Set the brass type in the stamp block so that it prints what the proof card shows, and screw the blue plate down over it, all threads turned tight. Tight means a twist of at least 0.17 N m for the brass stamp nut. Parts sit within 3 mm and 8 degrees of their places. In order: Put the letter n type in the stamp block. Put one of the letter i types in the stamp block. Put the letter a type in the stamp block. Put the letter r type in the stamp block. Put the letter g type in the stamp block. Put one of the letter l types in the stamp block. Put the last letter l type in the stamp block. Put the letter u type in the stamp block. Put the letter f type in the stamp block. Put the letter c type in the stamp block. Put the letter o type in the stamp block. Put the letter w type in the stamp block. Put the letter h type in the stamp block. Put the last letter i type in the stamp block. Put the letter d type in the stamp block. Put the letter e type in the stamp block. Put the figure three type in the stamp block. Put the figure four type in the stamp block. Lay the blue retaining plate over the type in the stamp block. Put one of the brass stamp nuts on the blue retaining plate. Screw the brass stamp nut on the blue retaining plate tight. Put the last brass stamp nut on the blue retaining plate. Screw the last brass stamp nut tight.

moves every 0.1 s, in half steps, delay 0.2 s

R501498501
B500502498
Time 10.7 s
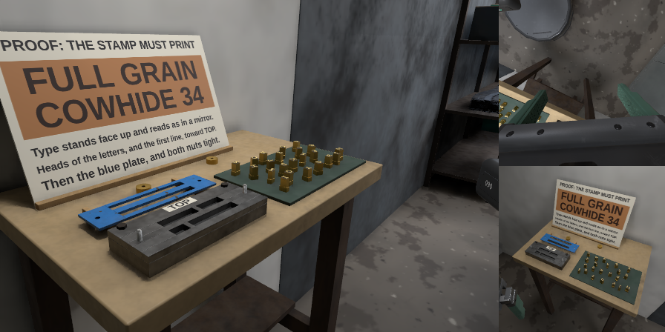C520 R567504334500600500491500400110e633411389

B501509493
B503517487
R499502499 B505526481
B506534474
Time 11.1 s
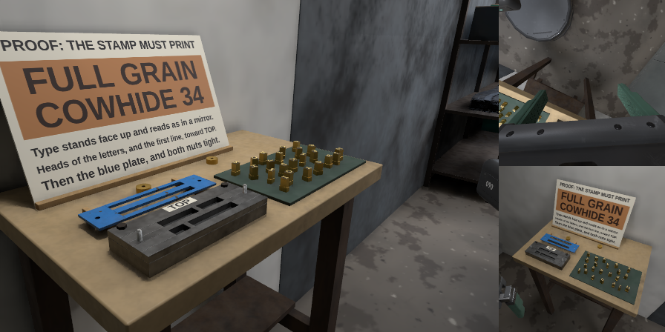C520 R565503334500600500490500400110e632411388

B508541468
B509548463
B510554459
B511558455
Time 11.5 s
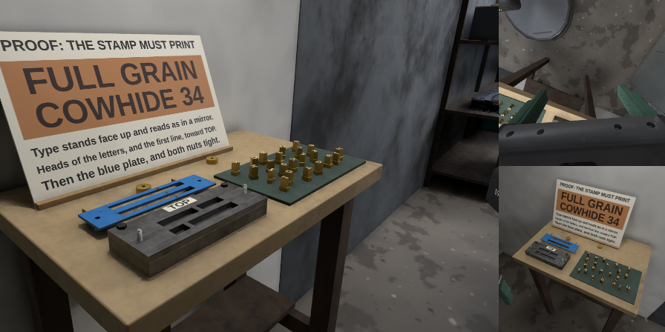C520 R555504327500600500482500402110e627411377

B513562452
B514565449
B514567448
B514568448
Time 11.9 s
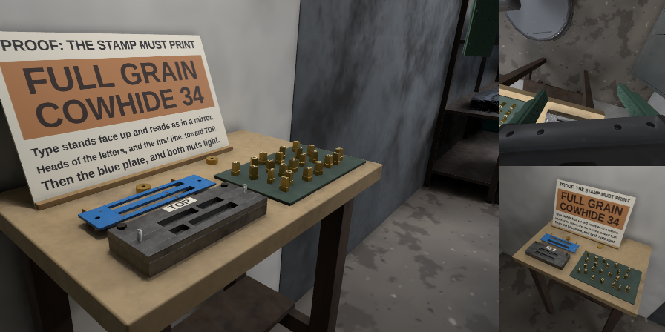C520 R536504317500600500468500405110e615411358

B514568448
B513566449
B513563451
B512560453
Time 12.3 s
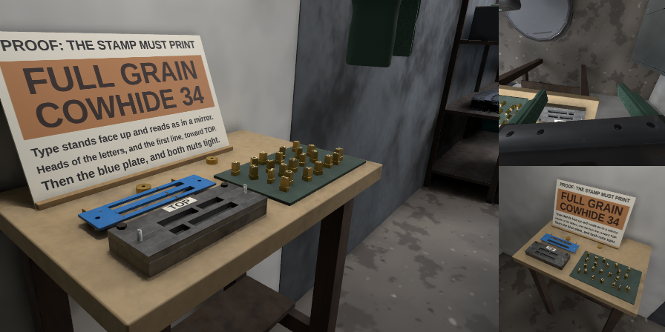C520 R513504310500600500453500412110e598411337

B511555457
B510549461
B508543466
B506537472
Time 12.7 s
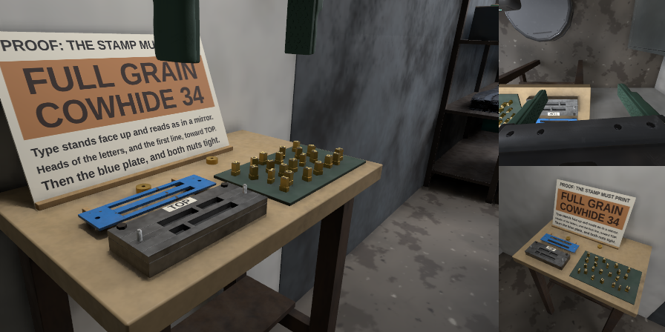C520 R493504307500600500441500419110e580411322

B505529478
B504521484
B502512491
hold
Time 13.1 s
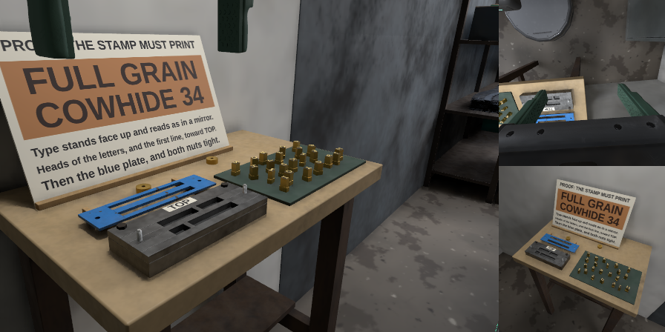C520 R481504307500600500435500424110e568411314

hold
hold
hold
R504500513
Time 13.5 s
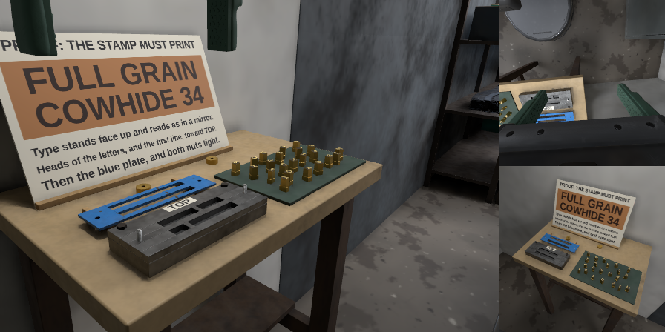C520 R480504307500600500434500425110e566411312

R512502533
R523504561
R531504584
R537506601
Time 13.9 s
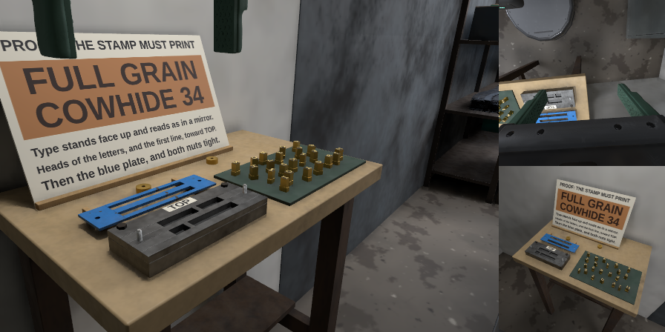C520 R482504311500600500434500425110e567411313

R540508609
R540508612
R541508614
R541508614
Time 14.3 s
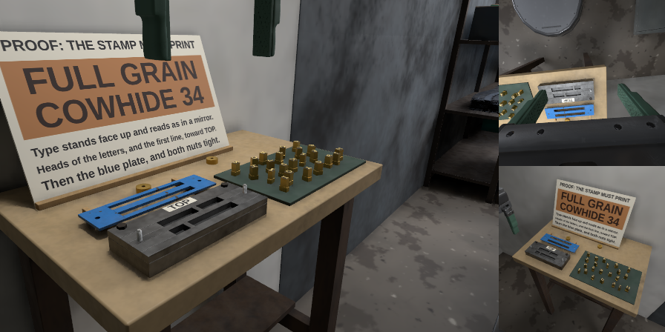C520 R490506334500600500434500425110e572409318

R540508612
R540508612
R540508612
R540508612
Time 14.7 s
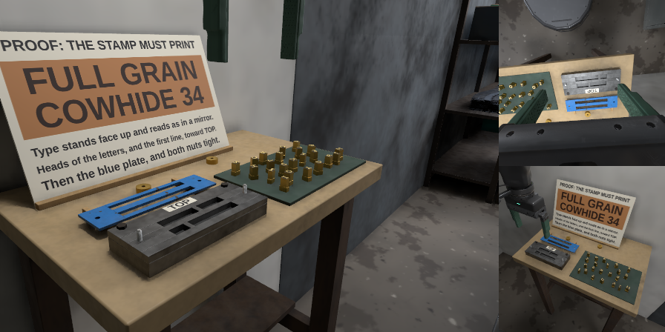C520 R498508358500600499434499425110e574409323

R540510612
R541508614
R541508614
R538508614
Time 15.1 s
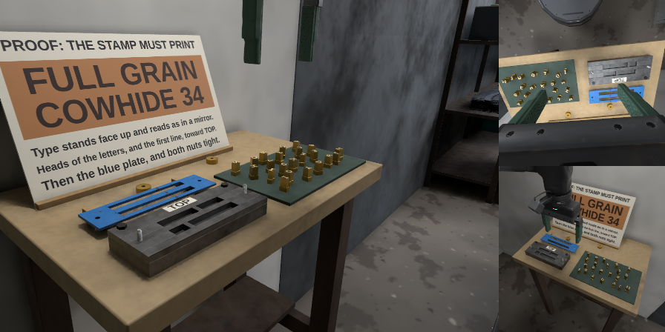C520 R507510383500600500434499425110e571410329

R538510611
R535508597
R529506578
R519502554
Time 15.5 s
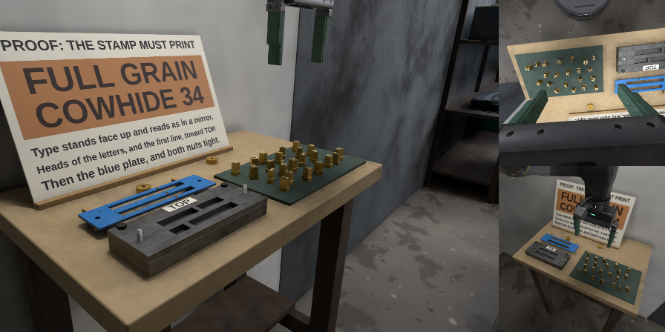C520 R516512407500600500434500425110e567413340

R512500533
R505500514
hold
hold
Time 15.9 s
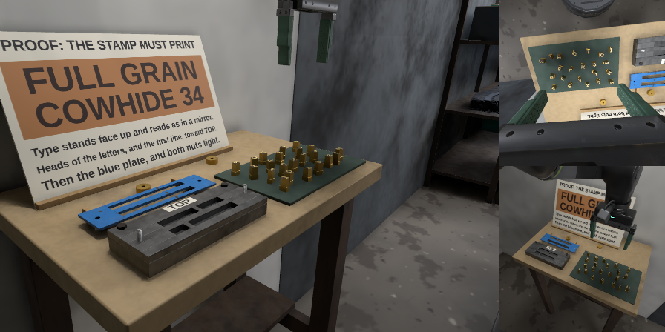C520 R519513418500600500434500425110e565415347

hold
R501498499
hold
R503496497
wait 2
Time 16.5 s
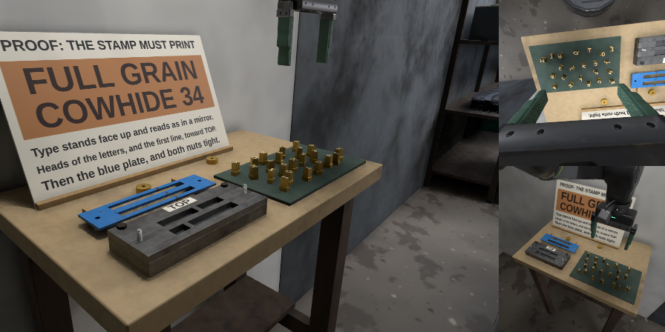C520 R519513418500600500434500425110e564415347

hold
R500510503500494500460
R498524510500490500460
R495548521499482501460
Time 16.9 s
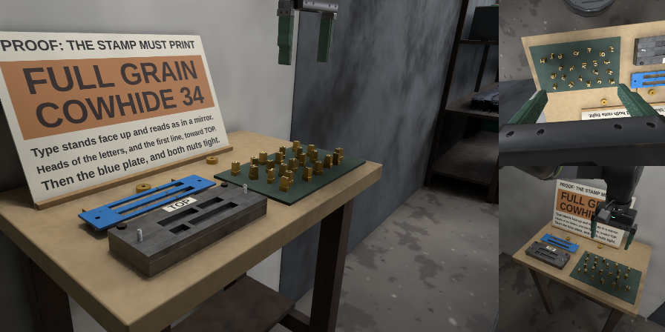C520 R520513418500600500435500424110e565415347

R494566531499472501500
R492582538500466500460
R492588541503464500460
R492590541501464501460
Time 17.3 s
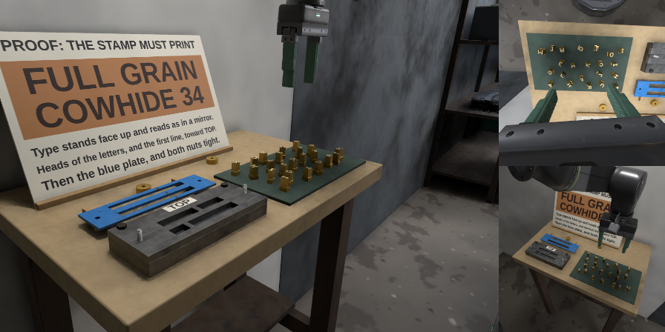C520 R518525423500600499449499414067e560418353

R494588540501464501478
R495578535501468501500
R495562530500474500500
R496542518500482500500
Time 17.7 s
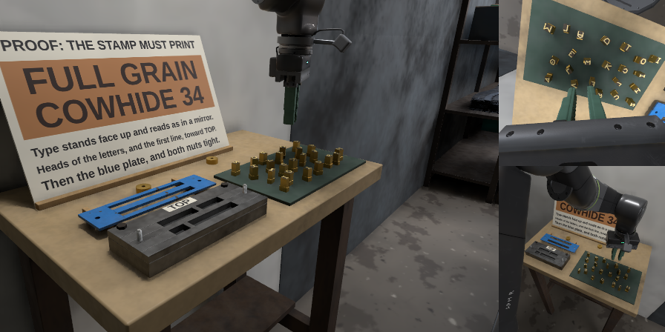C520 R517545433500600500474500403017e551428367

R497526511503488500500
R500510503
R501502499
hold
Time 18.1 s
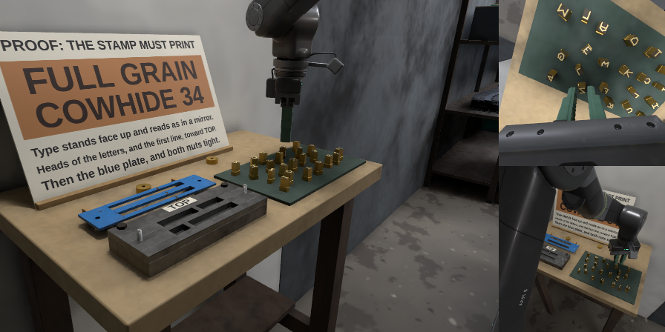C520 R516554437500600500486500401017e546434374

hold
R506500511500504500500
R510500524500508500500
R512502527500508500500
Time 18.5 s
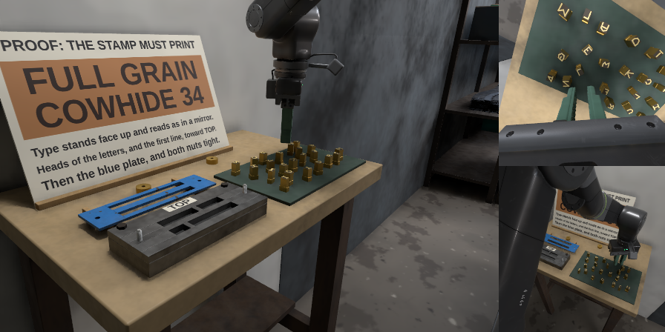C520 R516554437500600500486500401017e546434374

R511502523500508500500
R508508511
R503514503
R501518499
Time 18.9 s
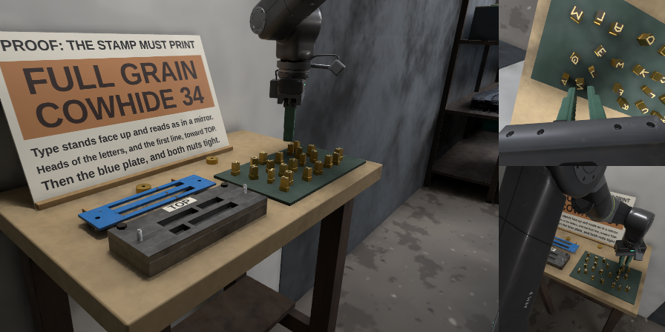C520 R518555443500600500480500402017e547436377

R500520497
R500516497
R500508497500500500491
R501502499
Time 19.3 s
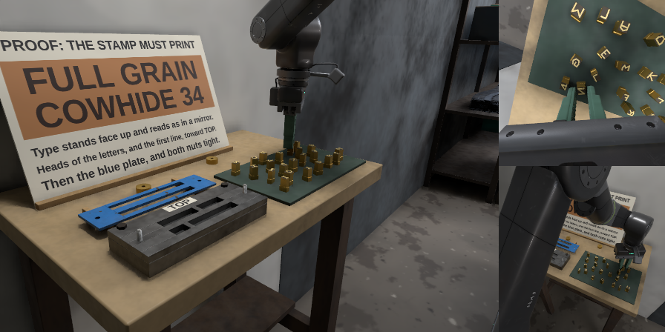C520 R518559443500600500480500402017e546438379

hold
hold
R501496499
R501486499501500501496
R500474497501500501504
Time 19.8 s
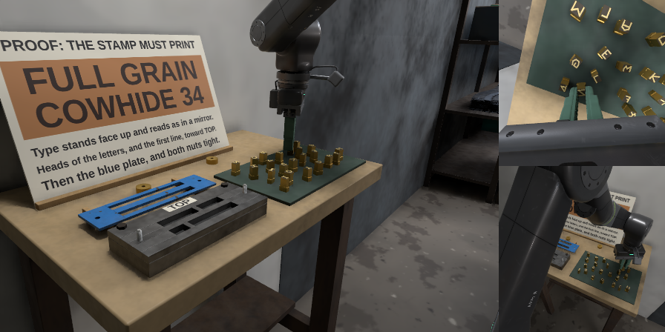C520 R518560443500600500480500402011e545439380

R500462497
R499456496500502500500
R493462487500508500500
R486472472500518500500
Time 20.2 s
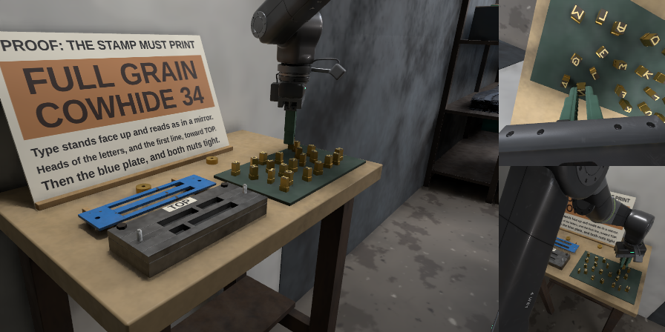C520 R518555443500600500480500402011e547437378

R474478447499534499500
R461480423499548499500
R455480407500560500500
R450482400500566500500
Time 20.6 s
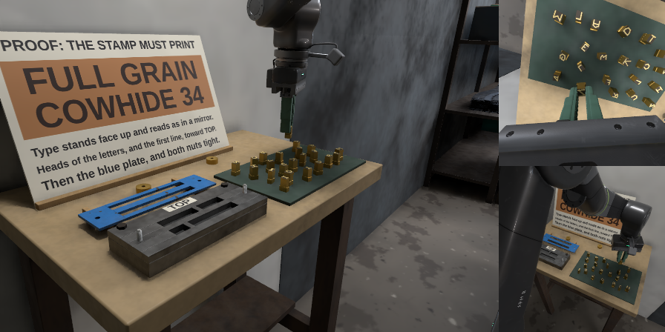C520 R515549437500600500466500406011e548432372

R449486399500566500500
R450488398500566500500
R450490398499568501500
R449492399499568501500
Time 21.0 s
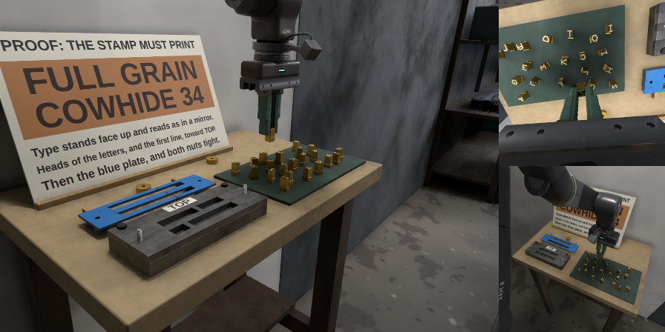C520 R504545416500600500426501432011e545426358

R449494399499568501500
R449496399500568500500
R450498398500568500500
R449500399499568501500
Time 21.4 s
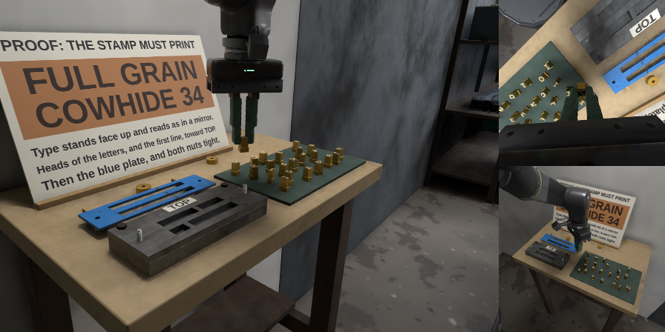C520 R492544394500600500403500478011e543423346

R450502400499568501500
R452504402499566501500
R457506413500558500500
R464510429500548500500
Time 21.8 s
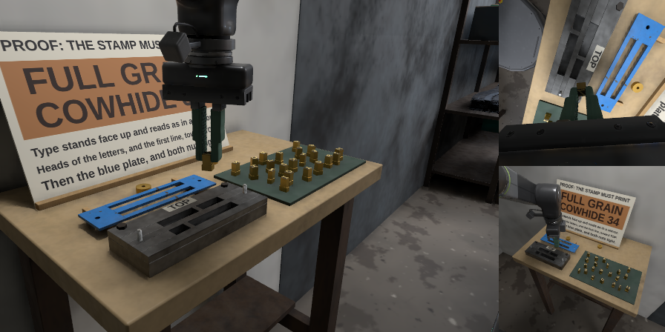C520 R481544372500600500404500529011e539423336

R475514452499534501500
R488518470499520501500
R496524487
R501528496500502500500
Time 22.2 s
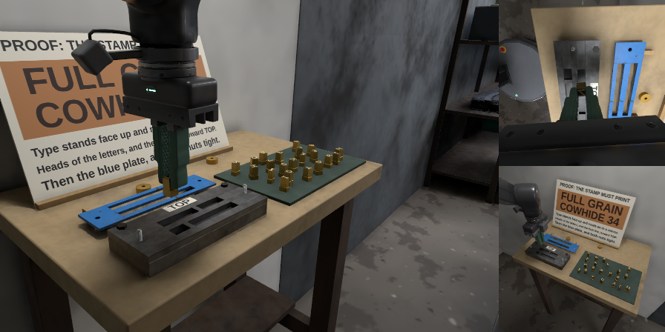C520 R472546356501600500421500561011e534425328

R503526500
R503518500
R503508500
hold
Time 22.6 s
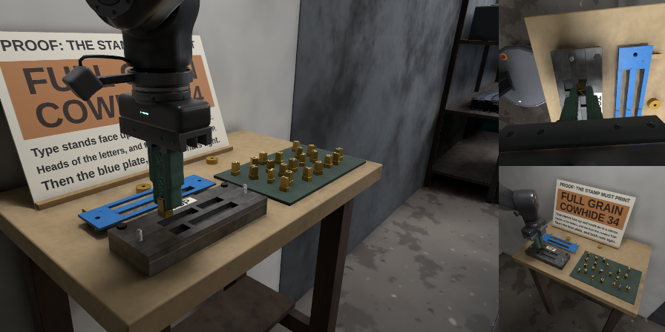C520 R471552354501600500423500564011e530427328

hold
hold
hold
R504498501
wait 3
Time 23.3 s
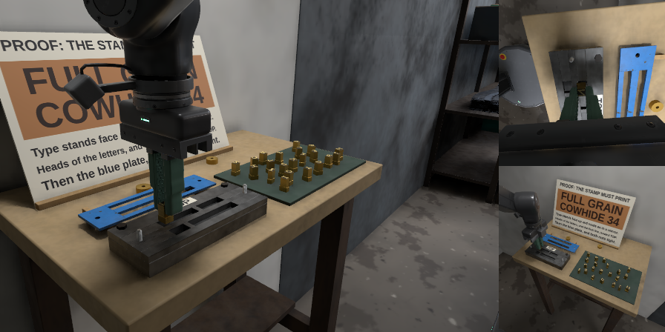C520 R471554354500600500423500564011e530428328

R501498501
R499500501
R499502501
R500504500
R501506499
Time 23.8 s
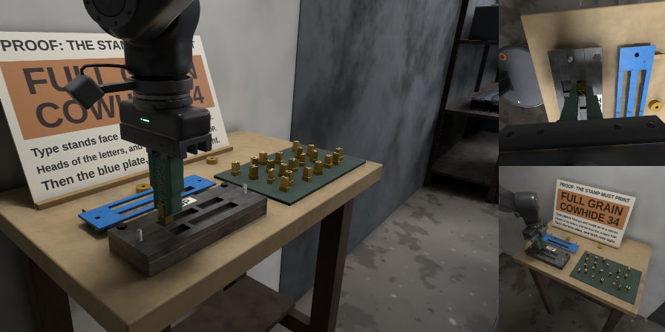C520 R471554354500600500423500564011e529428329

R504506499
R503508500
R501506499
R501504499
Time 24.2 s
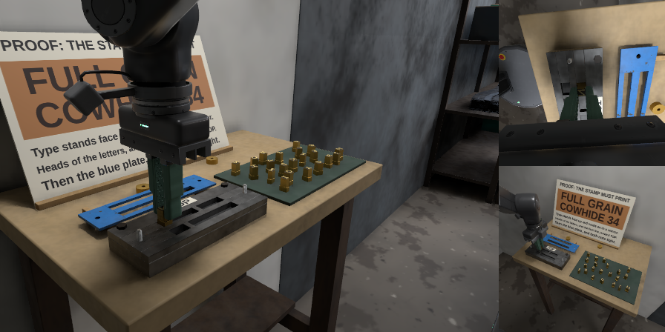C520 R471556354500600500423500564011e528429329

R501502499
hold
hold
R501500499500500500514
R501500499500500500506
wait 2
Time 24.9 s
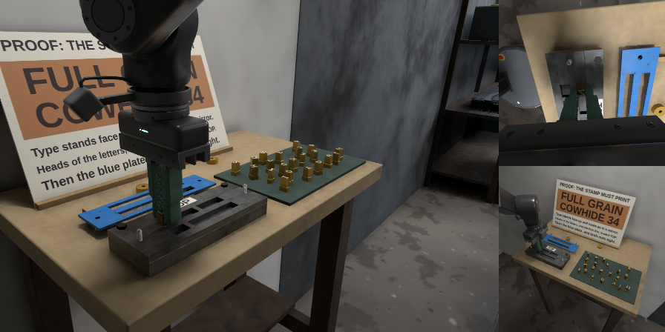C520 R471557354501600500423500564011e527429329

R503500500
hold
hold
hold
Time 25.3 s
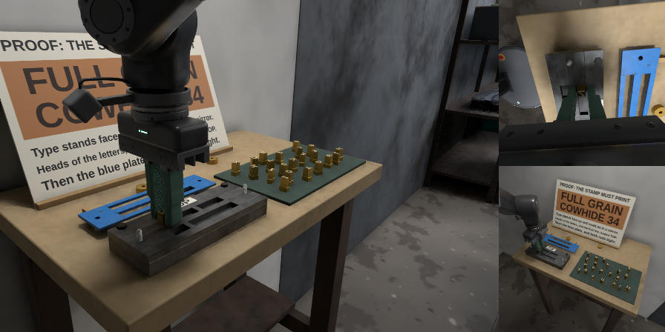C520 R471557354501600500423500564017e527429329

R503494500
R503488500
R503480500
R503474500
R506470506500494500500
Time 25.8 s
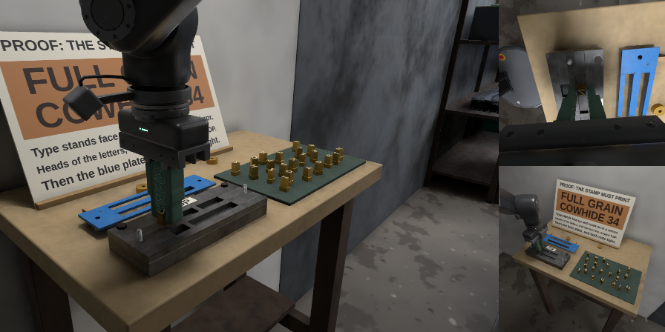C520 R471556354501600500423500564017e528429329

R514470514499484501500
R529474533499466501500
R546480556500442500500
R558486572500424500500
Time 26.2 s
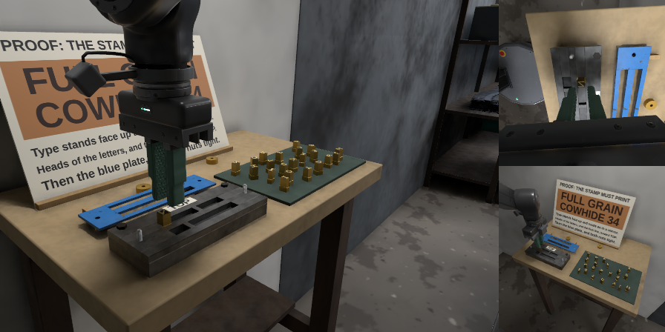C520 R472550355500600500420500559017e532426329

R567490580500414500500
R568494584501408501500
R570500586500406500500
R568504584500408500500
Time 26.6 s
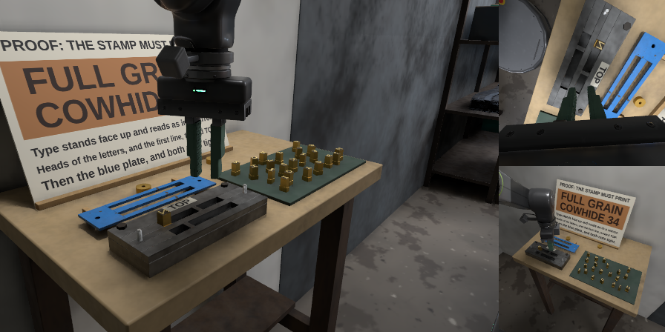C520 R484547370500600500401500510017e539423335

R568508584500408500500
R565512579503412500500
R557516567503424500500
R543520550501444499500
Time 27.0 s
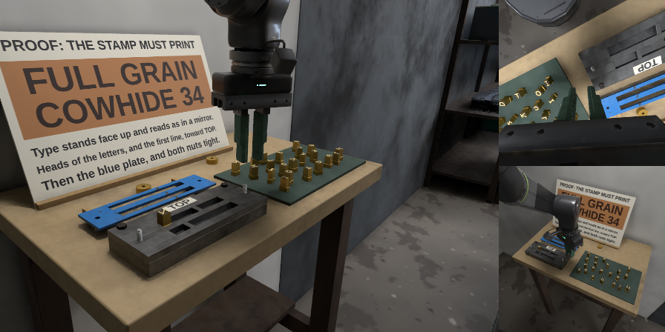C520 R498548389500600499418499443017e545422345

R526524533501464499500
R514520517500480500500
R507510504500492500500
hold
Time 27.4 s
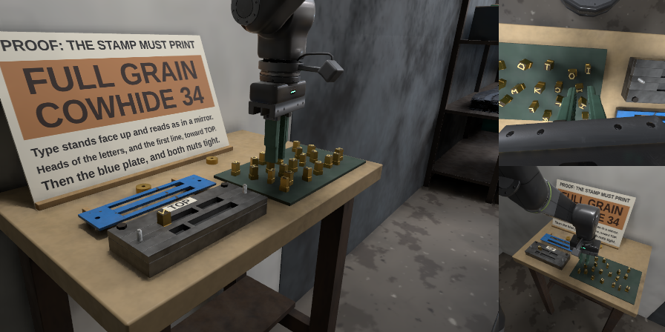C520 R508552400500600500450500413017e546424353

hold
hold
hold
hold
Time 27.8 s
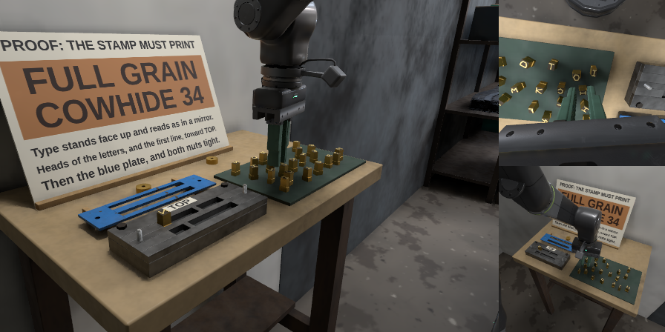C520 R509554401500600500453500412017e545425354

R500498497
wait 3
R501510499500496500500
R501520499500494500500
R500524500500496500500
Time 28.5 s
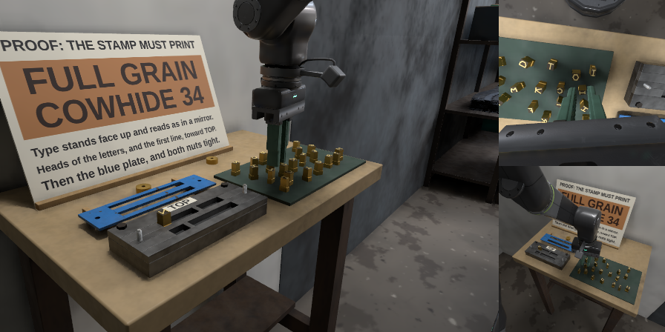C520 R508554401500600500453500412017e545425354

R501522499
R501516499
R501508499500500500491
hold
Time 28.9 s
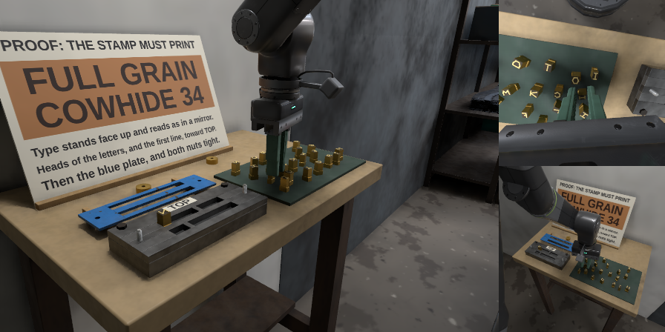C520 R508559401500600500456500410017e542427356

hold
hold
hold
hold
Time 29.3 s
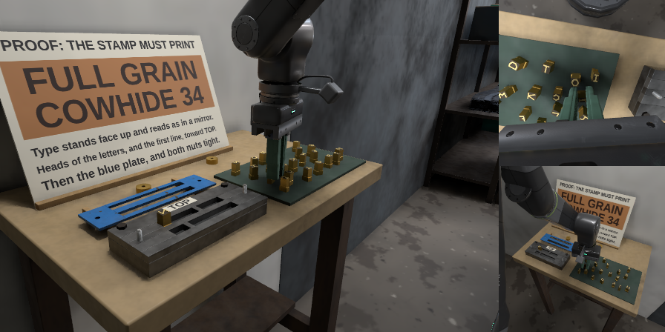C520 R508560401500600499456500410011e541428356

R501498499501500501496
R501486499
R501474499
R501462499
R500456497499498499500
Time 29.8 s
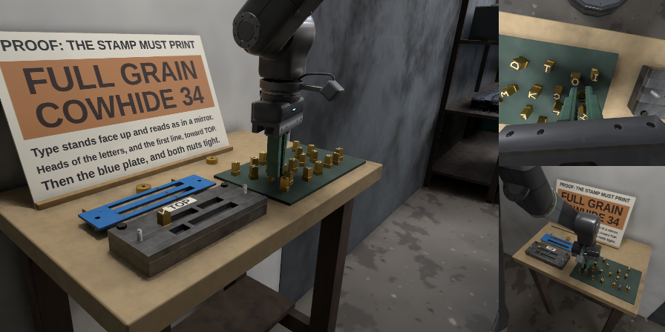C520 R508558401500600500456500410011e542427356

R493460490499492499500
R485468479500482500500
R468472459501464501500
R454474439500448500500
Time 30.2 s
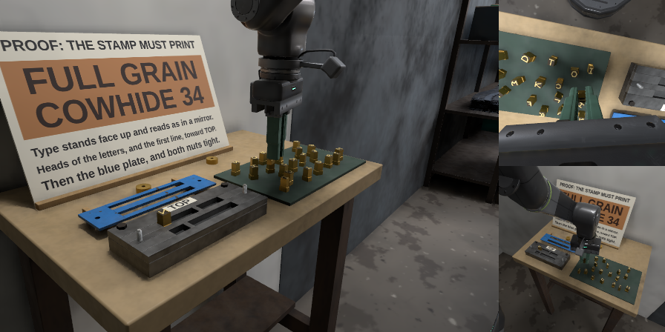C520 R507550400500600500460500408011e546423352

R444478426500438500500
R440482421499434501500
R440486419499432501500
R440492419499432501500
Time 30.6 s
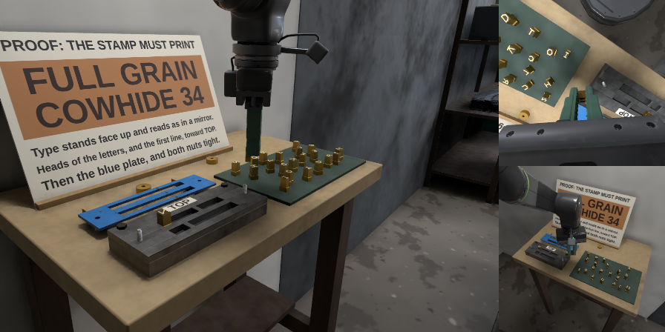C520 R496545386500600500500500400011e546421344

R440496419500432500500
R440500421500432500500
R449504430499440501500
R458510443499452501500
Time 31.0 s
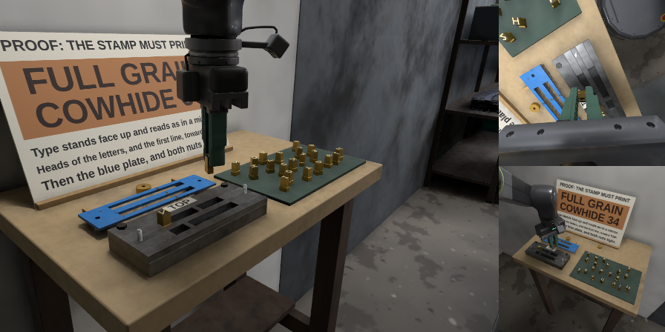C520 R482544368501600500550500413011e541421335

R471518461499466501500
R483524477499480501500
R494528491499492501500
R500528497500498500500
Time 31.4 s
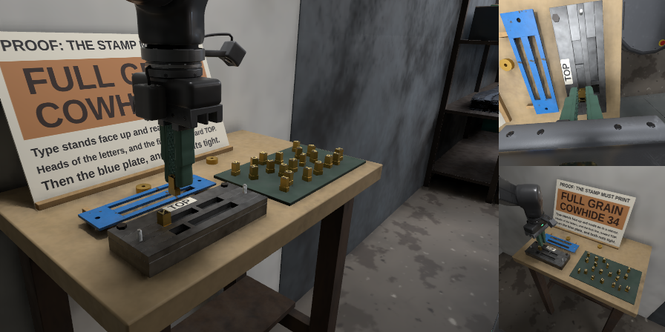C520 R474547357500600500575500434011e535424330

R503524500
R503518500
R503508500
hold
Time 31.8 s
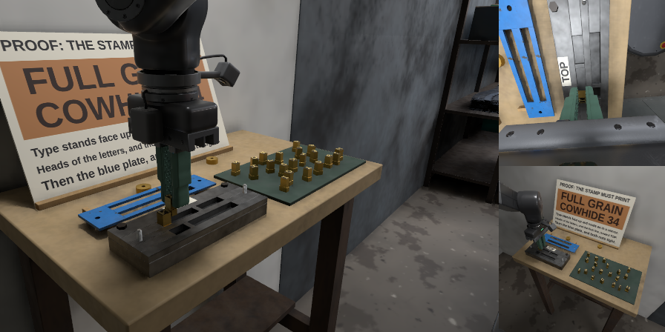C520 R473553357501600500577499436011e531427330

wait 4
R504498501
hold
hold
hold
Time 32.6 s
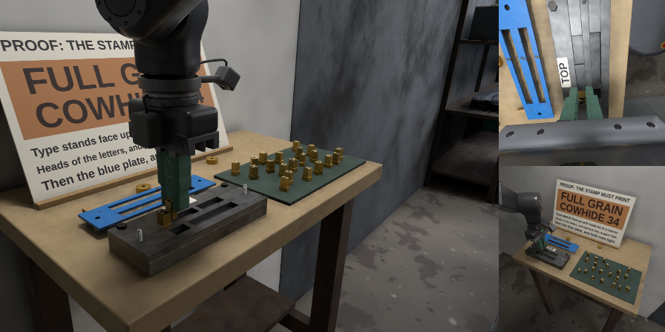C520 R473554357500600500577500436011e530427330

hold
R501500499
R501502499
R501504499
R503506500
R503508500
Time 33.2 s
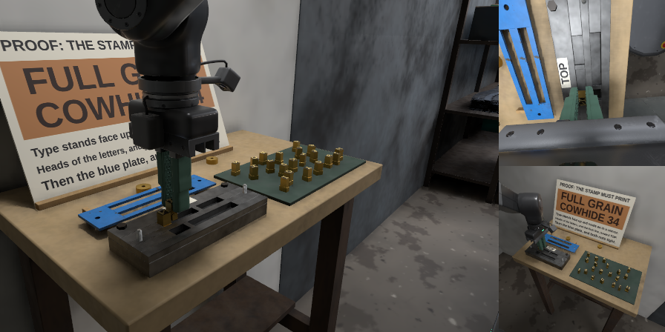C520 R473554357500600500577500436011e530427330

R501508499
R501506499
R501504499
R501502499
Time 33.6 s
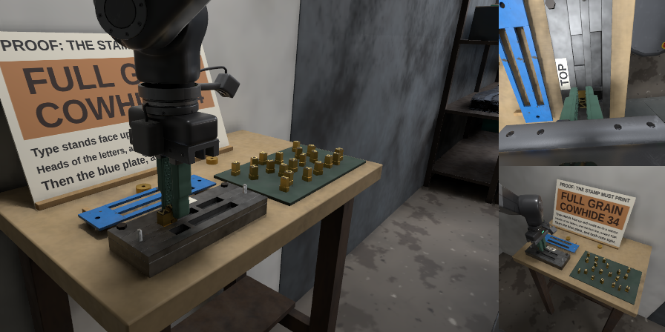C520 R473556357501600500577499436011e529428330

hold
R501500499
hold
hold
R501500499500500500514
R501500499500500500506
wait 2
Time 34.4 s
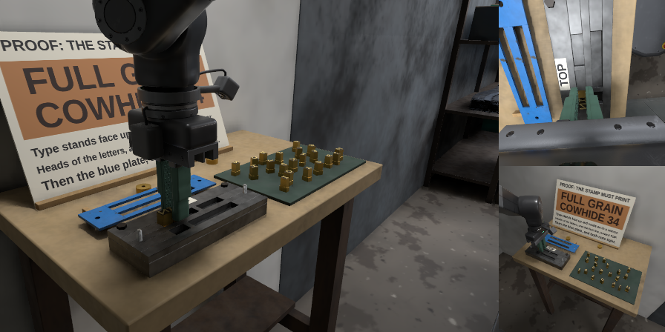C520 R473557356501600500577500436011e528429330

hold
R503498500
R503494500
R503488500
R503480500
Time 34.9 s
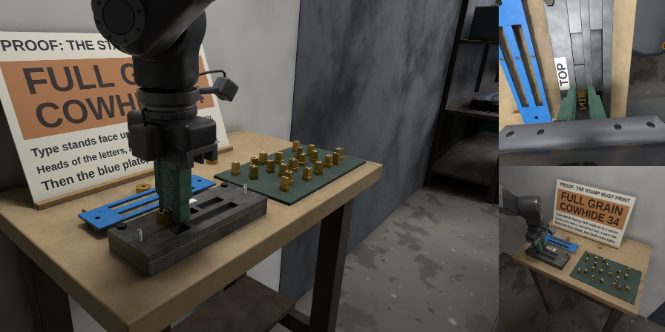C520 R473557356501600500577499436017e528429330

R503474500
R508472506
R517472517
R533476534
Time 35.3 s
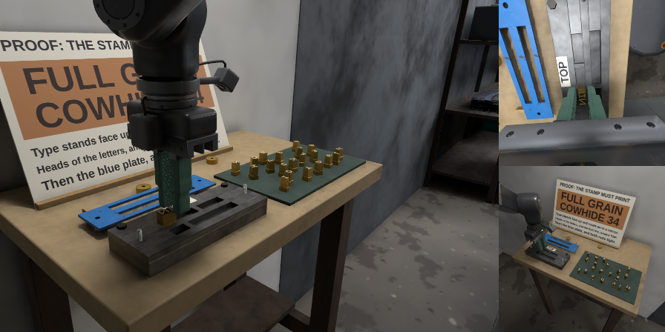C520 R473553356501600500577500436017e530427330

R554482556499498501500
R571486576499496501500
R581488586500496500500
R584490589503496500500
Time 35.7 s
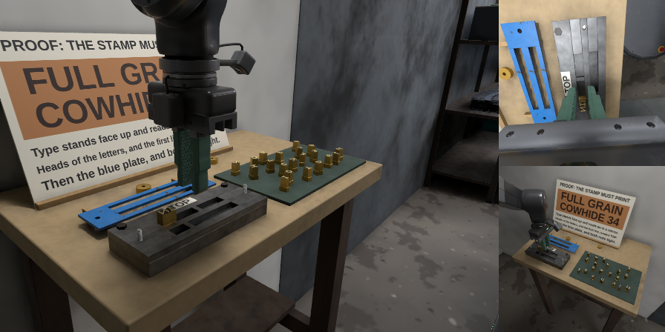C520 R480549364500600500577500436017e537424333

R585494590503496500500
R585498590500496500500
R584500589500496500500
R584502589501496499500
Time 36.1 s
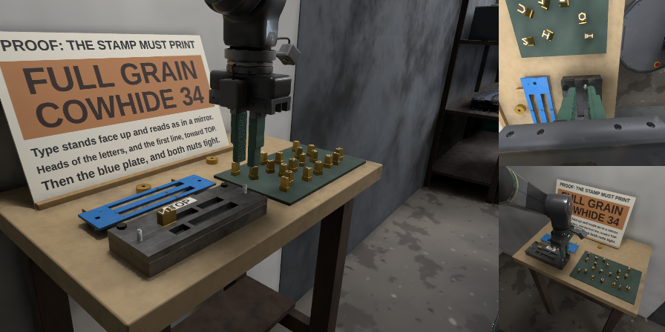C520 R498547383500600500579500439017e546420341

R585504590501496499500
R585508590501496499500
R585510590501496499500
R578514583
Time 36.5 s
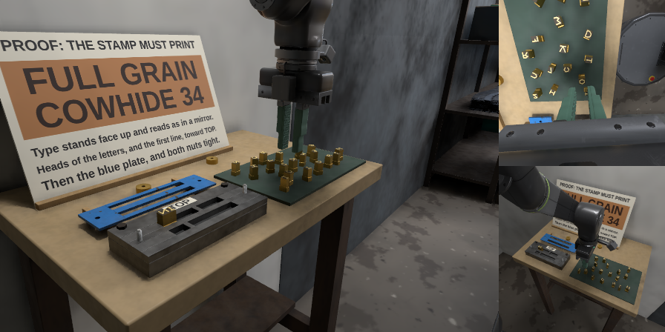C520 R516547403499600499581500441017e552420352

R567516572501498499500
R550518554501496499500
R531520534
R517516517
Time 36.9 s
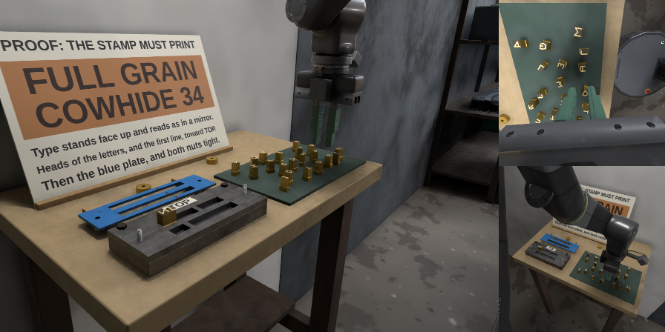C520 R533550421500600499582500443017e557423363

hold
R503500500
hold
hold
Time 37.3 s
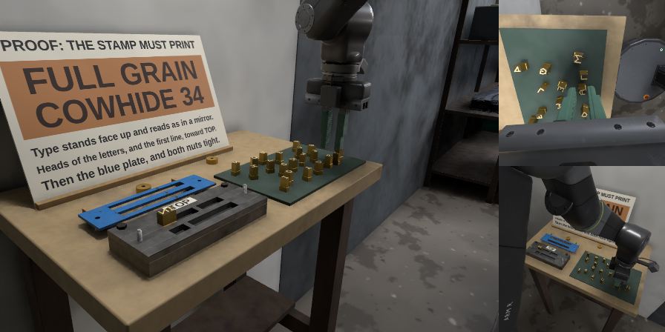C520 R537554426500600499583500444017e558426368

hold
R500498497
R499498496
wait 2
R500500497
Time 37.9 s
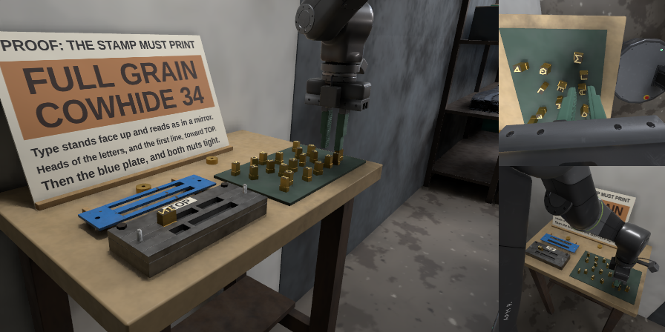C520 R537554426500600500583500444017e557426368

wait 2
R501508499
R503518497
R501524496
R500522497
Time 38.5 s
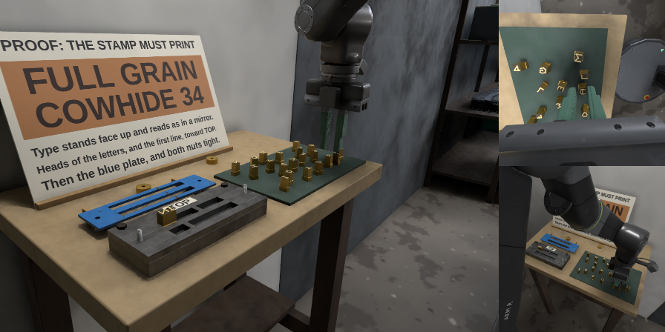C520 R537555426500600500583500444017e557426368

R500516497
R501508499500500500491
R501502499
hold
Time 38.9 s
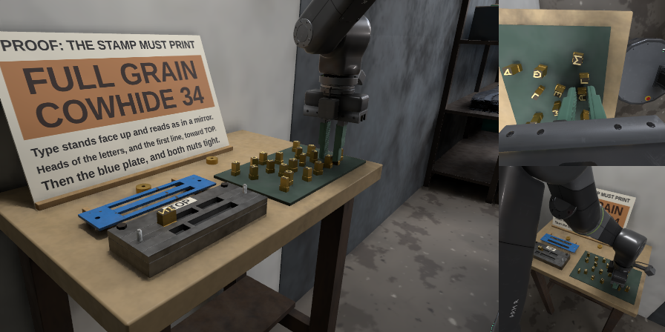C520 R537560425500600500583499444017e555428371

hold
hold
hold
R501496499501500501496
R501486499501500501504
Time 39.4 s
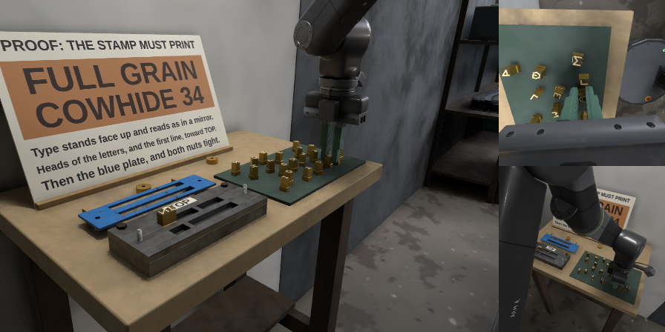C520 R537560425500600500583499444011e555428371

R500474497500500500500
R500462497
R499458496
R492462489
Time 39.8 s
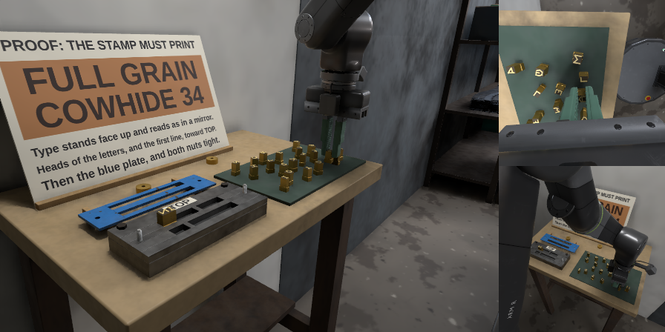C520 R537556425500600500583500444011e556427370

R479470476
R460476453500502500500
R440478433500504500500
R428480420500504500500
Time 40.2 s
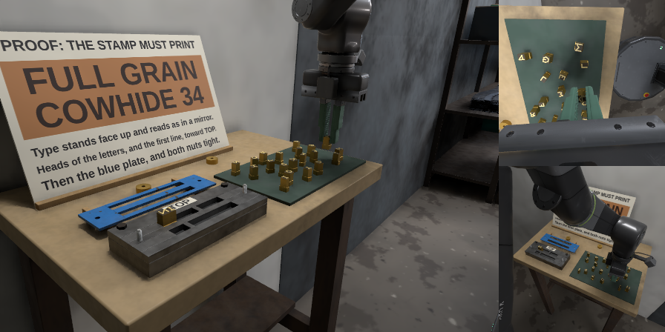C520 R534549422500600500583500444011e558423364

R425484414
R422486411499504501500
R422488411
R422490411499504501500
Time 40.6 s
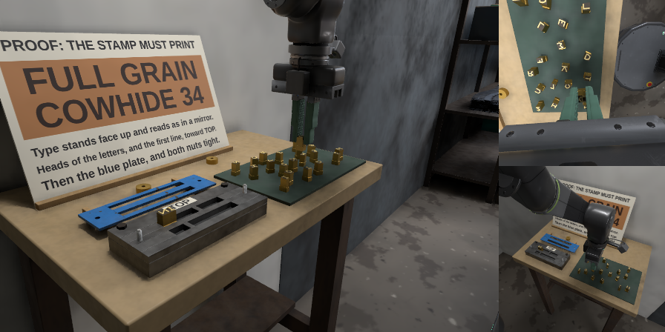C520 R518545404501600500581500442011e554420353

R421494413499504501500
R419496411500504500500
R421498410500504500500
R422502411499504501500
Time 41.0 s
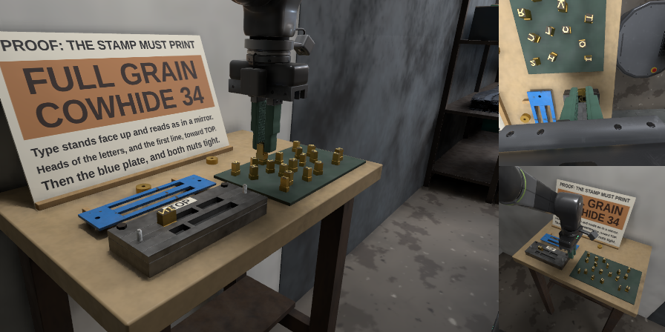C520 R500544385500600500579500439011e549419343

R423504416
R430506426499502501500
R444510437499504501500
R464516457
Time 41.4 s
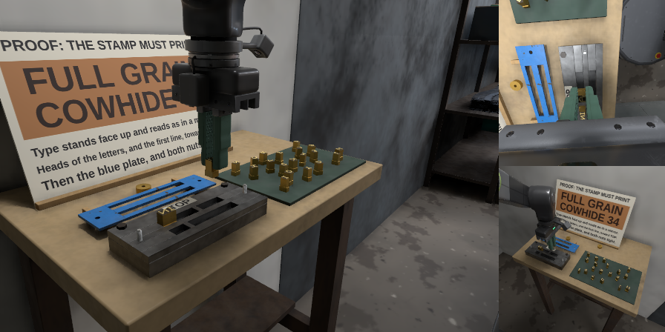C520 R482544367500600500578500437011e541421334

R479520476
R490526490
R497530497
R503526500
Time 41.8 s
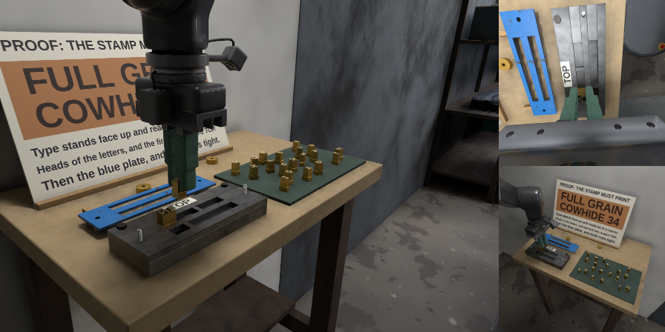C520 R475548358500600500577500436011e535424330

R503518500
R503508500
hold
hold
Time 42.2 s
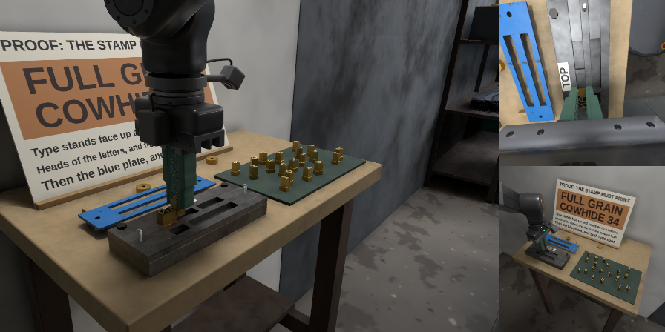C520 R474554358500600500577500436011e531427331

hold
hold
hold
R504498501
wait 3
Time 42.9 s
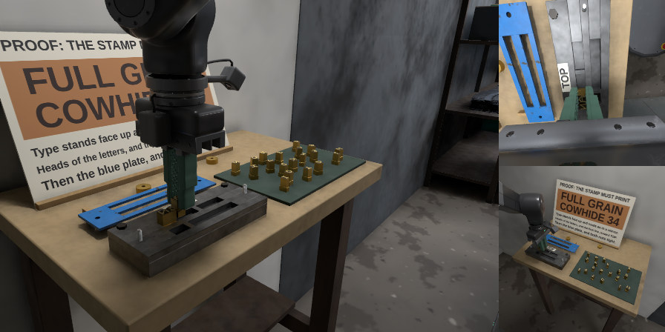C520 R475554358500600500577500436011e531427331

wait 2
R501502499
R501504499
R501506499
R501506499
R501508499
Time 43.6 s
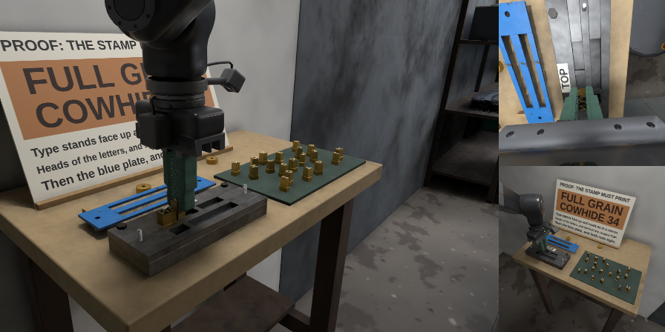C520 R475555358500600500577500436011e531427331

R501506499
R501504499
R501504499
hold
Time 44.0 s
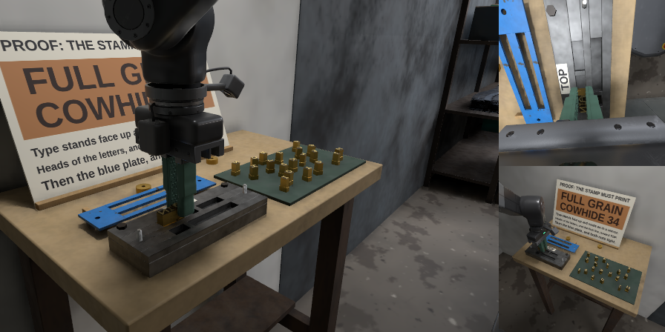C520 R474556358500600500577500436011e529428331

hold
R501500499500500500514
R501500499500500500506
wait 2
R503498500
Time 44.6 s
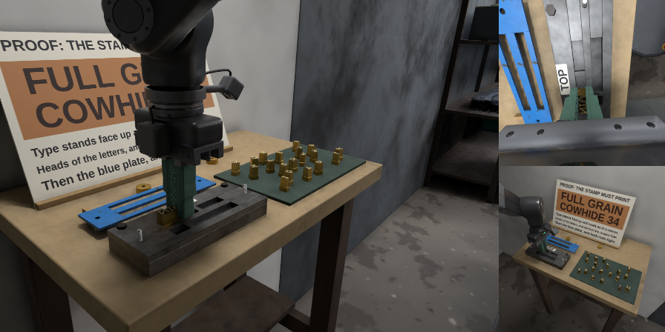C520 R474557358500600500577500436019e529428331

hold
hold
R503492500
R503484500
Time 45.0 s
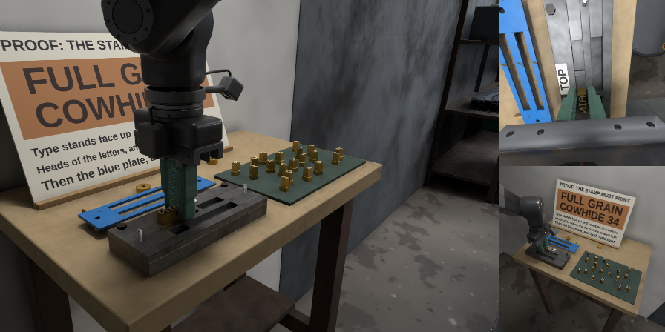C520 R474557358500600500577500436017e529428331

R503476500
R503472503500502500500
R507470513500508500500
R514472526500518500500
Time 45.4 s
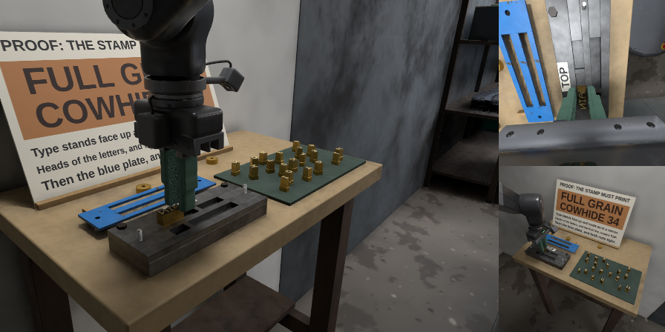C520 R474553358500600500577500436017e531427331

R523478553500534500500
R533484577500550500500
R541488594500560500500
R544490600500566500500
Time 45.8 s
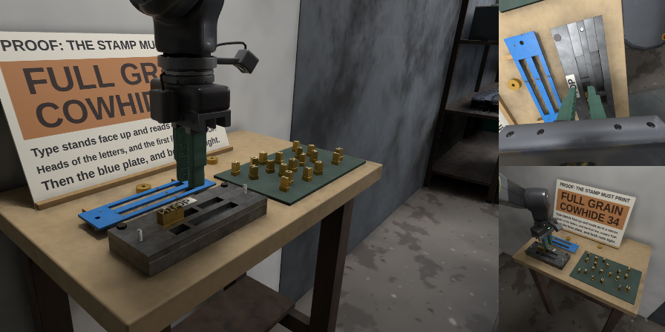C520 R478548367500600500563500422017e535425333

R545494604501568499500
R545498604501566499500
R544502602503566500500
R544504602501566501500
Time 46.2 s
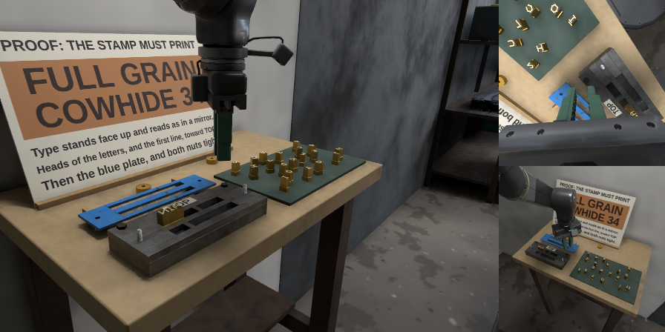C520 R487547389500600499517499402017e539425344

R544508602500566500500
R542510601501566499500
R538514588501558499500
R532516573500548500500
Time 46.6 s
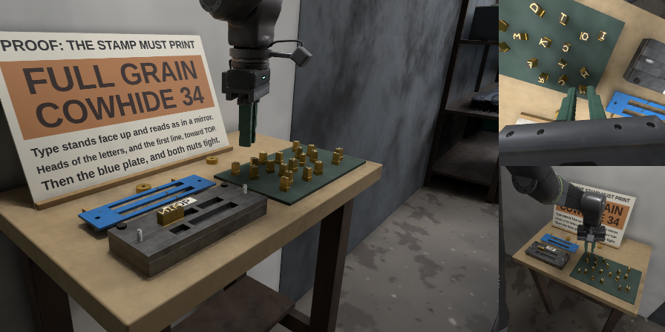C520 R497548412500600499467499406017e541428356

R522520548500534500500
R514522528503520500500
R506514511503508500500
hold
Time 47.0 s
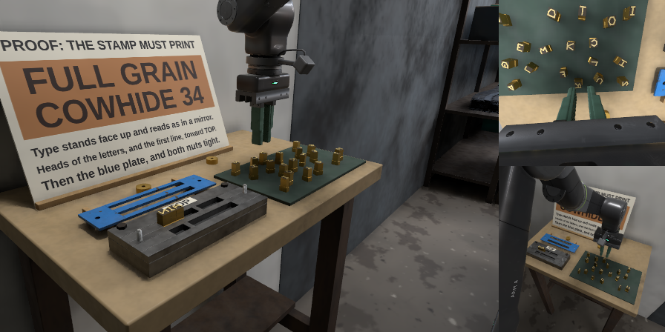C520 R503553426500600499438499421017e541433366

hold
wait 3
R500498497
hold
hold
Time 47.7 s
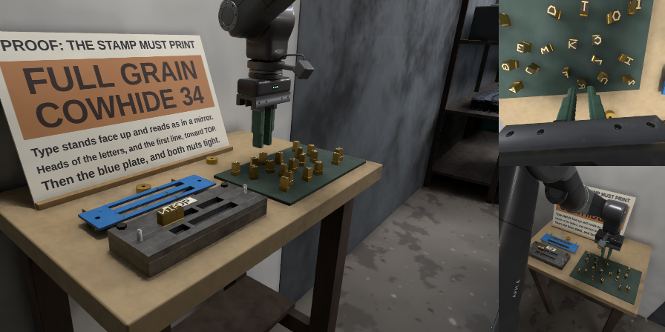C520 R503554427500600500437500422017e541434368

hold
R501510499500502500500
R501520499
R500524500500502500500
R500522500
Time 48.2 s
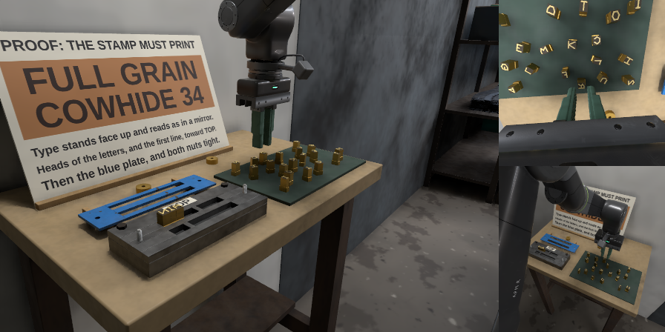C520 R503555426500600500436500423017e540434368

R501516499
R501508499500500500491
R501502499
hold
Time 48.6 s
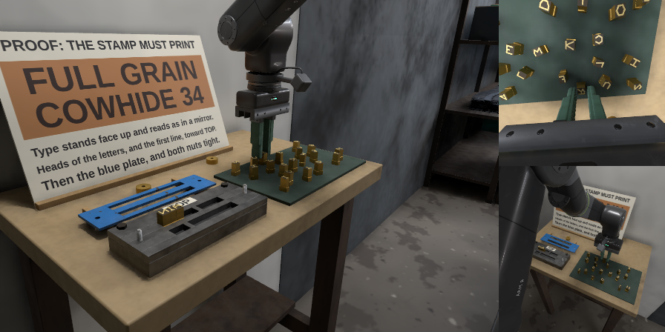C520 R503560427500600500436500423017e538437370

hold
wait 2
R501496499500500500496
R501486499500500500504
R501474499
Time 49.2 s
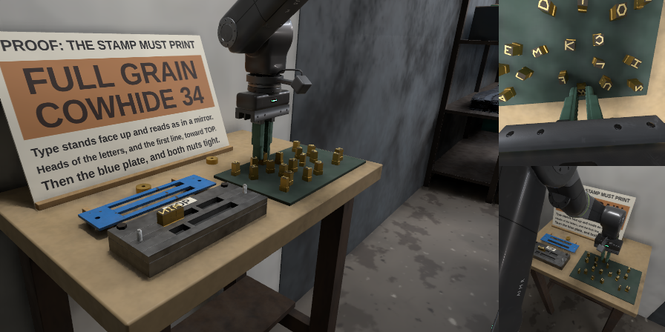C520 R503560427500600500436500423011e538437370

R501462499
R500456497500502500500
R496460487500508500500
R489470472500518500500
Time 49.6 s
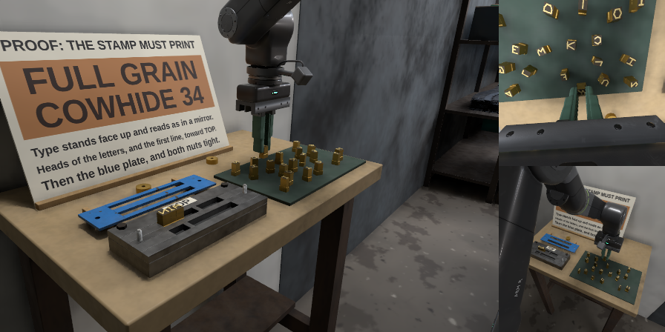C520 R503555427500600500436500423011e540435368

R481474446500534500500
R473476423500550500500
R467478409500560500500
R465482403500566500500
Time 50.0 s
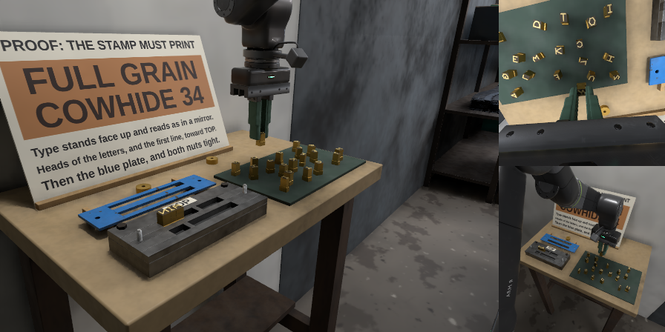C520 R500548420500600500425500434011e542430362

R463486399500568500500
R463490399499568501500
R462492400499568501500
R463496402499568499500
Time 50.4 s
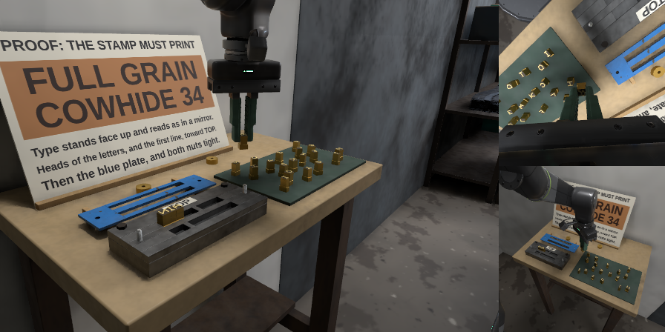C520 R492544400500600501403500477011e542425350

R465500401499568499500
R466502402499568501500
R469504413500560503500
R474510430500548500500
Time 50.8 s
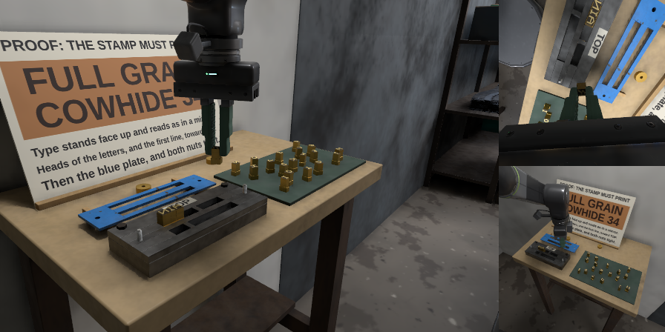C520 R483544378501600500404501528011e540423339

R484518452500534500500
R490522470499522501500
R499526487
R500528497
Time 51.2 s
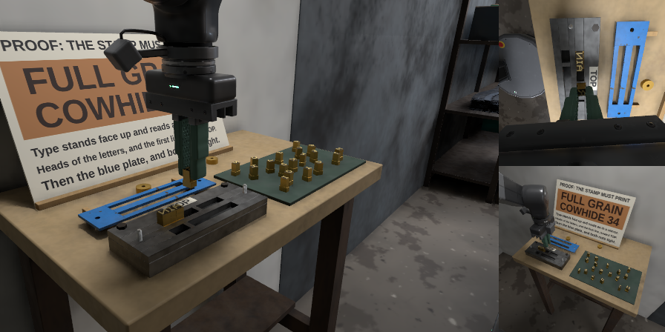C520 R477546362501600501421500561011e537423331

R503524500500500500500
R503518500
hold
hold
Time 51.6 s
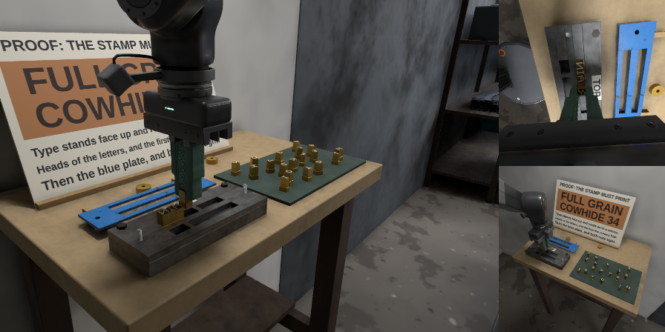C520 R477552361500600500423500564011e533426332

hold
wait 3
R504498501
hold
hold
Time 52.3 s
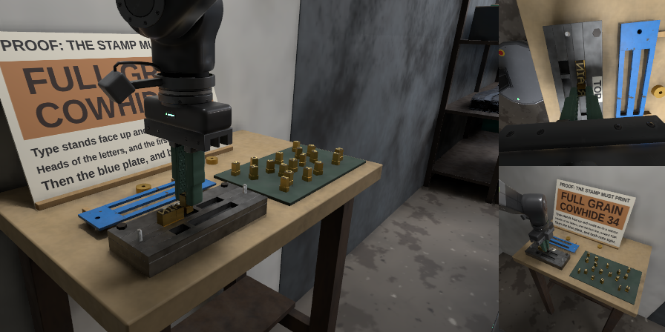C520 R477554361500600500423500564011e532426332

hold
R501500499
R500500497
R497502497
R499504499
R501506499
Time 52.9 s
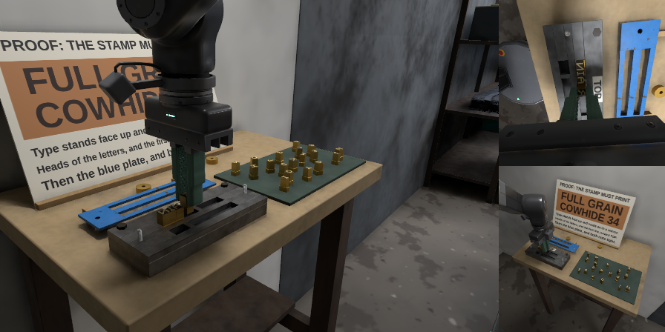C520 R477554361500600500423500564011e532426332

R503506500
R503506500
R501506499
R501506499
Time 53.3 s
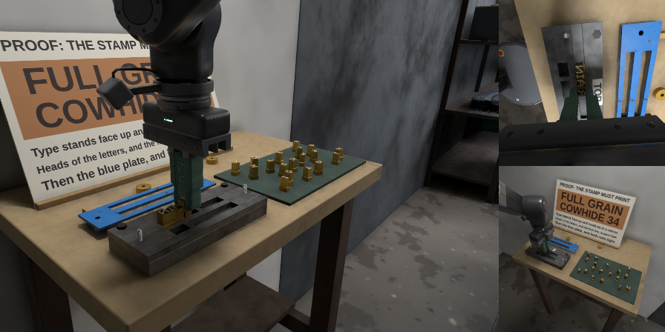C520 R476555360500600500423500564011e531427332

R501504499
hold
hold
R501500499500500500515
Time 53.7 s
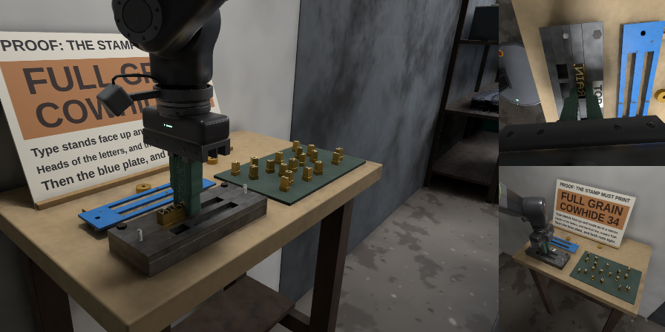C520 R476557360500600500423500564011e530428332

R501500499500500500506
hold
hold
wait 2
R503496500
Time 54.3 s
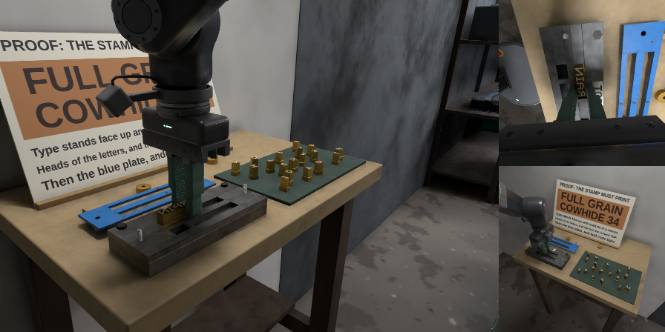C520 R476557360500600500423500564017e529428332

R503490500
R503484500
R503478500
R504472501500498500500
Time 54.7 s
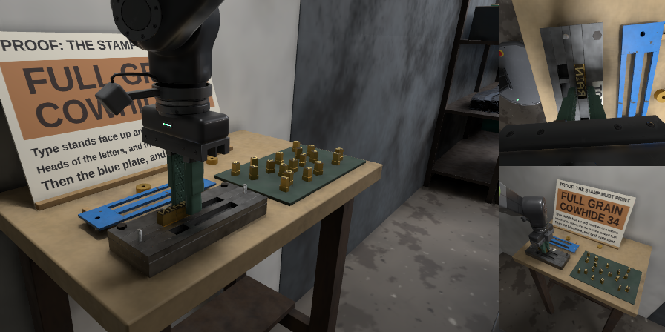C520 R476556360500600500423500564017e530428332

R511472511500494500500
R521474527500488500500
R537480553499474501500
R554484579499464501500
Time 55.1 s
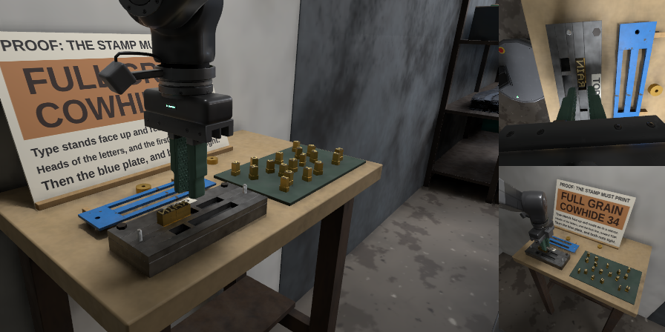C520 R477551362501600500421500562017e533425332

R567488594500456500500
R572490600501452501500
R572492603501452501500
R574494604501452499500
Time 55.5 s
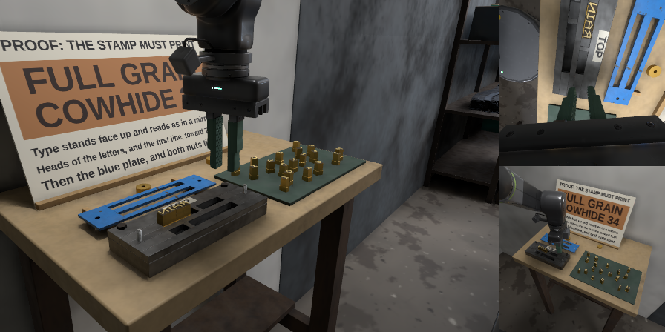C520 R489548380500600499407500536017e540423339

R574498604501450499500
R571502604501450499500
R571504604501450499500
R572506603500450500500
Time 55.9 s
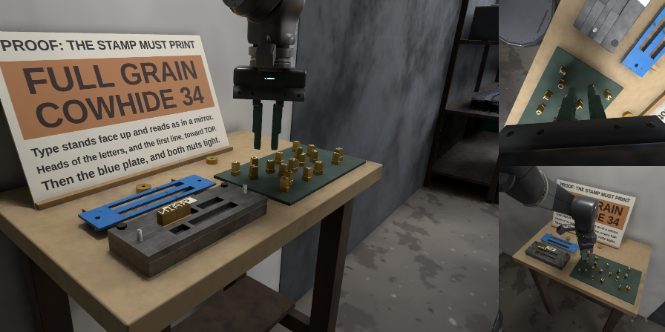C520 R505547402500600499400500500017e546423350

R572508603501450501500
R571512601503452500500
R562514590501458499500
R551516573501466499500
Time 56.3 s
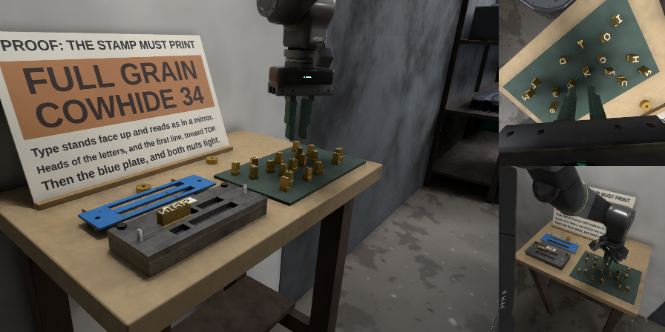C520 R521549425499600499407499463017e551426363

R535520550501476499500
R521520527501484499500
R508512511
hold
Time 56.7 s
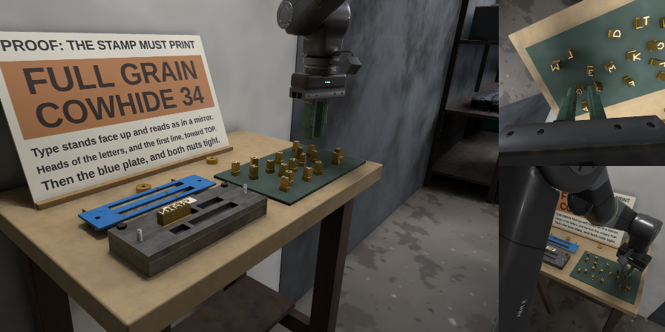C520 R531553439500600499418500443017e554431375

R501498499
hold
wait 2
R499500496
hold
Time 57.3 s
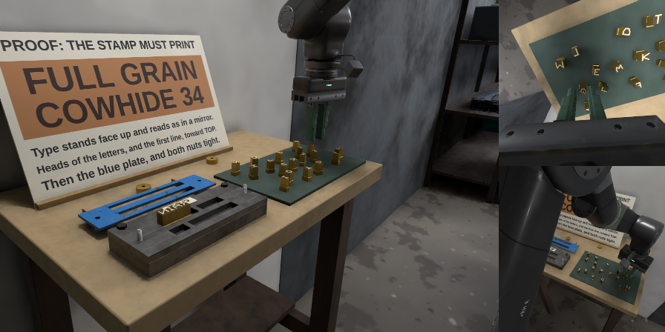C520 R532554441500600500419500441017e554432376

hold
R500498497
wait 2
R500508497
R500520497
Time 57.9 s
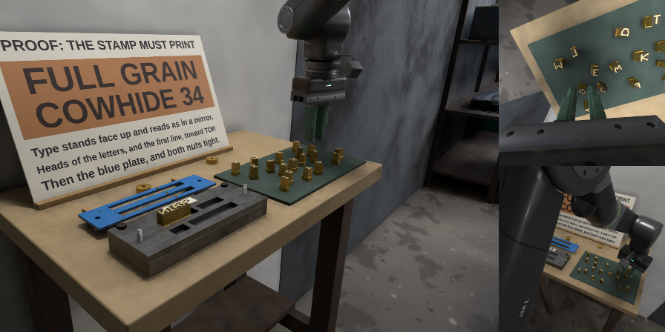C520 R531554440500600500419500441017e554432376

R501524499
R501522499
R500514497
R500508497501500501491
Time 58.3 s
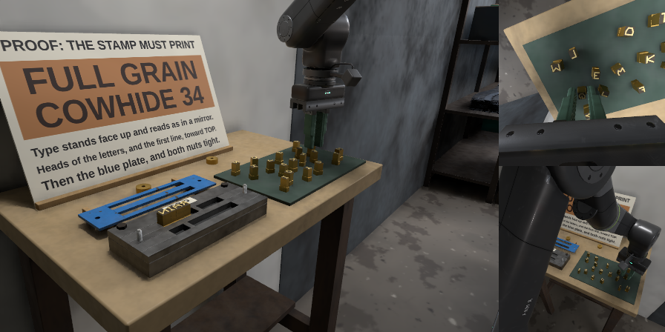C520 R531558440500600500419500441017e553434378

hold
hold
hold
hold
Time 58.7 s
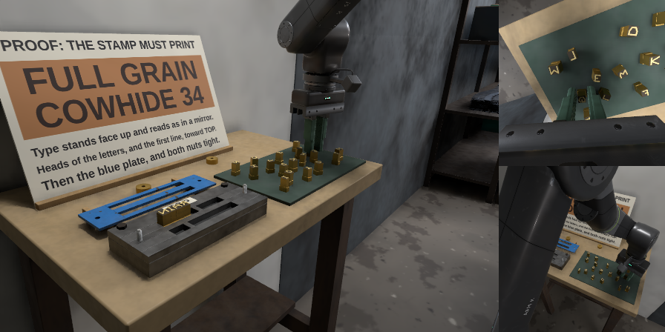C520 R531560440500600500419500441012e552435379

hold
R501496499500500500496
R501486499500500500504
R500474497
R500462497
R499456496
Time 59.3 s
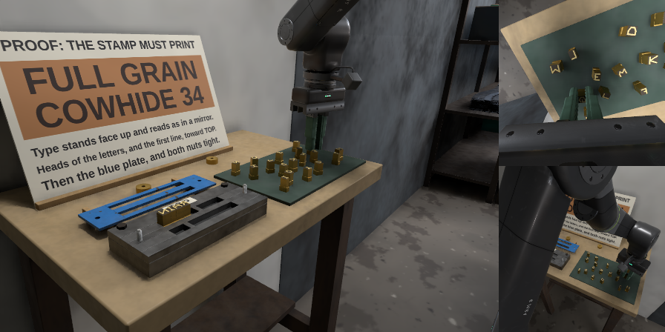C520 R531558440500600500419500441011e552434378

R493462487500492500500
R482470473500482500500
R465476447500466500500
R450478423499450499500
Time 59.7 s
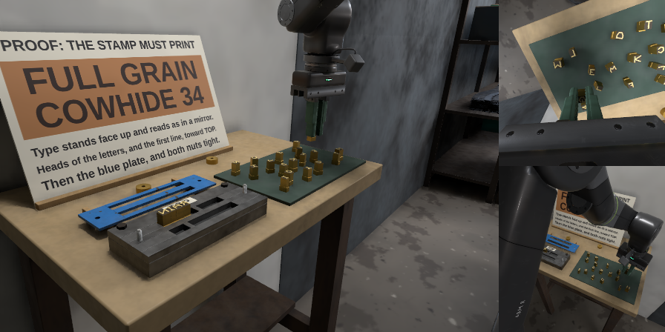C520 R530550438500600500422500438011e555430374

R440480407500440500500
R436484400499434501500
R433486397499432501500
R432488399500432500500
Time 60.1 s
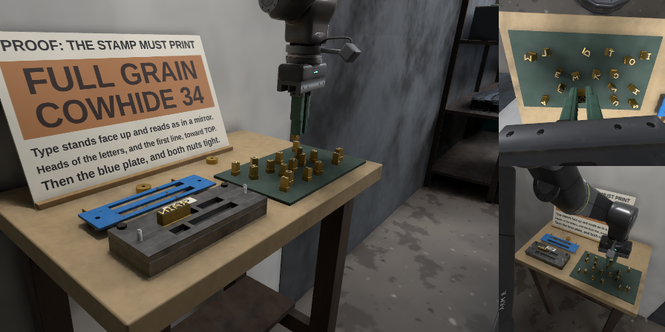C520 R518546421500600500451500413011e552425363

R433490400500434500500
R435492399499434501500
R435496399499432501500
R435498399499432501500
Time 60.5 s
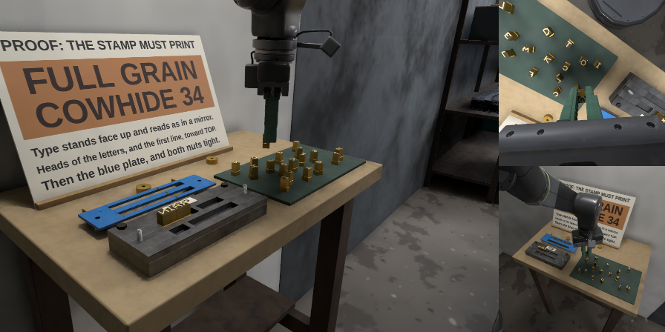C520 R503544400500600501501501400011e548422350

R433502400499432501500
R435504402499434501500
R443506413499442501500
R453510429499452501500
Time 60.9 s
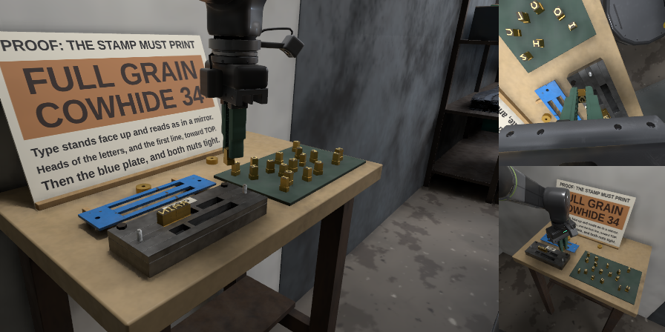C520 R488544378500600500551500414011e543421339

R470516452500468500500
R482520470500480500500
R493524487
R500528497
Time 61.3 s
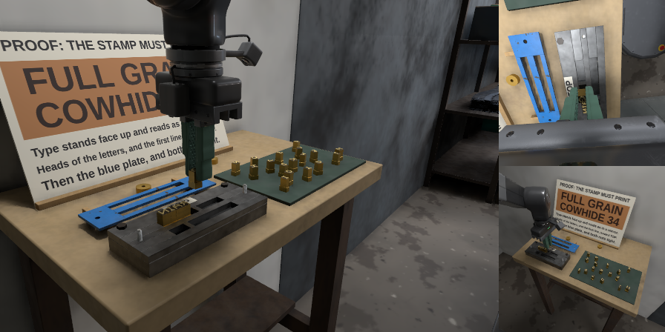C520 R479547364501600500575500434011e538423333

R503526500
R501518501
R503508500
R503502500
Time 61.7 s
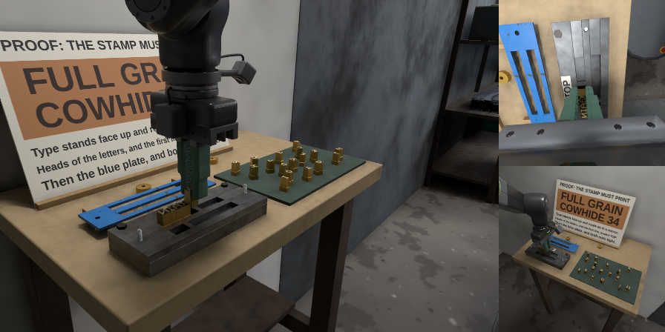C520 R478553363500600500577500436011e533426333

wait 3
R503498500
R504498501
hold
hold
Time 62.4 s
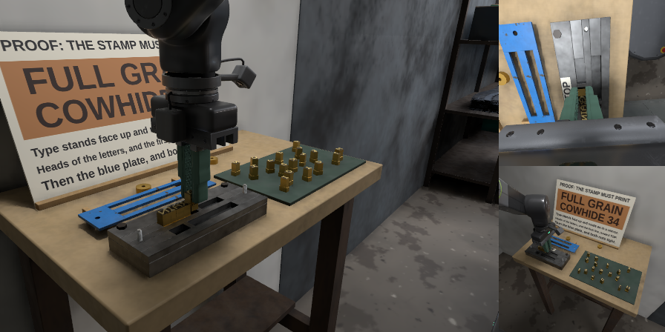C520 R478554363500600500577500436011e533426333

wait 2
R503500500
R503502500
R503504500
R503506500
R501506499
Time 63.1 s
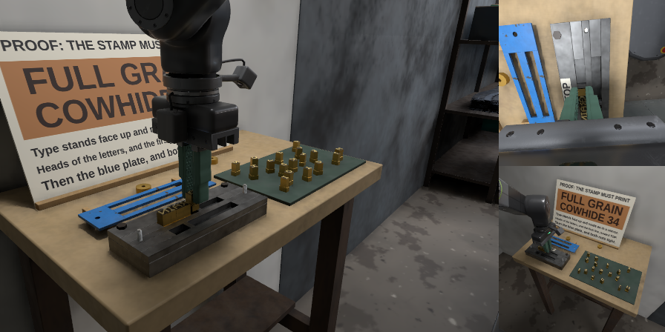C520 R479554363500600500577500436011e532426333

R503508500
R503506500
R503504500
R503502500
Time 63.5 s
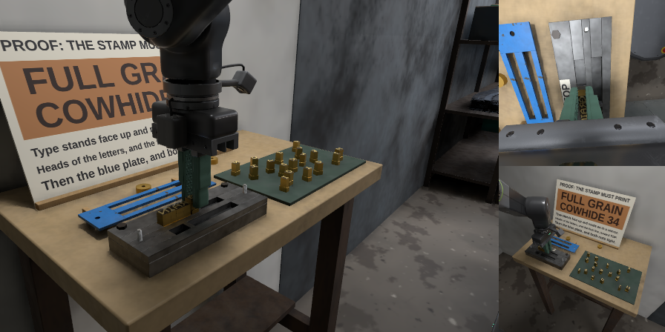C520 R478556363500600500577500436011e531427333

R503502500
hold
hold
R503500500500500500515
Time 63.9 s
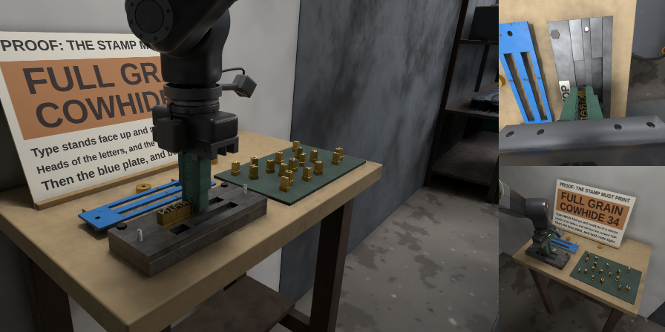C520 R478557363500600500577500436011e531428334

R503500500500500500506
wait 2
R501498501
R503490500
R501484499
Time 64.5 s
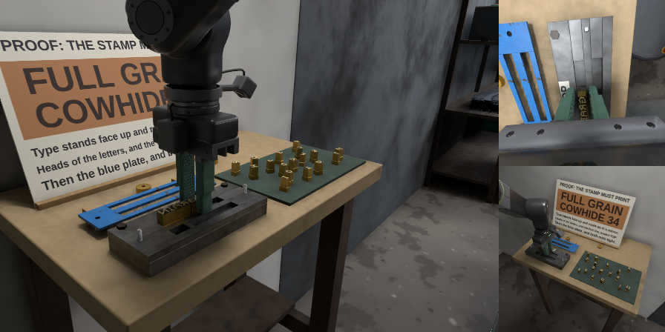C520 R479557363500600500577500436017e531428334

R501476499
R504472501
R513472510
R524476522
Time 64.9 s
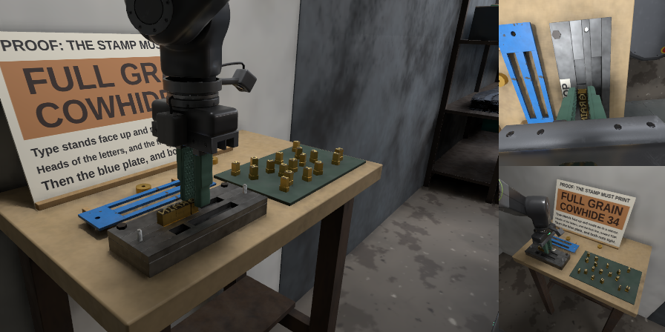C520 R478554363500600500577500436017e532426333

R543480542500498500500
R561484563
R573486577500498500500
R580490582
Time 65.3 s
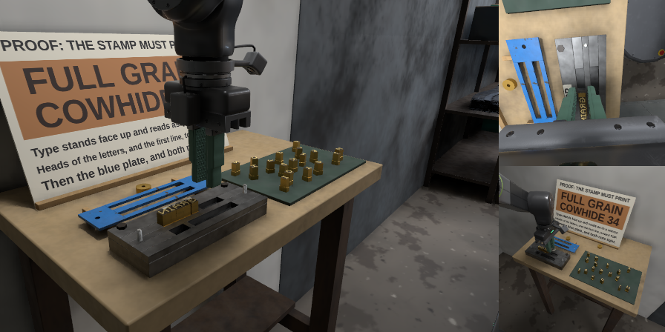C520 R484549368500600500577500436017e538423335

R581492583500498500500
R581494583
R581498583501498499500
R581502583
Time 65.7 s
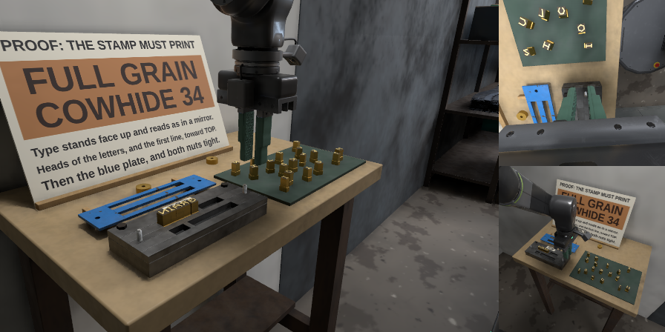C520 R500547386500600499578500437017e546420343

R581504583501498499500
R581506583500496500500
R581510583
R580512582501498499500
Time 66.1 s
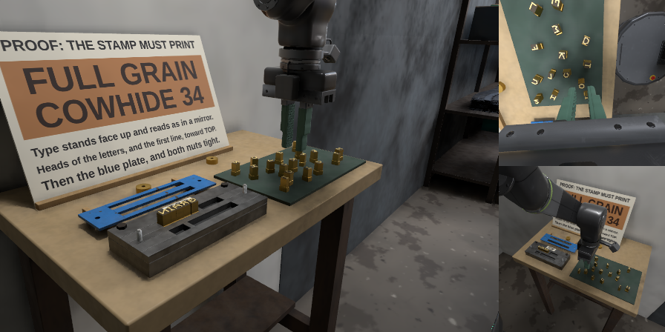C520 R518547404500600499579500438017e553420352

R570512572
R557516559
R540520542503498500500
R525520523
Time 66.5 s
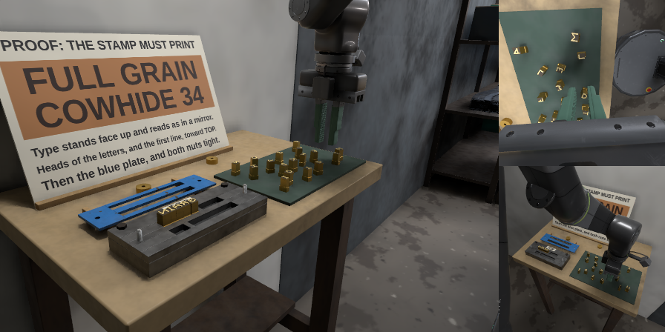C520 R535550421500600499580500440017e558423363

R510510510
R503502503
hold
hold
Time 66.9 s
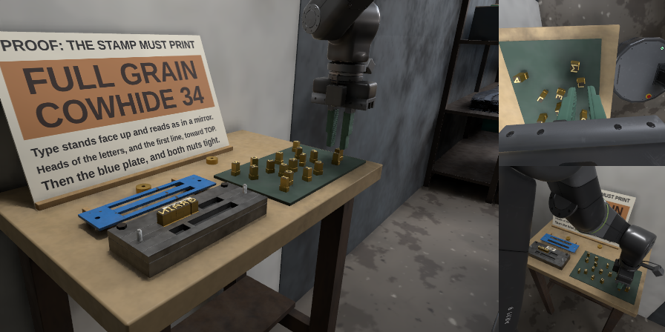C520 R541554428500600500580500441017e559426369

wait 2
R499498496
hold
R499500496
hold
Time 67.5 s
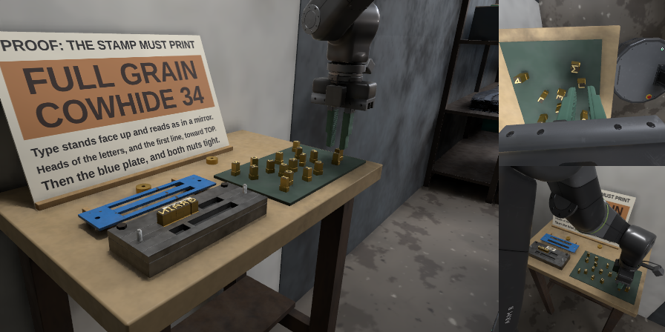C520 R540554428500600500580500441017e559426369

hold
R501508499
R501518499
R501524499
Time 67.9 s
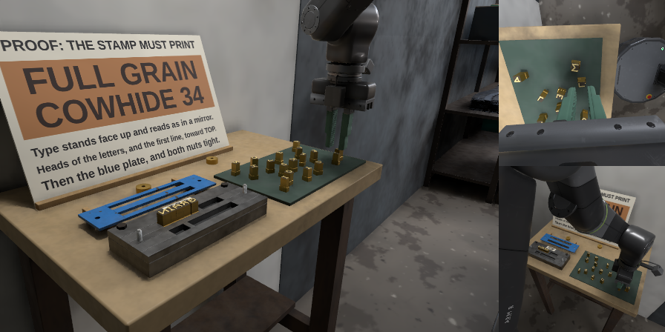C520 R540554428500600500580500441017e559426369

R501522499
R501516499
R501508499500500500491
hold
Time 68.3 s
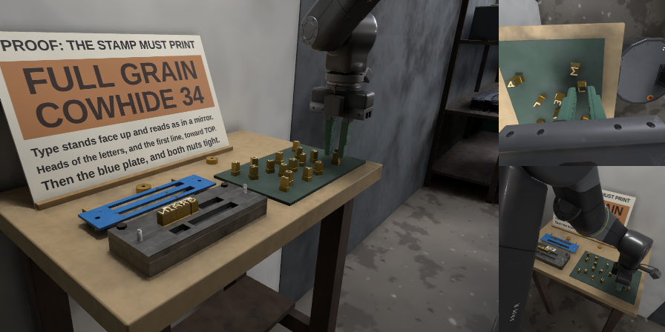C520 R540559428500600500580500441017e557428372

hold
R500498497
R500496497
R500486497500500500496
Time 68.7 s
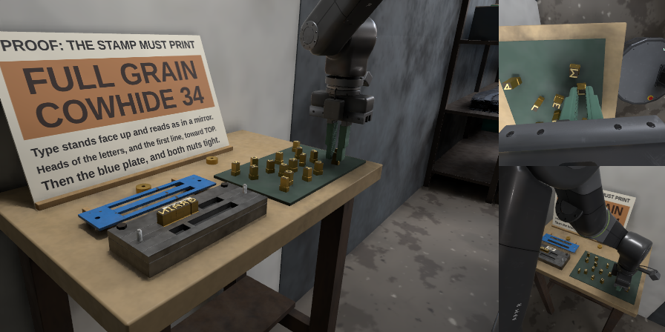C520 R540560428500600500580500441011e557429373

R501474499500500500504
R501462499
R500458497500502500500
R493464490500510500500
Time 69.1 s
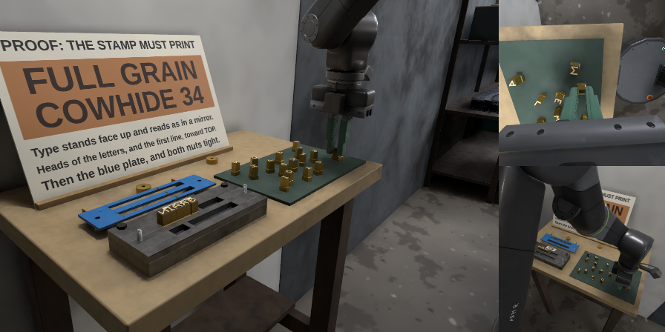C520 R540556428500600500580500441011e558427371

R485474481500524500500
R471478467500546500500
R457480453500568500500
R447482443500582500500
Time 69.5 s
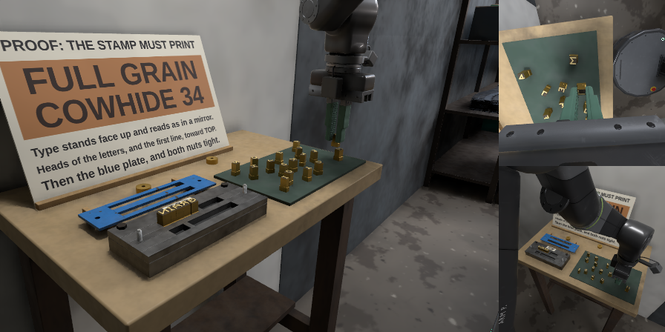C520 R538549425500600500571500430011e560424366

R444486437500590500500
R444486437500592500500
R444488437499594501500
R443490438499594501500
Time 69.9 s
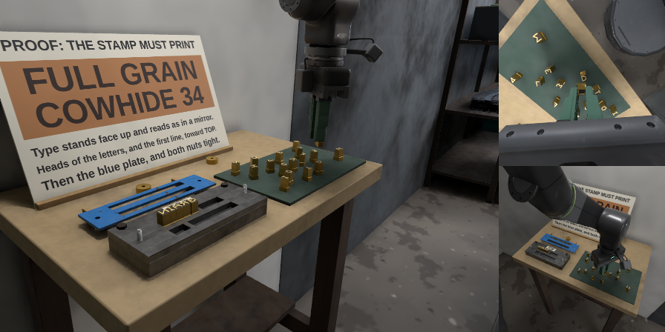C520 R526546413500600501516501401011e557421357

R441490437500594500500
R443492436500594500500
R444494437499592501500
R443496438499592501500
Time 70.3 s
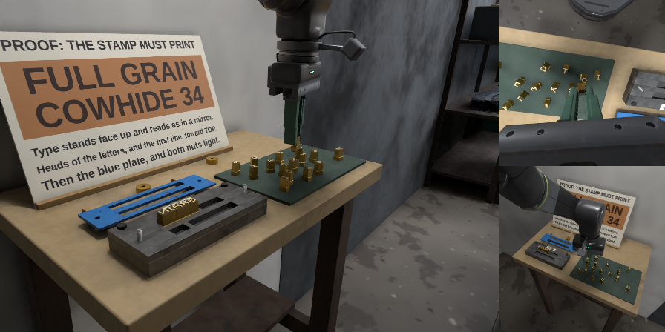C520 R513544399500600501448501415011e553419349

R443498438499594501500
R444500437500594500500
R444502437500594500500
R443504438499594501500
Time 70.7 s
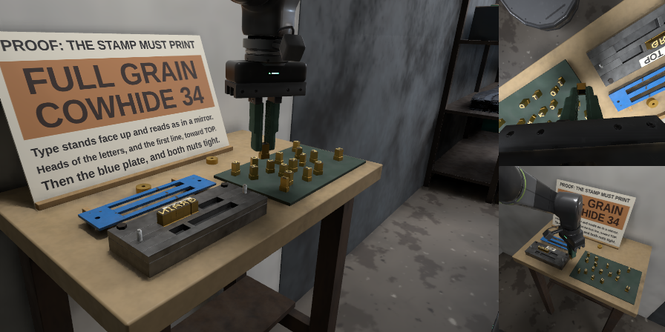C520 R500543386500600500405500469011e549419342

R446504441499590501500
R451506447500580500500
R461510454500568500500
R474514470500548503500
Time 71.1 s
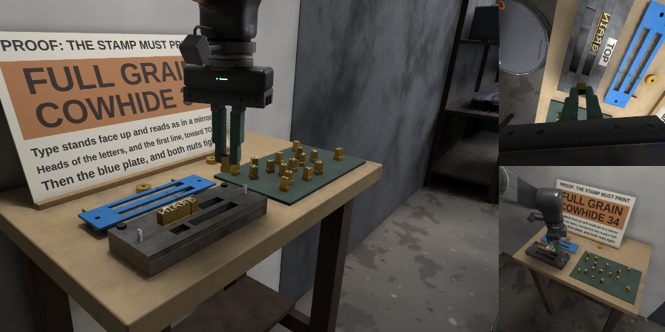C520 R487545373500600500407500537011e543421337

R486516483500528503500
R496524493500512500500
R500528497
R501526499
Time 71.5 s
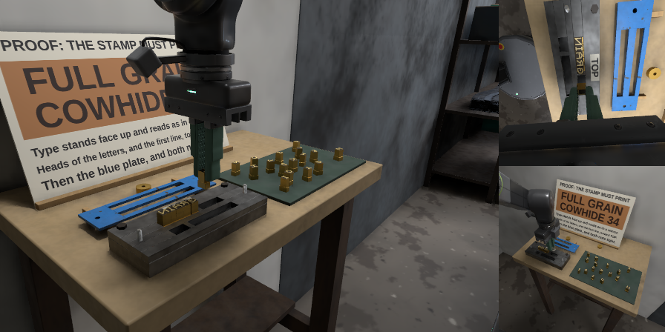C520 R482548367500600500423500564011e538423334

R503518500
R503508500
hold
hold
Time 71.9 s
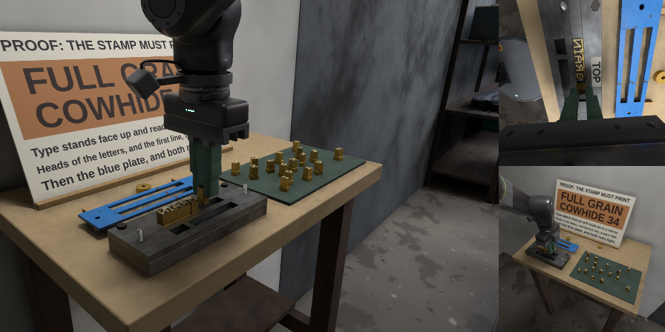C520 R482554367500600500423500564011e534425335

hold
hold
R503498500
R504498501
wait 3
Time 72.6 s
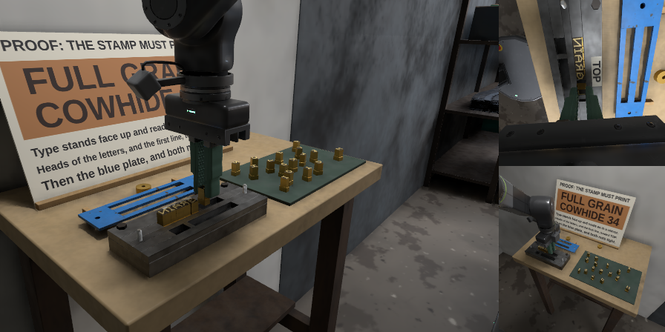C520 R482554367500600500423500564011e534426335

R501498499
R499500496
R499502496
R500504497
R501506499
R501508499
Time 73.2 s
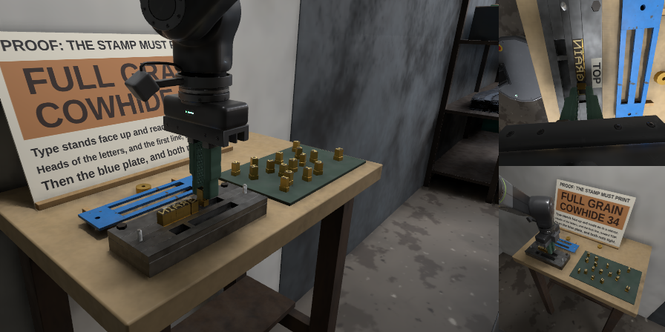C520 R481554367500600500423500564011e534426335

R503506500
R503506500
R501504499
R500502497
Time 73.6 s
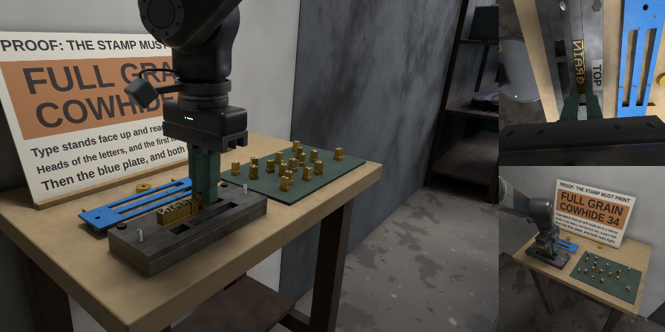C520 R481556366500600500423500564011e533427335

R501502499
hold
hold
R501500499500502500514
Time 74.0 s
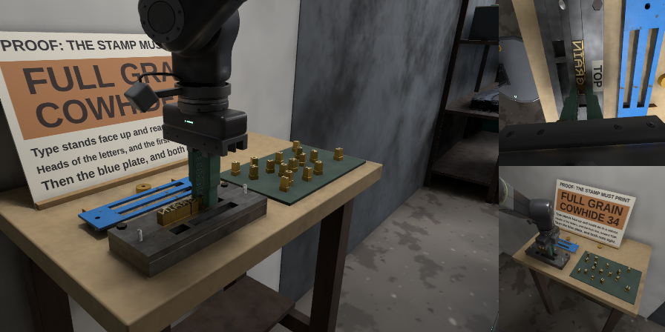C520 R481557366500600500423500564011e532427335

R501500499500502500506
hold
hold
hold
hold
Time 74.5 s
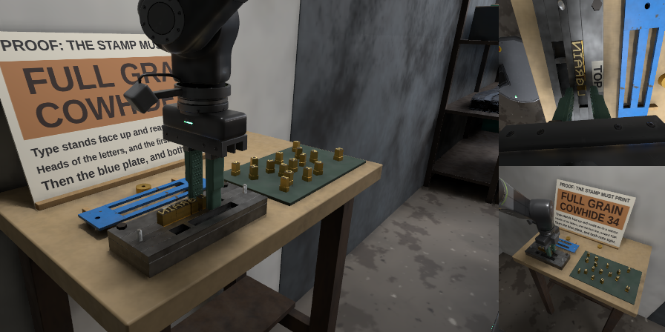C520 R481557366500600500423500564025e532427335

R503496500
R503490500
R503484500
R501478499
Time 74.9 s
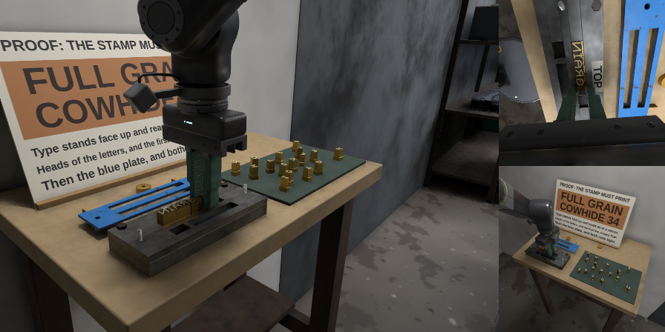C520 R481557366500600500423500564017e532427335

R501472501
R510472513500494500500
R519474529499488501500
R535478556499480501500
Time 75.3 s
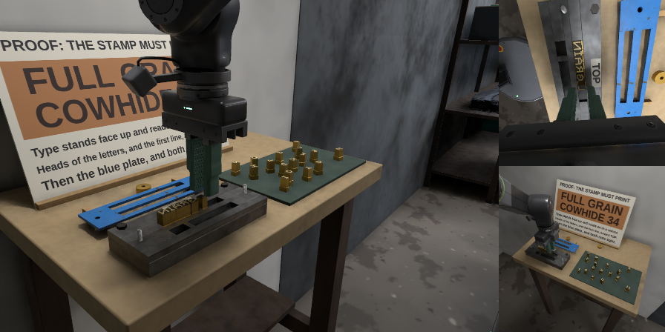C520 R481552367500600500423500564017e535425334

R547482580500472500500
R558486597500466500500
R562490604500462500500
R565496607500462500500
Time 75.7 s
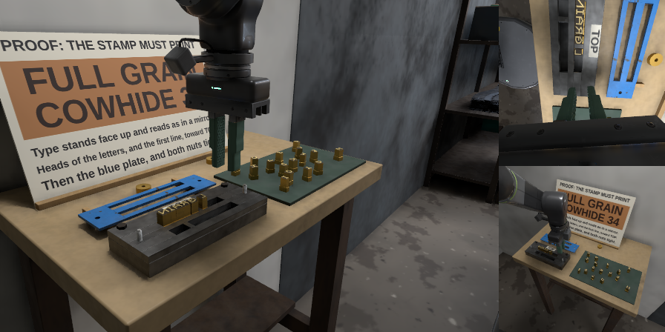C520 R489548381500600500413500549017e540423340

R565498607503460500500
R564500608503460500500
R562504607501462499500
R564510606500462500500
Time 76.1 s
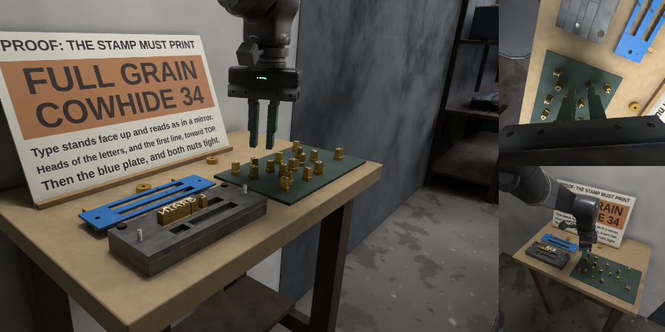C520 R503547404499600500402500521017e545423351

R562512604500462500500
R557514593501466499500
R546516576503472500500
R530520551503480500500
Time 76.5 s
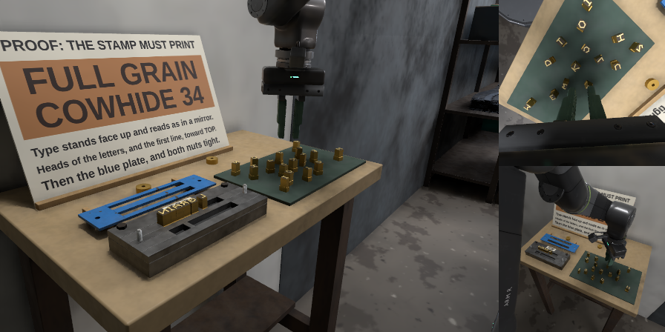C520 R517549427500600499400500493017e549428365

R518522530501488499500
R508514511
hold
hold
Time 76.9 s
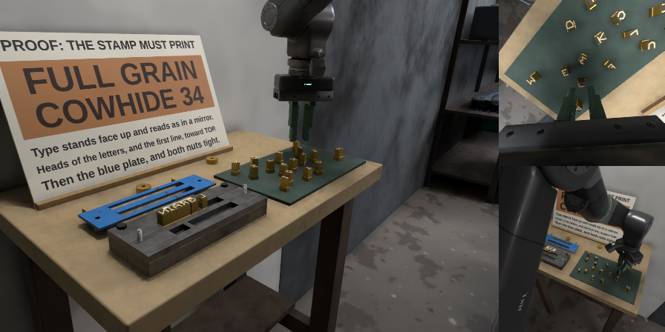C520 R523554438500600499402500480017e550433374

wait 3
R500498497
R497498497
hold
hold
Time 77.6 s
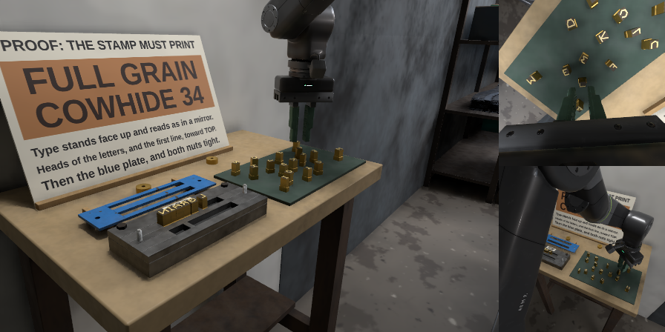C520 R523554438500600500402500480017e550433374

hold
R503508497
R503520497
R501524499
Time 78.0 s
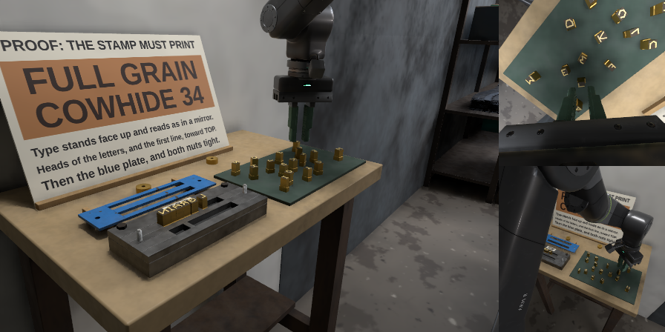C520 R523554438500600500402500480017e550433374

R499522499
R500516497
R501508499500500500491
R501502499
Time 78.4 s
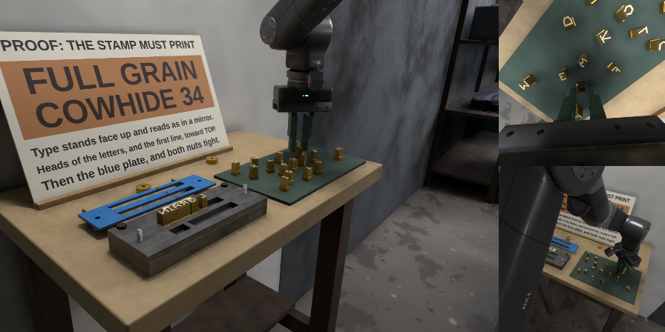C520 R523559437500600500402500480017e548435376

hold
hold
R500496497
R500486497501500501496
R501474499501498501504
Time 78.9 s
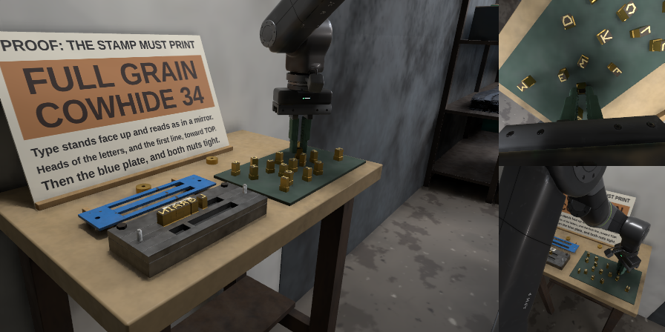C520 R523560438500600500402500480011e548436377

R501462499
R500458497500502500500
R495460486499506499500
R485468470499510499500
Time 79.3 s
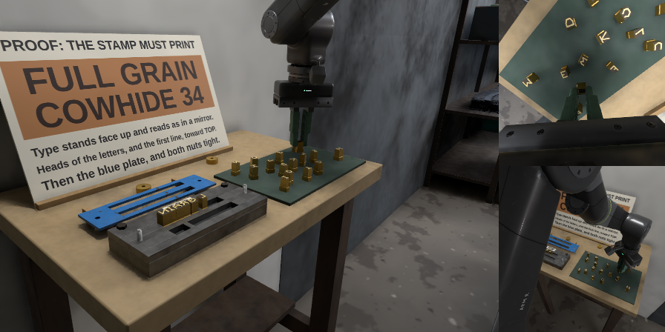C520 R523555438500600500402500479011e550433375

R470474446500520500500
R456476420500528500500
R448480403500534500500
R443482396500538500500
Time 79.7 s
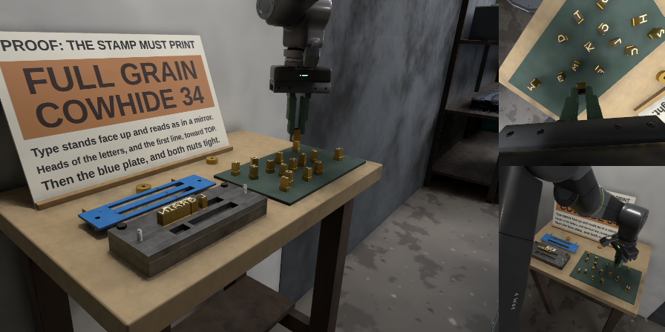C520 R519548431500600500401500488011e550429368

R443486396499538501500
R443488396499538501500
R442492395500540500500
R442496395500540500500
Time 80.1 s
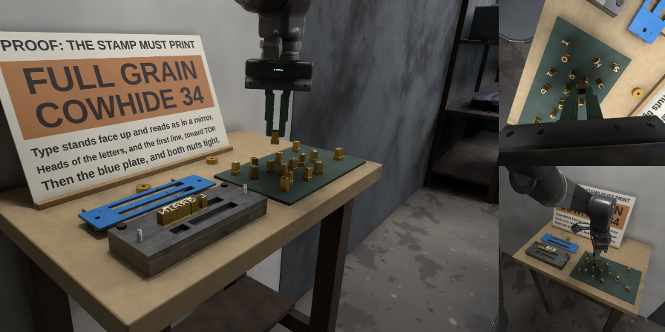C520 R507544410500600500401500516011e548423354

R443500396499538501500
R445502397499538501500
R450506409499534501500
R460510425499528501500
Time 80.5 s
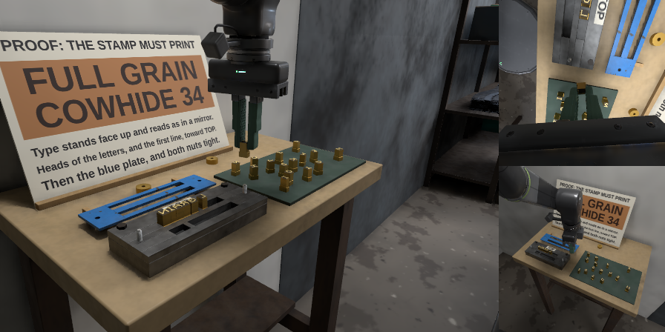C520 R493544387500600500410500544011e544421342

R474516450499520501500
R485522470500512500500
R493528487
R500530497
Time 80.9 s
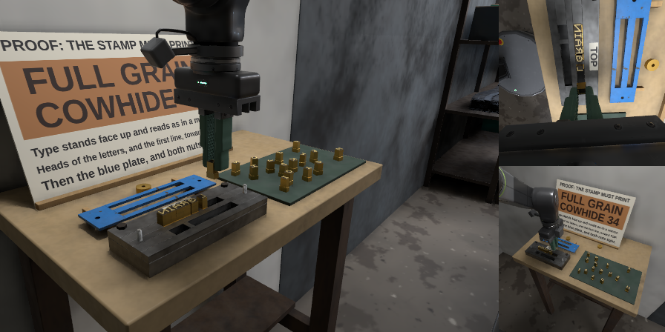C520 R484546370500600500422500562011e540422335

R503524500
R503518500
R503508500
hold
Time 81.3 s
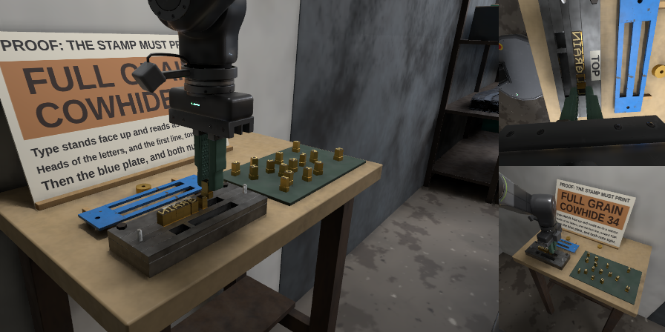C520 R483552369500600500423500564011e536425336

R503498500
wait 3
R503498500
R504498501
hold
hold
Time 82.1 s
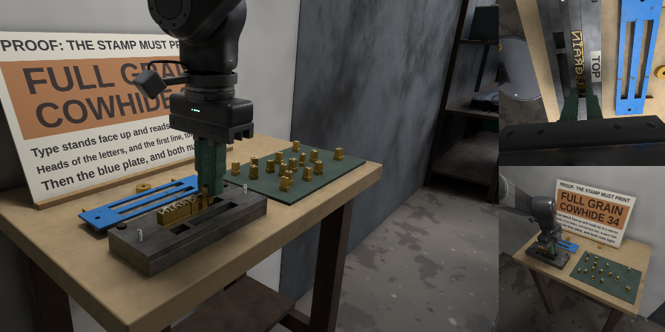C520 R483554369500600500423500564011e535425336

hold
R501500499
hold
R500502497
R501504499
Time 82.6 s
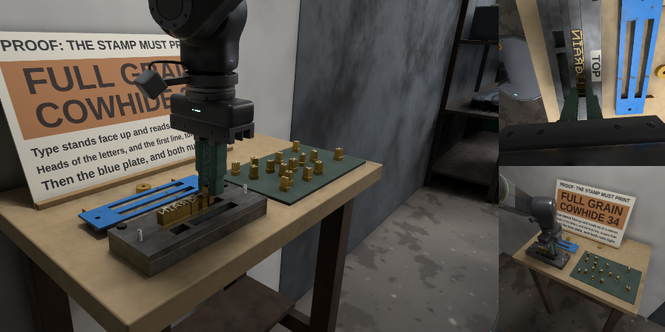C520 R483554369500600500423500564011e535425336

R501506499
R503508500
R501508499
R501506499
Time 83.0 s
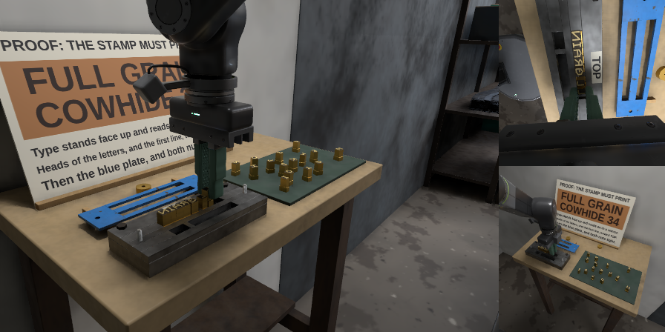C520 R483555369500600500423500564011e534426336

R501504499
R501502499
R501502499
R501500499
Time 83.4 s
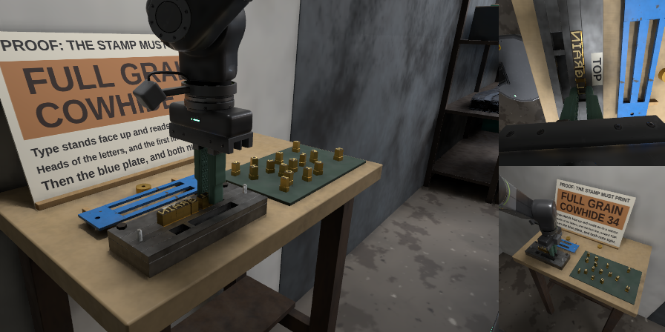C520 R483557368500600500423500564011e533427336

hold
hold
R501500499500500500515
R501500499500500500506
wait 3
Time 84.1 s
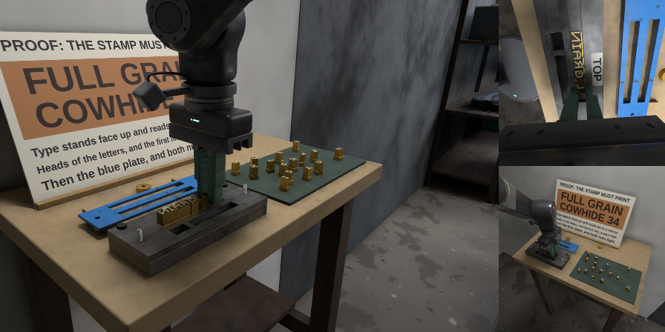C520 R483557368500600500423500564017e533427336

hold
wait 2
R503494500
R503488500
R503480500
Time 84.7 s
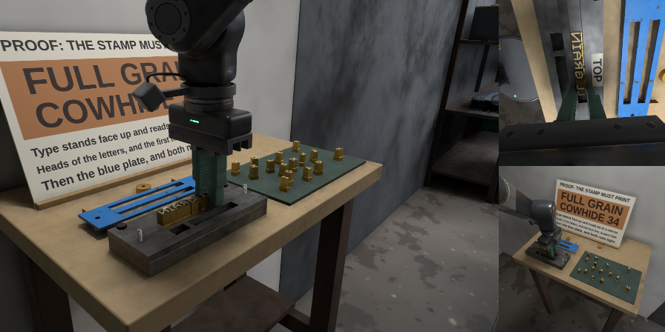C520 R483557368500600500423500564017e532427336

R501474499
R506470506500502500500
R510470519500506500500
R516472543499514501500
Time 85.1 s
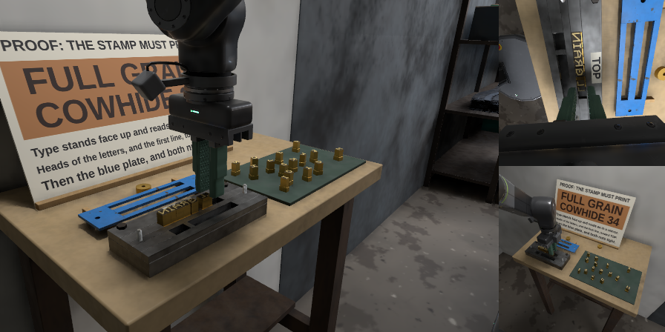C520 R483553368500600500423500564017e535425336

R527478571500524500500
R534486595500532500500
R538494605500534500500
R540500609500536500500
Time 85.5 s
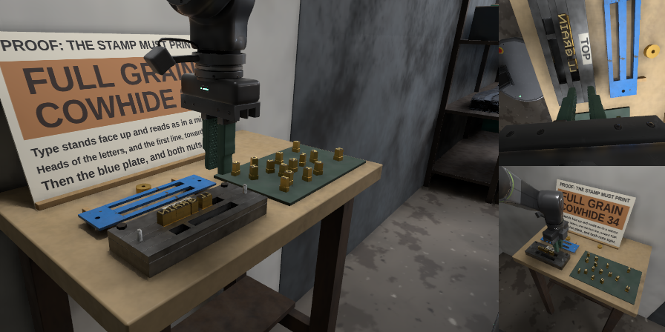C520 R486548378500600500430500572017e539423339

R542504609501536499500
R538510602503534500500
R533516588501530501500
R525522565500522500500
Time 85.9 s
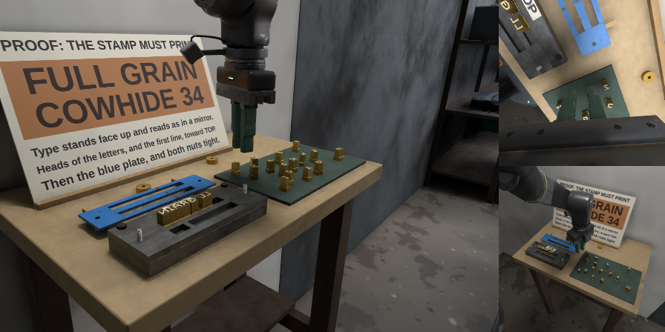C520 R495547401500600499452501588017e541426352

R516528543501514499500
R510522521
R504510507503502500500
hold
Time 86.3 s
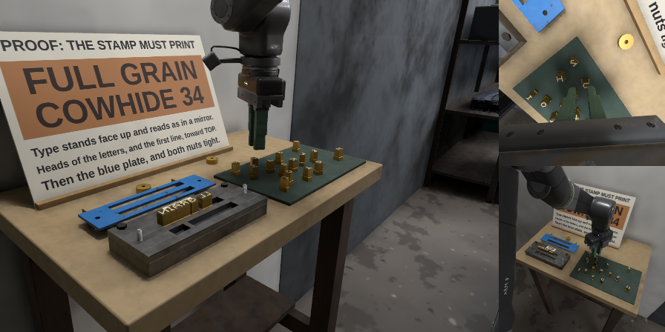C520 R500552417500600499469501595017e540431362

R500498497500500500500
hold
hold
hold
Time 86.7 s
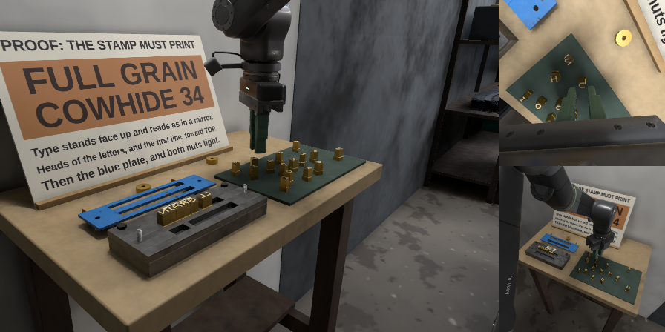C520 R501554418500600500469500595017e540431363

hold
hold
R500500497
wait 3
R503508500
R503520500500502500500
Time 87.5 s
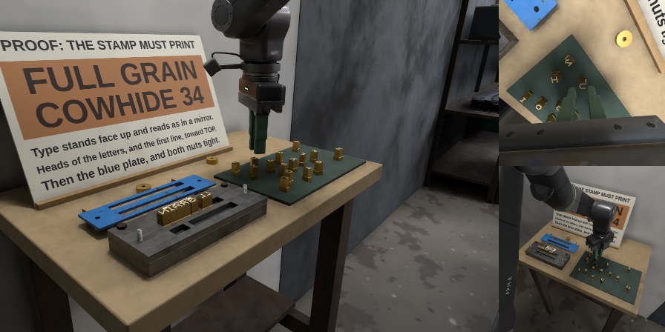C520 R500554418500600500469500595017e540432363

R501524499
R500522500
R501514499
R501508499
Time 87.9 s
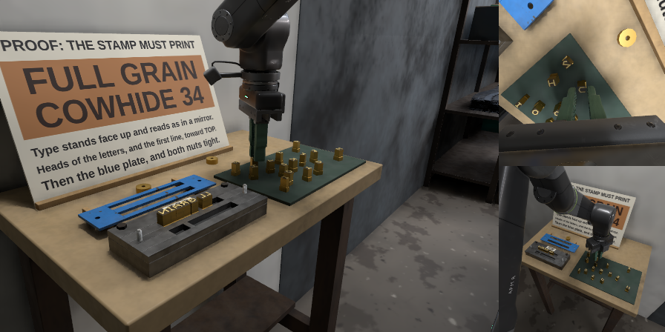C520 R500558418500600500470500595017e538433364

R501504499
hold
hold
R501498499500500500491
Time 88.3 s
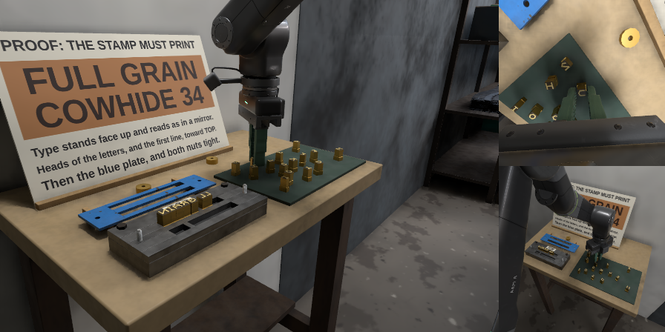C520 R500560418500600500470500595017e537434365

hold
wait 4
R501496499500500500496
R501486499500500500504
R501472499
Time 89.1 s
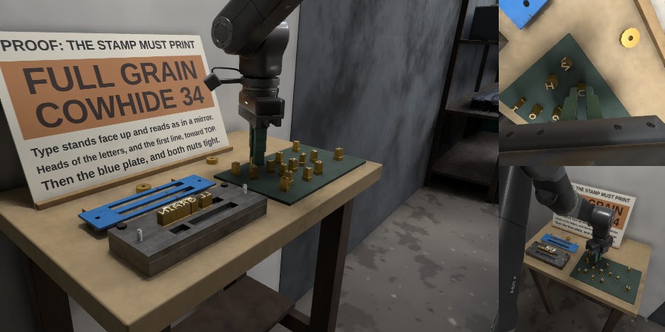C520 R500560418500600500470500595011e537435365

R501462499
R500456497
R496458487500496500500
R492464472500490500500
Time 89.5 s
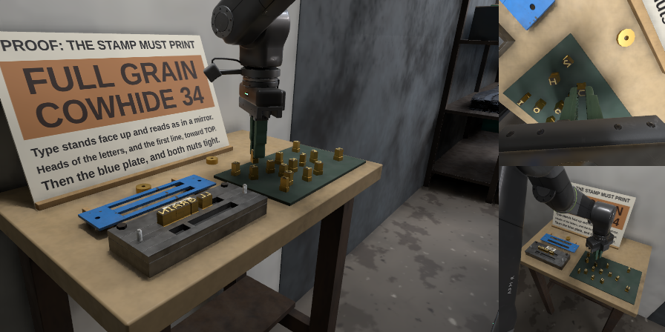C520 R500555418500600500470500595011e539432363

R484468443500480500500
R476472418500472500500
R470478403500468500500
R467484395499464501500
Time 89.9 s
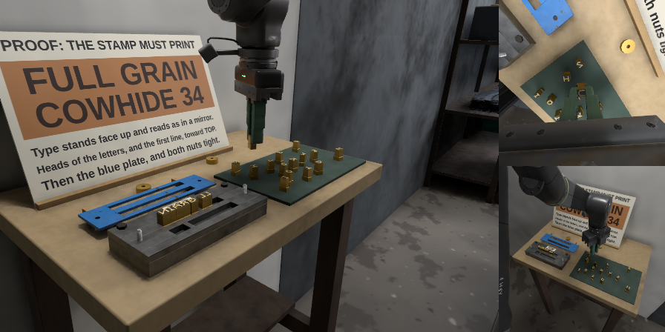C520 R498547411500600500462500593011e542427357

R468490392499462501500
R467494395500464500500
R472502408500468500500
R478510423497474500500
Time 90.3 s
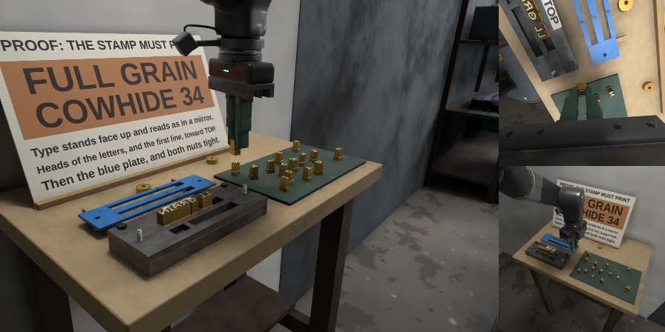C520 R491544389500600500439500579011e543423344

R487518449497482500500
R492524469499490501500
R497530486
R501532496
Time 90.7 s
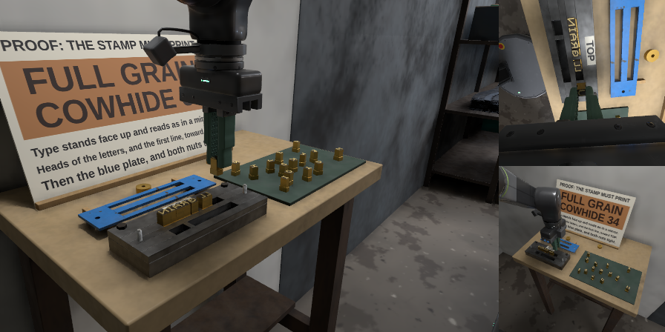C520 R485546372501600500425500566011e540422336

R503526500
R503518500
hold
hold
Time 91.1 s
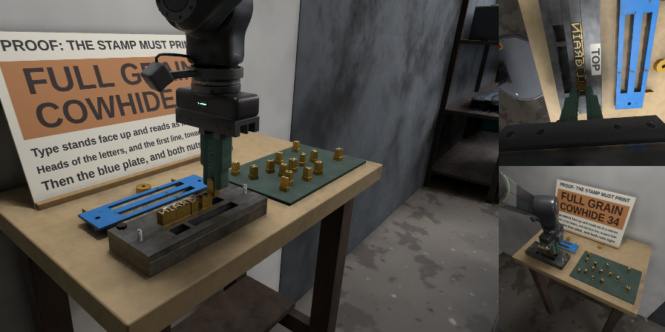C520 R485552370500600500423500564011e536425337

hold
hold
R501500499
hold
R500500497
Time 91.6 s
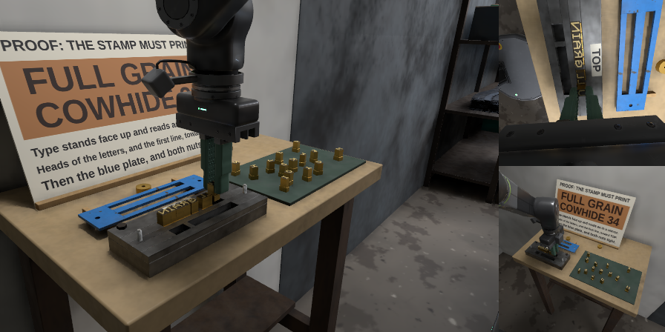C520 R485554370500600500424500564011e536425337

R500502497
R501506499
R501508499
R501508499
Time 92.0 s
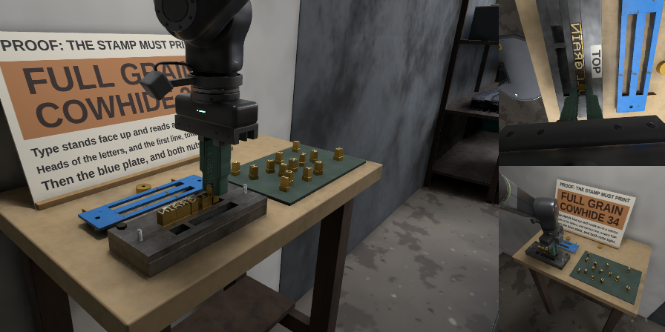C520 R484554370500600500424500564011e535425337

R501506499
R500506497
R500504497
R500502497
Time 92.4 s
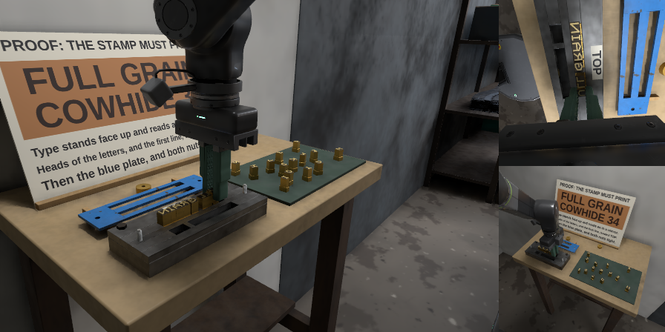C520 R484556370500600500424500564011e534426337

hold
R500500497
hold
hold
R501498499500500500500
hold
hold
hold
R501498499
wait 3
R501498499500500500514
R501498499500500500506
hold
hold
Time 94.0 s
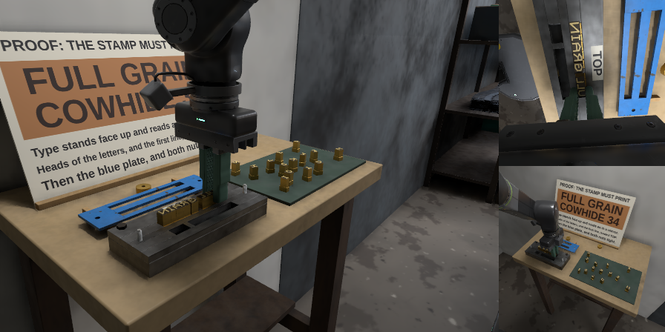C520 R484557370501600500423500564011e533427337

hold
hold
R503498500
R501492499
R501484499
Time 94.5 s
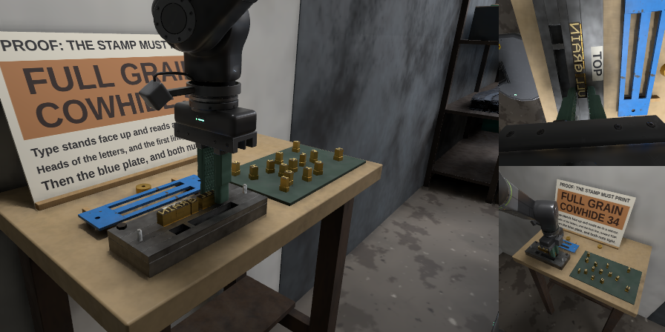C520 R484557370501600500423500564017e533427337

R501476499
R504472501
R508472511499498501500
R515472530
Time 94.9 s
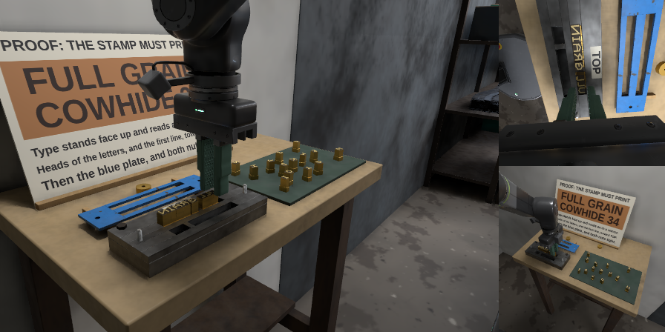C520 R484553370500600500423500564017e535425337

R528478554500498500500
R539484577500496500500
R544488591501494501500
R548492598
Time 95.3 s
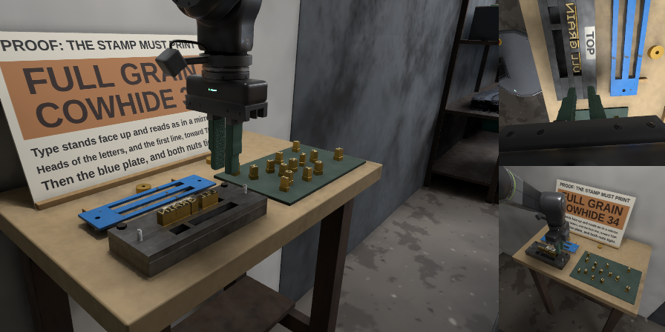C520 R489548379500600500422500563017e540423339

R551498601501496499500
R550502600500494500500
R550506600500494500500
R548510598501496499500
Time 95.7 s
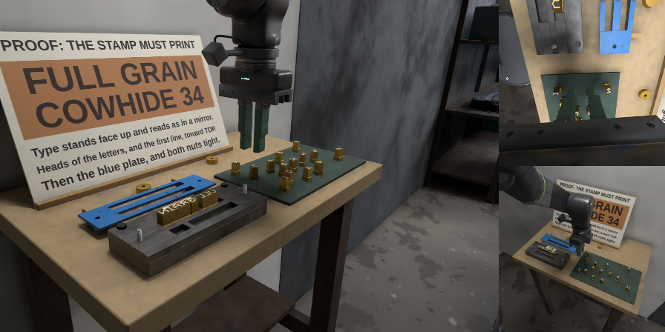C520 R499547400500600500420500560017e543424349

R541514585501496499500
R534518567
R523522544
R514524526501498501500
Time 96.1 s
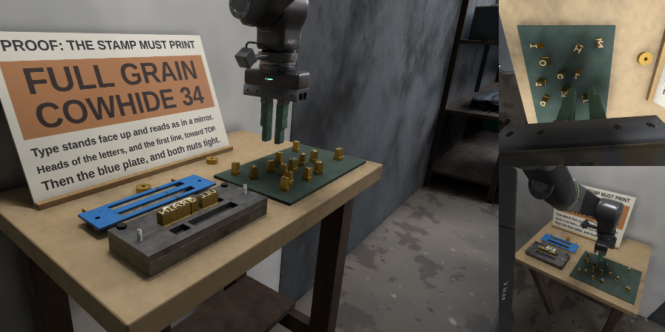C520 R509550421500600499418500557017e545428362

R507514510
hold
R501498499
hold
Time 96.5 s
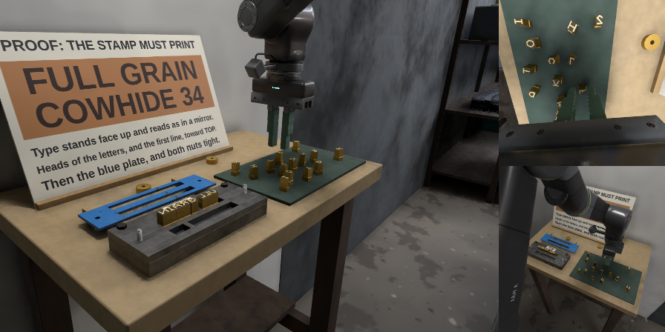C520 R511554426499600500417500556017e545431368

R500502497
R500510497
R501520499500498500500
R500524500
R500522500
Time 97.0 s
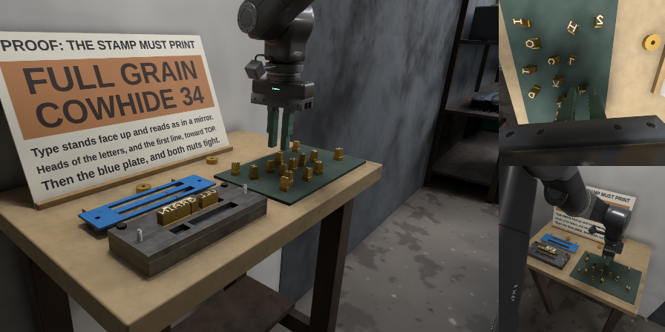C520 R511555426499600500417500556017e544432368

R501514499
R501506499501498499491
R501502499
R501500499500500500500
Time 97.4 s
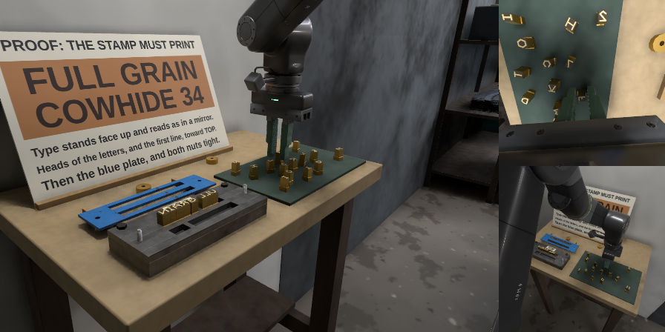C520 R511560426500600500417500556017e542434370

hold
R501496499
R500486497500500500496
R500472497500500500504
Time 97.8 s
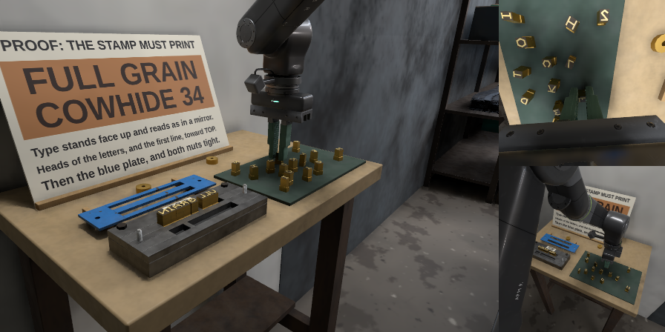C520 R511560426500600500417500555011e542434370

R501460499
R500458497500498500500
R497466491500490500500
R493474484500476500500
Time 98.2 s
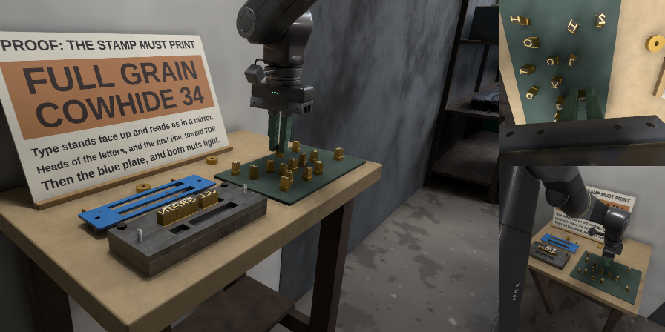C520 R511555426500600500417500555011e544432368

R488478470500452500500
R484482457500434500500
R481482449500422500500
R478484446499414501500
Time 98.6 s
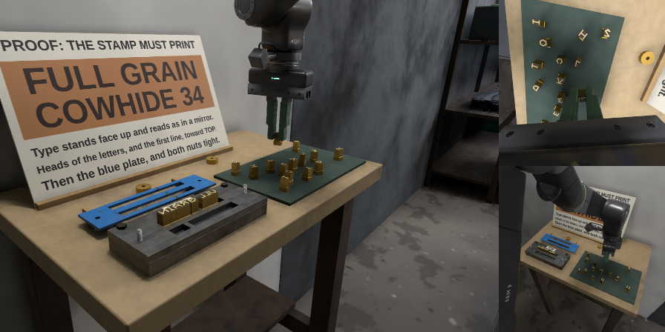C520 R509549422500600500407500537011e546428364

R477486445499412501500
R475488446500412500500
R478490446500412500500
R478490446500414500500
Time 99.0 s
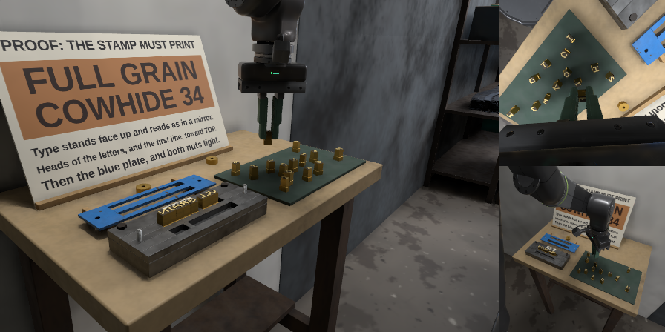C520 R504546411500600500403500475011e546425356

R478492446499414501500
R478494446499412501500
R478498446500412500500
R477500445500412500500
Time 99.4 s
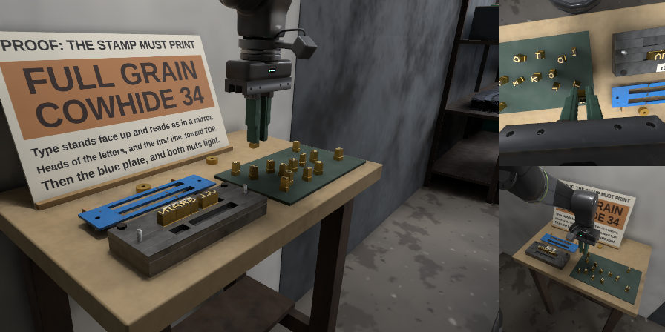C520 R499544399500600500440500420011e545423349

R475500446500412500500
R477500447499412501500
R479502447499414501500
R479504447500416500500
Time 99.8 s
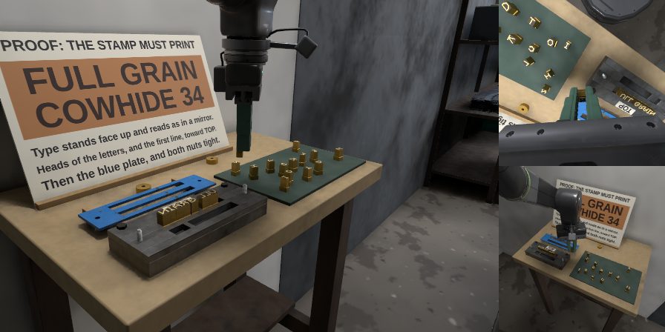C520 R493544388501600500503500400011e544422343

R482506453500426500500
R486510463499440501500
R490514476499458501500
R495518486500474500500
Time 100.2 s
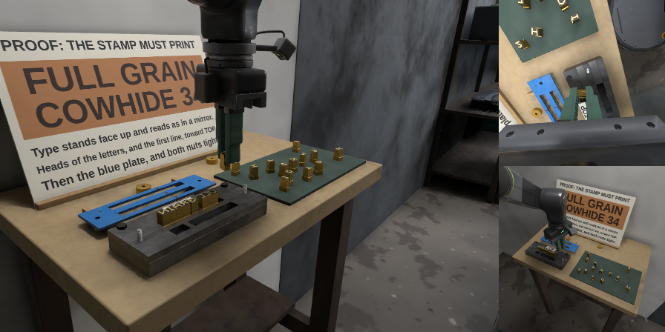C520 R488545377501600500561500421011e542422338

R499524493
R503528497
R503524500
R503518500
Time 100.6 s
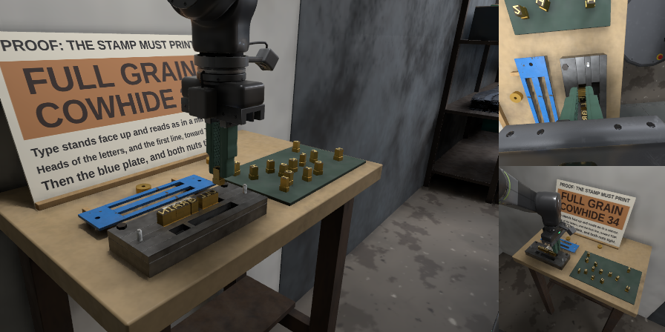C520 R487549373501600500577499436011e539423337

hold
hold
R501498499
hold
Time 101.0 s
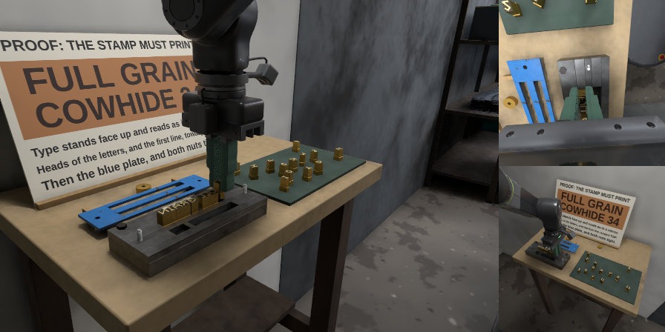C520 R487554373501600500577499436011e536425338

hold
R501498499
R500500497
R500504497
R501506499
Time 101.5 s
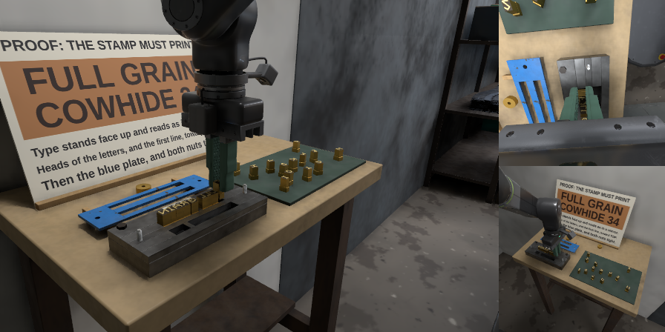C520 R486554373501600500577499436011e536425338

R503506500
R503508500
R503508500
R501506499
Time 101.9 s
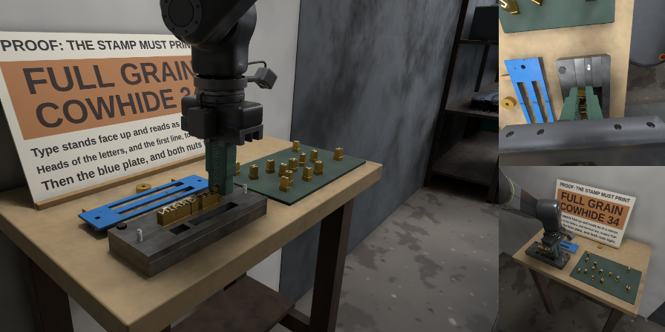C520 R486555373501600500577499436011e535426338

R501504499
hold
R503500500
hold
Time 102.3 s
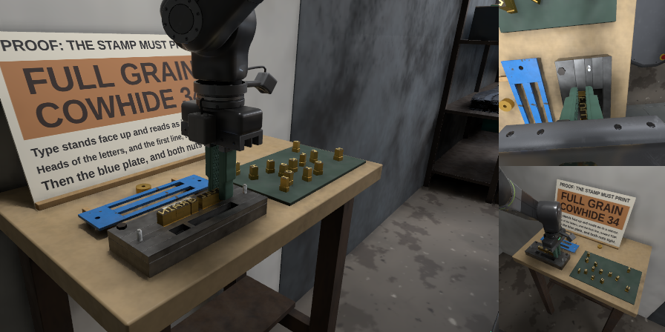C520 R486557372501600500577500436011e534426339

hold
R503500500500500500515
R503500500500500500506
hold
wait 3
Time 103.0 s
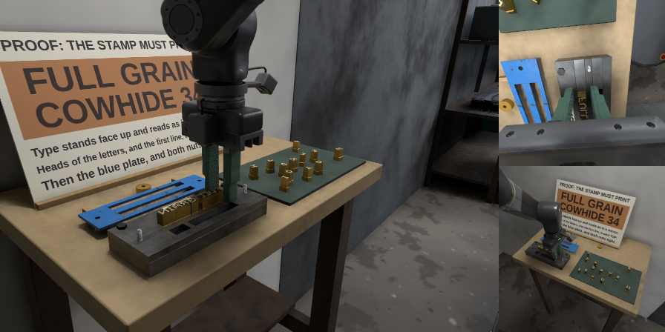C520 R486557373501600500577499436026e534426339

hold
R501492499
R501484499
R501474499
R504470501
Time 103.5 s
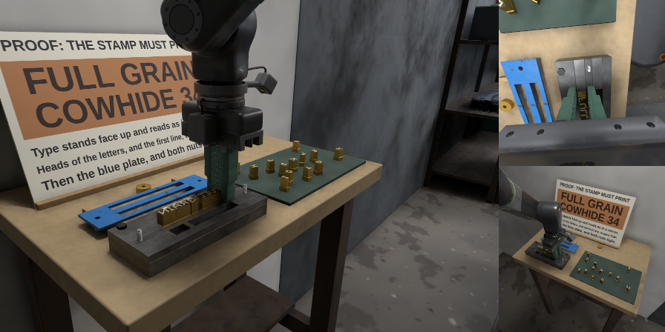C520 R486557373501600500577499436017e534426339

R511468511
R519470526
R533476546501498501500
R549484564
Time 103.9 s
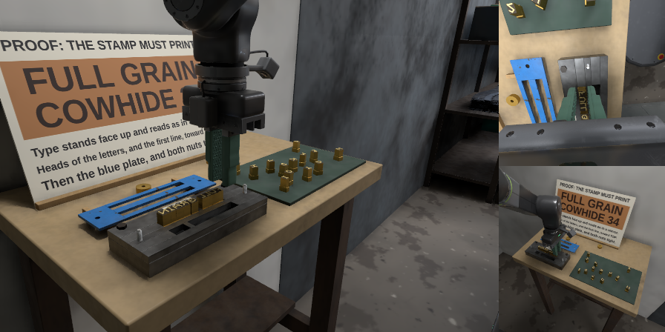C520 R487551373501600500577500436017e538424338

R558492577
R560496584
R561502586500498500500
R560508581
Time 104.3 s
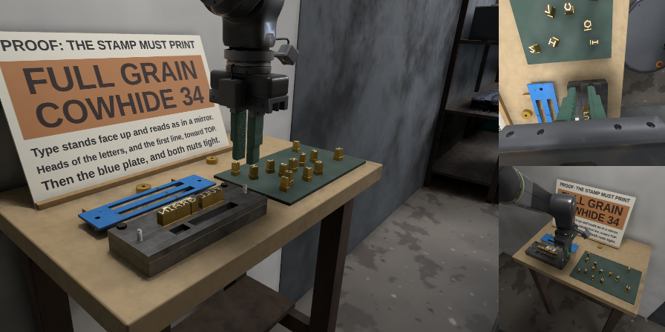C520 R497547387500600500577500436017e544422343

R553514571
R543520559
R531526540
R518526521
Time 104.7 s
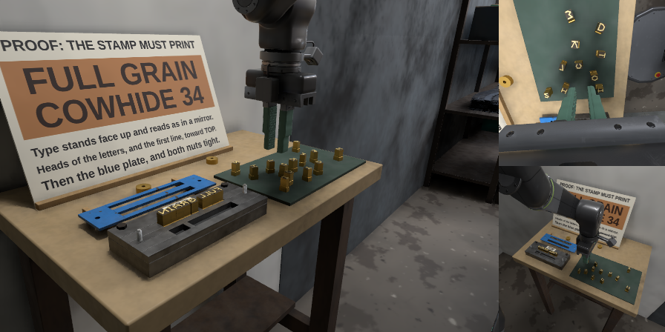C520 R509549404500600500578500437017e548423353

R508516509
hold
R501498499500498500500
hold
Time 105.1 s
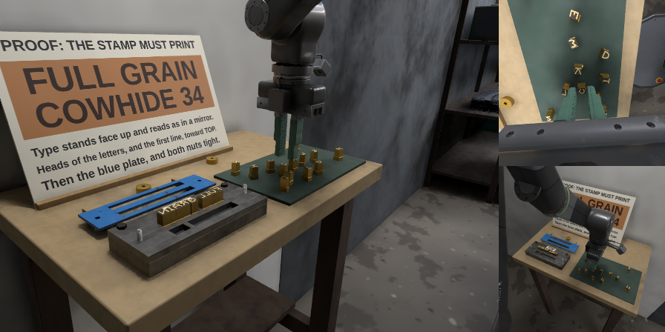C520 R514554411500600500578500437017e547426359

hold
R501510499500506500500
R501520499500510500500
R501524499500508500500
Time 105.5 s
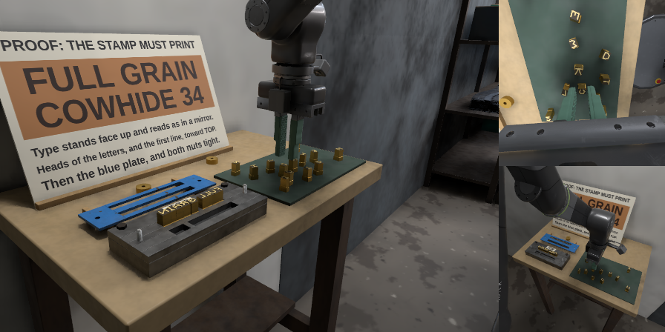C520 R514554411500600500578500438017e547426359

R501522499
R501516499
R501508499500502500491
R501502499
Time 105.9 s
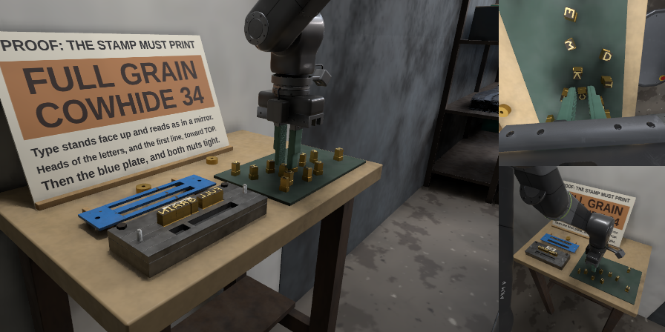C520 R514559411500600500575500434017e544428361

hold
hold
hold
hold
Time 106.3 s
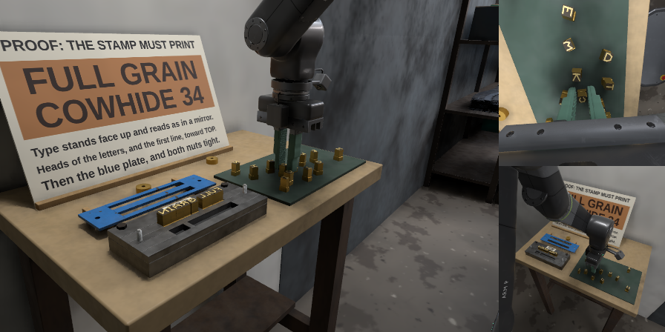C520 R514560411500600500574500433017e544429362

R501496499
R501486499500500500496
R501474499
R501462499
R500458497
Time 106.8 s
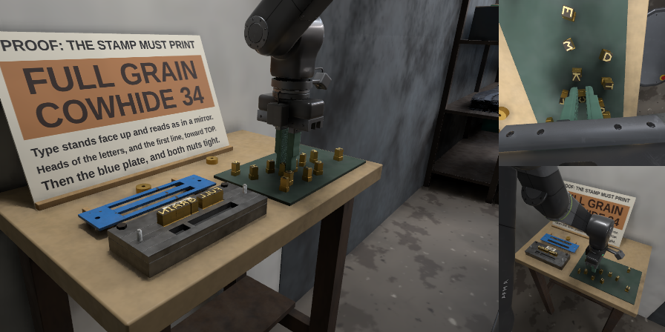C520 R514559411500600500574500433011e544428361

R497464494500510500500
R493474487500524500500
R488478476500546500500
R485482464500566500500
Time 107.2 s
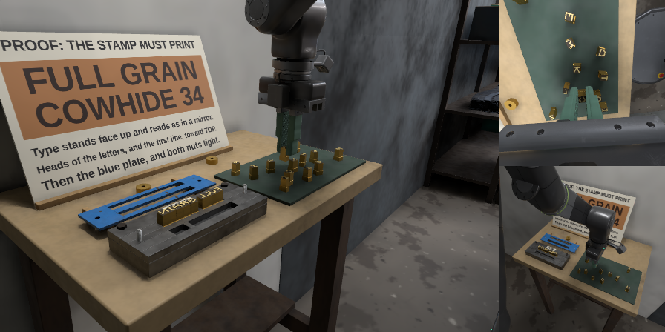C520 R513551410500600500572500431011e548425358

R481482457500580500500
R478484454500586500500
R478486454500588500500
R478488454500590500500
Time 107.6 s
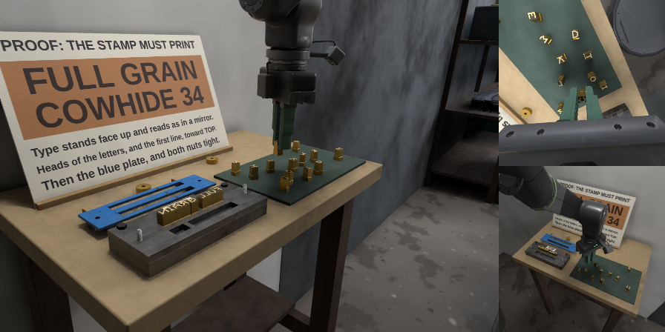C520 R510547403500600500534500406011e549422352

R477490453499592499500
R477492453499590499500
R478492454500590500500
R478494454501590501500
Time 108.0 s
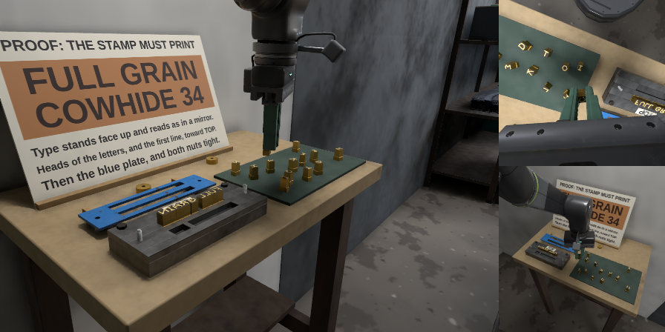C520 R504545393500600500466500406011e549420346

R478496454500590500500
R478498454499592501500
R478500454499592501500
R478500454500590500500
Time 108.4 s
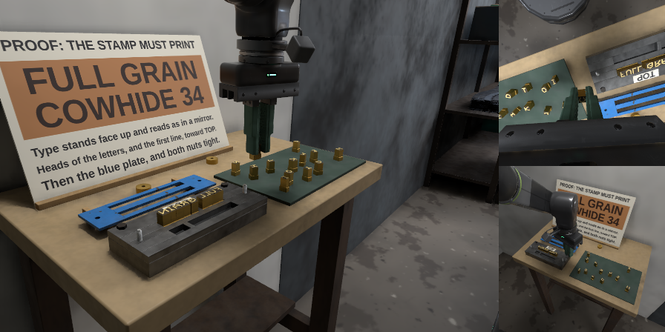C520 R499544384501600500414501448011e548419341

R478502454500590500500
R478506454500588500500
R481508460500578500500
R485510467500564500500
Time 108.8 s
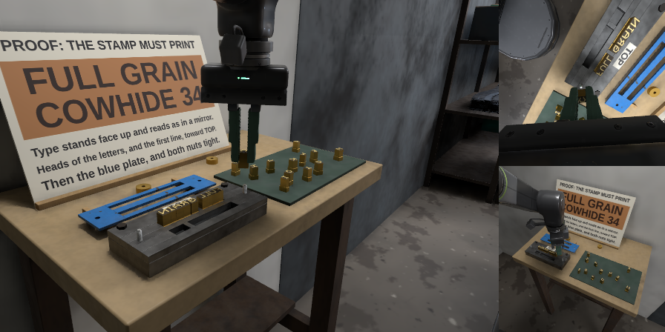C520 R493544374500600500401500515011e546419336

R490512479500546500500
R496516487500528503500
R500524494500512503500
R501530499500504500500
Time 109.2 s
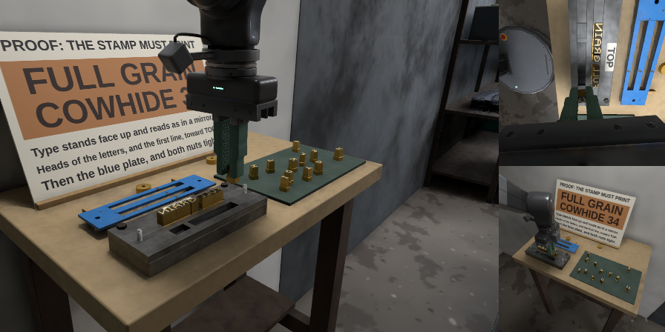C520 R490547367501600500420501560011e543420333

R500526500
R500518500
R503508500
hold
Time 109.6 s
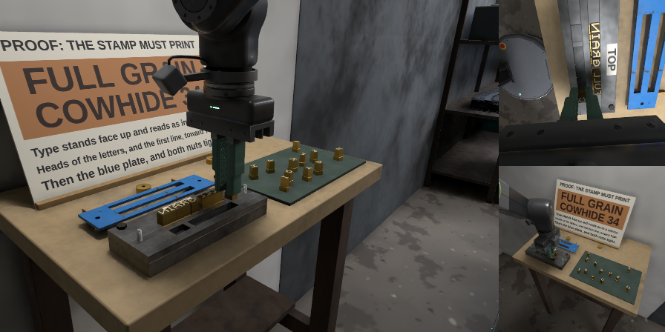C520 R489553366500600500424500565011e539422334

hold
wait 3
R503500500
R503504500
R503506500
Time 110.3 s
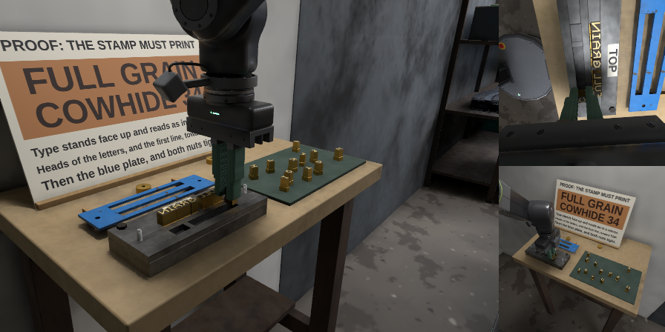C520 R489554366500600500423500564011e538423335

R503506500
R503508500
R503508500
R503506500500498500500
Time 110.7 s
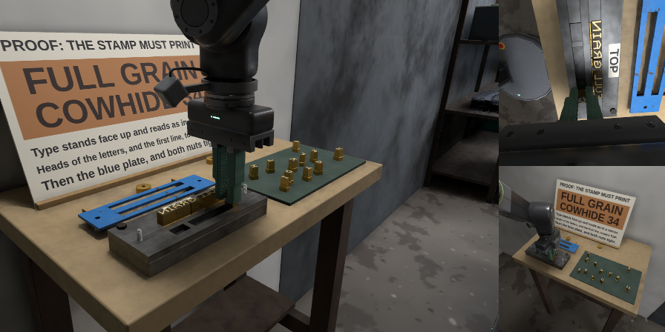C520 R489555366500600500423500564011e537424335

R503504500
R503502500
hold
R503500500
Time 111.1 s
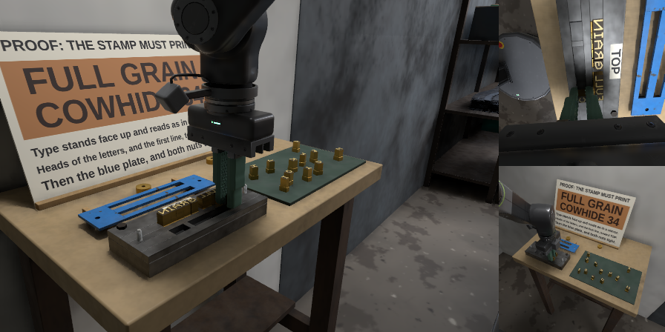C520 R489557366500600500423500564011e536424335

hold
hold
R503500500500500500514
R503500500500500500506
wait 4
R501496501
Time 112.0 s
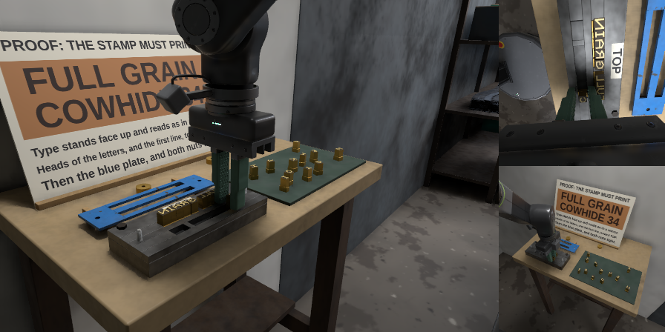C520 R490557366500600500423500564017e536424335

R500488500
R501480499
R503474500
R504470504500496500500
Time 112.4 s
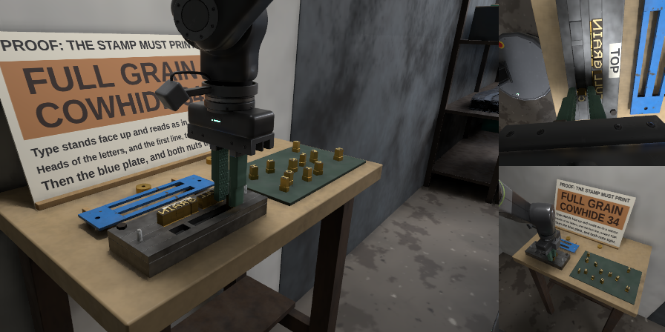C520 R489556366500600500423500564017e537424335

R510470510500486500500
R519474523500466500500
R528480540500446500500
R536486551500430500500
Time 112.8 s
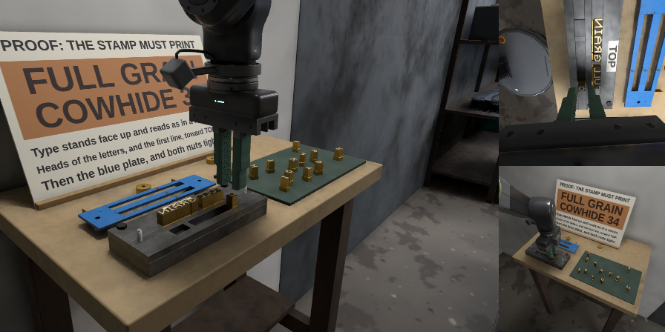C520 R491550368500600500418500557017e541421335

R540490559500418500500
R543494561500414500500
R544498563500414500500
R543504561500414500500
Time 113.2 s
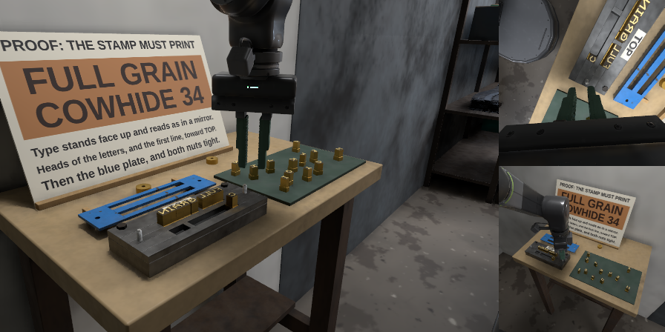C520 R499547380500600500400500505017e546420339

R543508561500412500500
R539512557500418500500
R535516550501430501500
R526520536501448501500
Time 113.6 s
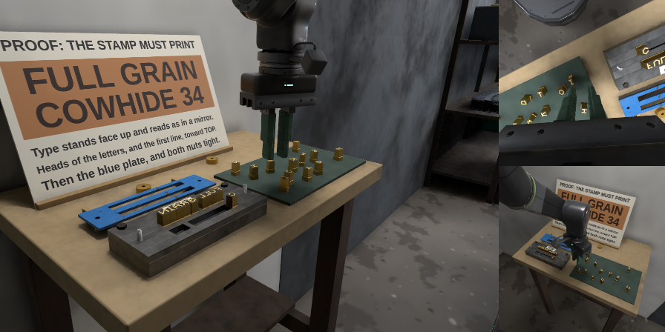C520 R508548393500600499418500443017e548420346

R518524521501466499500
R511520511501482499500
R504510504500492500500
hold
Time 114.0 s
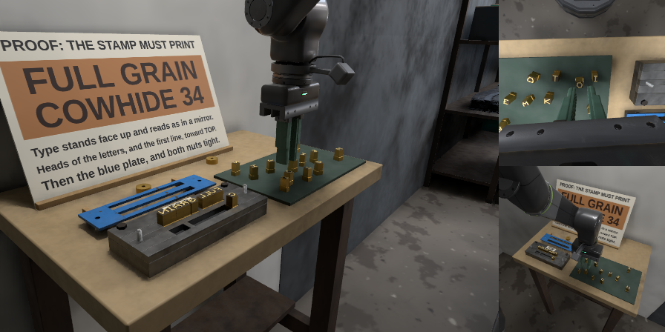C520 R513553401500600500442500419017e548423353

hold
R501510499500502500500
R501520499500504500500
R501524499
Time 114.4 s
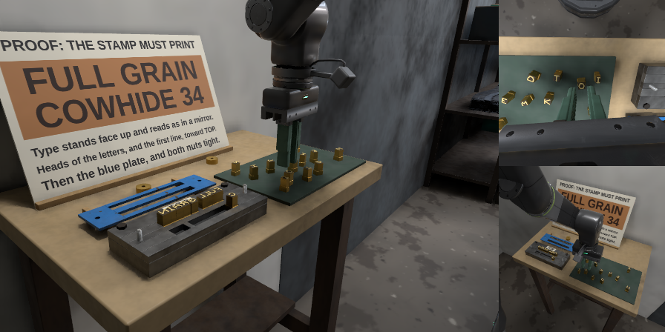C520 R513554401500600500444500417017e547423354

R501522499
R501516499
R501508499500502500491
hold
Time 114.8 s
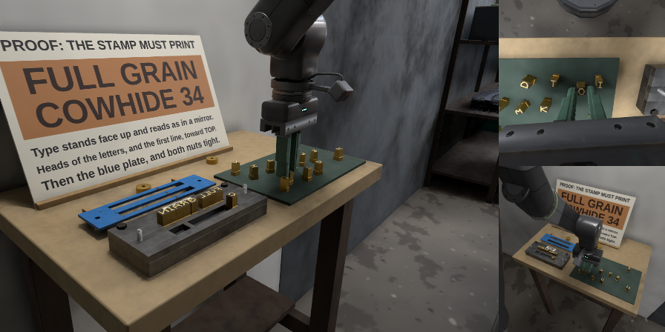C520 R513559401500600499442500418017e544426356

hold
hold
hold
hold
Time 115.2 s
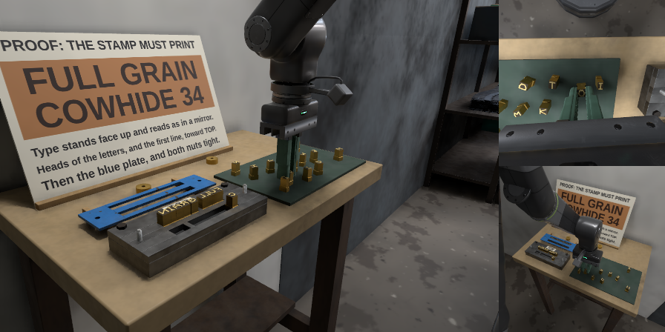C520 R513560401500600499442500419011e544426356

R501496499501500501496
R501486499501500501504
R501474499
R501464499
R501456499500498500500
R497460491499490499500
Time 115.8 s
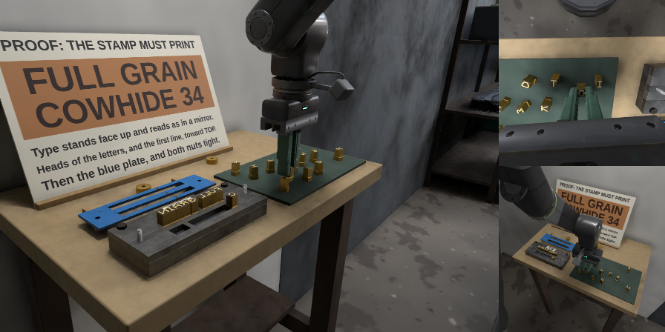C520 R513557401500600500442500419011e545425355

R488466481500480500500
R476472464500460500500
R468476447500442500500
R461480437500432500500
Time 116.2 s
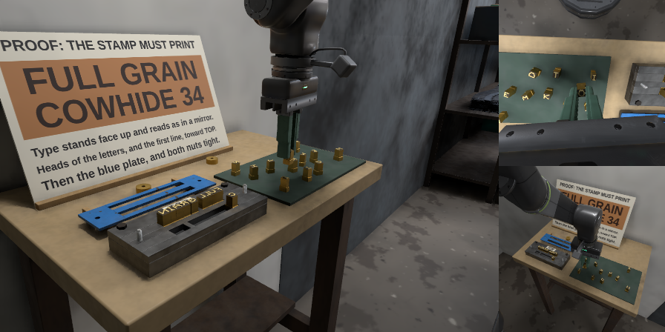C520 R512549399500600500448500415011e549421350

R457482433500426500500
R456486432500422500500
R456492432499422501500
R457496433499422501500
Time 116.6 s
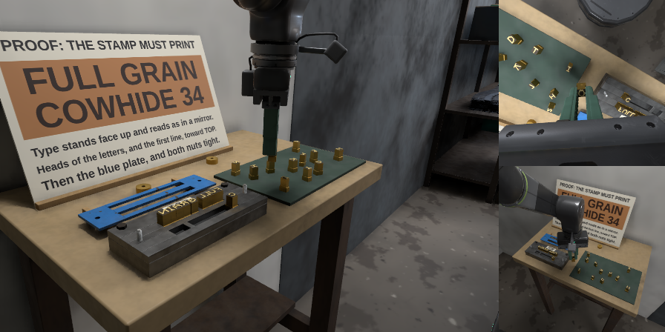C520 R503545386500600500496500400011e549419342

R458498434499424501500
R463504442500434500500
R470510452500446500500
R479518467499462501500
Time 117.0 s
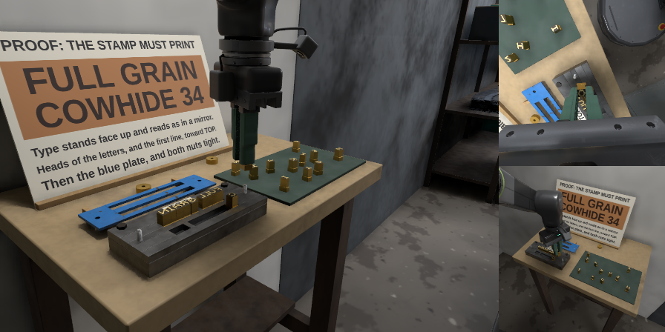C520 R493544372500600500553500415011e546419335

R489524480499476501500
R496528490
R500530497
R503524500
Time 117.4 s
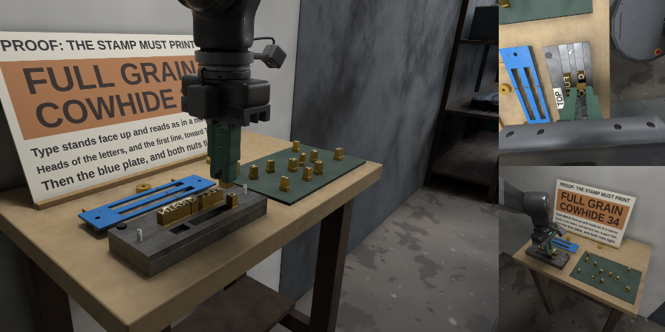C520 R488548364500600500576500435011e542421332

R503518500
R503510500
hold
hold
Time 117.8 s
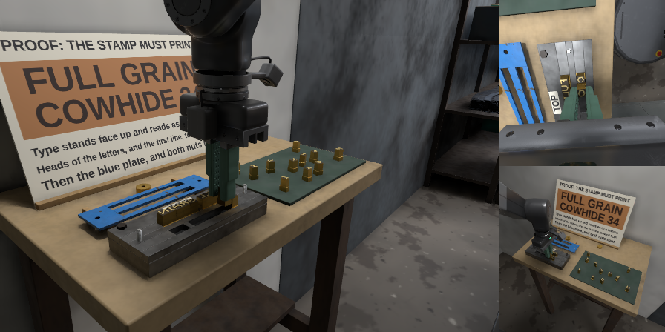C520 R487553364500600500577500436011e538423333

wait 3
R503498503
R504502504
R504504501
R503506500
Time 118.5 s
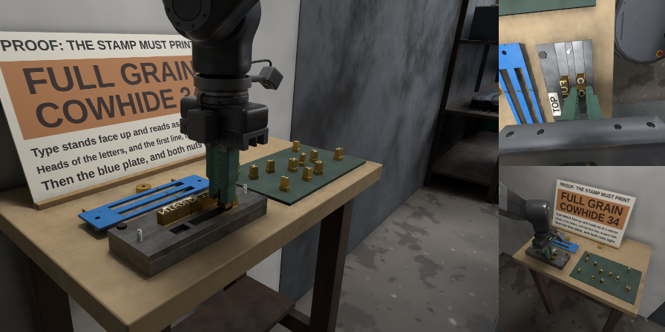C520 R487554364500600500577500436011e537423333

R503508500
R503508500
R503506500
R503504500
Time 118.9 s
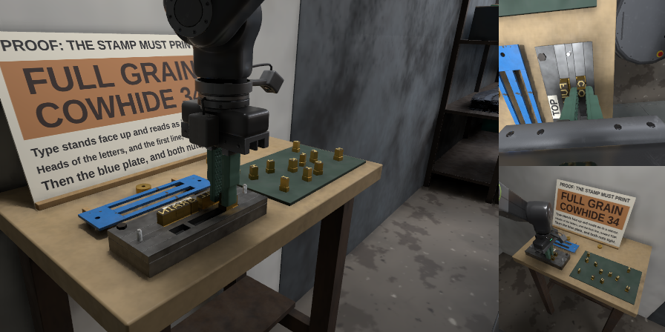C520 R488555364500600500577500436011e536424334

R503504500
hold
hold
R503500500
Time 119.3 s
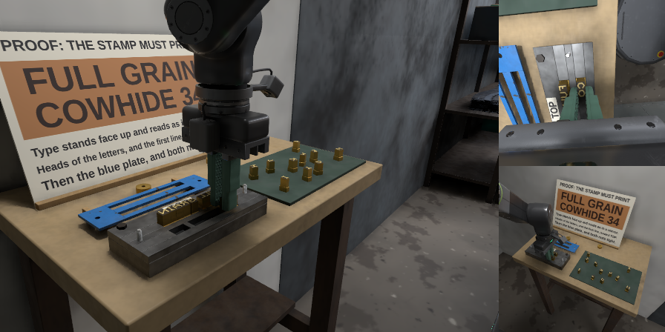C520 R488557364500600500577500436011e535425334

hold
R503500500500498500515
R503500500500498500506
R503500500500500500500
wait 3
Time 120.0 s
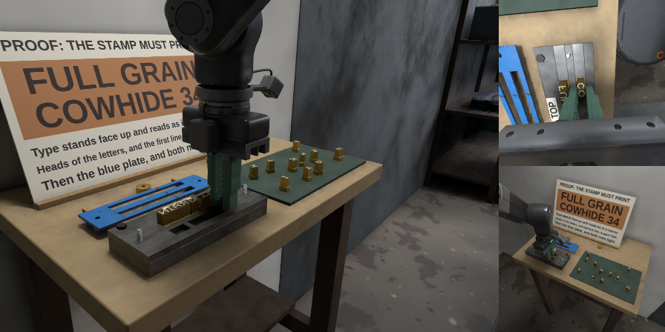C520 R488557364500600500577500436017e535425334

R501494501
R501488501
R501480499
R501474499
R507472504
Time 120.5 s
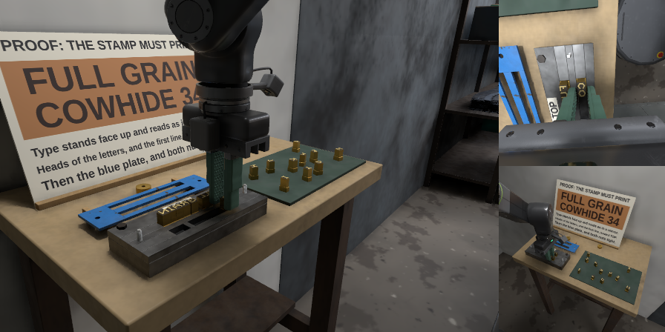C520 R488556365500600500577500436017e536424334

R515474516500502500500
R531478537
R547482560500504500500
R563486579500506500500
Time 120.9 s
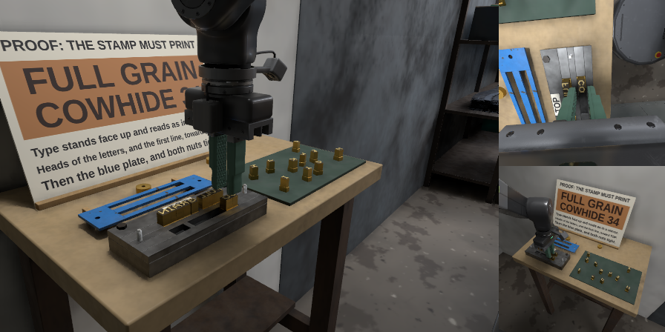C520 R489551366500600500577500436017e540422334

R571490587500506500500
R574492593500506500500
R575494594500506500500
R575496594503506500500
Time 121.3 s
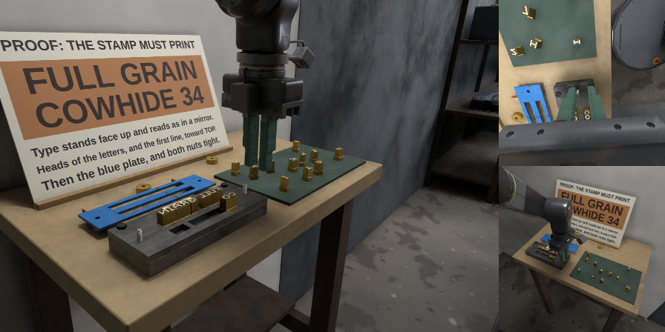C520 R502548382500600499574500433017e547420341

R575500594503506500500
R575502594501506499500
R574504596501506499500
R574508593501506499500
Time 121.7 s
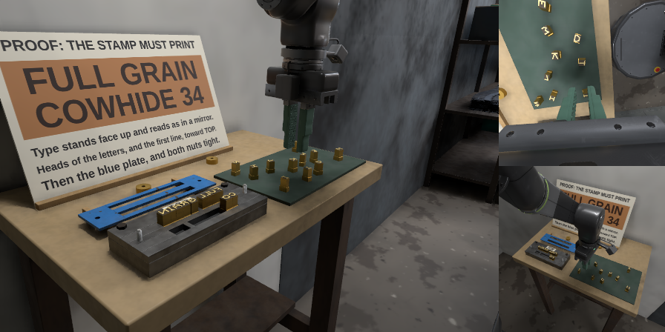C520 R518547402499600500571500430017e554420351

R574512593501506499500
R568512587501504499500
R560514576501504499500
R546518556501504499500
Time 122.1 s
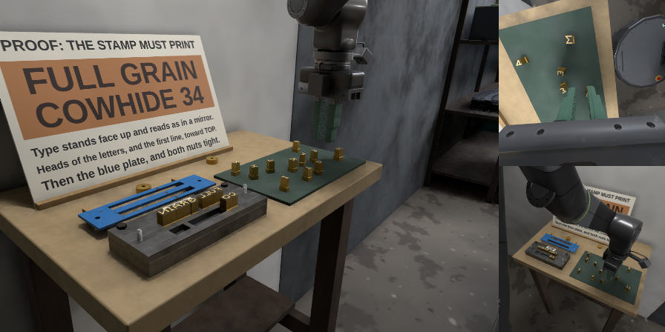C520 R534549423500600499568500426017e558423364

R529522536
R514516517
hold
R501500499501500501500
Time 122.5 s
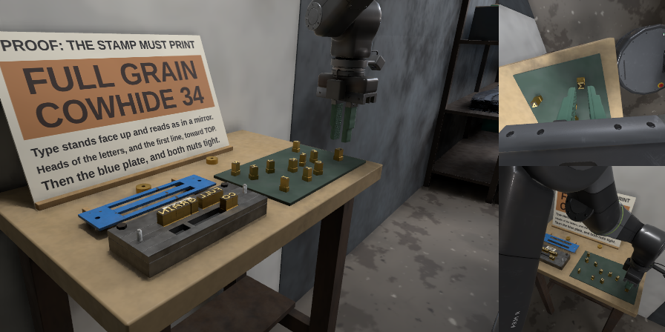C520 R544553436500600500566499425017e561428374

hold
hold
R500508497
R500518497500498500500
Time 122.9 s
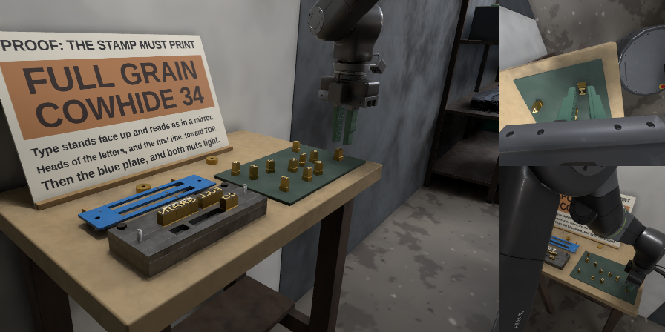C520 R545554437500600500566500425017e561428375

R501524499500496500500
R501522499
R500516497
R500508497500500500491
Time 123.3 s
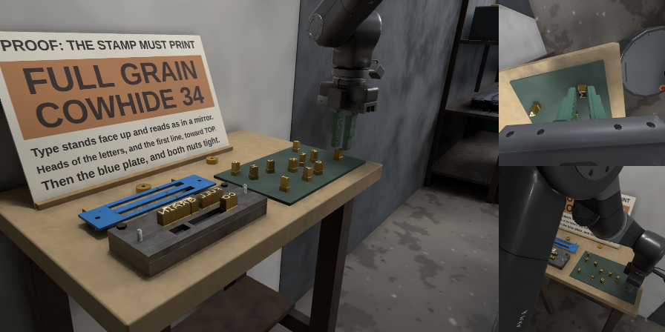C520 R545558437500600500567500426017e560430377

hold
hold
hold
hold
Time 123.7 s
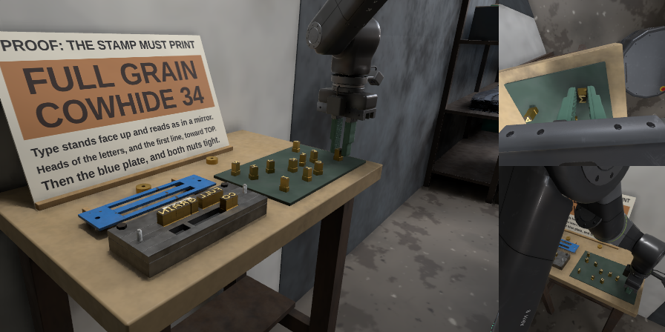C520 R545560437500600500567500426017e559431378

hold
R500496497500500500496
R500486497500500500504
R501474499
R501462499
R499456496500502500500
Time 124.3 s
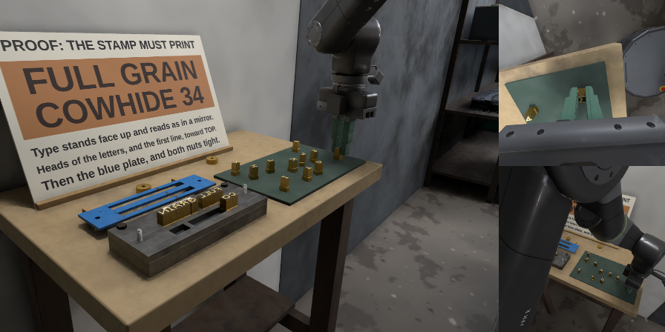C520 R545559437500600500567500426011e559431378

R493464487500510500500
R485474479500522500500
R469480460500544500500
R457480441500564500500
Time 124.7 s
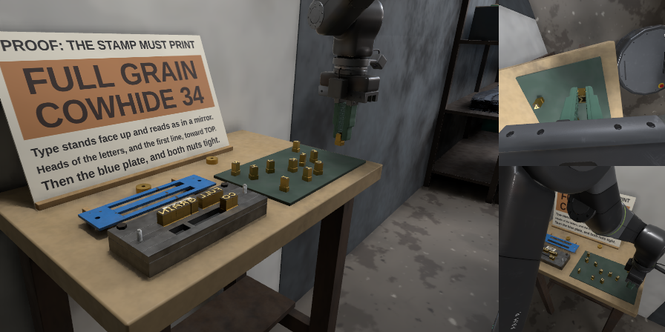C520 R545551436500600500565500424011e561427373

R447482429500576500500
R443484421500584500500
R442486420500588500500
R443486421500588500500
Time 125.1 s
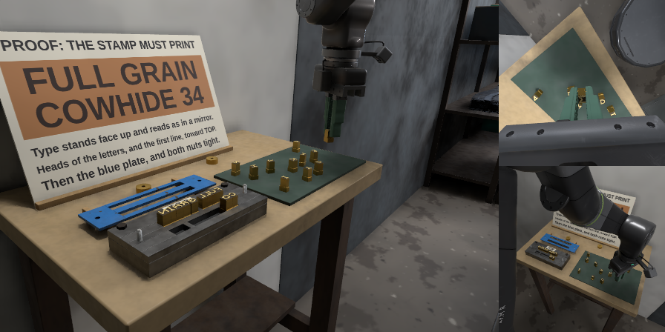C520 R536547425500600500526500403011e559423364

R442488423499588501500
R442492423499588501500
R442494423499586501500
R442494423500586500500
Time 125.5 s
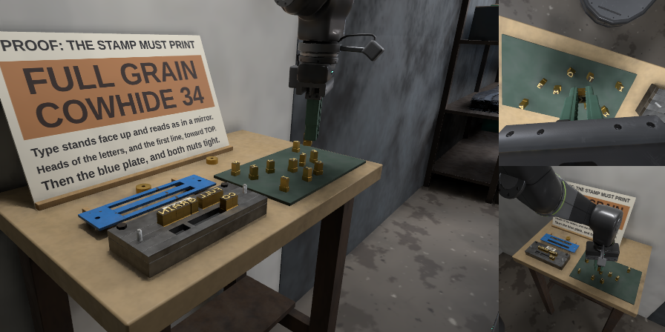C520 R522545408500600501460501408011e556419353

R442496423500588500500
R442498423499588501500
R442500423499588501500
R442500423499588501500
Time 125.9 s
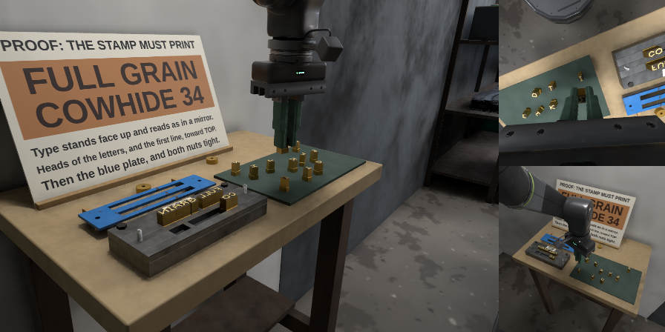C520 R509544391501600501412501452011e552418344

R442502423499588501500
R443504424500586500500
R451508433500576500500
R460510444499562501500
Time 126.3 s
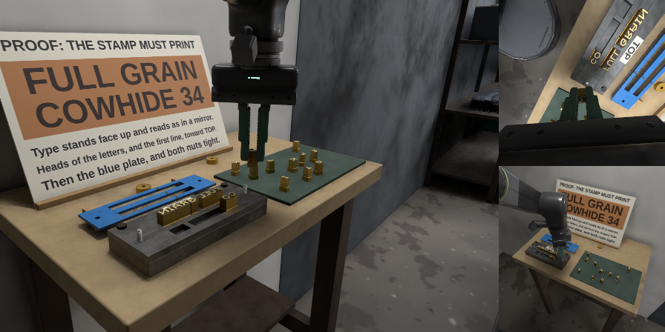C520 R496544375500600500401500517011e547419336

R472514463499544501500
R485518479500526500500
R494524491500512500500
R500528497
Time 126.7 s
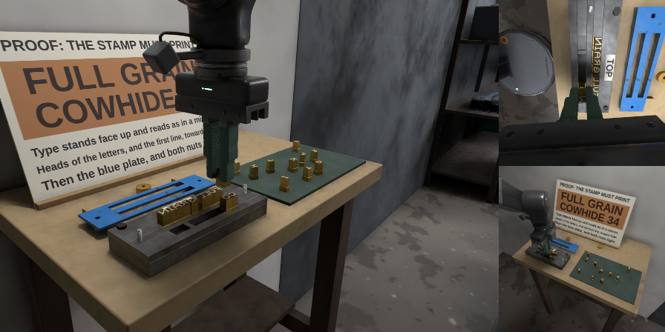C520 R486547362500600500420500560011e542421332

R503524500
R503518500
R503508500
hold
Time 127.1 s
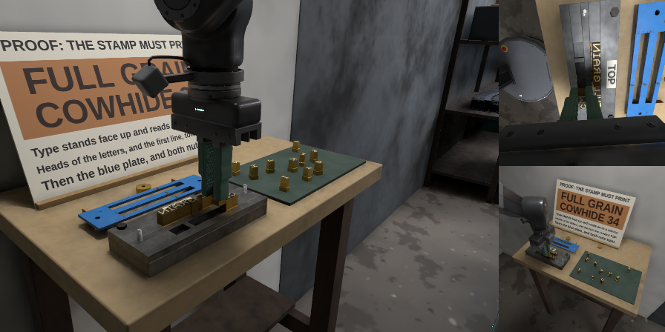C520 R485552361501600500423501564011e537423332

hold
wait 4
R504500501
hold
R501502501
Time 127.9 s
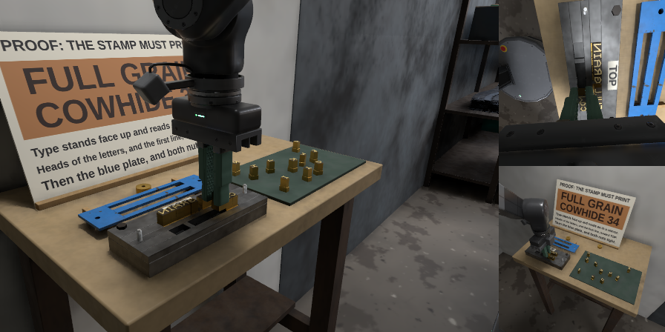C520 R485554361501600500423501564011e536424332

R501504499
R503506500
R503508500
R503508500
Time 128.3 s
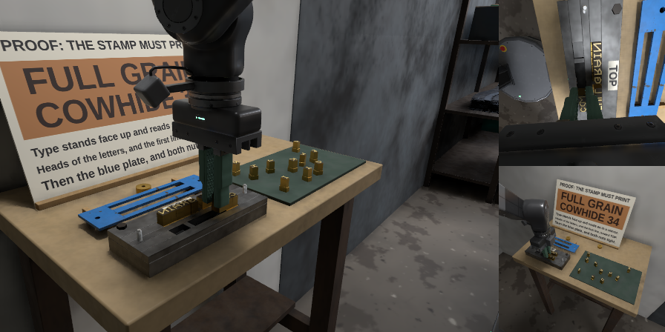C520 R485555361501600500423501564011e536424332

R503506500
R503504500
R504502501
R504502501
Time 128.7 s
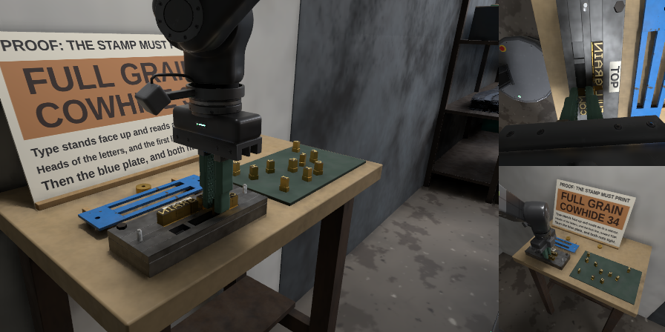C520 R486556361501600500423501564011e535425333

hold
hold
R503500500500500500515
R503500500500500500506
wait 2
R501498501
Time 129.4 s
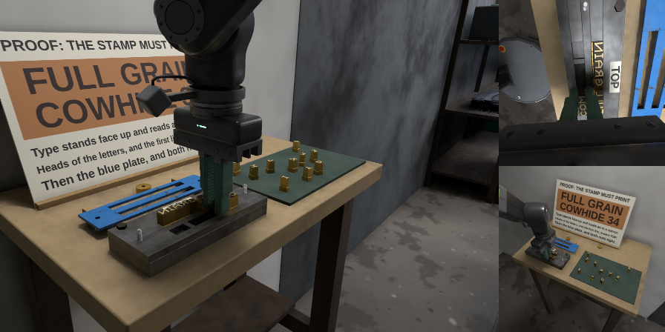C520 R486557362500600500423500564011e534425333

R501492501
R503484500
R503476500
R503470500
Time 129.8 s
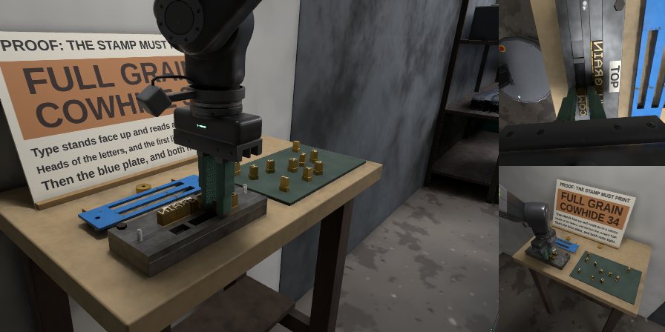C520 R486557362500600500423501564017e535425333

R506470511501492501500
R508470526501482501500
R518476550500466500500
R525482571500450500500
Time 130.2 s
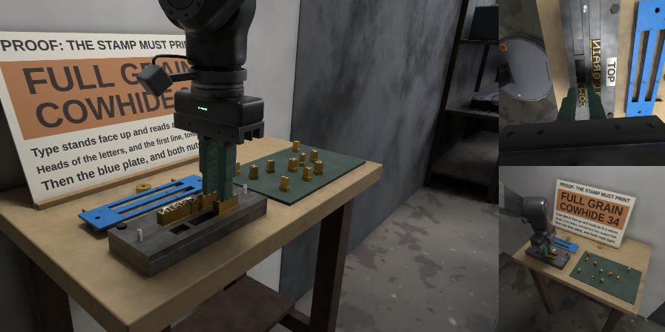C520 R486551363500600500421500562017e539422332

R529490587500440500500
R533496594500434500500
R533502597500432500500
R531508592500434500500
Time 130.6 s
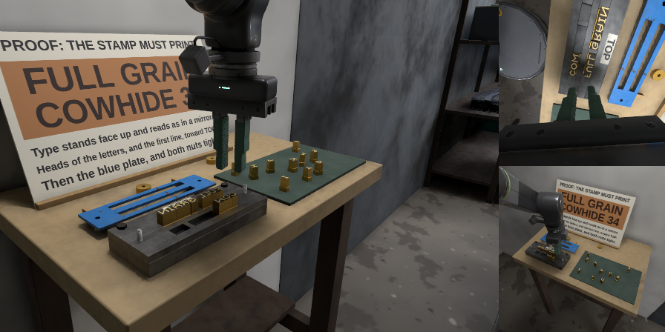C520 R491547377500600500405500531017e542422339

R527514582500440500500
R525518568500450500500
R516524545503466500500
R510526527503480500500
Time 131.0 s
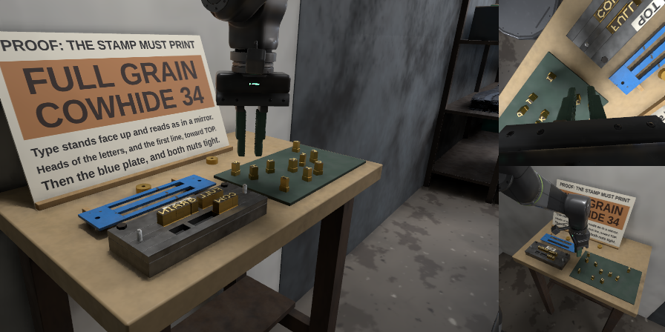C520 R497549397500600499401500483017e542425350

R506516511
R503504503500498500500
hold
hold
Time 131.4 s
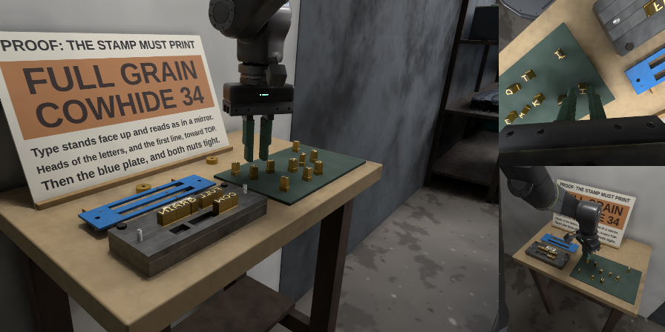C520 R500554405500600500406500466017e540428355

hold
hold
hold
R499500499
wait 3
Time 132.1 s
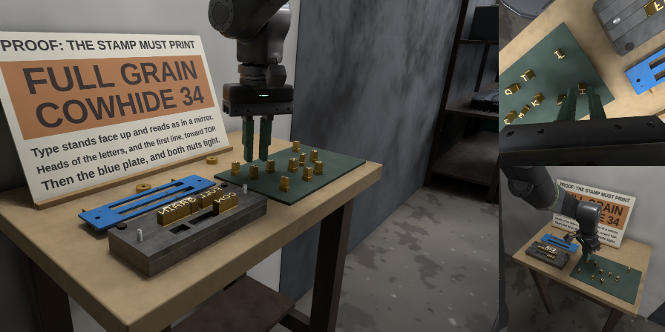C520 R499554404500600500406500466017e540428356

R501508499
R501520499500502500500
R501524499
R501522499
R501516499
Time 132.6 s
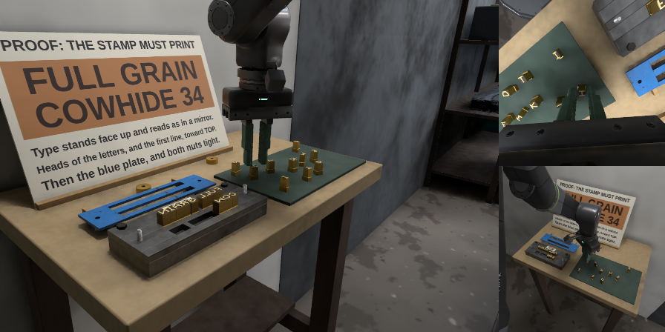C520 R499556404500600499406500466017e539429356

R501508499501500501491
hold
hold
hold
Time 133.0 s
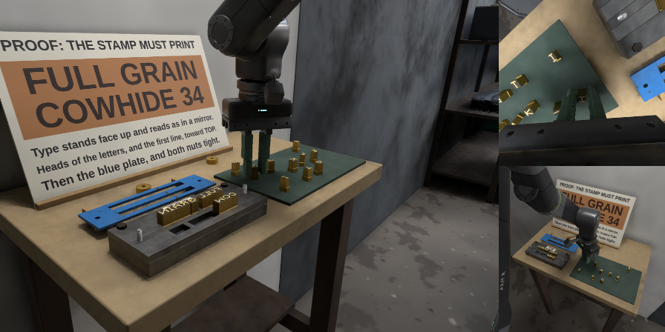C520 R499560404500600500406500466017e537431358

hold
R501486499
R501472499500500500496
R501462499500500500504
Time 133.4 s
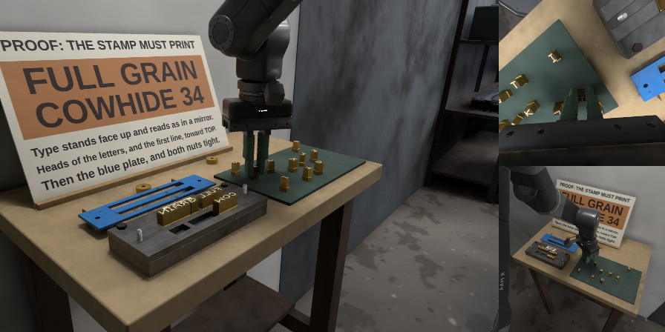C520 R499560404500600500406500466011e537431358

R501458499500502500500
R497458489500508500500
R492464472500518500500
R482468445500534500500
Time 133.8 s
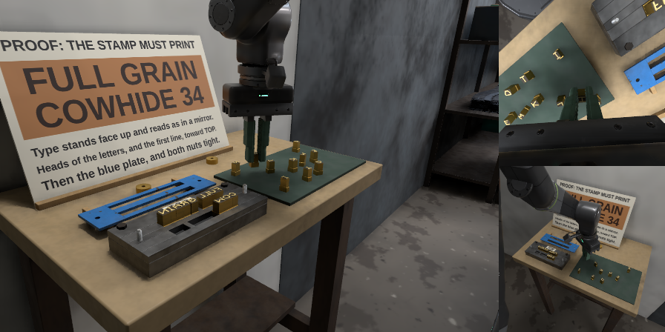C520 R499553404500600500406500467011e541427355

R474472422499550499500
R470478406499560499500
R467484398500564500500
R467490395500566500500
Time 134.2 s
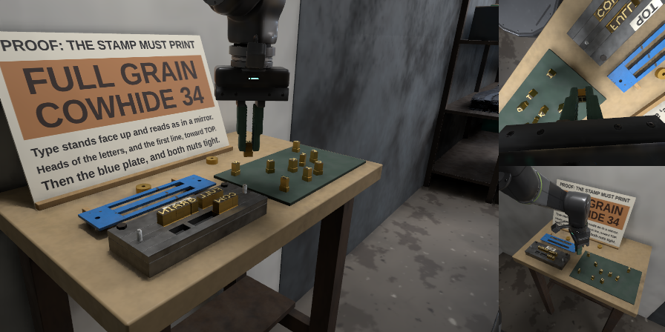C520 R495546393500600500400500492011e543423347

R467494398499566501500
R471502411499558501500
R476510426500548500500
R484518449500534500500
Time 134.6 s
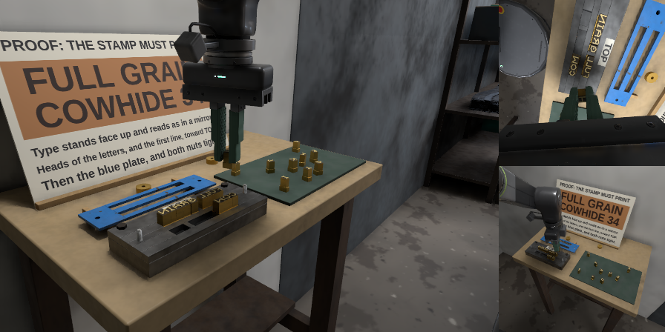C520 R487544371500600500408500540011e543420335

R490526470499520501500
R499530487499510501500
R501530496
R503526500
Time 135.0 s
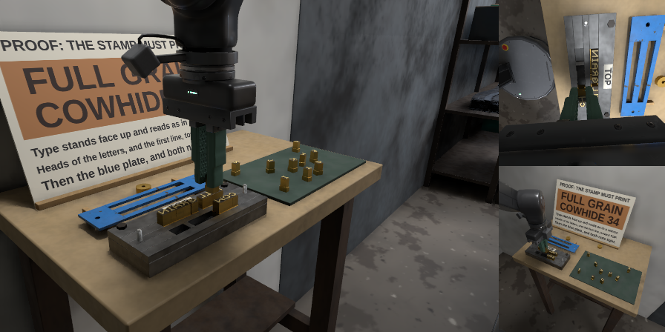C520 R483548359500600500422500563011e540421330

R501518501
R501508501
hold
hold
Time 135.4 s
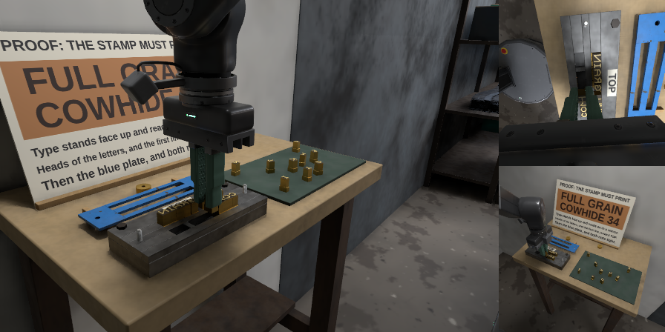C520 R483553358500600500423500564011e536424331

hold
hold
hold
R503498500
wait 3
R504500501
R504502501
R504504501
R503506500
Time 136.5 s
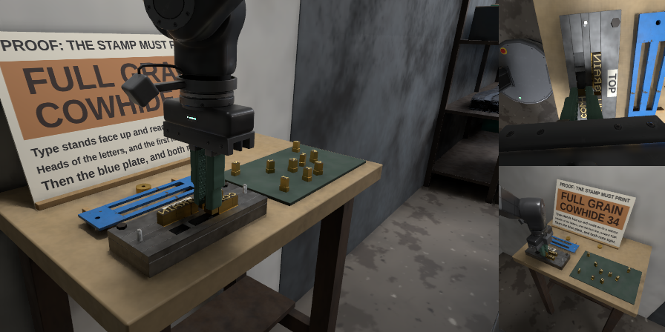C520 R483554359500600500423500564011e536424331

R503508500
R503508500
R503506500
R501504501
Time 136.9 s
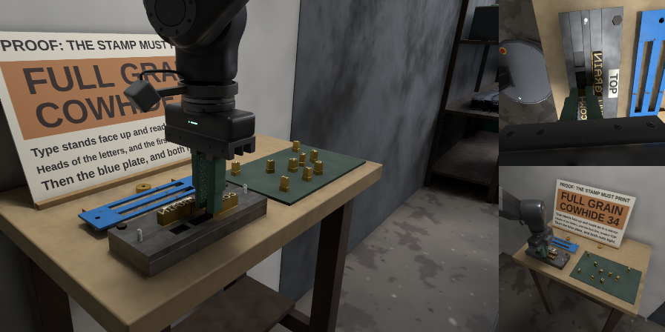C520 R484556359500600500423500564011e535425331

R501502501
R503500500
R503500500
hold
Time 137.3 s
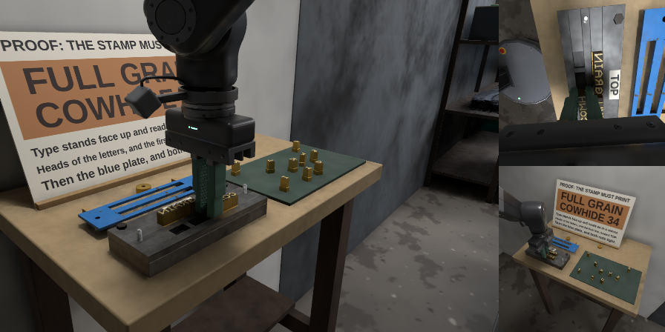C520 R484557359500600500423500564011e534425332

hold
R503500500500500500515
R503500500500500500506
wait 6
R503494500
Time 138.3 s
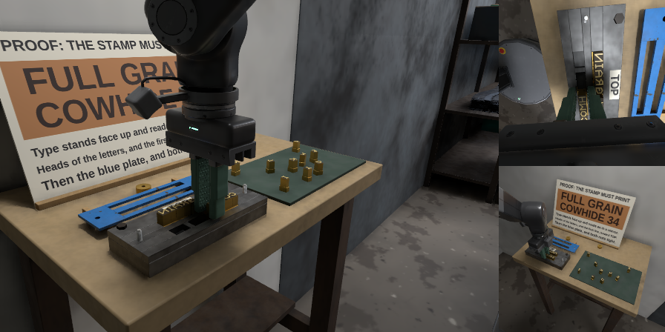C520 R484557359500600500423500564017e534425332

R503488500
R503480500
R500474500
R504470504
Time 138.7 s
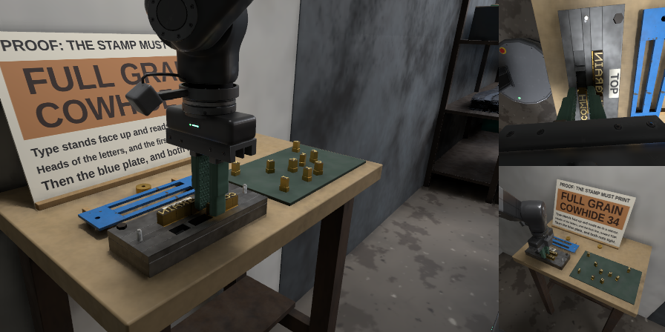C520 R484556359500600500423500564017e534425331

R513468513
R525472529
R542480549
R553486563
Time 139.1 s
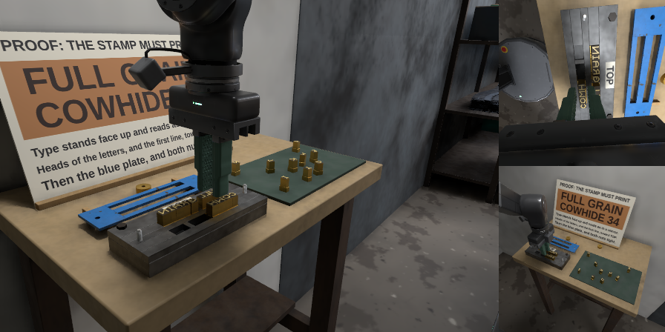C520 R485549361500600500423500564017e539422331

R560492570
R561500572
R561506574
R558510569
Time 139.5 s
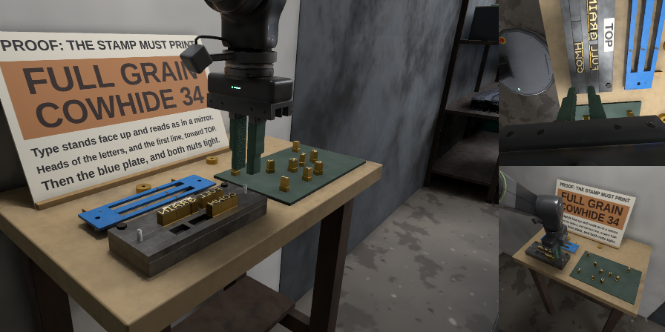C520 R497547375500600500423500564017e545420337

R549516559
R538522544
R525526529
R514522514
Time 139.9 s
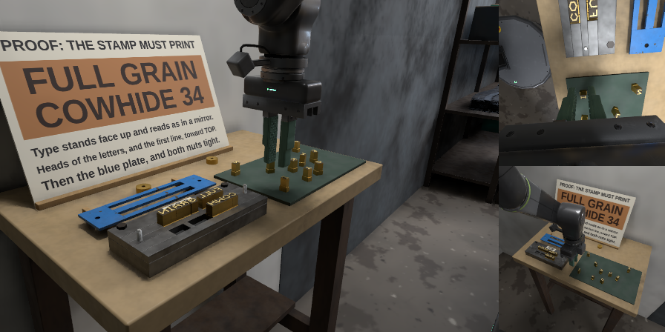C520 R508550389500600499423500564017e548420345

hold
R501502499500502500500
hold
hold
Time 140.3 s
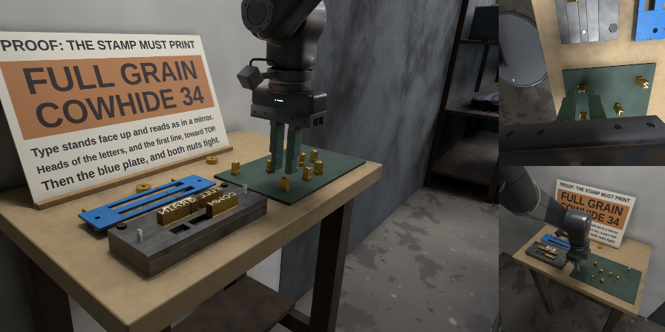C520 R511554392500600500423500564017e547422349

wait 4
R503510497500498500500
R503520497500496500500
R501524499
R500522500
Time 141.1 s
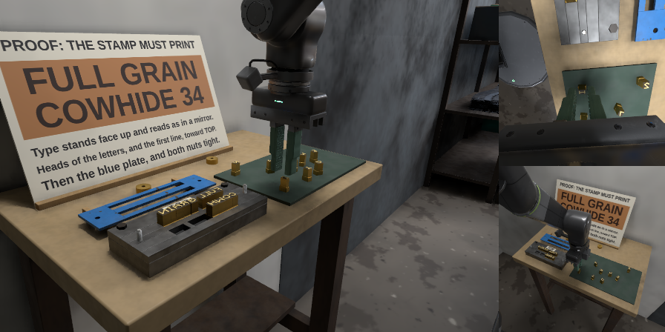C520 R511555392500600500423500564017e546422349

R501516499
R501508499
R501502499
hold
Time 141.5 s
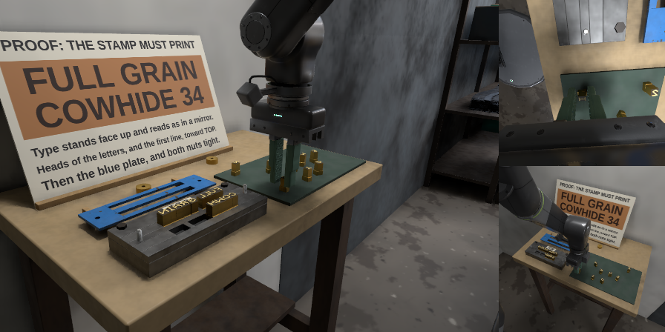C520 R511560392500600499423500563017e543425351

R501498499501500501491
hold
hold
hold
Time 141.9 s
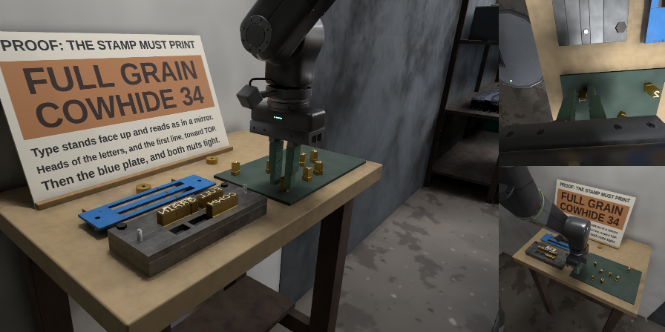C520 R511560392500600500423500563017e543425351

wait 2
R501496499500500500496
R501486499500500500504
R501474499
R501462499
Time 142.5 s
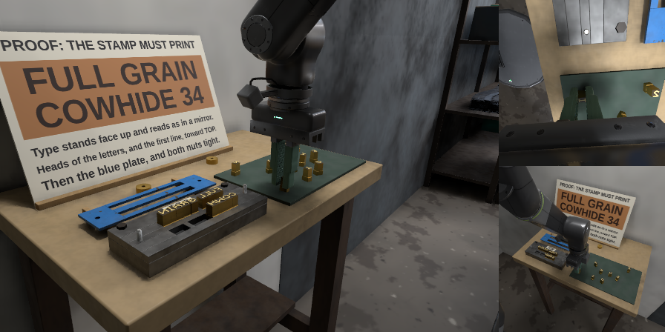C520 R511560392500600500423500563011e543425351

R500456497
R494460489
R485464479
R468470459
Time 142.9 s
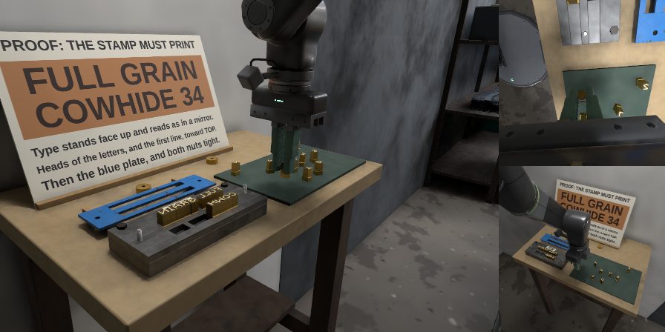C520 R510553392500600500423500563011e548421348

R453474440
R442478426
R439482420
R437490419
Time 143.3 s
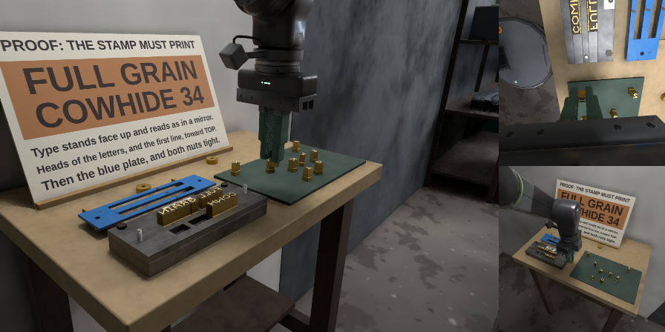C520 R503546383500600500423500563011e549419341

R437496421500502500500
R444502429
R457510441
R471518461
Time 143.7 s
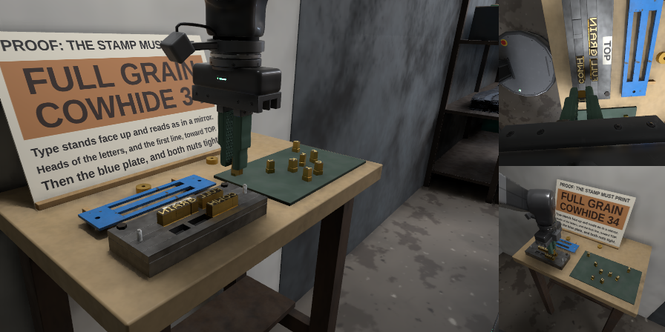C520 R489544366500600501423500564011e545419332

R483524477
R493530490
R499530496499500501500
R503526500
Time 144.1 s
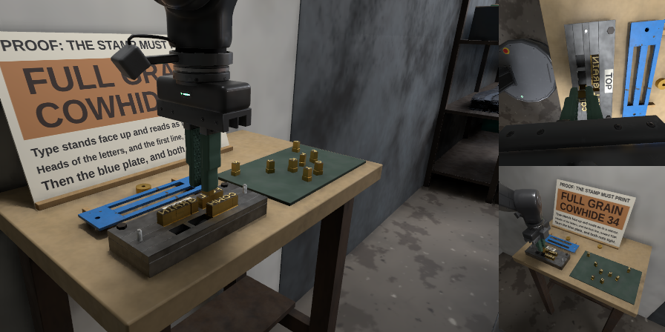C520 R482548357500600501423500564011e539422329

R503518500
R503510500
hold
hold
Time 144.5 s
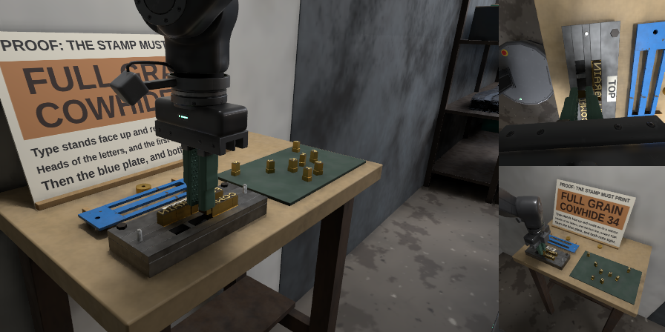C520 R481553356500600500423500564011e535424329

hold
hold
hold
R504498501
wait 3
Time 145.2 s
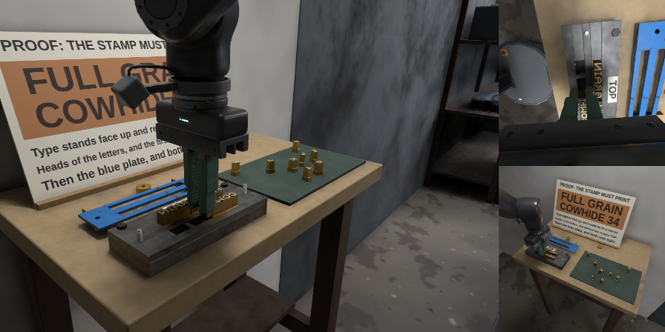C520 R481554356500600500423500564011e535424330

hold
R501500501
R501502501
R503504500
R503506500
R503506500
R503506500
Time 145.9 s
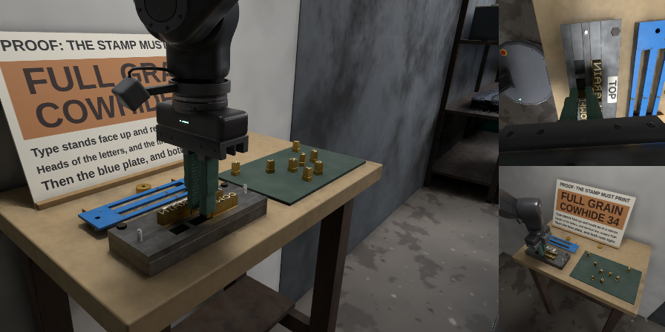C520 R481555357500600500423500564011e534425330

R504506501
R504504501
R501504501
R503502500
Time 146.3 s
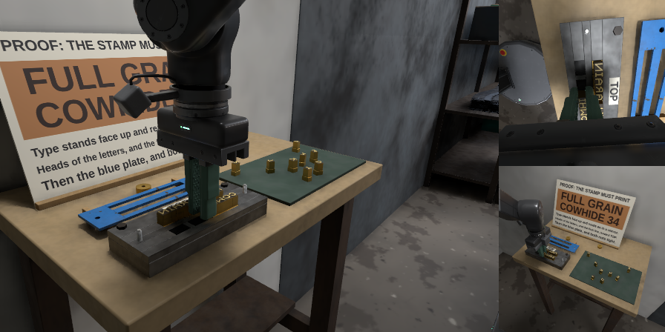C520 R482556357500600500423500564011e533425330

R503500500
hold
hold
R503500500500500500515
R503500500500500500506
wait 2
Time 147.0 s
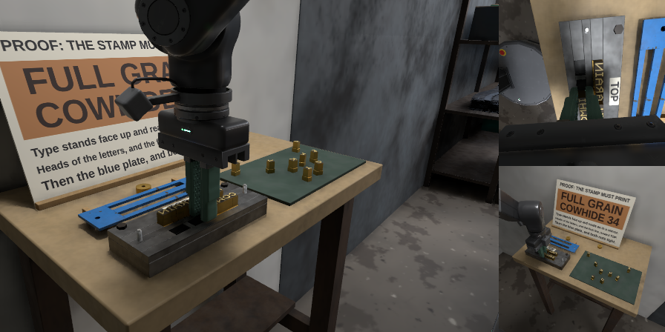C520 R482557357500600500423500564011e533426330

hold
hold
hold
hold
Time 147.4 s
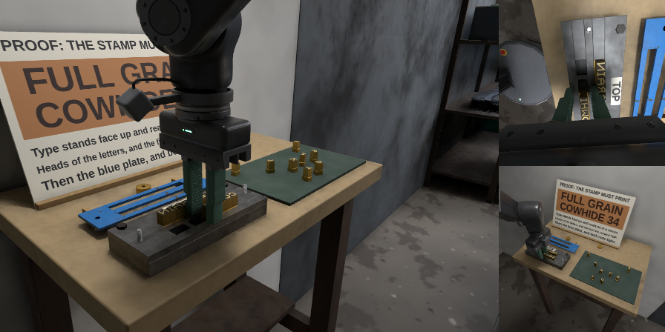C520 R482557356500600500423500564025e533426330

hold
hold
R503494500
R503488500
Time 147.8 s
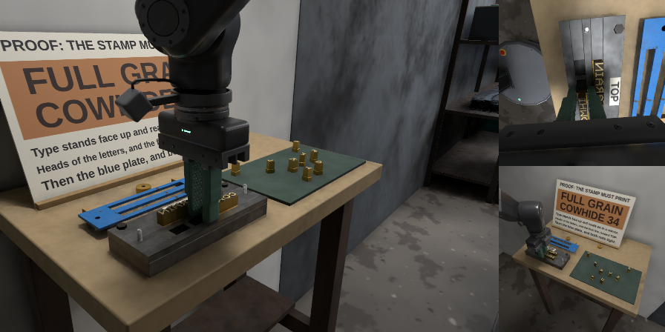C520 R482557357500600500423500564017e533426330

R503480500
R500474500
R506470506500498500500
R515472516500492500500
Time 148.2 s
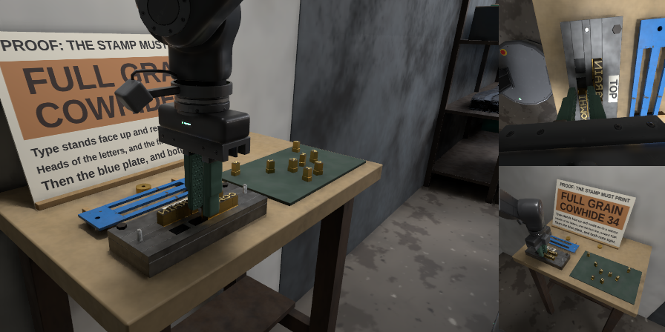C520 R482554357500600500423500564017e534425330

R531476532500482500500
R549482553500468500500
R563486570500458500500
R571488582500454500500
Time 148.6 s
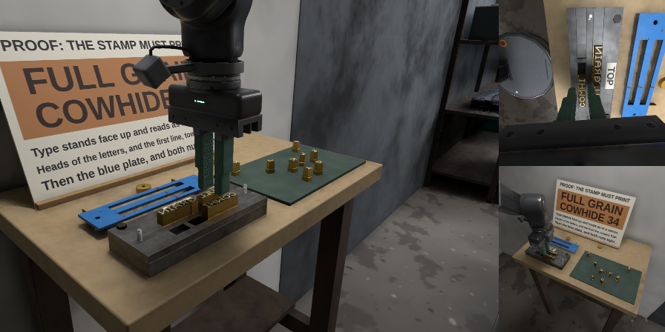C520 R486549362500600500417500556017e539422331

R574492584500452500500
R574496584500450500500
R574500584501450499500
R574504584501450499500
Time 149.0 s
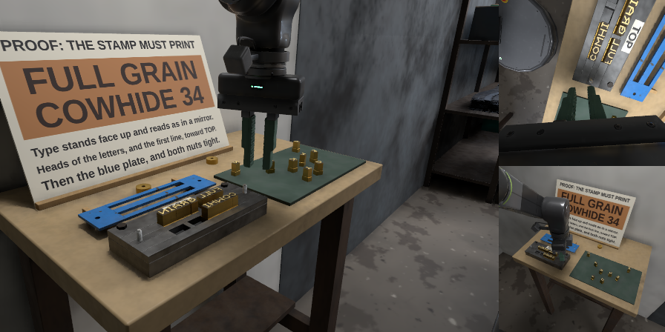C520 R502547380500600499403500523017e547419339

R574506584500450500500
R574510584500450500500
R568514579501454499500
R560516567503460500500
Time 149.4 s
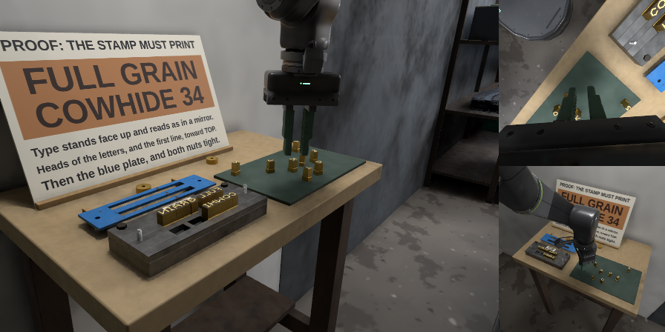C520 R518548398499600499401499485017e553419348

R546518550503470500500
R529522533501480499500
R514518517501490499500
R506508506501496499500
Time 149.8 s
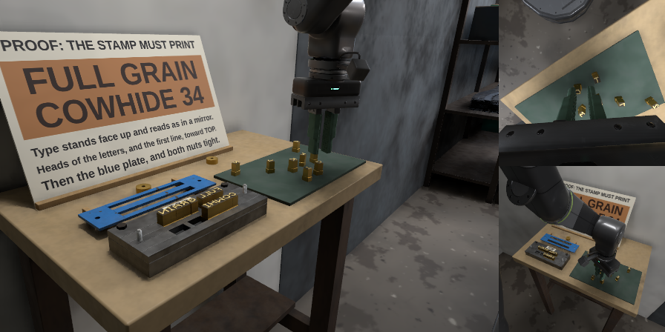C520 R529552412499600500409499459017e556421358

hold
hold
R501500499
hold
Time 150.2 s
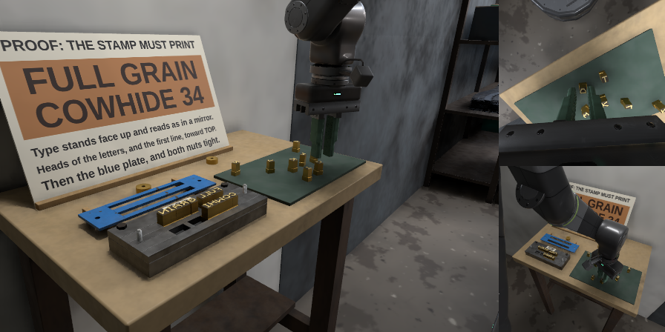C520 R530554413500600500410500456017e555423361

R501504499
R500514497500498500500
R501522496500496500500
R501524496
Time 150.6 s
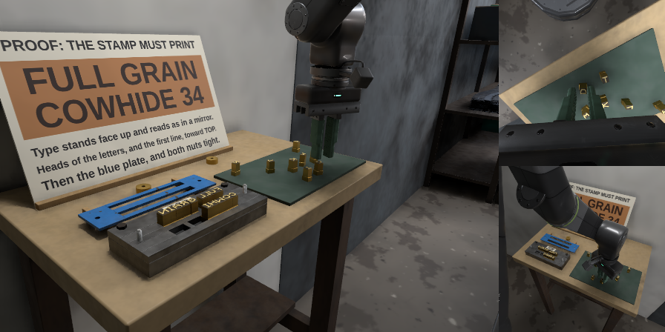C520 R530555413500600500410500456017e555423361

R501520499
R501512499
R501504499500500500491
hold
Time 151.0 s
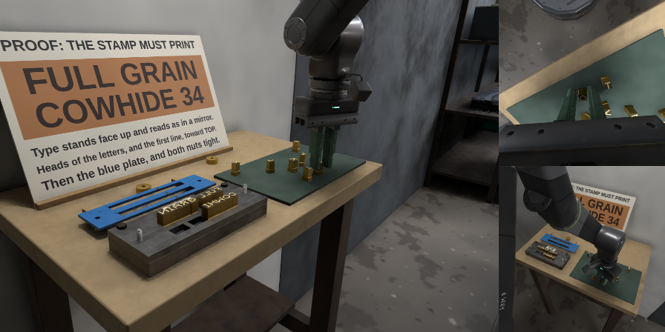C520 R530560413500600500411500455017e552426363

hold
hold
hold
hold
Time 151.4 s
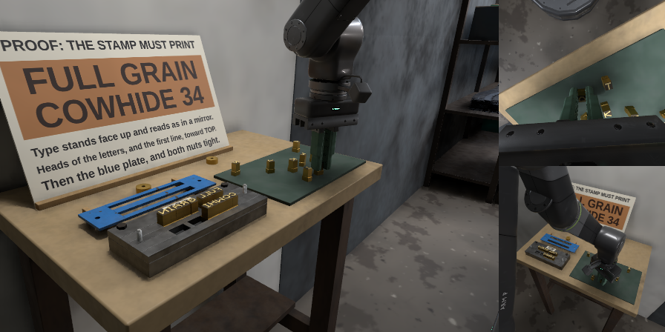C520 R530560413500600500411500455011e552426364

R501492499501500501496
R501480499501500501504
R501468499
R500458497
R496458493499502499500
R488464481499508499500
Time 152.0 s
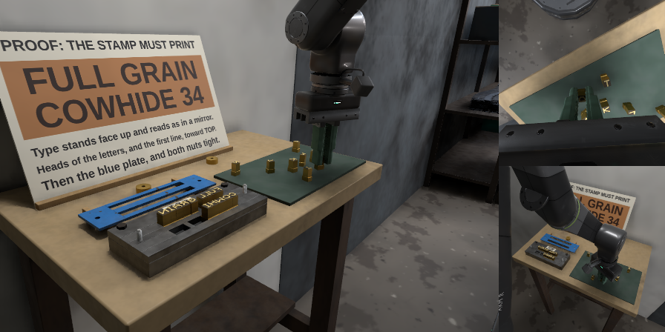C520 R530556413500600500411500455011e554424362

R471472464500520500500
R453476443500532500500
R439480426500540500500
R432482416500546500500
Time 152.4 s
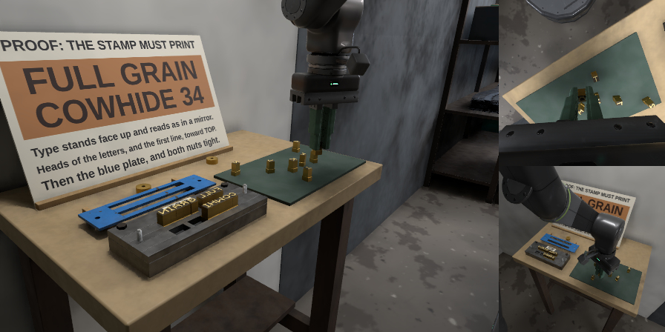C520 R527549409500600500408500462011e556420355

R428484411499550501500
R425486411500552503500
R425490411500552503500
R426494410499550501500
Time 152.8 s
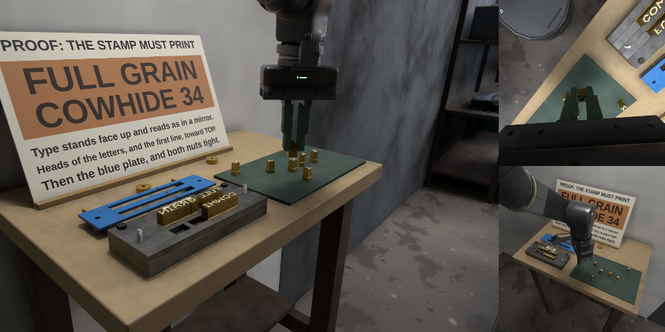C520 R512545392501600500400501495011e553418344

R426498410499550501500
R425502411499552501500
R432506418499548501500
R442508428500540500500
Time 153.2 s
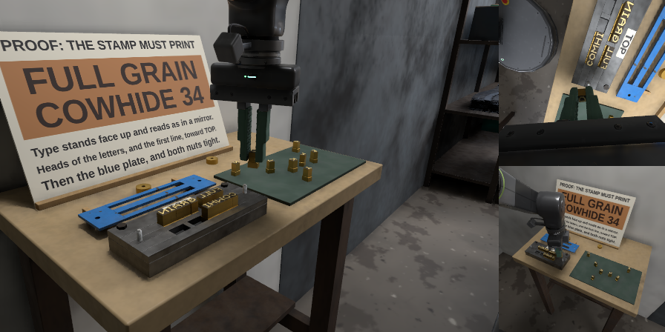C520 R495543372500600501406500533011e548418335

R457514447500530500500
R472518466499520501500
R486524483499512501500
R494528494
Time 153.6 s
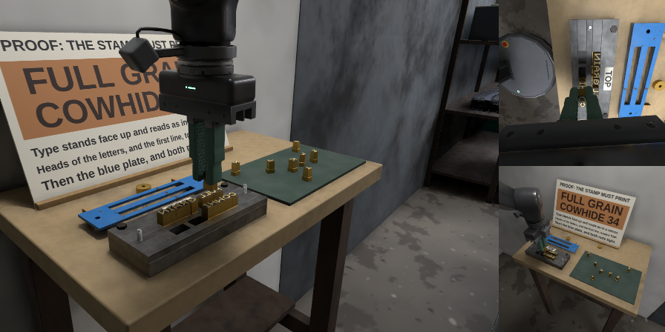C520 R482546357501600501420500560011e541421329

R500528500
R503522500
R503514500
hold
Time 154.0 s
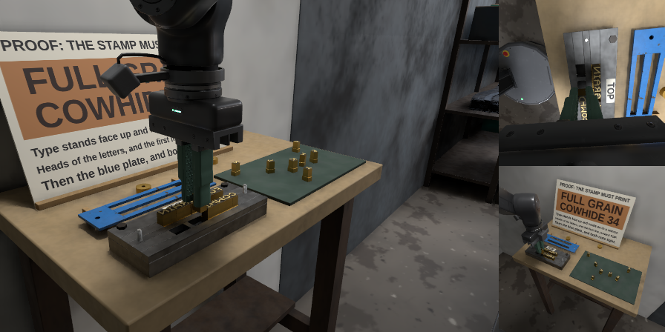C520 R480552355500600500423500564011e535424328

hold
hold
R504498501
R504500501
R503502503
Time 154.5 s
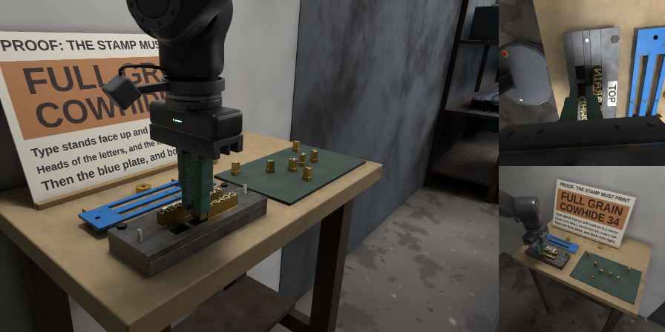C520 R480554355500600500423500564011e534425329

R503504503
R503506500
R503508500
R503508500
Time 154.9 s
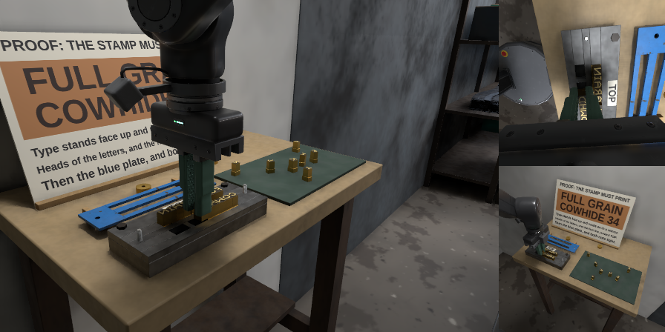C520 R480554355500600500423500564011e534425329

R503506500
R503504500
R504504501
hold
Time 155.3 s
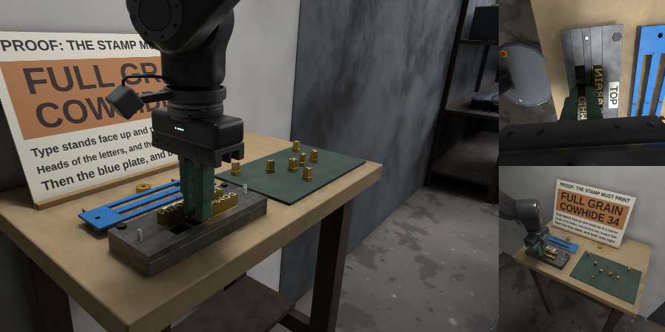C520 R480556355500600500423500564011e533426329

hold
R503500500500500500515
R503500500500500500506
hold
hold
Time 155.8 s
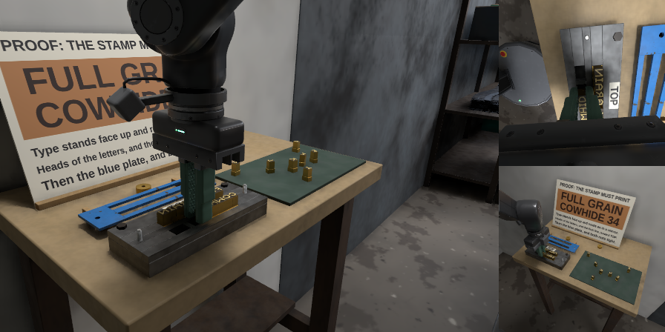C520 R480557355500600500423500564011e532426329

R500500503
hold
hold
R503492500
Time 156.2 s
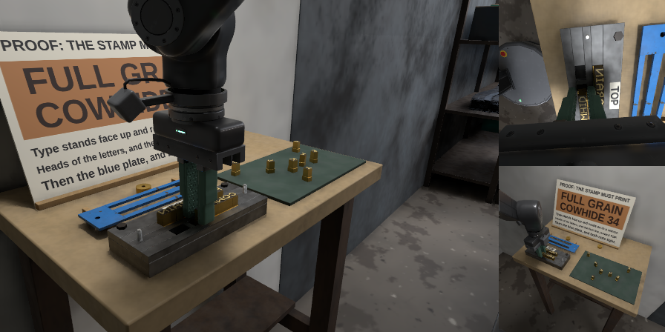C520 R481557355500600500423500564017e532426329

R503484500
R503476500
R504472501
R508472511500502500500
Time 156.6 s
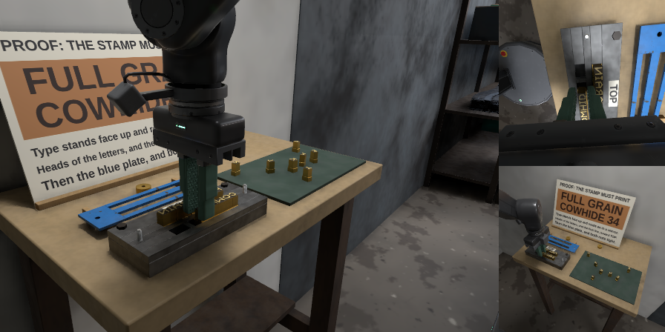C520 R481555355500600500423500564017e533425329

R517476526500504500500
R533480549500506500500
R549484573500510500500
R558488588500514500500
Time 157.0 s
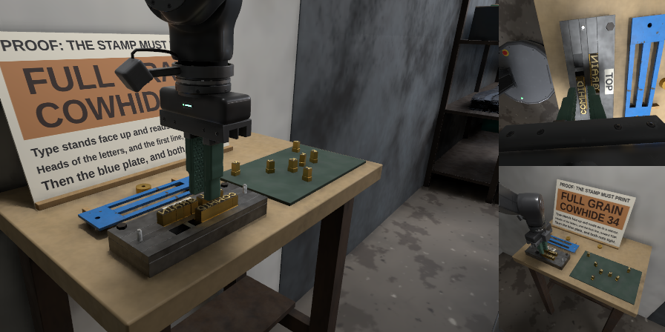C520 R483550359500600500425500566017e538423330

R562488596500516500500
R564492597500514500500
R564496597501514499500
R564498597501514499500
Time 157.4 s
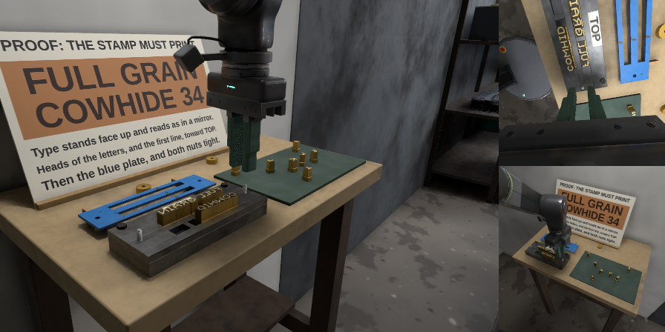C520 R496547379500600499432500573017e544421338

R564500597503514500500
R564504597503516500500
R564508597500516500500
R562510598500514500500
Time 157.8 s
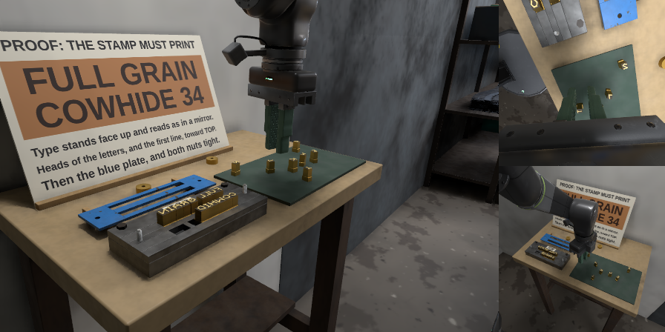C520 R510547400500600500440500580017e549421349

R562512596501514499500
R555512583501512499500
R546514567501510499500
R532518547503508500500
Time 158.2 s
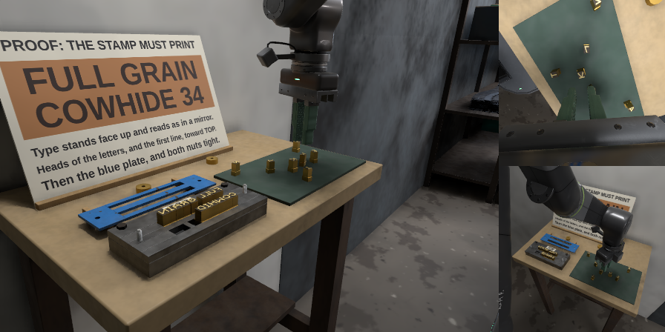C520 R523550422500600499450500587017e552425362

R518520527
R508512511501502499500
hold
hold
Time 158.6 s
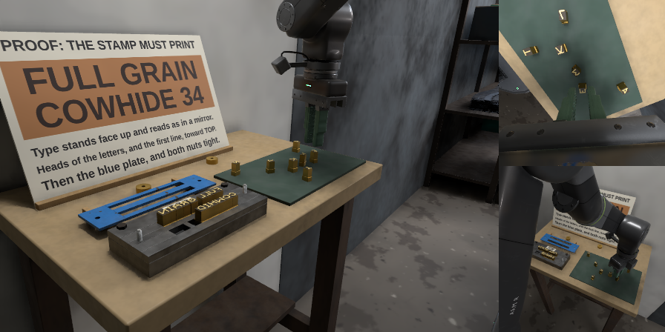C520 R529554431500600500454500589017e554428370

hold
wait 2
R499500496
hold
hold
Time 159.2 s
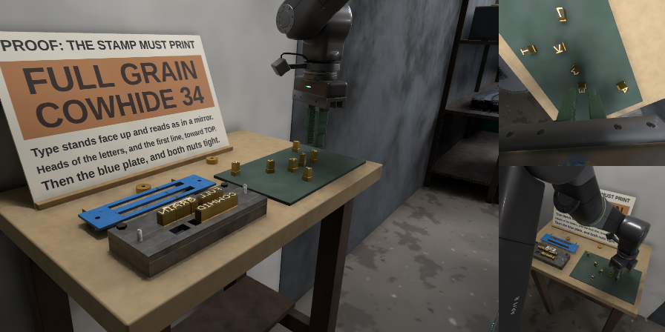C520 R529554431500600500454500589017e553429371

hold
R499508499
R499518499
R500524497
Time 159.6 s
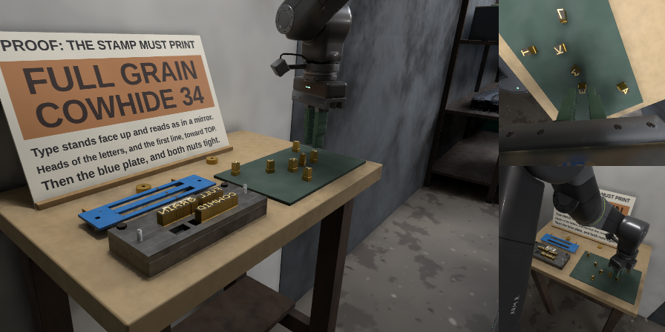C520 R529554431500600500454500589017e553429370

R501524499
R501516499
R501508499500500500491
hold
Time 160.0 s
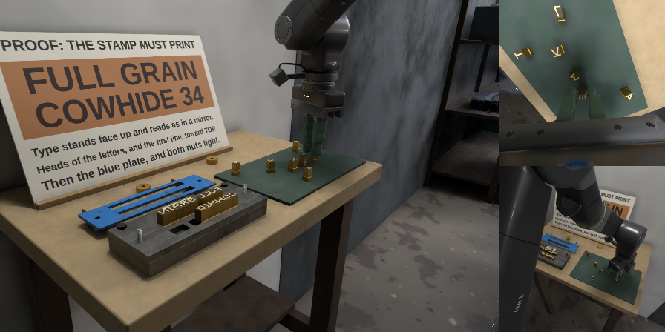C520 R529559431500600500454500589017e551431373

hold
hold
hold
hold
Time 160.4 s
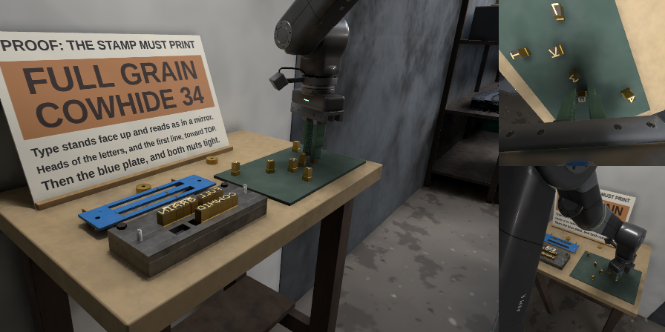C520 R529560431500600500454500589011e551432374

R500496497500500500496
R500486497500500500504
R501474499
R501462499
R500456497
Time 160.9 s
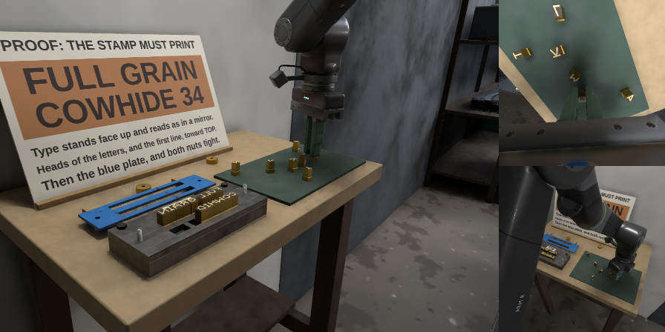C520 R529558430501600500454500589011e551431373

R493462487500498500500
R483470471500496500500
R467476446500492500500
R450478423500490500500
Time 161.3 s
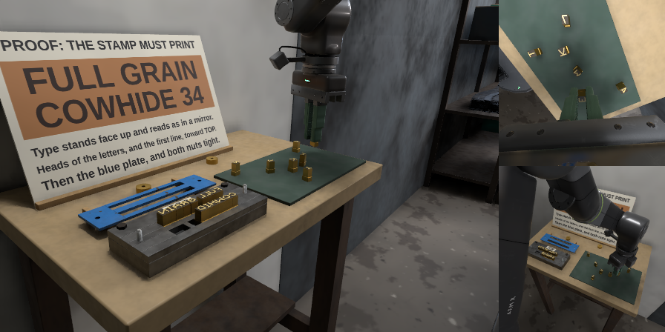C520 R528550429500600500453500588011e554427368

R442482406500488500500
R439484400499486501500
R438484399499484501500
R436488397499484501500
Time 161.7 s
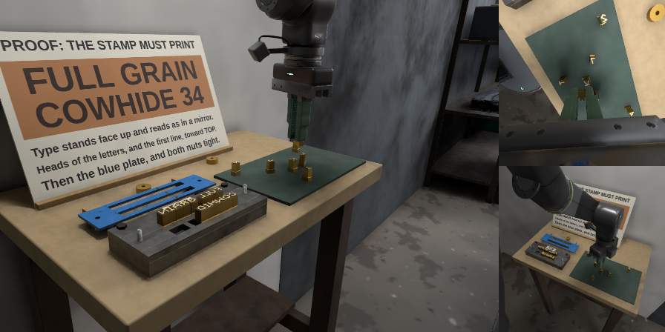C520 R516546412501600500446500584011e552423358

R436490397499486501500
R436494397500486500500
R436496397500486500500
R436498397499484501500
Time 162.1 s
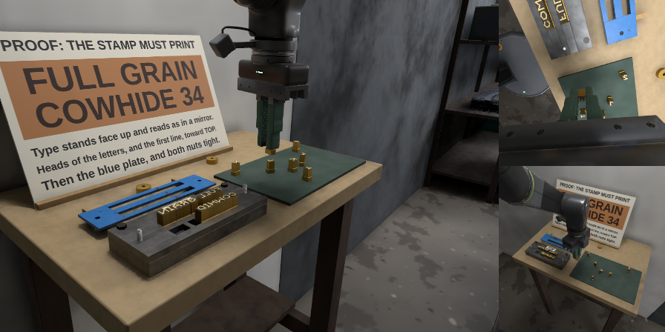C520 R502544390500600500437500578011e549420345

R436500397499484501500
R438504402499486501500
R445508412499488501500
R454510427499490501500
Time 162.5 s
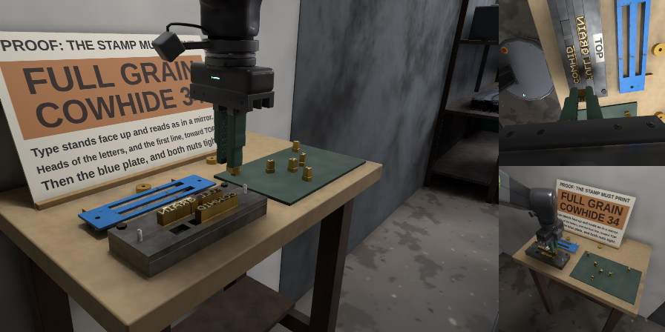C520 R488544367500600501428500570011e545420334

R470516452499492501500
R483520471
R493526487
R499530496
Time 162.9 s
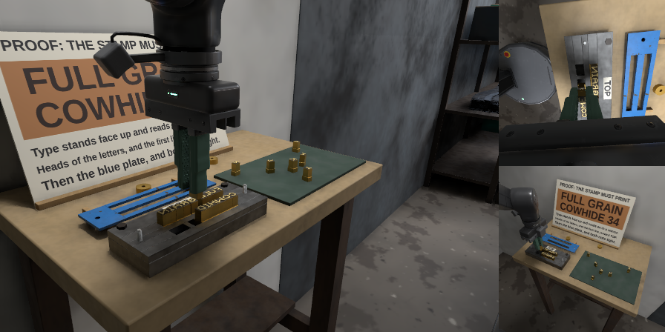C520 R479547353500600500424500564011e539422328

R503526500
R503518500
R503508500
hold
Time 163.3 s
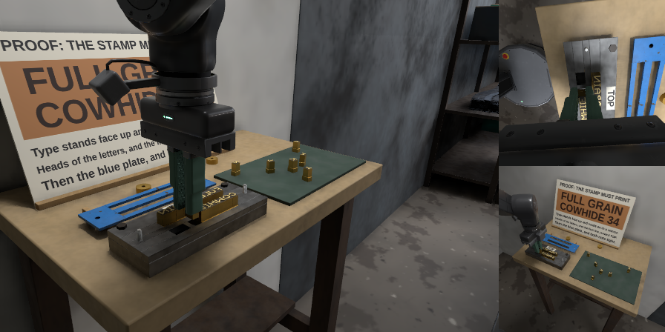C520 R478553352500600500424500564011e534424327

hold
R503498500
hold
R504498501
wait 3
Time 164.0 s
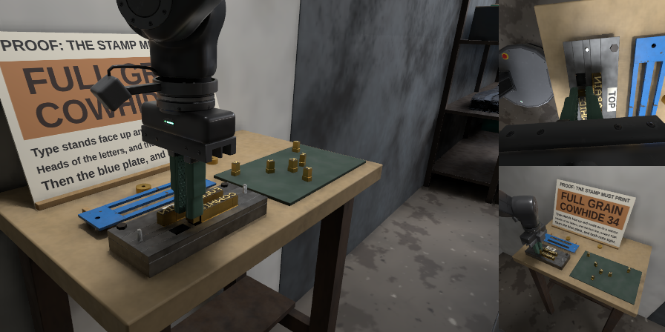C520 R478554352500600500424500564011e533425328

R504500501
hold
R503502503
R503504503
R503506500
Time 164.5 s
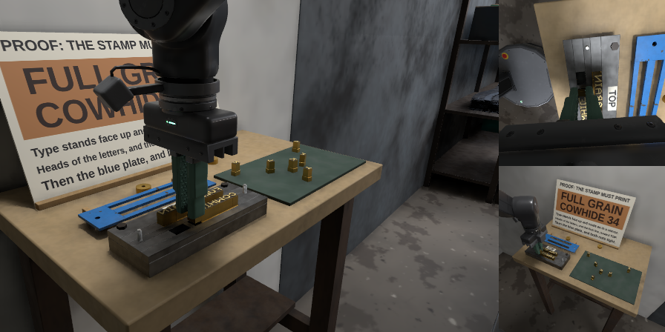C520 R478554353500600500424500564011e534425328

R503506500
R503506500
R503506500
R501506499
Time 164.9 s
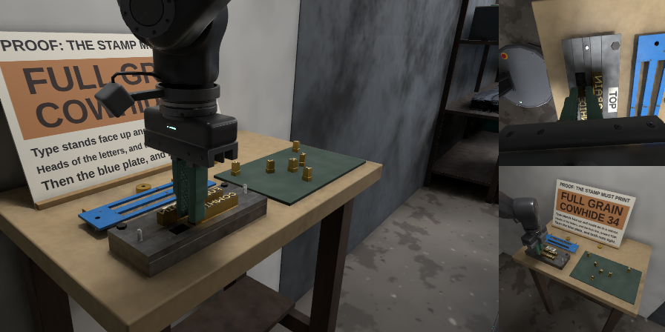C520 R478556353500600500424500564011e533426328

R501504499
R503502500
hold
hold
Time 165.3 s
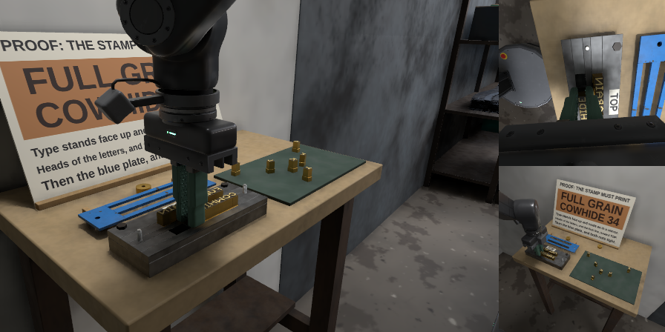C520 R478557353500600500424500564011e531426328

R503500500500498500515
R503500500500498500506
hold
hold
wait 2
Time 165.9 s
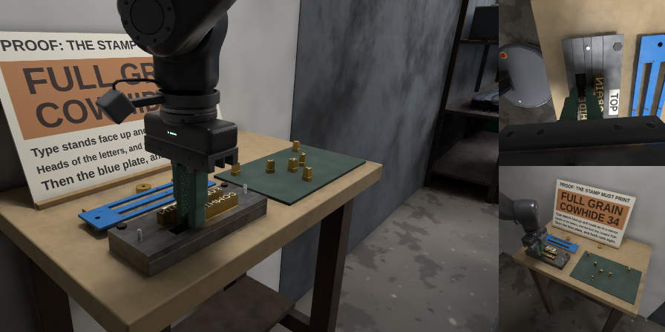C520 R478557353500600500423500564012e531426328

hold
hold
R503494500
R503488500
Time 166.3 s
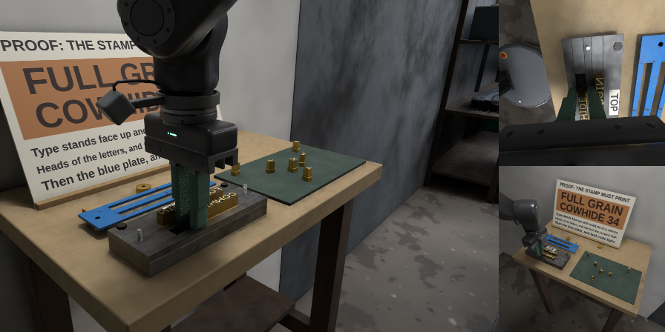C520 R479557353500600500423500564017e531426328

R503480500
R501474499
R506472506500496500500
R511472517500488500500
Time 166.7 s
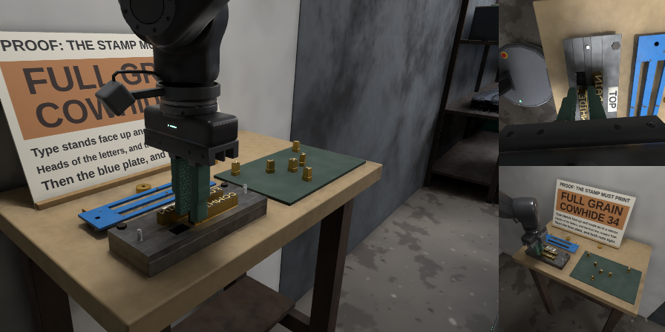C520 R479554353500600500423500564017e533425328

R525476537500474500500
R540482561500458500500
R553486577500444500500
R560490587500434500500
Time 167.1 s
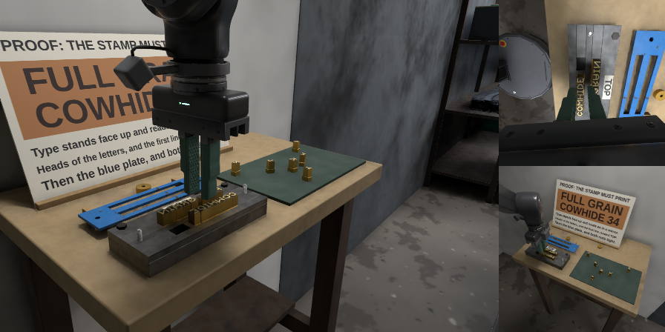C520 R482549359500600500414500552017e538423329

R562492593500430500500
R561494594500430500500
R561496594501430499500
R561500594501430499500
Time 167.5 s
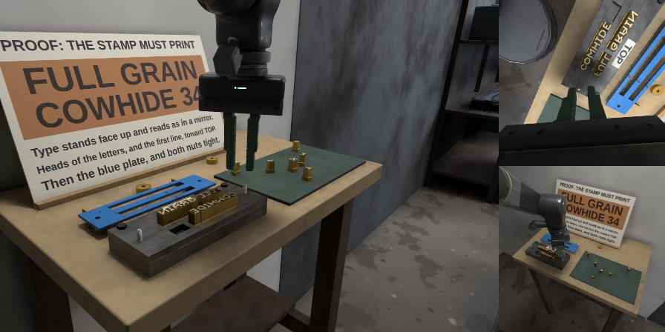C520 R495547378500600499400500505017e544421338

R562502593501430499500
R562504593501430501500
R561508594501430501500
R561510594501430499500
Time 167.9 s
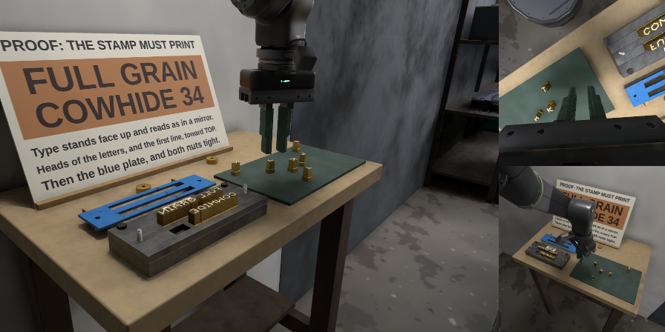C520 R508547399500600499412500453017e548421348

R555514586501436499500
R547514574503444500500
R536518554503456500500
R525520534500472500500
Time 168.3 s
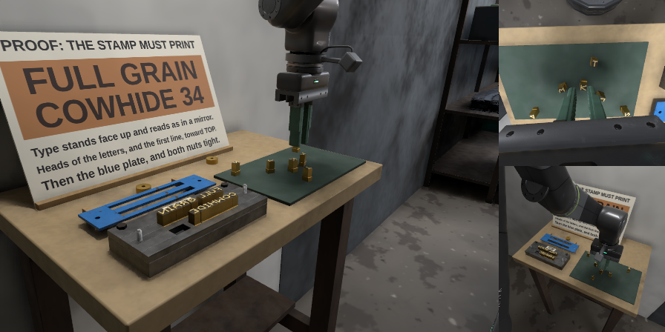C520 R521550418500600499445499417017e551424360

R514518517500486500500
hold
hold
hold
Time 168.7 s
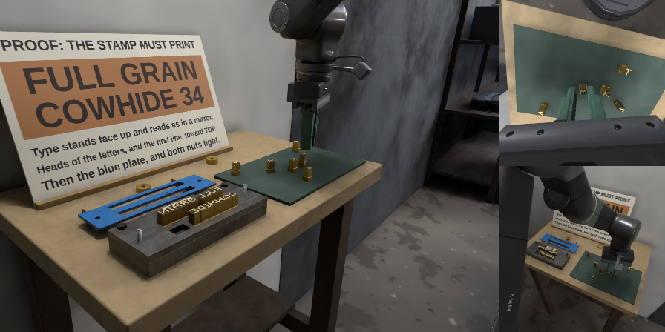C520 R526554426500600499461499408017e552428368

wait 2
R499498499
hold
R500500497
hold
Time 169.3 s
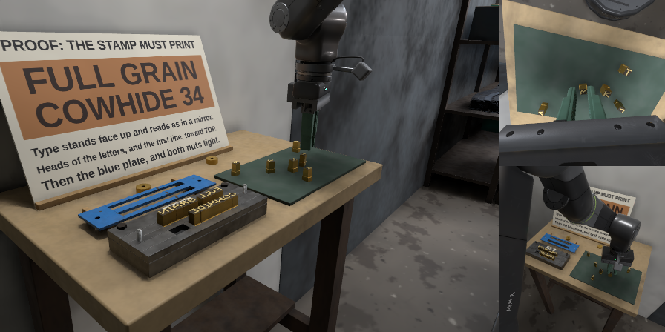C520 R525554425500600500461500408017e552428367

hold
R500508497500496500500
R500518497500492500500
R501524499
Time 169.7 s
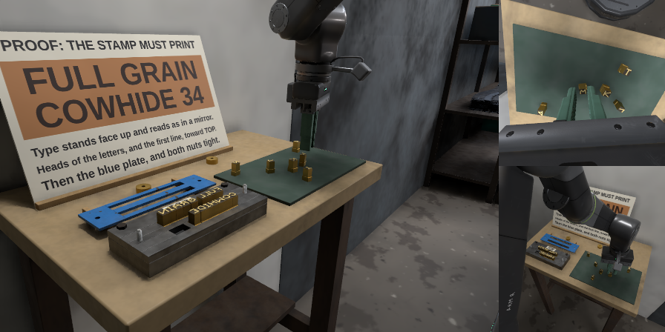C520 R525554425500600500461500408017e552428367

R501522499
R501516499500498500500
R501508499500498500491
R501502499
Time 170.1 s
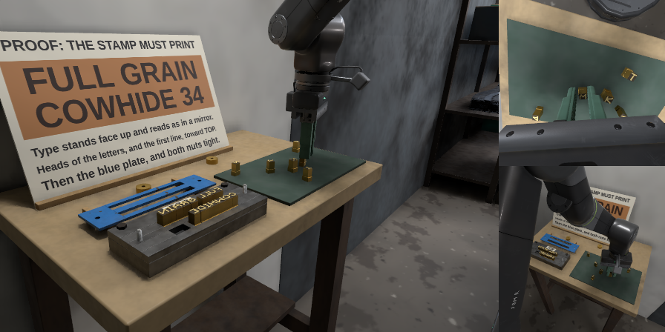C520 R525559425500600500464500407017e550430370

hold
hold
hold
hold
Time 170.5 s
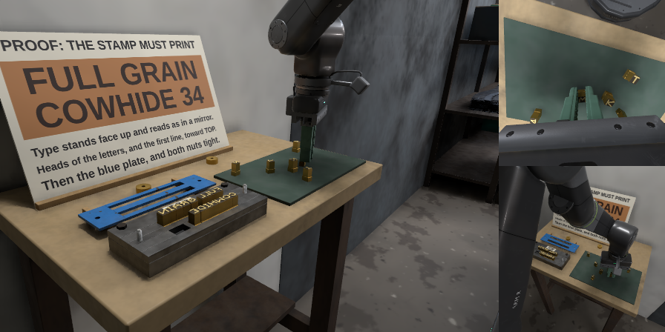C520 R525560425500600500465500406011e549431370

R500496497500500500496
R500486497500500500504
R501474499
R501462499
R500458497500502500500
R493462487501508499500
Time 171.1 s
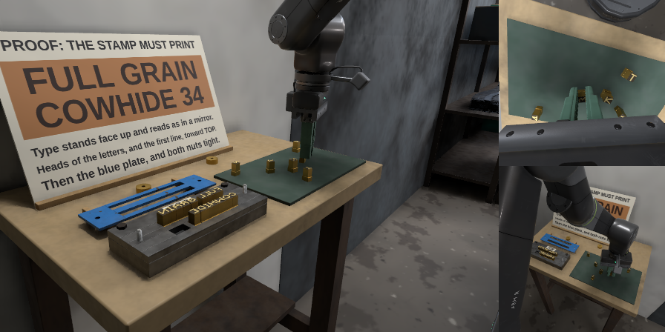C520 R525557425500600500465500406011e550429369

R483470471501518499500
R467476446500536500500
R453480426500552500500
R443480410500564500500
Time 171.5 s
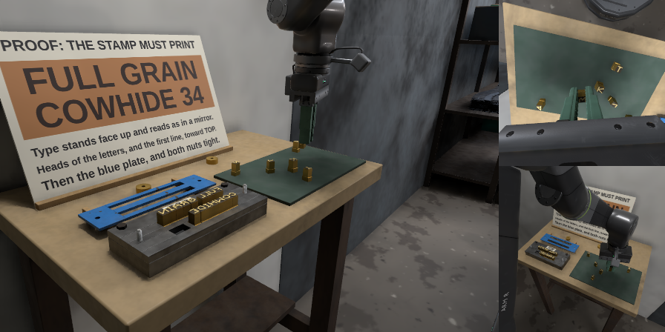C520 R523549422500600500459500409011e553425363

R439482403499568501500
R439486400499570501500
R438488399499572501500
R436492400500572500500
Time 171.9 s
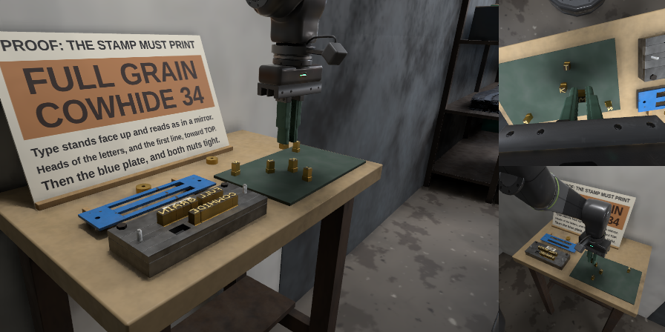C520 R511545404500600500423501436011e550421352

R436494400500572500500
R439496400499572501500
R439498400499570501500
R436502400499570501500
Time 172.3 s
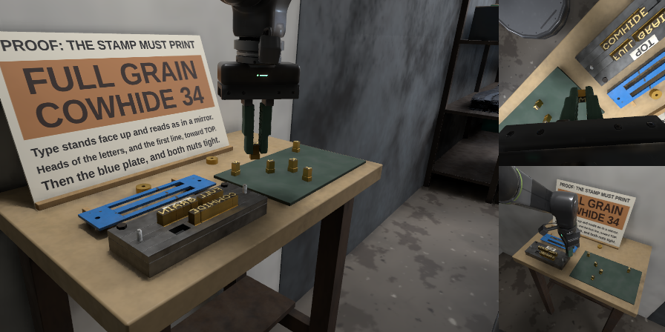C520 R497544382501600501401501486011e547420340

R438504402499570501500
R446506416499562501500
R456510432499552501500
R470516452500536500500
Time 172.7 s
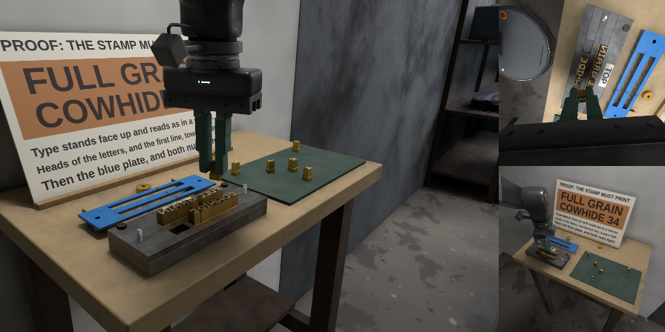C520 R483544361500600500408500538011e541421330

R482520470500522500500
R493526487
R500528497
R503526500
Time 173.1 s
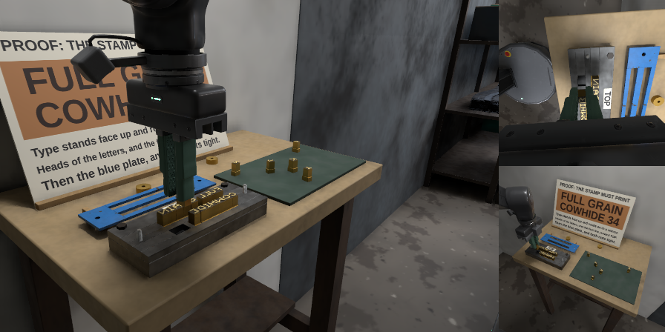C520 R475548349501600500422500563011e536423326

R503518500
R503508500
hold
hold
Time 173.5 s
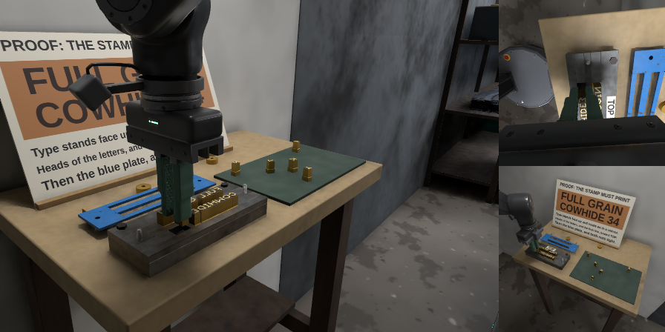C520 R475553349501600500423501564011e532426326

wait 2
R504498501
hold
R503498503
hold
R503498500
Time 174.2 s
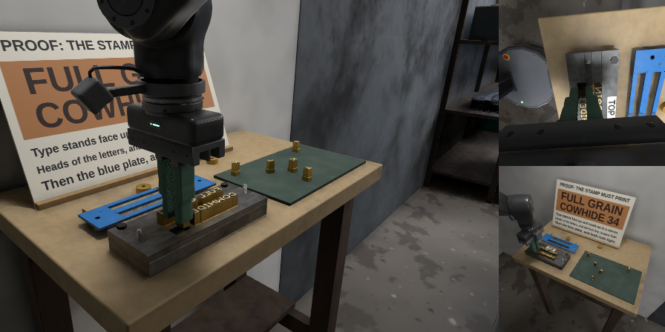C520 R475554349500600500423500564011e532426326

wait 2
R504500501
R504502501
R503504500
R503506500
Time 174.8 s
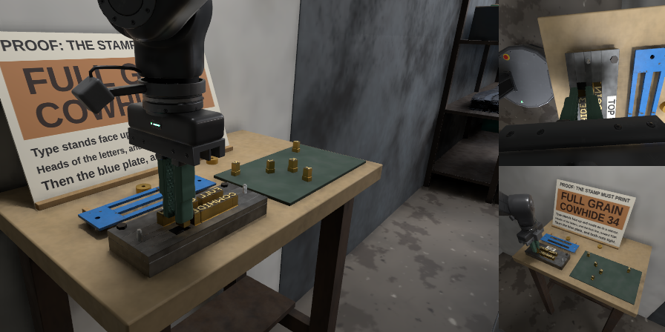C520 R475554349500600500423500564011e532426326

R503508500
R504508501
R503506503
R503504503
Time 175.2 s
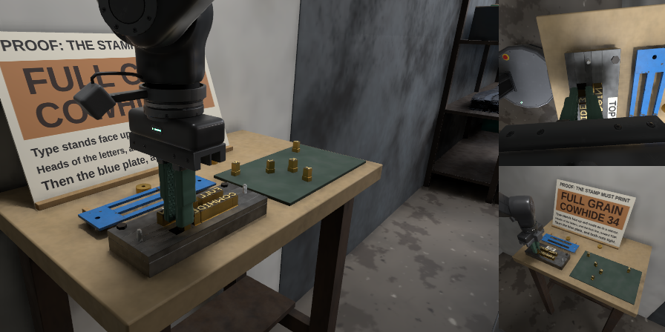C520 R475555349500600500423500564011e531426326

R506504503
hold
hold
R503498500500500500500
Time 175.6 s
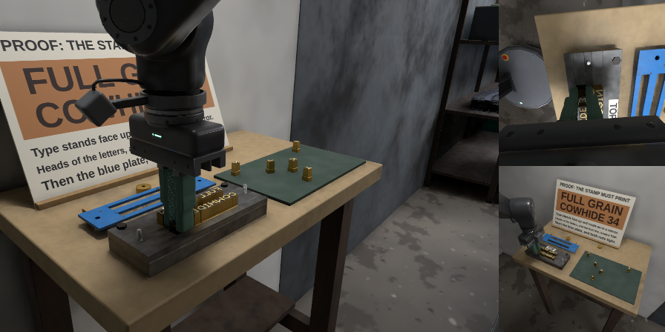C520 R475557349500600500423500564011e530427326

hold
hold
hold
R503498500500500500515
R504498501500500500506
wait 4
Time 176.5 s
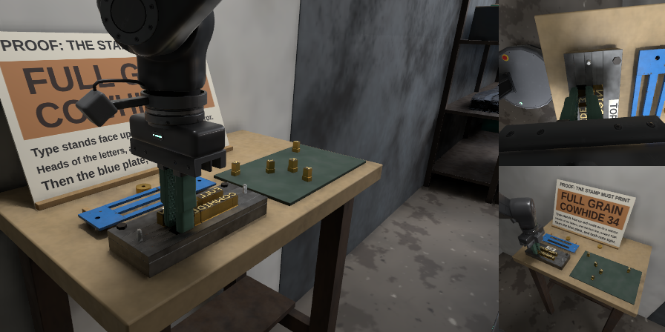C520 R475557349500600499423500563017e530427326

hold
R501494501
R503488503
R504478501501502501500
R503472500
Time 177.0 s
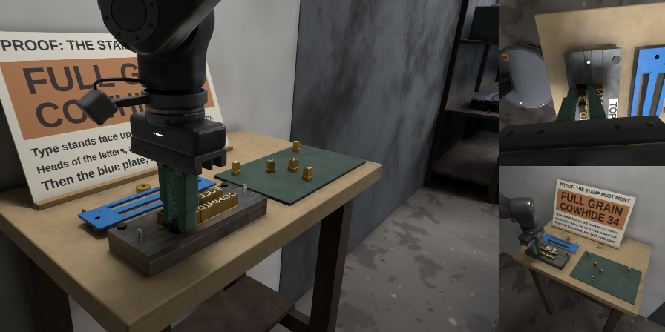C520 R476556350500600500423500564017e530427327

R507472510500500500500
R514476526
R526480553
R540484578
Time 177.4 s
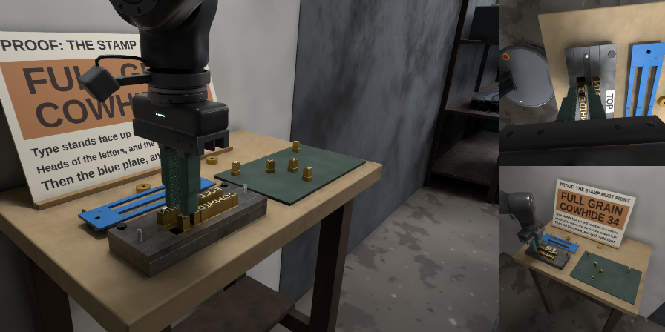C520 R476551351500600500423500564017e534424326

R548488595500498500500
R552490605
R554492610
R554494612
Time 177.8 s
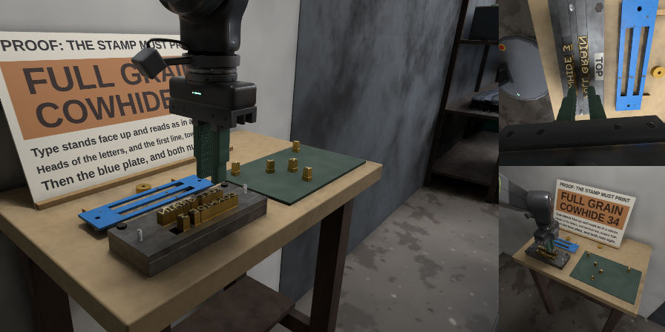C520 R485548369500600500423500563017e539422334

R555496611501498499500
R554498610
R554500610
R552502611
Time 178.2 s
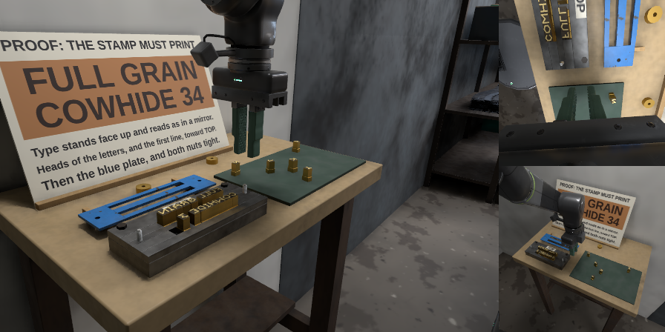C520 R497547394500600500422500563017e543423346

R554506610500498500500
R554506610
R554508610503498500500
R552510608
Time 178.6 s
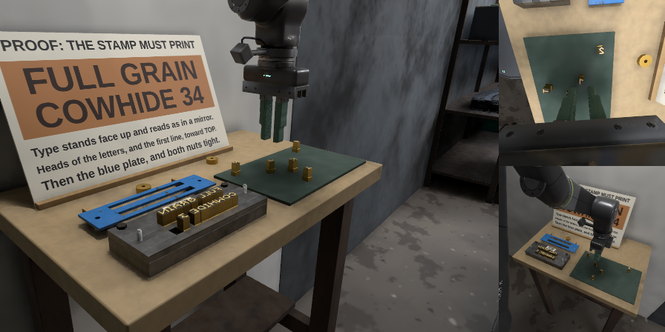C520 R508548418500600499422501562017e546426359

R547512597
R540514581
R529518558500498500500
R519520534
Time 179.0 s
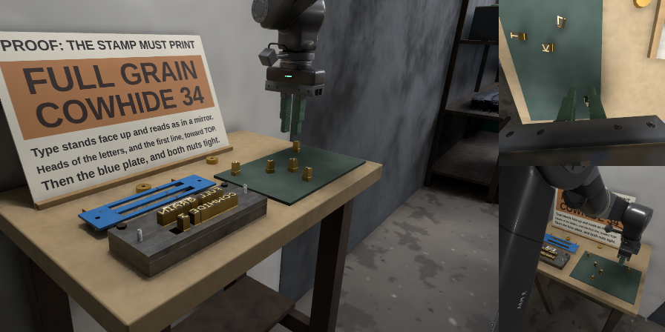C520 R519550441500600500421500561017e549433373

R508512514
R503502503
hold
R500498497
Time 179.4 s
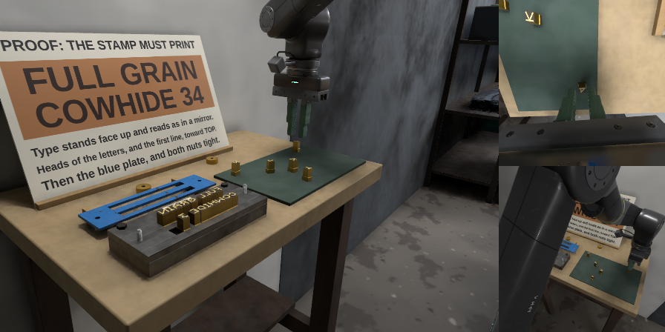C520 R523554448500600499421500561017e549437380

hold
hold
hold
R497498494
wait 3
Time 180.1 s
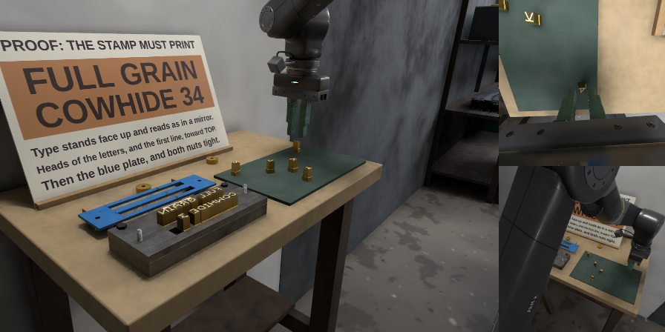C520 R523554448500600500421500561017e549437380

R501510499
R501520499
R500524497
R500522497
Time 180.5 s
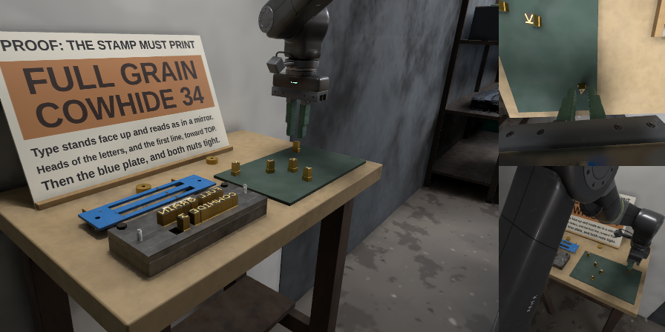C520 R522555447500600500421500561017e549438380

R500516497
R501508499500498500491
R501502499
hold
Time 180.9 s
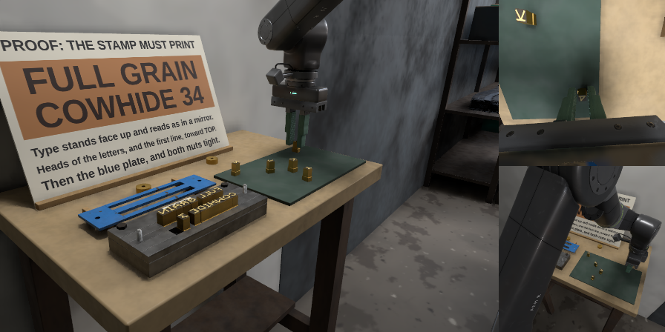C520 R522560447500600500421500561017e548440382

hold
hold
hold
R500496497503502500496
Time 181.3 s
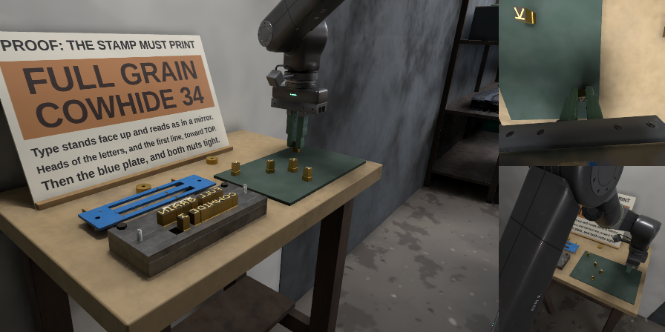C520 R522560447500600499420500560011e547440383

R500486497503500500504
R500472497500500500500
R501462499
R500458497
R493462484
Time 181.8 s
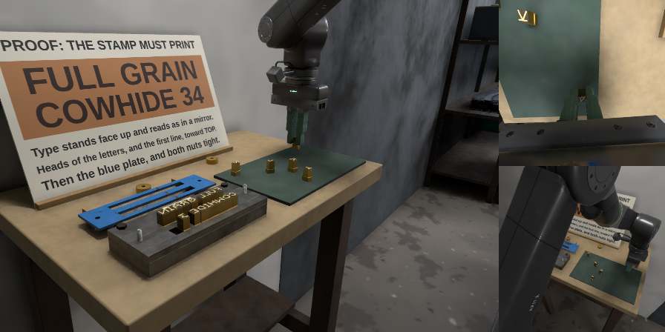C520 R522557447500600500420500560011e548439381

R485470467
R473478440
R460480413
R453482395500502500500
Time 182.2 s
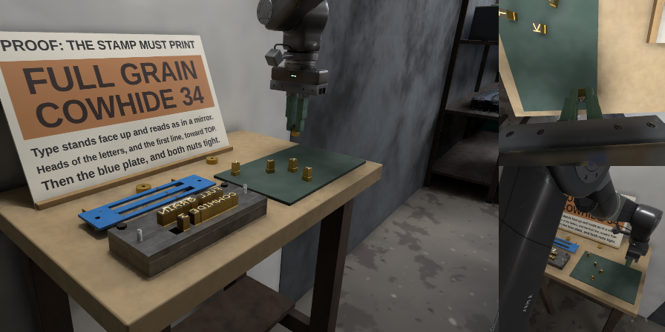C520 R521550444500600500420500561011e550434376

R449484388
R446486385
R446486385
R446488385497502500500
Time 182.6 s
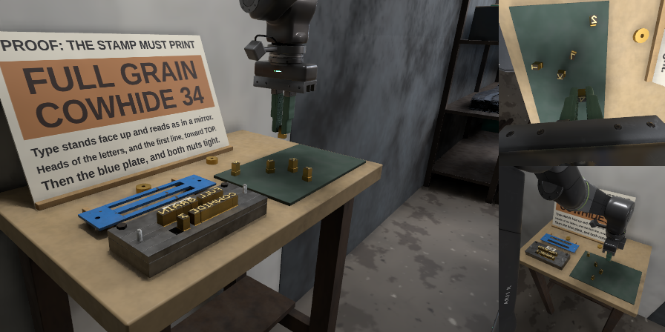C520 R510546423500600501421500561011e548427363

R446492385
R446496385500502500500
R448496386
R448498386499502501500
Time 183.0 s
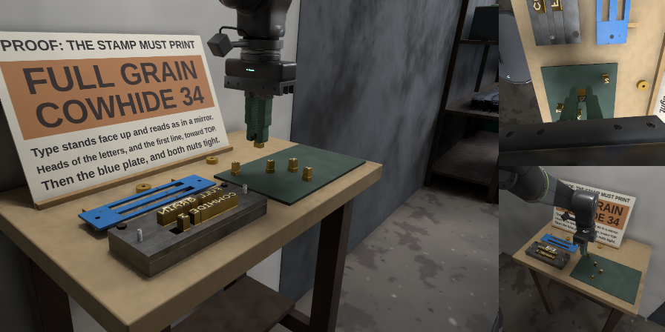C520 R498544398500600500421500562011e545423348

R448500386
R446502385
R448504389499502501500
R455506402
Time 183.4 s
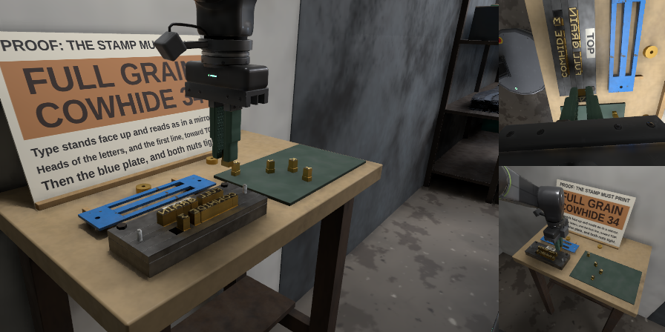C520 R486544373500600500422500563011e542421336

R461510420
R474514444
R485520467
R495524486
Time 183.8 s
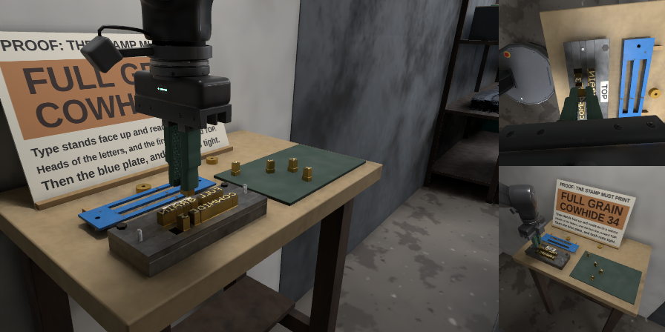C520 R475545351500600500423500564011e537422326

R500528497500502500500
R503526500
R503518500
R503508500
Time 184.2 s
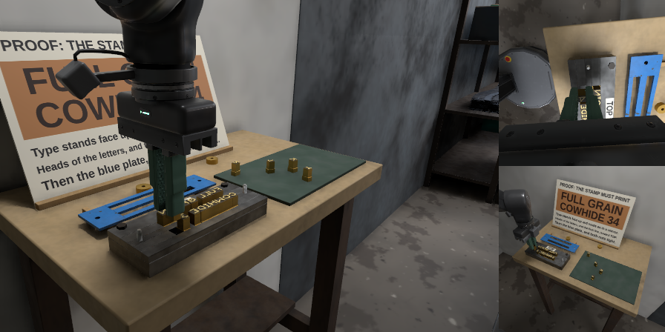C520 R473551347500600500423500564011e533425325

hold
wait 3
R504498501
R506498503
hold
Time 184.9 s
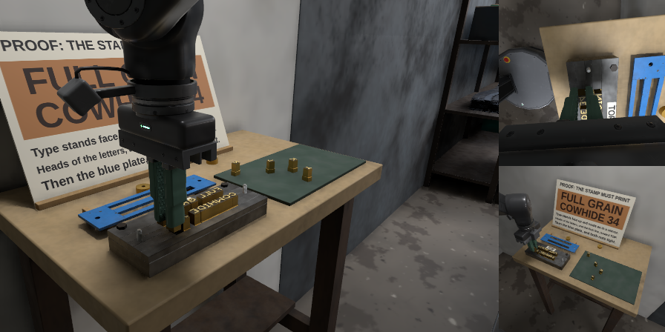C520 R473554347500600500423500564011e531426325

hold
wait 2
R503500503
R504502504
R504504501
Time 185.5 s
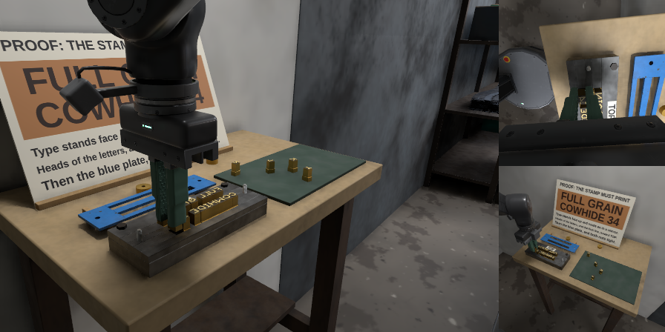C520 R474554347500600500423500564011e531426325

R503506500
R503508500
R503506500
R503504500
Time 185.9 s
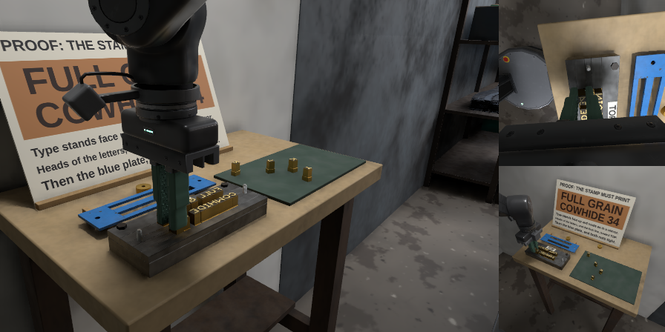C520 R474555347500600500423500564011e531427325

R503504500
R503504500
hold
hold
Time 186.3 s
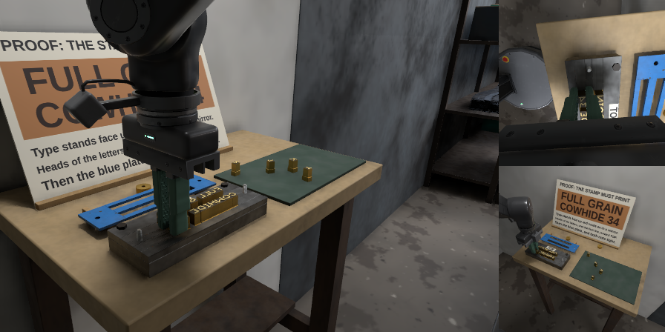C520 R474557347500600500423500564011e530427325

hold
R500500500500500500514
R500500500500500500506
R503500500
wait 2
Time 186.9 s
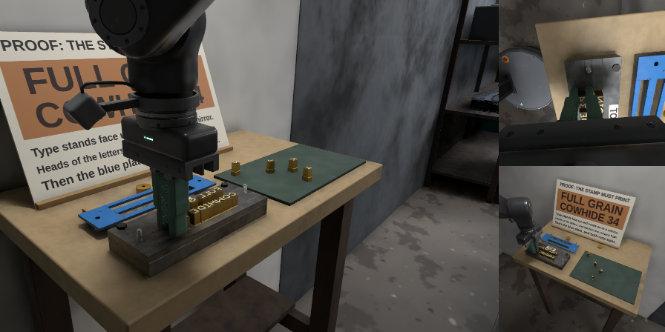C520 R474557347500600500423500564011e529428325

hold
R501494501
R503488500
R503480500
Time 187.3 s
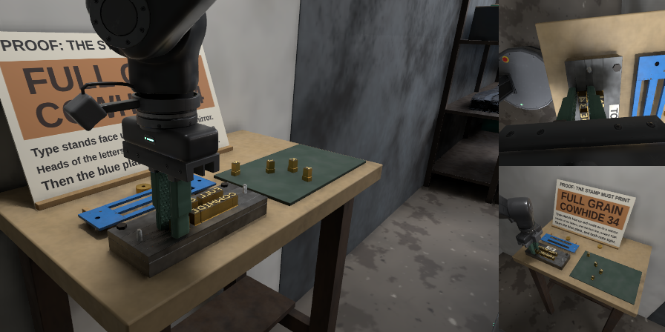C520 R474557347500600500423500564017e529428325

R503472500
R500468506500500500540
R496470515500500500540
R487474535500500500540
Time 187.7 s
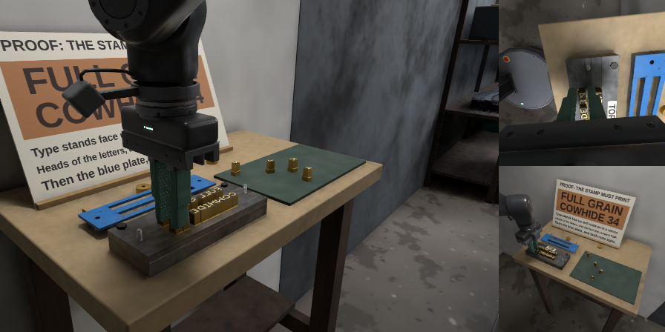C520 R474553347500600500423500564017e532426325

R477478559500500500540
R471486576500500500540
R466494586500500500536
R466500583
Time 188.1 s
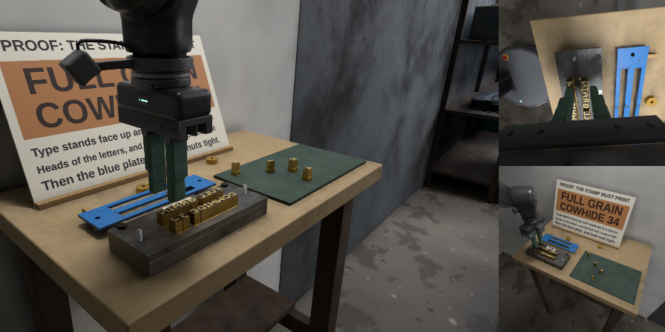C520 R471548355500600500423500564036e532426328

R471508573
R479514553
R488522534
R493520518
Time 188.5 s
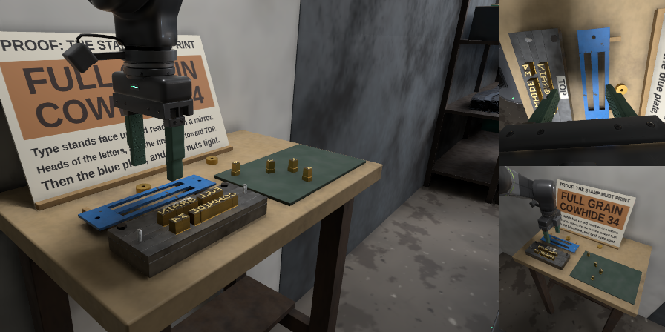C520 R463548373501600500423501564072e526432338

R498510507
hold
hold
hold
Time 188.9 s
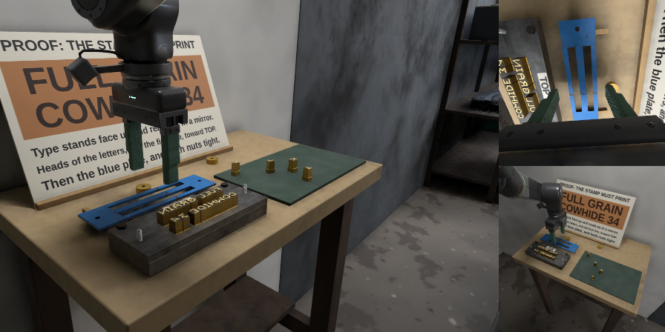C520 R461552378501600500423500564072e523435341

R501512501
R501526501
R501532501
R503530500
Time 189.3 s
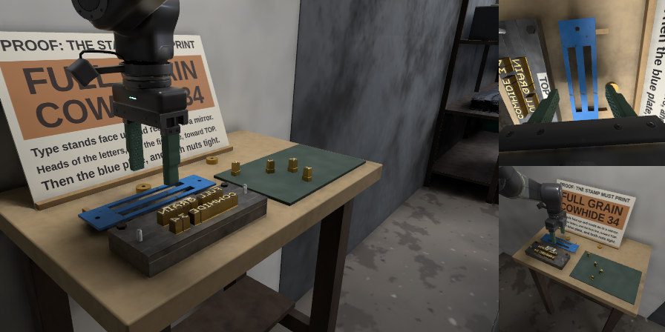C520 R461553378500600500423500564072e522436341

R503526500
R503520500
R503512500
R501506499
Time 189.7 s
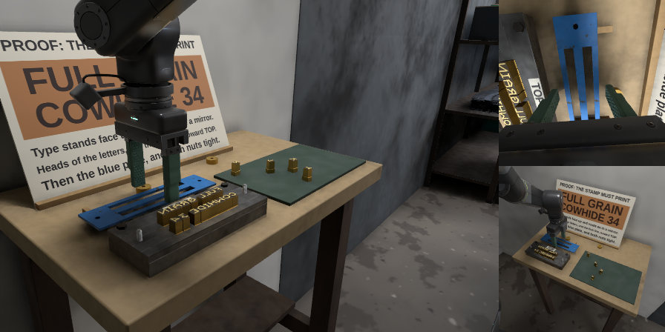C520 R461560378500600500423500564072e519439342

hold
hold
R503498500500500500476
hold
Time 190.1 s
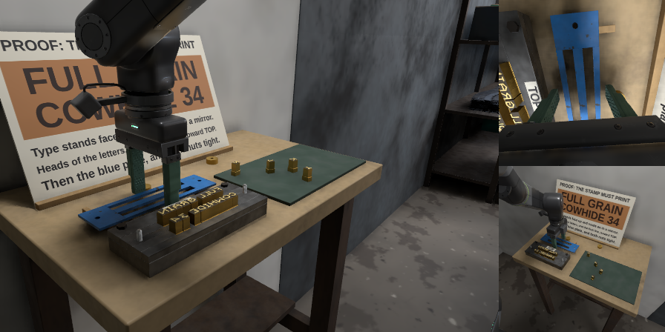C520 R461562378500600500423500564072e518440342

hold
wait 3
R503496500
R503486500
R501472501501500501490
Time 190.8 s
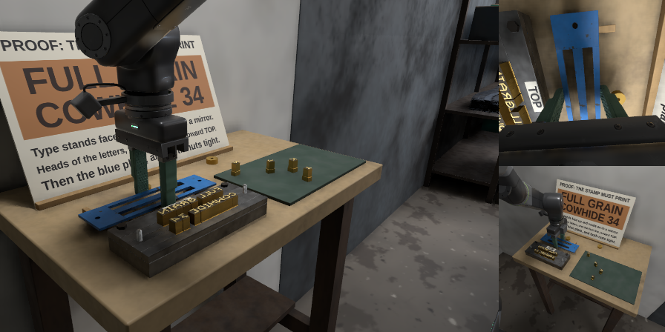C520 R461562378501600500423500564056e518440342

R500458500
R503452497
R510458493
R517468486
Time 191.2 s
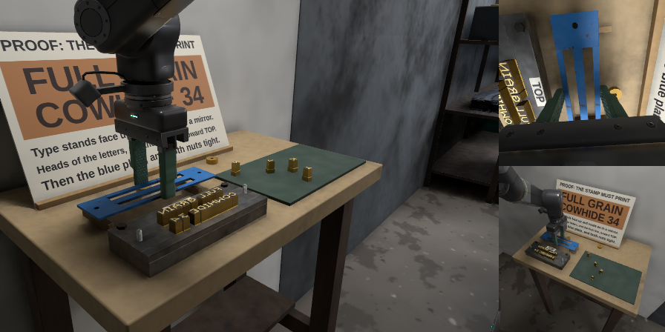C520 R461557378500600501423500564056e521437341

R531474472
R546478461
R556480451
R559484448
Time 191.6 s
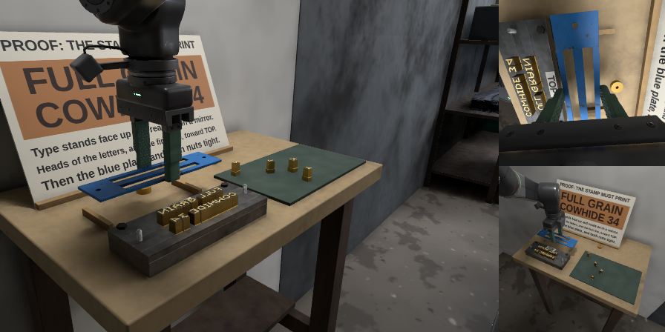C520 R464550375500600501423500564056e526432338

R553492454499500499500
R543498464
R530506474
R520512483
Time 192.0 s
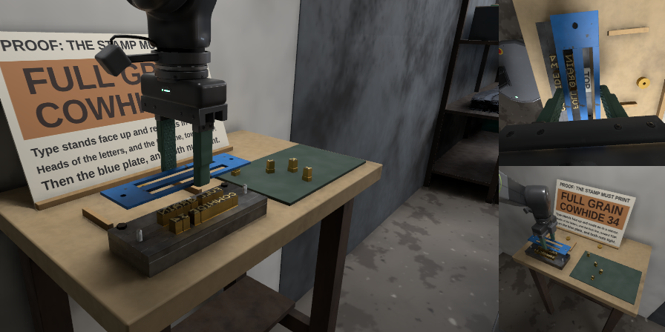C520 R476547364500600501423500564056e535425333

R511516492
R504516499
R503514500
R503510500
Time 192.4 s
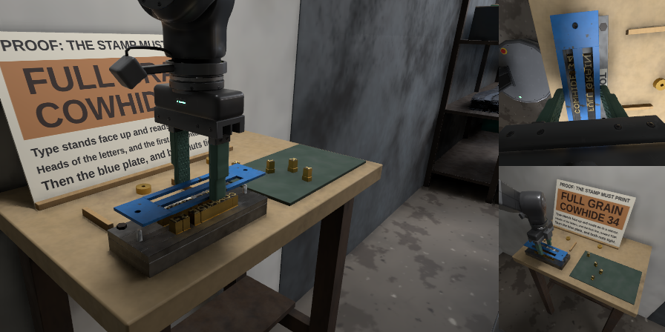C520 R480550360500600500423500564056e536424331

hold
hold
hold
R501498499
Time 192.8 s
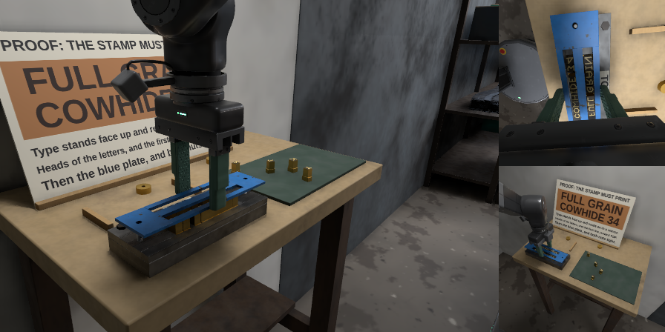C520 R480553360501600500423500564056e534425331

hold
R503500500
R503500500
R503500500
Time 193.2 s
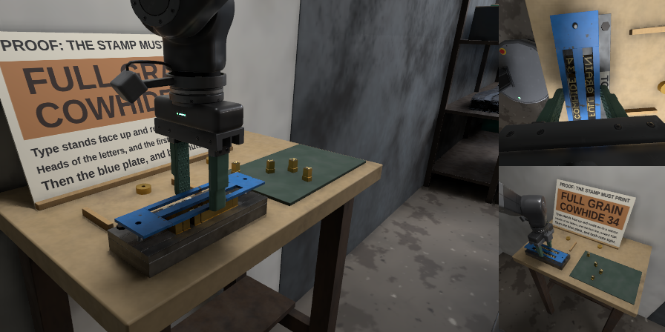C520 R480553360501600500423500564056e534425331

hold
R503500500
hold
R503500500
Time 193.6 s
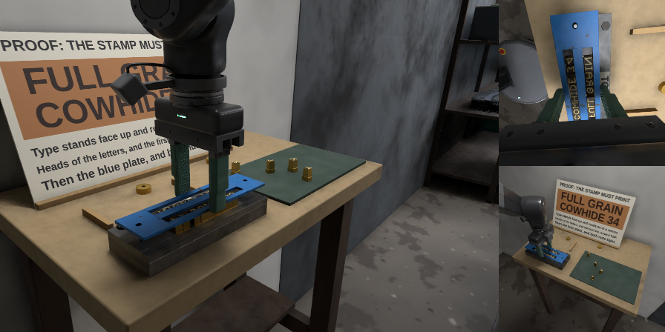C520 R480554360501600500423500564056e534425331

R501500499
R501504499
R503506500
R503506500
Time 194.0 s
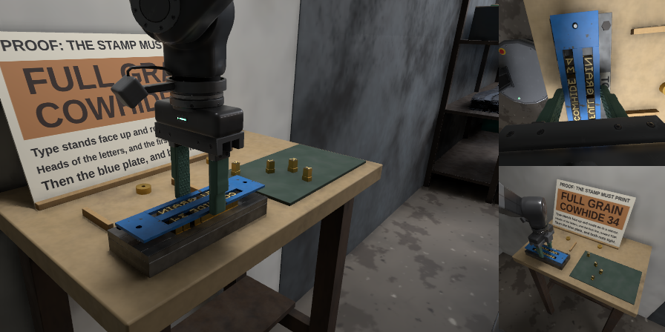C520 R480555360501600500423500564056e533425332

R503506500
R503506500
R503506500
R503504500
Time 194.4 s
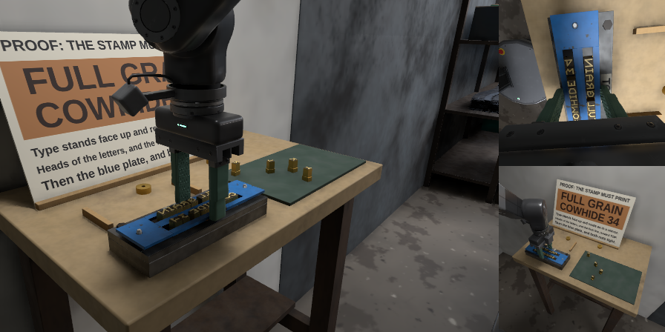C520 R480557360501600500423500564056e532426332

hold
hold
R501500499500500500514
R501500499500500500510
hold
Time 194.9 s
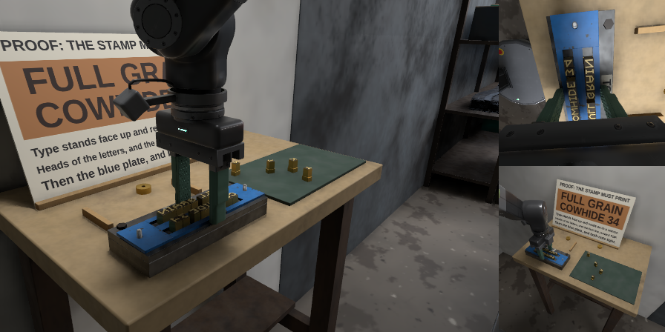C520 R480558360500600500423500564056e531427332

hold
R501496501
R503486500
R503476500
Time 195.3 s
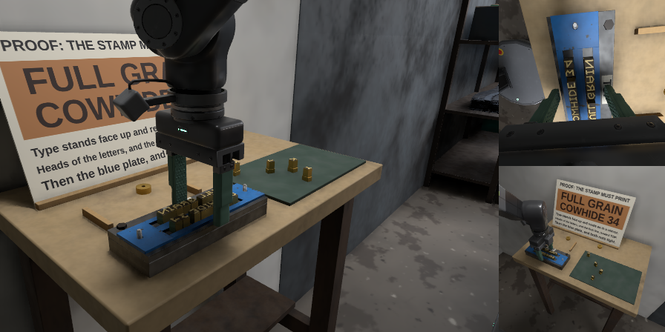C520 R480558360500600500423500564066e531427332

R503466500
R503464509500494500472
R501470521500486500500
R501478547499470501500
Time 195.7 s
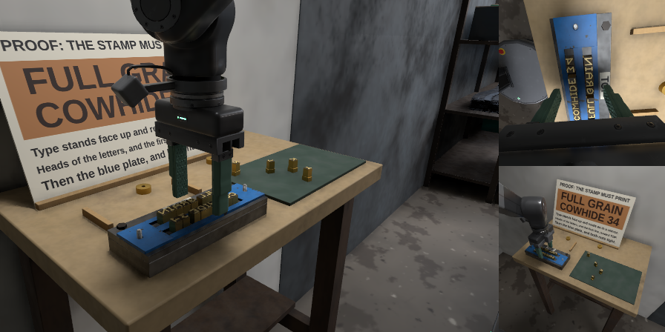C520 R480553360500600500423500564066e534425331

R499482579499448501500
R499486605500432500500
R498492619500424500500
R498496624500420500500
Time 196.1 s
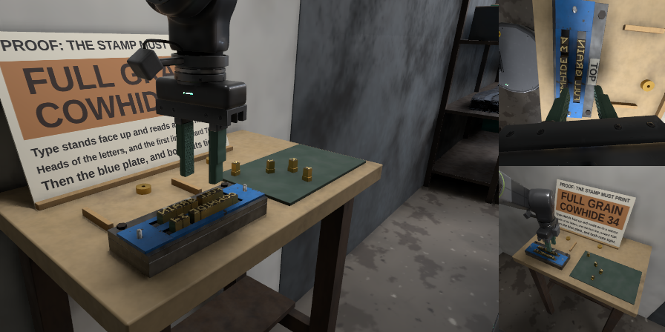C520 R480548370500600500410500544038e536424336

R497500626500420500500
R497502623501420501500
R497506623501418501500
R497510615503424500500
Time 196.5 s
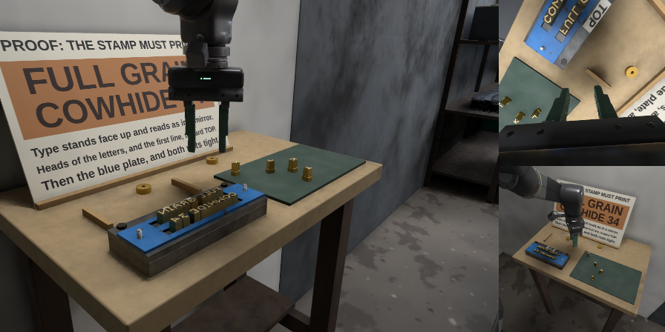C520 R479547397500600499401500487038e533430350

R499514599503434500500
R499516574501450501500
R501520547500468500500
R501516524500484500500
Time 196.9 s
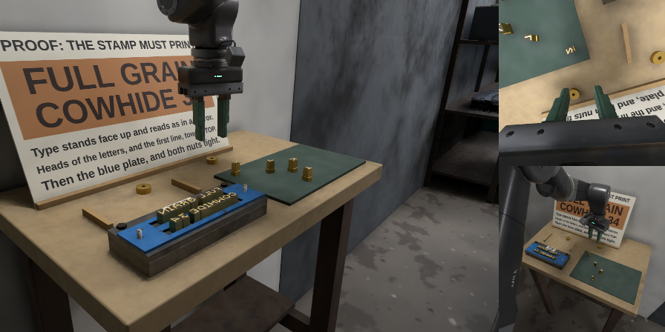C520 R478549423500600500423500436038e530440364

R500506508501494501500
hold
hold
hold
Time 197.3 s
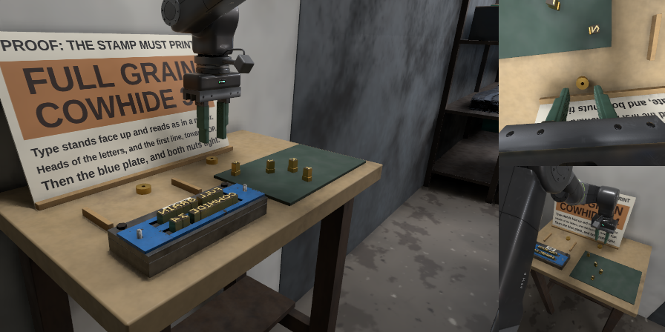C520 R478553430500600499435500424038e528444369

R501500499
hold
R500500497
hold
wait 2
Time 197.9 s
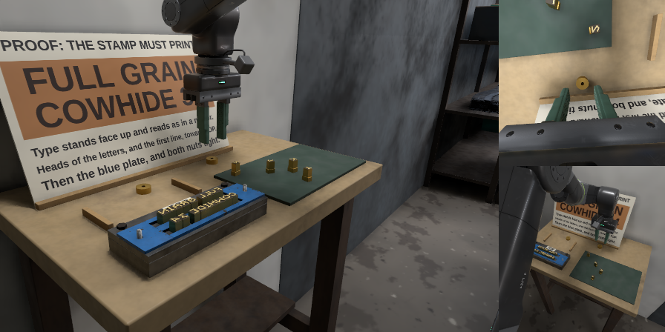C520 R478553429500600500435500424038e528444369

R501514499
R500530500
R500538500
R500534500
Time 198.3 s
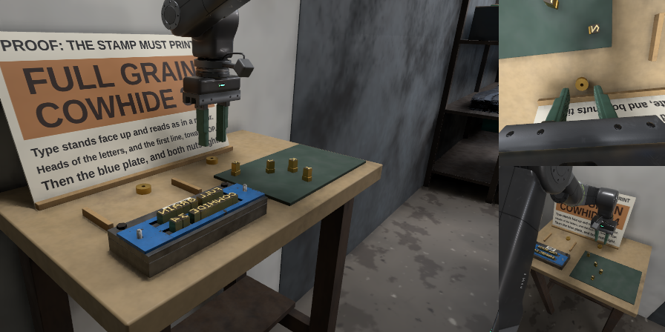C520 R478555429500600500435500424038e528445369

R501530499
R501522499
R501512499
R501506499500500500477
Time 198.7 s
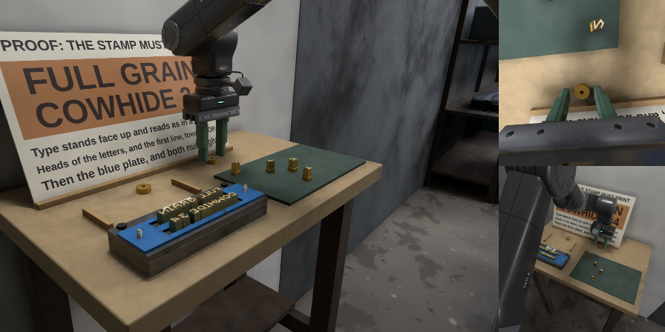C520 R478563430500600500435500424038e525449371

hold
hold
hold
hold
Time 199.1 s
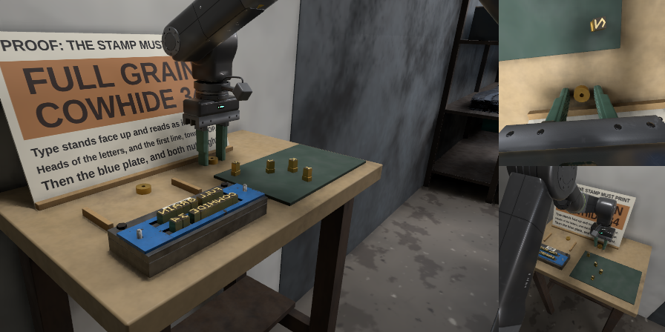C520 R478564429500600500435500424038e524450372

hold
R501496499
R501480499
R501462499
R501446499
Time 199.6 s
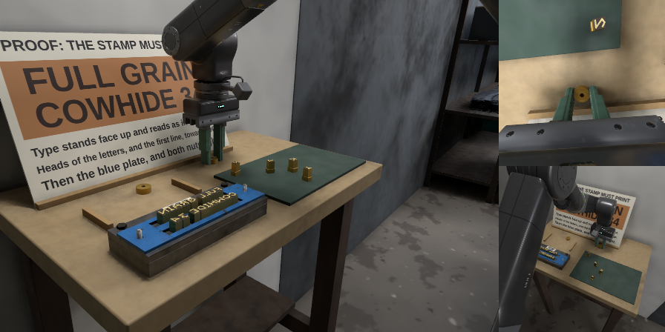C520 R478564429500600500435500424024e524450372

R501440499500498500500
R504454490500490500500
R507474482500478500500
R513484465500458500500
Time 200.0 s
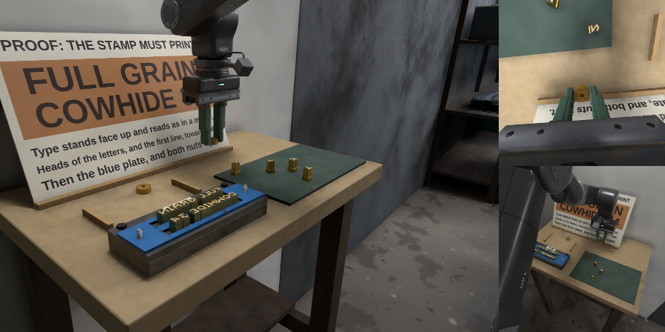C520 R478553429500600500436500423024e528445369

R518486449500440500500
R522486437500428500500
R522488434500420500500
R524490432500418500500
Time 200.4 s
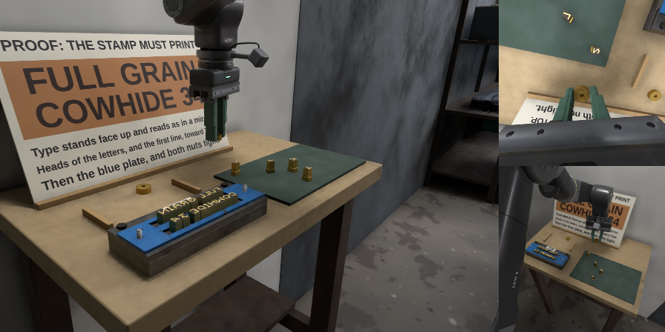C520 R481549421500600500467500405024e531439364

R524492432500418500500
R524492432500418500500
R525492431500418500500
R525494431499416499500
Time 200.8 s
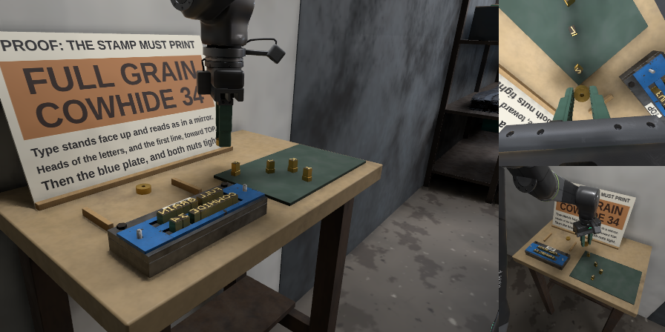C520 R486548406500600500529500404024e535431355

R525496434499416499500
R524498432500418500500
R522500434499420501500
R522502442499428501500
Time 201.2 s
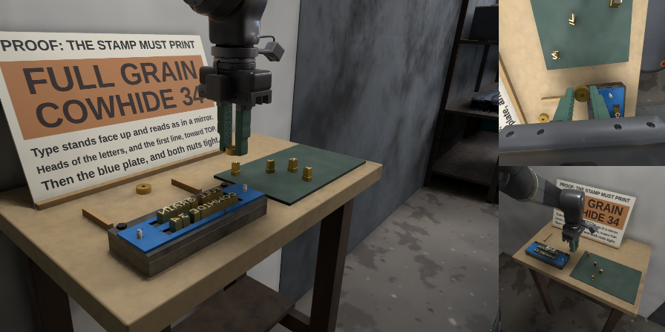C520 R491547391501600500580500440024e540425347

R519504454500442500500
R512506466500460500500
R507508479500476500500
R504514490500488500500
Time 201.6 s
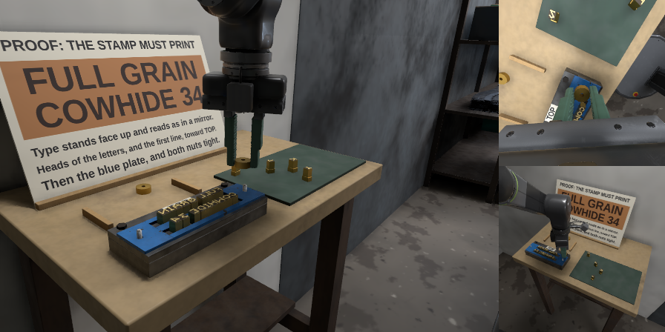C520 R494548379500600500599500486024e543421340

R503518497
R503516500
R503510500
R503504500
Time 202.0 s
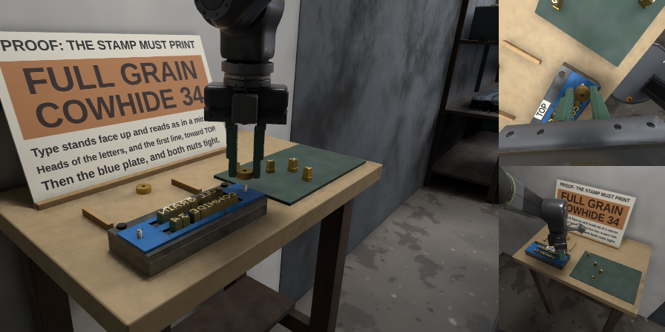C520 R495551377500600500600500494024e542422339

hold
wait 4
R501498501
hold
hold
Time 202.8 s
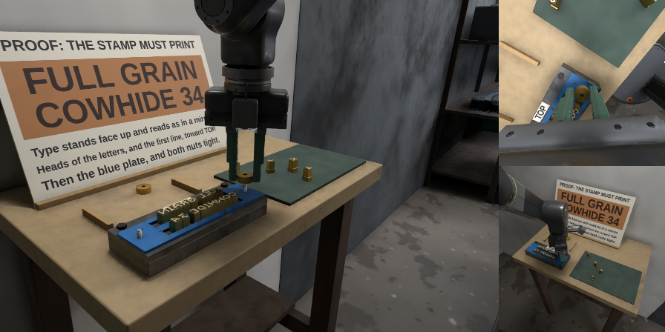C520 R495552377500600500600500494024e541422340

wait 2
R503500500
R503502500
R503506500
R501506499
R501506499
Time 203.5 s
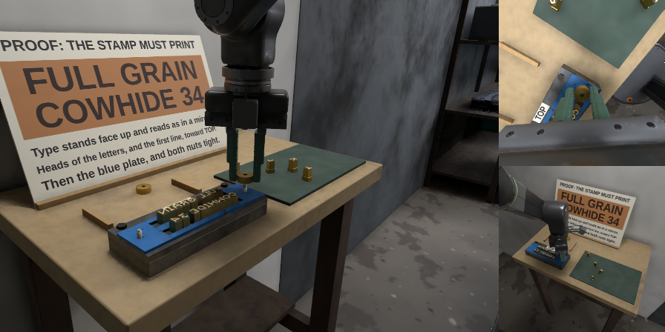C520 R495553378500600500600500494024e541423340

R501506499
R503508500
hold
R500502500
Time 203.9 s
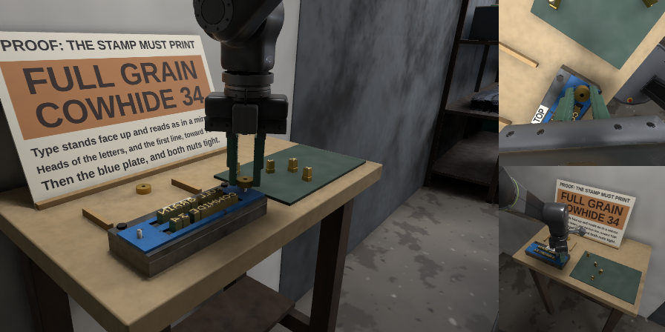C520 R495554378500600500600500494024e540423341

hold
R501498499
hold
R501498499500524500500
R501498499500568500500
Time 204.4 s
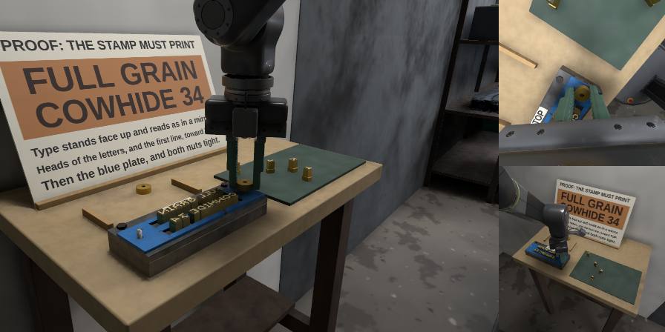C520 R495555378500600500600500494024e539424341

R501498499500598500500
R501498499500608500500
R501498499500608500500
R501498499500608500500
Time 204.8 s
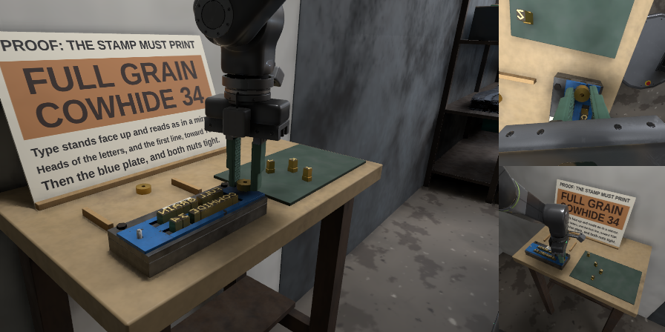C520 R495555378500600500588500452024e539424341

R501498499500608500500
R501498499500608500500
R500498500500608500500
R500498500500608500500
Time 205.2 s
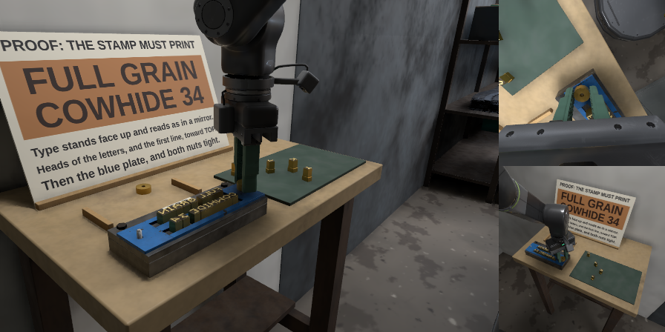C520 R495555378500600500524500403024e539424341

R500498500500608500500
R500498500500608500500
R500498500500608500500
R500498500500608500500
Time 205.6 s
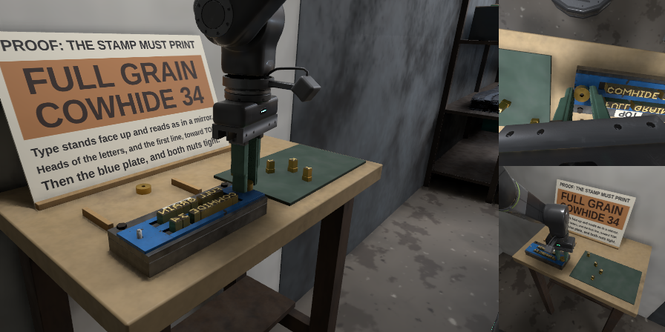C520 R495555378500600500445500416024e539424341

R500498500500608500500
R500498500501608499500
R501498501501608499500
R501498501500608500500
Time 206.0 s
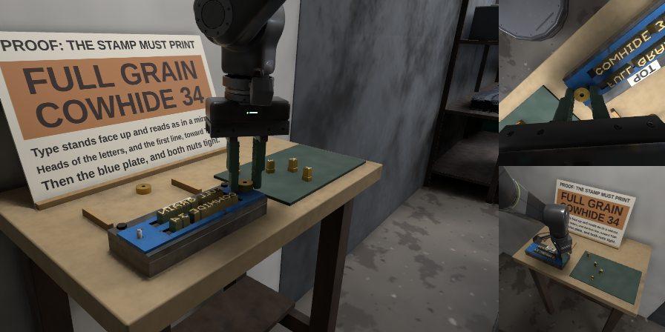C520 R495555377500600499401500483024e539424341

R501496501500608500500
R503496500501608499500
R503496500501608499500
R503496500500608500500
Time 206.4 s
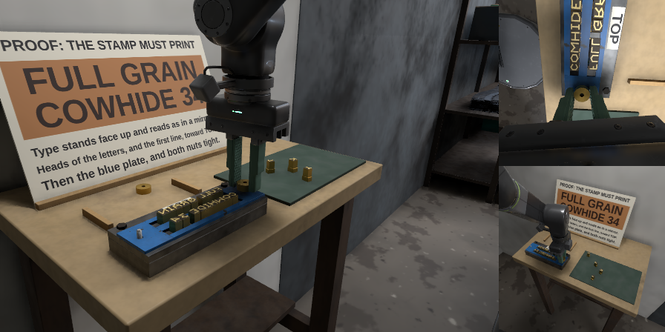C520 R495555378500600500421500561024e539424341

R503496500500590500500
R503496500500560500500
R503496500500532500500
hold
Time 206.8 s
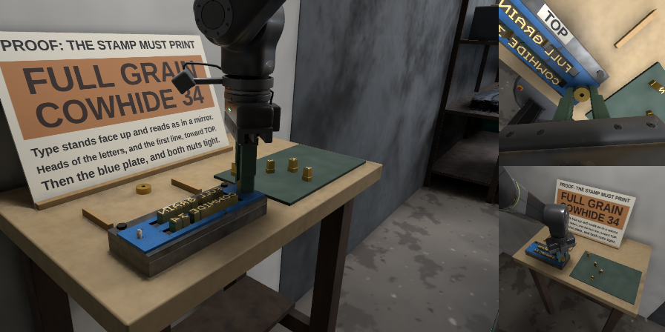C520 R495555378500600500485500599024e539424341

R503496500500502500500
hold
hold
R503498500
hold
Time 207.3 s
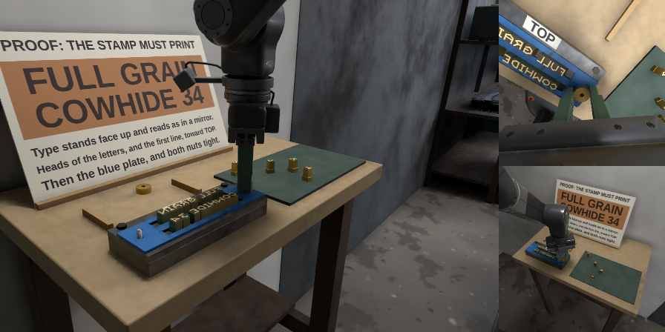C520 R495555378500600500500500600024e539424341

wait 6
R503498500500500500514
R503498500500500500509
hold
hold
R501498499500490500500
R501498499500450500500
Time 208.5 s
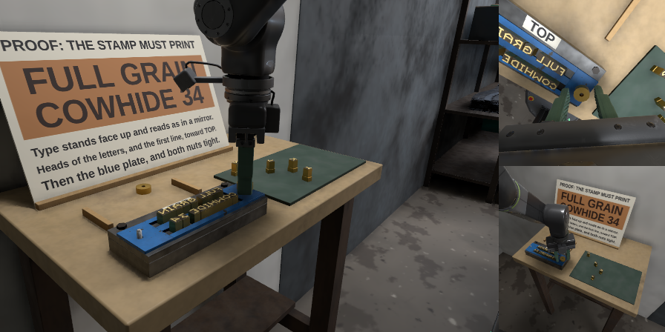C520 R495555378500600500500500600038e539424341

R501498499500410500500
R501498499500394500500
R501498499500392500500
R501498499500390500500
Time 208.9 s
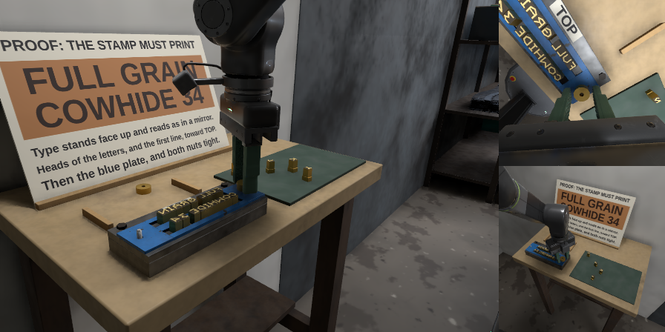C520 R495555378500600500455500589033e539424341

R503498500499390501500
R503498500499392501500
R503498500500392500500
R501500499500390500500
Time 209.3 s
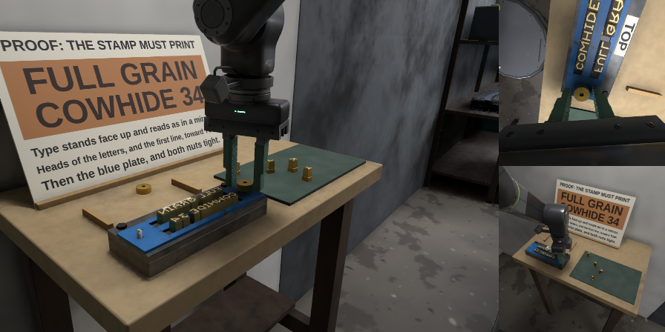C520 R495555378500600500404500527033e539424341

R501500499500390500500
R501498499500392500500
R501498499500392500500
R503498500499392501500
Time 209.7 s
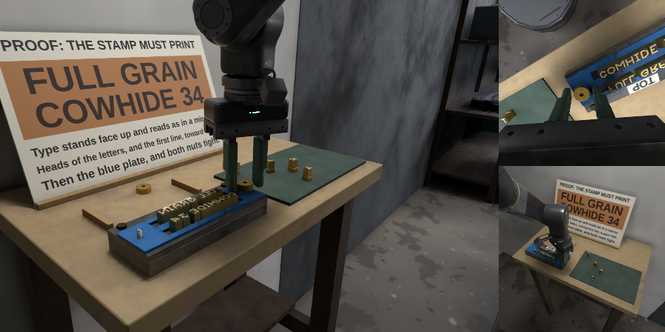C520 R495555378500600500415500447033e539424341

R503498500499392501500
R503498500500390500500
R501500499500390500500
R501500499500392500500
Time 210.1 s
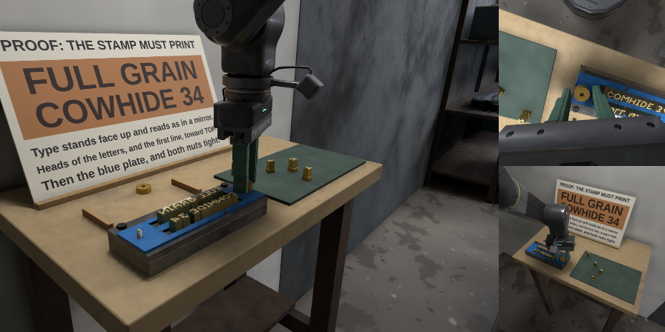C520 R495555378500600500482500402033e539424341

R501498499501392501500
R501498499501390501500
R503498500500390500500
R503498500500392500500
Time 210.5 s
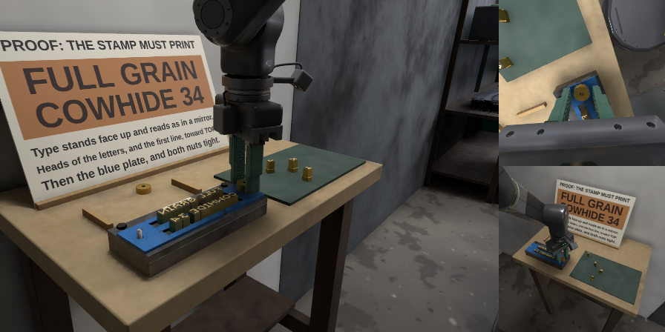C520 R495555377500600500560500420033e539424341

R501498501499392501500
R501500499500392500500
R501500499500398500500
R501498499500426500500
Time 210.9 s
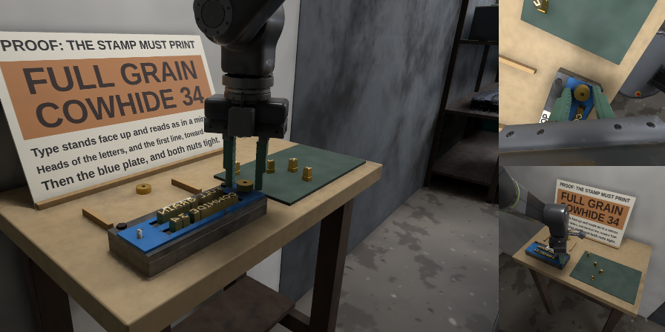C520 R495555378500600500600500491033e539424341

R503498500500458500482
R503498500500482500500
hold
hold
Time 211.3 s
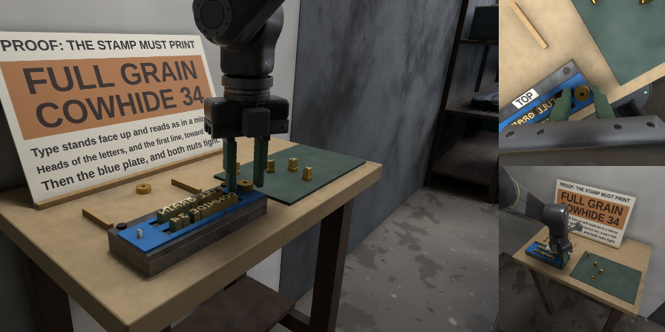C520 R495555378500600500593499538031e539424341

R501498499500512500500
R501498499500554500500
R501498499501596501490
R501498499500612500500
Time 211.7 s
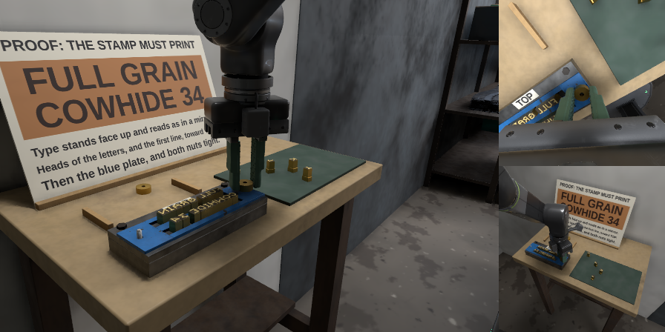C520 R495555378501600500595499530022e539424341

R501498499500616500500
R501500499500616500500
R501500499500616500500
R501500499500616500500
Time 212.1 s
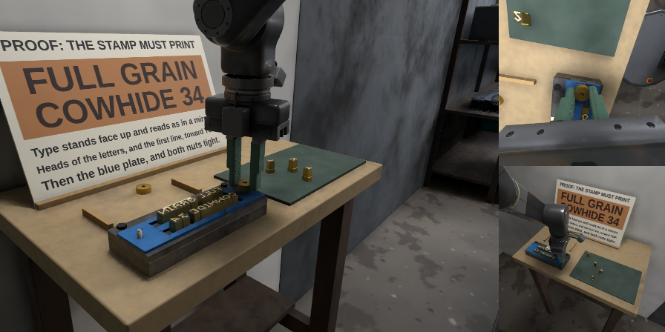C520 R495555378500600500586500448022e539424341

R501500499500616500500
R501500499500618500500
R501500499500618500500
R501500499500616500500
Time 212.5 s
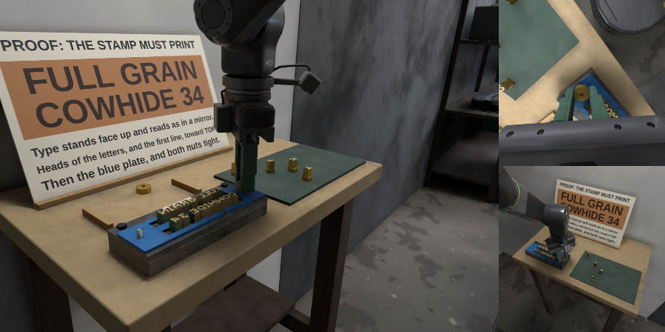C520 R495555378500600500514500401022e539424341

R501500499500616500500
R501500499499616499500
R501500499499616499500
R501500499500616500500
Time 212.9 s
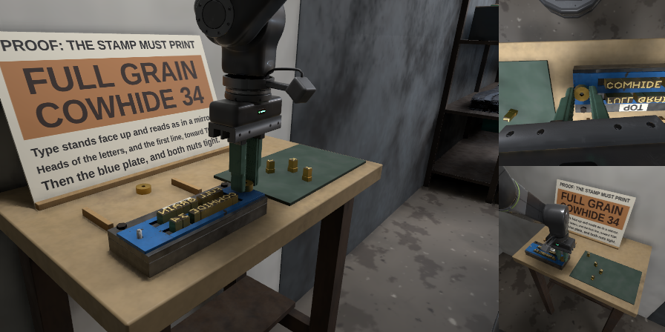C520 R495555378500600500432500427022e539424341

R501500499501616499500
R501500499500616500500
R501500499500618500500
R501500499500618500500
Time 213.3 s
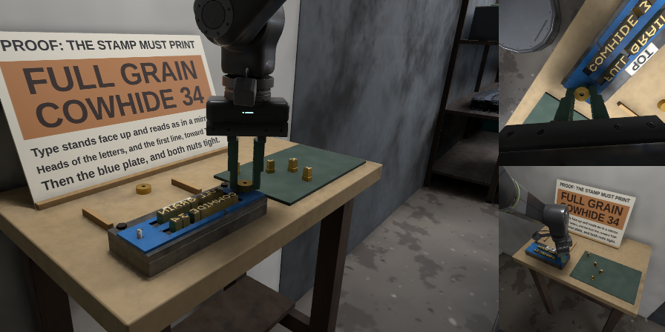C520 R495555378500600500400500506022e539424341

R501500499500616500500
R501500499500616500500
R501500499500608500500
R501500499500578500500
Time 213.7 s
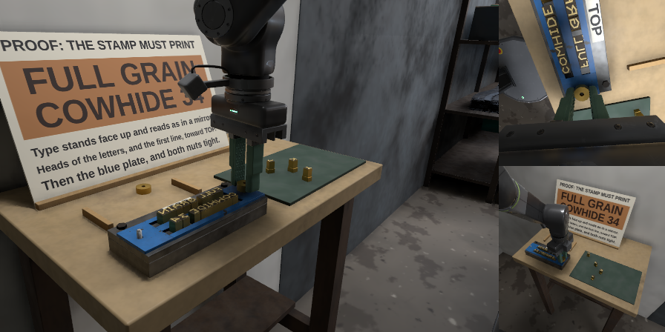C520 R495555378500600500442500581022e539424341

R501500499500546500500
R501500499500522500500
hold
hold
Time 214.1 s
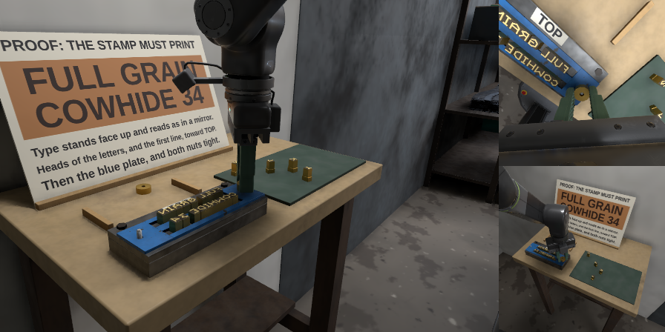C520 R495555378500600500489500599022e539424341

R501500499500500500515
R501500499500500500511
hold
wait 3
R501498499500488500500
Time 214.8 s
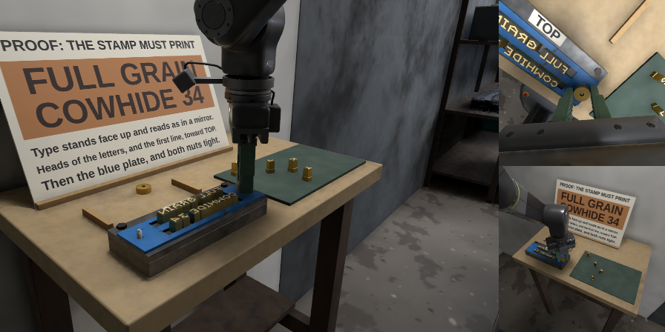C520 R495556378500600500491500600033e539424341

R501498499500448500500
R501498501500410500500
R501498501500396500500
R503498500500392500500
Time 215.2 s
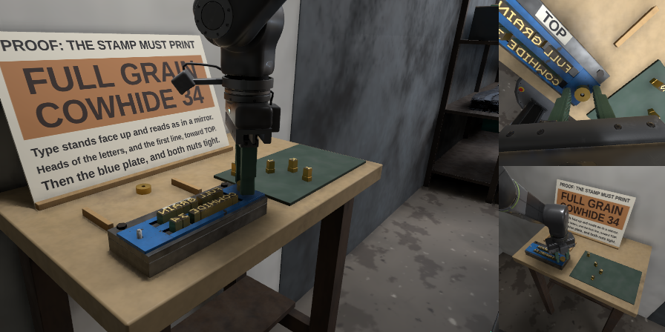C520 R495556377500600500473500596033e539424341

R501498499499392501500
R501498499499392501500
R503500500500392500500
R503500500500392500500
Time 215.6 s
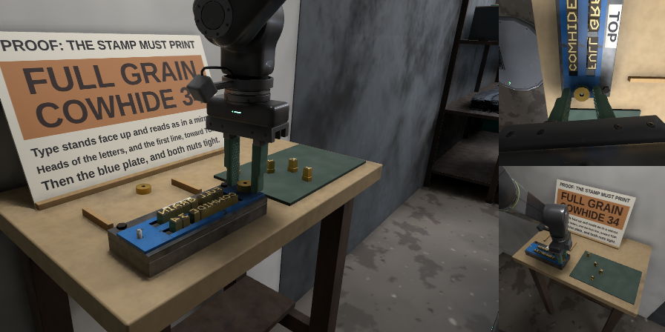C520 R495555378500600500412500547033e539424341

R501498499500392500500
R501498499500392500500
R501498499500390500500
R503498500500390500500
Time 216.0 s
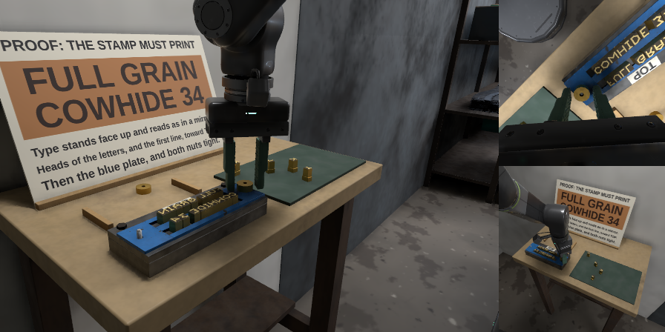C520 R495556378500600500405500467033e539424341

R503498500499392501500
R501500499499392501500
R501500499500392500500
R501498499500392500500
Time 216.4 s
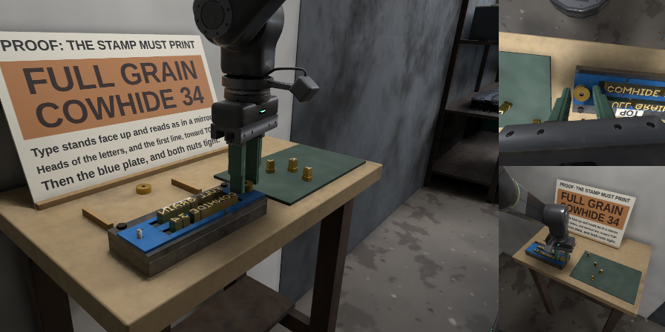C520 R495555378500600500460500408033e539424341

R503498500500392500500
R503498500501392501500
R501500499501392501500
R501498499500392500500
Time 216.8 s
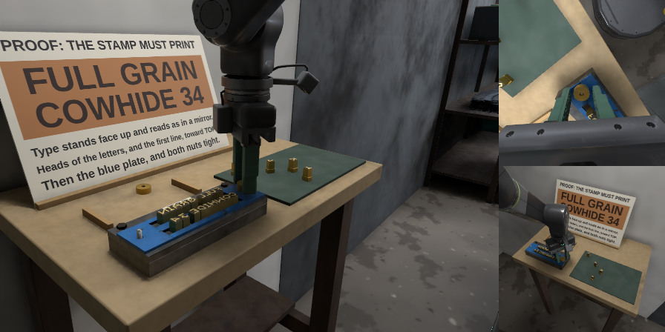C520 R495555378500600500541500409033e539424341

R503498500500392500500
R503498500499392501500
R501500499500392500500
R500500500500390500500
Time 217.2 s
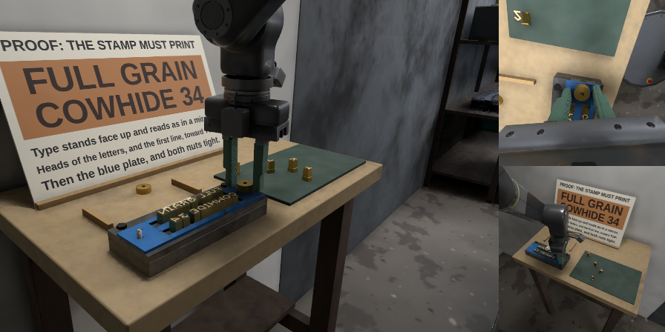C520 R495555378500600500595500468033e539424341

R501498499500390500500
R503498500500400500500
R503498500499428501500
R503498500499458501482
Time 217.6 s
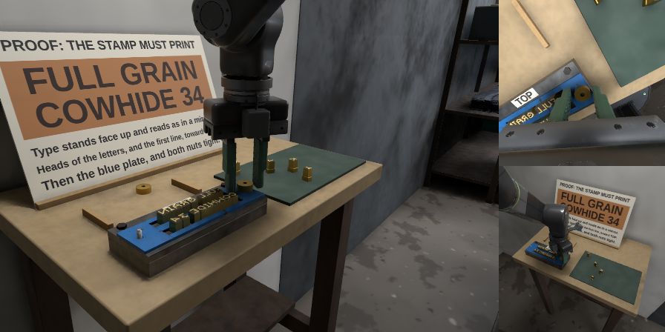C520 R495556378500600500588500548033e539424341

R501498499500480500500
hold
hold
R501500499501512501500
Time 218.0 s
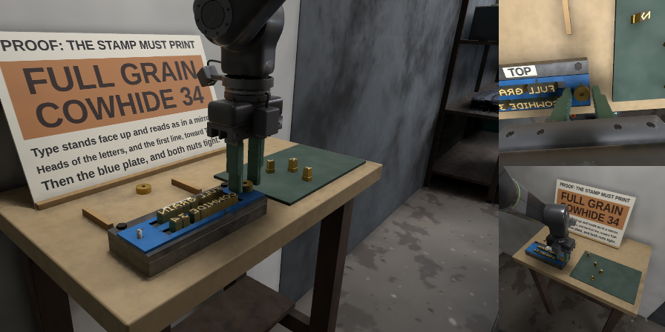C520 R495555378500600500563500577023e539424341

R501500499501552501500
R501500499500590500490
R501500499500606500500
R501500499500608500500
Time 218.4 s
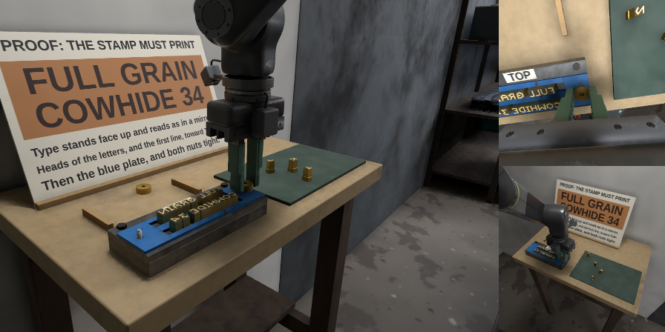C520 R495555378500600500575500566022e539424341

R501500499500608500500
R501500499500608500500
R501500499500608500500
R501500499500608500500
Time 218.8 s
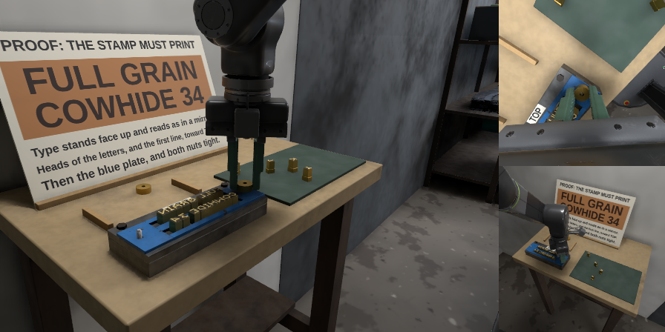C520 R495555378500600500600500490022e539424341

R501500499500608500500
R501500499500608500500
R501500499500608500500
R501500499500608500500
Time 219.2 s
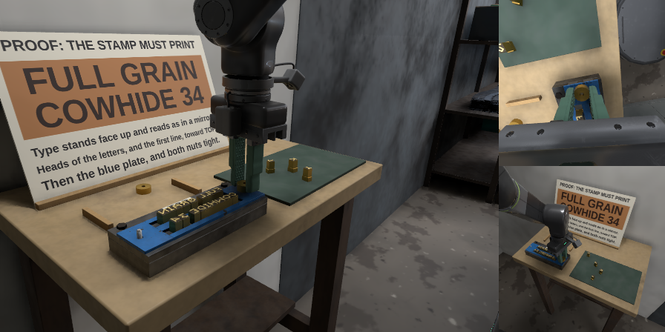C520 R495556378500600500561500421022e539424341

R501500499500608500500
R501500499500610500500
R501500499500610500500
R501500499500608500500
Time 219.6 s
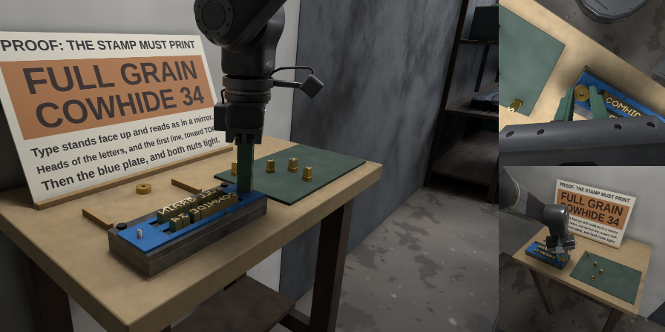C520 R495556378500600500483500401022e539424341

R501500499500608500500
R501500499500608500500
R501500499499608499500
R501500499499608499500
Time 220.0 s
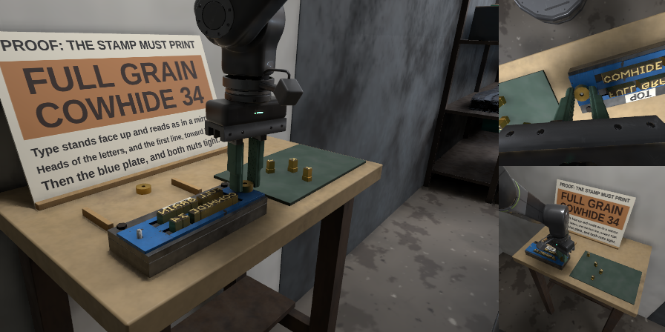C520 R495556378500600500416500446022e539424341

R501500499500608500500
R501500499500608500500
R501500499500608500500
R501500499501608499500
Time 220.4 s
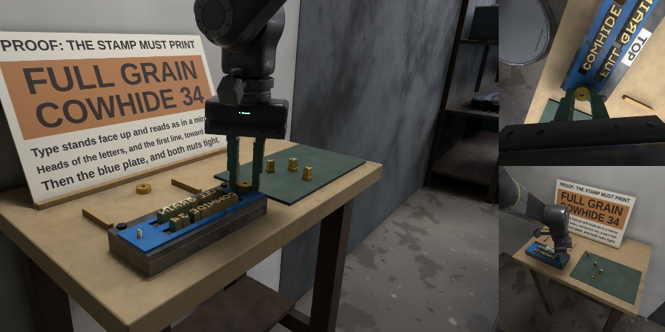C520 R495556378500600500403500525022e539424341

R501500499501610499500
R501500499500602500500
R501500499500572500500
R501500499500542500500
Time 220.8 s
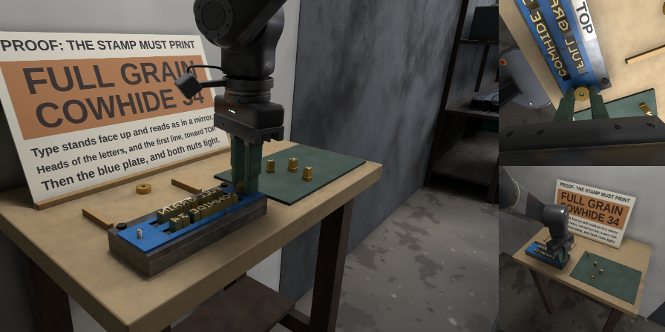C520 R495556378500600500453500588022e539424341

R501500499500520500500
hold
hold
R501500499500500500514
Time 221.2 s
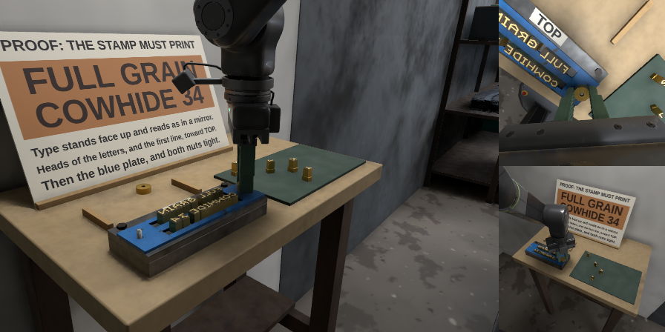C520 R495556378500600500489500599022e539424341

R501500499500500500511
hold
hold
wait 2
R503498500500490500500
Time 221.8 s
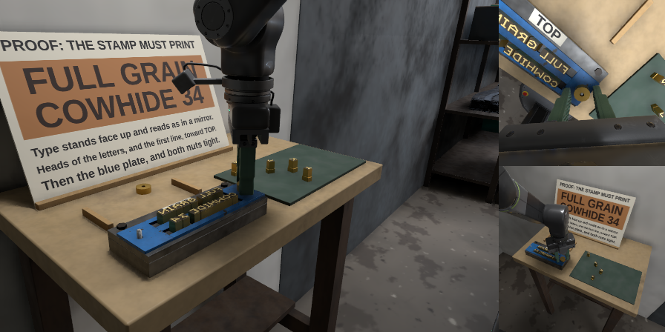C520 R495556378500600500489500599033e539424341

R503498500500450500500
R500498500499410501500
R501500499499394501500
R503500500500392500500
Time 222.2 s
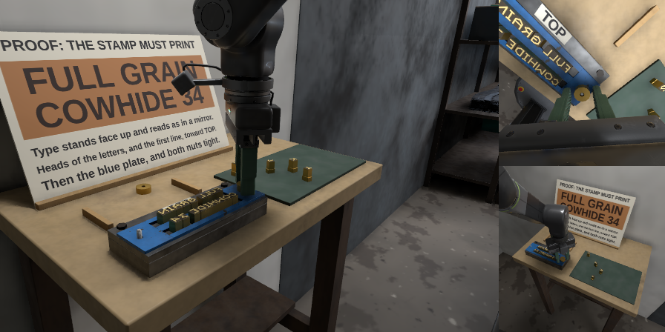C520 R495556378500600500473500596033e539424341

R503498500500392500500
R501498499500392500500
R501498499499392501500
R501498499499392501500
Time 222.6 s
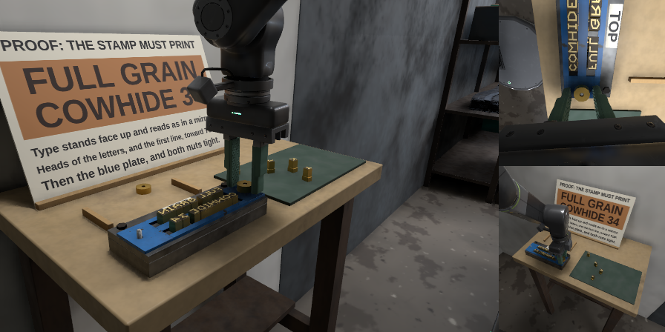C520 R495556378500600500412500547033e539424341

R503498500500392500500
R503500500500390500500
R501500499500390500500
R500498500500392500500
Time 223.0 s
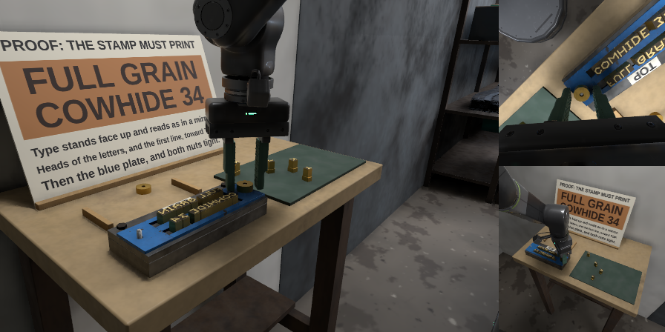C520 R495556378500600500406500467033e539424341

R501498499499392501500
R503498500499392501500
R503498500501392501500
R501498499501392501500
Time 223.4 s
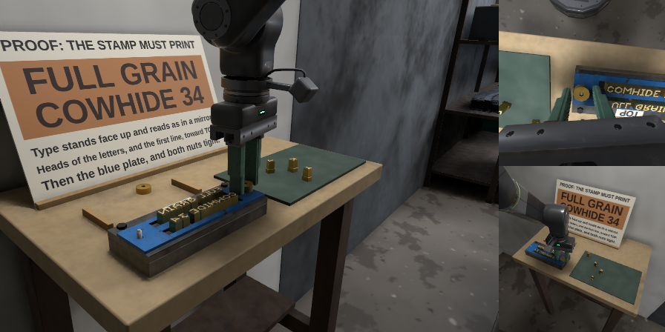C520 R495556378500600500461500408033e539424341

R501500499500392500500
R503500500500392500500
R503498500500392500500
R501498499500392500500
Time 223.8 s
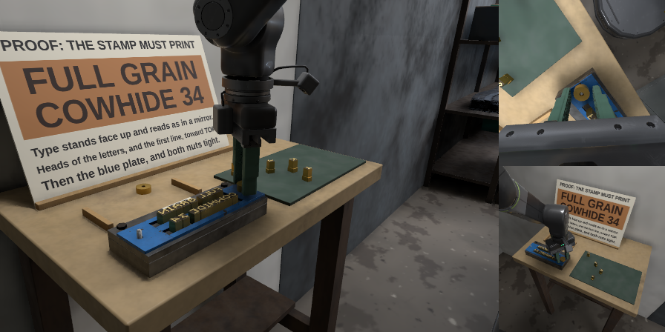C520 R495556378500600500541500409033e539424341

R501498499500390500500
R501500499500390500500
R503498500499392501500
R503498500499392501500
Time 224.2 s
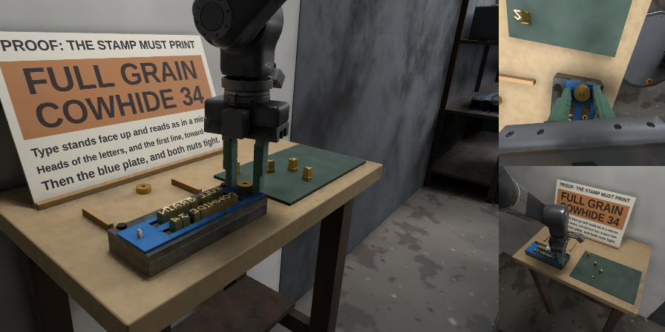C520 R495556378500600500595500469033e539424341

R503498500500392500500
R501500499501400501500
R501500499500428500500
R501498499500458500482
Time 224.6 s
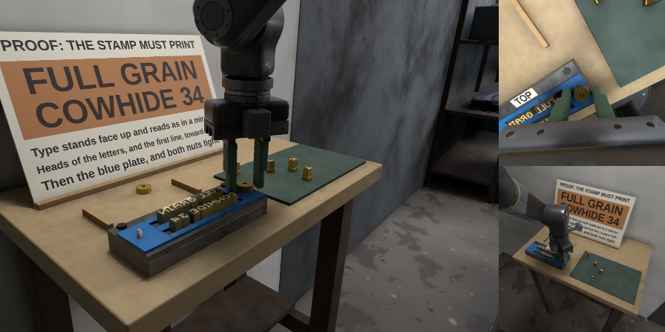C520 R495556378501600500587500549033e539424341

R501498499499480501500
R503498500
R501498501500500500500
hold
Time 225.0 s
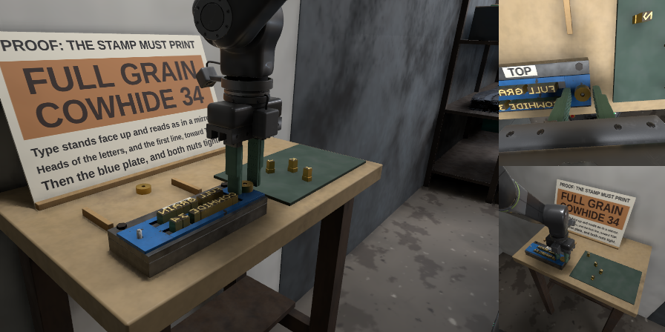C520 R495556377500600500563500578033e539424341

hold
R501498499501510501500
R501498499500550500490
R501498499500590500500
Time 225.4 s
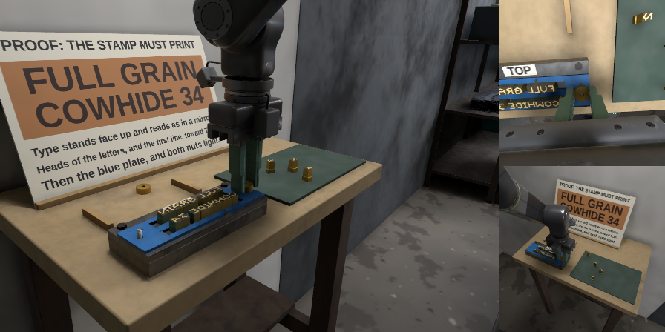C520 R495556378500600500563500577022e539424341

R501498499500606500500
R501498499501608499500
R501498499501608499500
R501498499500608500500
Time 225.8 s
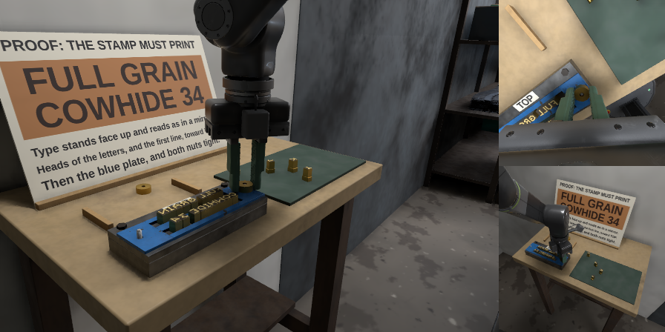C520 R495556378500600500598500522022e539424341

R501498499500610500500
R501498499500610500500
R501498499500608500500
R501500499500608500500
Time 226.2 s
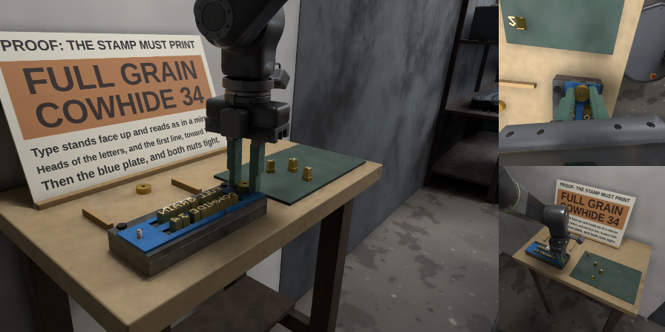C520 R495556378500600500582500443022e539424341

R501500499500608500500
R501500499499608499500
R501500499499610499500
R501500499500610500500
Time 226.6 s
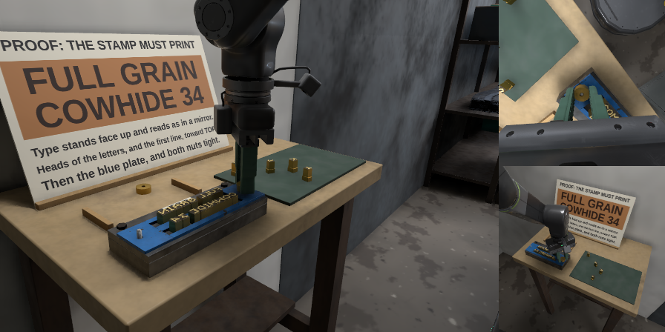C520 R495556378500600500514500401022e539424341

R501500499500608500500
R501500499500608500500
R501500499500608500500
R501500499500608500500
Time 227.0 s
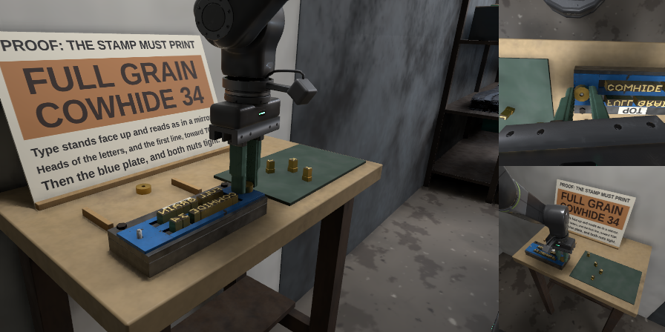C520 R495556378500600500437500423022e539424341

R501500499500608500500
R501500499500608500500
R501500499500610500500
R501500499500610500500
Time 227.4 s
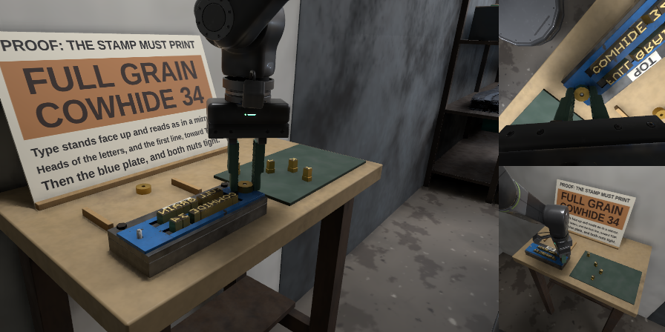C520 R495556378500600500400500494022e539424341

R501500499500608500500
R501500499500608500500
R501500499500608500500
R501500499500602500500
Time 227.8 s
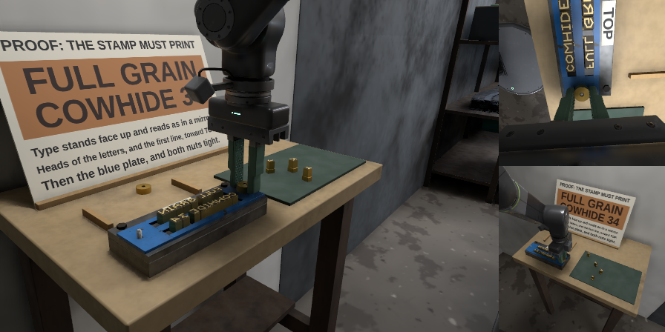C520 R495556378500600500428500570022e539424341

R501500499500574500500
R501500499500542500500
R501500499500518500500
R501500499500506500500
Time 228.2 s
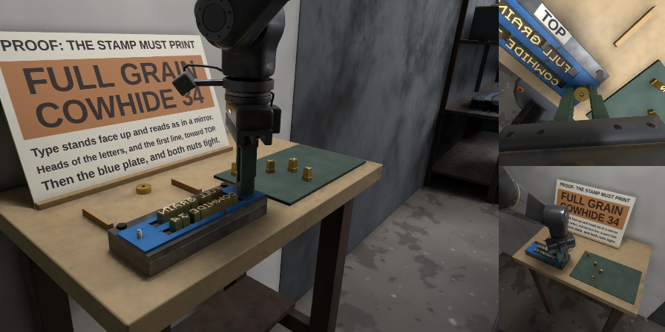C520 R495556378500600500484500599022e539424341

hold
hold
R501500499500500500515
R501500499500500500511
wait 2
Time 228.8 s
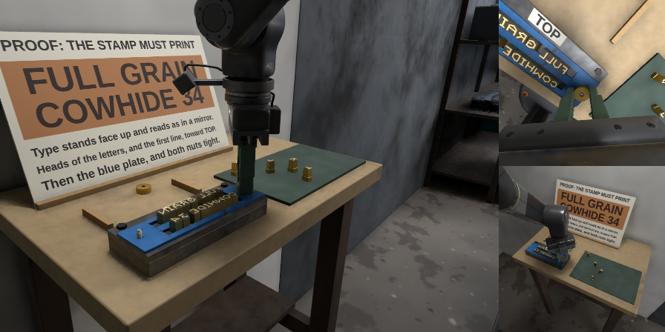C520 R495556378500600500490500599022e539424341

hold
hold
R500498500500488500500
R500498500500450500500
R503498500500412500500
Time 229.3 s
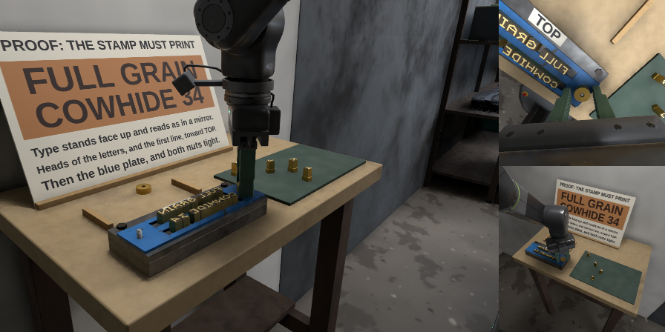C520 R495556378500600500490500599033e539424341

R503498500500394500500
R503498500500392500500
R501498499500392500500
R501498499499390501500
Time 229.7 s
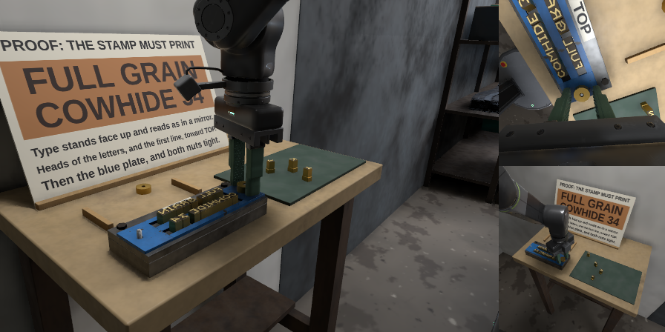C520 R495556378500600500438500578033e539424341

R501500499499390501500
R503500500500392500500
R503498500500392500500
R501498499500392500500
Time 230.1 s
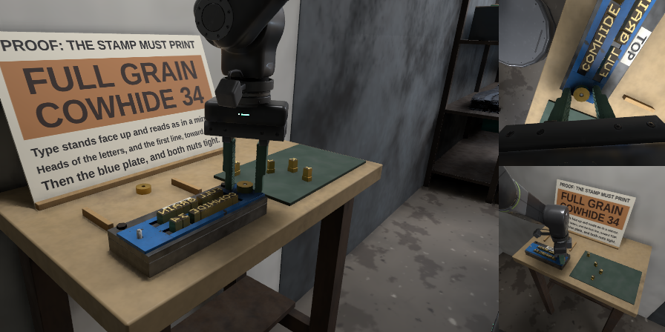C520 R495556378499600500400499507033e539424341

R501498499500392500500
R501500499500392500500
R503498500500392500500
R503498500500392500500
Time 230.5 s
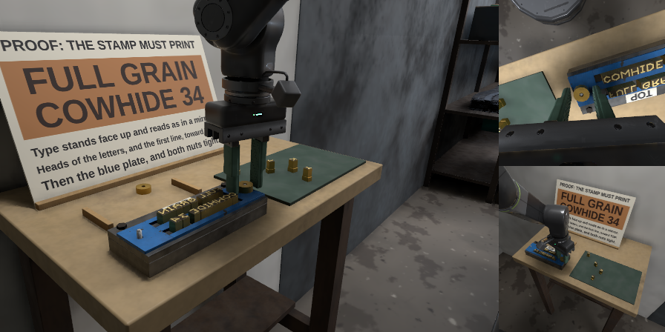C520 R495556378500600500427500431033e539424341

R503498500500392500500
R501500499500392500500
R501500499500392500500
R501498499500390500500
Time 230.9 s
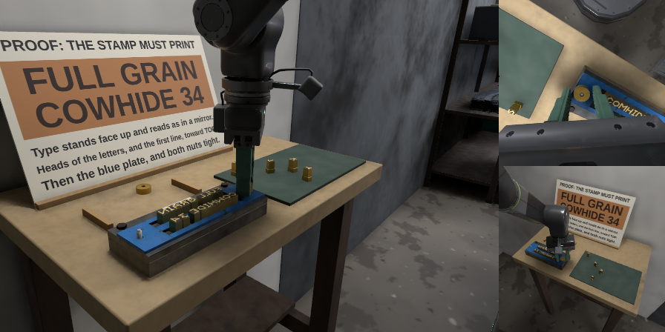C520 R495556378500600500501500400033e538424341

R503498500499390501500
R503498500499392501500
R503498500501392501500
R501498499501392501500
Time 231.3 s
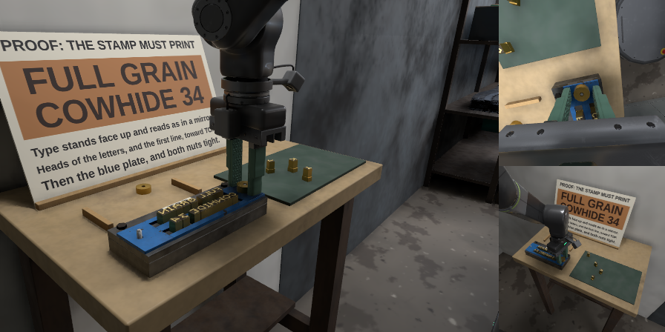C520 R495556378500600500575499433033e538424341

R501498499500392500500
R501500499500392500500
R501500499500392500500
R503498500500398500500
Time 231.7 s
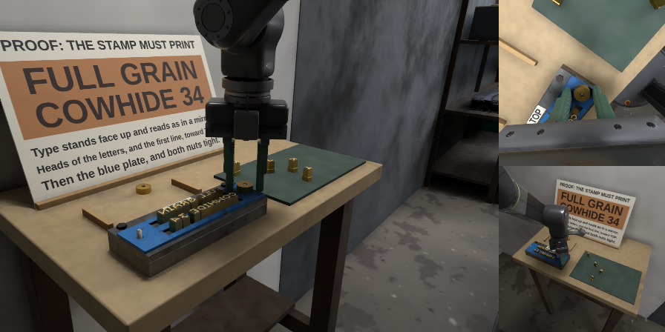C520 R495556378500600500600500510033e539424341

R503498500499426501500
R503498500499458501482
R500498500500482500500
hold
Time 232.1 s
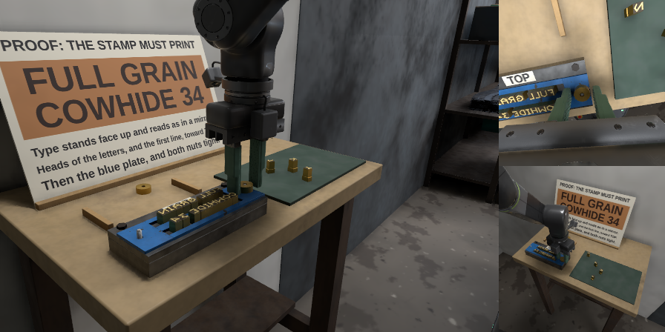C520 R495556378500600500569500572033e539424341

R501500499
hold
hold
R501500499500512500500
R501500499500554500490
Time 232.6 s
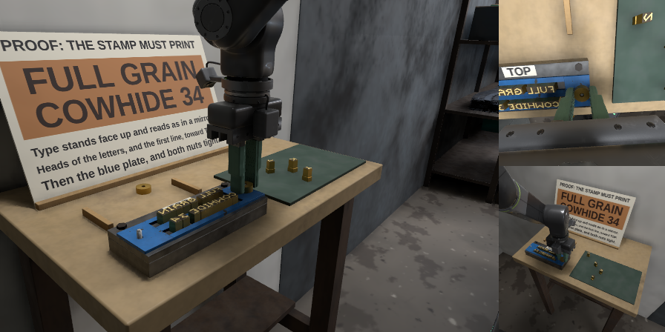C520 R495556378500600500563500578022e538424341

R501500499500594500500
R501500499500612500500
R501500499500614500500
R501500499500614500500
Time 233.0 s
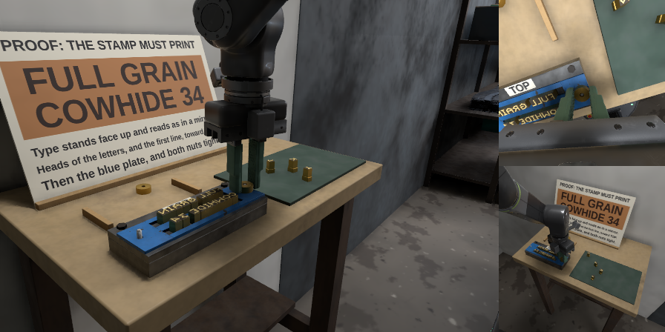C520 R495556378500600500587500549022e538424341

R501500499500614500500
R501500499501616499500
R501500499501616499500
R501500499500614500500
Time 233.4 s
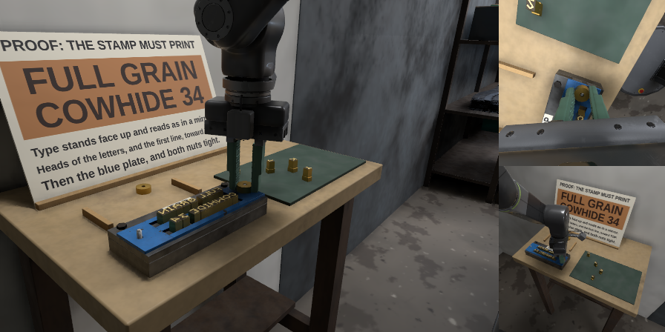C520 R495556378500600500594500465022e539424341

R501500499500614500500
R501500499500616500500
R501500499500616500500
R501500499500614500500
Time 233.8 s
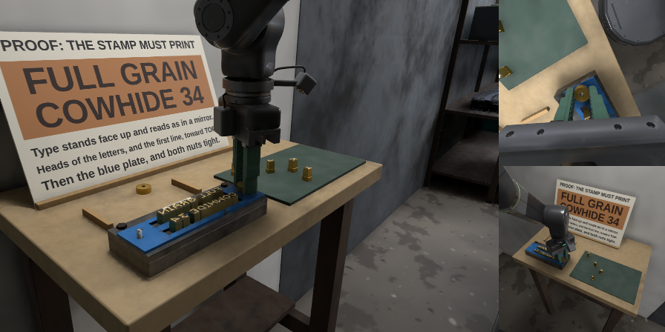C520 R495556378500600500533500405022e539424341

R500500500500614500500
R500500500500616500500
R500500500500616500500
R500500500500614500500
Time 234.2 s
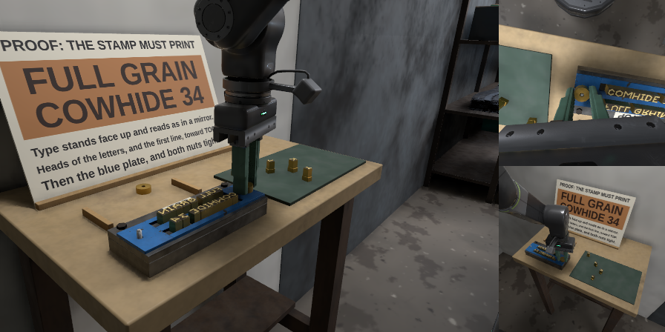C520 R495556378500600500448500414022e539424341

R500500500500614500500
R500500500500616500500
R500500500500616500500
R501500499500614500500
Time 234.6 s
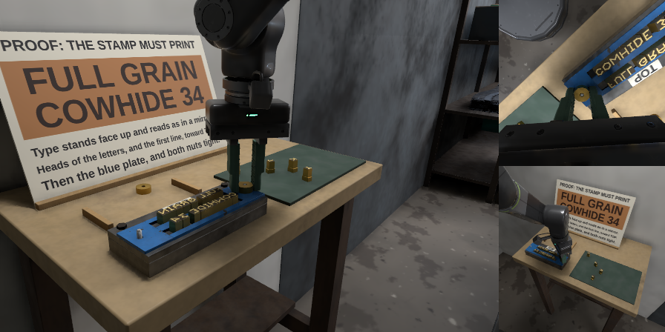C520 R495556378500600500401500485022e539424341

R501500499500606500500
R503500500500578500500
R503500500500550500500
R503500500500532500500
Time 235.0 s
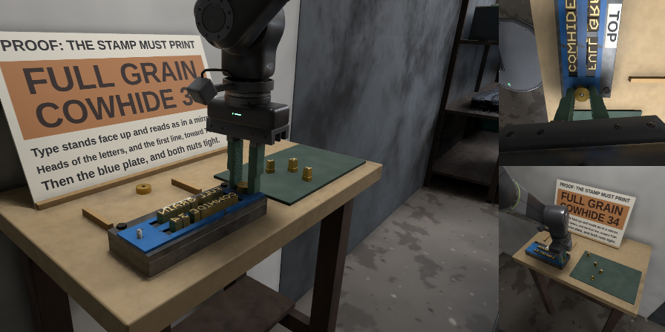C520 R495556378500600500423500564022e539424341

R501500499500522500500
hold
hold
R501500499500504500514
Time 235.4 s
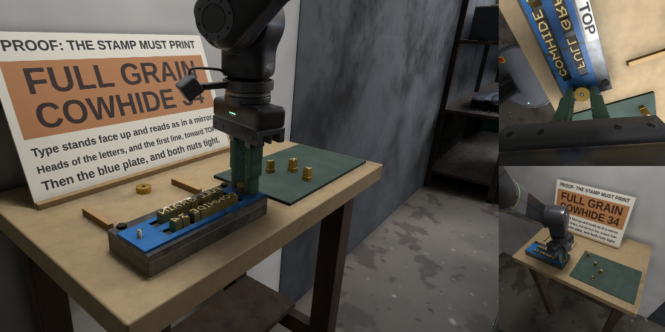C520 R495556378500600500442500582023e539424341

R501500499500504500510
hold
hold
hold
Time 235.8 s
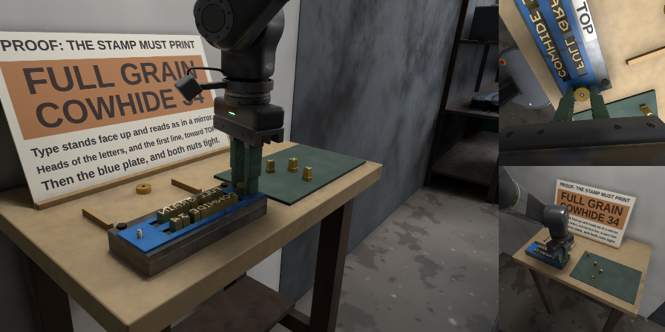C520 R495556378500600500444500583023e538424341

R503494500
R503484500500500500500
R503474500
R501466499500500500505
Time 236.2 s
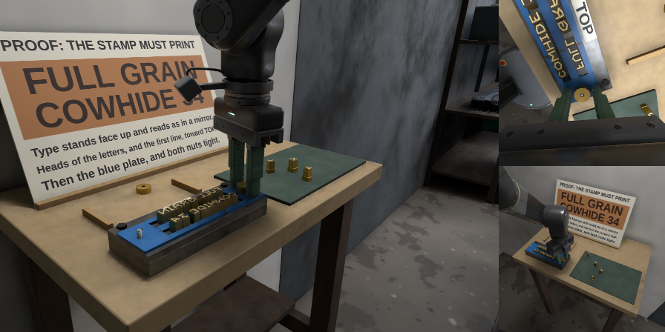C520 R495556377500600500444500583033e539424341

R496466501500492500500
R487472504500482500500
R470482510500462500500
R450488515500438500500
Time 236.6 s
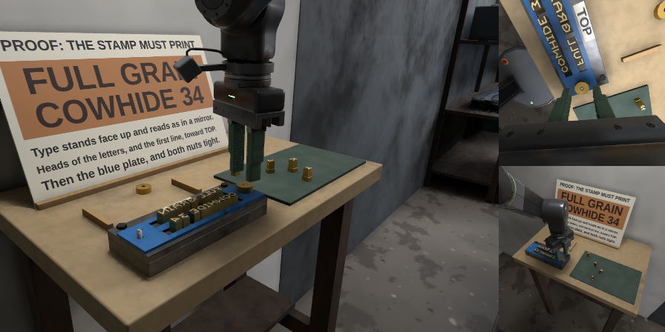C520 R494550378500600500442500582038e542422340

R438494519500420500500
R432496522500410500500
R428500523500406500500
R428502523499404501500
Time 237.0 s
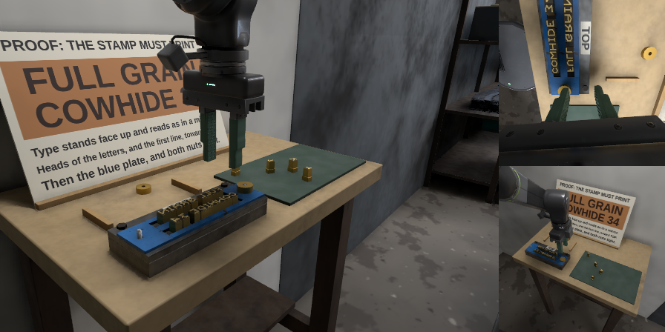C520 R484547381500600500413500550038e538424341

R428506523499404501500
R428508523501404501500
R433512520501412501500
R443514516499426501500
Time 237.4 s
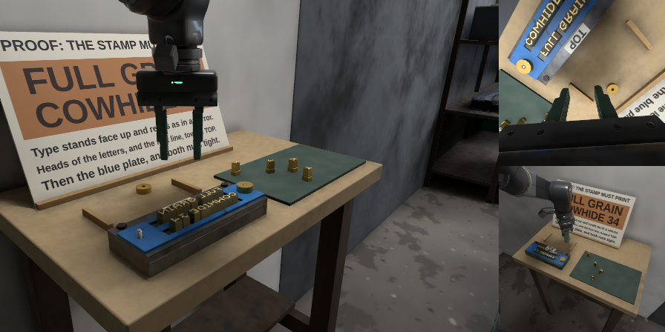C520 R468548386500600500402500480038e528432344

R457516514499444501500
R474518508501464501500
R487514504501482501500
hold
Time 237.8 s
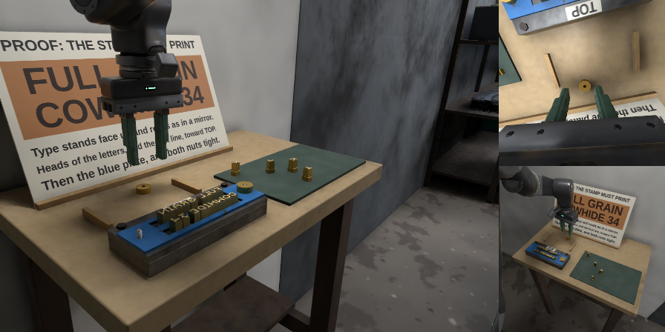C520 R455551390500600499428500430038e519441348

hold
R503498500500500500500
hold
hold
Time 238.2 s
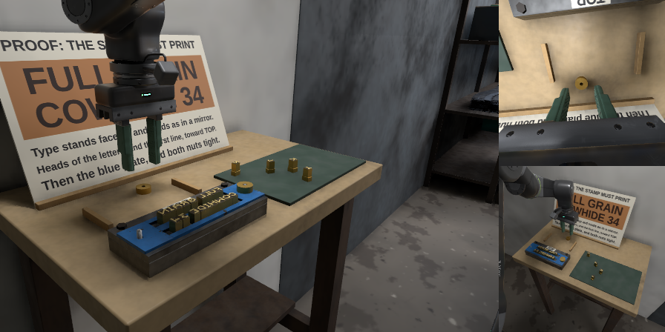C520 R453553391500600500434500425038e517443348

R503508500
R501522501
R501532501
R503536500
R503532500
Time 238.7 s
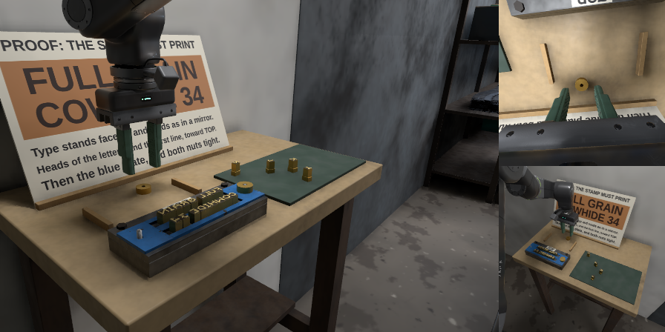C520 R453556391500600500434500425038e516444348

R503526500
R503518500
R501508499500500500477
R501502499
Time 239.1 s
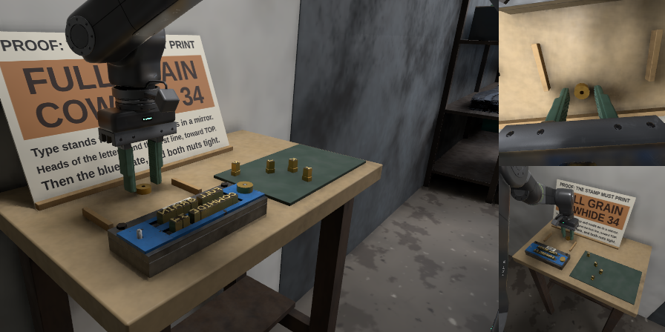C520 R453563391500600500434500425038e513447350

hold
hold
hold
R503488500
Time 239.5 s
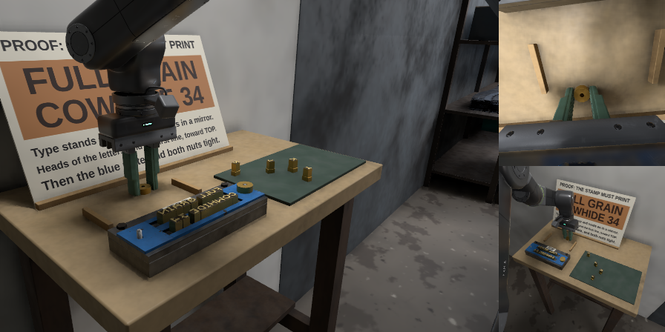C520 R453564391501600500434500425024e513448350

R503470500
R503452500
R503438500
R501446496500494500500
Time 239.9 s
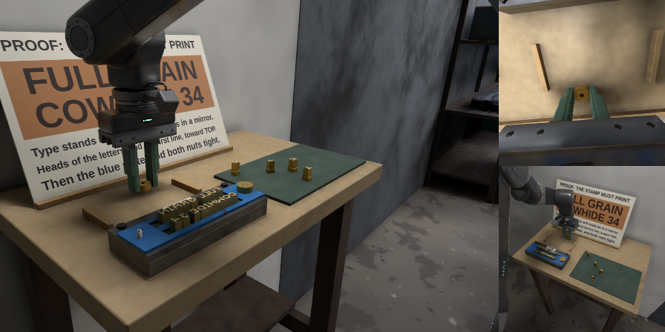C520 R453562391501600500434500425024e514447349

R504466490500484500500
R507484476500466500500
R512488463499444501500
R515488452500428500500
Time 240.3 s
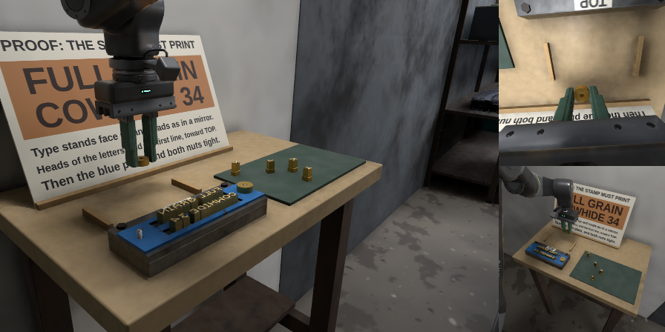C520 R453551390500600500439500421024e518442347

R516486448500422500500
R516490445500418500500
R516490445499416501500
R516492445499416501500
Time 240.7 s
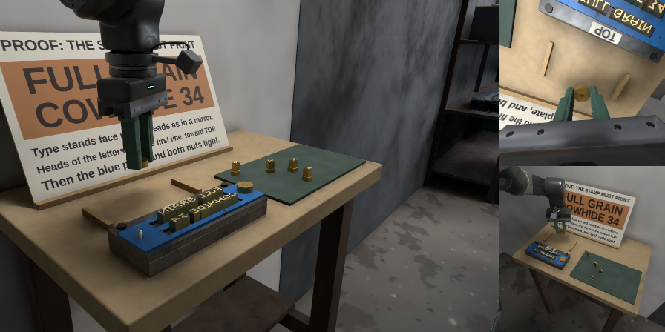C520 R456549380500600500485500401024e521437342

R516492445500416500500
R516494445500416500500
R516494445500416500500
R518496446500416500500
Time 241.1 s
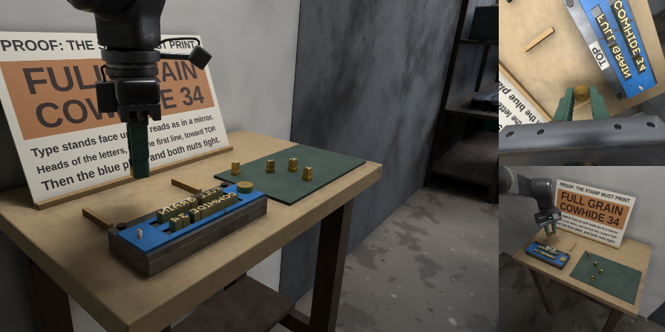C520 R459548368500600500547500412024e525432335

R518496446500416500500
R516498445499416499500
R516498445497416500500
R516500451499422501500
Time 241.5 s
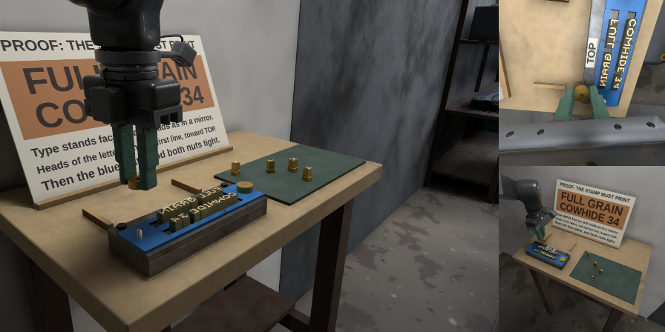C520 R462547356500600501591500458024e528429329

R515502458500434500500
R510504468500450500500
R507508479499468501500
R504512490499484501500
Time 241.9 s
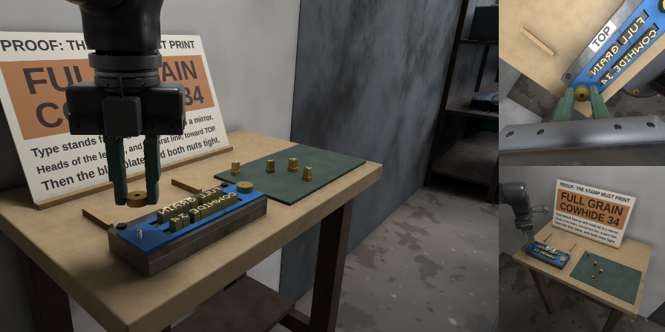C520 R465547345500600500599500515024e530427324

R503514497
R503514500
R503512500
R503508500
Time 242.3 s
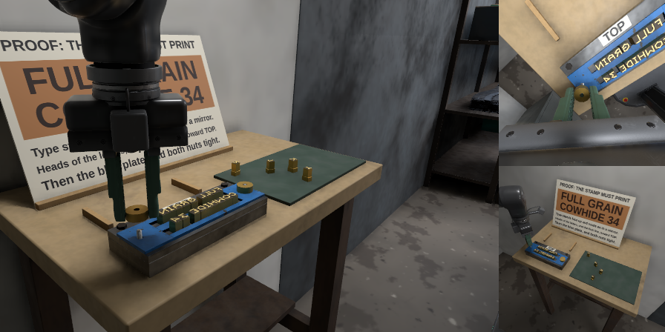C520 R465550342500600500595500530024e529427322

hold
hold
hold
hold
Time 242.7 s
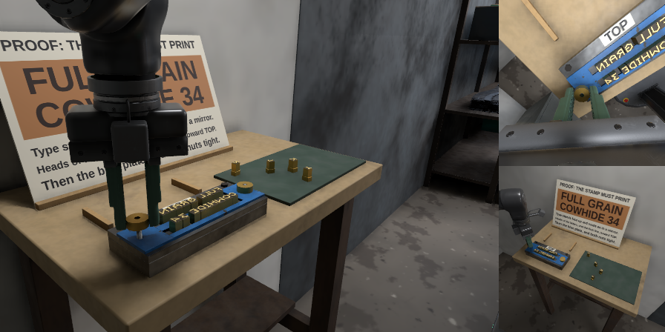C520 R465552342500600500595500530024e528428322

hold
R503500503
R503502503
R503504503
R503504500
R503506500
R503506500
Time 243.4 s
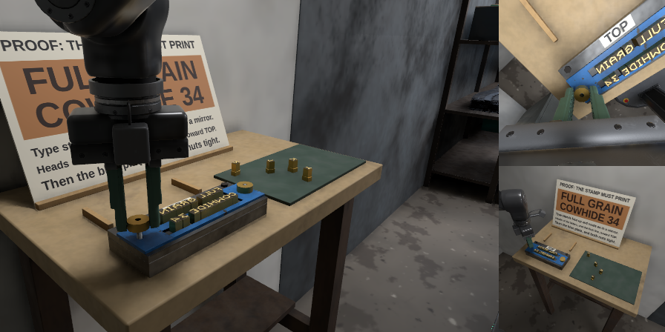C520 R465553343500600500595500530024e527429323

R503506500
R503506500
hold
hold
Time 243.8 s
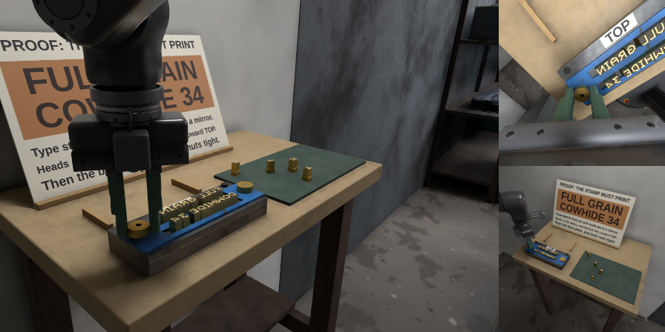C520 R465555343500600500595500530024e526429323

R503500500500506500500
R503500500500546500500
R503500500500588500500
R503500500500604500500
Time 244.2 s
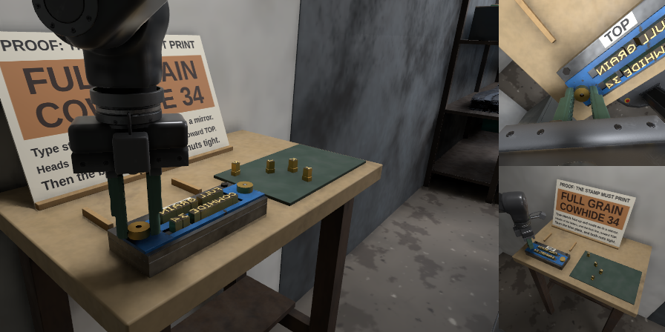C520 R465555343500600500597500524024e526430323

R501500499500608500500
R501500499501610499500
R501500499501608499500
R501498499500608500500
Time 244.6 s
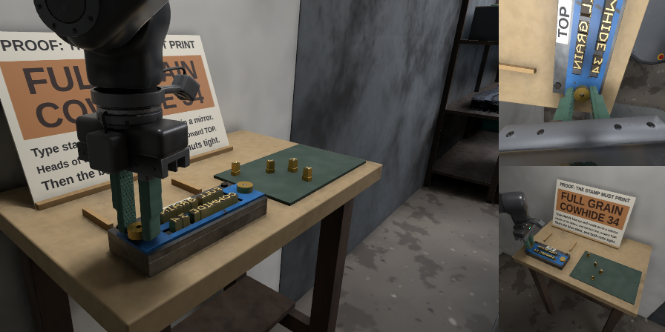C520 R465555343500600500585500448024e526430323

R501498499499608501500
R501498499500608500500
R501498499500610500500
R501498499500610500500
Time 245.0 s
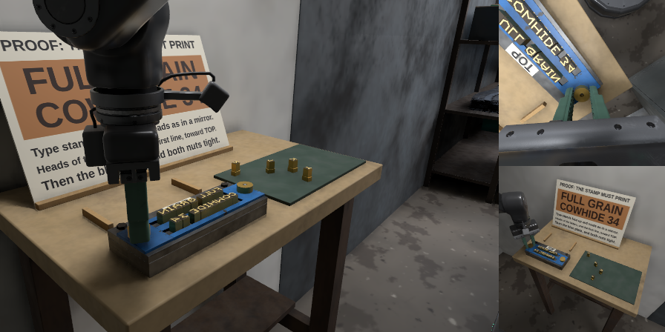C520 R465555342500600500519500402024e526430323

R501498499500608500500
R501498499501608501500
R503498500501608501500
R503498500500608500500
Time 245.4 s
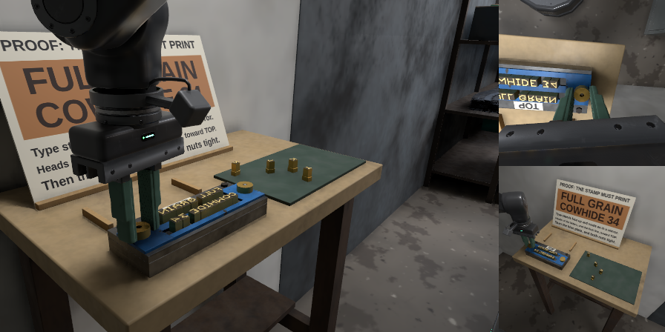C520 R465555342501600500441500419024e526430323

R503498500500610500500
R503498500500610500500
R503498500500608500500
R503498500500608500500
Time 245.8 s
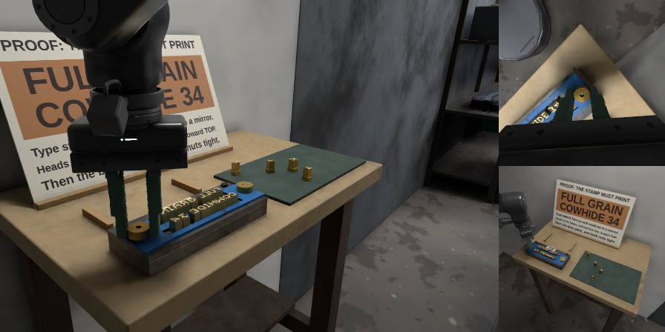C520 R465556342500600500401500489024e526430323

R503498500501608499500
R503498500501608499500
R503498500500604500500
R503498500500578500500
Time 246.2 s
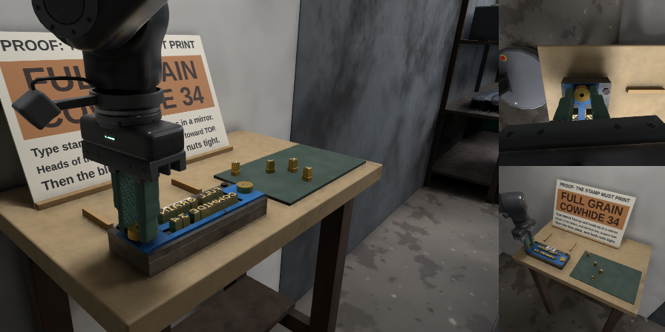C520 R465556342500600500425500566024e526430322

R503498500500546500500
R504498499500520500500
R504498499500506500500
hold
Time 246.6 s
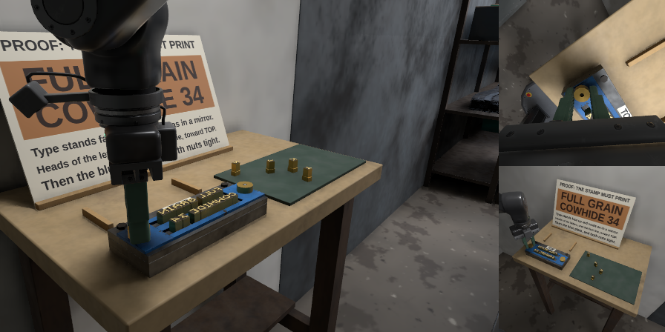C520 R465556342500600500465500594024e526430322

hold
R504498499500500500514
R504498499500500500509
hold
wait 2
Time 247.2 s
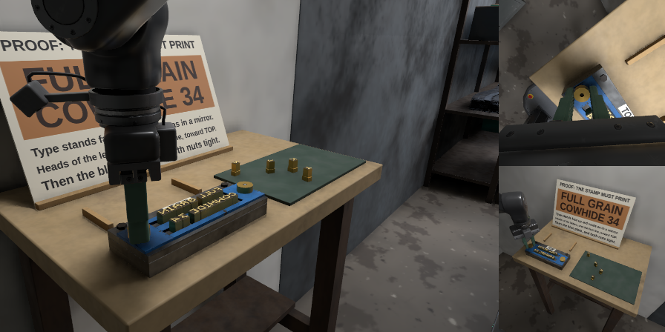C520 R465556342500600500467500594024e526430322

hold
R501498501500474500500
R501498501499430501500
R503498500499402501500
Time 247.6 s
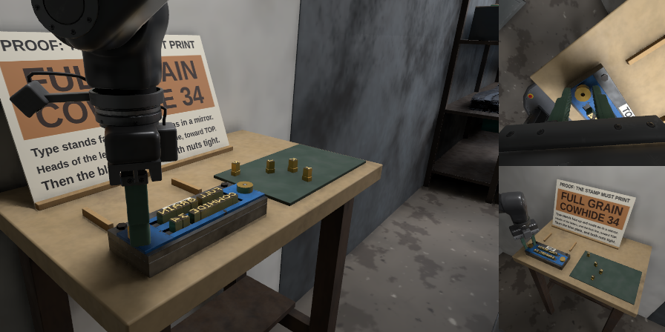C520 R465556342500600500464500593033e526430322

R503498500500394500500
R503498500500392500500
R503498500500390500500
R503498500500392500500
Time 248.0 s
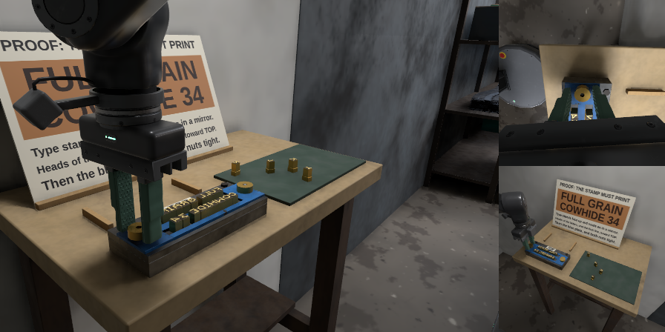C520 R465555342500600500411500546033e526430322

R503498500499392501500
R501498501499392501500
R503498503500392500500
R503498500500392500500
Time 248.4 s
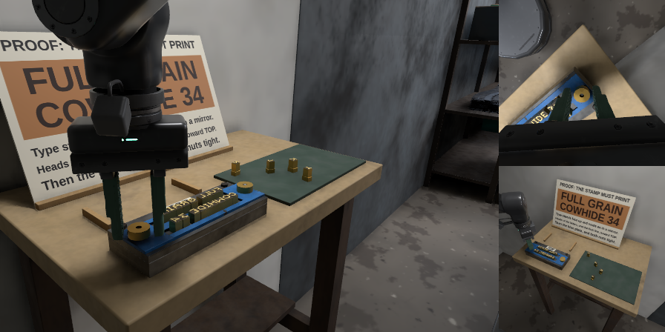C520 R465555342500600500406500466033e526430322

R503500500500392500500
R503498500500390500500
R503498500500390500500
R503498500500392500500
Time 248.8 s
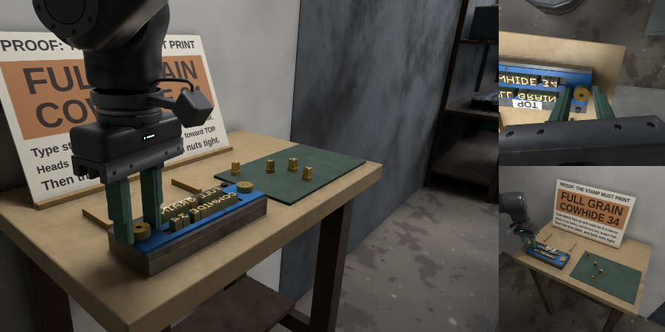C520 R465556342500600500461500408033e526430323

R503498500500392500500
R503498500500392500500
R503498500499392501500
R503498500499392501500
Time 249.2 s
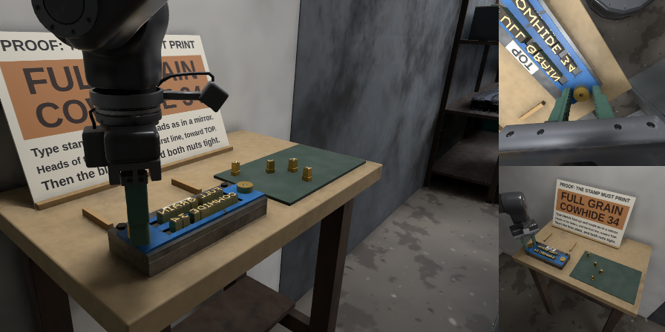C520 R465555342500600500542500409033e526430322

R501498501500392500500
R503498500500392500500
R503498500500392500500
R503498500499392501500
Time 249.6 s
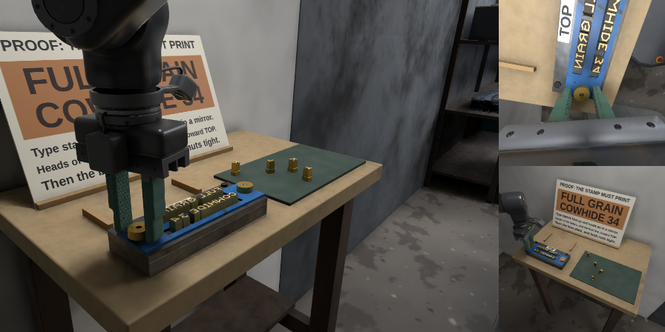C520 R465555342500600500595500469033e526430323

R503500500499392501500
R503498500501390501500
R503498500501390501500
R503498500500410500500
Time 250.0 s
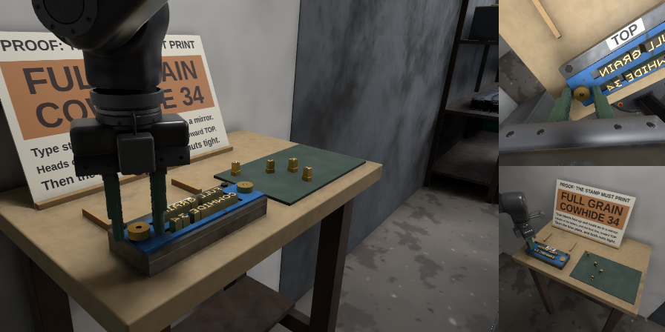C520 R465556342500600500587500549033e526430323

R501498501500440500500
R501498501499468501482
R503498500499488501500
hold
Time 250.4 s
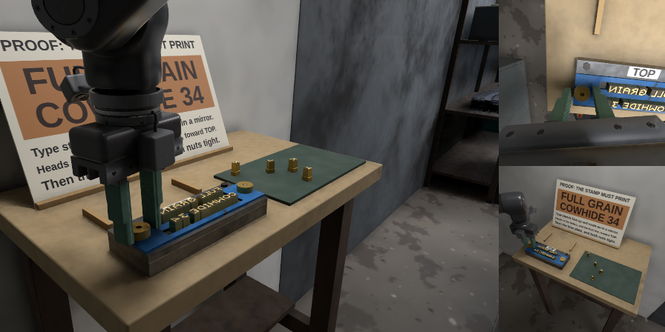C520 R465556342500600500545500589033e526430322

hold
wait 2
R503498500500526500500
R503498500500572500500
R503498500500604500500
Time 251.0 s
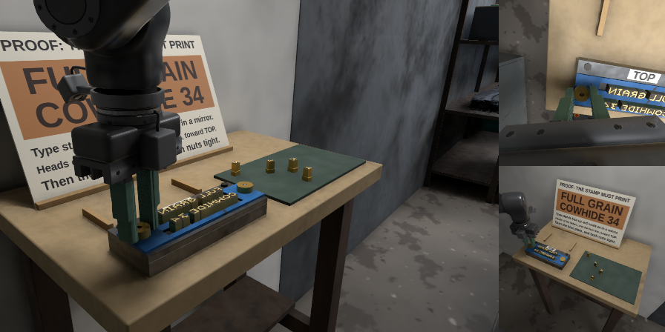C520 R465556342500600500543500590024e526430323

R503498500500614500500
R503498500500616500500
R503498500500616500500
R503498500500614500500
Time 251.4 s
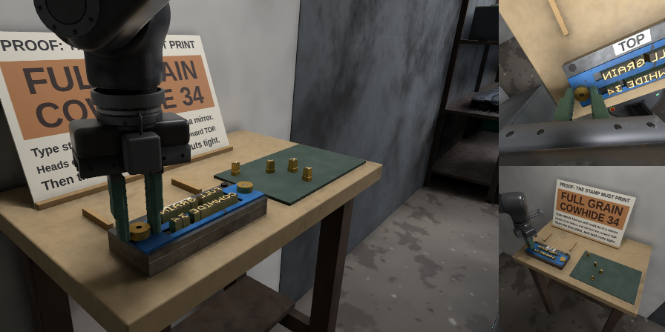C520 R465556342500600500590500543024e526430323

R503498500499614499500
R503498500499616499500
R503498500501616499500
R503498500501614499500
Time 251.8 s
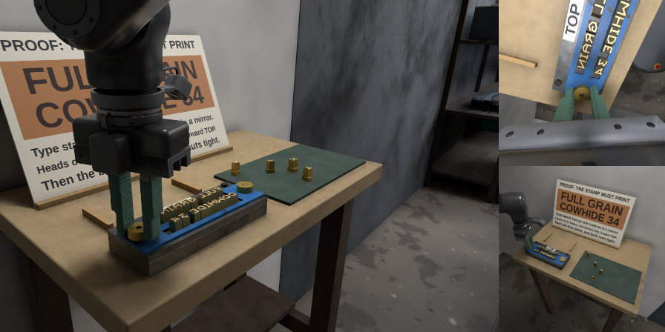C520 R465556342500600500591500458024e526430323

R503498500500614500500
R503498500500616500500
R503498500500616500500
R503498500500616500500
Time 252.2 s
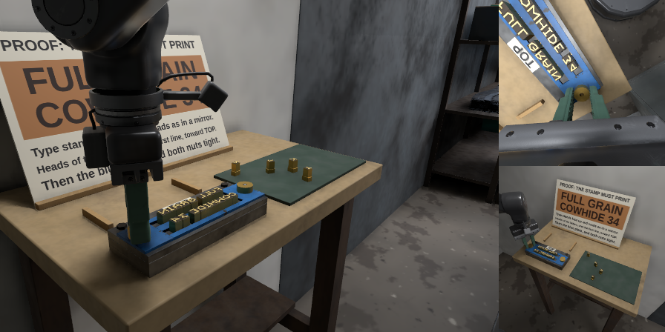C520 R465556342500600500526500403024e526430322

R503498500500616500500
R503498500500614500500
R503498500500614500500
R503498500500616500500
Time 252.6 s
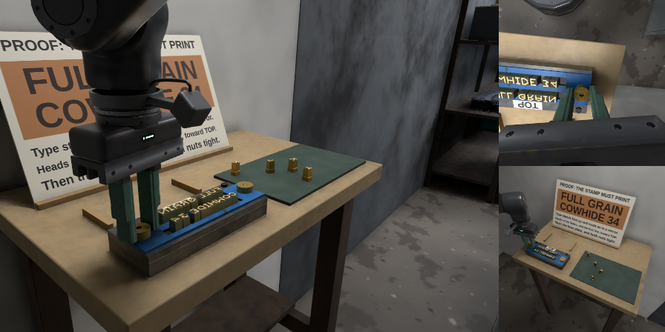C520 R465556342500600500442500419024e526430323

R503498500500616500500
R503500500501614499500
R503500500501614499500
R503500500500616500500
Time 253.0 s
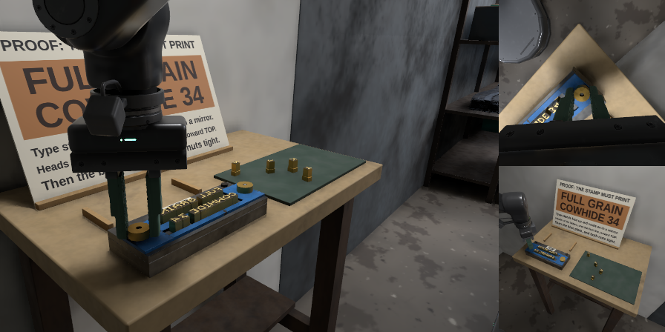C520 R465556342500600500400500493024e526430323

R503500500500616500500
R503500500500596500500
R503498500500564500500
R503498500500534500500
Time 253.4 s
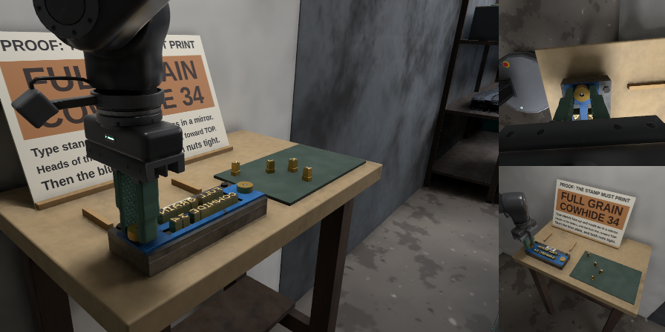C520 R465556342500600500431500572024e526430323

hold
R503498500500502500500
hold
hold
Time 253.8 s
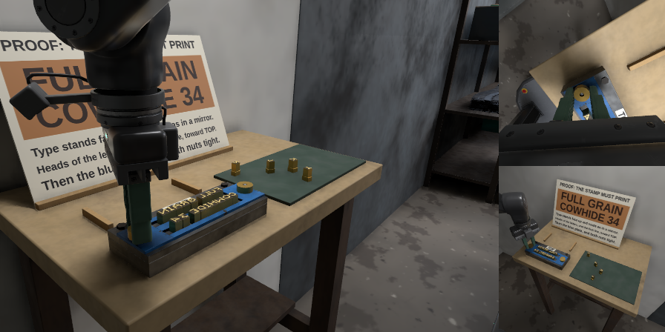C520 R465556342500600500456500590024e526430323

R503498500500500500515
R503498500500500500509
hold
hold
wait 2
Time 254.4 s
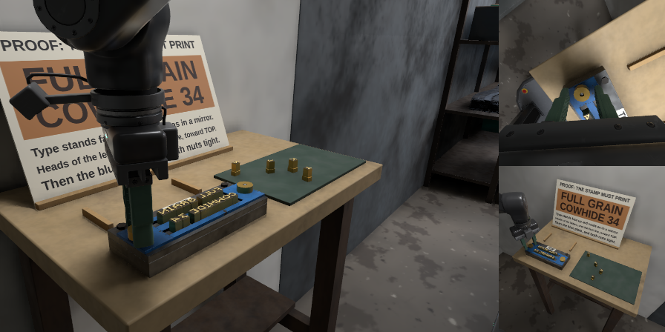C520 R465556342500600500456500590035e526430323

R503500500500476500500
R503500500500432500500
R501498499500402500500
R503498500500392500500
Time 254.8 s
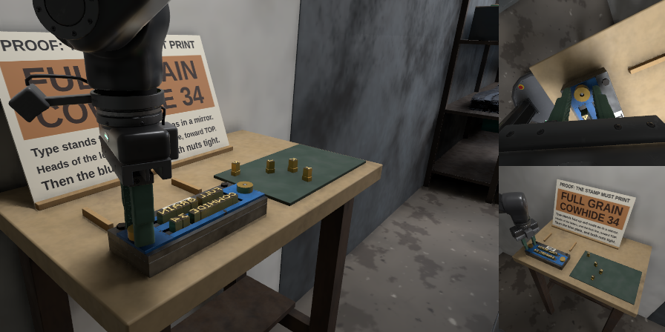C520 R465556342500600500444500583033e526430323

R503498500499392501500
R503498500499392501500
R503498500500392500500
R503498500500392500500
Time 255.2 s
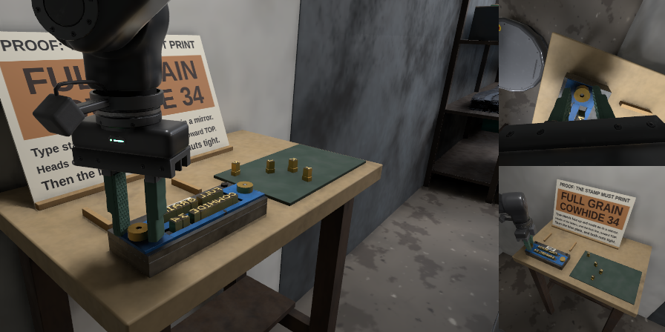C520 R465556342500600500401500516033e526430323

R503498500500392500500
R503498500500392500500
R503498500499390501500
R501498501499390501500
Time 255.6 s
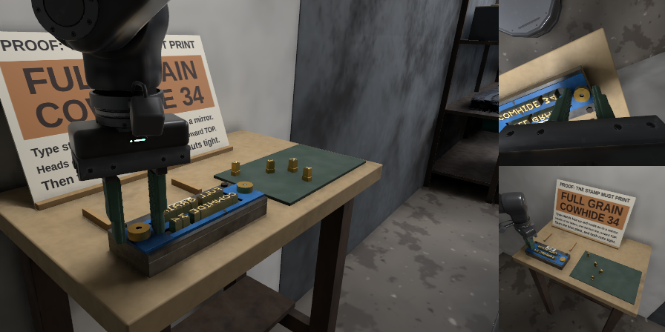C520 R465556342500600500421500438033e526430322

R501498501500392500500
R503498500500392500500
R503498500500392500500
R503498500500392500500
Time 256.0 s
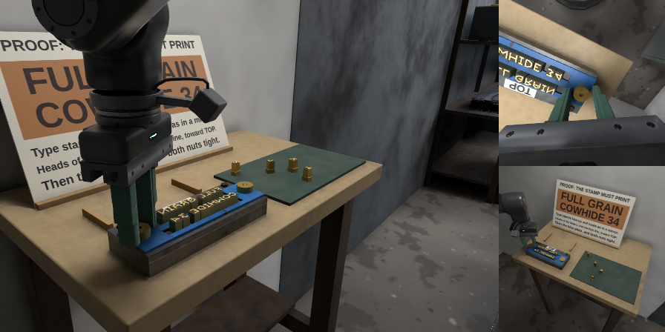C520 R465556342500600500492500400033e526430323

R503498500500392500500
R503498500499392501500
R503498500499392501500
R503498500500392500500
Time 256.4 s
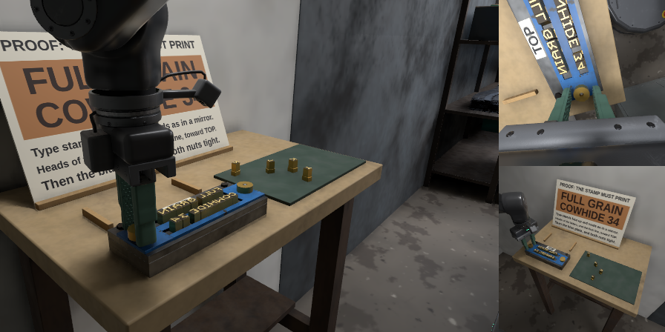C520 R465556342500600500568500427033e526430322

R503498500501392501500
R503498500499392501500
R503498500500392500500
R501500501500390500500
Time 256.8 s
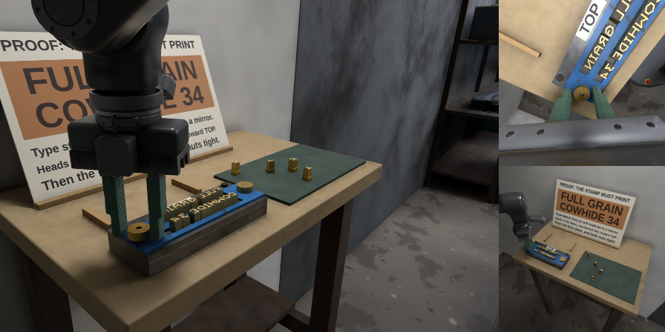C520 R465556342500600500600500500033e526430322

R503500500499390501500
R503498500499392501500
R503496500500410500500
R503498500500440500500
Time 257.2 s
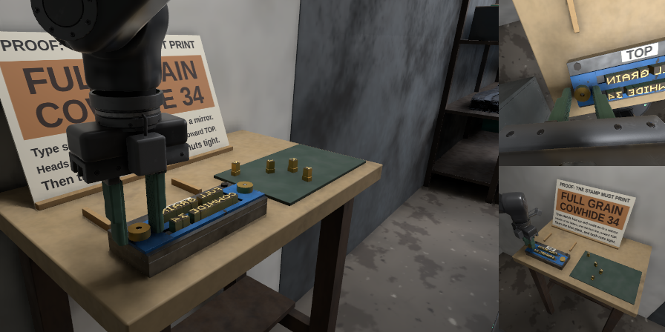C520 R465556342500600500567500574033e526430323

R503498500499468501482
hold
R501498501500498500500
hold
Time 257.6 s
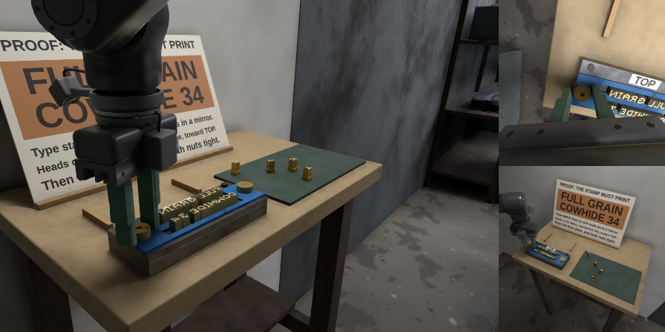C520 R465556342500600500533500594033e526430323

R503498500
hold
R503498500501524501500
R503498500501568501500
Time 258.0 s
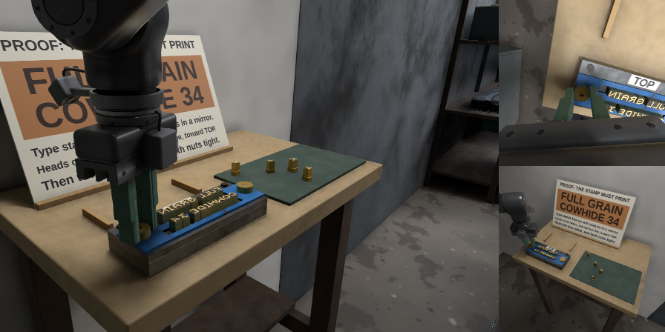C520 R465556342500600500533500594024e526430323

R503498500500600500500
R503500500500608500500
R503500500500608500500
R503500500500608500500
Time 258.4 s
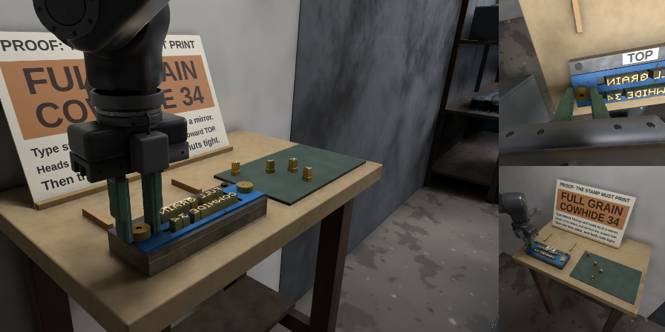C520 R465556342500600500577500563024e526430323

R503500500500608500500
R503500500500608500500
R503500500500610500500
R503500500500610500500
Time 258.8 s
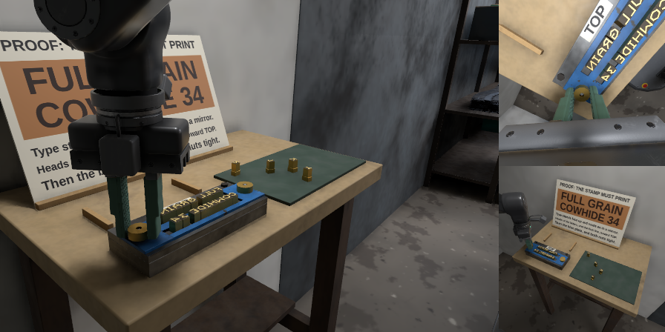C520 R465556342500600500599500486024e526430323

R503500500500608500500
R503500500500608500500
R503500500499608499500
R503500500499610499500
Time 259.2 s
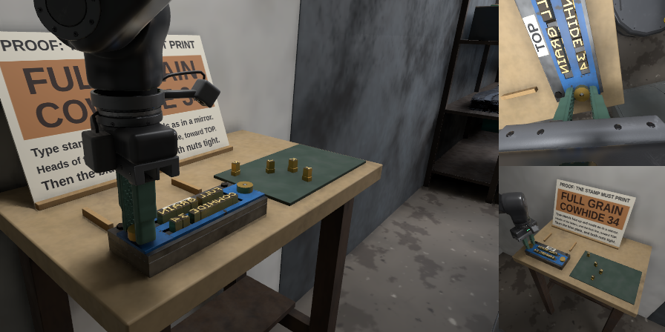C520 R465556342500600500557500418023e526430322

R503500500500610500500
R503500500500608500500
R503500500500608500500
R503500500500608500500
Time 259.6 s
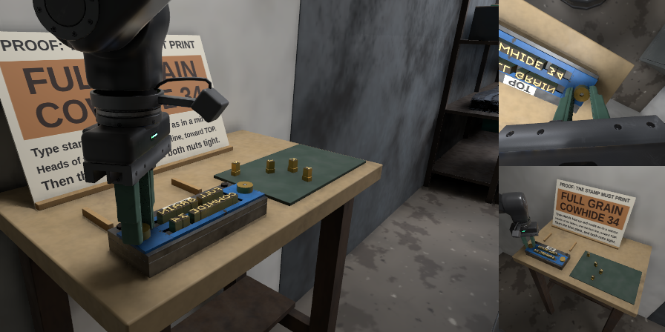C520 R465556342500600500478500403023e526430323

R503500500500608500500
R503500500500610500500
R503500500500610500500
R503500500500608500500
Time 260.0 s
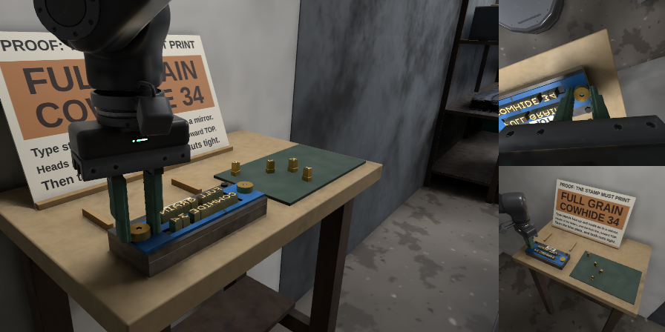C520 R465556342500600500413500450023e526430323

R503500500500608500500
R503500500500608500500
R503500500500608500500
R503500500499610499500
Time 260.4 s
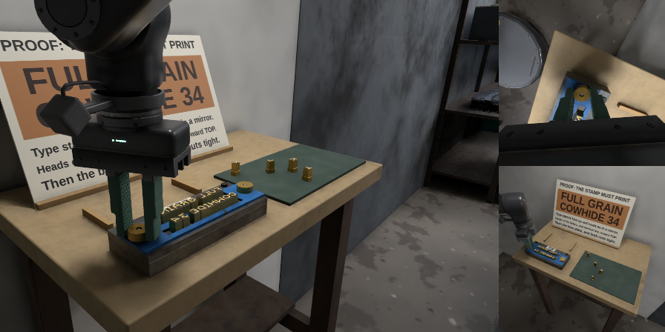C520 R465556342499600500405499530023e526430323

R503500500499592499500
R503500500500560500500
R503500500500532500500
hold
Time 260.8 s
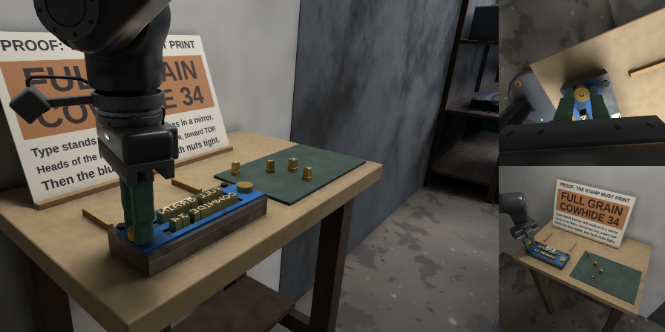C520 R465556342500600500449500586023e526430323

R503500500500502500500
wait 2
R503500500500500500514
R503500500500500500510
hold
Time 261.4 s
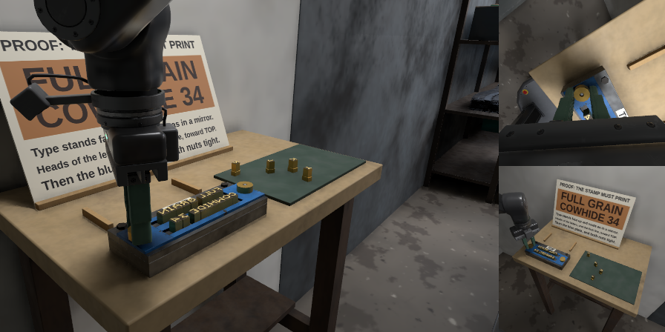C520 R465556342500600500458500591023e526430323

hold
hold
hold
R501498499500474500500
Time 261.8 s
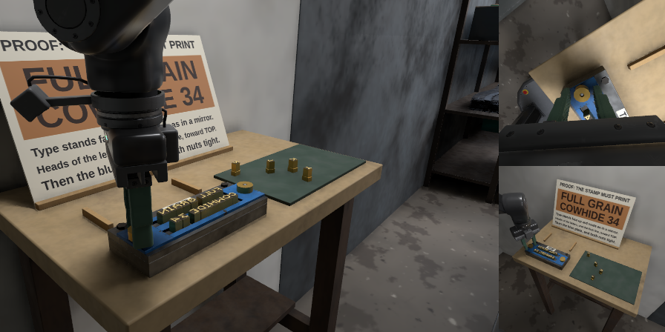C520 R465556342500600500458500591033e526430323

R501498499500430500500
R503498500500402500500
R504498501500394500500
R503498500500392500500
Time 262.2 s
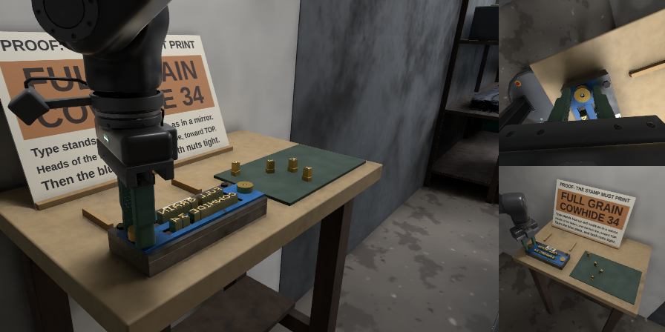C520 R465556342500600500437500577033e526430323

R503498500499392501500
R503498500499392501500
R503498500500392500500
R503498500500390500500
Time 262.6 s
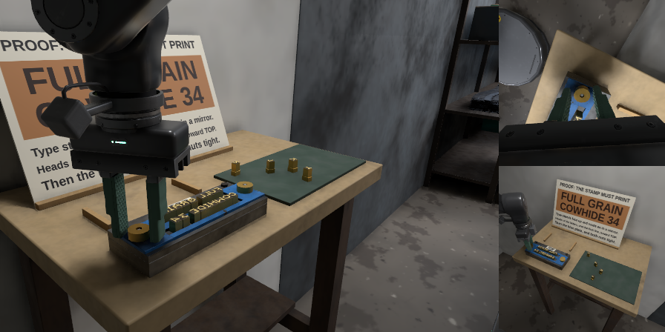C520 R465556342500600500400500507033e526430322

R503498500500390500500
R501498501500392500500
R503498500500392500500
R503498500500392500500
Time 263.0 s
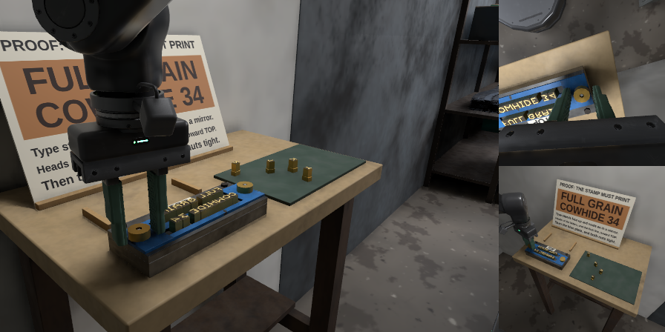C520 R465556342500600500428500431033e526430322

R503498500499392501500
R503498500499392501500
R503498500500392500500
R503498500500392500500
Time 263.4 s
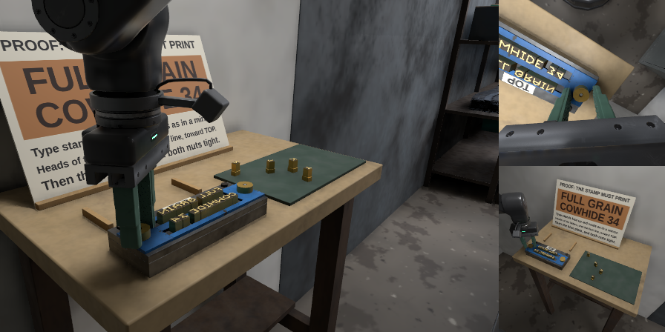C520 R465556342500600500502500400033e526430322

R501498501500392500500
R501498501500392500500
R503500500500392500500
R503500500499390501500
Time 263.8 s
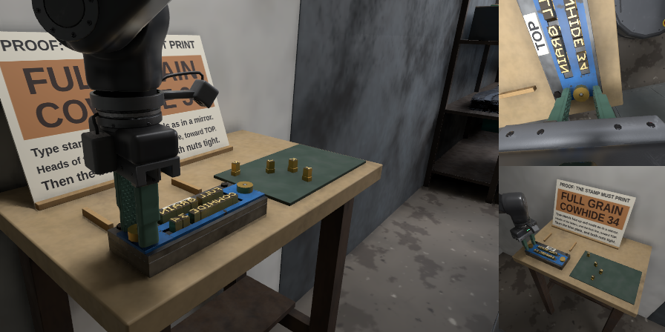C520 R465556342500600500574500433033e526430323

R503498500499390501500
R503496500500392500500
R503498500501392501500
R503498500499392501500
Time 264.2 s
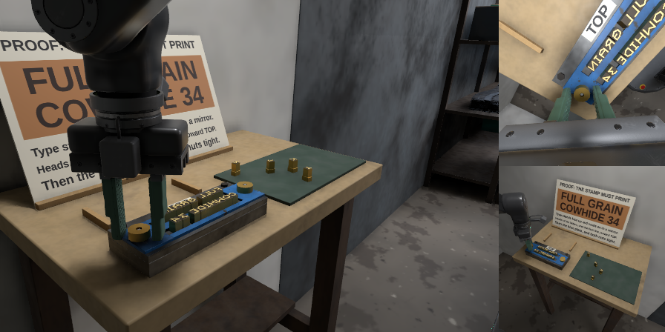C520 R465556342500600500599500510033e526430323

R503498500499392501500
R501498501500410500500
R503498500500440500500
R503498500500468500481
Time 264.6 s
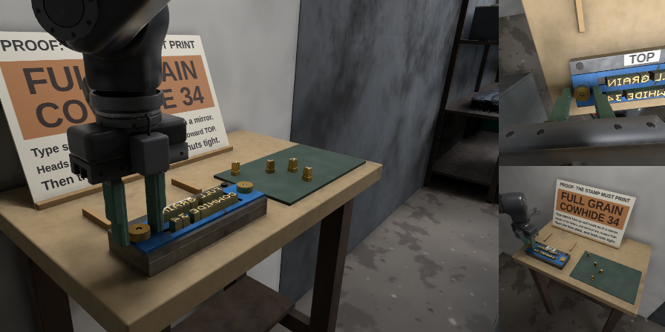C520 R465556342500600500560500580033e526430323

R503498500500488500500
hold
hold
hold
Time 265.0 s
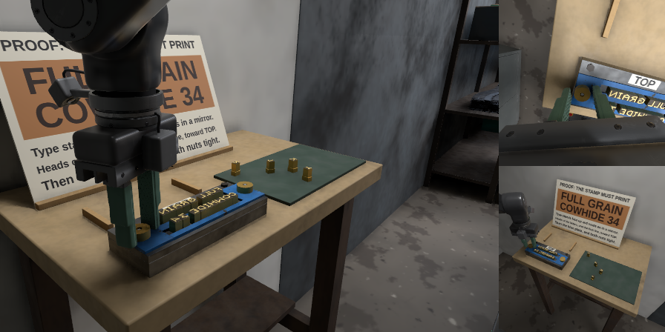C520 R465556342501600500534500594033e526430322

hold
R503498500499524501500
R503498500499568501500
R503498500500598500500
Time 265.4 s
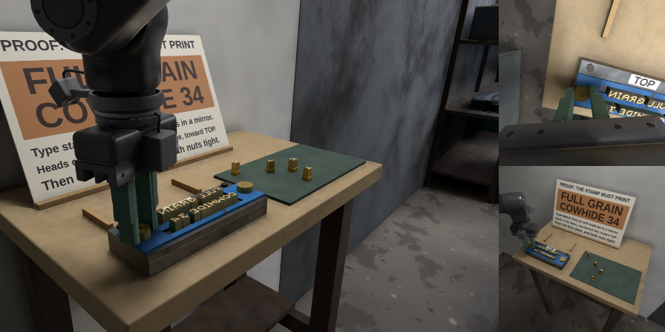C520 R465556342501600500534499594023e526430322

R503498500500608500500
R503498500500608500500
R503500500500608500500
R503500500500608500500
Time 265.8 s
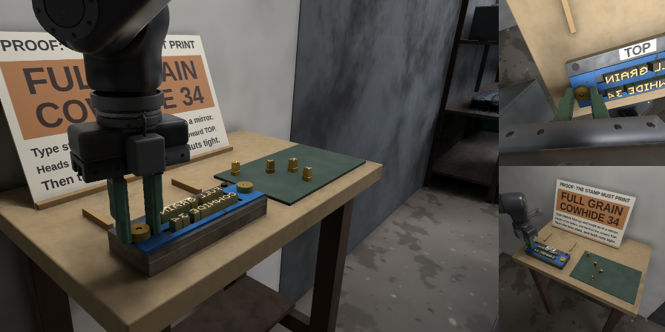C520 R465556342500600500584500554023e526430323

R503500500501608499500
R503500500501608499500
R503500500500608500500
R503500500500610500500
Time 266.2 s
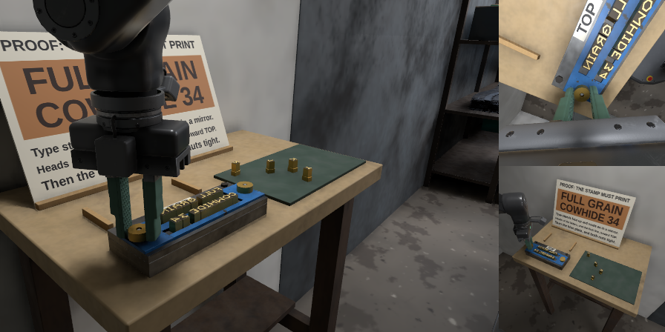C520 R465556342500600500597500476023e526430323

R503500500500610500500
R503500500500608500500
R503500500500608500500
R503500500500608500500
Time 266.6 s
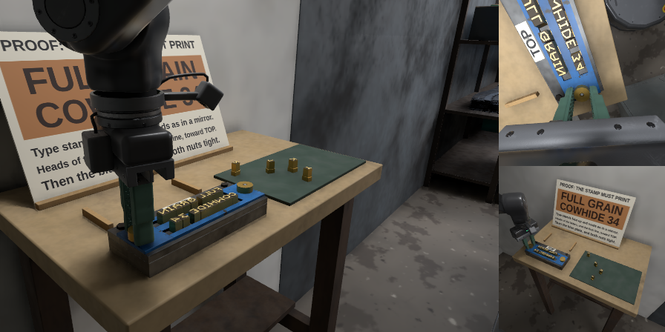C520 R465556342500600500547500412023e526430323

R503500500500608500500
R504500499500608500500
R504500499500608500500
R504500499500610500500
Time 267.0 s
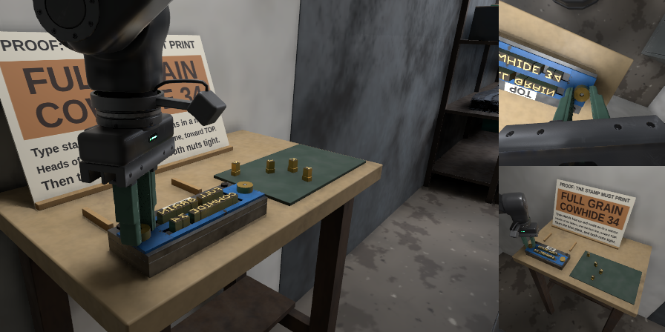C520 R465556342500600500468500405023e526430323

R504500499500610500500
R504500499500608500500
R504500499499608499500
R503500500499608499500
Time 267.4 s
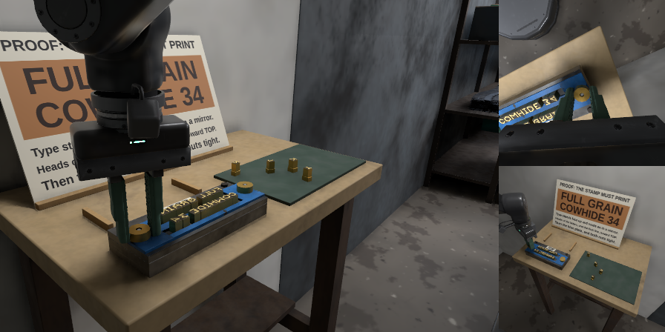C520 R465556342500600500408500460023e526430323

R503500500500608500500
R503500500501608499500
R501500499501608499500
R501500499500592500500
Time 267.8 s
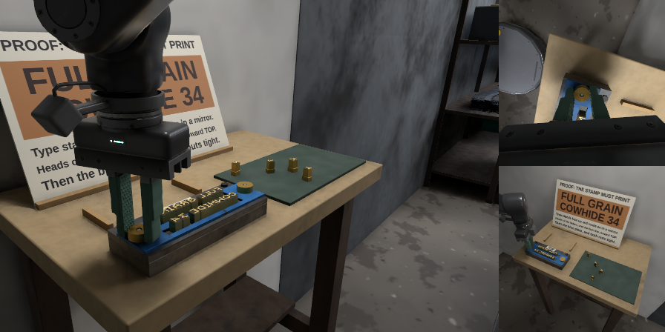C520 R465556342500600500408500540023e526430323

R501500499500562500500
R501500499500532500500
R501500499499512501500
hold
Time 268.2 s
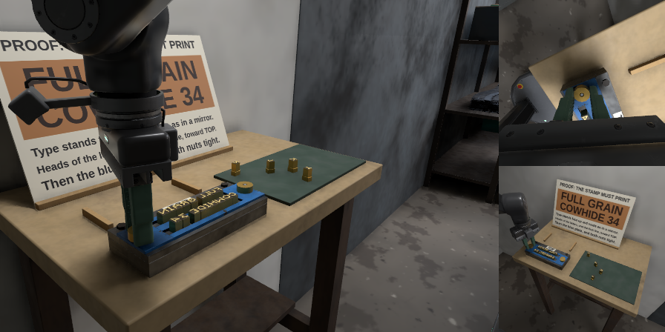C520 R465556342500600500452500588023e526430322

hold
R503500500500498500514
R503500500500498500510
hold
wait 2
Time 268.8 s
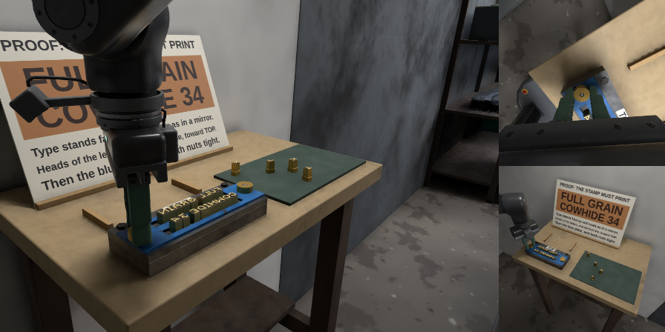C520 R465556342500600500457500590023e526430323

R501498499
R503498500500476500500
R503498500500432500500
R503498500499400501500
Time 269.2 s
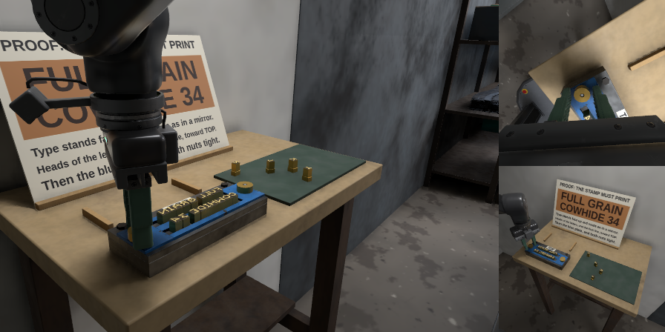C520 R465557342500600500457500590033e525430322

R503498500499390501500
R503498500500390500500
R503498500500390500500
R501498501500392500500
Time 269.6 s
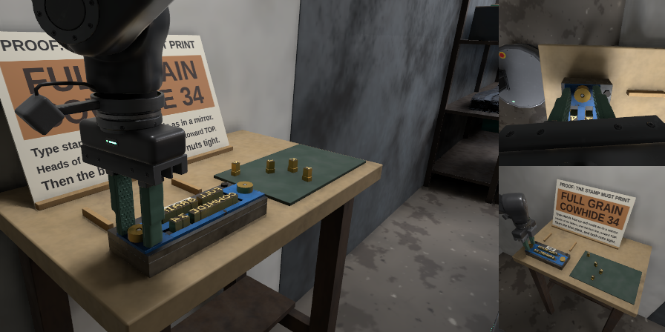C520 R465557342500600500411500545033e526430323

R501498501499392501500
R503498500499390501500
R503498500500390500500
R503498500500390500500
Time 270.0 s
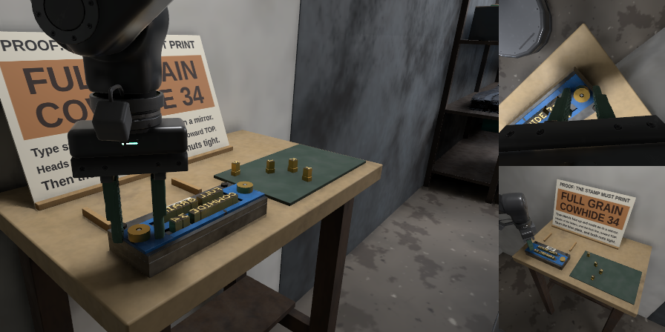C520 R465557342500600500406500465033e526430323

R503498500500390500500
R503498500500392500500
R503498500500392500500
R503498500500390500500
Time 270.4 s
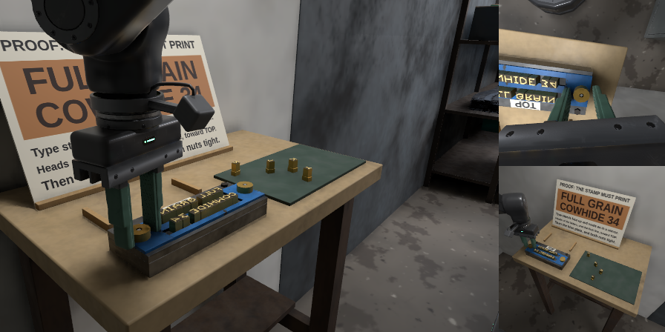C520 R465557342500600500464500407033e526430323

R503498500499390501500
R503498500499390501500
R503498500500390500500
R503498500500392500500
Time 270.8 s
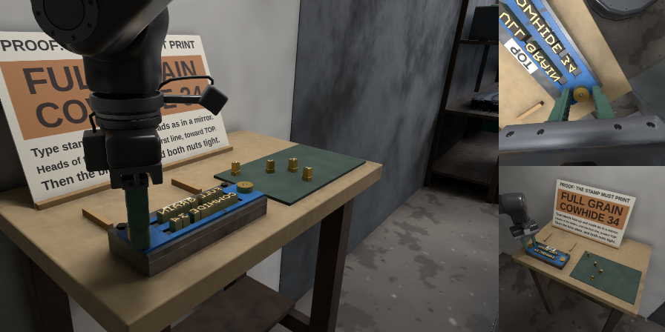C520 R465556342500600500544500410033e526430323

R501498501500392500500
R501498501499390501500
R503498500499390501500
R503498500501408501500
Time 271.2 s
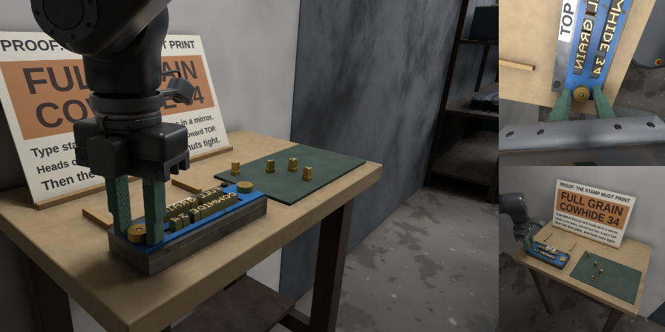C520 R465556342501600500596499472033e525430323

R503498500501440501500
R503498500500468500481
hold
hold
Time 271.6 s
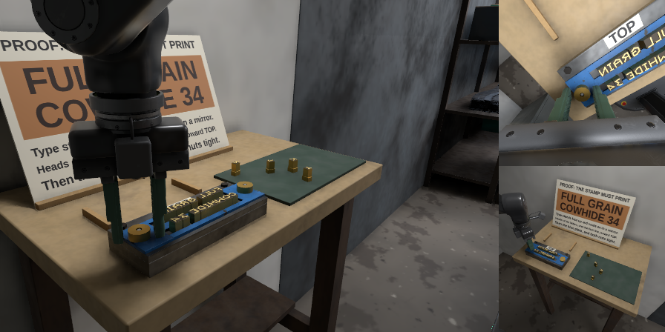C520 R465556342500600500593500538033e526430322

hold
hold
hold
R503500500499526501500
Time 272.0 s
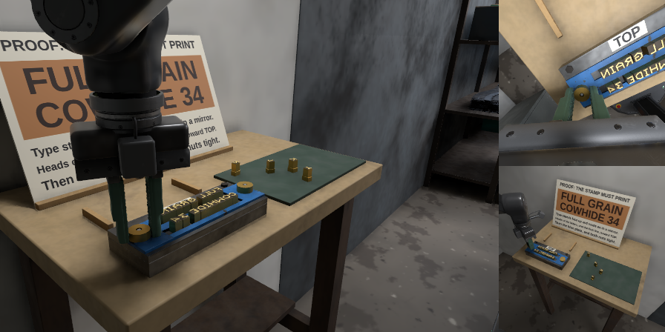C520 R465556342500600500591500543024e526430322

R503500500500572500500
R503500500500604500500
R503500500500614500500
R503500500500616500500
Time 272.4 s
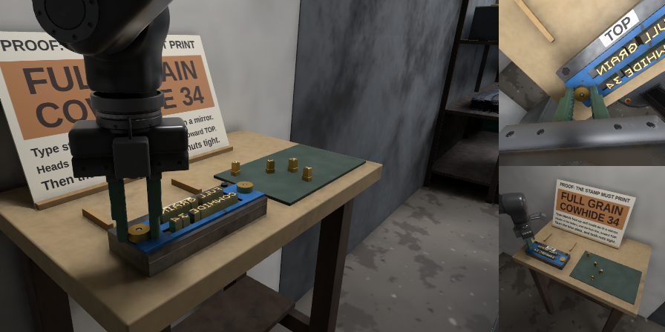C520 R465556342500600500598500518023e526430323

R503500500500616500500
R503500500500614500500
R503500500500614500500
R503500500501616499500
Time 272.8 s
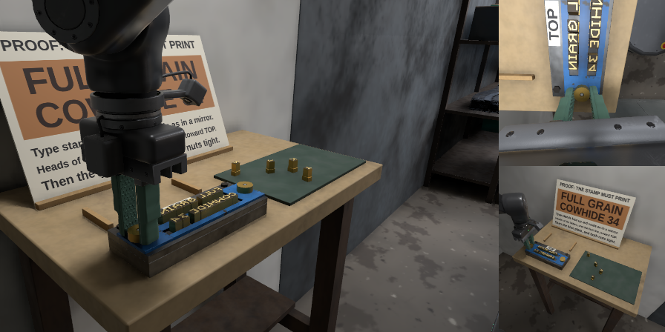C520 R465556342500600500577500436023e526430323

R504500499501616499500
R504500499500616500500
R504500499500616500500
R504500499500614500500
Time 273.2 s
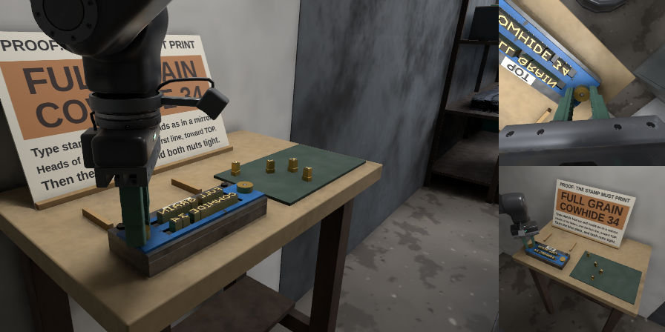C520 R465556342500600500501500400023e525430322

R504500499500614500500
R504500499500616500500
R504500499500616500500
R504500499500616500500
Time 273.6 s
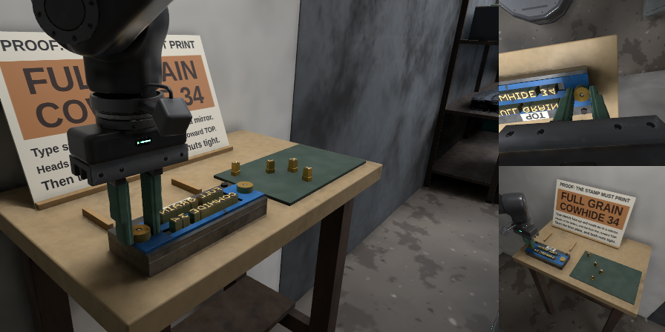C520 R465557343500600500424500435023e526430323

R503500497500616500500
R503500497500616500500
R501500499500614500500
R503500500500596500500
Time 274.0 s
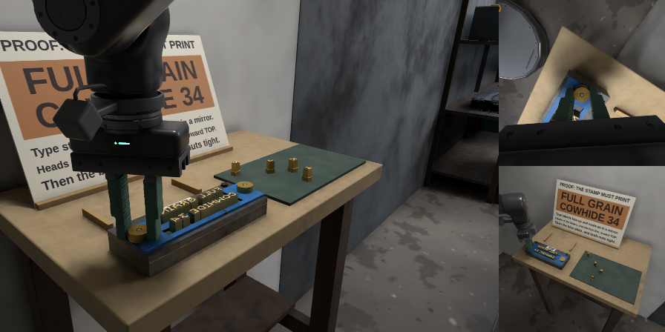C520 R465557343500600500402500518023e526430323

R503500500500564500500
R503500500500540500500
R504500499500526500500
R504500499500516500500
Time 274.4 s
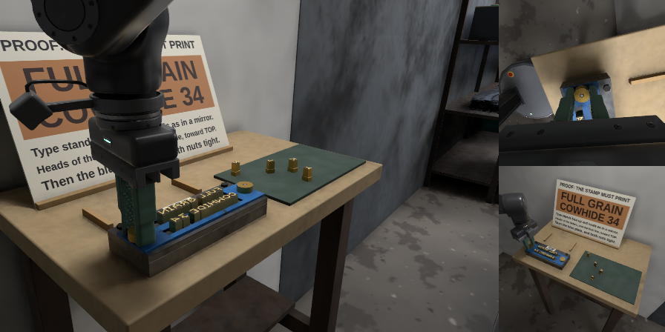C520 R465557342500600500436500577022e525430322

hold
hold
R503498500500500500490
hold
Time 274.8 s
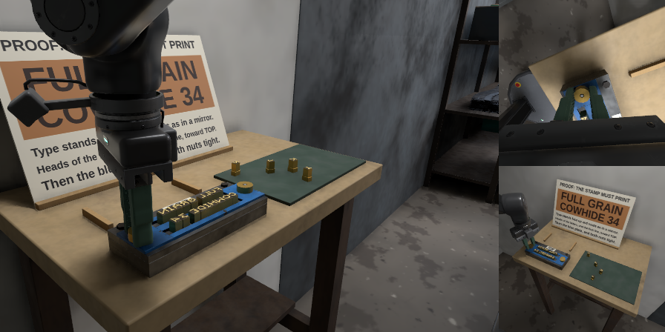C520 R465557342500600500446500584022e526430322

hold
hold
R503498500500500500515
R503498500500500500511
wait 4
R503498500500498500500
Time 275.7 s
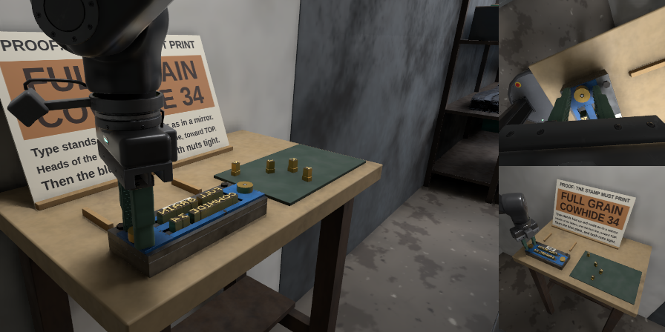C520 R465557342500600500446500584033e525430322

R503498500500468500500
R504500501500430500500
R504500501499410501500
R503498500499406501500
R501498499500404500500
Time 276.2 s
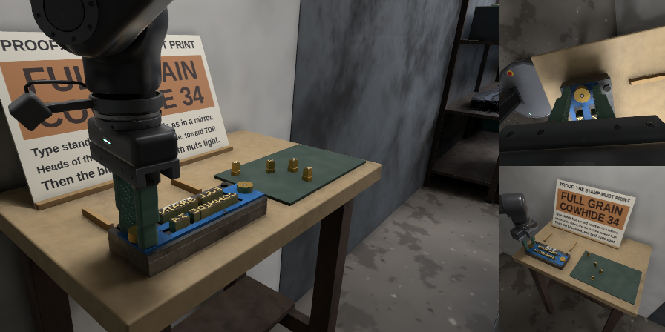C520 R465557342500600501426500567033e525430322

R503498500500404500500
R503498500500404500500
R503498500500406500500
R503498500500428500500
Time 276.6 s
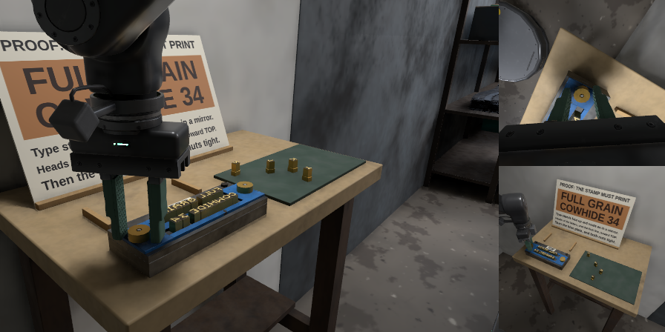C520 R465557342500600500400500501033e526430322

R503500500500456500482
R503498500500478500500
R503498500
hold
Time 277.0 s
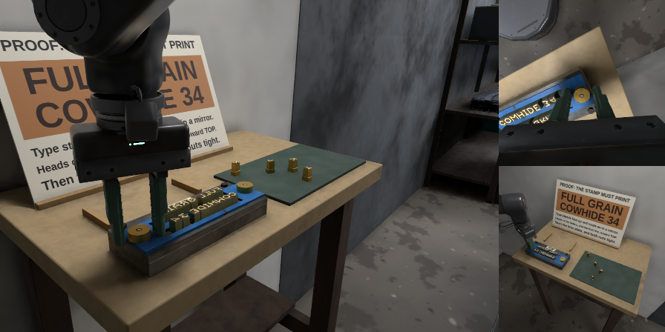C520 R465557342500600500414500449033e526430322

R501498501500500500500
hold
hold
hold
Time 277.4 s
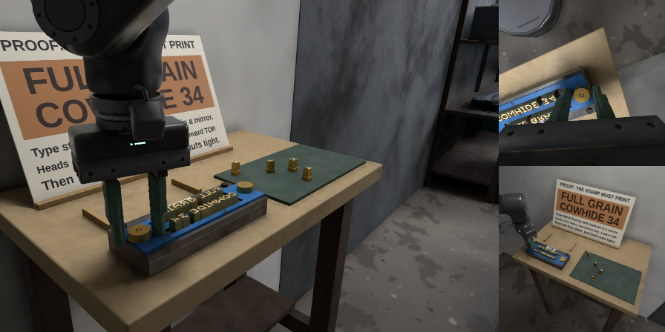C520 R465557342500600500416500446033e525430322

hold
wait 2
R503498500500518500490
R503498500500542500500
R503498500500558500500
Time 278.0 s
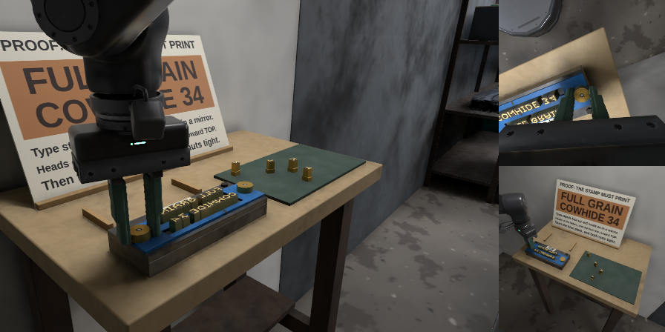C520 R465557342500600500416500446022e525430322

R503498500500564500500
R503498500500564500500
R503500500500560500490
R503500500500550500500
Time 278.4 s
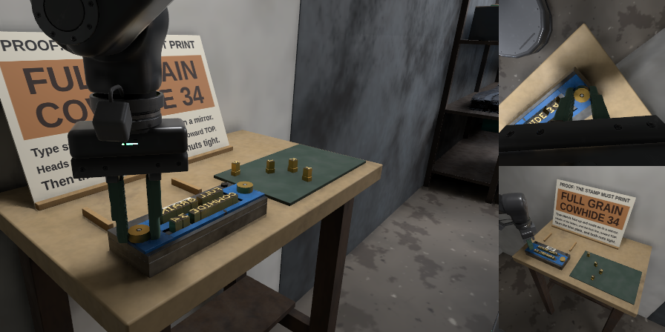C520 R465557342500600500402500481024e525430323

R503498500500540500500
R503498500500524500500
hold
R503498500501502501500
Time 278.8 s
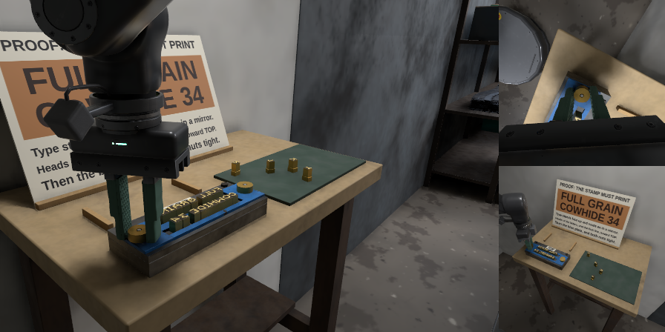C520 R465557342500600500402501518024e525430323

hold
hold
hold
hold
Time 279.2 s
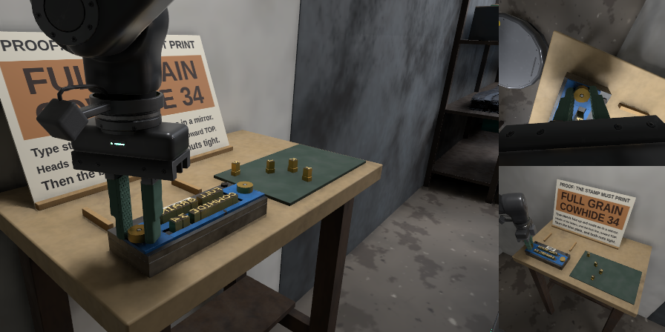C520 R465557342500600500402500522023e525430322

hold
R504498501
hold
hold
R504498501500500500514
R504498501500500500510
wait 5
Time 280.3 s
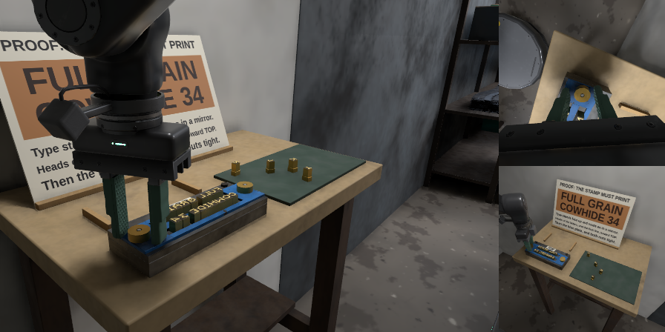C520 R466557342500600500402500522037e526430323

hold
R503496500
R503488500
R503476500
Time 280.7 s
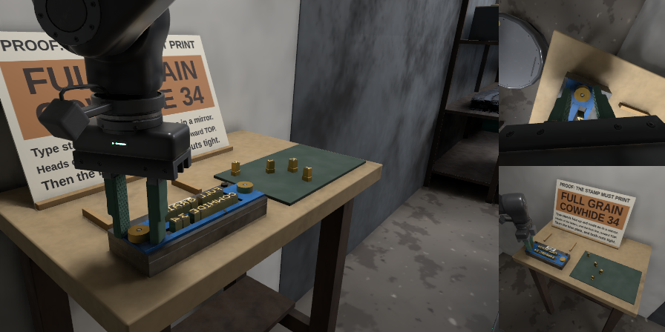C520 R466557342500600500402500522033e526430323

R503462500
R503460503500496500537
R507470510500486500500
R514474523500470500500
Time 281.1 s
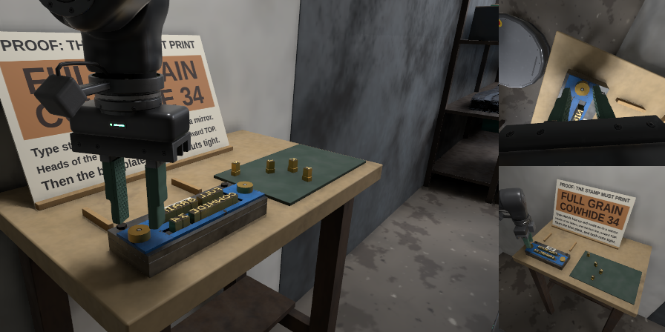C520 R466551342500600500402500522033e528428322

R522464537500446500500
R529452550499426501500
R535444558497414500500
R533444560500414500500
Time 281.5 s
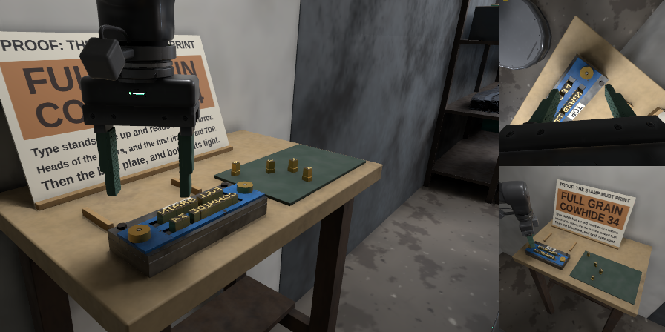C520 R469544349500600500400500490070e533425324

R528450551501424499500
R522460540501440499500
R515474527500460500500
R510484516500476500500
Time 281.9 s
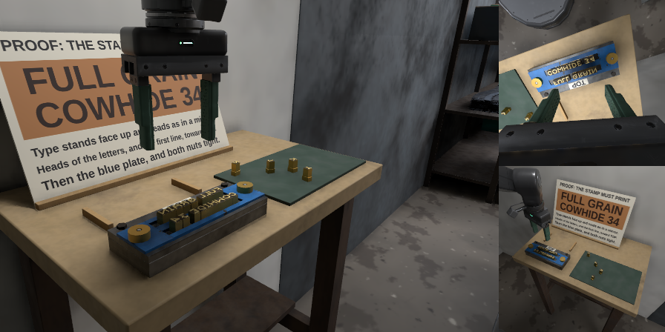C520 R475532360500600500423500436070e542420329

hold
R504498501
hold
hold
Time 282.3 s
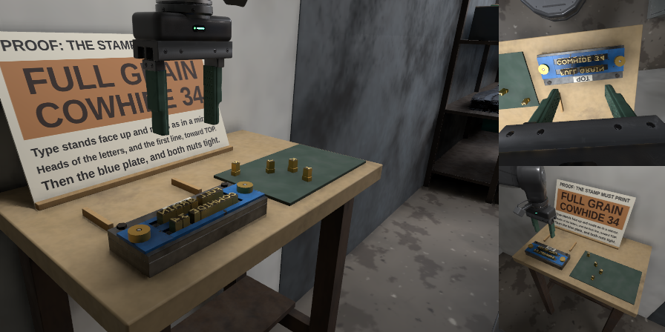C520 R476530363500600500434500425070e545419330

hold
hold
hold
hold
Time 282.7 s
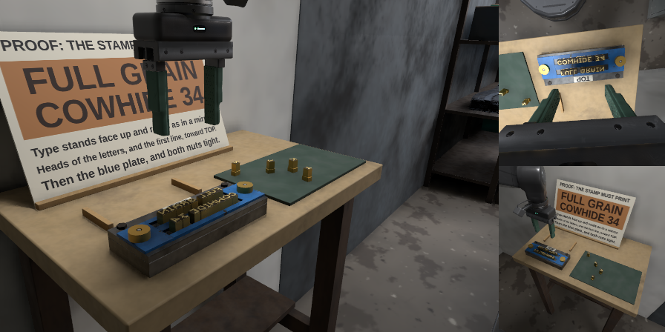C520 R477530363500600500434500425070e545419330

hold
hold
hold
hold
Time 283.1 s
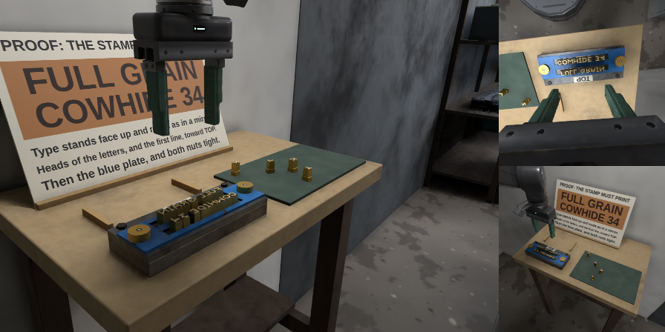C520 R477530363500600500434500425070e545419330

done
